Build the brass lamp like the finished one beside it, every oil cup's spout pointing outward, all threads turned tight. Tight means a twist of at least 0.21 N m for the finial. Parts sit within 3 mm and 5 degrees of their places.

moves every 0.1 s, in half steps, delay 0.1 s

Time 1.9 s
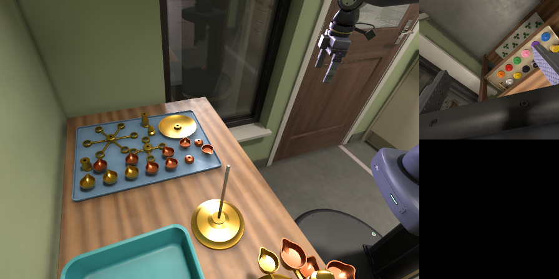C542 R601584433501600499489499401110e656491378

hold
R510500491
R525500479
R546498463
R563498448
R568500444
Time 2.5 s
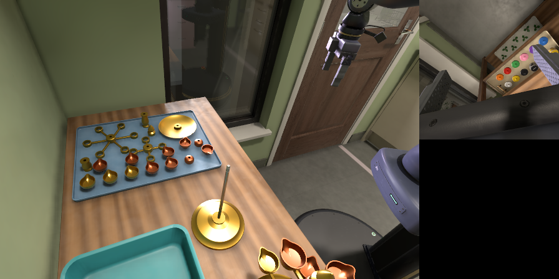C542 R608584427501600499489499401110e660490374

R565500447501500502500
R553500457
R541500466
R527500476
R517500485
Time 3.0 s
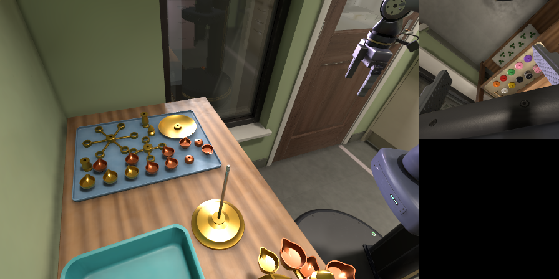C542 R623584415499600500489500401110e674488360

R509500494
hold
hold
hold
R500500500502500499500 B501498502
B505492506
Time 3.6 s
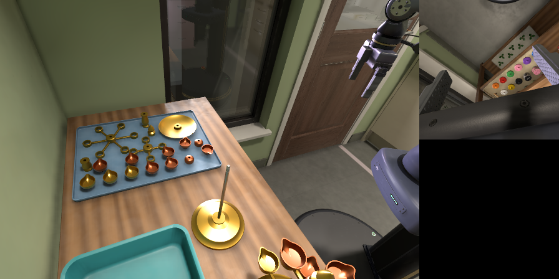C542 R624584413500600500489500401110e676488358

B510484512
R497500505 B515475519
B519468525
B523462530
B526457534
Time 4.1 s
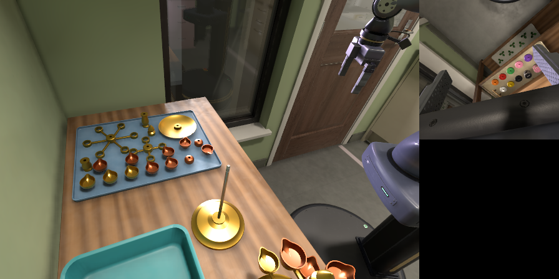C542 R616584420500600501495501400110e671488368

B530451539
B533447542
B534445544
B536443546
B537441547
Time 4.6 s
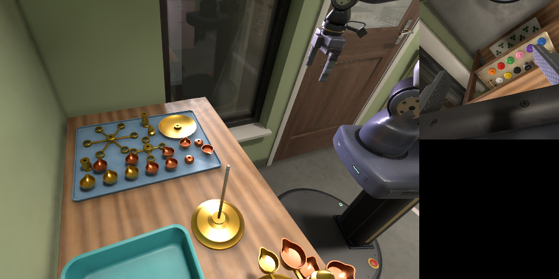C542 R594584437500600501510501400110e656488393

B537442546
B536443546
B534446543
B531449540
B529454537
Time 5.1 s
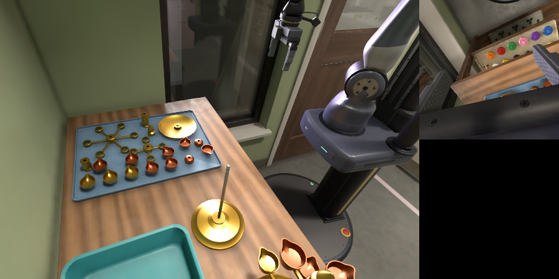C542 R564584452500600500527500404110e633488419

B525460532
B521465528
B516472522
B512480516
B507488510
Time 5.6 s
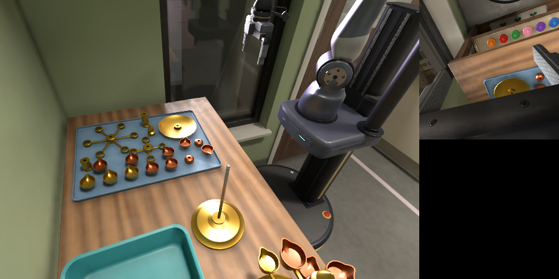C542 R542584459500600500538500407110e615488435

hold
hold
hold
hold
hold
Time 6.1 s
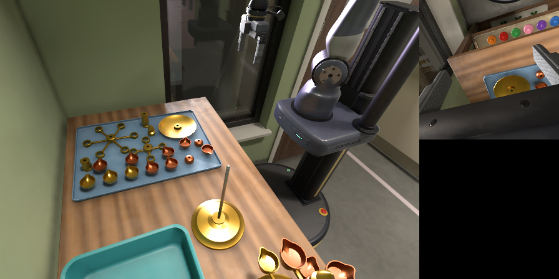C542 R540584460500600500539501408110e613488437

R500500492499494498500
R497498480501486498500
R496498470503478497500
R496496462503470495470
R494496456502468493500
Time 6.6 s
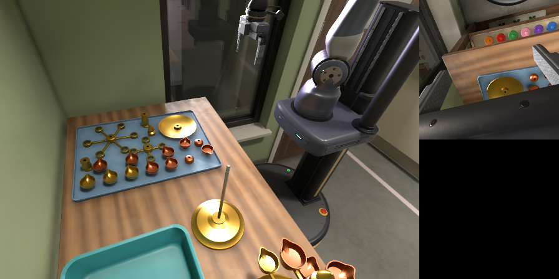C542 R539583456501600502548501412110e613488437

R493496452504466493500
R493498452505464495500
R493496452505464495500
R494496454505466495500
R493496452505464495500
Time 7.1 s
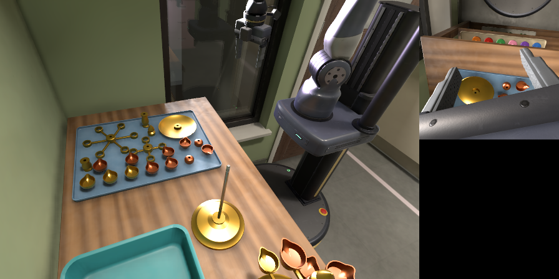C542 R538582443506600507574501432080e611488438

R493498452505464497500
R491496453505464497500
R491496453505464497500
R491496451505464497500
R491496451506466498500
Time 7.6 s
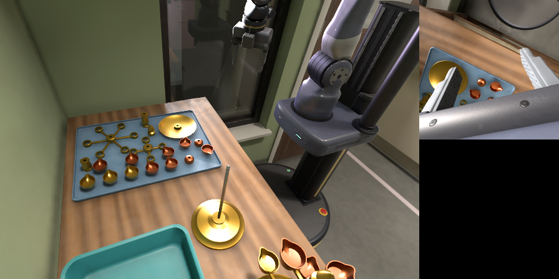C542 R535581430506599515592500462080e607488438

R491496451506466498500
R490496449508464498500
R490496449508464500500
R490496447508464500500
R490496447506464500500
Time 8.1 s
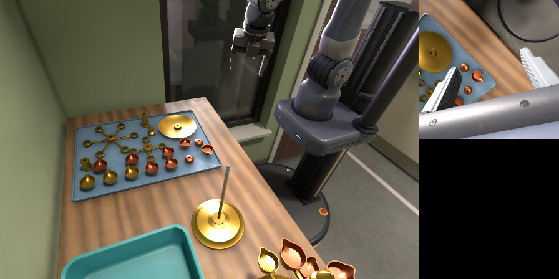C542 R533580416501597523600500494080e602488435

R490496447506466500500
R489494445508466500500
R487494443509464502500
R486496442507464504500
R488496441507466504500
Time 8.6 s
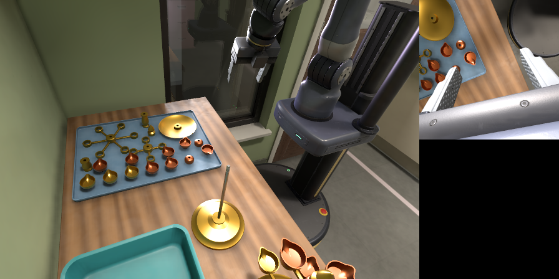C542 R529579401492595530596500528080e596489430

R488494441507466502500
R485494438507466504500
R485494436508466506500
R486494433508464506500
R486494433506464507500
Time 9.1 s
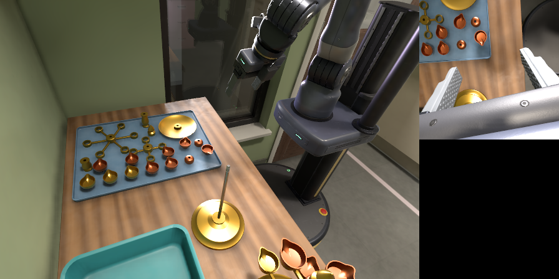C542 R526578384478592532582500557080e592491422

R486494433506466507500
R485492429506466507500
R485492429506466509500
R485492428505464509500
R484494426505464509500
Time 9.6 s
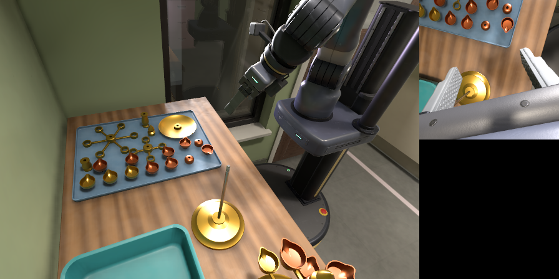C542 R521576364462588528558499581080e590494412

R485492423505466511500
R485492423503466512500
R485492423503466510500
R486492431501470510500
R488494441501474510500
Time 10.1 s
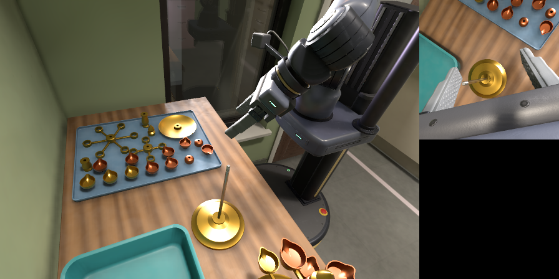C542 R517575342446583517529499596080e588498402

R491494453500480506500
R493496465499484504500
R495496481499490504500
R497496490501494502500
hold
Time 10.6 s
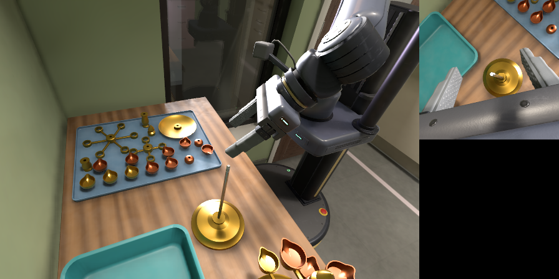C542 R515574330439579507512500599080e587500398

hold
hold
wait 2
R502498506
hold
hold
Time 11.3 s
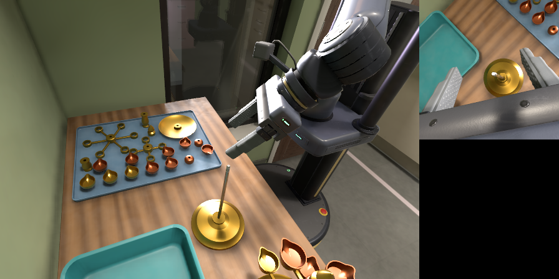C542 R515573330439579507511499599080e587500397

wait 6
R493508521498504501500
R486520539498508501462
R476534558500512500500
R471542570500514500500
R468550581500518500500
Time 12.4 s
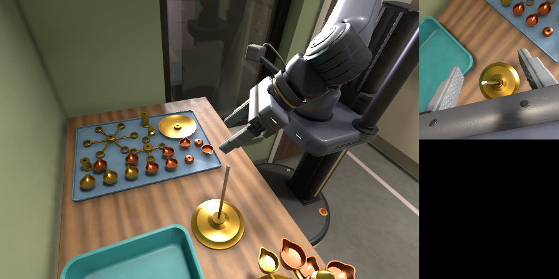C542 R512578337439579510516500599070e586499400

R464554590500520500500
R462556591500522500500
R464554590500522500500
R464556590500522500500
R466554590500522500500
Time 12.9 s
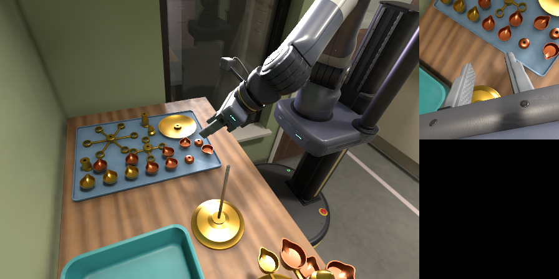C542 R502593360442579521534500594042e580499403

R465556592500522500500
R466554588500522500500
R466556588500522500500
R466554588500522500500
R466554590502524499500
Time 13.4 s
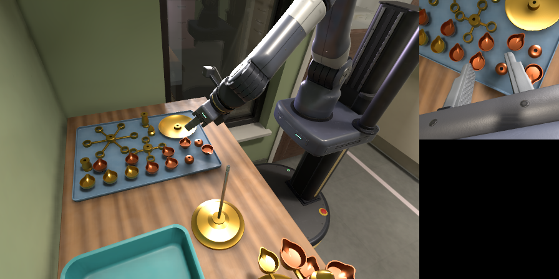C542 R492608385448579532553500585042e570503405

R467556592502524501500
R466556590501522502500
R468554587500522500500
R466556590500524500500
R467554586500522500500
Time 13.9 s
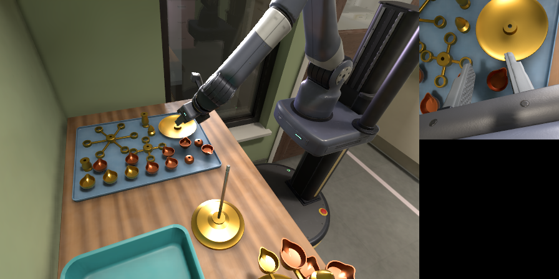C542 R483624409456579543570500571042e555511409

R469548579500518500500
R476540566501516502500
R483532552501512502500
R487522537500508500500
R492512523500506500500
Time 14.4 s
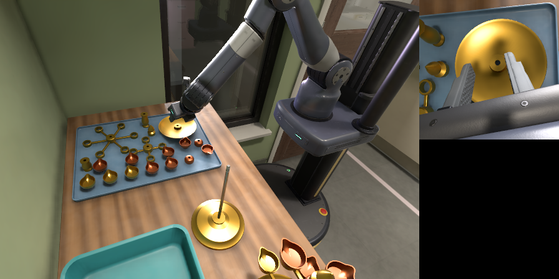C542 R476637428464579550581500558042e542520414

R495506514
R498502507
hold
R502498501
hold
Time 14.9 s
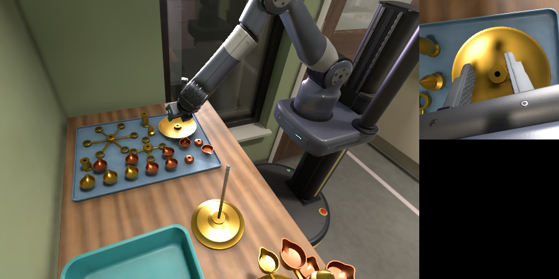C542 R474639432466579551583500556042e540522416

R502500501
R504510501
R506520500
R504526501
R502526501
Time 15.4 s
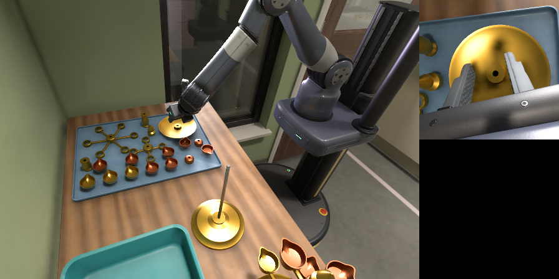C542 R475641432466579551583500556042e539524416

R502524501
R502524501
R500516500
R500508500
hold
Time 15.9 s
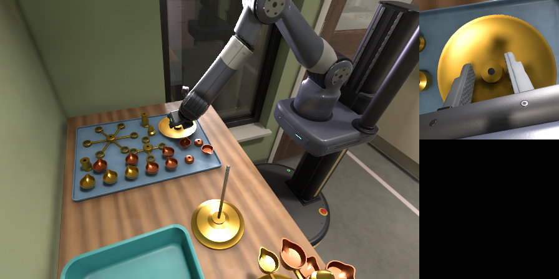C542 R475648432466579551583500556042e536528414

R502500501
R502500501500500500460
R502498501500500500460
R501498502500500500461
hold
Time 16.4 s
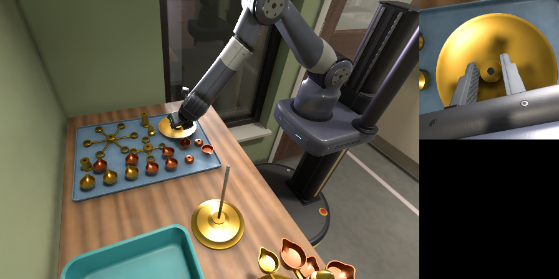C542 R475648432466579551583500556027e536529414

hold
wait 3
R500478500
R502456499
R506432492
R511418478500496500500
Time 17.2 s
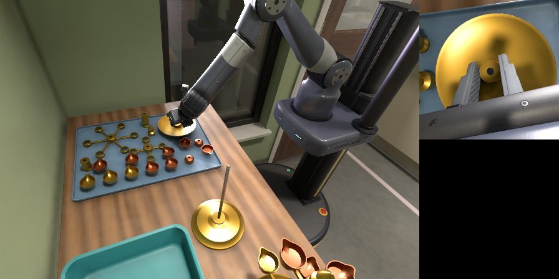C542 R475644432466579551583500556027e538525415

R518420452500488500500
R529430430501482502500
R533438416501480502500
R534440412500478500500
R534442412500478500500
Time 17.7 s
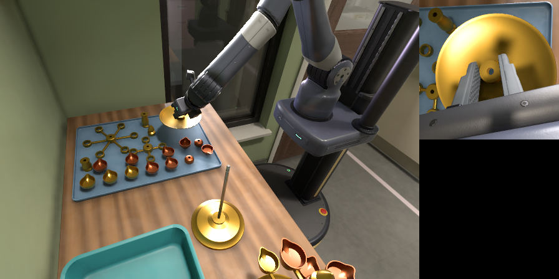C542 R480625417460579547576500565027e552512412

R533442414500478500500
R533444416500478500500
R533444416498478501500
R534442412498476501500
R533444414500478500500
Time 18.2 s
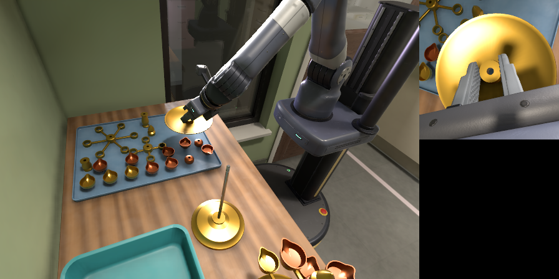C542 R489610393451579537560500580027e567504407

R534442412500478500500
R535442414500478500500
R533442416500478500500
R533442414499478502500
R533444416499480502500
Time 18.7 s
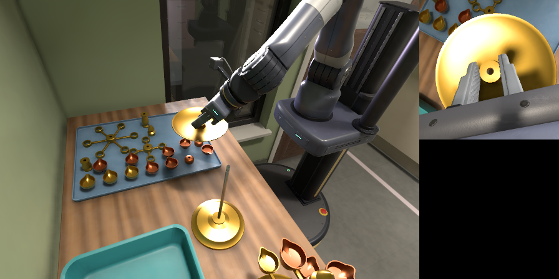C542 R498595369444579526541499591027e578500405

R534446412500478500500
R537458407500478500500
R537474407500478500500
R535488414500480500500
R530496426498482501500
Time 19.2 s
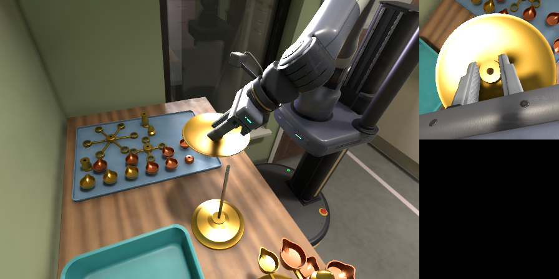C542 R508584344440579514522499597027e584500400

R524500444498488501500
R518500460498492501500
R510498477500494500500
R507496486
hold
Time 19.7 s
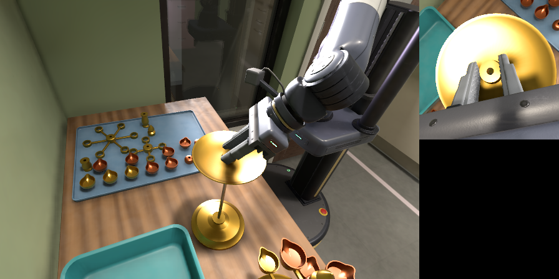C542 R513584329439579507512500599027e585503394

hold
hold
R501508504
R501518502
R501516502501498502500
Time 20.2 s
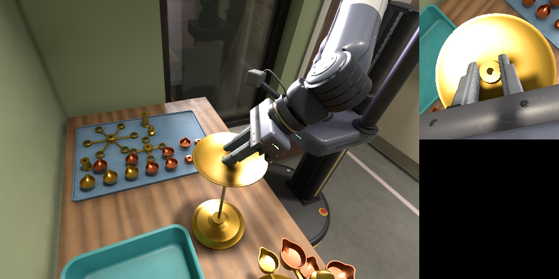C542 R514585328439579507511500599027e585503393

R502508501
R503508503
R501510502
R501504502
hold
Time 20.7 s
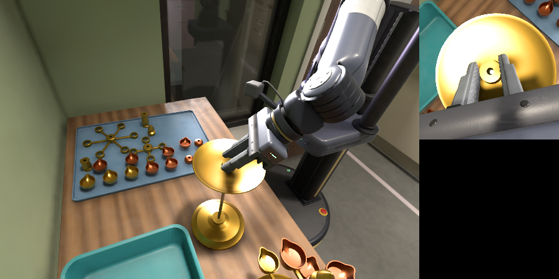C542 R513590328439579507511500599027e584505391

hold
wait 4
R502502501
R502508501
R502514501
R501516502
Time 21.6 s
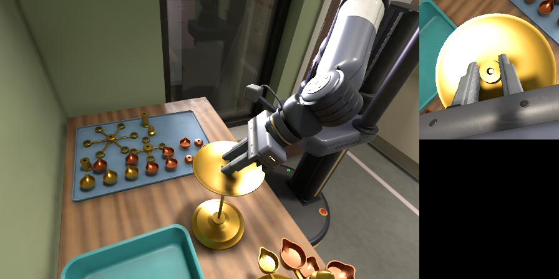C542 R514591328439579507511500599027e584505391

R501510502
hold
hold
R499504504
R498500507
R501498502
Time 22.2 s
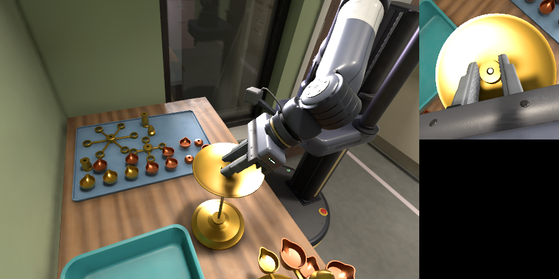C542 R514592328438578506510500599027e584505390

R503498497
R501496496
R498496499
R503496503
R507494504
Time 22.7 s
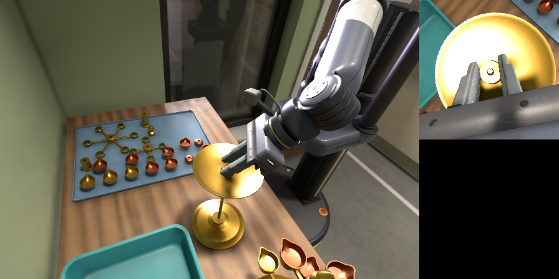C542 R513593328439579507511499599026e583506390

R505498503498500501500
R502502501
hold
R502498501
hold
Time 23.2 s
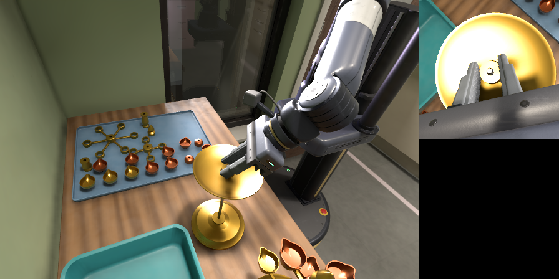C542 R514594328439579507511500599026e583506390

hold
R502518501
R502544501
R502570499
R502580499
R502588499
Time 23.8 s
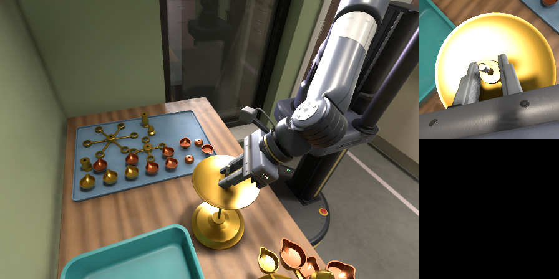C542 R514605328439579507511500599026e582509386

R502588499
R502590499
R502588499
R502578499
R502566499
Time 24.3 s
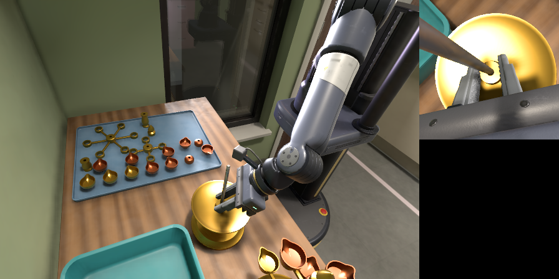C542 R513630328438578507511499599026e576520376

R502548499
R502532499
R502516499
R502508499498500499514
hold
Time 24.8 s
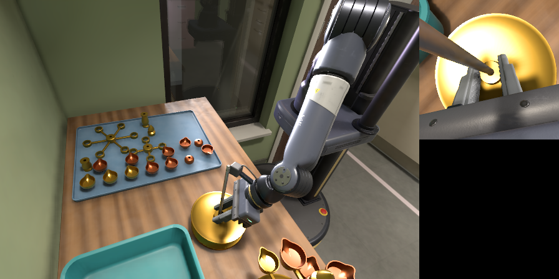C542 R513641328439579507511500599026e574528371

hold
hold
hold
hold
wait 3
R511482501
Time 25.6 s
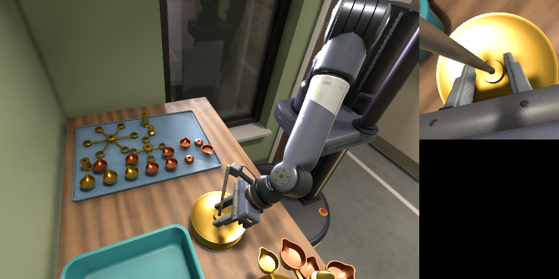C542 R514641328439579506511500599040e574528371

R525462500
R539440498
R545428498
R535412501
R518398504
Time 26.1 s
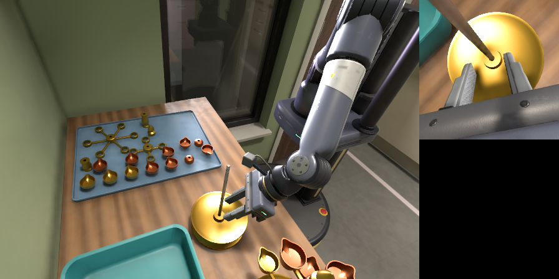C542 R521630327439579506511500599040e580520375

R500394506501500498500
R488394509501500496500
R484396510499500496500
R482396509
R476396511499500496500
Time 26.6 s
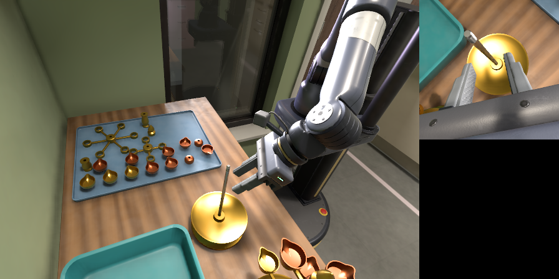C542 R521602328441580506510500599040e585506388

R467408515500500494500
R450442524500498492500
R436484530499498490500
R425524530499498488500
R421552532499496488500
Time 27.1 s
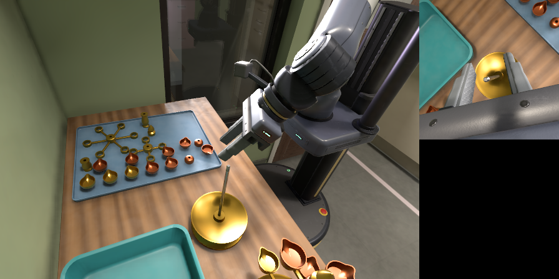C542 R510584333446584505509500600040e583502397

R424568533499496488500
R430572531499498490500
R437578527499496490500
R441584526499496490500
R443586526498496492500
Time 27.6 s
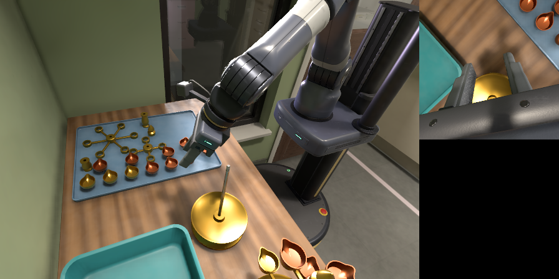C542 R490602341456590503506500600040e567510394

R448582522498496492500
R452576521500496492500
R460564519500498494500
R469548517499498496500
R478532512499498498500
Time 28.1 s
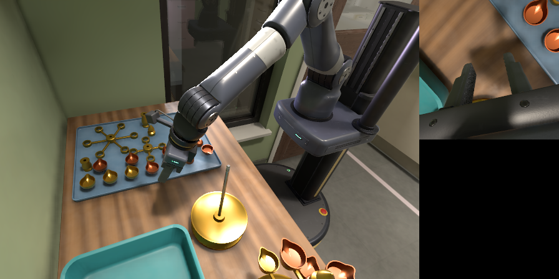C542 R476624346464593501503500600040e552524391

R486522508499498498500
R493512504
R499504502
R501500502
hold
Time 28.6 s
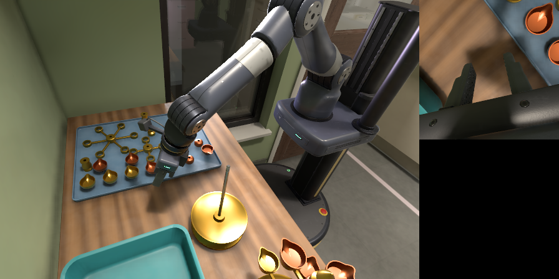C542 R472630348466594501502500600040e549528391

hold
B503499500
B512495500
B519491500
B518491500
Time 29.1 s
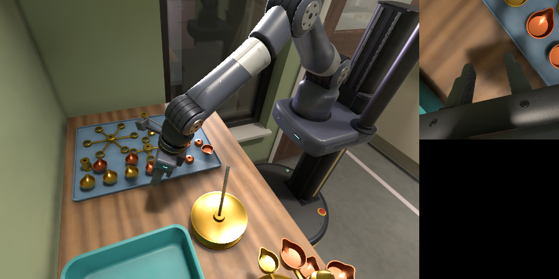C542 R469629348465594501502500600040e546528391

hold
hold
hold
hold
hold
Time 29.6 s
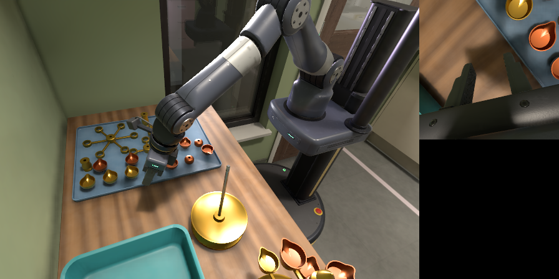C542 R465630348465594501502500600040e542528391

hold
hold
R484498509501500502500
R463500516500500506500
R441500526499498511500
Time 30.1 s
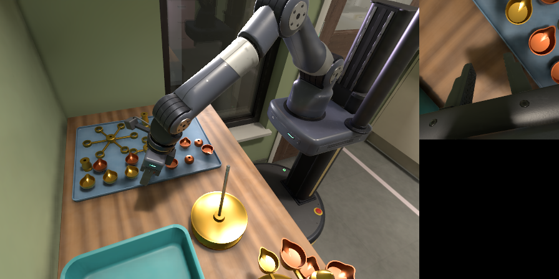C542 R462630349464593501502500600040e541529392

R427498530499498513500
R416500535499498513500
R410500537500496515500
R407500538500496516500
R409500537500496516500
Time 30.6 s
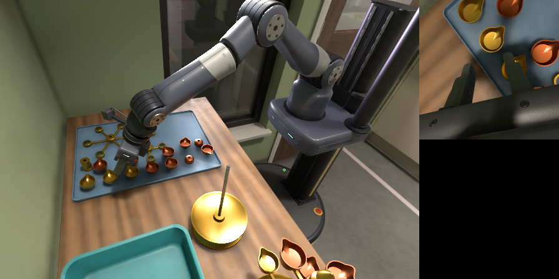C542 R440631358454589500499500600040e532536396

R409500537500496515500
R410500537500496515500
R418500533500496515500
R431498527499496513500
R447498520499496511500
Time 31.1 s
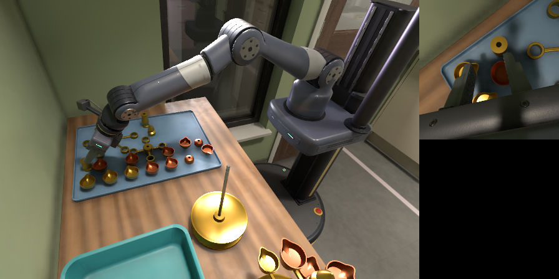C542 R416631366443582498495500600040e522551401

R461498517
R476496511499498504500
R488498508499498504500
R497498503
R501500502
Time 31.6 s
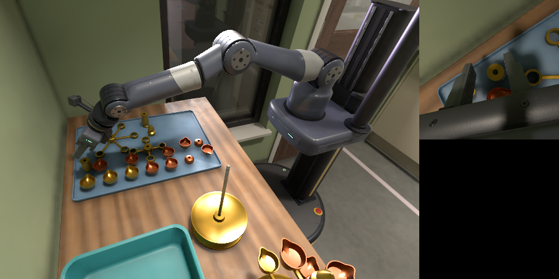C542 R408631370439579496493500600040e519559403

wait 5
R502498499
hold
hold
hold
R501522504
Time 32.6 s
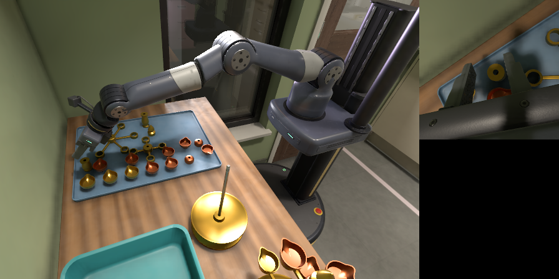C542 R408631369439579496493500600040e519559403

R499546504
R499564504
R501564502
R502546501
R502516499
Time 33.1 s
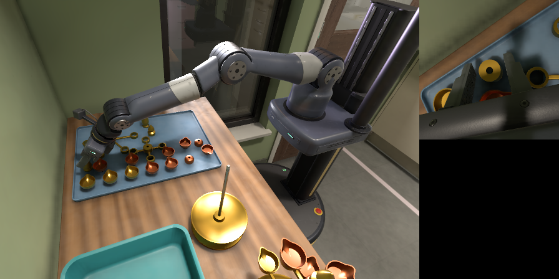C542 R408644370439579496493500600040e517568403

R502500501
hold
R501498502
R500496500500500500460
hold
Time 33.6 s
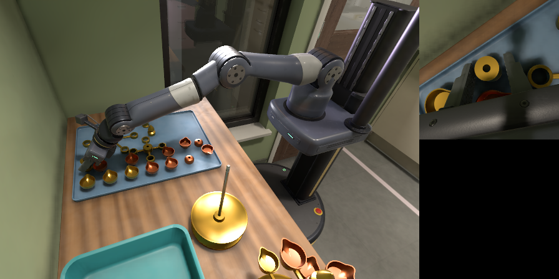C542 R408647370439579496493500600040e517569403

hold
hold
hold
hold
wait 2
R502480501
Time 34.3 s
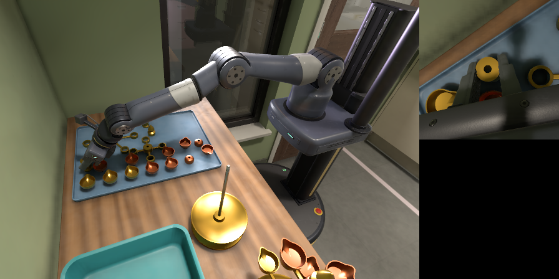C542 R408646370439579496493500600025e517570403

R502456501
R506428500
R516418498500502500500
R538420486500504500500
R562436477500506500500
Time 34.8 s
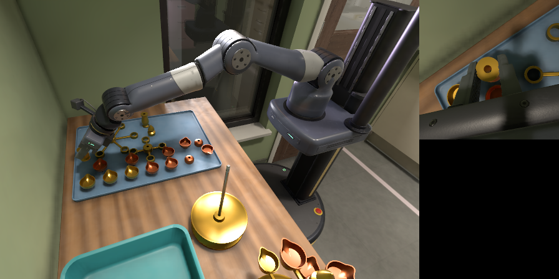C542 R410631369439579496494500600025e519558403

R580446472500508500500
R587454470500508500500
R591456467500508500500
R591458467499508498500
R591458467499508498500
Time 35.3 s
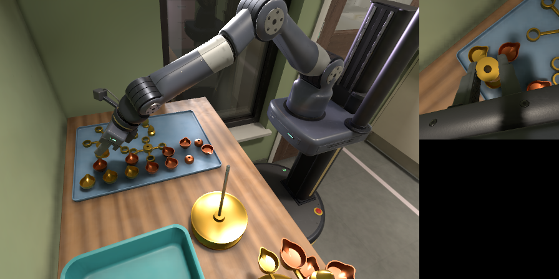C542 R433618360438579501501500600025e532534399

R591458467500506500500
R592456465500506500500
R591458467499506498500
R593456467499506498500
R591458467
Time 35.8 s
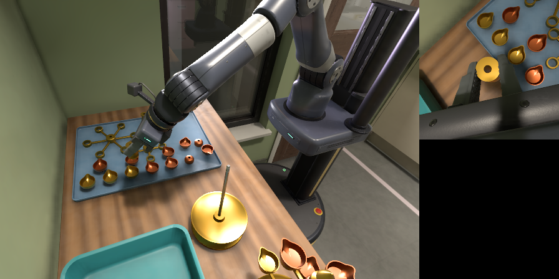C542 R457607351439579504507500600025e548518396

R591458467500504500500
R593456467500504500500
R591456467
R592456465500502500500
R591458467
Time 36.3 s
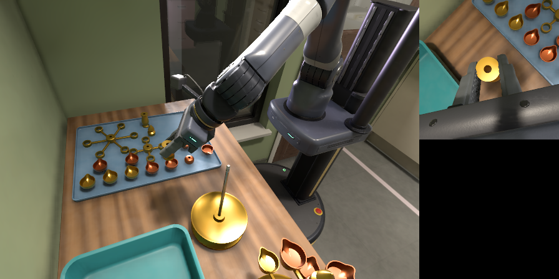C542 R482595341439579506510500600025e564508395

R589458468499502498500
R580462472
R566468476
R553474482
R538480488
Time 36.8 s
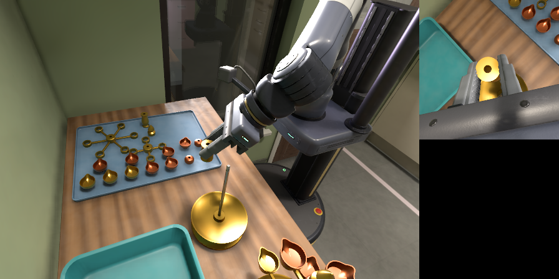C542 R503585333439579507511500599025e576502396

R525486491
R514492496
hold
hold
hold
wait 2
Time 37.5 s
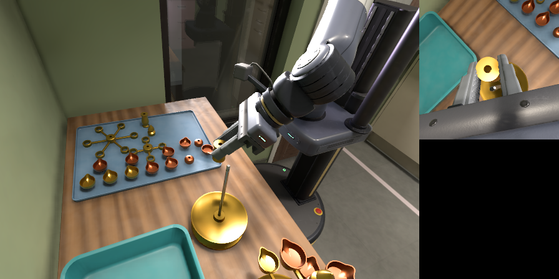C542 R508583331439579507511500599025e579501396

hold
R499498504
hold
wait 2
R512498497
R522500490
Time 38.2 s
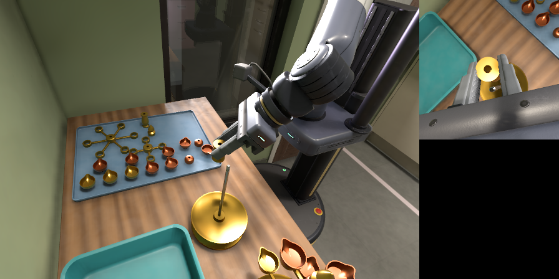C542 R508583331439579507511500599025e579501396

R526502489
R521504492
R514504496
R508504498
R506504498
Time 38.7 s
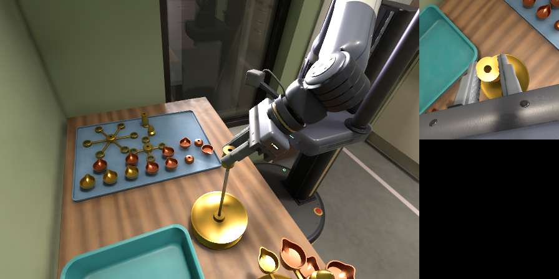C542 R513585328439579507511500599025e581502394

R502506501
R501510502
R501512502
hold
R501500502
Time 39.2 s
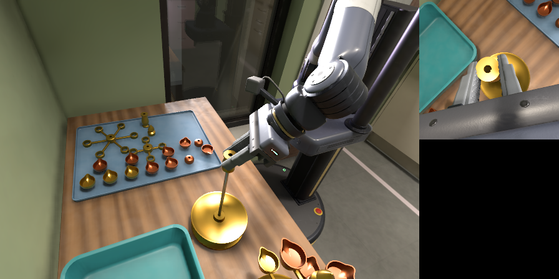C542 R514588328439579507511500599025e581503393

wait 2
R501504502
R501512502
R501516502
R501516502
R501512502
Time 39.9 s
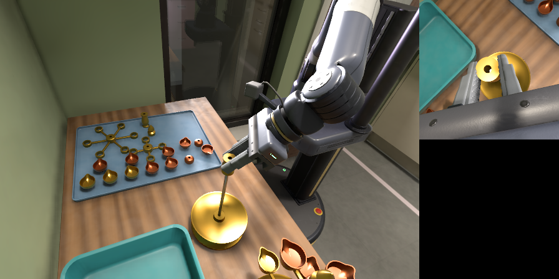C542 R514590328439579507511500599025e580503392

hold
hold
R500508500
R499502498
R501502502
R504502507
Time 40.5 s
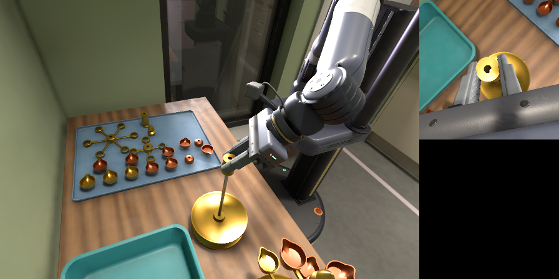C542 R514590328439579507511499599025e580503392

R505502505
R504502501
R500502500
R494502502
R497506503
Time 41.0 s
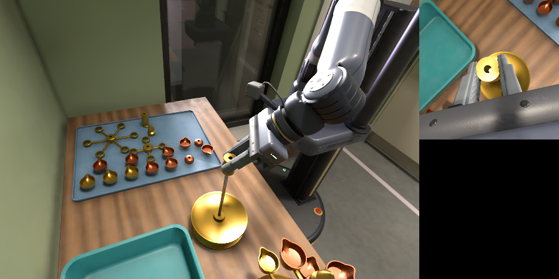C542 R514590328439579507511500599025e580503392

R501510502
R502506501
hold
hold
R501518502
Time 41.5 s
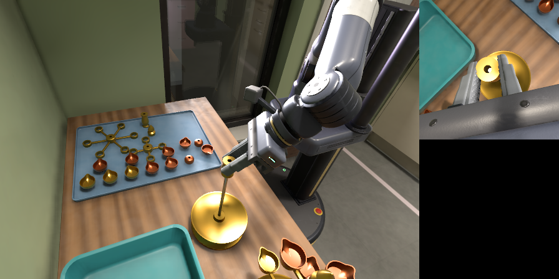C542 R514592328439579507511500599025e580504392

R501542502
R501564502
R502576501
R501580502
R501584502
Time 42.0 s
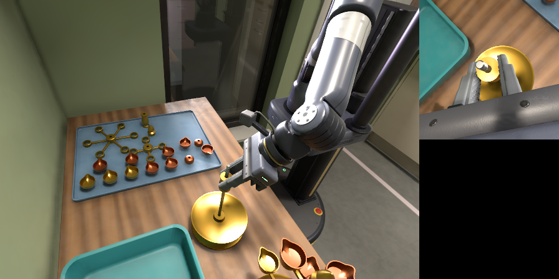C542 R514607328439579507511500599025e578508386

R501582502
R501580502
R501570502
R502562501
R502544501
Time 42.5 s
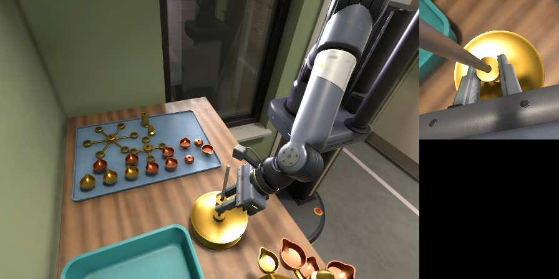C542 R514629328439579507511500599025e573518376

R501530502
R501518502
R501508502500500500514
hold
R501504502
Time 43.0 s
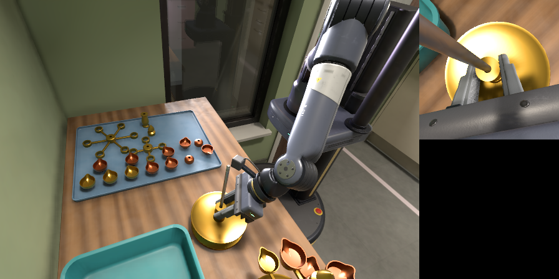C542 R514635328439579507511499599032e572523373

hold
R501498502
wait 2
R511480501
R525460500
R539442500
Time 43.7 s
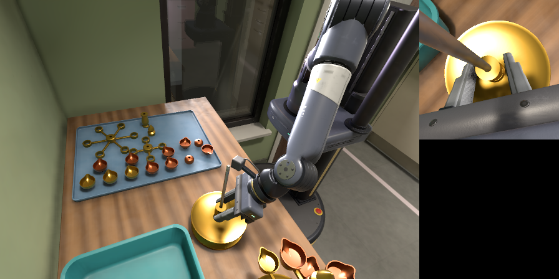C542 R515634328439579507511500599039e572522373

R544428501
R534410503
R517398508500502500500
R499396511500504500500
R487392514500504500500
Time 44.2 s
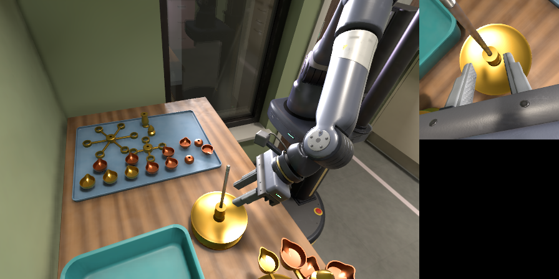C542 R523613328439579507511500599039e581510383

R480392518500504500500
R476396519500504500505
R462410529500506500500
R447430541500510500500
R433470551500512500500
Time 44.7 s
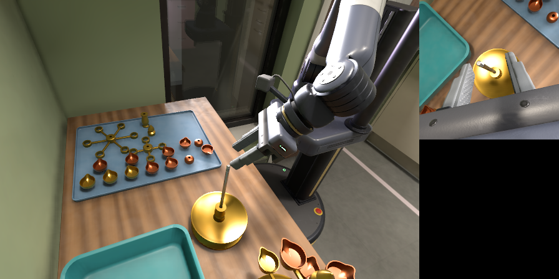C542 R517585333439579509515500599044e583500397

R422504558500512500500
R417530562501512502500
R419542561501512502500
R421548561500512500500
R421548561500512500500
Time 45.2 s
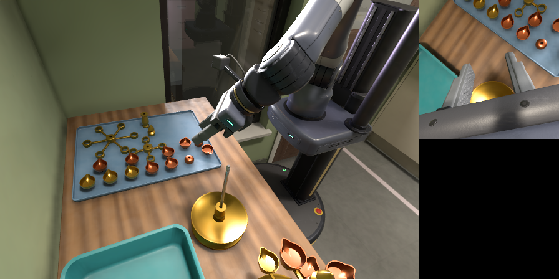C542 R497587348441579516526500596044e574501400

R422546558501512502500
R424544558501512502500
R424546558500510500500
R421548561500510500500
R422546558500510500500
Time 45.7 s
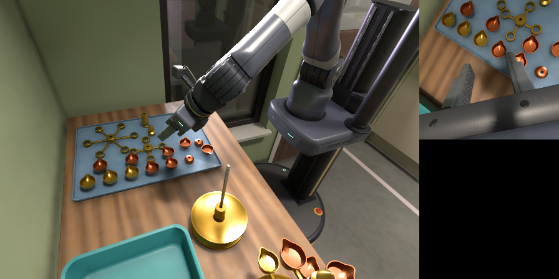C542 R475601363443579523537499593044e560508399

R424546558501508502500
R423546560501508502500
R423546560498508501500
R421546561498506501500
R422544558501506502500
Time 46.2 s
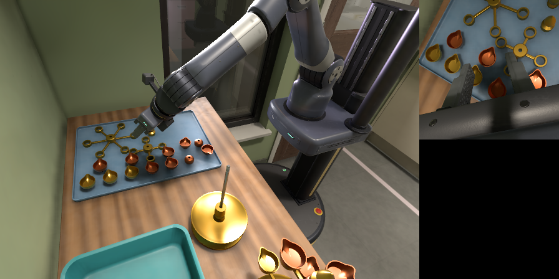C542 R453614379446579528545499589044e544519401

R422546558501506502500
R424546556500506500500
R422546558500506500500
R426544555501504502500
R434538549501502502500
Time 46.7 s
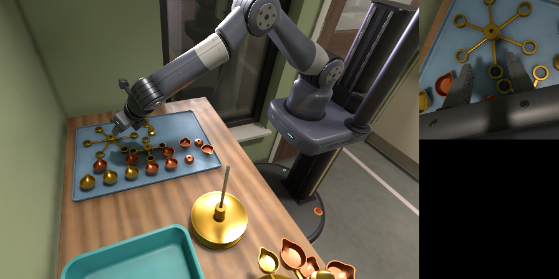C542 R432628395448579531550499587044e528535406

R443532542501502502500
R456526535
R469518525
R481510515498502501500
R490506509
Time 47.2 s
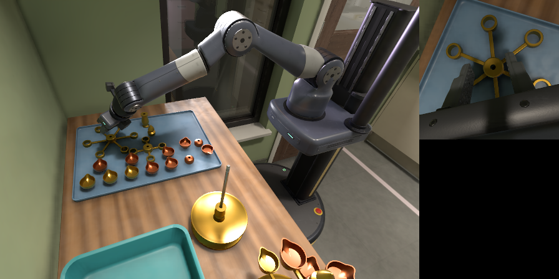C542 R417636406447579532551499586044e519549410

hold
R499498502
hold
hold
hold
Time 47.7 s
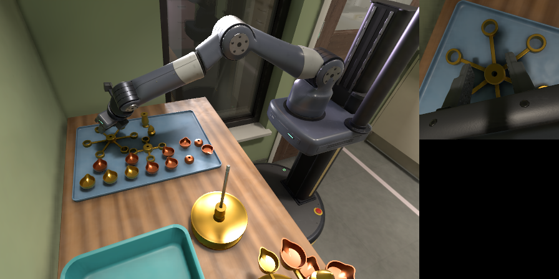C542 R416637407448579532552500585044e518552411

hold
R504498499
hold
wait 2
R501522502
R501544502
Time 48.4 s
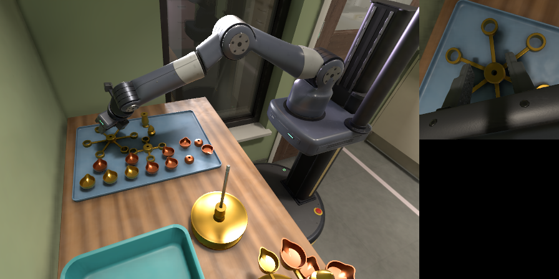C542 R416637406448579532552500585044e518551411

R501546502
R500532500
R502520499
R502510501
hold
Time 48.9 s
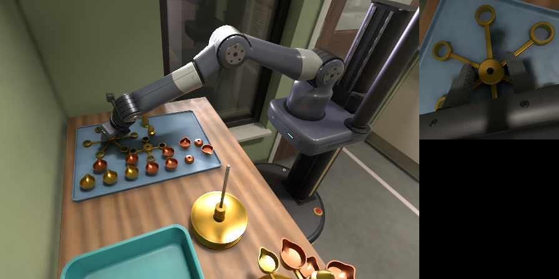C542 R416647406448579532552500585044e516558410

hold
R502498499500498500460
R502498499500498500460
R501498502501500502460
R501498502501500502466
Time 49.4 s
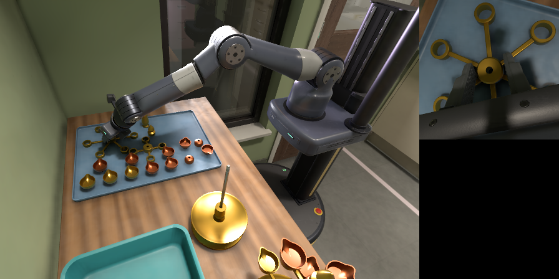C542 R416648406448579532551500586034e516558410

R501498502500500500500
hold
hold
hold
hold
R502476499
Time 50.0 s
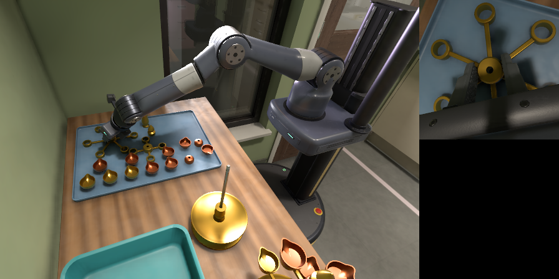C542 R416648406447579532552500586033e516558410

R506454498
R515432488
R533428477500496500500
R555432458500494500500
R572442445500492500500
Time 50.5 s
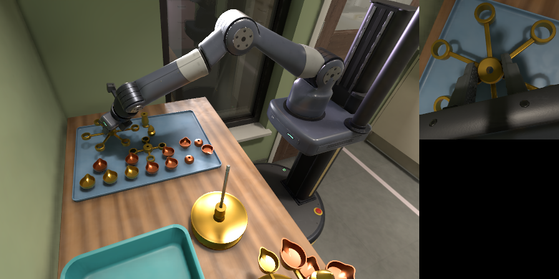C542 R421634403447579531550500587033e520548410

R579452439500490500500
R582452436500490500500
R584450436500490500500
R583452438500490500500
R583452438500488500500
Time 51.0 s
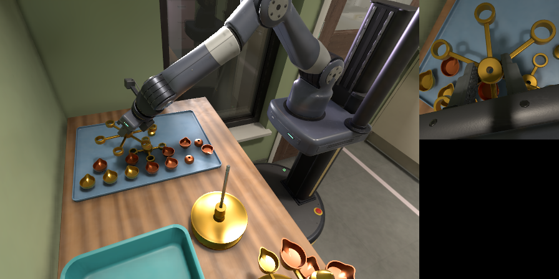C542 R442621386444579526542500591033e534527404

R581454439500488500500
R580452437500488500500
R578454437500486500500
R582452436500486500500
R581452439500486500500
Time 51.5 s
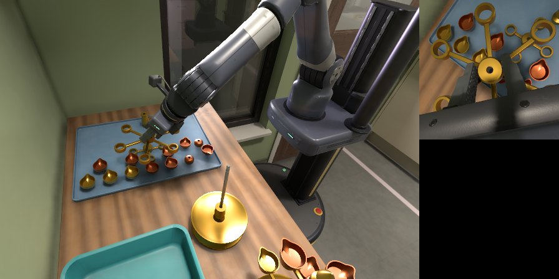C542 R464609368441579519530500595033e550513400

R579452439500486500500
R581452439500484500500
R582452436500484500500
R581454439500484500500
R583454438498484501500
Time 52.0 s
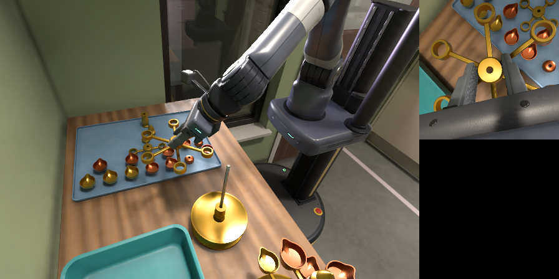C542 R486597351439579511517499599033e566505399

R581452439498482501500
R570458446500484500500
R558464455500488500500
R548470464500490500500
R535478476500492500500
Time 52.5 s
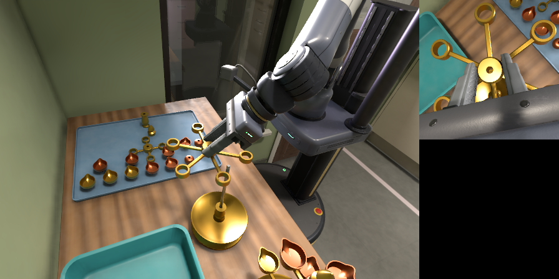C542 R505587336438579502503499600033e578500399

R521484484
R512488492498498501500
hold
hold
hold
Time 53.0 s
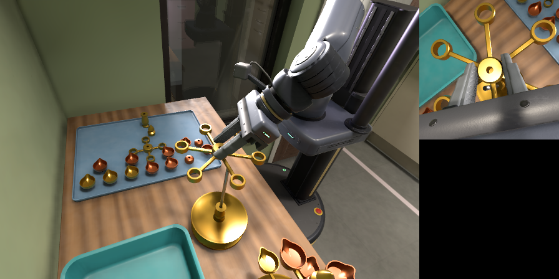C542 R509584332438579500499500600033e580499400

hold
hold
hold
R499496504
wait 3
R512498492
R523502484
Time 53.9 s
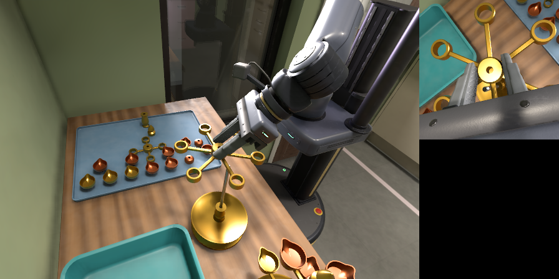C542 R509584333438579500499500600033e580499400

R524502483
R519502487500498500500
R514500492
R509502495500500500500
R504504499
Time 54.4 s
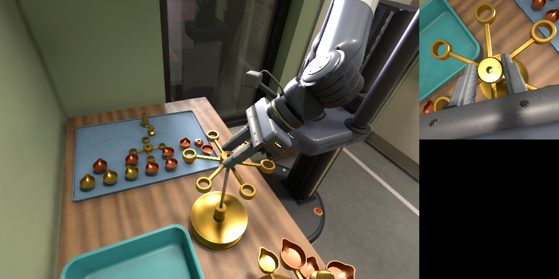C542 R514586328438579499499500600033e582500397

R502506501
R503508503
R503508503
R501504502
R501500502
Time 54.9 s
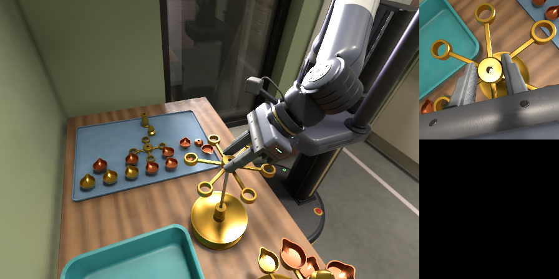C542 R514588328438579500499500600033e581501396

hold
hold
R501502504
R501508504
R501514504
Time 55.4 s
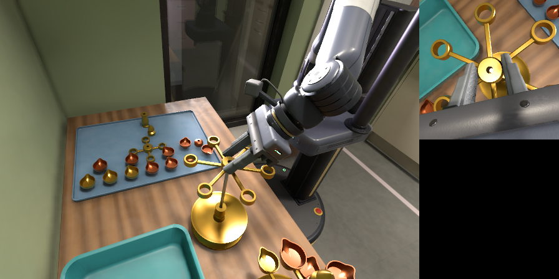C542 R514589328438579500499500600033e581501395

R501514502
R501508502
hold
hold
R501516504
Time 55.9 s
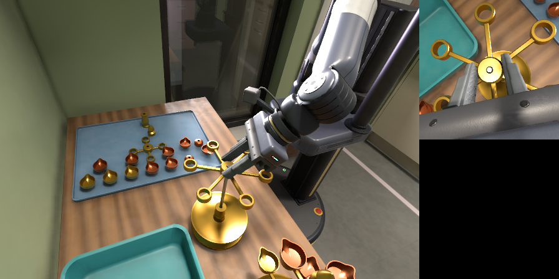C542 R514593328438579500499500600033e580502394

R501540502
R501560502
R502572501
R502578501
R503578503
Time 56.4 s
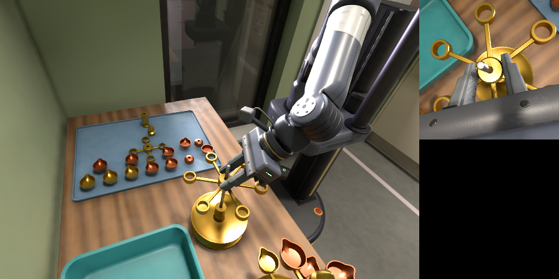C542 R514605328438579500499500600033e578506389

R501570504
R501560504
R502542501
R502528501
R502514501
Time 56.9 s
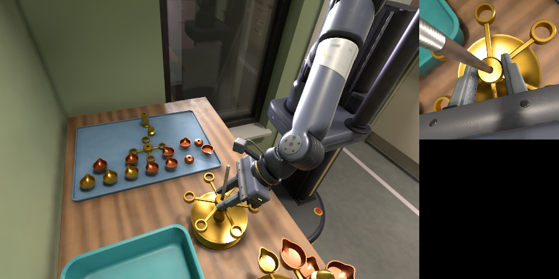C542 R514624328438579500499500600033e574514380

R501508504500500500510
R501502504500500500509
hold
hold
hold
R501498502
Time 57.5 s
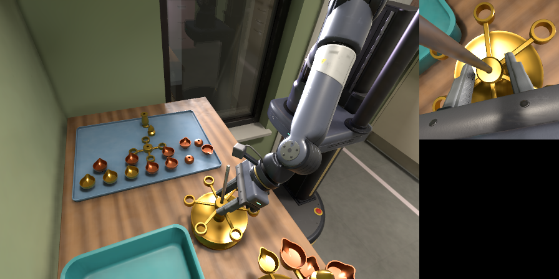C542 R514627328438579500499499600042e573516378

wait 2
R511482503
R523462502
R536442503
R545430506
R536416517
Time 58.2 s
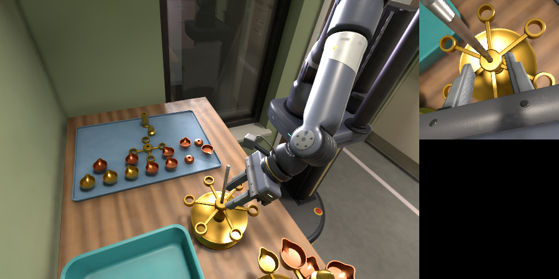C542 R520618328438579500499500600042e577511382

R521406525
R504404536
R491410542500500500503
R481432551500502500500
R477464560
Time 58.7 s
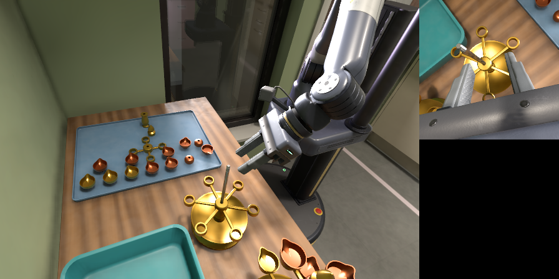C542 R522594336438579499499500600045e585499399

R474504571500502500500
R470536581500502500500
R469554585500504500500
R469558585500504500500
R471560584500506500500
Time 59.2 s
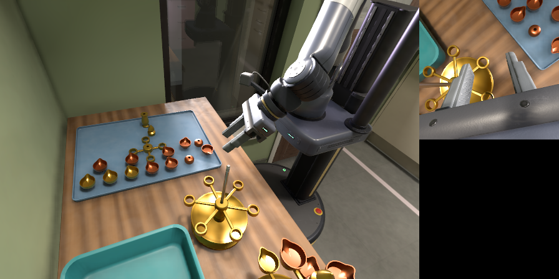C542 R515600357439579501501500600045e583495408

R470560583500506500500
R470558583500506500500
R470558583500506500500
R470558583501506502500
R470558583502508501500
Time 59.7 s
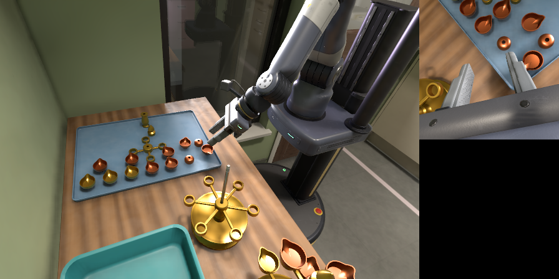C542 R507615377439579504506500600045e574497409

R472556582502508499500
R471558584500508500500
R475552575500508500500
R477544562500506500500
R482532548501504502500
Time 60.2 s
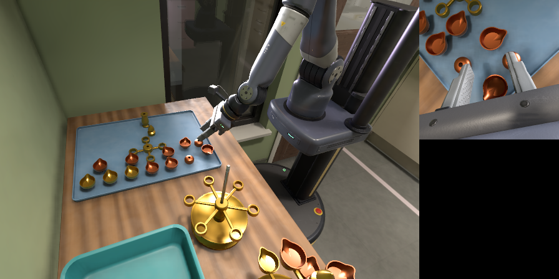C542 R499632400440579509514500599045e558504409

R489524536501504502500
R494514524
R495508514500502500500
R498502507
hold
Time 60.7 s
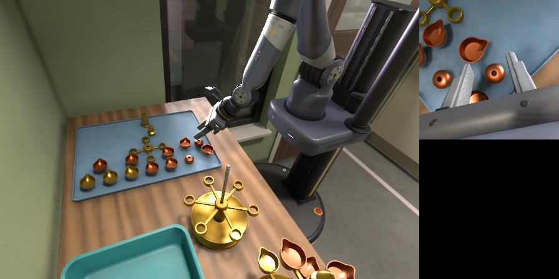C542 R497637407439579510516500599045e551508411

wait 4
R502500499
hold
hold
hold
R501522502
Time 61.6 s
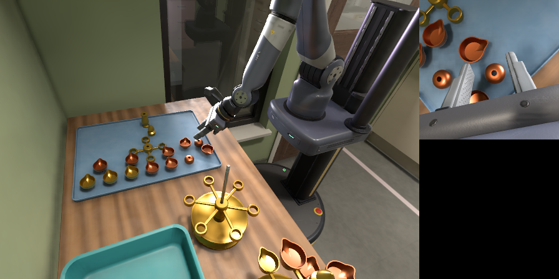C542 R497637407439579510516500599045e550508411

R500546500
R498552501
R500546500
R501530502
R501514502
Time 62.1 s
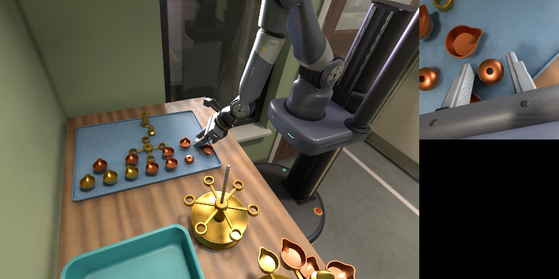C542 R497648407439579510516500599045e542517406

hold
hold
R502498501500500500460
R502498501500500500460
R502500501500500500460
R501500502500500500464
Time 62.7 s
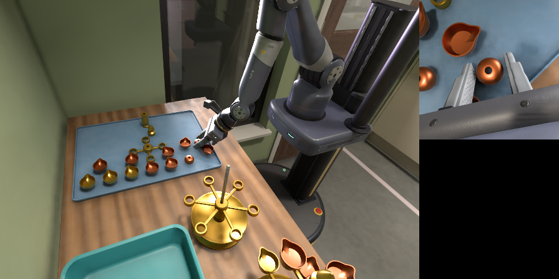C542 R497649407439579510516500599035e541518405

hold
hold
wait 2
R503480495
R505460486
R511442470
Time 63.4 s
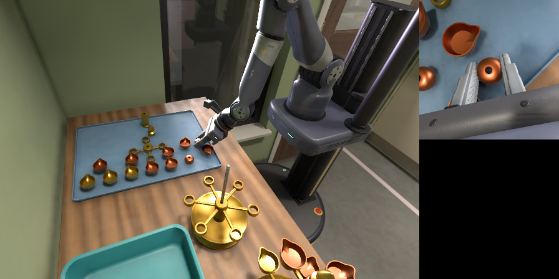C542 R497648407439579511517500599030e542517406

R516432452
R522430436
R524432427
R525432423
R524432421
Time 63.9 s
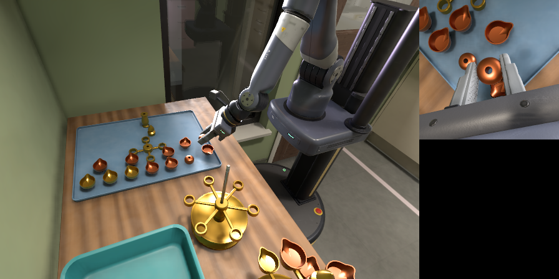C542 R501630393439579511517499599030e560505405

R525434425
R526434427
R525432425
R525434425498502501500
R525434425498504501500
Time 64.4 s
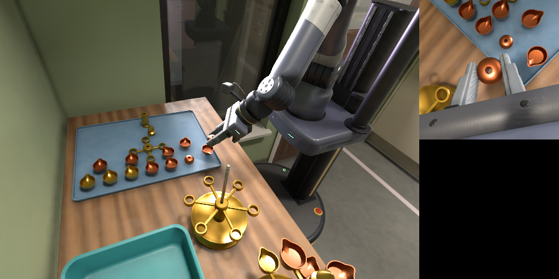C542 R507614373439579511517499599030e575498405

R523434425500504500500
R523434425499504498500
R524436427499504498500
R525436423500506500500
R525442423501506502500
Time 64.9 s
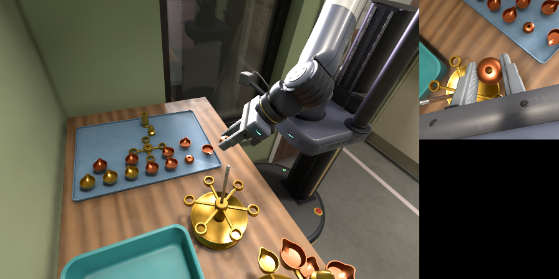C542 R515594350440579513520499598030e582497403

R524460427498506501500
R522478434498506501500
R516492446500506500500
R512500461500504500500
R506500478
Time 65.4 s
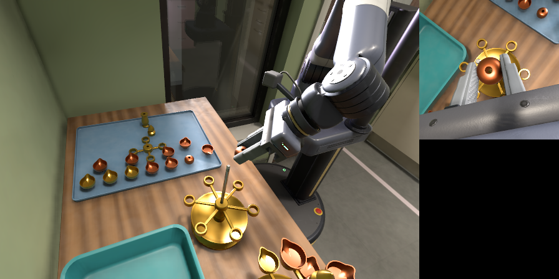C542 R521585330441579517526499596030e583503392

R505498488498502501500
R503500495
hold
hold
hold
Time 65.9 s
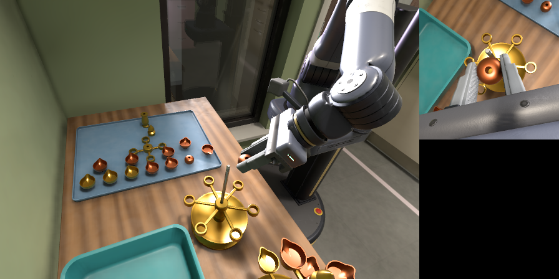C542 R522586326441579517528500596030e583504389

hold
hold
R499496504
hold
R501498504
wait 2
R485500506
R471502508
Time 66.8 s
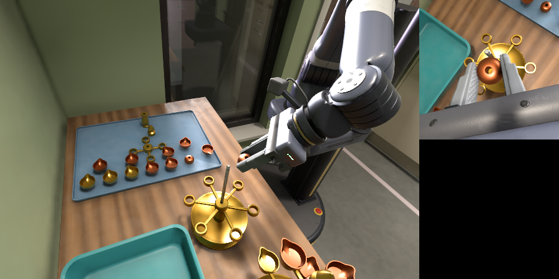C542 R522586327441579517528500596030e583504389

R467504509
R473502509
R481502507
R491504505
R495506503
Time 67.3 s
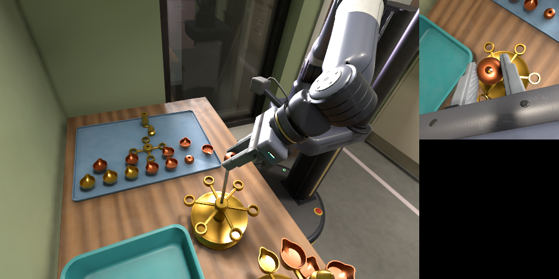C542 R515587328441579517528500596030e580505389

R499506504
R501510504
R501512502
hold
R502500501500500500500
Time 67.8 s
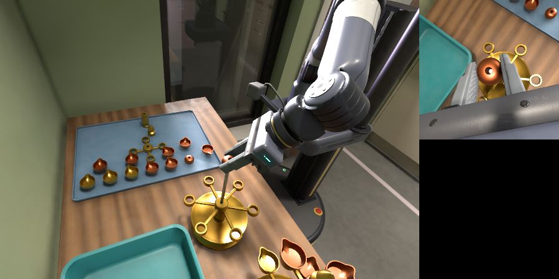C542 R514590328441579517528500596029e579506388

hold
hold
R503504503
R503512503
R502516501
R502516501
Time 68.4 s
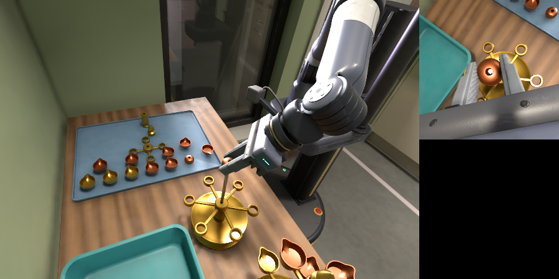C542 R514592329441579517528500596029e579506388

R502510501
hold
hold
R504524501
R504550501
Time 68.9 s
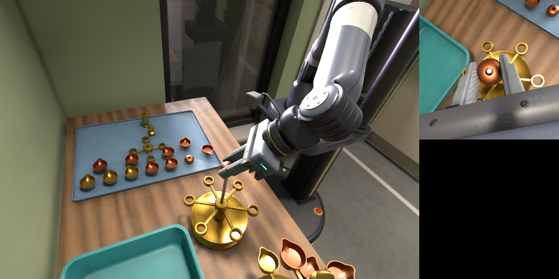C542 R514594328441579517528500596029e578507387

R504574501
R504588501
R504586501
R504576501
R504554501
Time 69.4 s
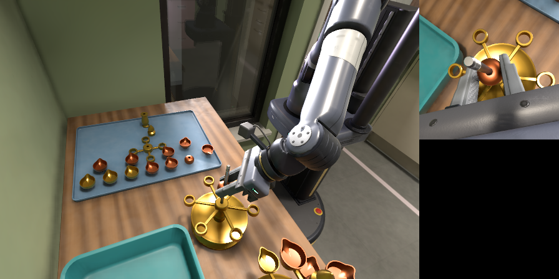C542 R513613329441579518528499596029e575514379

R504540501
R504520501
R504510501500500500514
hold
hold
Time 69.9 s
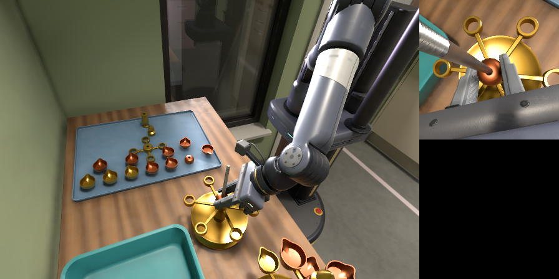C542 R514623329441578518528500596032e574519375

hold
hold
hold
R510482499
R522462496
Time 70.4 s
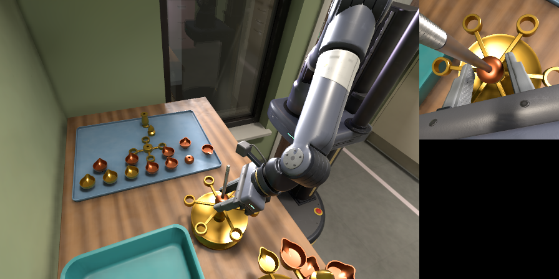C542 R514623328441579518528499596043e574519375

R537442492
R544428492
R533414499
R519402507499502498500
R500398516499504498500
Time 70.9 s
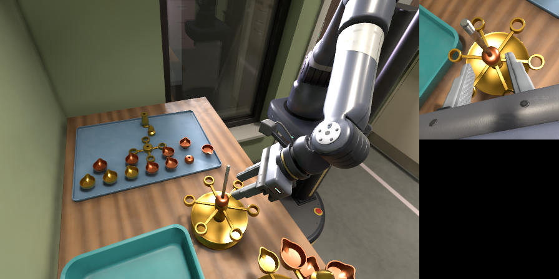C542 R523604327441579517528500596043e581511381

R484400527500506500497
R468412542500508500497
R455428558500512500500
R445462573501514502500
R441496580501516502500
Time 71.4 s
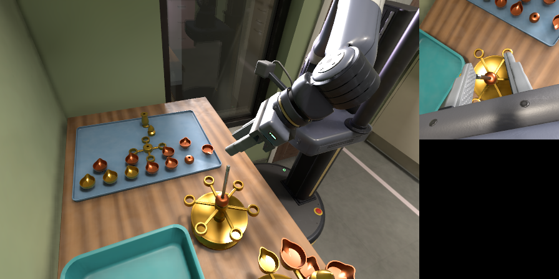C542 R515581337443579522536500593040e582502394

R439520581500516500500
R439532581500516500500
R438536579500518500500
R439538581500518500500
R441540580500516500500
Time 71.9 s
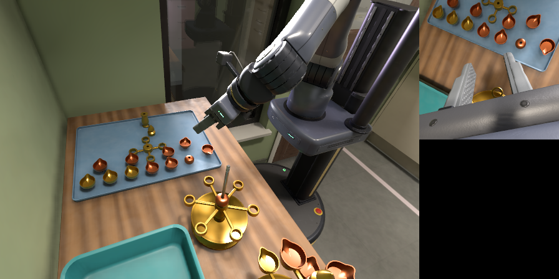C542 R498588359447579531550500587040e574500401

R441538580501516502500
R439538581501516502500
R440536578500516500500
R441538580500516500500
R442536578500516500500
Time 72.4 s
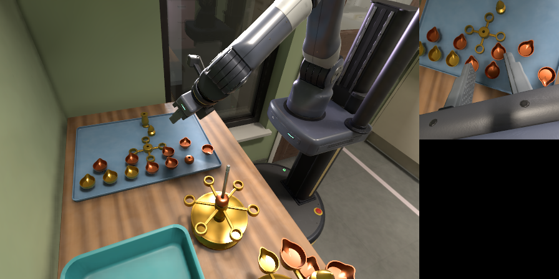C542 R482599381452579539563500578040e563504404

R442536578501516502500
R440538578501514502500
R442538578500514500500
R442536578500514500500
R442536578500512500500
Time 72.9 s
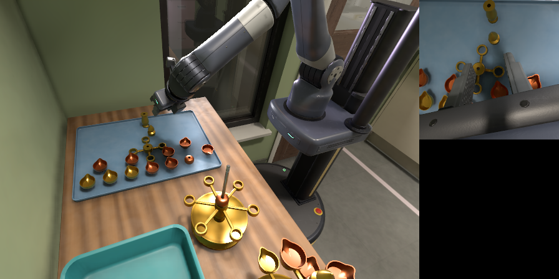C542 R466610402459579545573500568040e549510408

R440538578501512502500
R442540578501512502500
R444540575500510500500
R450534567500508500500
R457530557501508502500
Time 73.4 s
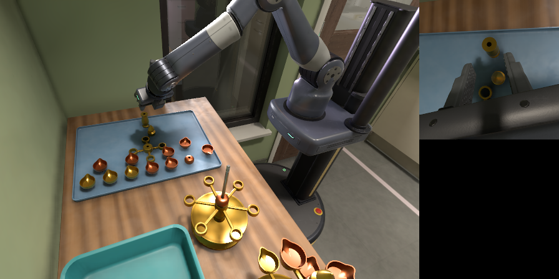C542 R449622423464579549580499560040e535521414

R468524544501506502500
R478518533500504500500
R487510520
R493504512501502502500
R498500507
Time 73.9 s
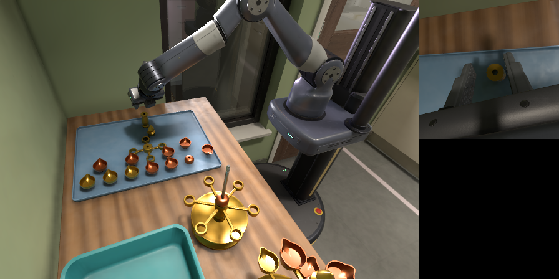C542 R442627432466579551583499556040e527528419

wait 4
R502498499
hold
R504498499
hold
hold
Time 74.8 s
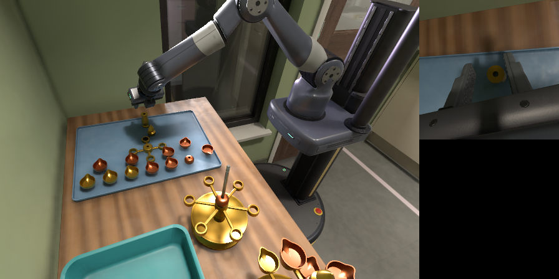C542 R442627432466579551583500556040e527529419

R500500500
R500504500
R502522501
R504542501
R504552501
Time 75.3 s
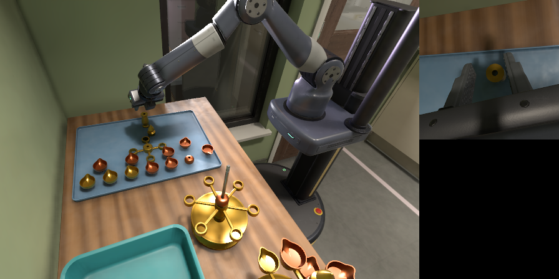C542 R442631432466579551583500556040e526530418

R502552501
R501552502
R500546500
R502530501
R502512501
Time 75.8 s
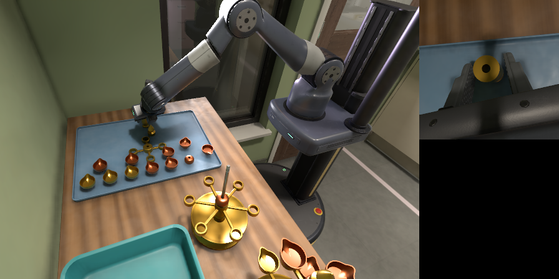C542 R443645432466579552583500555040e522538417

R500502500
R500500500
hold
R502498501500500500460
hold
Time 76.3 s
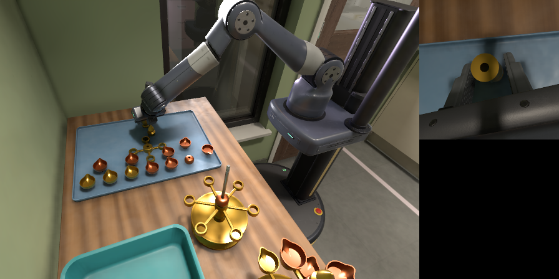C542 R442646432466579552583500556040e521540417

hold
hold
hold
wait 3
R502480499
R503458497
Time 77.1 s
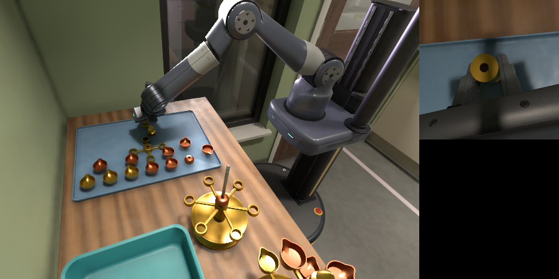C542 R442645432466579552583500556026e521540417

R510436489
R520426476
R536432455
R547444438
R553452428500498500500
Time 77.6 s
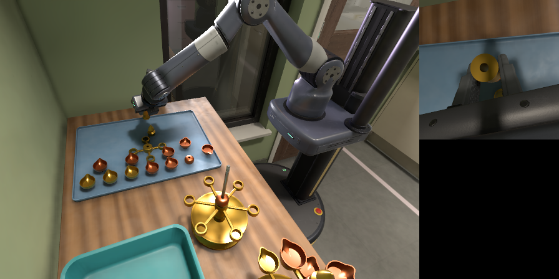C542 R447630426466579551583500556026e528528415

R556456425
R556458425499498498500
R556458425
R557460427500498500500
R556460425500496500500
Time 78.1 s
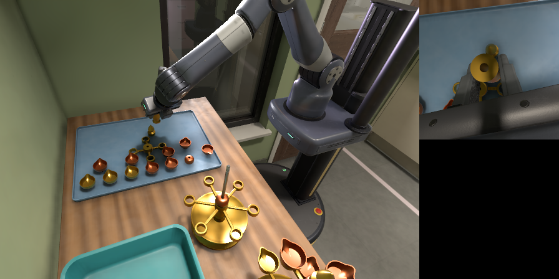C542 R461618406465579551582499557026e540518406

R554458425500496500500
R556458425500496500500
R556460425500496500500
R555460427500494500500
R556458425498494501500
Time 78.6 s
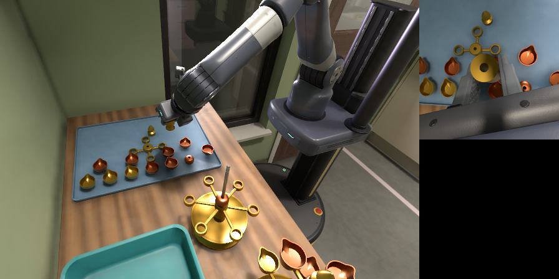C542 R476608385463578550580499560026e552513399

R556458425498496501500
R555458427500496500500
R555460427499494498500
R555458427499494498500
R556458425500494500500
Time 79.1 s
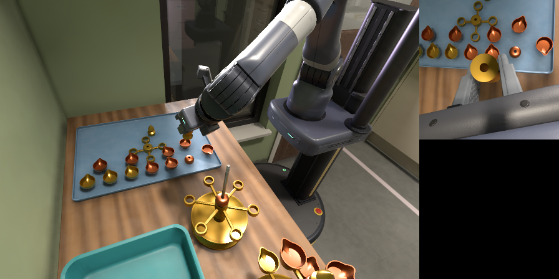C542 R491597364461579547577500564026e563510393

R555460427500494500500
R554460430500496500500
R547464438500496500500
R541468445500496500500
R532474458
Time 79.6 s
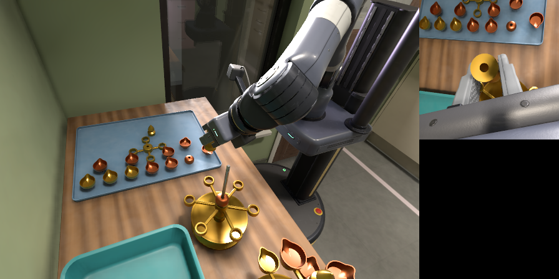C542 R506586343458579546573499568026e570511386

R523482471498498501500
R516488483
R510492491
hold
hold
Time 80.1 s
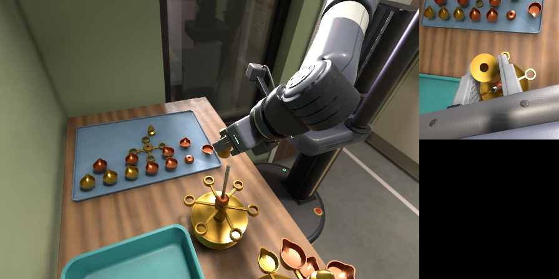C542 R512582335457579544572500569026e573513382

hold
R501496502
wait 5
R506500492
R512502482
R513504478
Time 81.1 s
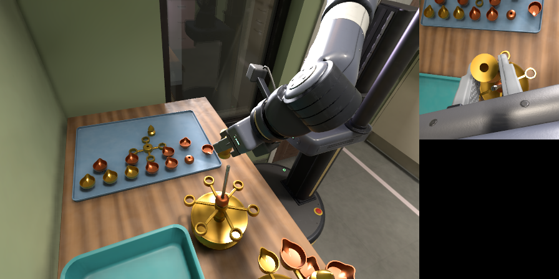C542 R512582334458579544572500569026e573513381

R510504483
R506504490
R503502495
R504504499
R502506501
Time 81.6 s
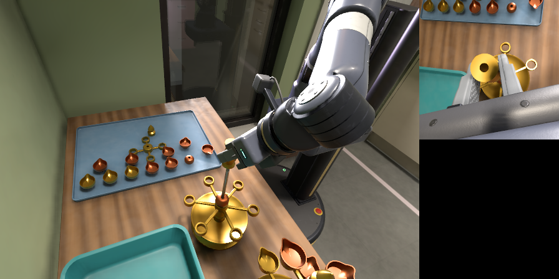C542 R514584329457579545572500569026e573516378

R501510502
R501510502
R501506502
hold
hold
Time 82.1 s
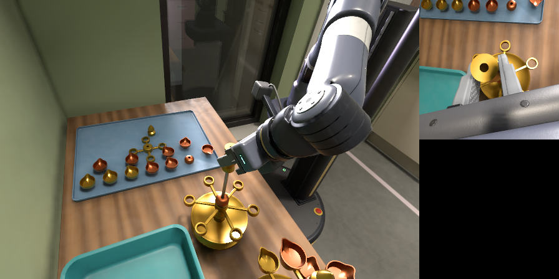C542 R514587329458579545572500569026e573517377

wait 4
R501496504
hold
hold
R501498502
R501500502
R501504502
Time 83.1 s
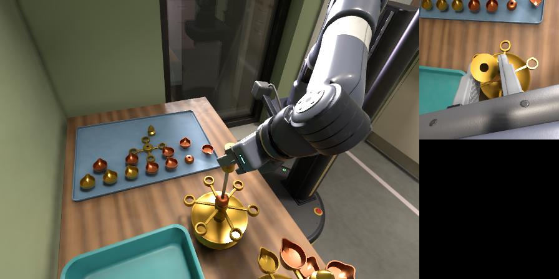C542 R514587329457579544572500569026e573517378

R501510502
R501514502
R501516502
R501512502
hold
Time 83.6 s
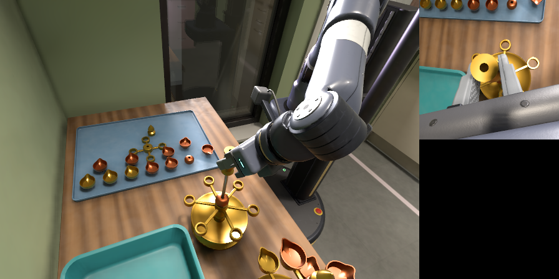C542 R514589329457578545572500569026e573518377

hold
R502506499
R503502497
R501502502
R498500509
R500500508
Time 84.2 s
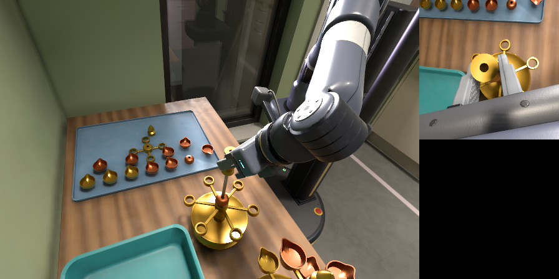C542 R514589329457579545572500569026e573518377

R503500505
R500498500
R495498497
R496502499
R501506502
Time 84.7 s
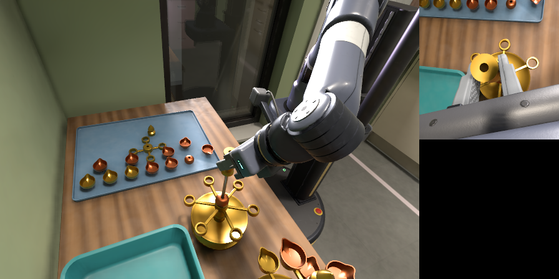C542 R514590329458579545572499569026e573518377

hold
hold
hold
R501516502
R501538502
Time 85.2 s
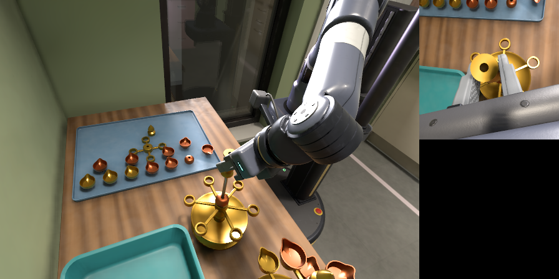C542 R514591329458579545572500569026e573518377

R501558502
R501568502
R501568502
R501558502
R501542502
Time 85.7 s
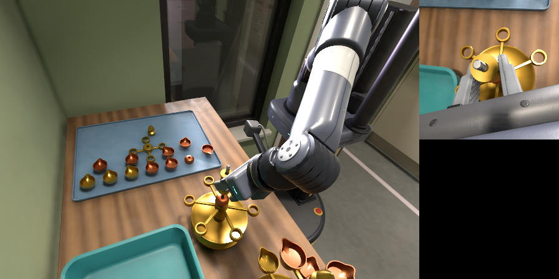C542 R514608329457579545572500569026e571523373

R501526502
R501516502
R501508502500500500513
R501504502
hold
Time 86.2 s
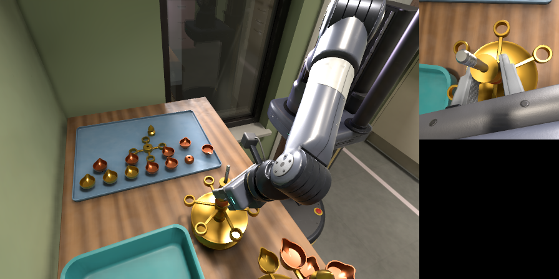C542 R514614329457579545572500569033e570526371

hold
hold
hold
R509480494
R517460485
R527442478
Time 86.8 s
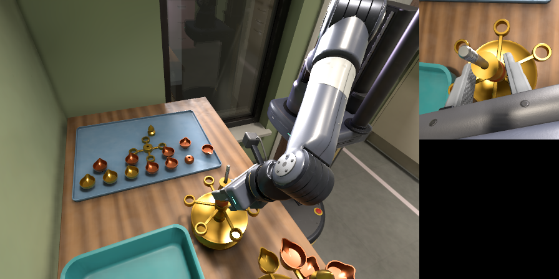C542 R515612328457579545572500569039e571526370

R527434478497500497514
R502444506492502492500
R472466543486504487500
R448490568481506482500
R440508576478508481500
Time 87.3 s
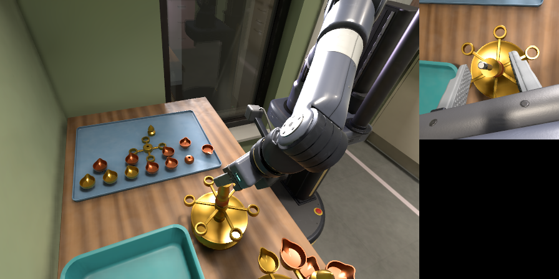C542 R515599331464585539573500568053e572519376

R438522579479508483500
R438534579481506482500
R441548574481506484500
R446560568482506486500
R451566563482506486500
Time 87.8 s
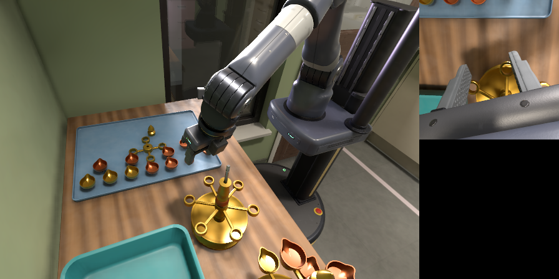C542 R498609351481595524578500563053e560512391

R449568564482506486500
R449568565482506488500
R451566563482506488500
R457558555485506490500
R463548547487504491500
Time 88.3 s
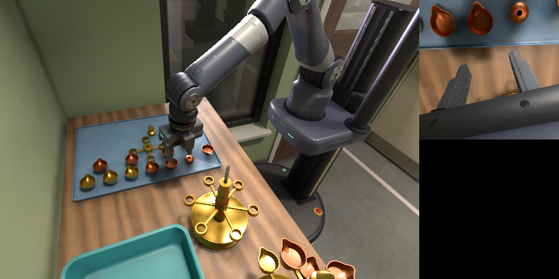C542 R484628368495600508582500558053e545518400

R471538539490504494500
R481526528493502496500
R488518518
R492510510498500499500
hold
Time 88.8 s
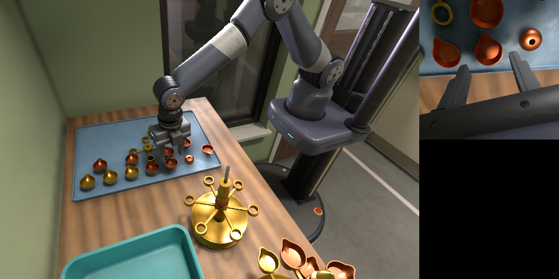C542 R478637375500600501583500556053e537524405

hold
hold
hold
R501522504
R501544504
R501544504
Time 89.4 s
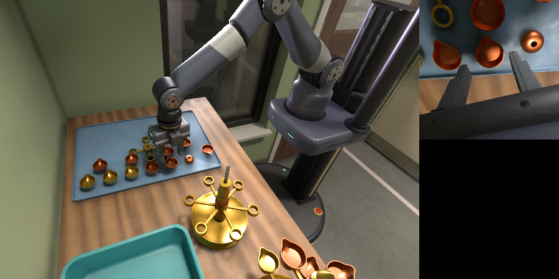C542 R478639376500600500583500556053e535525405

R501532502
R501520502
R501510502
hold
hold
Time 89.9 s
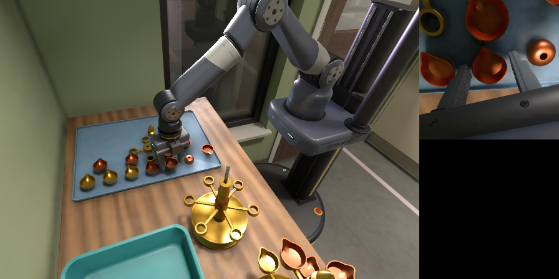C542 R478647376500600500583500556053e532530403

R502498499500500500460
R502498499500500500460
R501498502500500500460
R501498502500500500490
R501498502500500500490
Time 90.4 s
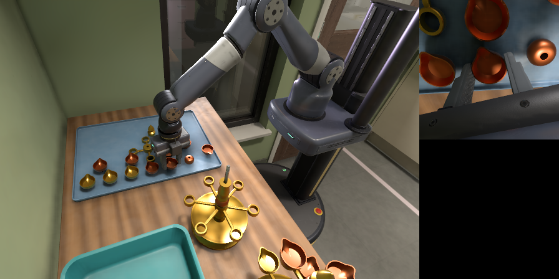C542 R478647376500600500583499556041e532530403

R502498501498500501490
hold
hold
hold
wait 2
R508480498500506500500
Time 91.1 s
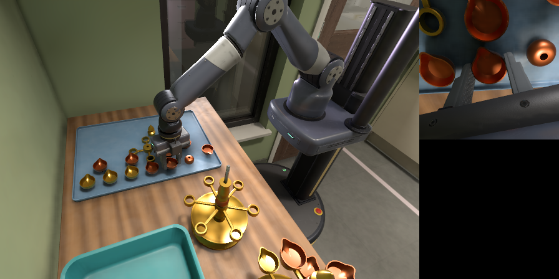C542 R478647376500600500583500556041e532530403

R514462492500512500500
R525452485500518500500
R534454479500526500500
R540456473500532500500
R544458470500534500500
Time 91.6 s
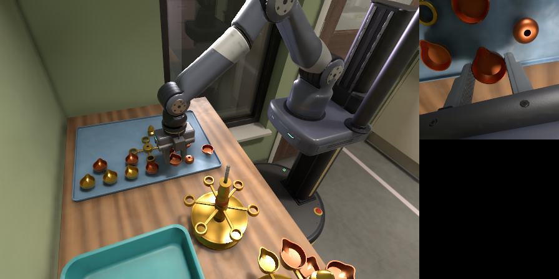C542 R482639373500600500590500544041e538523403

R546460469500534500500
R544460472499534498500
R546460471499534498500
R546460469500534500500
R546462471500534500500
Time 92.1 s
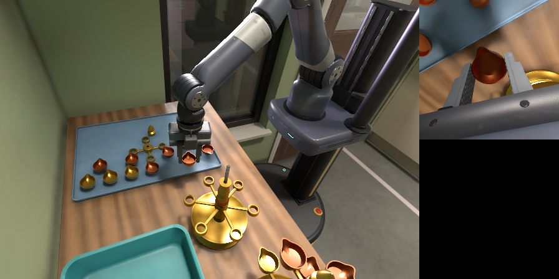C542 R494628364500600500599500513041e548515401

R546464471498536499500
R546470471498536499500
R546474469500534500500
R546478469500534500500
R546484471500534500500
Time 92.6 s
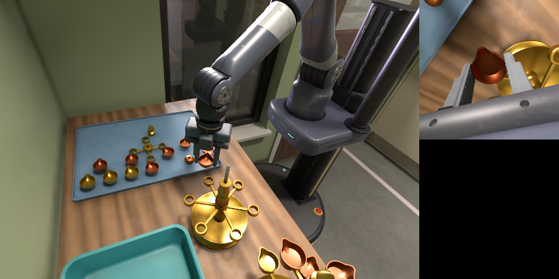C542 R506619355500600500598500480041e557509400

R546490469499536498500
R544492470499534498500
R541492475498530501500
R535492478498526501500
R526494483499520498500
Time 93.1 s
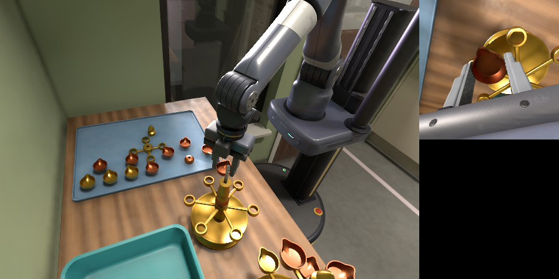C542 R518617347500600500587500450041e564507397

R520496488499514498500
R515496494500510500500
R508496498
R502498499500502500500
hold
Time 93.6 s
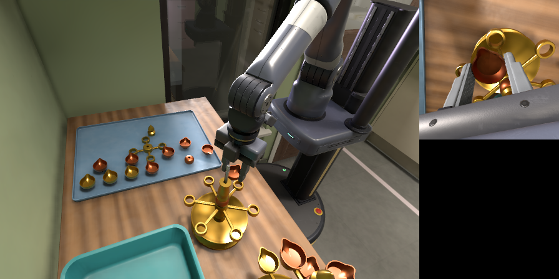C542 R523616343500600501580500440041e566506396

hold
hold
R512504505
R521510507
R522512506
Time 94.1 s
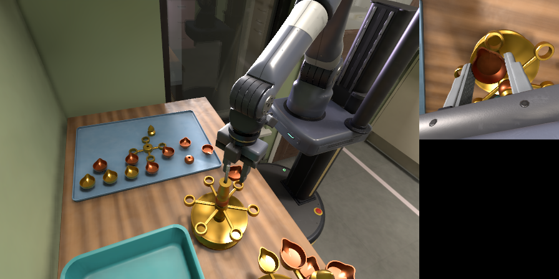C542 R525617344500600501580500439041e566506396

R521512507498500501500
R514512505
R507512504
R503516503
R502518501
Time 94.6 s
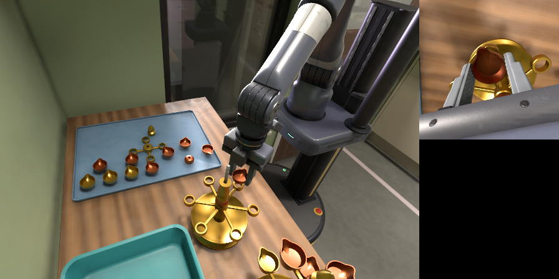C542 R528621344500600500580500439041e567506395

R501518502
R501518502
R501514504
R501508502
hold
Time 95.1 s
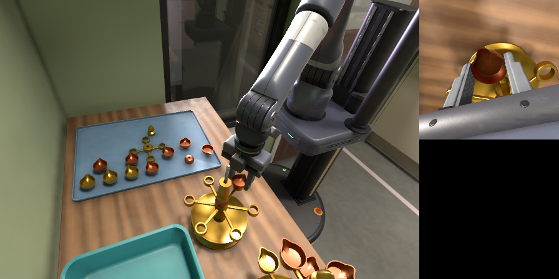C542 R528626344500600500580500439041e566508393

hold
hold
R501500502500500500510
hold
hold
hold
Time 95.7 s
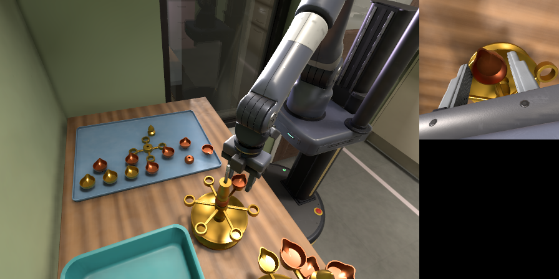C542 R528626344500600500580500439051e566508393

R501488504
R499470504
R497458511500496500500
R494454522500492500500
R484466542500484500500
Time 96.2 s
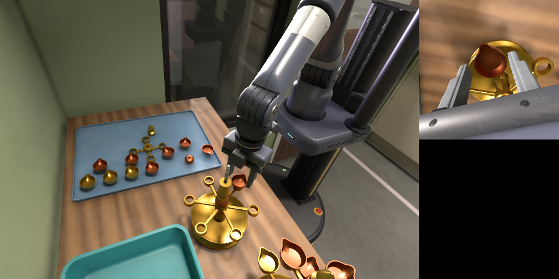C542 R528621345500600500580500440051e567506395

R476492564500474500500
R467514579500468500500
R465526586501468502500
R465534586502468501500
R465540586502468499500
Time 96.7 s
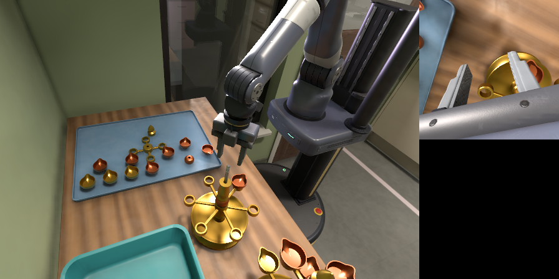C542 R521620362500600500592500461051e565502404

R467542584500468500500
R467542586501470502500
R468538581501472502500
R471534570501476502500
R480526555502480501500
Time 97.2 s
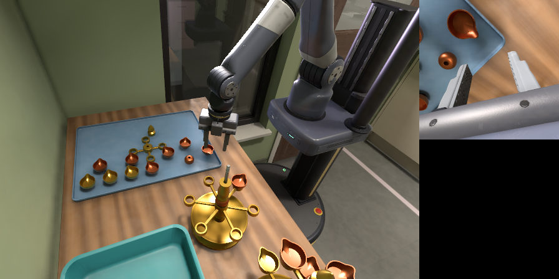C542 R512631385500600500599500489051e555505411

R484520542502484499500
R489514530500490500500
R495508518500494500500
R496504509
hold
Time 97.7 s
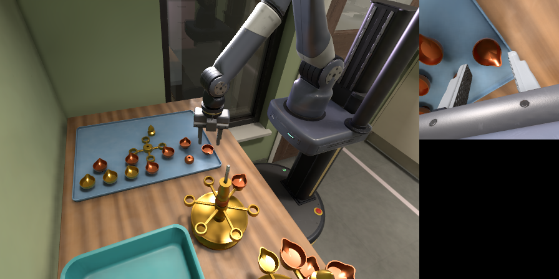C542 R508637395501600500600499502051e550507414

R501498502
hold
hold
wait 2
R502500499
hold
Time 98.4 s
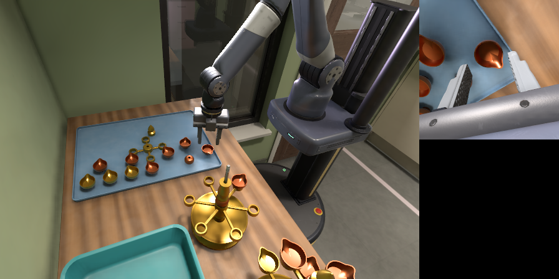C542 R508637395501600500600499502051e550507415

hold
hold
R501522502
R499544504
R499546504
R499532502
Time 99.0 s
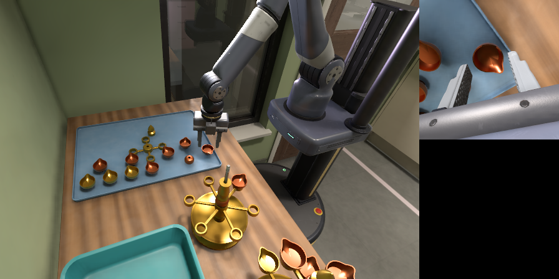C542 R508642396501600500600499502051e546510413

R500518500
R502510501
hold
hold
R500498500499500502460
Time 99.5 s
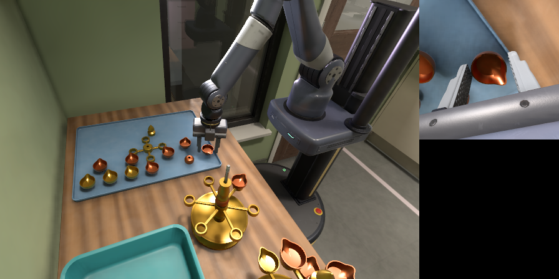C542 R508647396501600500600499502051e543513412

R500498500501500502460
R501498502500500500460
R501500502500500500490
R501500502500500500490
R502500501500500500490
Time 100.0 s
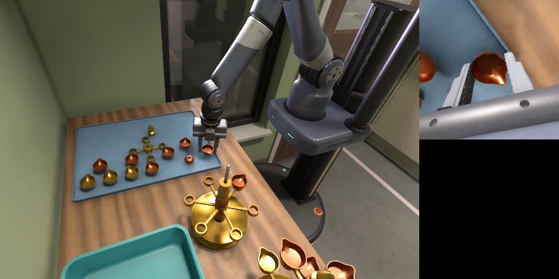C542 R507647396500600500600500502042e543513412

hold
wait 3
R503480495
R505460486
R504442470500498500500
R506432455
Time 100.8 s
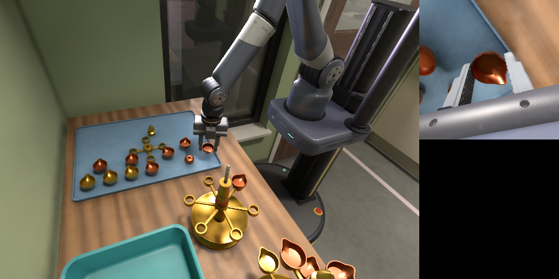C542 R508643394500600500600500502042e546511412

R511426441500498500500
R514428436498496501500
R512424430
R513426432
R514424430499500498500
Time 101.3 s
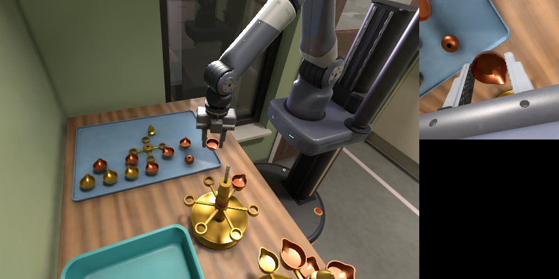C542 R510624378499600500600501505042e559503410

R513426432
R513426432
R513426432
R513426432
R513426432
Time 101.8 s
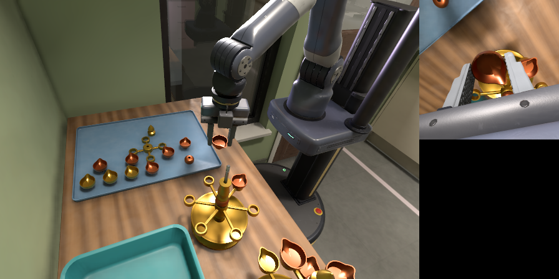C542 R514604359500600500600500505042e567500407

R513428432500502500500
R512426430
R512432428498504499500
R515440424498504499500
R515468419500506500500
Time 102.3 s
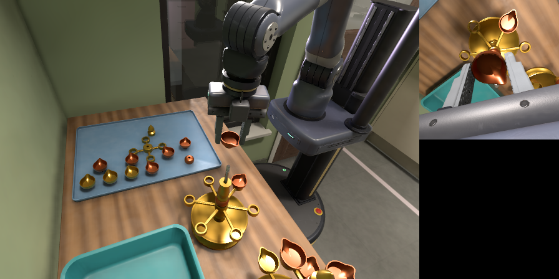C542 R517584339500600500600500503042e569502401

R516498413500506500500
R513538424498506501500
R511566439498504501500
R508584452498504501500
R506588461498504501500
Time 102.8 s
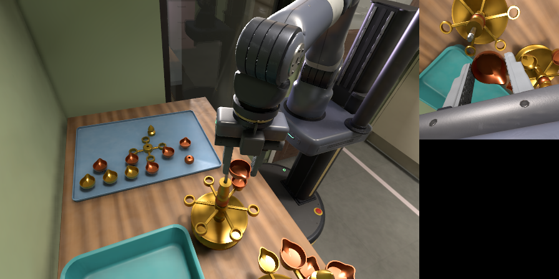C542 R520588318500600500600500498042e567512387

R507582465
R507566471500502500500
R505550480
R503536487498502501500
R502524491
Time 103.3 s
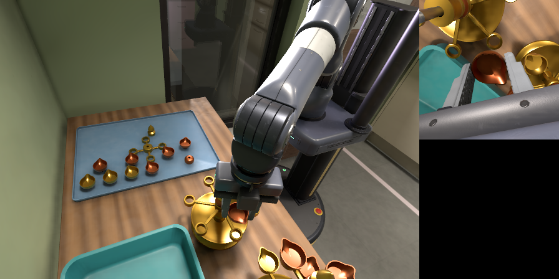C542 R522608309500600501600500495042e564523377

R503512495
hold
R501498502
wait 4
R501496504
hold
R501496504
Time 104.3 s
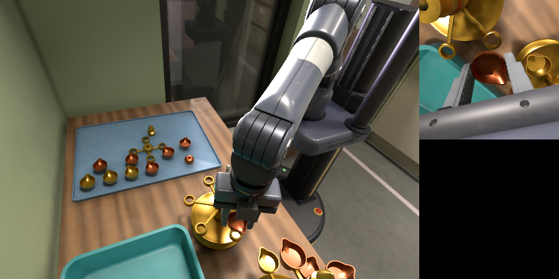C542 R522612307500600500600500495042e563525376

hold
hold
R506508507
R509520512
R511524511
R509522510
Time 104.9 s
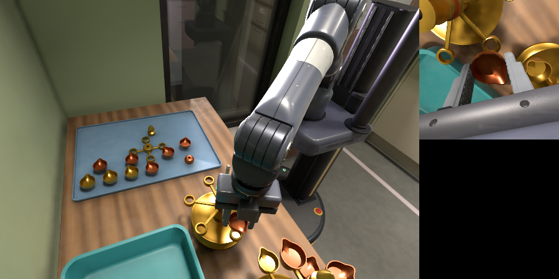C542 R523615308500600500600500495042e564524376

R506522507
R503522505
R503522503
R501520504
R501520504
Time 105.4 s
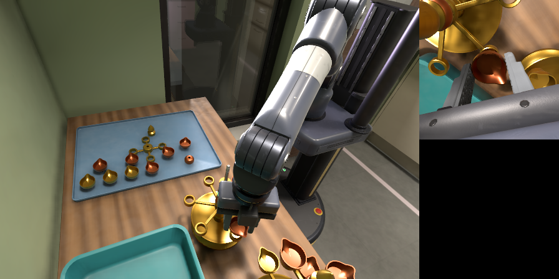C542 R524622309500600500600500495042e563525375

R501518504
R501512502
R501510504
hold
hold
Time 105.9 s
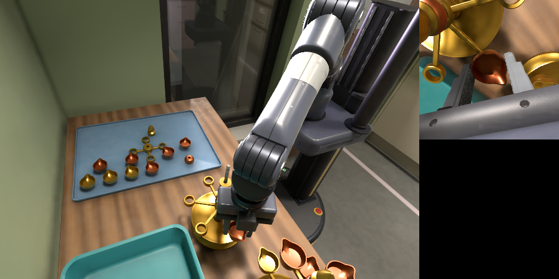C542 R524626309500600500600500495042e563527374

hold
R501498502502500499510
R501498502502500499508
R501498502
hold
R501486502
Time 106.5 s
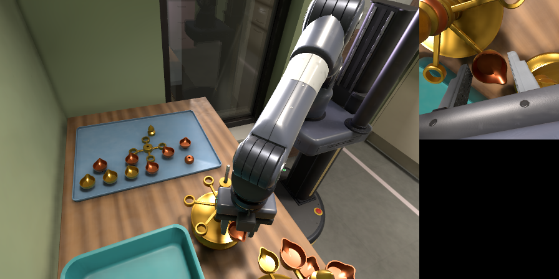C542 R524626309500600501600500495050e563527374

R499466504
R494452508500508500500
R483452515504520499500
R477464521506528498500
R472480526506532498500
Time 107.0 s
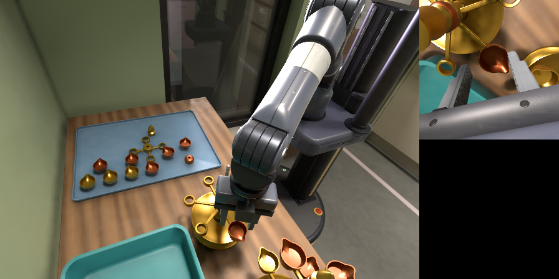C542 R522618311500600502599500487050e563524376

R470490527508534498503
R470496527508536498500
R470498527507536496500
R469500529507536496500
R470500527507536496500
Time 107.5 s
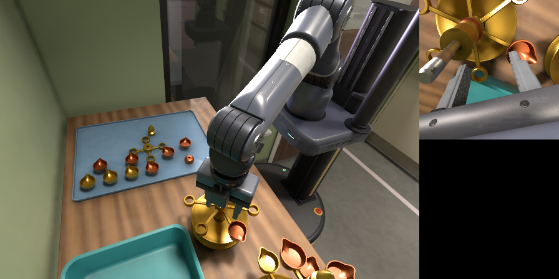C542 R514615317504600508590500456053e558526377

R472502526507536496500
R472504526507538494500
R469502525505538495500
R471504524505536495500
R472506526505536495500
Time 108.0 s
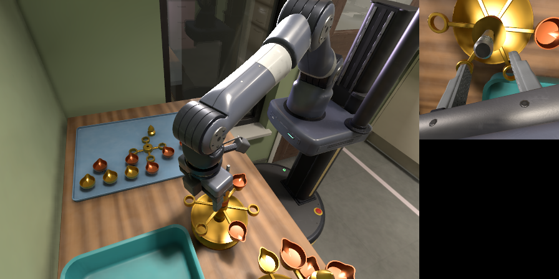C542 R506616324512599511569500428053e551531379

R472508526504536493500
R471508524504534493500
R471510524504536493500
R473510524502536493500
R473508524502534493500
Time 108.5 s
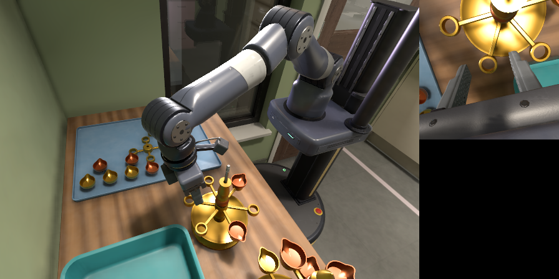C542 R498619330523597510540500409053e543538381

R471508522502536491500
R471510522502536491500
R471510522500536492500
R472508520500536492500
R472508520500536492500
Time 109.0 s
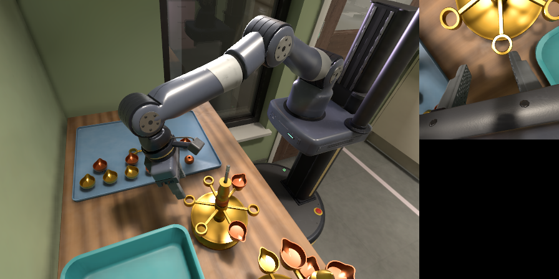C542 R490622336532595502507500400053e535544385

R471510522500536492500
R470508520498536492500
R470510520498536492500
R470510520498534492500
R470508519496536493500
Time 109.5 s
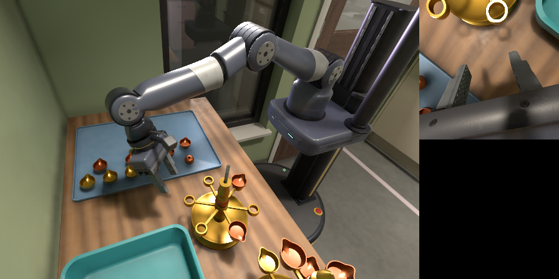C542 R481625341538592490473500404053e528550391

R468508519496538493500
R467508517496536493500
R467510517494536493500
R465508518494536493500
R463508518494536493500
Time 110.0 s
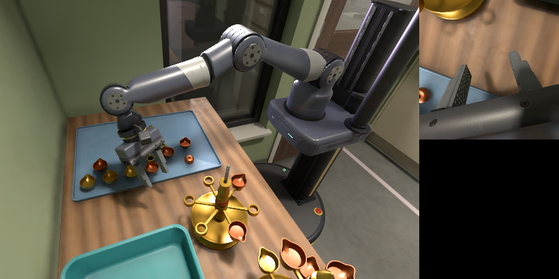C542 R472627345538588473442500419053e523553398

R461510517495536495500
R460508515493536496500
R460508513493536496500
R457510516493536496500
R456510514493536496500
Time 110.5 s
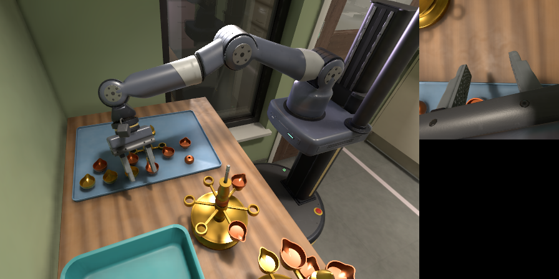C542 R461630349531584456418500443053e519556405

R456508514491536496500
R454508512491536498500
R450508514491536498500
R452508513491534498500
R450510514491536498500
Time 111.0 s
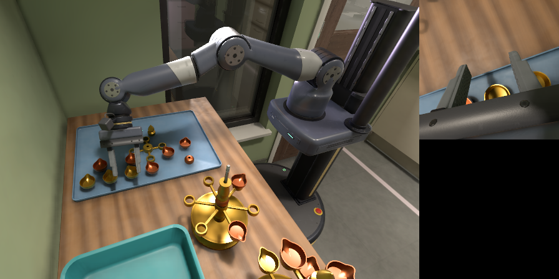C542 R448633352516580442403500474053e516560411

R452508513492536500500
R456506514494530502500
R466504511494524502500
R473504507494518502500
R483502505496512501500
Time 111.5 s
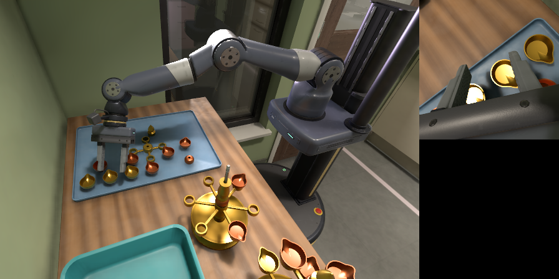C542 R436636356498576434400500504053e514562415

R491500505498508501500
R497498503
R499498502500502500500
hold
hold
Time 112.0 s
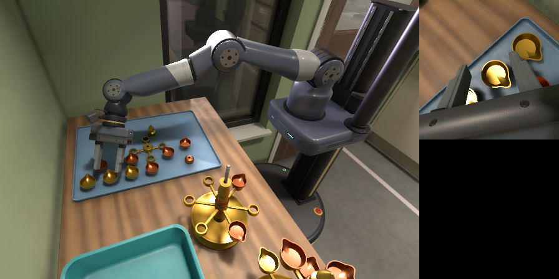C542 R433636356493574433401500511053e514563415

hold
hold
R502498499
R504498499
hold
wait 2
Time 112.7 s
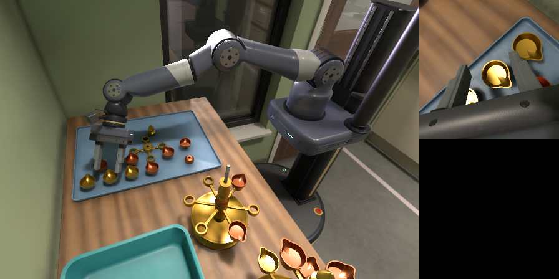C542 R433636356493574434401500511053e514562415

R501522502
R501544502
R501546502
R501532502
R501520502
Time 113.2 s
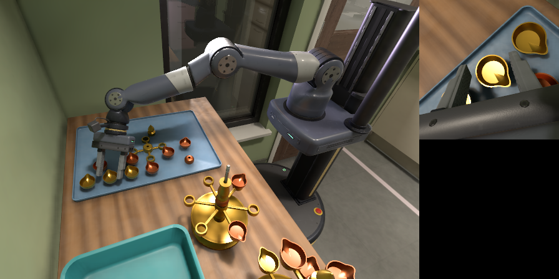C542 R433645356493574434401500511053e513568415

R500510500
hold
hold
R502498501500500500460
R502498501500500500460
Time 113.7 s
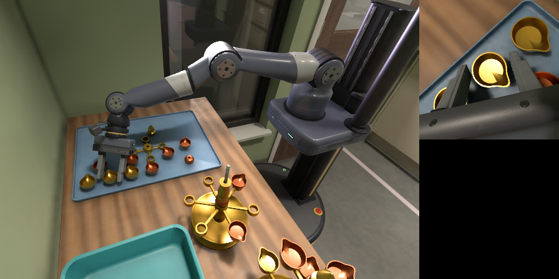C542 R433647356493574434401500511053e513571415

R502498501500500500460
R502498501500500500460
R502498501500500500490
R501498502500500500490
R501498502500500500490
hold
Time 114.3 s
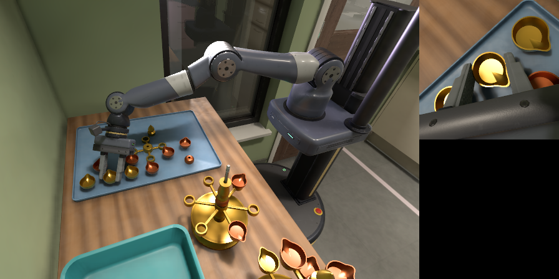C542 R433647356493574434401501511041e513571415

hold
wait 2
R510478499
R521458501
R544444501501504502500
R566444501500506500500
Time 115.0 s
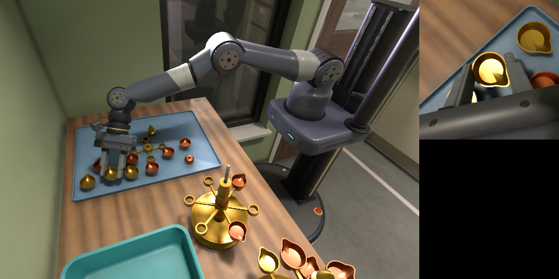C542 R436642356493574434401500511041e514564415

R589450499500506500500
R601462500500506500500
R608468502499506498500
R608470502501506498500
R606472500501506498500
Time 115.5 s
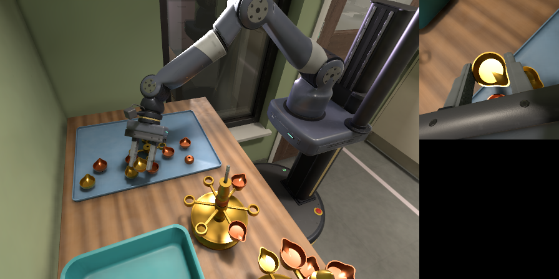C542 R461630356488574434402500518041e527532414

R610470501499504498500
R610470501500504500500
R608470502
R608470500499502498500
R603472499499502498500
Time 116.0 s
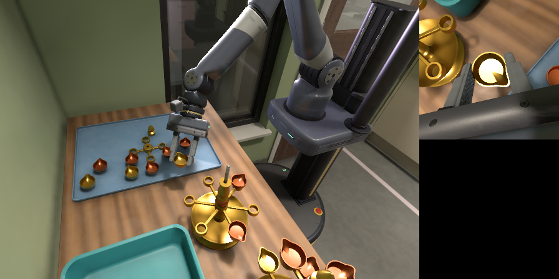C542 R490622356485574435403499522041e544512414

R593474500
R581478501
R563482502
R548486502
R529492500
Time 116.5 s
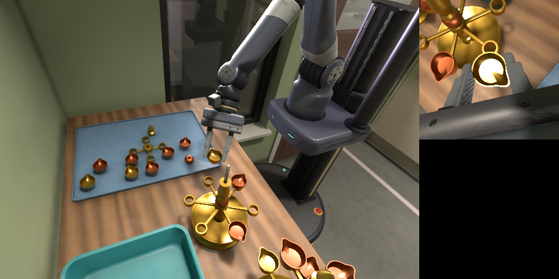C542 R512616356484575435403500523041e560501416

R516494500
R506496500
hold
hold
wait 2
R499500502
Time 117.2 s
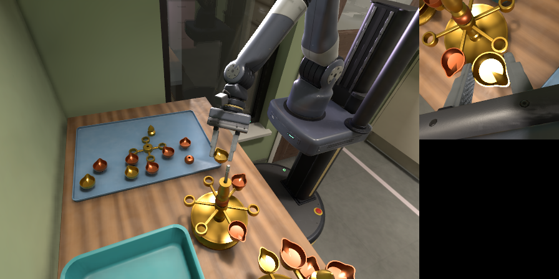C542 R515615355485575435403500523041e563499416

hold
hold
hold
R488504480500498500500
R475510459
R475514459
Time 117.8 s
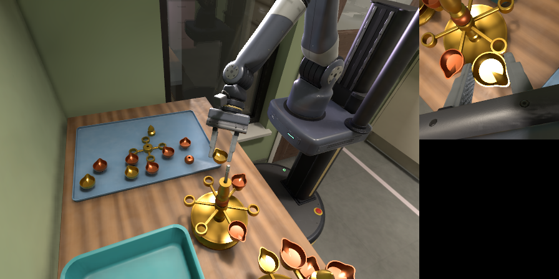C542 R514616354485575435403500523041e561500415

R481512470
R486510477498498501500
R489512482
R493516489
R497520497
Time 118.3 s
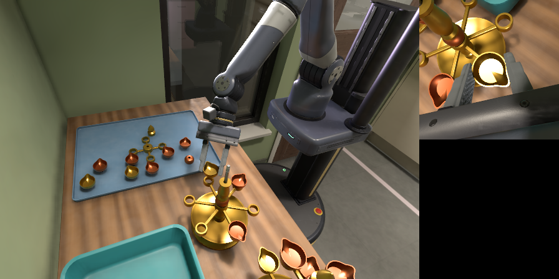C542 R508620345486574435402500521041e556505409

R500518500
R501518502
R501514502
R501506502
hold
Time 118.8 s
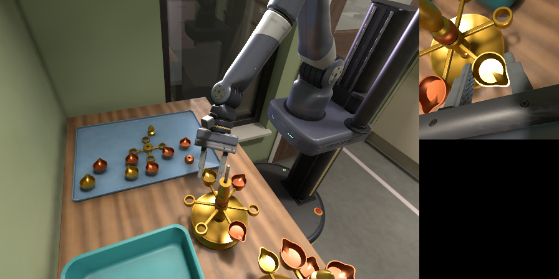C542 R508625344486574435402500521041e552509407

hold
R502502501500500500510
hold
hold
hold
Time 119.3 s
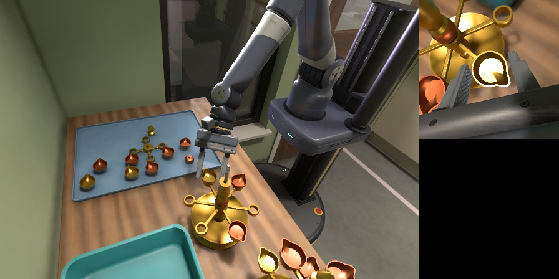C542 R508626344486574435402500521051e552509406

R501488502
R499468502
R491456505
R481454507498502501500
R458464511496504501500
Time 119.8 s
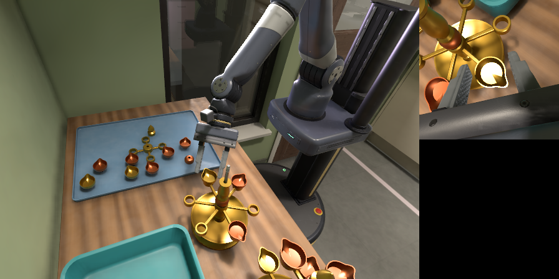C542 R506619345486574434402500521051e555506409

R430484519494506502500
R413502523492506502500
R405512526492506502500
R404520528492504502500
R408522527492504502500
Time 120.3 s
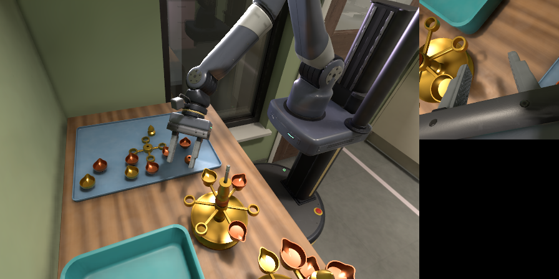C542 R485618350482570431403500526051e547510413

R407524525493504504500
R407524525493504504500
R409524524490502503500
R409524524490502503500
R411524524493502504500
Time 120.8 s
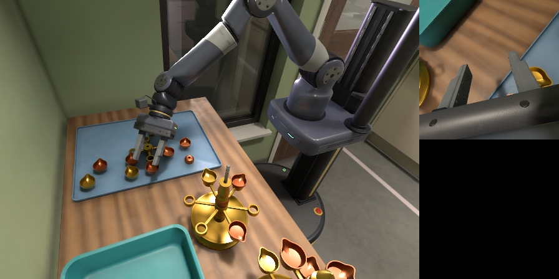C542 R460625357479564426404501528051e531525416

R412522526493500504500
R408524527492500502500
R411522524492500502500
R415522523493500504500
R425518520493500504500
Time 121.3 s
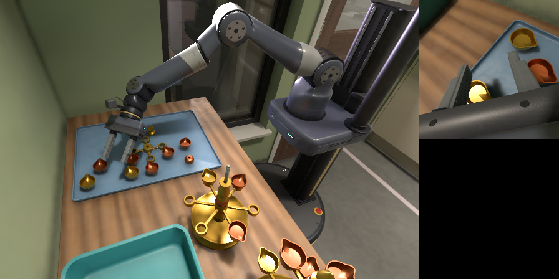C542 R434632363478559422404501528051e517546421

R440514516495500503500
R458508511494500502500
R469506508
R481502507
R492500502
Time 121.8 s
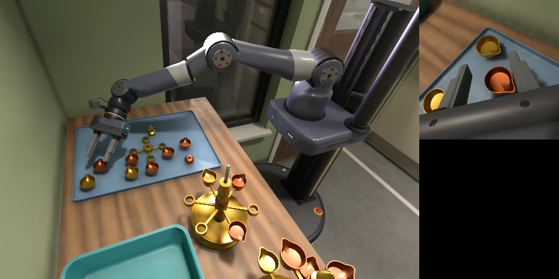C542 R421636367477555420404501528051e511567425

hold
hold
hold
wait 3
R502496499
hold
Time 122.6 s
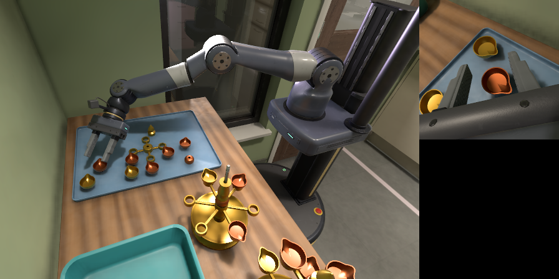C542 R420636367477555420404501528051e511569425

hold
hold
R502498501499504502510
R502500501499510502500
R502498499500508500500
R502498499500504500500
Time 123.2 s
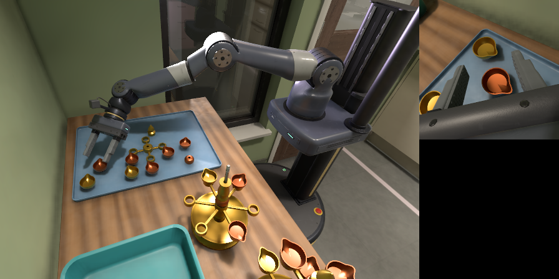C542 R420636367474554420405500531061e511566425

R502498501500502500500
R502498501
hold
hold
R502522501
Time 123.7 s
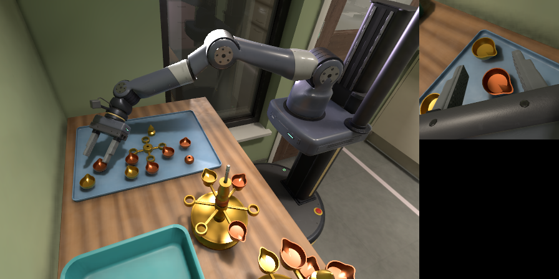C542 R420636367472554421406500533061e511565424

R502544499
R502546499
R500532500
R501520502
R501510502
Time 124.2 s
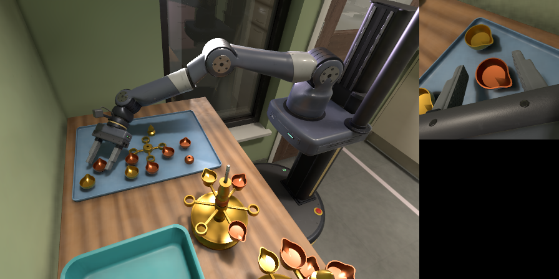C542 R421645366472554421406500533061e511572424

hold
hold
R502498501500500500460
R502498501500500500460
R502498499500500500460
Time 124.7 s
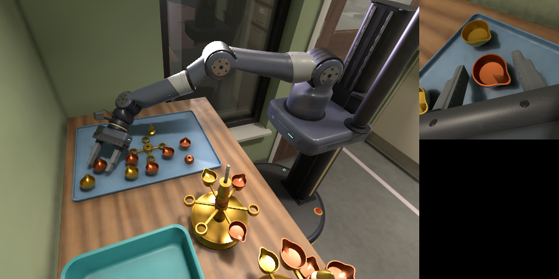C542 R421646367472554421406500533056e511574424

R502498499500500500460
R502498499500500500490
R502498501500500500490
R502498501500500500490
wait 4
R503482503501506502500
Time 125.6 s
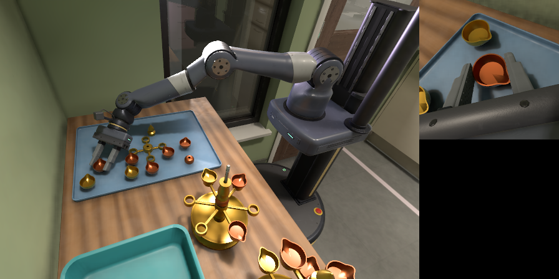C542 R421646366472555421406500533042e511574424

R506468509501512502500
R510464514500518500500
R511478518500524500500
R513492519500526500500
R513502519500526500500
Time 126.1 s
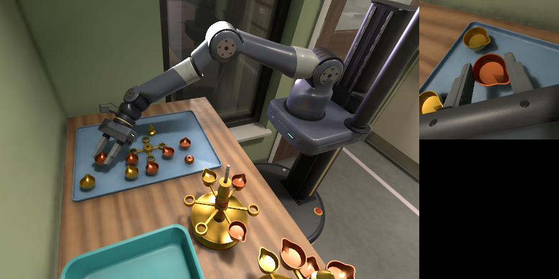C542 R422641370460554426412500548042e513559424

R510508516500520500500
R507510511500514500500
R506508507500510500500
R505506505
R503508503500502500500
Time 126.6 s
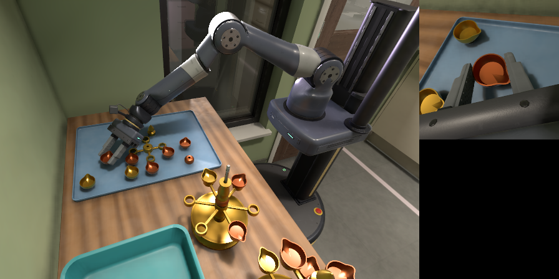C542 R424643373449554433420500561042e515552422

R501514502
R500512500
R502506499
R502502501
R502502501500500500519
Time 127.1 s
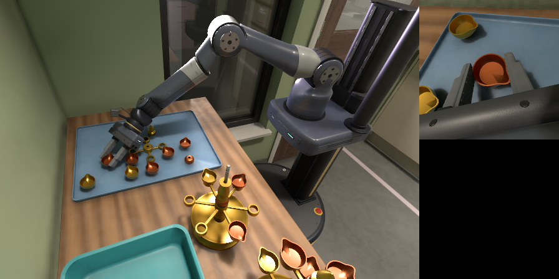C542 R424646373449555434421500561042e514554422

hold
hold
hold
hold
hold
R502478499
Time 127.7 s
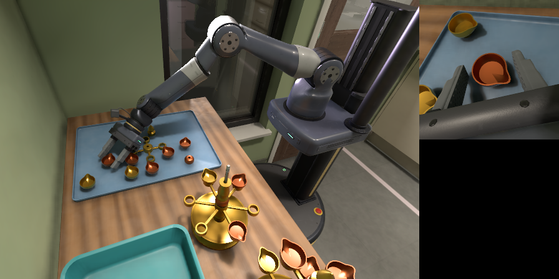C542 R425647373449555434421500561061e514555422

R502460499503498497500
R502458499511492493500
R502468499517490487492
R502478501521490486500
R502482501519490487500
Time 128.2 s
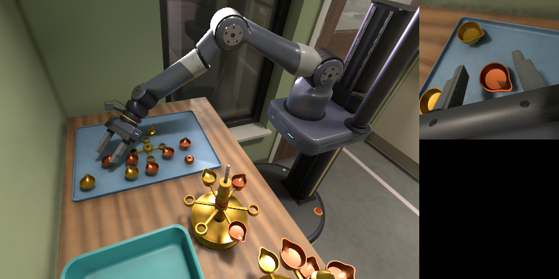C542 R425639373455562436418500557056e516549422

R503490503516492490500
R503494503512494492500
R502496501507496496500
R502498501504498499500
hold
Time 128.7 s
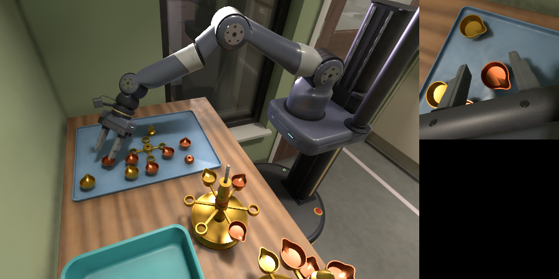C542 R425637373465574442414500551053e516549421

hold
R501496502500500500500
hold
hold
R502522499
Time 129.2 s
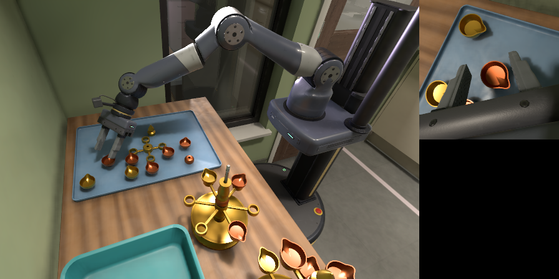C542 R425636373466574443414500551053e516549421

R502544499
R502546499
R502534501500500500500
R502520501
R502510501
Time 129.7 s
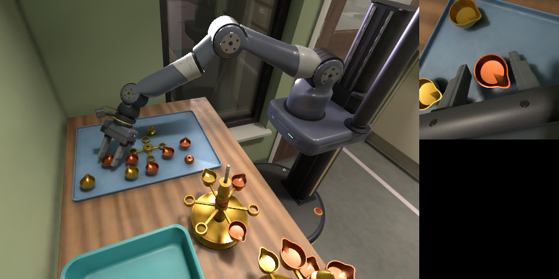C542 R425646373466574443414500551053e514555420

hold
hold
R500498500500500500460
R500498500500500500460
R502498501500500500460
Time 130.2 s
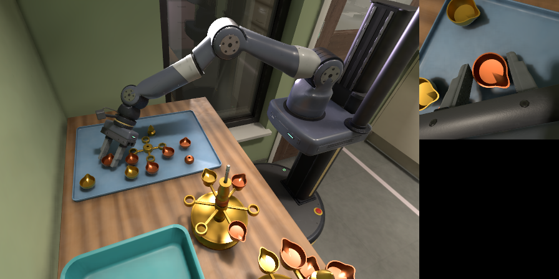C542 R425647373466574443414500551043e514556420

R502498501500500500490
R502498501500500500490
R502498501500500500490
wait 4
R509480495500496500500
R518462491500490500500
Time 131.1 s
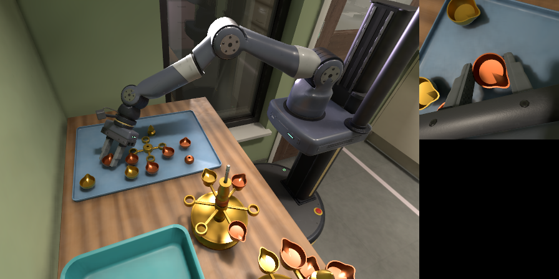C542 R425647373466575443414500551041e514555420

R533454483500482500500
R547458475500472500500
R554462469500468500500
R558468468500466500500
R560472467500464500500
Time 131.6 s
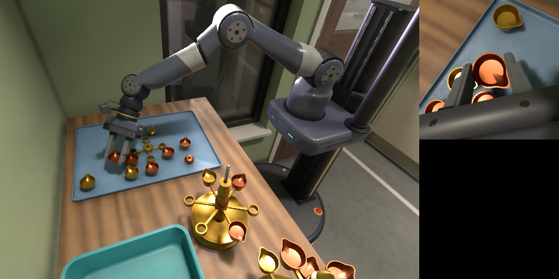C542 R436636367479575437405500531041e517547419

R560474469500464500500
R558476470499464498500
R560474469499464498500
R559476472500464500500
R559478472500464500500
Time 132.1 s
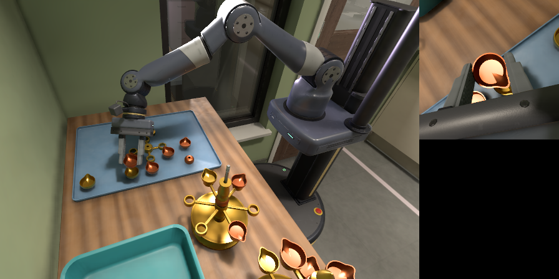C542 R452629358502575433400500497041e520542416

R559478472500464500500
R559476472500464500500
R557476474500466500500
R557476474500466500500
R557476474500464500500
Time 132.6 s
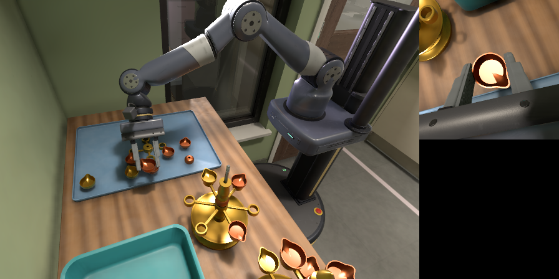C542 R468624350524575438407500464041e523538411

R555478475499464498500
R555478475499464498500
R554478477500466500500
R548480479500470500500
R541482483500474500500
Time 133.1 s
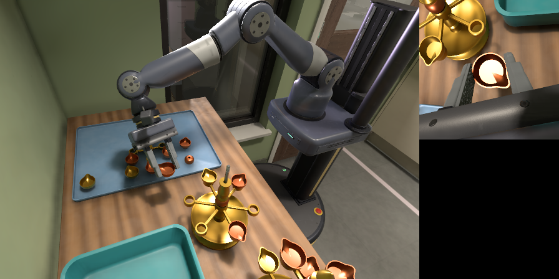C542 R482618343543575449424500436041e527537405

R532486487500480500500
R523490492500486500500
R515492496500490500500
R510494497500494500500
hold
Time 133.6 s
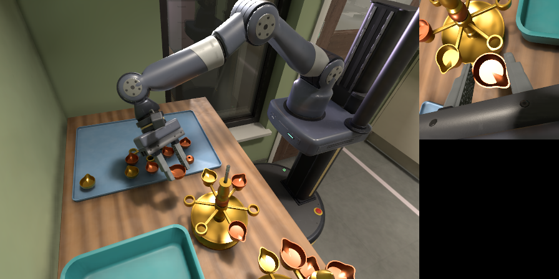C542 R489615340550575457434500425041e529537401

R502498501
hold
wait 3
R501498504
hold
hold
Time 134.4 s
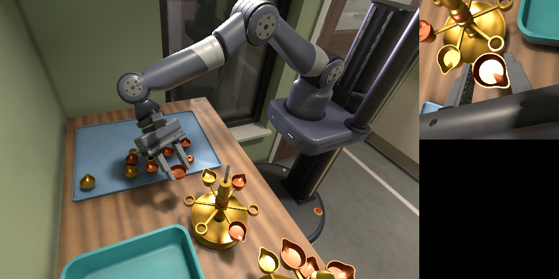C542 R489615340551575457435501424041e529537401

R501498502
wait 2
R518504481
R533510460
R534512458498500501500
R527512468
R520512476
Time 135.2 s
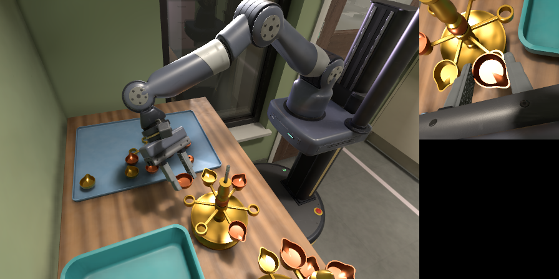C542 R494617333551575457435500424041e531537397

R516512483
R510516491
R505518497
R502520499
R501518502500502500500
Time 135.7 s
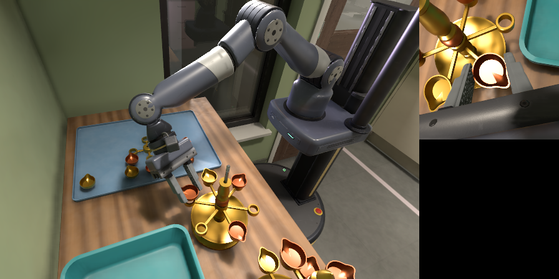C542 R498622329551574456435500424041e532539394

R501512502
R501506502
hold
hold
R501500504500500500510
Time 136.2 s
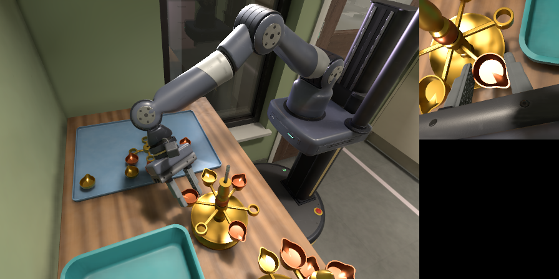C542 R498625328550574456434500425041e531540394

hold
hold
hold
R502488501
R501470502
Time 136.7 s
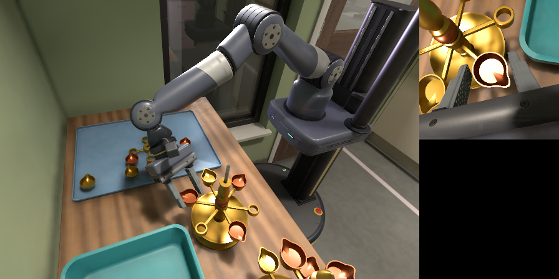C542 R498625329550574456434500425051e531540394

R492458508503502503500
R479458516506506507500
R465476524509512512500
R448502537515516517500
R436522546519520518500
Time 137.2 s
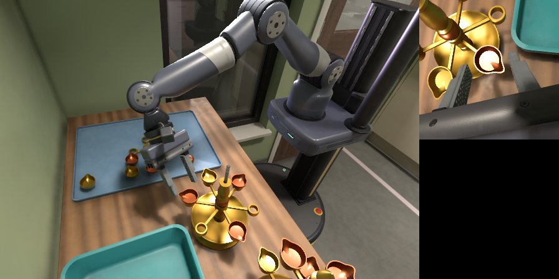C542 R492618332542580458429500429051e533535396

R430530548522522519500
R434530547522520519500
R434530549524520518500
R434530549523520517500
R432530549523520517500
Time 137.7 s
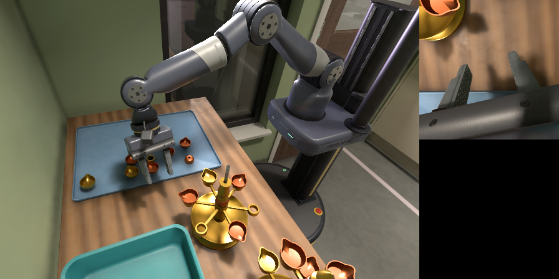C542 R473626345521593470417501444051e530537399

R435528551525520516500
R433528551527520516500
R440526547524518512500
R447524543522514511500
R458518536519512509500
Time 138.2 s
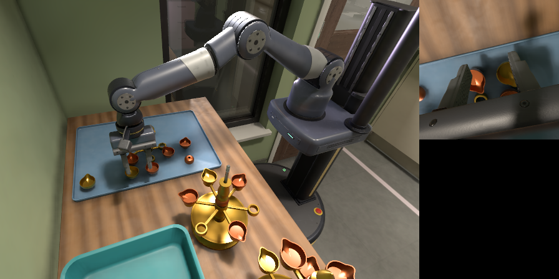C542 R455634358505599490409501460051e525546400

R468514527514510507500
R480508518509506504500
R487504512505504503500
R493502506
hold
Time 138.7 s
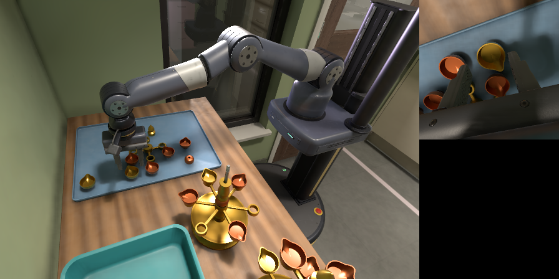C542 R448637364500600500406500466051e522555399

hold
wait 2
R501520504
R499540504
R501544504
R501532502501500502500
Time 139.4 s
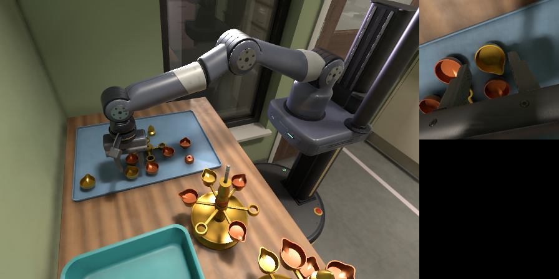C542 R448642364500600500406500466051e521558399

R501518502
R501510502
R501502502500500500500
hold
hold
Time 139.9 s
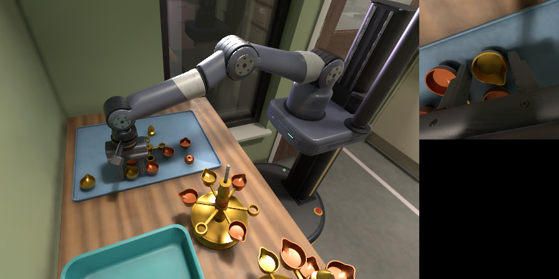C542 R448647364500600500406500466051e520561399

R502498501500500500460
R502498501500500500460
R502498499500500500460
R502498499500500500460
R501498502500500500490
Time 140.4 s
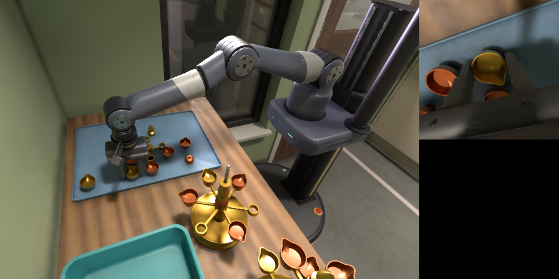C542 R448647364500600501406500466043e520561399

R501498502500500500490
R501498502500500500490
hold
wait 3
R507480496500494500500
R514464490500488500500
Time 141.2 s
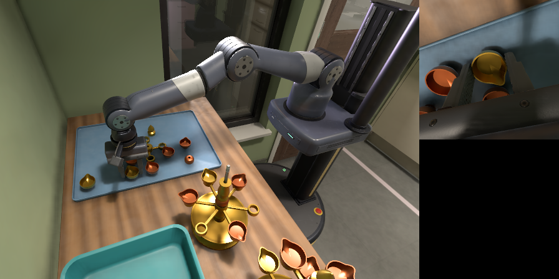C542 R448647364500600501406500466042e520561399

R524456481498480501500
R530460473500472500500
R533462468500468500500
R536466465500466500500
R537468467500464500500
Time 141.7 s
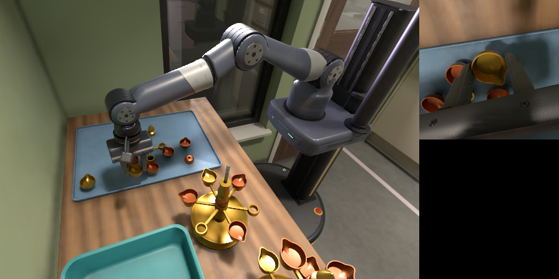C542 R454638358500600500415500447042e525551396

R537470467500464500500
R537472467500466500500
R536470465500466500500
R535470468499464498500
R537470467499464498500
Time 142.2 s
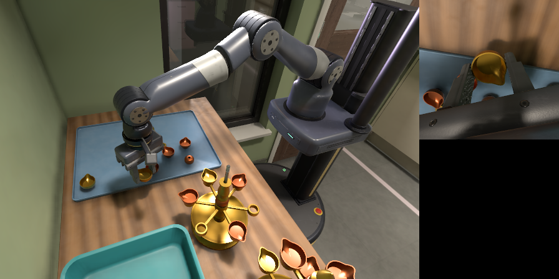C542 R464630348500600500438500422042e531543392

R537470467500466500500
R535470468500466500500
R536470465500464500500
R537470467500466500500
R537470467500466500500
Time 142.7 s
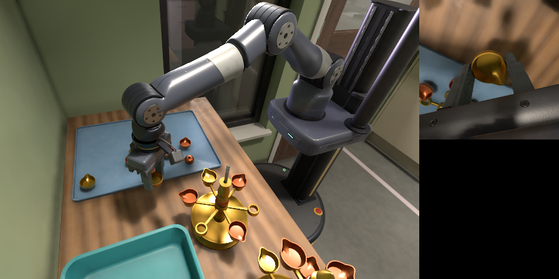C542 R473622338500600500467500405042e537537388

R535472468500464500500
R535474468500464500500
R537478467500464500500
R535484468498466501500
R535488468498466501500
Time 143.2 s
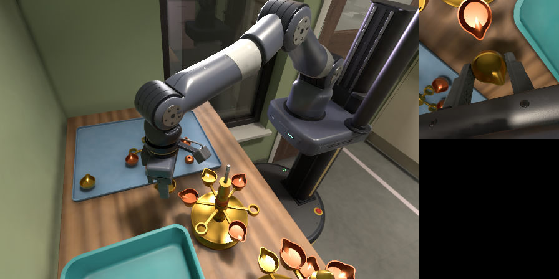C542 R483616329500600501501501400042e543534384

R535492468500464500500
R535498468500464500500
R537502467500464500500
R537502467500466500500
R531502471500470500500
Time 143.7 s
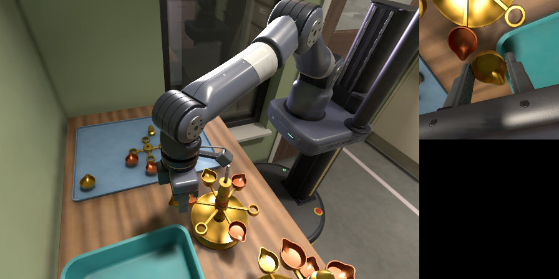C542 R492615319500600500534500406042e548533380

R527502476500474500500
R521500484500480500500
R515500488498486501500
R509500494498490501500
R506498498500494500500
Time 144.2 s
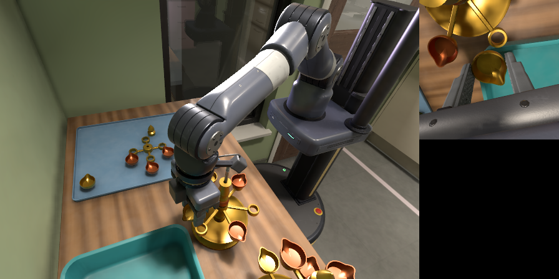C542 R499616313500600500554500416042e551535376

R504498499
hold
hold
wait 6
R509502502
R519508501
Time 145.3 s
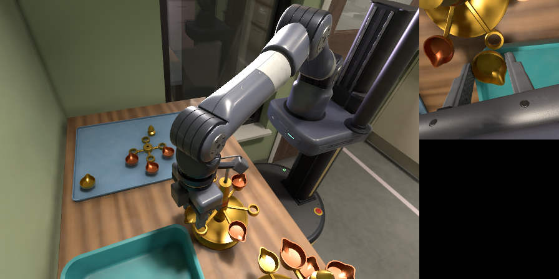C542 R499616312500600500556500417042e551535376

R520512499
R516512500
R511512501
R507512502
R505514503
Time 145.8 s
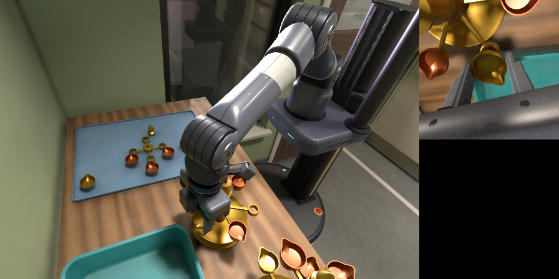C542 R503620311500600500556500417042e553534375

R502518501
R501520502
R501518502
R501512502
R501504502
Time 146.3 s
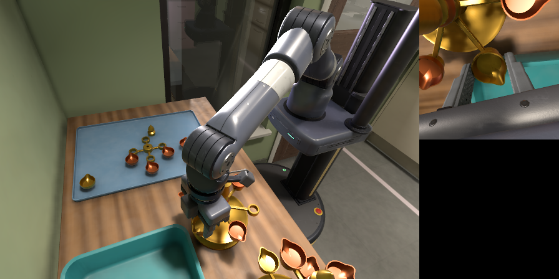C542 R504624311500600500556500417042e552536374

R501500504
hold
hold
R501500502500500500510
R501500502500500500508
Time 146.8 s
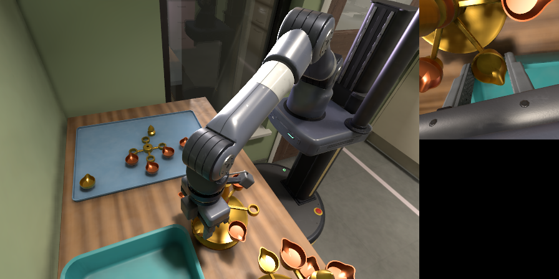C542 R504626311500600500556500417042e552536374

hold
hold
R502494501
R501476504500502500500
R500458506499504498500
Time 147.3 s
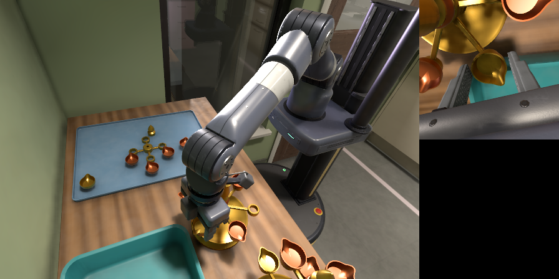C542 R504626311500600500556500417050e552536374

R491452513501512496500
R483458521504522493500
R478474527506528490500
R475490532505532488510
R475500532505534488500
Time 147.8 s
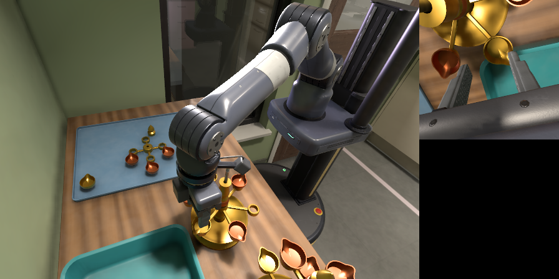C542 R501616315505600502543500410050e550535377

R475502532505534488500
R475502530503536489500
R477504529501534487500
R475504530501534487500
R475506530501534487500
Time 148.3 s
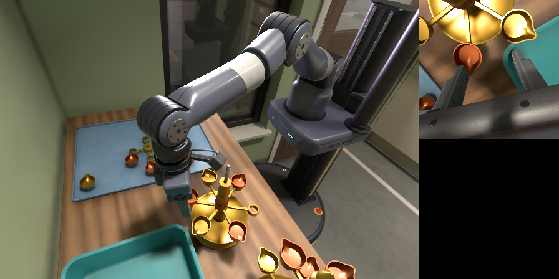C542 R494617322517598502512500401060e542540380

R476504527499534488500
R476504527499534488500
R476506525498534486500
R476508525496536486500
R475510523495534489500
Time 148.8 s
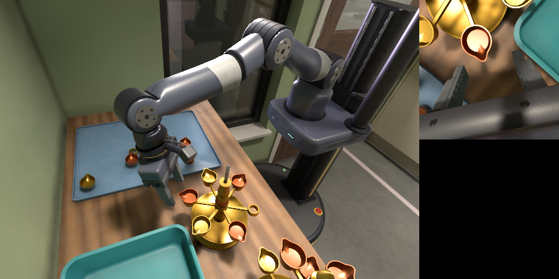C542 R486619329529596494479500402060e535546385

R475508523495534489500
R473510522495534489500
R470510520493532489500
R468510521493534489500
R470510519493534489500
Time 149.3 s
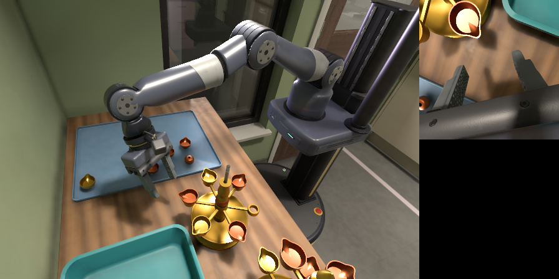C542 R479622335535591479449500414060e528549392

R467510515491534490500
R463510516489534490500
R462510514490534492500
R462510514490534492500
R458510513490534492500
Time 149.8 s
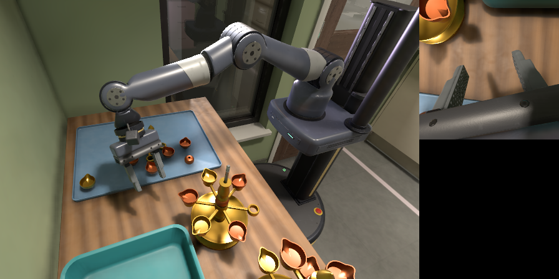C542 R469625339533586461424500435060e523552399

R456510512488534493500
R453510511488534495500
R453508511488534495500
R451508511486536495500
R449508512487534497500
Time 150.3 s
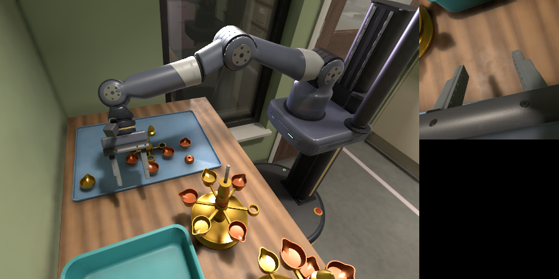C542 R457628342523579443407500463060e519557405

R447508510487534497500
R447510510487534497500
R447510512485534500500
R445508513486534502500
R445508513486534502500
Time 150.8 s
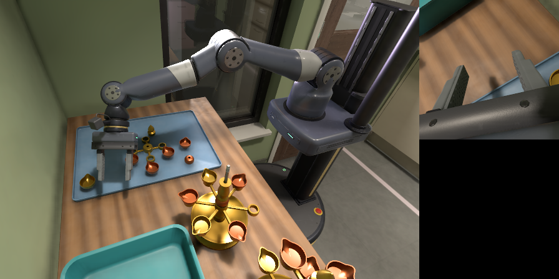C542 R442631344504570429400500495060e516561410

R445510513486534502500
R444510515486534502500
R444508515488534503500
R450506514489532505500
R458506511491526505500
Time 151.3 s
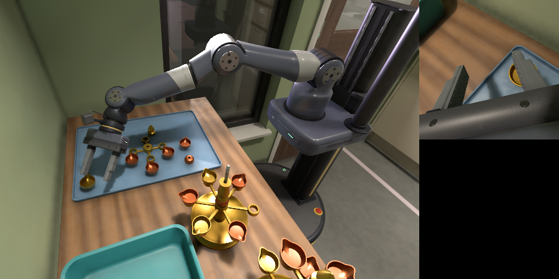C542 R426634348479561423404500527060e514565414

R468504511493520504500
R475502509495516503500
R485500506496510501500
R492500502496506501500
hold
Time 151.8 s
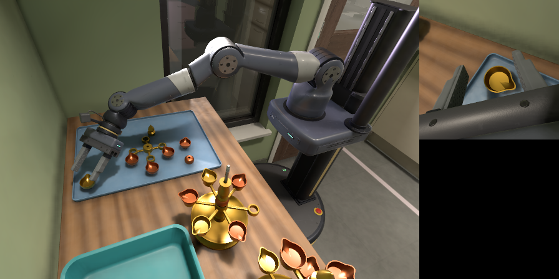C542 R418636350464555425410500544060e513567414

hold
hold
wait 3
R502496499
hold
hold
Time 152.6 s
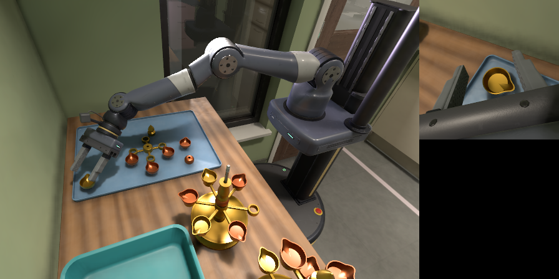C542 R417636350463554425411500545060e513567414

hold
R501522502
R501544502
R501548502
R500532500
R501520502
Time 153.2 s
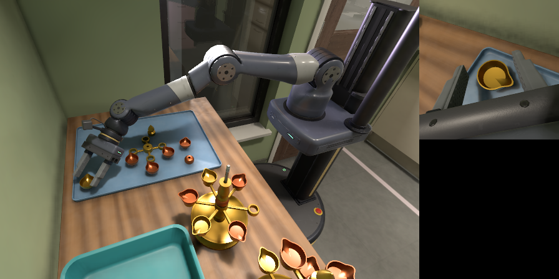C542 R417643350463554425411500545060e513574414

R502508501
R502502501
hold
R500498500500500500460
R501498502500500500460
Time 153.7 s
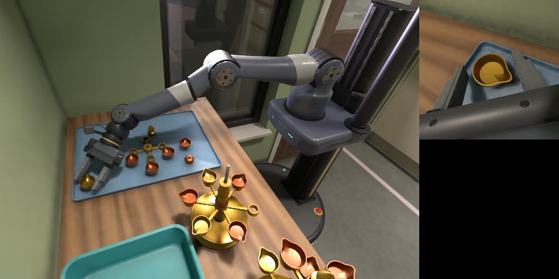C542 R417646350463554425411500545060e513577414

R502498501500500500460
R502496501500500500460
R502496499500500500490
R502496499500500500490
R502498501500500500490
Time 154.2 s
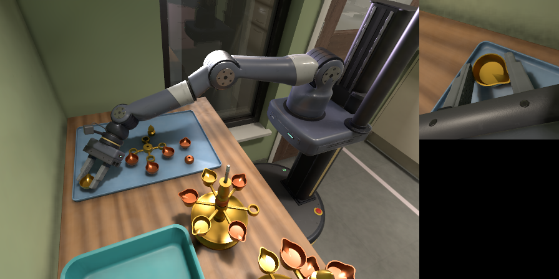C542 R417646350463555425411500545042e513577414

hold
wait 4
R506482509
R513468519
R526466536
R539476552500498500500
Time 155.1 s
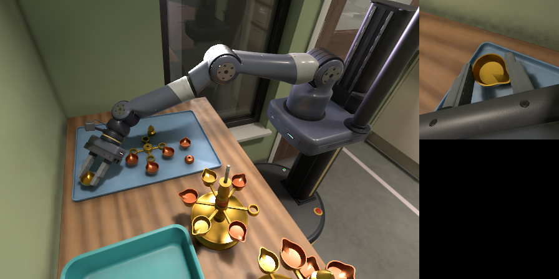C542 R418643352463555425411500545042e513571415

R545486558
R544500555
R533510545
R523514531
R515512519
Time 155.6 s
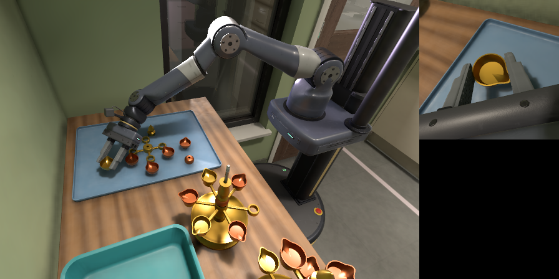C542 R428641365463554425410500544042e514555421

R509508512
R505510505
R502514501
R500512500
R501508502
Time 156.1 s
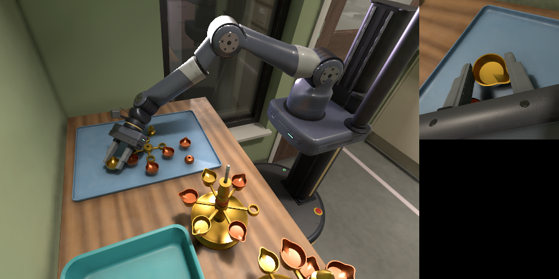C542 R431645368463555425410500544042e514555423

R502504501
R502502501500500500519
hold
hold
hold
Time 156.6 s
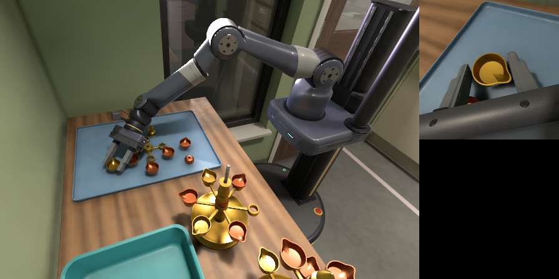C542 R431647368463555425410500544053e513557423

hold
hold
R502478499502500499500
R502460499506498498500
R502460499515494494500
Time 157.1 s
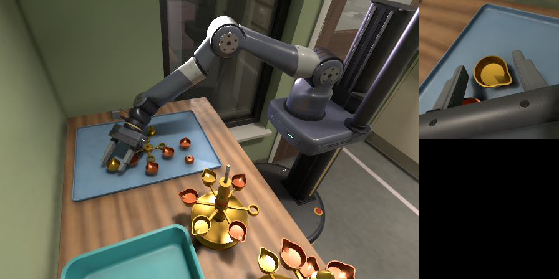C542 R431644368464556425410500544061e514555423

R502472501524490489492
R502480501530488488500
R505486503532488487500
R503490503528488488500
R503492503525490491500
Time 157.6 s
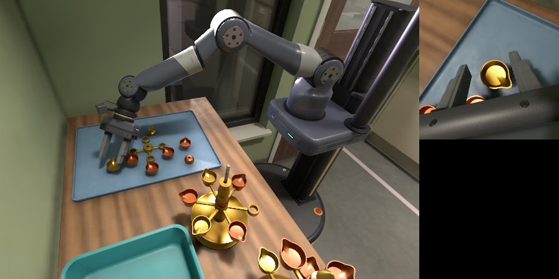C542 R431638368477575438406500534053e516550420

R503496503521492492500
R501496502514494496500
R501496502510496497500
R502496501506498498500
hold
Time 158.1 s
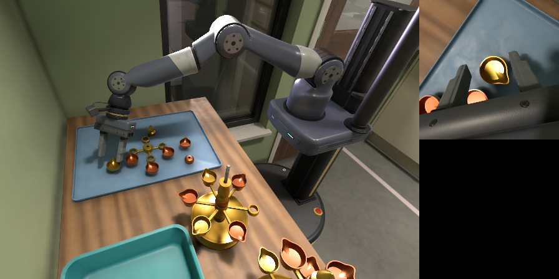C542 R431637369485585449404500529053e516553417

hold
R502522501
R502542501
R500544500
R500532500
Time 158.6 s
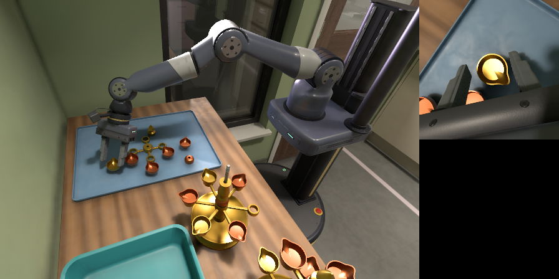C542 R431643369485585449404500529053e515556417

R502518501
R502510501
hold
hold
R501496502500500500460
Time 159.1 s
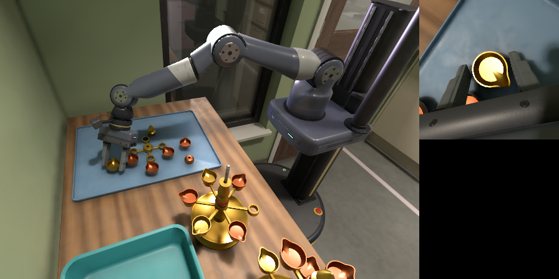C542 R431647369485585449404500529053e514560417

R501496502500500500460
R502498501500500500460
R502498499500500500460
hold
hold
hold
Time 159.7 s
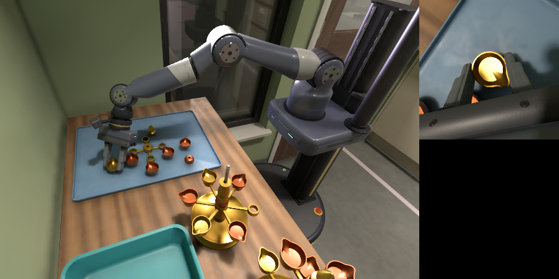C542 R431647369485585449404500529041e514560417

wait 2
R508482500502494499500
R517464495504486499500
R527456491508478500500
R534458489510472499500
R538464488510468499500
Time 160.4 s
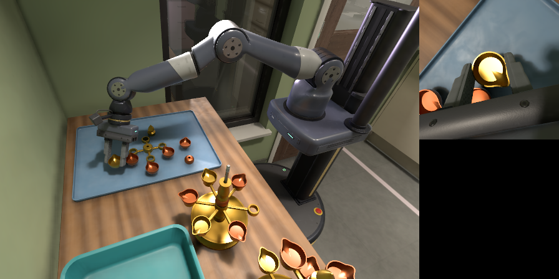C542 R435640367492587452401500516041e515556416

R540468487510466499500
R542470487510464499500
R542470487510464499500
R540472487511466501500
R540474487509464502500
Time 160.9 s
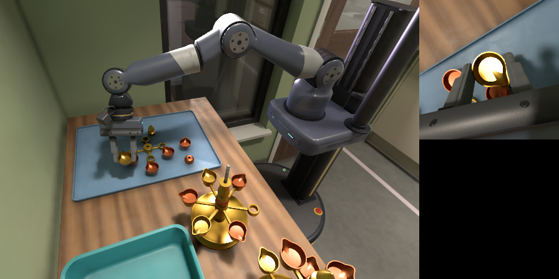C542 R446632363506592460401500484041e518551412

R540472487509464502500
R540470487509464502500
R540472487507464502500
R540472487505464503500
R540472487505464503500
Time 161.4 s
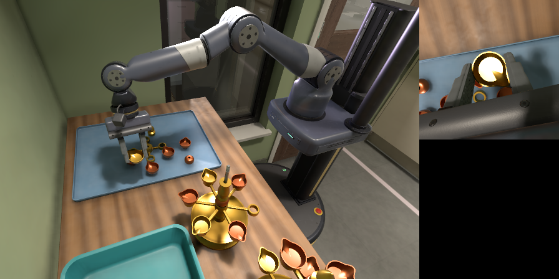C542 R456625359516594471413500451041e522545407

R538472488505462503500
R540472485505462503500
R540470487503464503500
R538470488503464503500
R538470488503462503500
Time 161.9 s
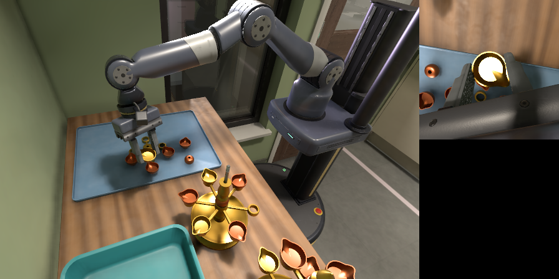C542 R467617355522596481435500424041e527539402

R540472485502462501500
R538472488501464502500
R538472488501462502500
R536470488501464502500
R536470488501464502500
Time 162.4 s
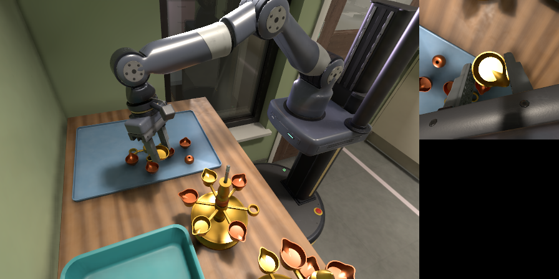C542 R477610351524597491466500406041e533533399

R538470488501462502500
R538472486501462502500
R536472486500462500500
R536470486500464500500
R536470488500464500500
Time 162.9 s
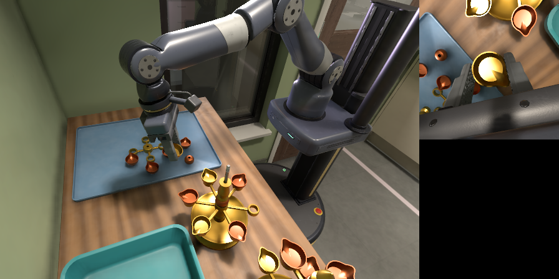C542 R486603347525597500501500400041e539527395

R538472488500462500500
R536472488500462500500
R536472488500464500500
R536470488500464500500
R534472489500464500500
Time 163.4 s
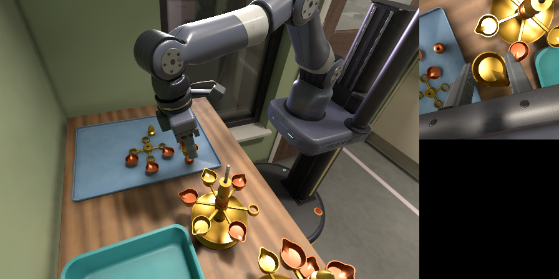C542 R496595343523597509535500407041e546523392

R534472489500462500500
R534472489502464499500
R536472488502464499500
R534472489501462498500
R534476489501464498500
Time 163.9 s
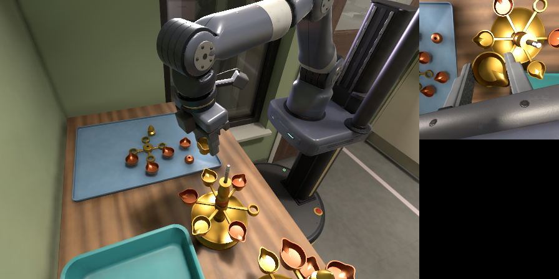C542 R505588339519597517566500425041e552519390

R534478487502462499500
R534478489502462499500
R534482489501464498500
R534486489501464498500
R532490489504462499500
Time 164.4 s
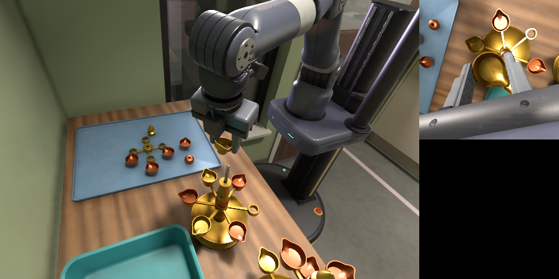C542 R514583335513596524588500453041e559517387

R532494489504464499500
R532498487504464499500
R532502487504462499500
R532508489504462499500
R532514489506464500500
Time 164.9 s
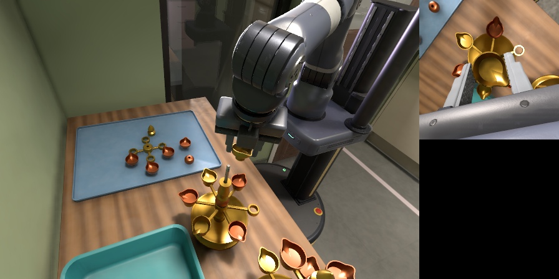C542 R523583331505595531599500486041e565515384

R532520487506464500500
R532528487506462500500
R530536488506464500500
R530540488507464502500
R532544487507464502500
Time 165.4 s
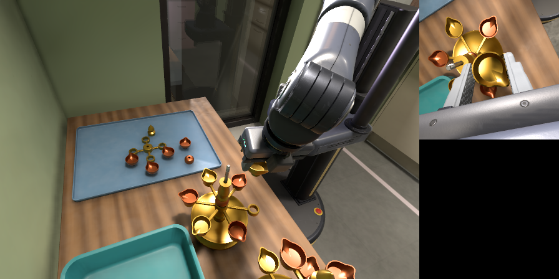C542 R531591327492593537598500521041e571515380

R530544488507464502500
R527546486507464504500
R527546486507466504500
R529546486508466506500
R529544486508464506500
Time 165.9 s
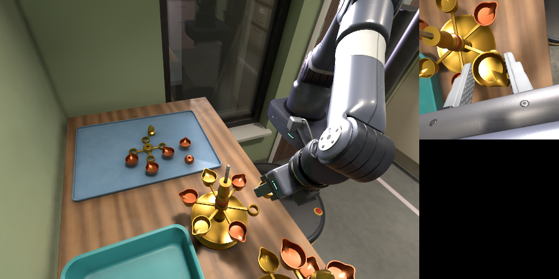C542 R539604323476589539585500553041e578518375

R526538489506468507500
R520532490505474505500
R514524492505480503500
R511518495503486503500
R508512498501490504500
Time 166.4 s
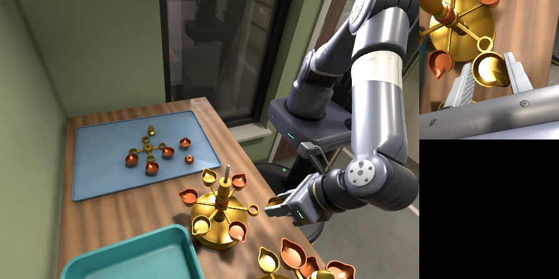C542 R544614320463585536569499573041e584521370

R506506500501494502500
hold
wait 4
R499498502
hold
hold
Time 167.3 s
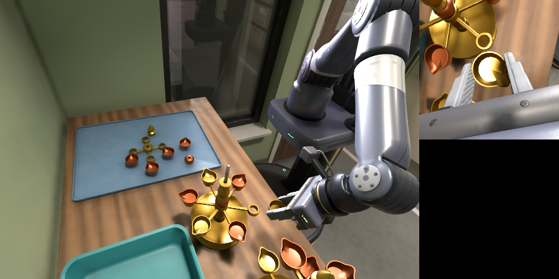C542 R545615319460585535566500575041e585521370

hold
R479504516
R462510529500502500500
R462512529
R473512522
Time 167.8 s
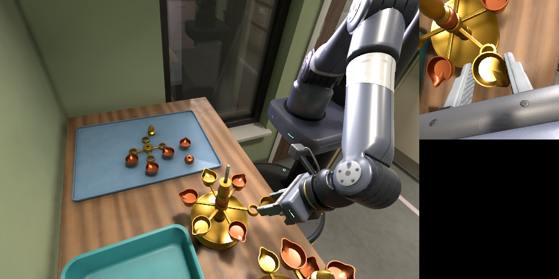C542 R540617323461585535567500575041e583521371

R478512518
R481512515
R489516511
R494520508
R499520504500502500500
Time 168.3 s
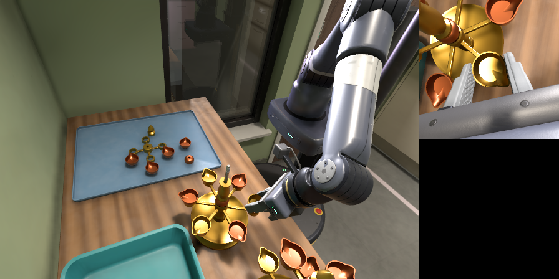C542 R535622327461585535567500575041e579521371

R501518502
R500514500
R499508502
hold
hold
hold
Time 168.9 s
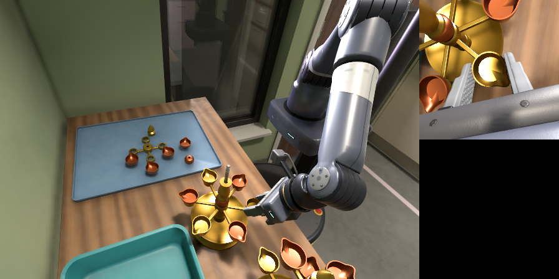C542 R535625327461585536567500574041e579523370

R501502502500500500510
hold
hold
hold
R499486502
R499468502
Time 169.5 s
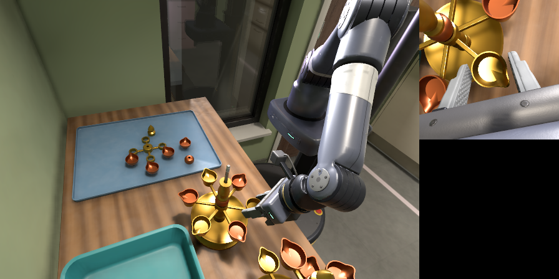C542 R535626327461585536567500574051e579524369

R497446505
R494426508
R489412513
R480406520
R474404526501500502500
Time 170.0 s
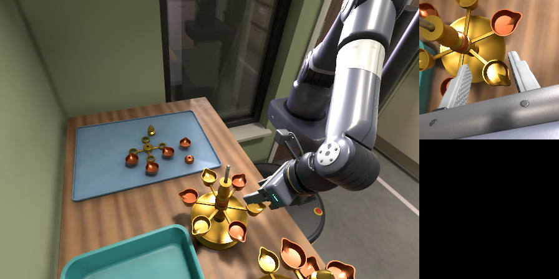C542 R533610328461585536567500574051e580516376

R470400529
R464416535502502501493
R451438542
R441474551502502501500
R433508559503502503500
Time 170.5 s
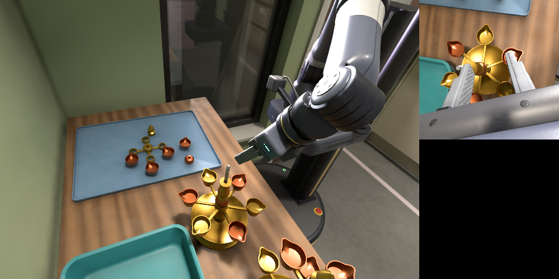C542 R524587336461584537568500574044e579507387

R429534560
R431546560501502502500
R432552562501502504500
R433552559
R433552559502500501500
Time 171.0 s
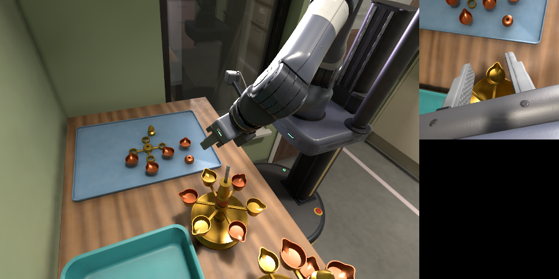C542 R505596352459583539569500572044e570507392

R433550559502500501500
R433550559501502504500
R433550559
R433552558502500501500
R431552560502498501500
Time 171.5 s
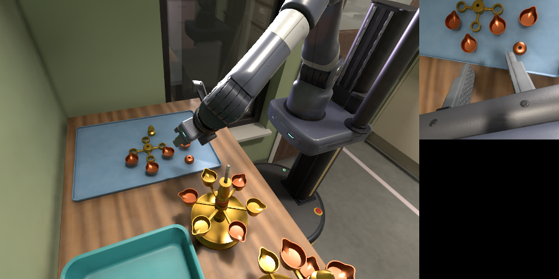C542 R486610368458582540570500572044e558512393

R431550560501498504500
R435548557
R435550557502498501500
R433550558503498503500
R437548556501498504500
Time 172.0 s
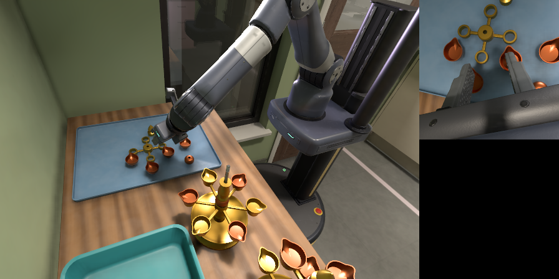C542 R468625384457580542569499573044e544521396

R447542548
R457532539501498502500
R469522529501498502500
R479516522501498502500
R485510514
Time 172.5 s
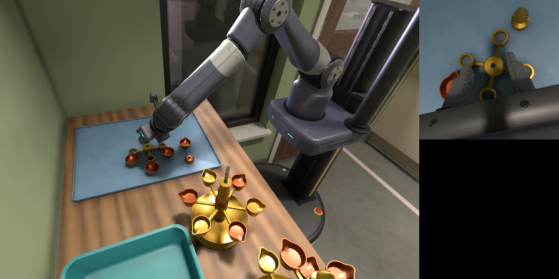C542 R454636395455579542568500574044e534530400

R493502506
R499500502
hold
hold
hold
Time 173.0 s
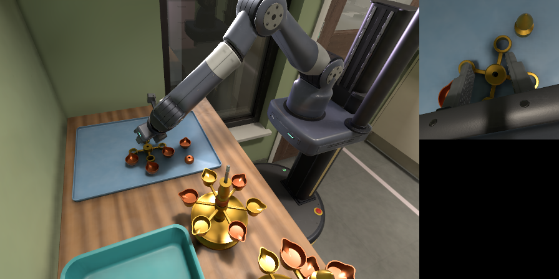C542 R452638397455579541567500574044e532532401

hold
hold
R502498501
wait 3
R502522499
R504542499
R502544499
R501530502
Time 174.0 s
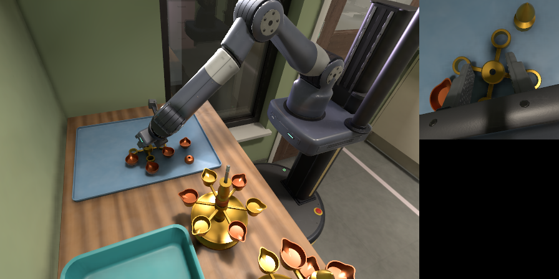C542 R452643397455579542567500574044e531535400

R502518501
R502510501
hold
hold
R501498502500498500460
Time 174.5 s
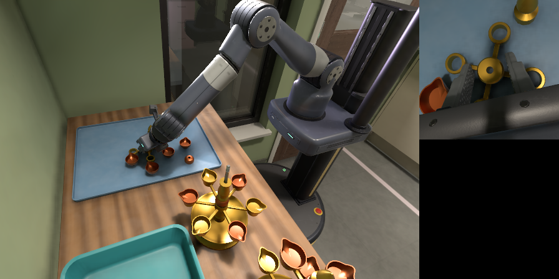C542 R452648397455579541567500574044e529538399

R501498502500498500460
R501498502500500500460
hold
hold
hold
R502476499
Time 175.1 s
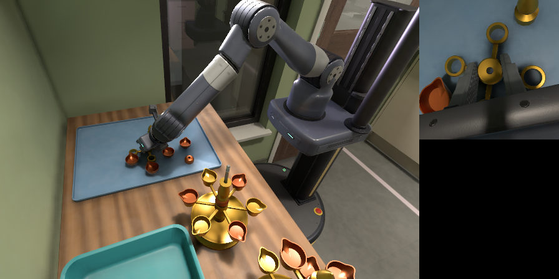C542 R452648397455579542567499574031e529538399

R502452499
R504426499
R511412493
R526412474500502500500
R544420455
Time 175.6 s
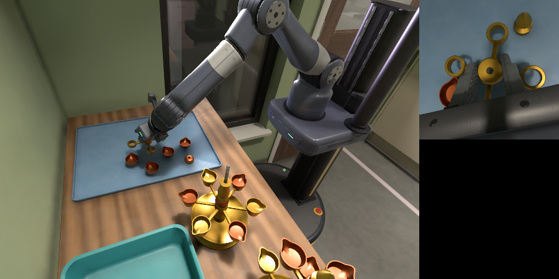C542 R453634396454579541567500574031e534529401

R557430441500502500500
R563434435
R565440433500502500500
R565442433500504500500
R565442433
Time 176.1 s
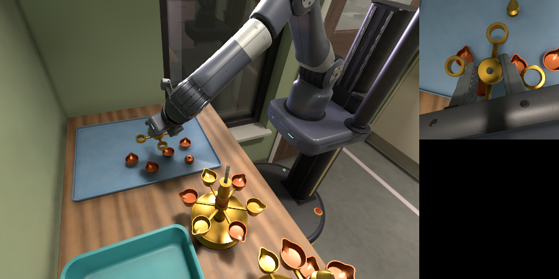C542 R468615380455579542568500573031e548518397

R565438433
R563438435
R565440435
R565440435
R563442435
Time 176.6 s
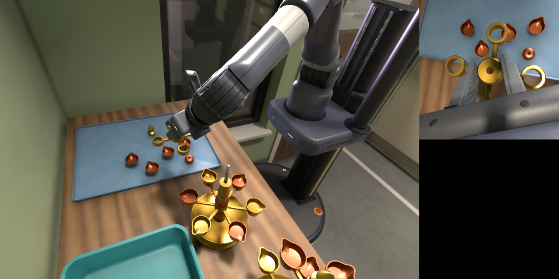C542 R485599361456579543569500572031e560512392

R565440433
R565444435
R561458440
R552476447
R540490458
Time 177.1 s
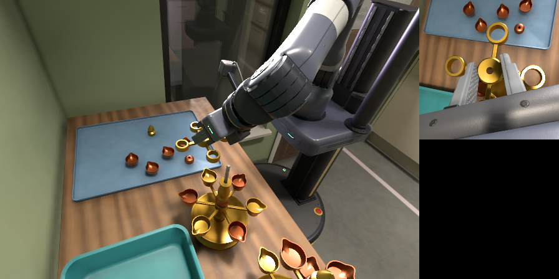C542 R502585343456579543569500572031e570511387

R530498471
R520500482
R514500490
hold
hold
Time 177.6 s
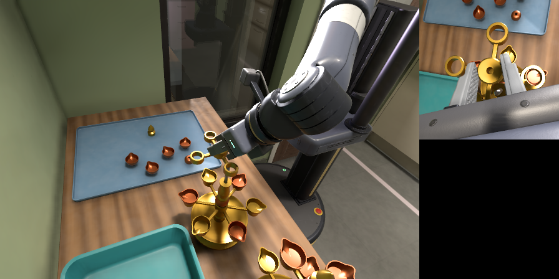C542 R510585335456579543569500572031e572513382

hold
R501496502
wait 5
R511498493
R518500483
R521502480
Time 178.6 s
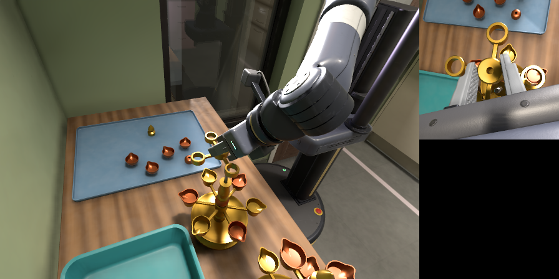C542 R510585334456579543569500572031e573514381

R519502485
R512502491
R507504494
R506504498
R504504501
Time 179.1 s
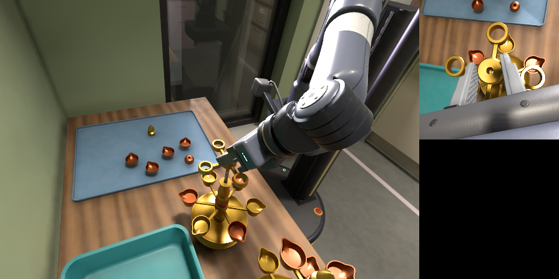C542 R514586329456579543569500572031e574516378

R502508501
R501512502
hold
hold
hold
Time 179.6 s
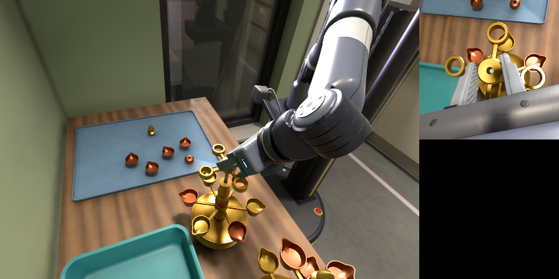C542 R514589329455579543569500572031e574516378

hold
hold
R501496504
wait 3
R499504502
R499510502
R501516504
R501516504
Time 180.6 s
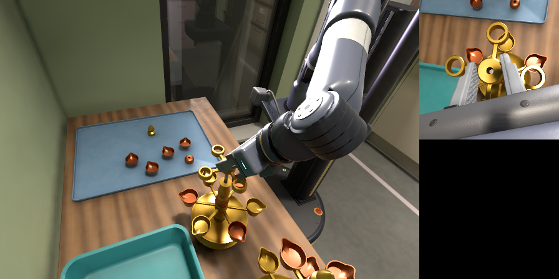C542 R514590329456579543569500572031e574517378

R501508502
hold
hold
R501504498
R501502498
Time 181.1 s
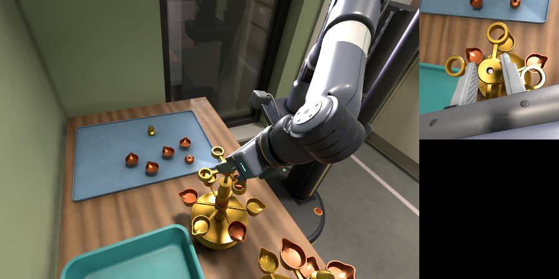C542 R514591329455578543569500572031e573517377

R501500504
R501494510
R504494507
R504496501
R500496500
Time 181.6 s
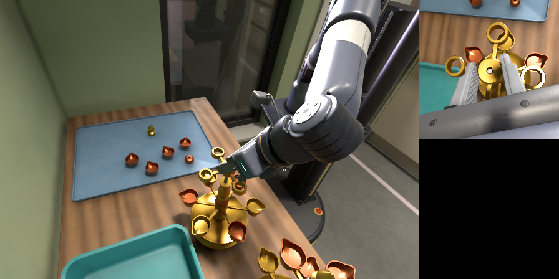C542 R514592329455579542569500573031e574517378

R494498502
R495500503
R501502502
R501502502
R501500504
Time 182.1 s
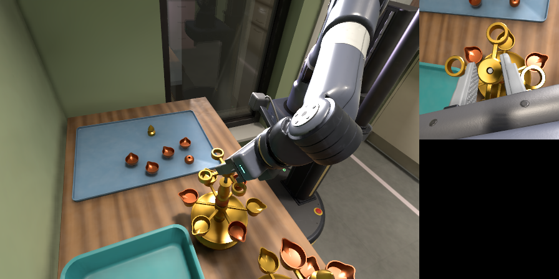C542 R514593329456579543569500572031e573517377

hold
hold
R501516502
R501534502
R501536502
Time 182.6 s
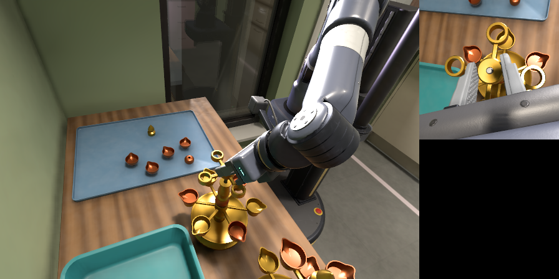C542 R514596329456579543569500572031e573518377

R501524502
R501514502
R501508502498500501511
R501502502
hold
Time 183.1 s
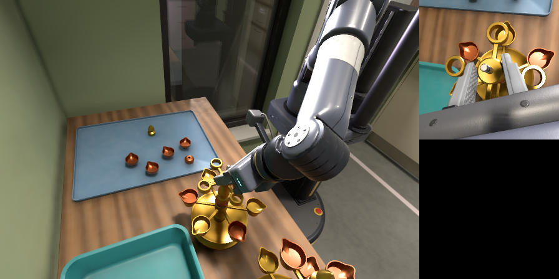C542 R514601329455579542569500572038e572520375

hold
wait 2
R509482495
R518462489
R528444480
R530434480502496499500
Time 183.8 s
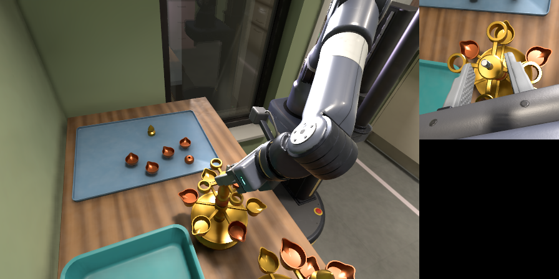C542 R516597328455579542569500572042e574519375

R513442509502488501500
R487460545503478505503
R466484575504472507500
R459506586504470507500
R457530586504472507500
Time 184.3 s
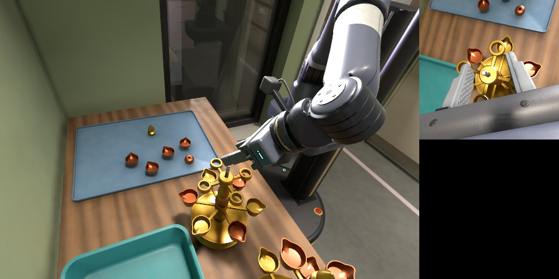C542 R516586334447576537558500582045e578509384

R459546579504474507500
R463554576504476507500
R463560578504476507500
R462566574502478508500
R464570568502480506500
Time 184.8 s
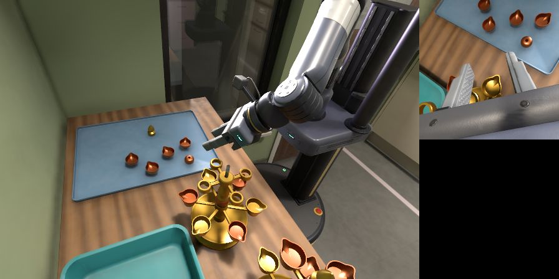C542 R505598356434571525535500594045e576502397

R468574565502482506500
R471576560502482506500
R471580562502482506500
R472578557502484506500
R475572552502486506500
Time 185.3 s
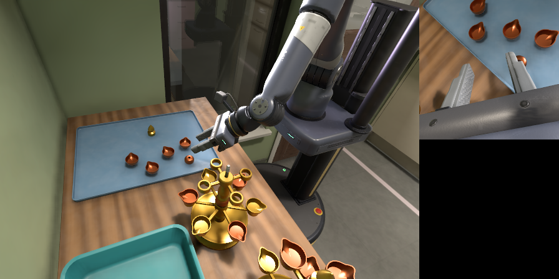C542 R496619373427567514518500598045e566506397

R478560543499488504500
R484546533499490502500
R490532523501492502500
R494518516
R495510512501498502500
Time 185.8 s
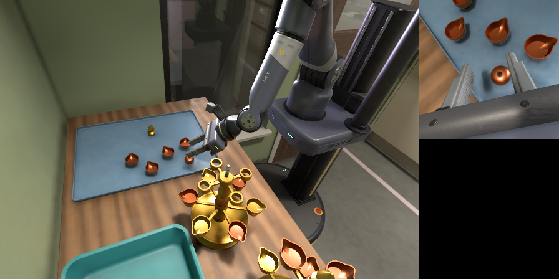C542 R491635383424565506508500600045e553515395

R497504505
hold
hold
R501498502
R501502502
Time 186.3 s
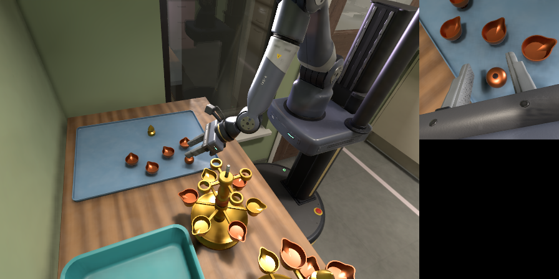C542 R490636384424565505507500600045e551516395

R499522502
R499544502
R499550502
R501546502
R500530500
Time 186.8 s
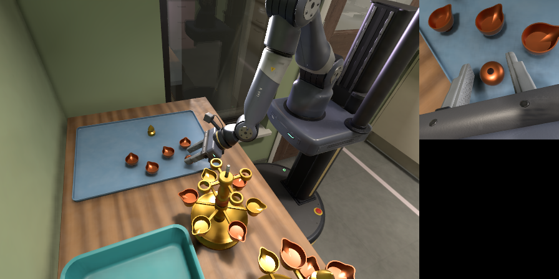C542 R490645385424564505507500600045e546523391

R500514500
hold
hold
R501498502500500500460
R501498502500500500460
R501498502500500500460
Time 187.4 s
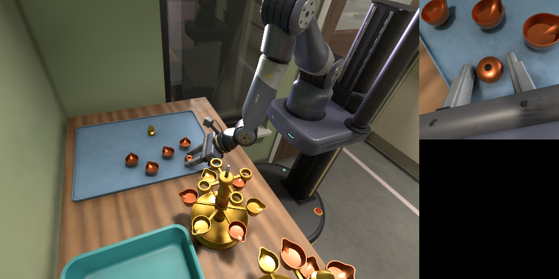C542 R490649384424565505507500600040e544527389

hold
hold
hold
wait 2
R503480497
R506458490
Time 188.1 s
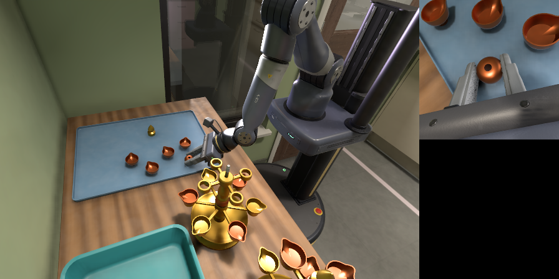C542 R490648384424565506507499600031e544527389

R512436476
R515424465
R520414451
R520414445498500501500
R522414442
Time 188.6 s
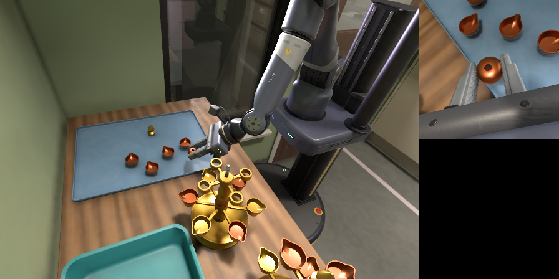C542 R493629375424565505507500600031e557513393

R522412444
R522412444
R522412442
R523414440
R525418437
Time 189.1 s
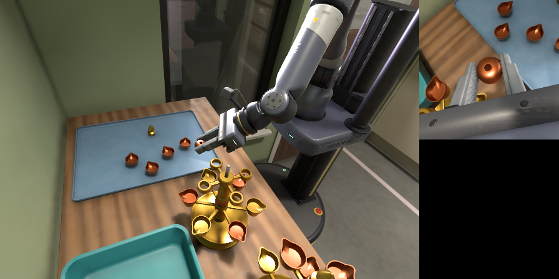C542 R499606358424564505507500600031e573502398

R525428433500502500500
R527436424500504500500
R526452429
R525462437498502501500
R519472454498502501500
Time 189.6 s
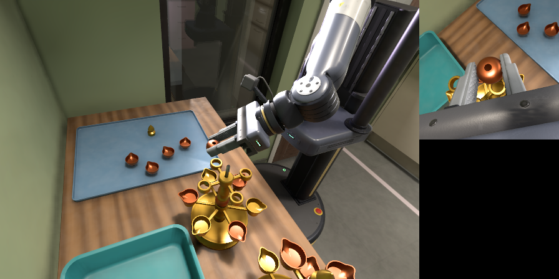C542 R506589339424565507509500600031e580500397

R513480465500502500500
R509486479
R505490488
hold
hold
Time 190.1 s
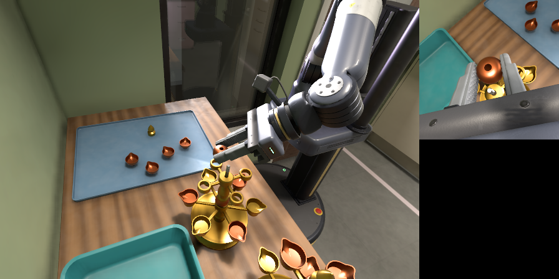C542 R509585331424565508510500599031e582502393

R501498502
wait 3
R510500497
R519502493
R522504490
R519504493
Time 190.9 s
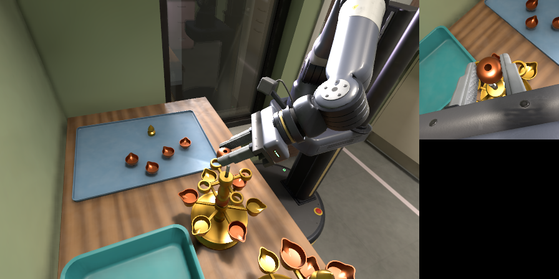C542 R512586330424565508510500599031e582503392

R512504497
R508504498
R504504499
R502506501
R501510502
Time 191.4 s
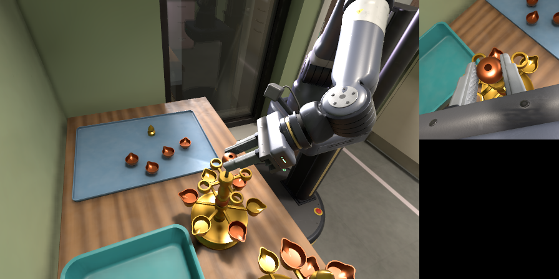C542 R514587328424565508510500599031e583503391

R501512502
R501508502
R501504504500502500500
hold
hold
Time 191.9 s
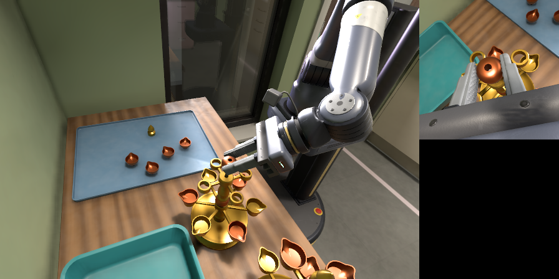C542 R514590328424564508511500599031e583504389

R501504502
R501510502
R501516504
R501516504
R501510504
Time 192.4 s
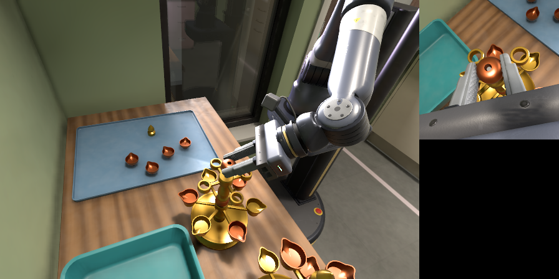C542 R514593328424564508511500599031e583505388

hold
hold
R502508501
R502518501
R502516501
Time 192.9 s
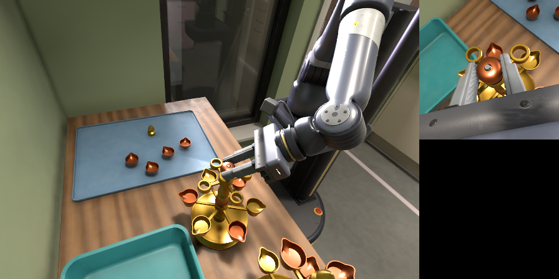C542 R514595328424564509511500599031e582506387

R501508504500500500512
R501502504
hold
hold
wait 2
R511482501
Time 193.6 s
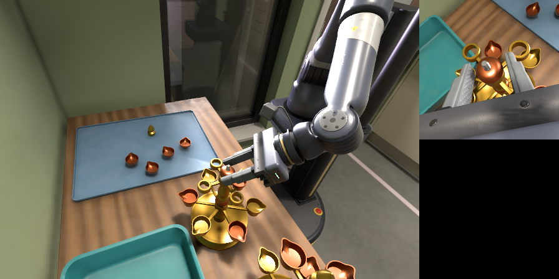C542 R514597328424564509511500599043e582507386

R525462500
R537442500
R539438508499500496500
R515454531497504490500
R480480557498506486500
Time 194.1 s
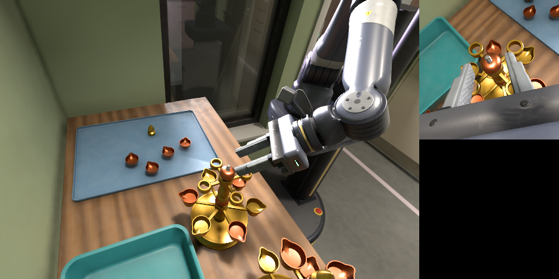C542 R521586328425565508511500599043e586502392

R453504573497508482500
R442522578496510478500
R438536579496510478500
R438542577497510480500
R438548579497510480500
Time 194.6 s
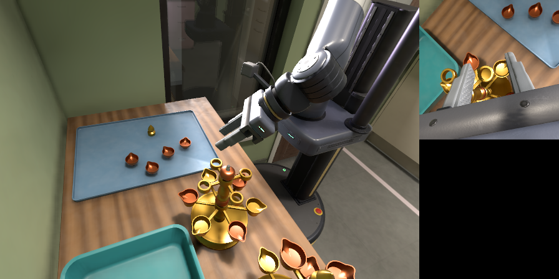C542 R510589347438577512519500598043e581498402

R442548576497510480500
R440548576495510481500
R441546574495510483500
R440548578495510481500
R442546576493508481500
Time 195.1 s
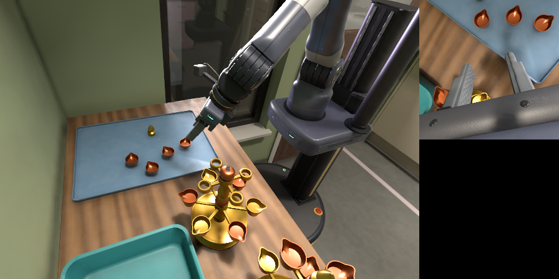C542 R493602367455588514528500596043e569500407

R443546573493508483500
R441546574495510483500
R441546574495508481500
R441544574493508481500
R442546576491508482500
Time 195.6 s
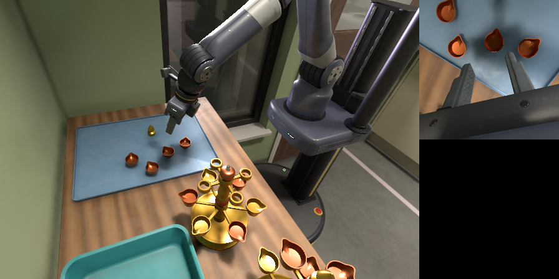C542 R477616387473596511536499593043e552507412

R443546573491506484500
R441546574493506483500
R443544571493506483500
R449540565493504483500
R457534557494504487500
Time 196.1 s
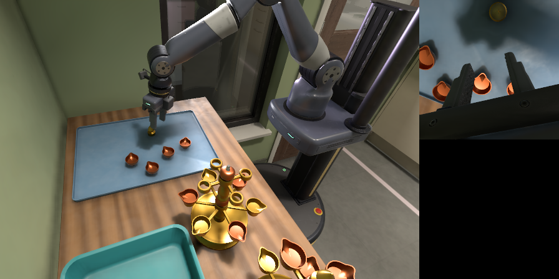C542 R461628407490599505542500591043e533520421

R468526544495502491500
R477518531496502493500
R485510521
R490506511498500499500
hold
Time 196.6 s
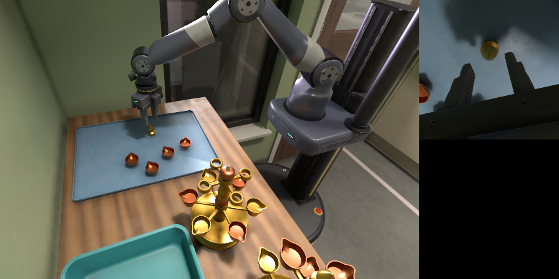C542 R452635418500600500544500590043e524531427

R501498502
hold
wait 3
R502500499
R501500498
hold
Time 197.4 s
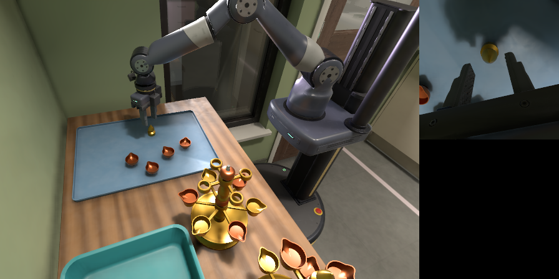C542 R452636418500600500544500590043e523532428

hold
R502498501
hold
R504516499
R506550498
R506566498502502499500
R504560499
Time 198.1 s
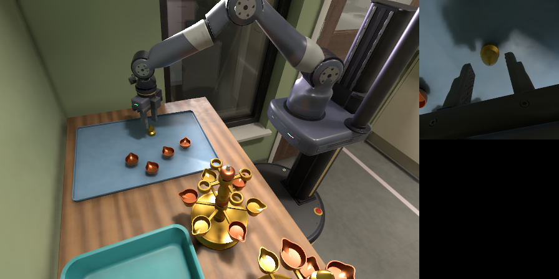C542 R452641417500600500544500590043e522534427

R502538499
R502520501
R501506502
hold
hold
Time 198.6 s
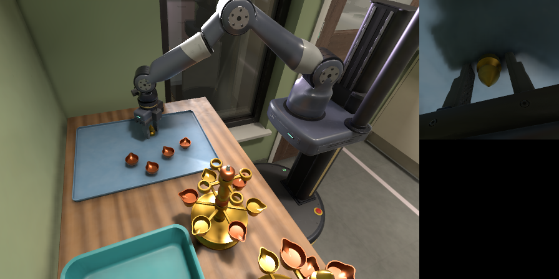C542 R453651417500600501544499590043e519540426

R502498499500500500460
R502498499500500500460
R502498499500500500460
hold
hold
hold
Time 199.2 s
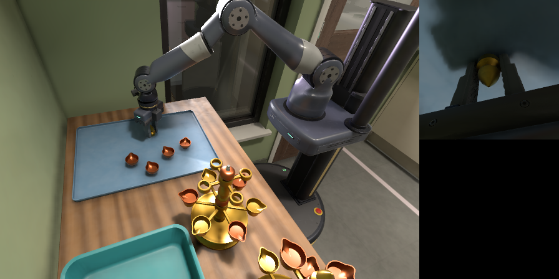C542 R453651417500600501544499590029e519540426

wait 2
R507480494500498500500
R515460486500496500500
R527448468498490501500
R540444450500486500500
R551440435500484500500
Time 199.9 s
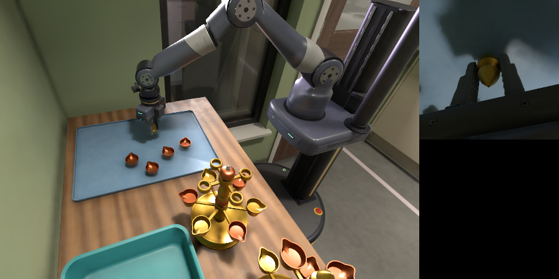C542 R457642412500600500540500592029e522534425

R557442429500482500500
R559446428499480498500
R559446426499478498500
R558444424500478500500
R560442424498478501500
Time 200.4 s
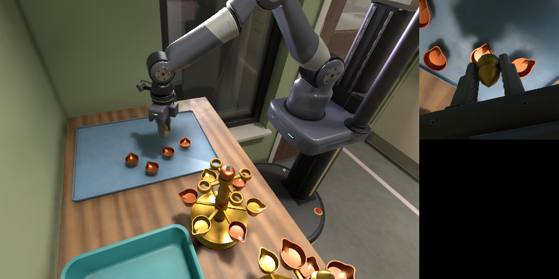C542 R472627392500600501522499598029e535520416

R561444426498478499500
R559444428499478498500
R561442426500476500500
R559444428500476500500
R559444428499478498500
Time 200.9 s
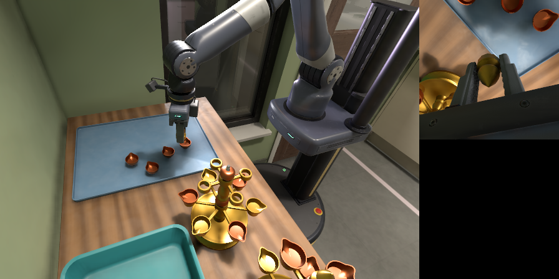C542 R488612371500600500500500600029e549510409

R559444426499478498500
R559446426500476500500
R557446429498476501500
R557444429498478501500
R559446428499478498500
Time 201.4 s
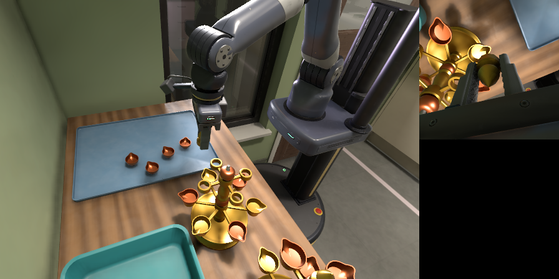C542 R504597351500600500478500598029e561505403

R555456434499478498500
R546466442500482500500
R536476457498486501500
R529486469498490501500
R520492480500494500500
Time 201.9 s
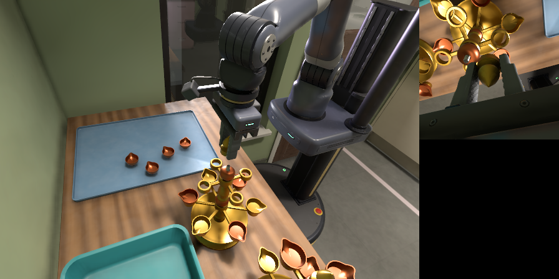C542 R516588335500600500462500592029e567505398

R511496489500496500500
R503496497
hold
hold
R501498502
hold
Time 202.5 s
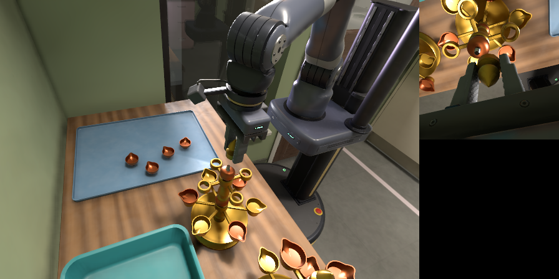C542 R518587332500600500460500592029e568505397

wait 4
R497500495
R494502487
R494504485
R494502487
R496502493
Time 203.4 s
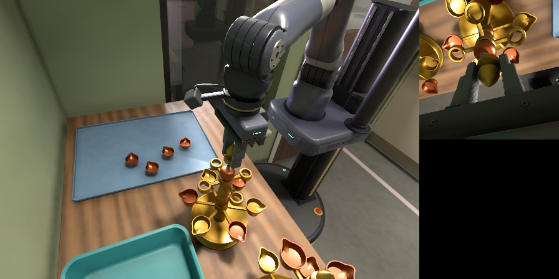C542 R517588329500600500460500592029e567507394

R497502497
R498504501
R501506502
R501510502
R501512502
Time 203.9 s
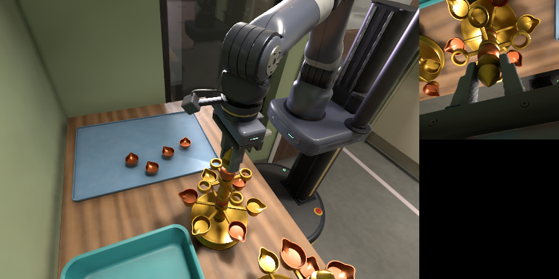C542 R516590328500600500460500592029e566508393

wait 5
R501498504
R499498504
hold
hold
R499500504
R499504504500506500500
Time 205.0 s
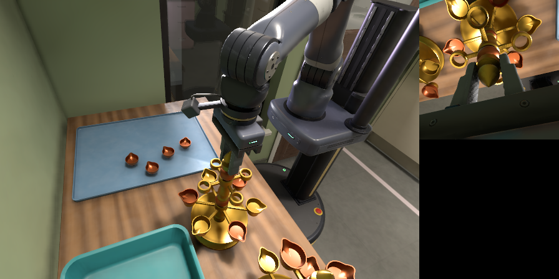C542 R516592328500600500460500592029e566509392

R499504504500542500500
R499502502500584500500
R499498504499600498500
R499498504499604498500
R499498504500606500500
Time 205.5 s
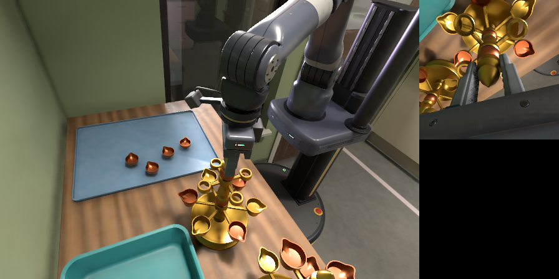C542 R516592328500600500509500600029e565509392

R499498504500606500500
R499498504500608500500
R499498504500608500500
R499498504498606499500
R499498504498604499500
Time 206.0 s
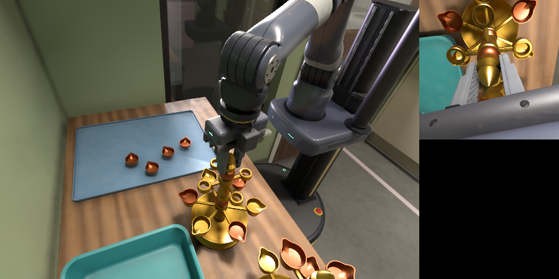C542 R516592328500600501588500547029e565509392

R500498506500606500500
R500498506500604500500
R500498506499608498500
R500498506499606498500
R500498506499604498500
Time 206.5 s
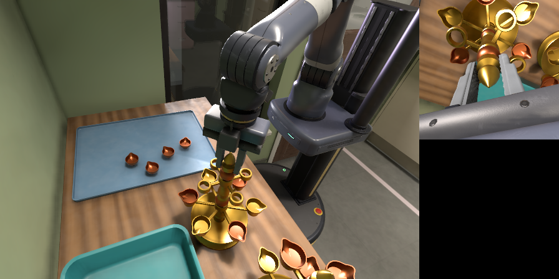C542 R516593328500600500588500452029e565509392

R500498506499608498500
R502496506499606498500
R502496506498604499500
R501496504498608499500
R501496504498606499500
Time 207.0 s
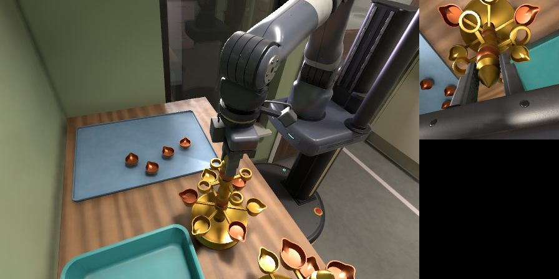C542 R516593328500600501509501400029e566509392

R501496504498606499500
R501496504498606499500
R501496504498604499500
R501496504498604501500
R501496504498606501500
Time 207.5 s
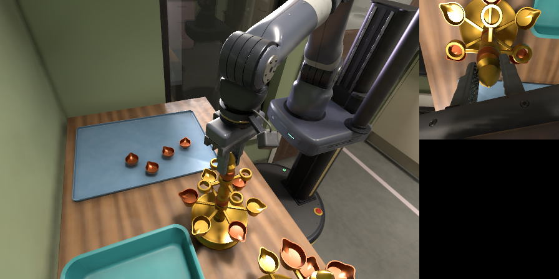C542 R516593328500600501422501437029e565509392

R501496504498606501500
R499496504498604501500
R499496504498598501500
R499496504500558500500
R499496502500522500500
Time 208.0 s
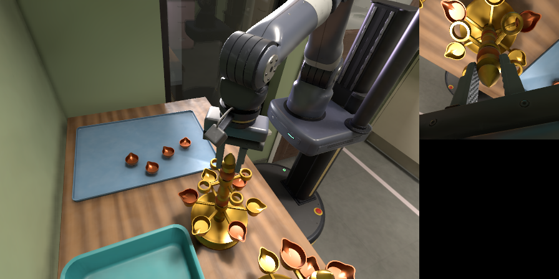C542 R516593328500600500402500521029e565509392

hold
hold
R499496504500500500510
R499496504500500500508
R501498502
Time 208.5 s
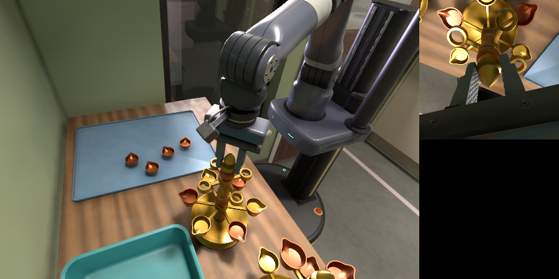C542 R516593328500600500408500538030e565509392

hold
R502498501500492500500
R501498504498454501500
R501496504498412501500
R501496502501396502500
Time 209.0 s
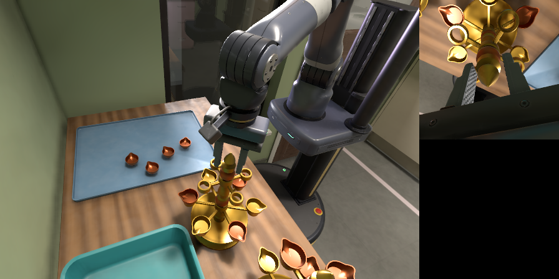C542 R516592328500600500403500524037e565509392

R501498502501392502500
R501500502500392500500
R499498504500392500500
R501498502500392500500
R501498502501392502500
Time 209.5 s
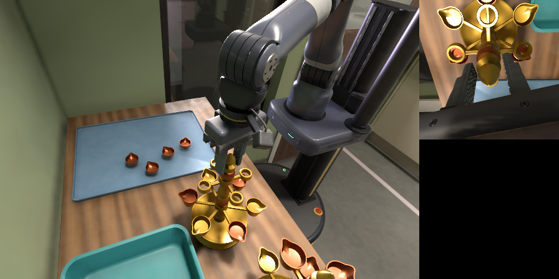C542 R516592328500600500428500430037e565509392

R501498502501392502500
R501498504500392500500
R501498504500392500500
R501498502500392500500
R501498502501390502500
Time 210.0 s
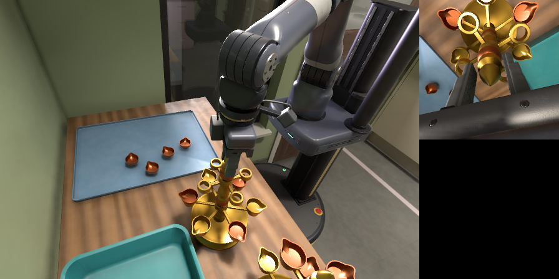C542 R516592328500600500522500402037e565509392

R501498502501390502500
R502498501500390500500
R501498502500392500500
R501498504500390500500
R501498504501390502500
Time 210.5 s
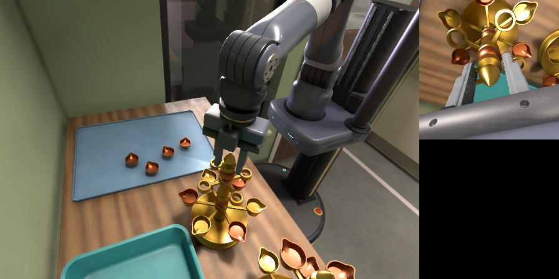C542 R516592328500600500595500468037e565509392

R501498504501390502500
R501498504500392500500
R501498502500390500500
R501498502500390500500
R501498504501390502500
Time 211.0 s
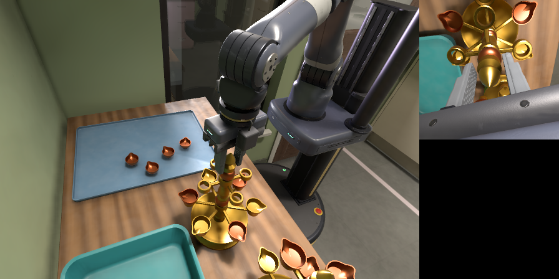C542 R516592328501600500576499565037e565509392

R501498504499390502500
R502498501500392500500
R501498502500392500500
R501500502500390500500
R501498504501398502500
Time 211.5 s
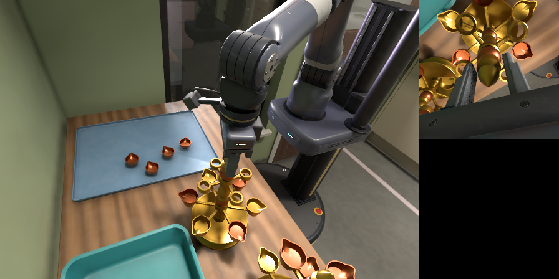C542 R516592328501600500483500599037e565509392

R501498504501436502500
hold
hold
R501498502498500499463
hold
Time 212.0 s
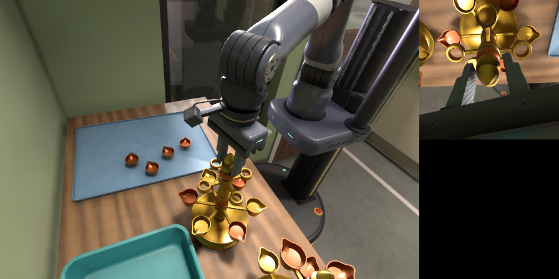C542 R516592328500600501439499579037e566509392

R499498504500500500500
R499498504
R499498504500508500500
R499498504500546500500
R499500504500588500500
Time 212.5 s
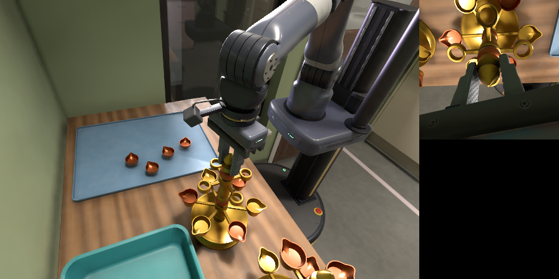C542 R516592328501600500440501580029e565509392

R499500504500606500500
R499500504500610500500
R499500504499610498500
R499500504499610498500
R499500504499612498500
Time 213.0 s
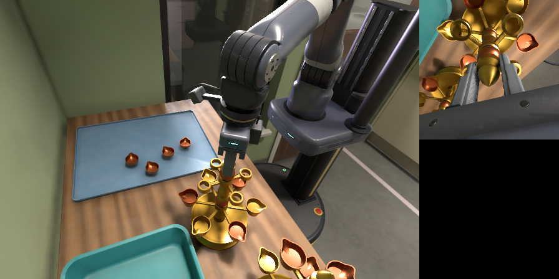C542 R516592328500600500528500596029e566509392

R499500504500612500500
R499500504500610500500
R499500504499610498500
R499500504499610498500
R499500504499612498500
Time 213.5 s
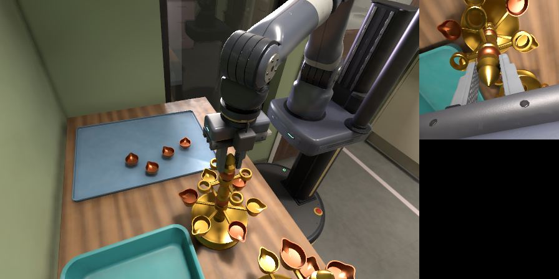C542 R516592328500600500597500526029e566509392

R499500504499612498500
R499500504499612498500
R499500504499610498500
R499500504499610498500
R499500504498610499500
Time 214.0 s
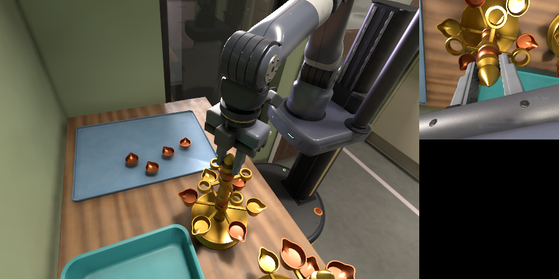C542 R516592328499600501572501430029e566509392

R499500504498612499500
R499500504498612499500
R499500504498608499500
R499500504498610499500
R499500504498610499500
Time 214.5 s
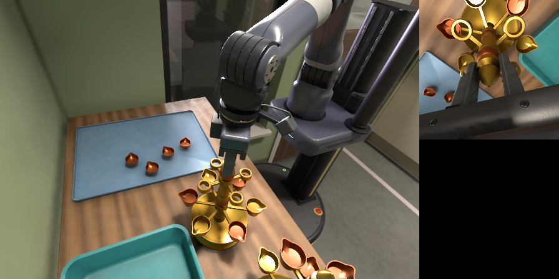C542 R516592328500600501477501403029e565509392

R499500504498612501500
R499500504500612500500
R499500504500612500500
R499500504500612500500
R499500504500612500500
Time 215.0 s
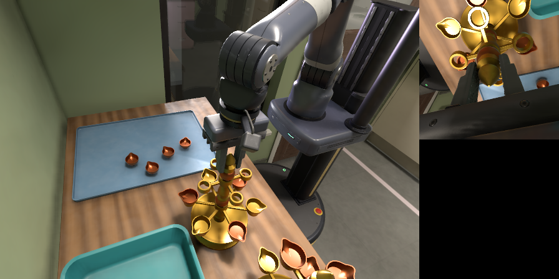C542 R516593328501600500405501469029e565509392

R499500504500604500500
R499500504500566500500
hold
hold
hold
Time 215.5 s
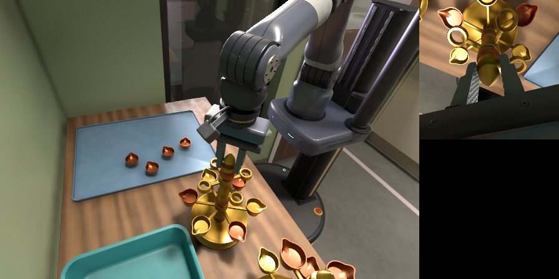C542 R516593328500600500407500537029e565509392

R499500504500502500510
R499500504500502500508
hold
hold
R502498501500476500500
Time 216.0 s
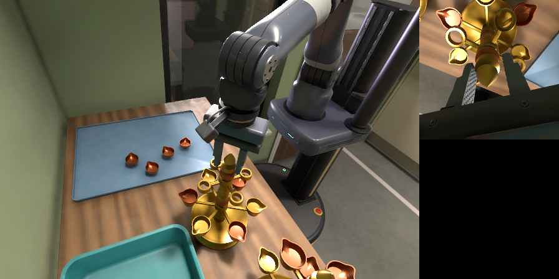C542 R516593328500600501408500538037e565509392

R501496502500432500500
R501496502498402501500
R501498504498394501500
R501498504501392502500
R501498502501390502500
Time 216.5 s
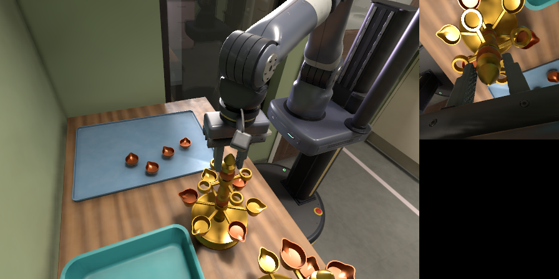C542 R516593328500600500406500465037e565509392

R501498502500392500500
R501498502500390500500
R501498502500392500500
R501498502501392502500
R501498504501394502500
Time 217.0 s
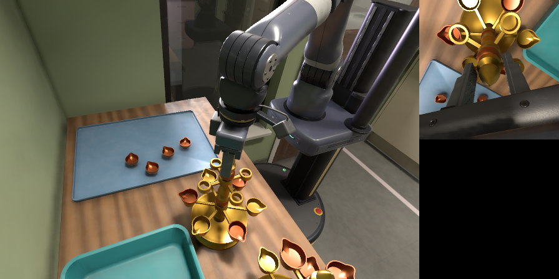C542 R516593328500600500482500402037e565509392

R501498504500392500500
R501498502500390500500
R501498502500392500500
R501498502501394502500
R501498502501394502500
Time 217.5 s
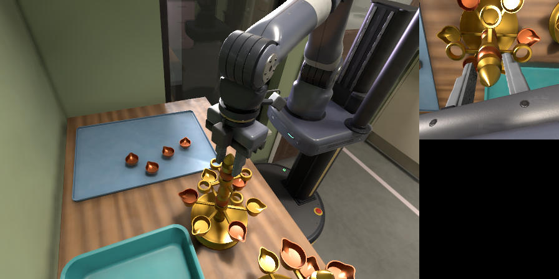C542 R516592328501600500575500434037e565509392

R501498504500392500500
R501500504500392500500
R501500504500392500500
R502498501501392502500
R501498502501392502500
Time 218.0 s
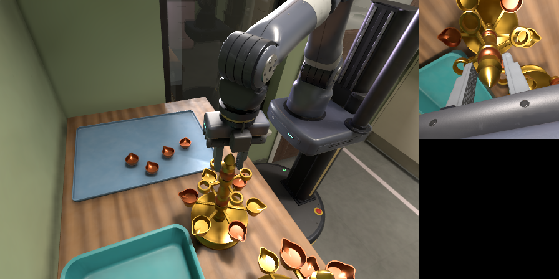C542 R516593328501600500595499530037e565509392

R501498504500392500500
R501498504500392500500
R501498502498392501500
R501498502499392502500
R501498504501390502500
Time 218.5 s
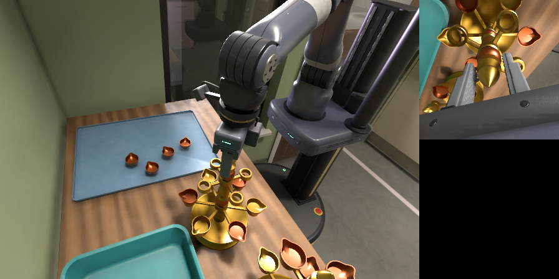C542 R516593328501600500524500597037e565509392

R501498504501390502500
R501498502500392500500
R501498502500416500500
R501498504500462500500
R501498504
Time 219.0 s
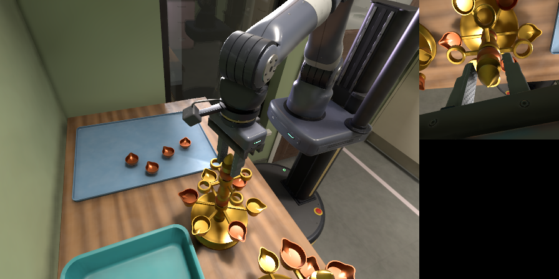C542 R516593328500600500440500580037e565509392

hold
R501498502500500500463
hold
hold
R499498504
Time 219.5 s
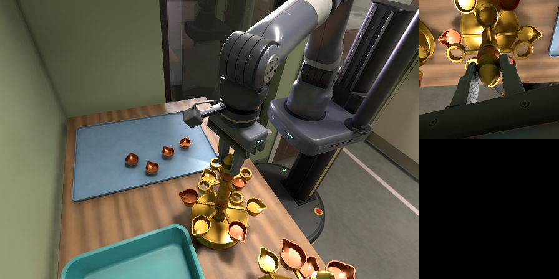C542 R516593328501600500439500579028e565509392

R499498504500524500500
R499500504500568500500
R499500504500600500500
R499500504500608500500
R499500504500610500500
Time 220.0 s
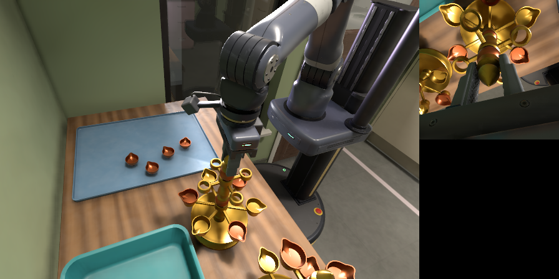C542 R516593328500600500488500599028e565509392

R499500504498610501500
R499500504498612499500
R499500504498612499500
R499500504500610500500
R499500504500608500500
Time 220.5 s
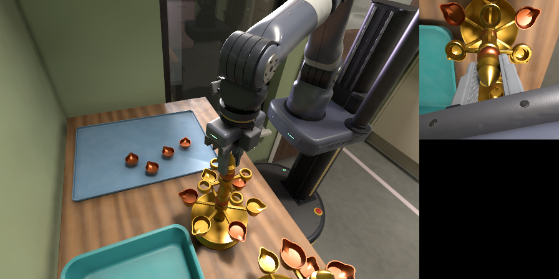C542 R516593328501600500578500562028e565509392

R499500504500612500500
R499500504499610498500
R499500504499612498500
R499500504499610498500
R499500504499610498500
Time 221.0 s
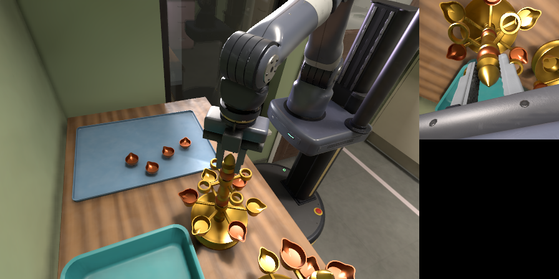C542 R516593328500600500593500464028e565509392

R499500504499608498500
R499500504499612498500
R499500504499610498500
R499500504498610499500
R499500504498612499500
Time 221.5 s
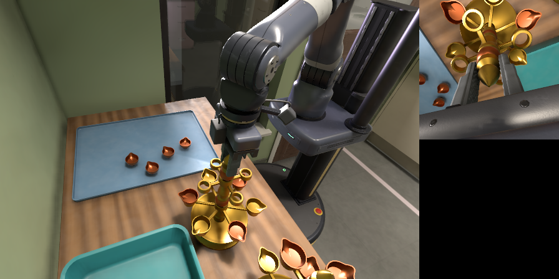C542 R516593328500600501519501402028e565509392

R499500504498614499500
R499500504498610499500
R499500504498610501500
R499500504498612501500
R499500504498610501500
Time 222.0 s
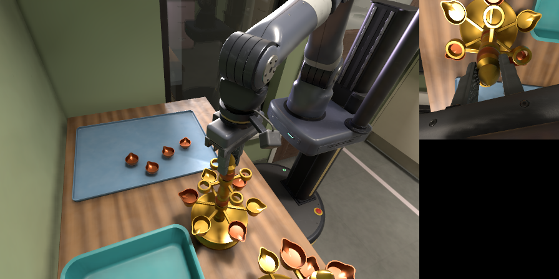C542 R516593328501600500425501434028e565509392

R499500504500608500500
R499500504500612500500
R499500504500610500500
R499500504500586500500
R499500504500544500500
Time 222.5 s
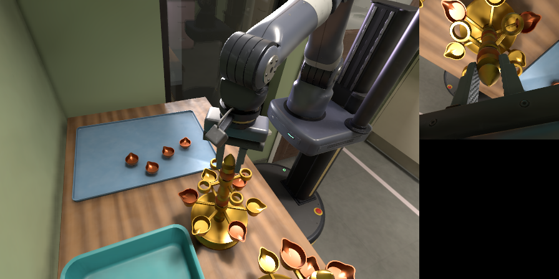C542 R516593328500600500404500527028e565509392

hold
hold
R499500504500502500510
R499500504500502500509
hold
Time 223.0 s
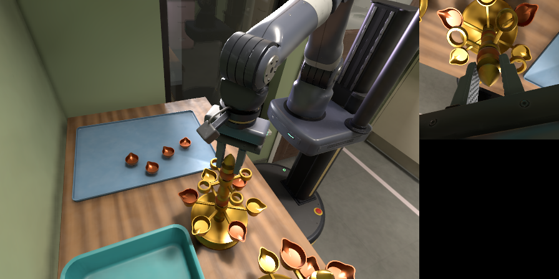C542 R516593328500600501408500538033e565509392

hold
R502498501498492501500
R501496502498454501500
R501496504500414500500
R501498504500396500500
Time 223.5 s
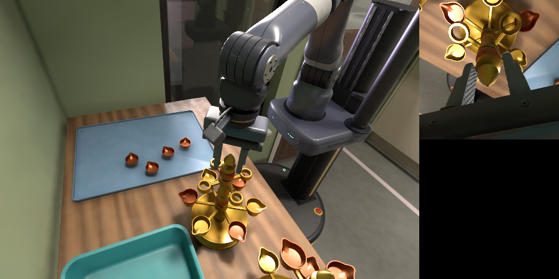C542 R516593328500600500401500515037e565509392

R501498502500390500500
R501498502501390502500
R501498502501392502500
R501498502500392500500
R501498502500392500500
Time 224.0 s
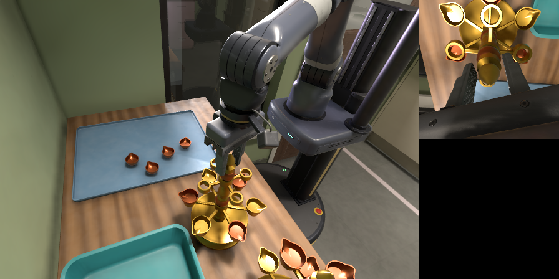C542 R516593328500600500435500424037e565509392

R501498504500390500500
R501498504501390502500
R501498502501390502500
R501498502500390500500
R501498502500392500500
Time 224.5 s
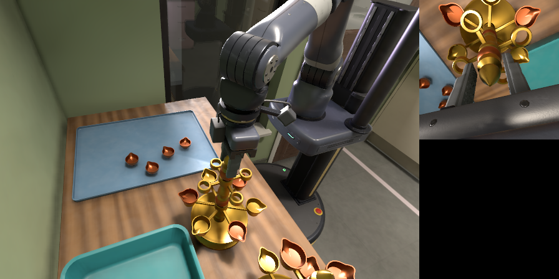C542 R516593328500600500532500405037e565509392

R501498502500392500500
R501498502500392500500
R501500504500392500500
R501498504501390502500
R501498504499390502500
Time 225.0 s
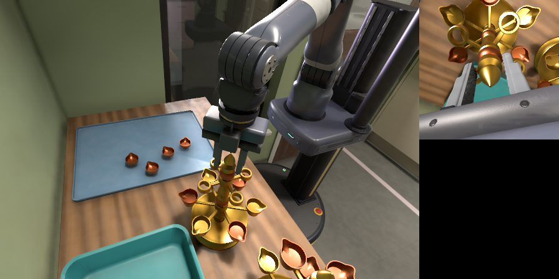C542 R516593328501600500598499478037e565509392

R501498502500390500500
R501498502500392500500
R501498502501390502500
R501498504501392502500
R503498503500390500500
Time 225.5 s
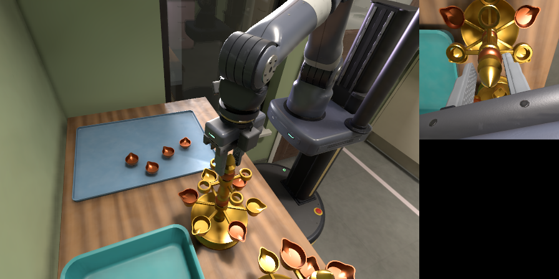C542 R516593328500600500569500573037e565509392

R501498504500392500500
R501498504500392500500
R501498502501390502500
R501498502499392502500
R501498504498398501500
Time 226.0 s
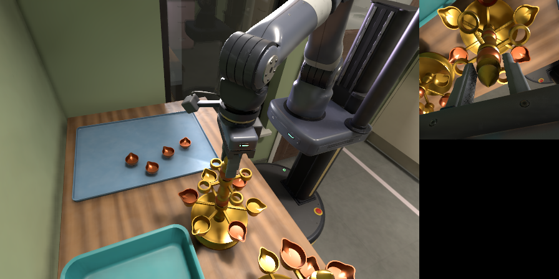C542 R516593328500600501473499596037e565509392

R501498504500438500500
R501500502500478500500
hold
R501498504500500500463
hold
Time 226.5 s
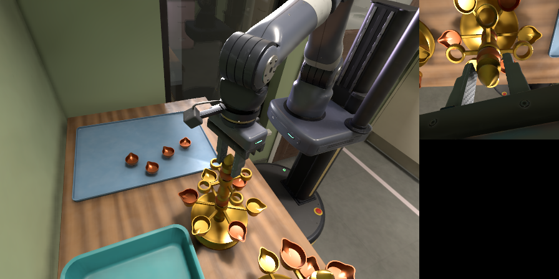C542 R516593328500600500439500579037e565509392

hold
R499498504
R499498504500508500500
R499498504500546500500
R499498504500588500500
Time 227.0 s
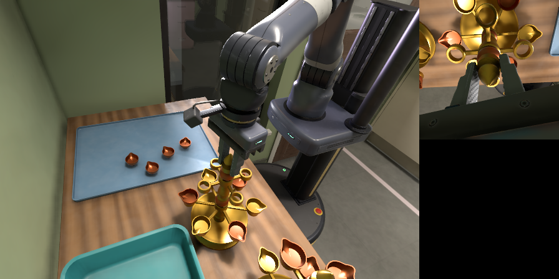C542 R516593328500600500440500580029e565509392

R499500504500606500500
R499500504499610498500
R499498504499610498500
R499498504499612498500
R499498504500612500500
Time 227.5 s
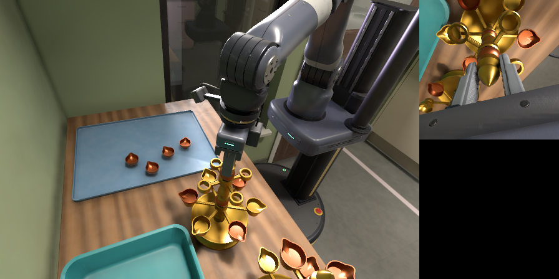C542 R516593328500600500528500596029e565509392

R499498504500612500500
R499498504500610500500
R499498504500612500500
R499500504500612500500
R499500504499610498500
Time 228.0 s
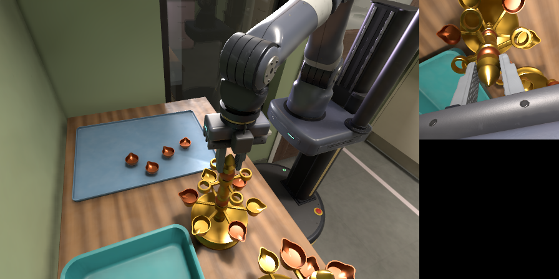C542 R516593328500600500599500515029e565509392

R499500504498610499500
R499500504498612499500
R500500506499610498500
R500500506499610498500
R500498506499612498500
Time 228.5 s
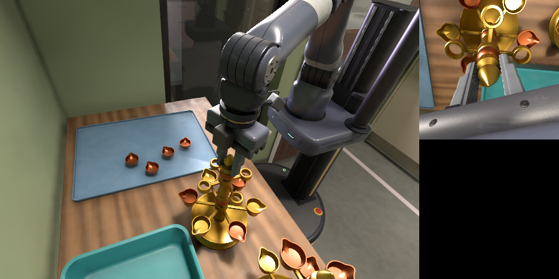C542 R516593328500600500564500423029e565509392

R501498504499610498500
R501498504499612498500
R501498504498612499500
R501498504498610499500
R501498504498610499500
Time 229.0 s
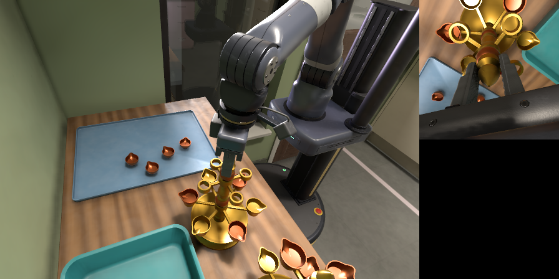C542 R516593328500600501466501406029e565509392

R501498504498608499500
R501498504498612501500
R501500504498610501500
R501500504498608501500
R499498504500610500500
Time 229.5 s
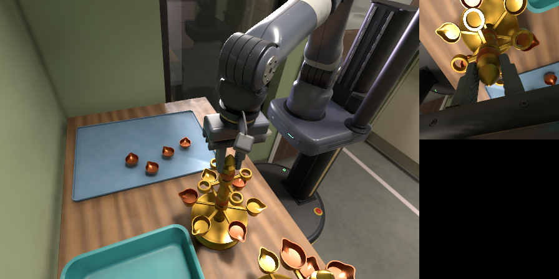C542 R516593328501600500402501480029e565509392

R499498504500602500500
R499498504500564500500
hold
hold
hold
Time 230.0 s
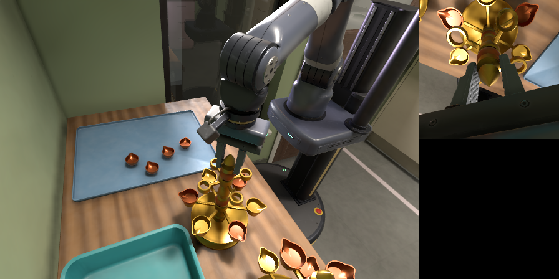C542 R516593328500600500407500538029e565509392

R499498504500500500510
R499498504500500500508
hold
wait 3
R502498501500476500500
R502498501500432500500
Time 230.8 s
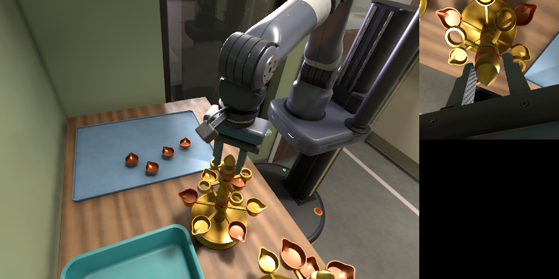C542 R516593328500600500407500536037e565509392

R501498502500402500500
R501498502500394500500
R501498502498390501500
R501498502498392501500
R499498504501392502500
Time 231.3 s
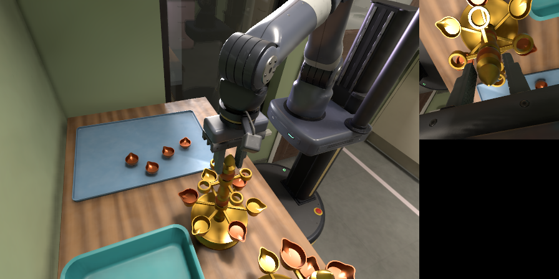C542 R516593328501600500415500447037e565509392

R501498504501394502500
R501498502500394500500
R501498502500394500500
R501500502500392500500
R501498502501392502500
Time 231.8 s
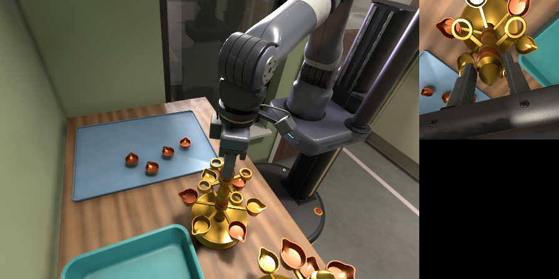C542 R516593328500600500500500400037e565509392

R501498502501392502500
R501498504500392500500
R501498504500392500500
R501498502500394500500
R502498501501392502500
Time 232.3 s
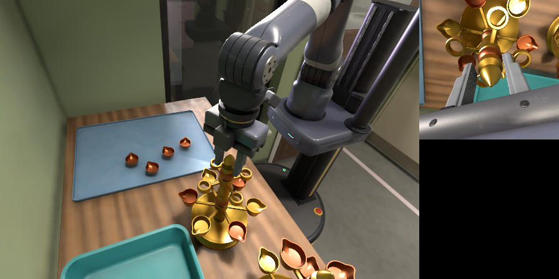C542 R516593328500600500585500447037e565509392

R501498502501392502500
R501498504500416500500
R501498504500462500500
R501498502500490500500
R501498502
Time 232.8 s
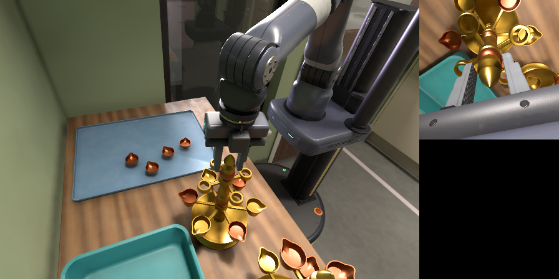C542 R516593328500600500599500513037e565509392

R501498504500500500463
R501498504
hold
hold
R501498502498524501500
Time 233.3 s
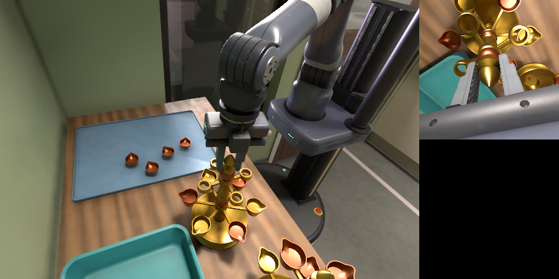C542 R516593328501600501599499514028e565509392

R501498502498566501500
R501500502500594500500
R499500502500602500500
R499500502500604500500
R499500502499606498500
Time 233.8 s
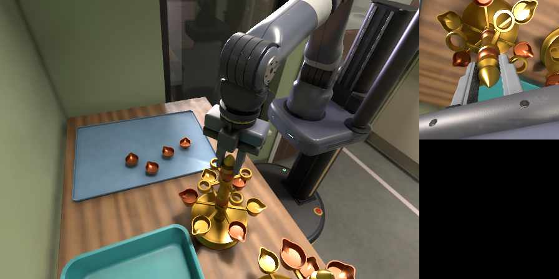C542 R516593328500600500584500446028e565509392

R499500502499602498500
R499500502498604499500
R499500502498604501500
R497500505498602501500
R497500505498604499500
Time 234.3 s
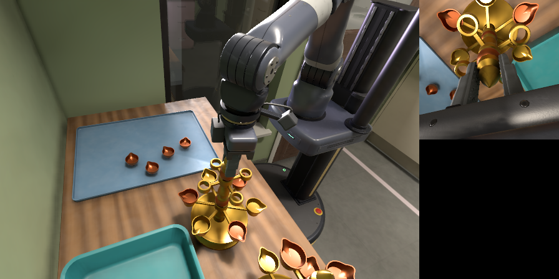C542 R516593328500600501502501400028e565509392

R497500505498604499500
R497500505498604501500
R497500505500606500500
R497500505500582500500
R500500506500540500500
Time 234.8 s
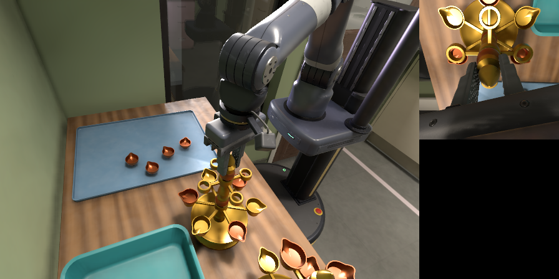C542 R516593328501600500420501440028e565509392

hold
hold
R499500504501502502512
hold
R499498504500502500500
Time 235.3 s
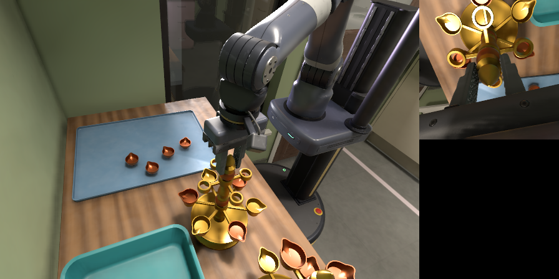C542 R516593328500600500415500448030e565509392

R501498504
R501496504
R501478502
R501454502
R499430504
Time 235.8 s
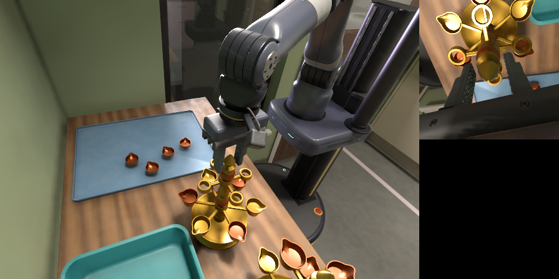C542 R516590328500600500414500449040e565509393

R494422510500502500500
R473444522498508499500
R452484536493512498513
R438522546491514496500
R431548550490516494500
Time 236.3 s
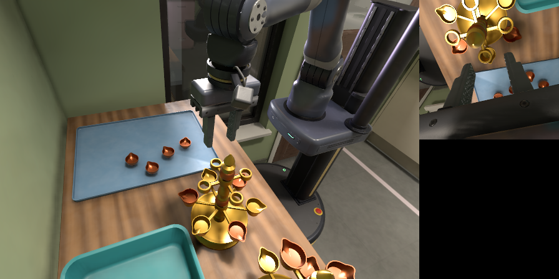C542 R508579333501600497411500454046e564507397

R429562550491518496500
R429566550491518496500
R429564550491516496500
R431564550491516498500
R431564550491516498500
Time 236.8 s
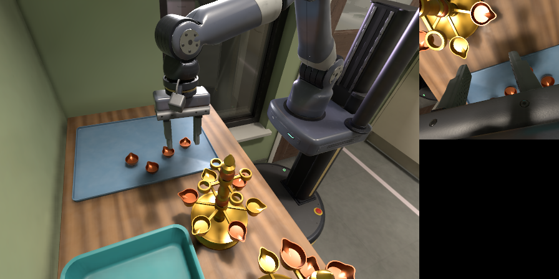C542 R488596346505599487405501469053e552511401

R431564550491514498500
R431564550489514499500
R432562549489514499500
R431562550490516501500
R430564548490514501500
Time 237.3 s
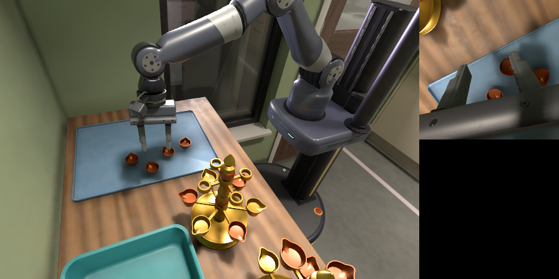C542 R469614360504597478401501483053e538521406

R429564550489514499500
R430562548492512500500
R437556544492512500500
R450548536492510500500
R460536529494508502500
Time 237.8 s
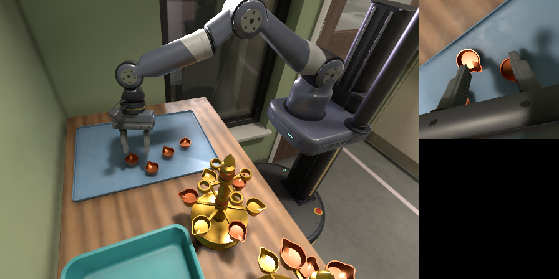C542 R451631372502595469400501495053e524537413

R471526522496506501500
R481516515
R490510509498502501500
hold
hold
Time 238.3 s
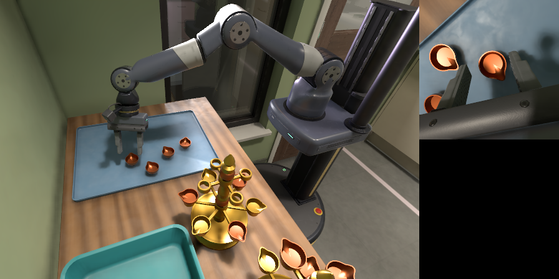C542 R444637376501594466400500499053e519546416

hold
hold
hold
R502498499
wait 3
R503522503
R503544505
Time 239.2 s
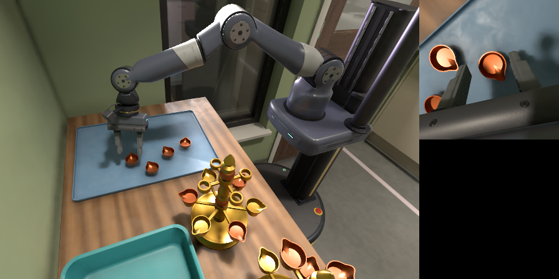C542 R444637376500594466400500499053e519546416

R501546504
R501534502
R501520502
R501510502
hold
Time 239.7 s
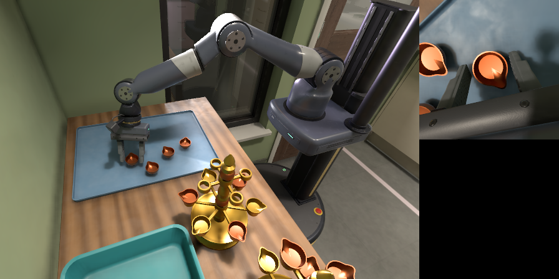C542 R445647377501594466400500499053e517551416

hold
R502496499501498502460
R502498499500498500460
R502498501500500500460
R501500502500502500460
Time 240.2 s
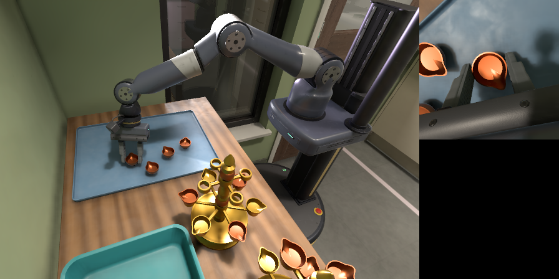C542 R445647376501594466400500498043e517552415

R501500502500500500490
R502500501500500500490
R502500501500500500490
hold
hold
hold
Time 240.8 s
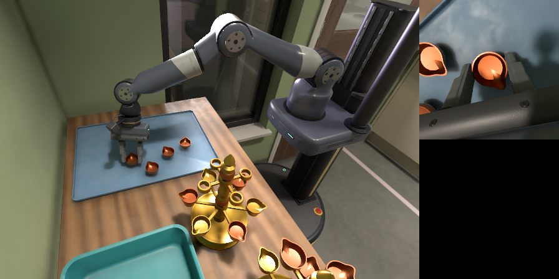C542 R445647377501594466400500499042e517552416

hold
R508482498
R517464493
R531448485
R548440479500502500500
R561438473
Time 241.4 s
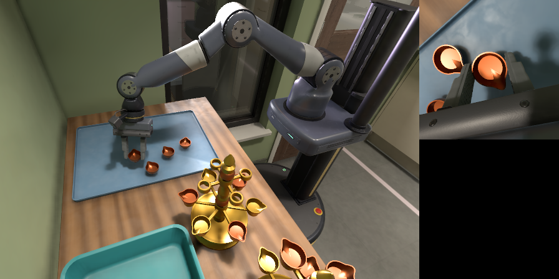C542 R449639374500594466400500499042e519544415

R569438471
R572440468
R573440470
R574438468
R573440470
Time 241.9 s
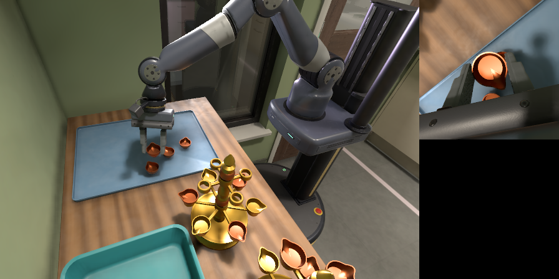C542 R468623366500594466400500500042e533523412

R574440468
R573440470500498500500
R574440468
R575440470498496499500
R575440470
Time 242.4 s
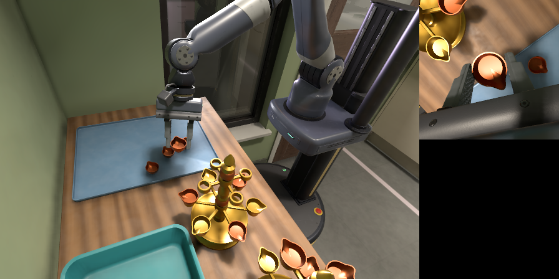C542 R488607357500594466400500499042e550508411

R573440470499496498500
R565446472500496500500
R552456478500496500500
R543464482
R532474489
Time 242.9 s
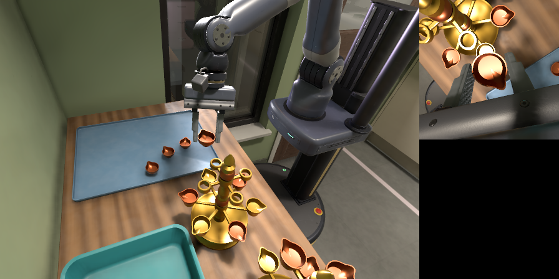C542 R505593349501594466400500495042e565499413

R519482495
R512488497500498500500
R506496498
hold
R501498502
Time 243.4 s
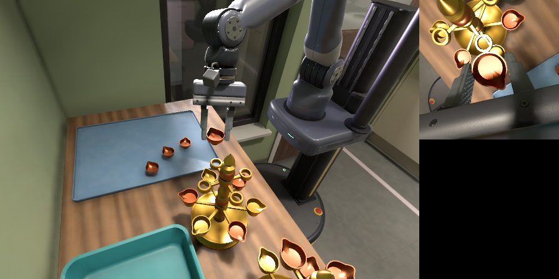C542 R509590347502594466400500494042e568498413

hold
hold
hold
R501498504
R499498504
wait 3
R506506484
R510512468
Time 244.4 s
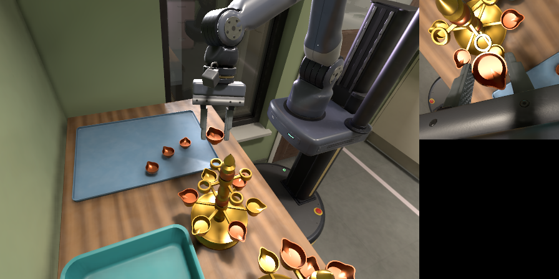C542 R509590347502594466400500494042e568498414

R511514464
R509510471
R505512482
R504512491
R503514495
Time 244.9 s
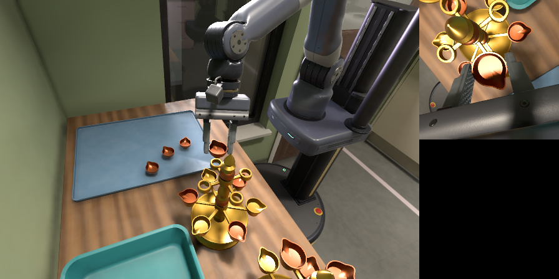C542 R511594339502594467400500494042e567500409

R502518499
R501520502
R501520504
R501514502
R501506502
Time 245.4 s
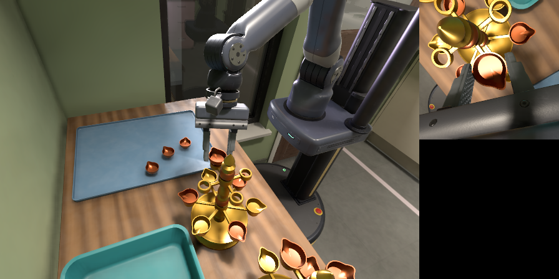C542 R511599339502594466400500494042e565501407

hold
hold
R501500502500502500510
R501500502500502500508
hold
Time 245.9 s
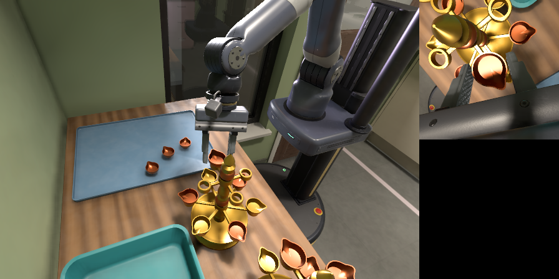C542 R511600339502594466400500495050e565502407

hold
R501494502
R501478504
R497460505500498500500
R487454512502494499500
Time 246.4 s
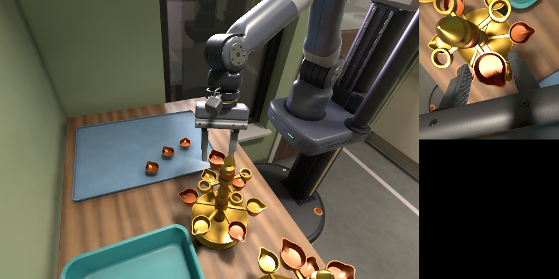C542 R511597339502594466400500495050e565501407

R473460522506492500503
R448484537511486501500
R427512551515478502500
R421540554518476504500
R430558548516480504500
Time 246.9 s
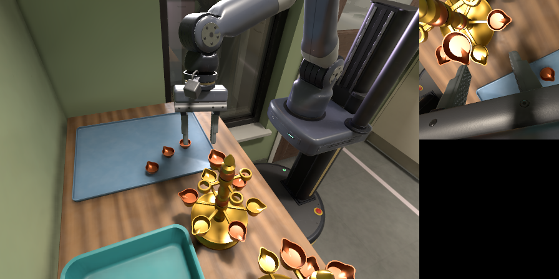C542 R498594348505597476402500481053e560503408

R437570544513482503500
R439578543511482503500
R441580541512482505500
R443578540512482507500
R443578540512482507500
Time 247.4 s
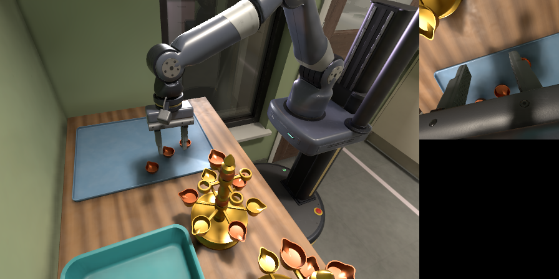C542 R480614359505599489407501464053e544516404

R444574538510482506500
R447568535510482506500
R456556530508486506500
R467544523505488505500
R474532517505492503500
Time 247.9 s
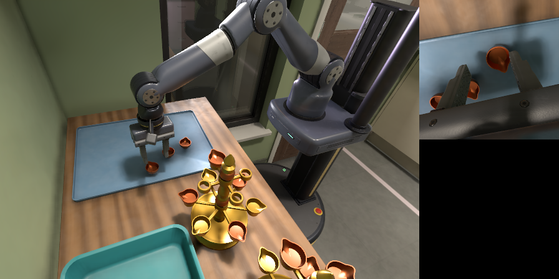C542 R466633368502600498414501450053e532531403

R485520512503496503500
R493510506
R497504503501498502500
hold
R502498501
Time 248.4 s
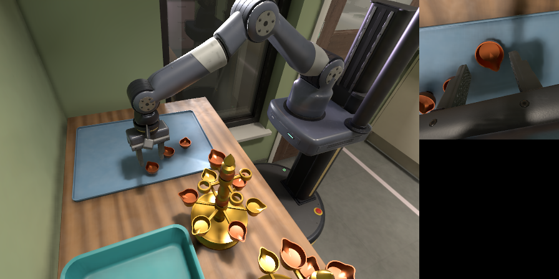C542 R463637370500600500416500446053e529536402

hold
R502502501
R501520502
R501540502
R501542502
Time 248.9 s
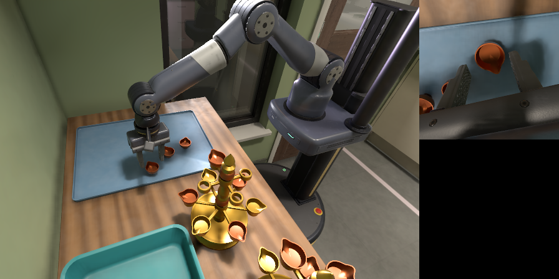C542 R463639370500600500416500446053e528537402

R502534501
R502516501
R502508501
R501502502
hold
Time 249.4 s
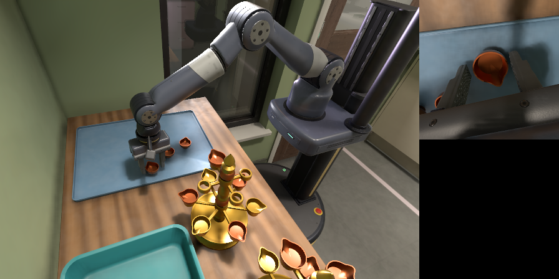C542 R463647370500600500416500447053e527541401

hold
R502498499500500500460
R502498499500500500460
R501498502500500500460
R501498502500500500460
R501498502500500500490
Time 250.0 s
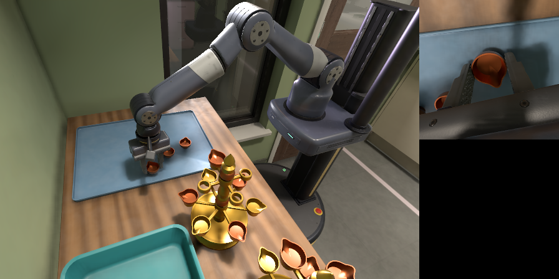C542 R463647370500600500416500447042e526541401

R502498501500500500490
R501498502500500500490
hold
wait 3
R505480497498496501500
R511460489498490501500
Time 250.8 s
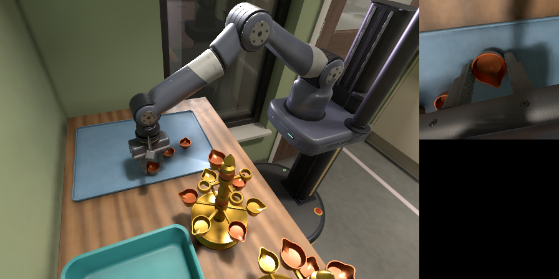C542 R463647370500600500416501446042e526541401

R520444476500482500500
R530440467502474499500
R535442462500468500500
R536444457500464500500
R538444457500462500500
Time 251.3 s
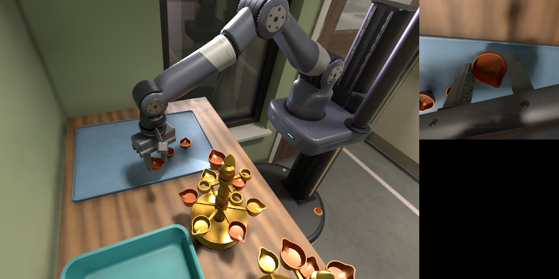C542 R470633362500600500430500429042e533532399

R538444457500464500500
R539444454499464498500
R537446455500464500500
R536444455500462500500
R538444457500462500500
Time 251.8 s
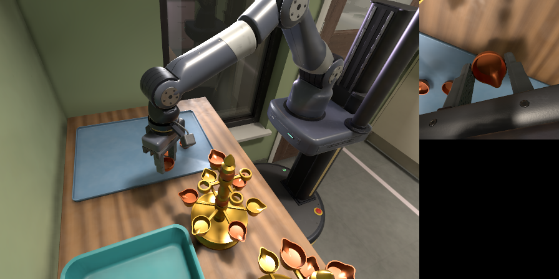C542 R479619350500600500455500410042e541525395

R537446459500464500500
R538444457500464500500
R538444457500464500500
R538446457499464498500
R538448457499464498500
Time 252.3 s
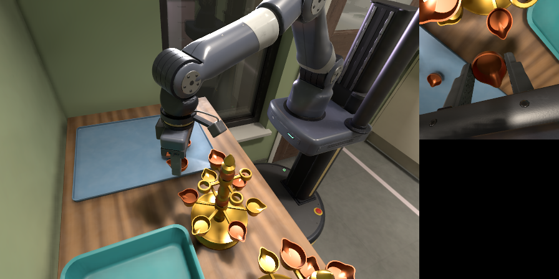C542 R490603337500600501493501400042e549520392

R538450457500464500500
R534460464498468501500
R529466469498474501500
R520474476500480500500
R516482483500484500500
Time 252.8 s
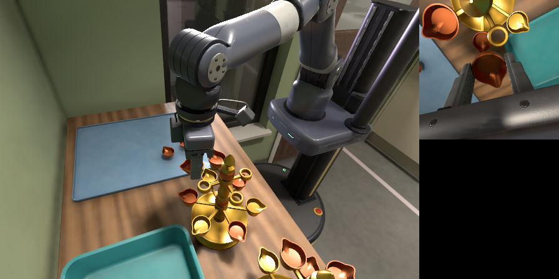C542 R498592326500600500522500403042e554519388

R512490491500490500500
R507490496500494500500
hold
hold
hold
R509504502
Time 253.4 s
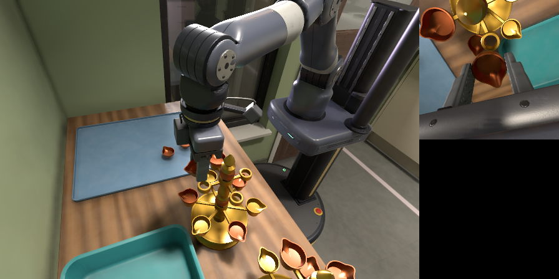C542 R500590323500600500529500404042e555520386

R517510502
R517510502
R515510502
R511512501
R507512502
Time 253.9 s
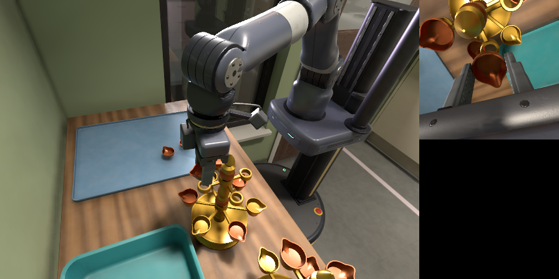C542 R503593323500600500529500404042e557518386

R503516503
R503518503
R501520502
R501518502
R501512504
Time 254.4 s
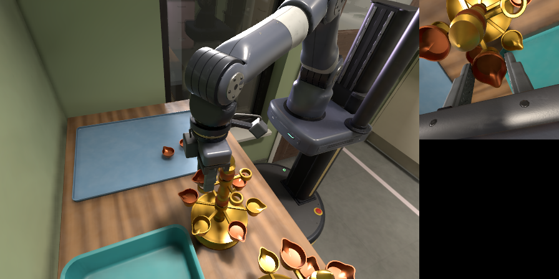C542 R504598323500600500529500404042e557519386

R501506504
hold
hold
R501498504498500501510
R501498504500500500509
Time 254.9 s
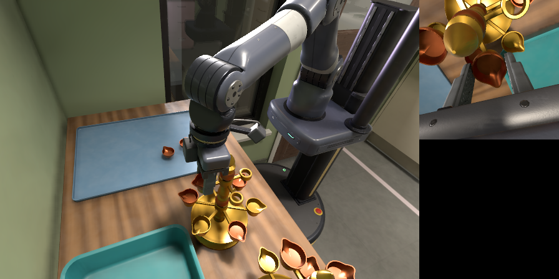C542 R504600323500600500529500404042e557519385

hold
hold
R501494502
R501478504
R500460506498502501500
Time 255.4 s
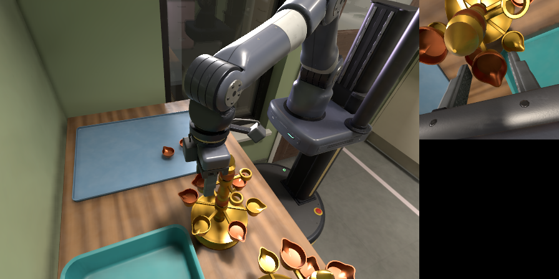C542 R504600323500600500529500404051e557519385

R493452521498508501500
R487460537500514500500
R474480559500524500500
R465506578500534500500
R461530587500536500500
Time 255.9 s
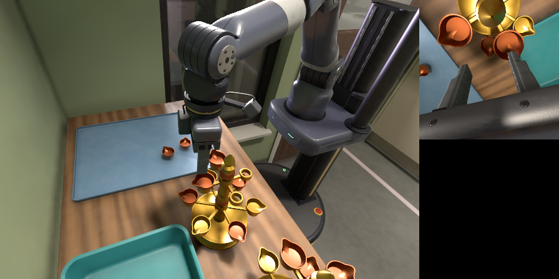C542 R499592332500600500515500401051e557514391

R464546582500536500500
R466556580500536500500
R464564582500536500500
R464566580500534500500
R465566578500534500500
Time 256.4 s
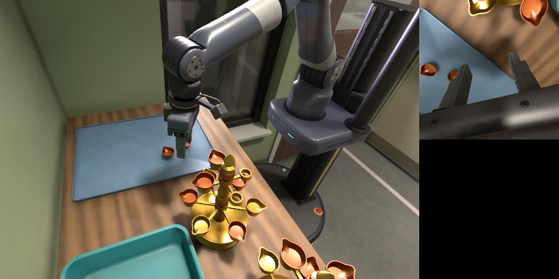C542 R489606355500600500480500402051e552512400

R467566577500534500500
R467566577501536502500
R465564578501536502500
R467564577500534500500
R469558570500530500500
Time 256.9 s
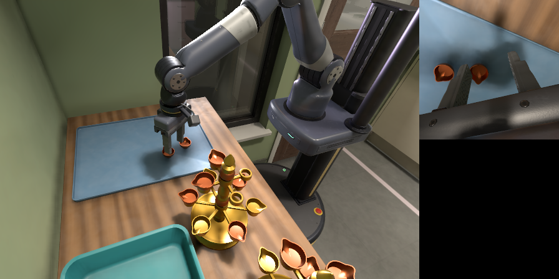C542 R480625375500600500449500414051e543516407

R475550561500526500500
R481536546500520500500
R486526533501516502500
R491516521501510502500
R495508514500506500500
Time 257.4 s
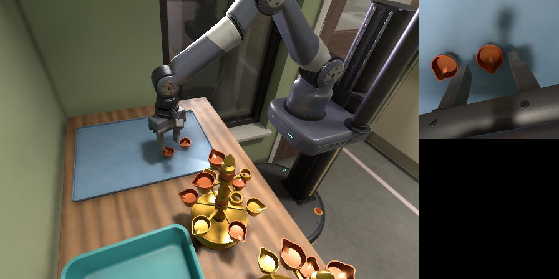C542 R474636388500600500433500426051e535522412

R500502506
hold
hold
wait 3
R502498499
hold
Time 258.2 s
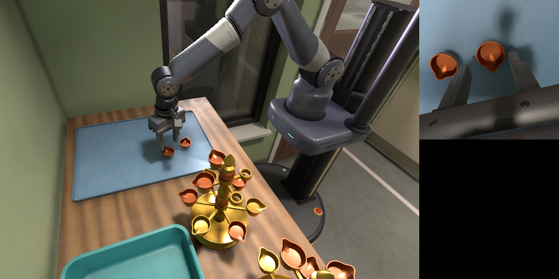C542 R474637389500600500431500427051e534523412

hold
hold
R501522502
R498542501
R498544501
R501532502
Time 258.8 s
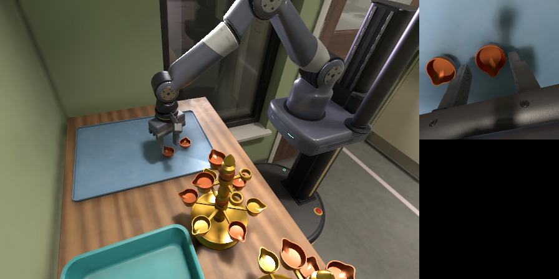C542 R473642389500600500431500427051e532526411

R502520501
R502510501
hold
hold
R501498502500500500460
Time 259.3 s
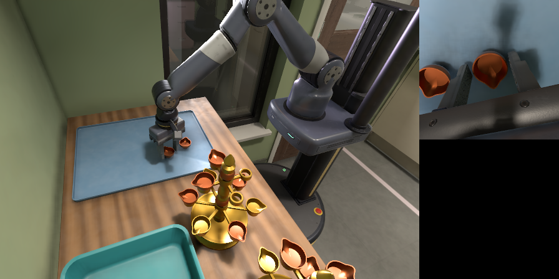C542 R473647389500600500431500427051e530529411

R501498502500500500460
R501498502500500500460
R502498501500500500490
R502498499501500502490
R502498499501500502490
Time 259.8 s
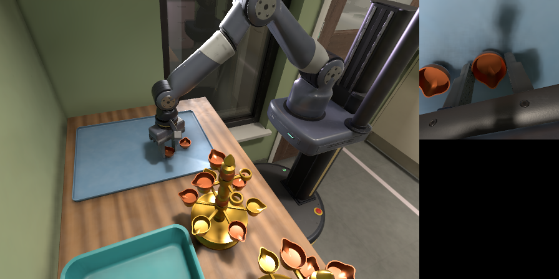C542 R473647389500600500431500427042e530529411

R501498502500500500500
hold
hold
hold
hold
R505478497500494500500
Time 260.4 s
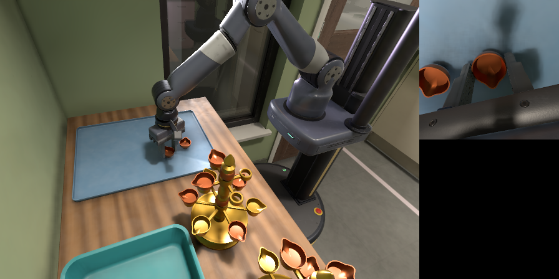C542 R473647389500600500431500427042e530529411

R510458489500488500500
R514450482500480500500
R518450476500472500500
R521452471500468500500
R522452467500464500500
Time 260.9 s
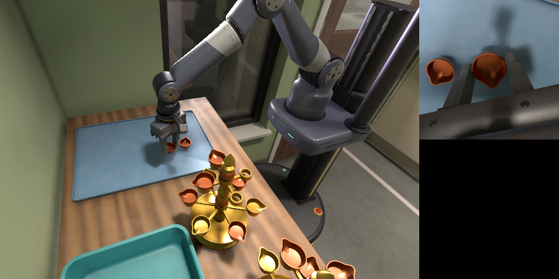C542 R476638385500600500443500418042e535523410

R520454468500462500500
R522456467500462500500
R522456467500464500500
R523456469500466500500
R523454469500464500500
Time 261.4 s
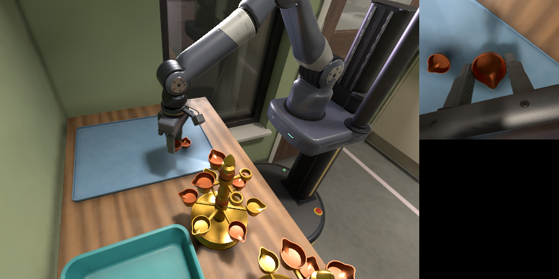C542 R481626376500600500474500403042e542516407

R523456469500464500500
R521456470500464500500
R520456468500464500500
R523456469500464500500
R523456469500464500500
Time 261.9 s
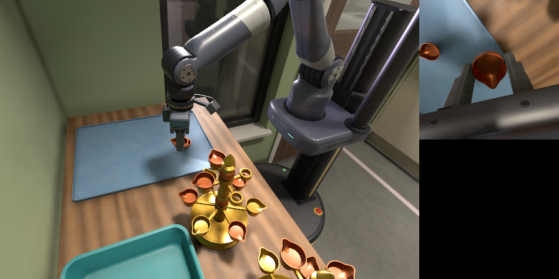C542 R487614367500600500509500400042e549512405

R523454469500464500500
R522456467499462498500
R523456469499464498500
R523456469500464500500
R523456469500464500500
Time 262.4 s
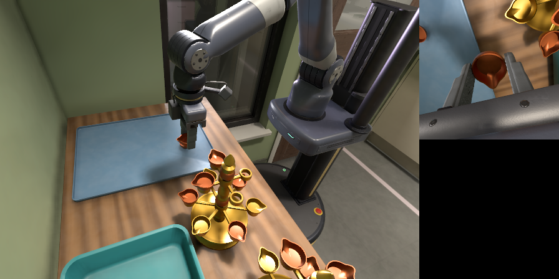C542 R493602358500600500543500410042e555508404

R522456467500464500500
R521456470500464500500
R523456469498462501500
R523458469498464501500
R523458469500464500500
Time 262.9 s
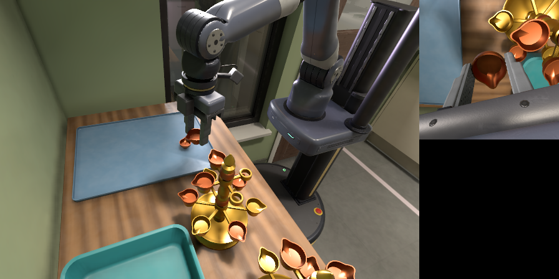C542 R498591348500600500571500430042e559506402

R521460470500464500500
R523460469500464500500
R523462469500464500500
R521464470500464500500
R522468467500464500500
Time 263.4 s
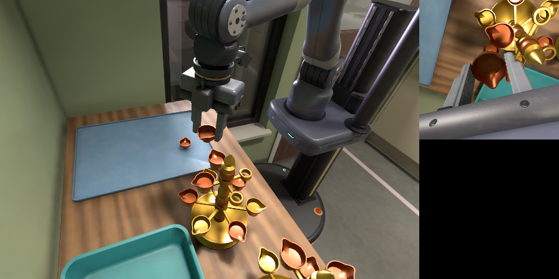C542 R504580339500600500591500458042e563506399

R523474469500464500500
R521480470500464500500
R521486470498464501500
R523492469498464501500
R525496468500464500500
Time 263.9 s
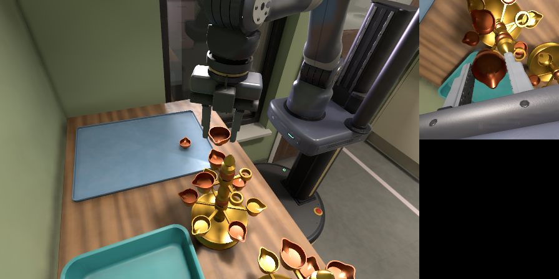C542 R510574330500600500600500492042e564508395

R522502467500464500500
R520508468500464500500
R523516469500462500500
R523524469498464501500
R519532472498468501500
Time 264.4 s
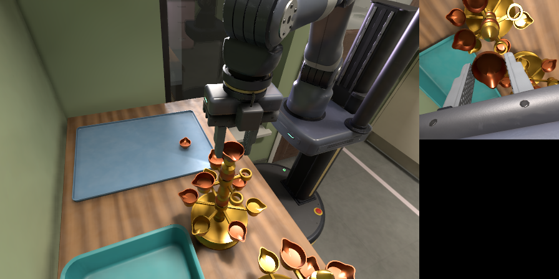C542 R516576320500600500596500527042e565511389

R517536477500472500500
R514534484500478500500
R510526489498484501500
R507514494498490501500
R505506497500496500500
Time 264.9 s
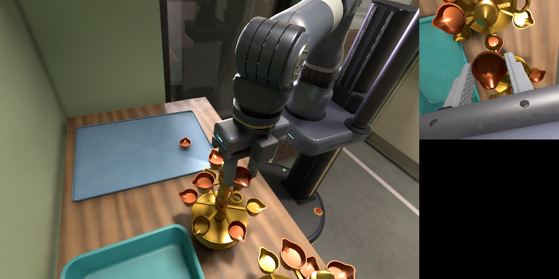C542 R520585314500600500587500549042e566514385

R504502499
hold
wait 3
R499498504
hold
R501496504
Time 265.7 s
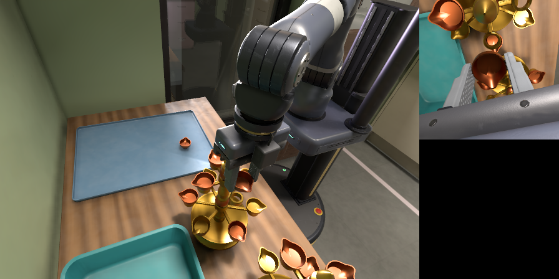C542 R520586313500600500586500550042e566515384

hold
hold
hold
R502510508
R502520514
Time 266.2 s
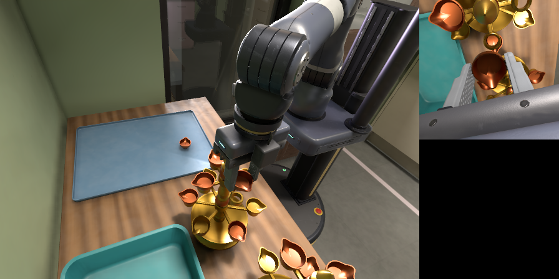C542 R520586313500600500586500550042e566515384

R502524516
R504522514
R503524510
R502524506
R501522504
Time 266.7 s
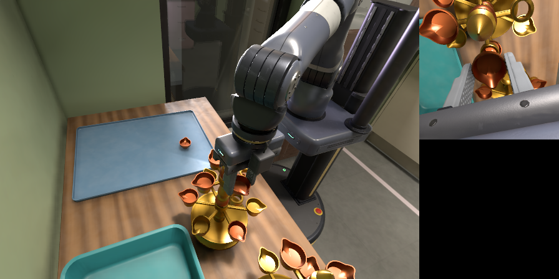C542 R521594316500600500586500550042e566514385

R501520504
R501520504
R501518502
R501512502
R501506502501500502500
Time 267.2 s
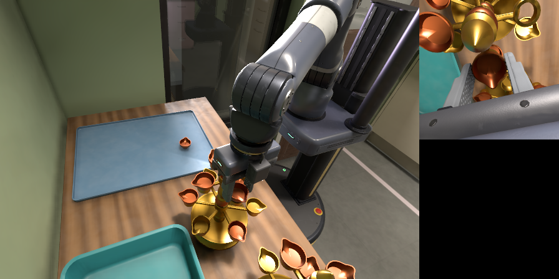C542 R521600316501600500586500550042e565515384

R501500504
hold
hold
R501498502500500500510
R501498502500500500509
hold
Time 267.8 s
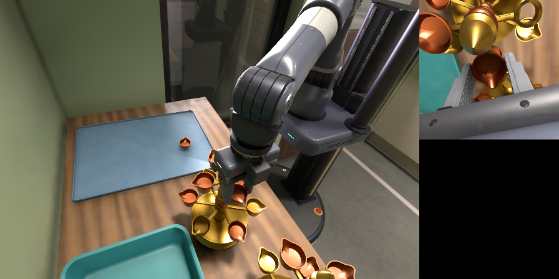C542 R521600316500600500586500550045e565515384

hold
R501494504
R501478504
R501458504
R499438511
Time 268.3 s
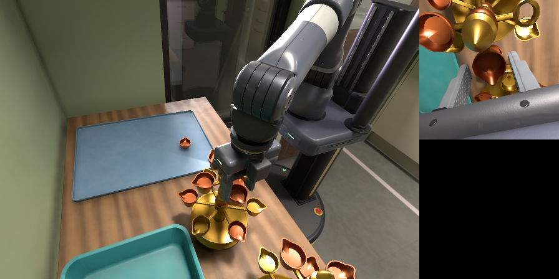C542 R521597316500600500586500550051e565515384

R494422522500502500503
R485420543500504500500
R477432562500506500500
R470460581500506500500
R466494590500508500500
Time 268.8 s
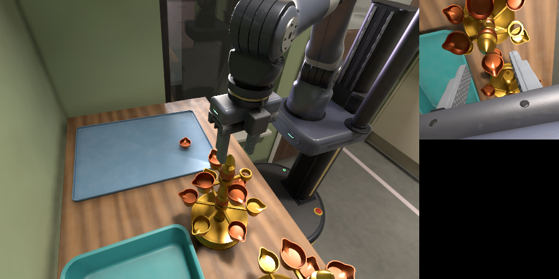C542 R517579327500600500588500548054e567508392

R466526588500510500500
R468548581500510500500
R469560579502508499500
R472562574500508500500
R472562574500510500500
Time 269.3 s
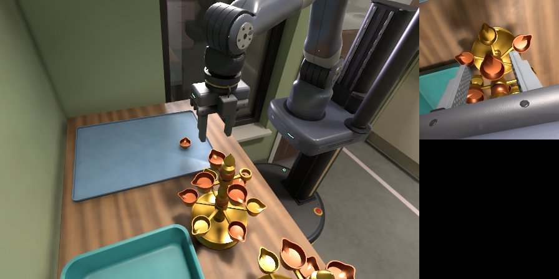C542 R508590349500600500592500540054e566502404

R471562576500510500500
R471562576501510502500
R472562574501510502500
R472562574502512499500
R472562574500512500500
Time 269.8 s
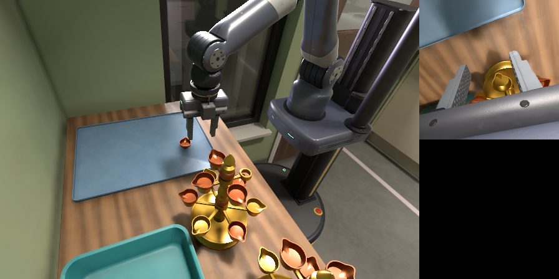C542 R500608369500600500595500531054e560503409

R472562572500510500500
R470564574501512502500
R470564574501512502500
R472562574500512500500
R476554564500510500500
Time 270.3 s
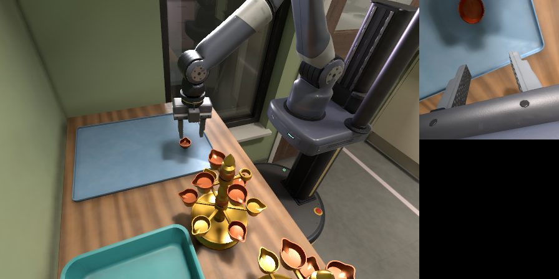C542 R492625389500600500598500520054e549508414

R478548558501510502500
R483536546
R490524532500504500500
R495516520500504500500
R497510513
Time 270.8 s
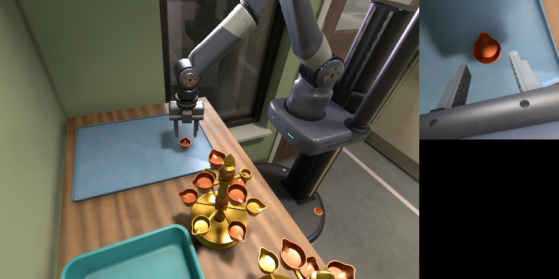C542 R487636401500600499599500514054e541513418

hold
R501498502
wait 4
R500500500
hold
R502500499
hold
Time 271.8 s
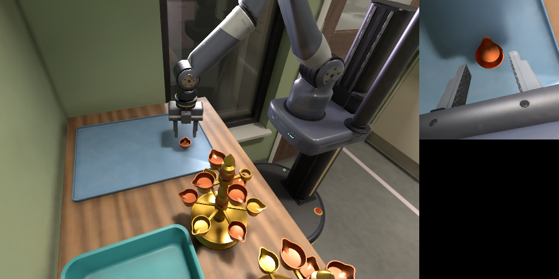C542 R487637402500600500599500513054e540514419

hold
hold
R500522500
R499544498
R499546498
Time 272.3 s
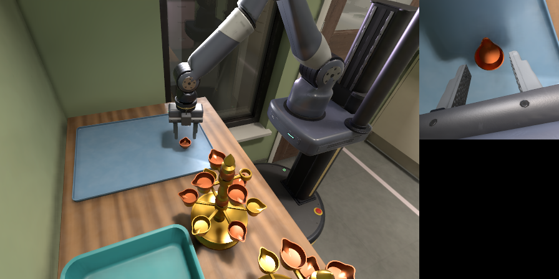C542 R487640402500600500599500513054e539515419

R500534500
R501520502
R501508502
R502502501
hold
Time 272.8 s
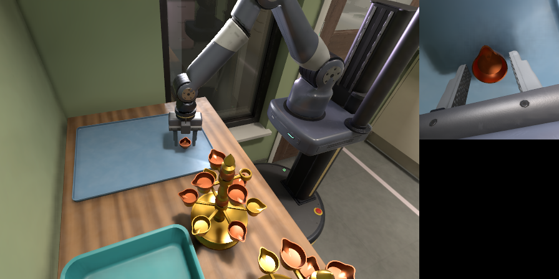C542 R487647402500600500599500513054e535520417

hold
R500498500502500499460
R500498500502500499460
R501498502500500500460
R501498502498500501460
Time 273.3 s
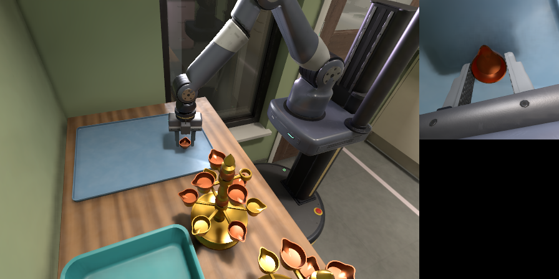C542 R487647402500600501599500513042e534520417

R502498501500500500490
R502498501500500500490
R500498500500500500490
R501498502
hold
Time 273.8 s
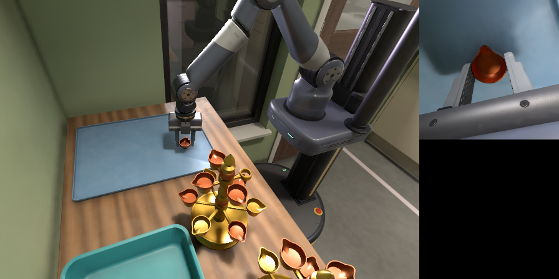C542 R486647402500600500599500513042e534520417

hold
hold
R505480495500504500500
R509460487500508500500
R517444473498514501500
R526438460498520501500
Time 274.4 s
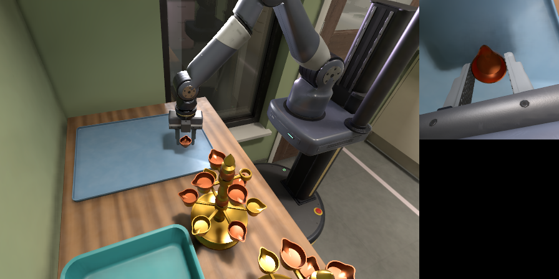C542 R487643400500600500600500510042e537518417

R533434447500526500500
R539430438500532500500
R539432436499532498500
R539432436499532498500
R539432436498534501500
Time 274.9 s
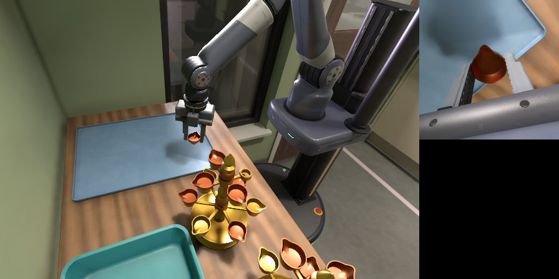C542 R496625386500600500599500484042e550508413

R539432438498534501500
R539430438499532498500
R539430436499532498500
R537432436498532499500
R537432438498534501500
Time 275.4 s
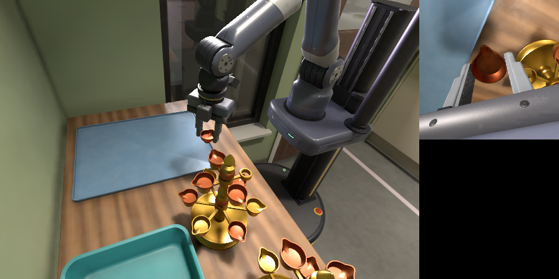C542 R506607367500600501589500455042e563501410

R541432435500534500500
R541438435499534498500
R539454438498534499500
R537468438498534499500
R534482443500532500500
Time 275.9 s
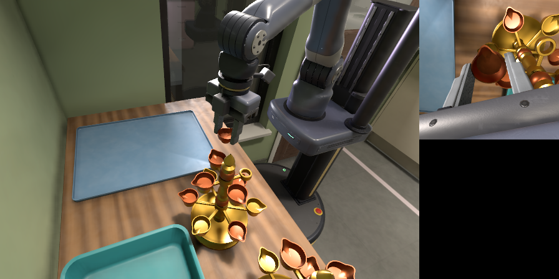C542 R516590350500600500570500429042e571499406

R529494455500526500500
R522496465498520501500
R515498477498514499500
R510498485499510498500
R506498492500506500500
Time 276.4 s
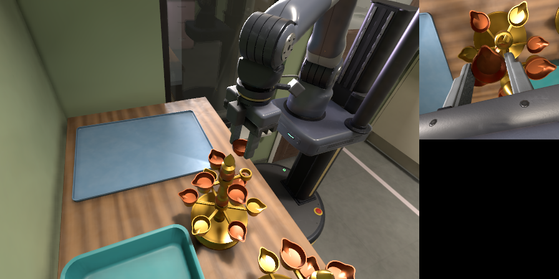C542 R523588337500600500552500415042e572501401

hold
hold
R501498502
hold
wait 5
R507506496
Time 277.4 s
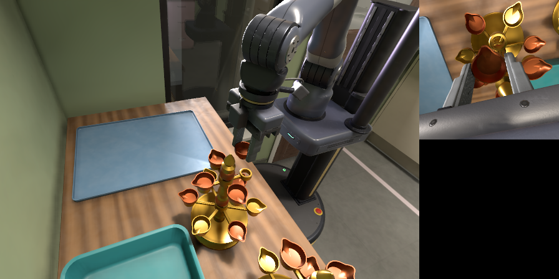C542 R524588336500600500550500413042e572501400

R514516490
R516520490
R512520492500502500500
R507520496
R506520498
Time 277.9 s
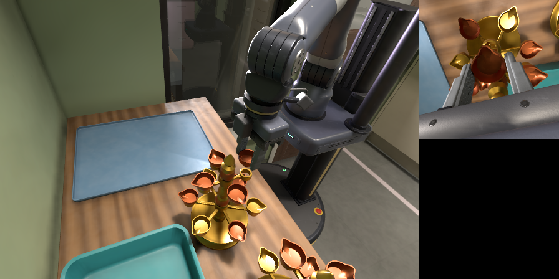C542 R527593333500600500550500413042e572502398

R502520499
R501520502
R501520502
R501518502
R501512504
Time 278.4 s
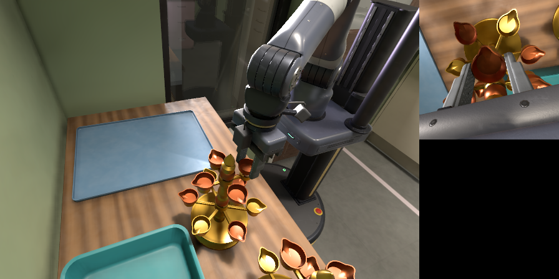C542 R527599333500600500549500413042e571504396

R501506504
R501502502
hold
hold
R501502502500500500510
R501502502500500500509
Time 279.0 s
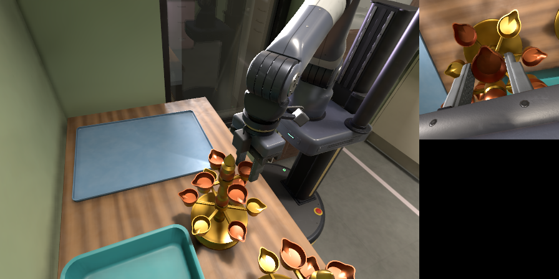C542 R527600333500600500549501413042e571504395

hold
hold
R501486504
R501466504
R508444508
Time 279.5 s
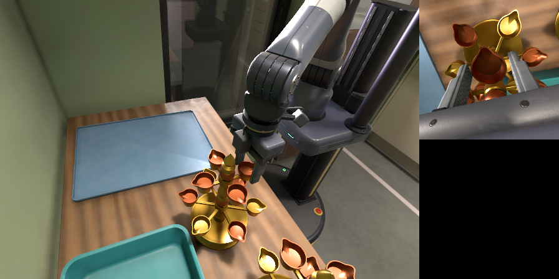C542 R528600333500600501549501413051e571504395

R519428518
R535418530499500498529
R553420544
R559430550500500500500
R554440546
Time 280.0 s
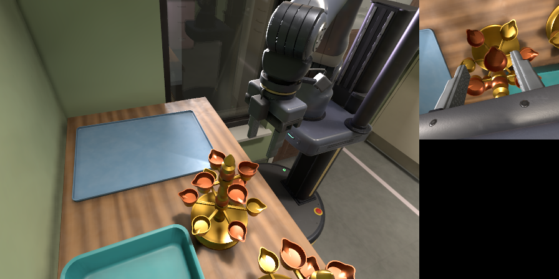C542 R535582338500600500549500413061e579497406

R545452536
R533464529
R522474521
R514484513
R508492506
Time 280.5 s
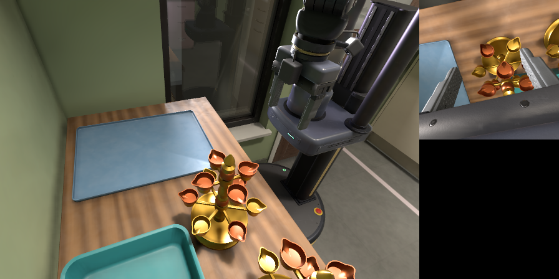C542 R546570347500600500549500413080e588491418

hold
hold
hold
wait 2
R497500505
hold
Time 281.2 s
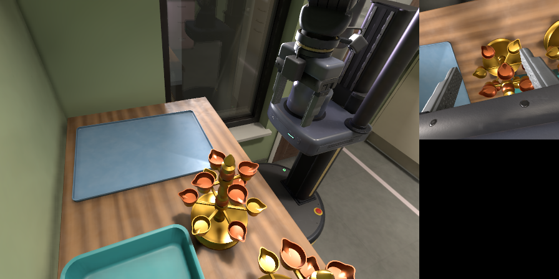C542 R547569348500600500549500413080e589491419

hold
hold
hold
hold
hold
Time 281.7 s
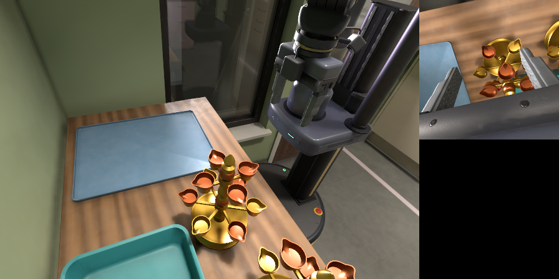C542 R546569348500600500549500413080e589491419

hold
hold
hold
hold
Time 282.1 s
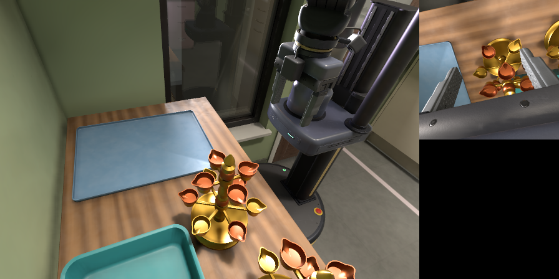C542 R546569348500600500549500413080e589491419

hold
hold
hold
hold
hold
R501498502
done
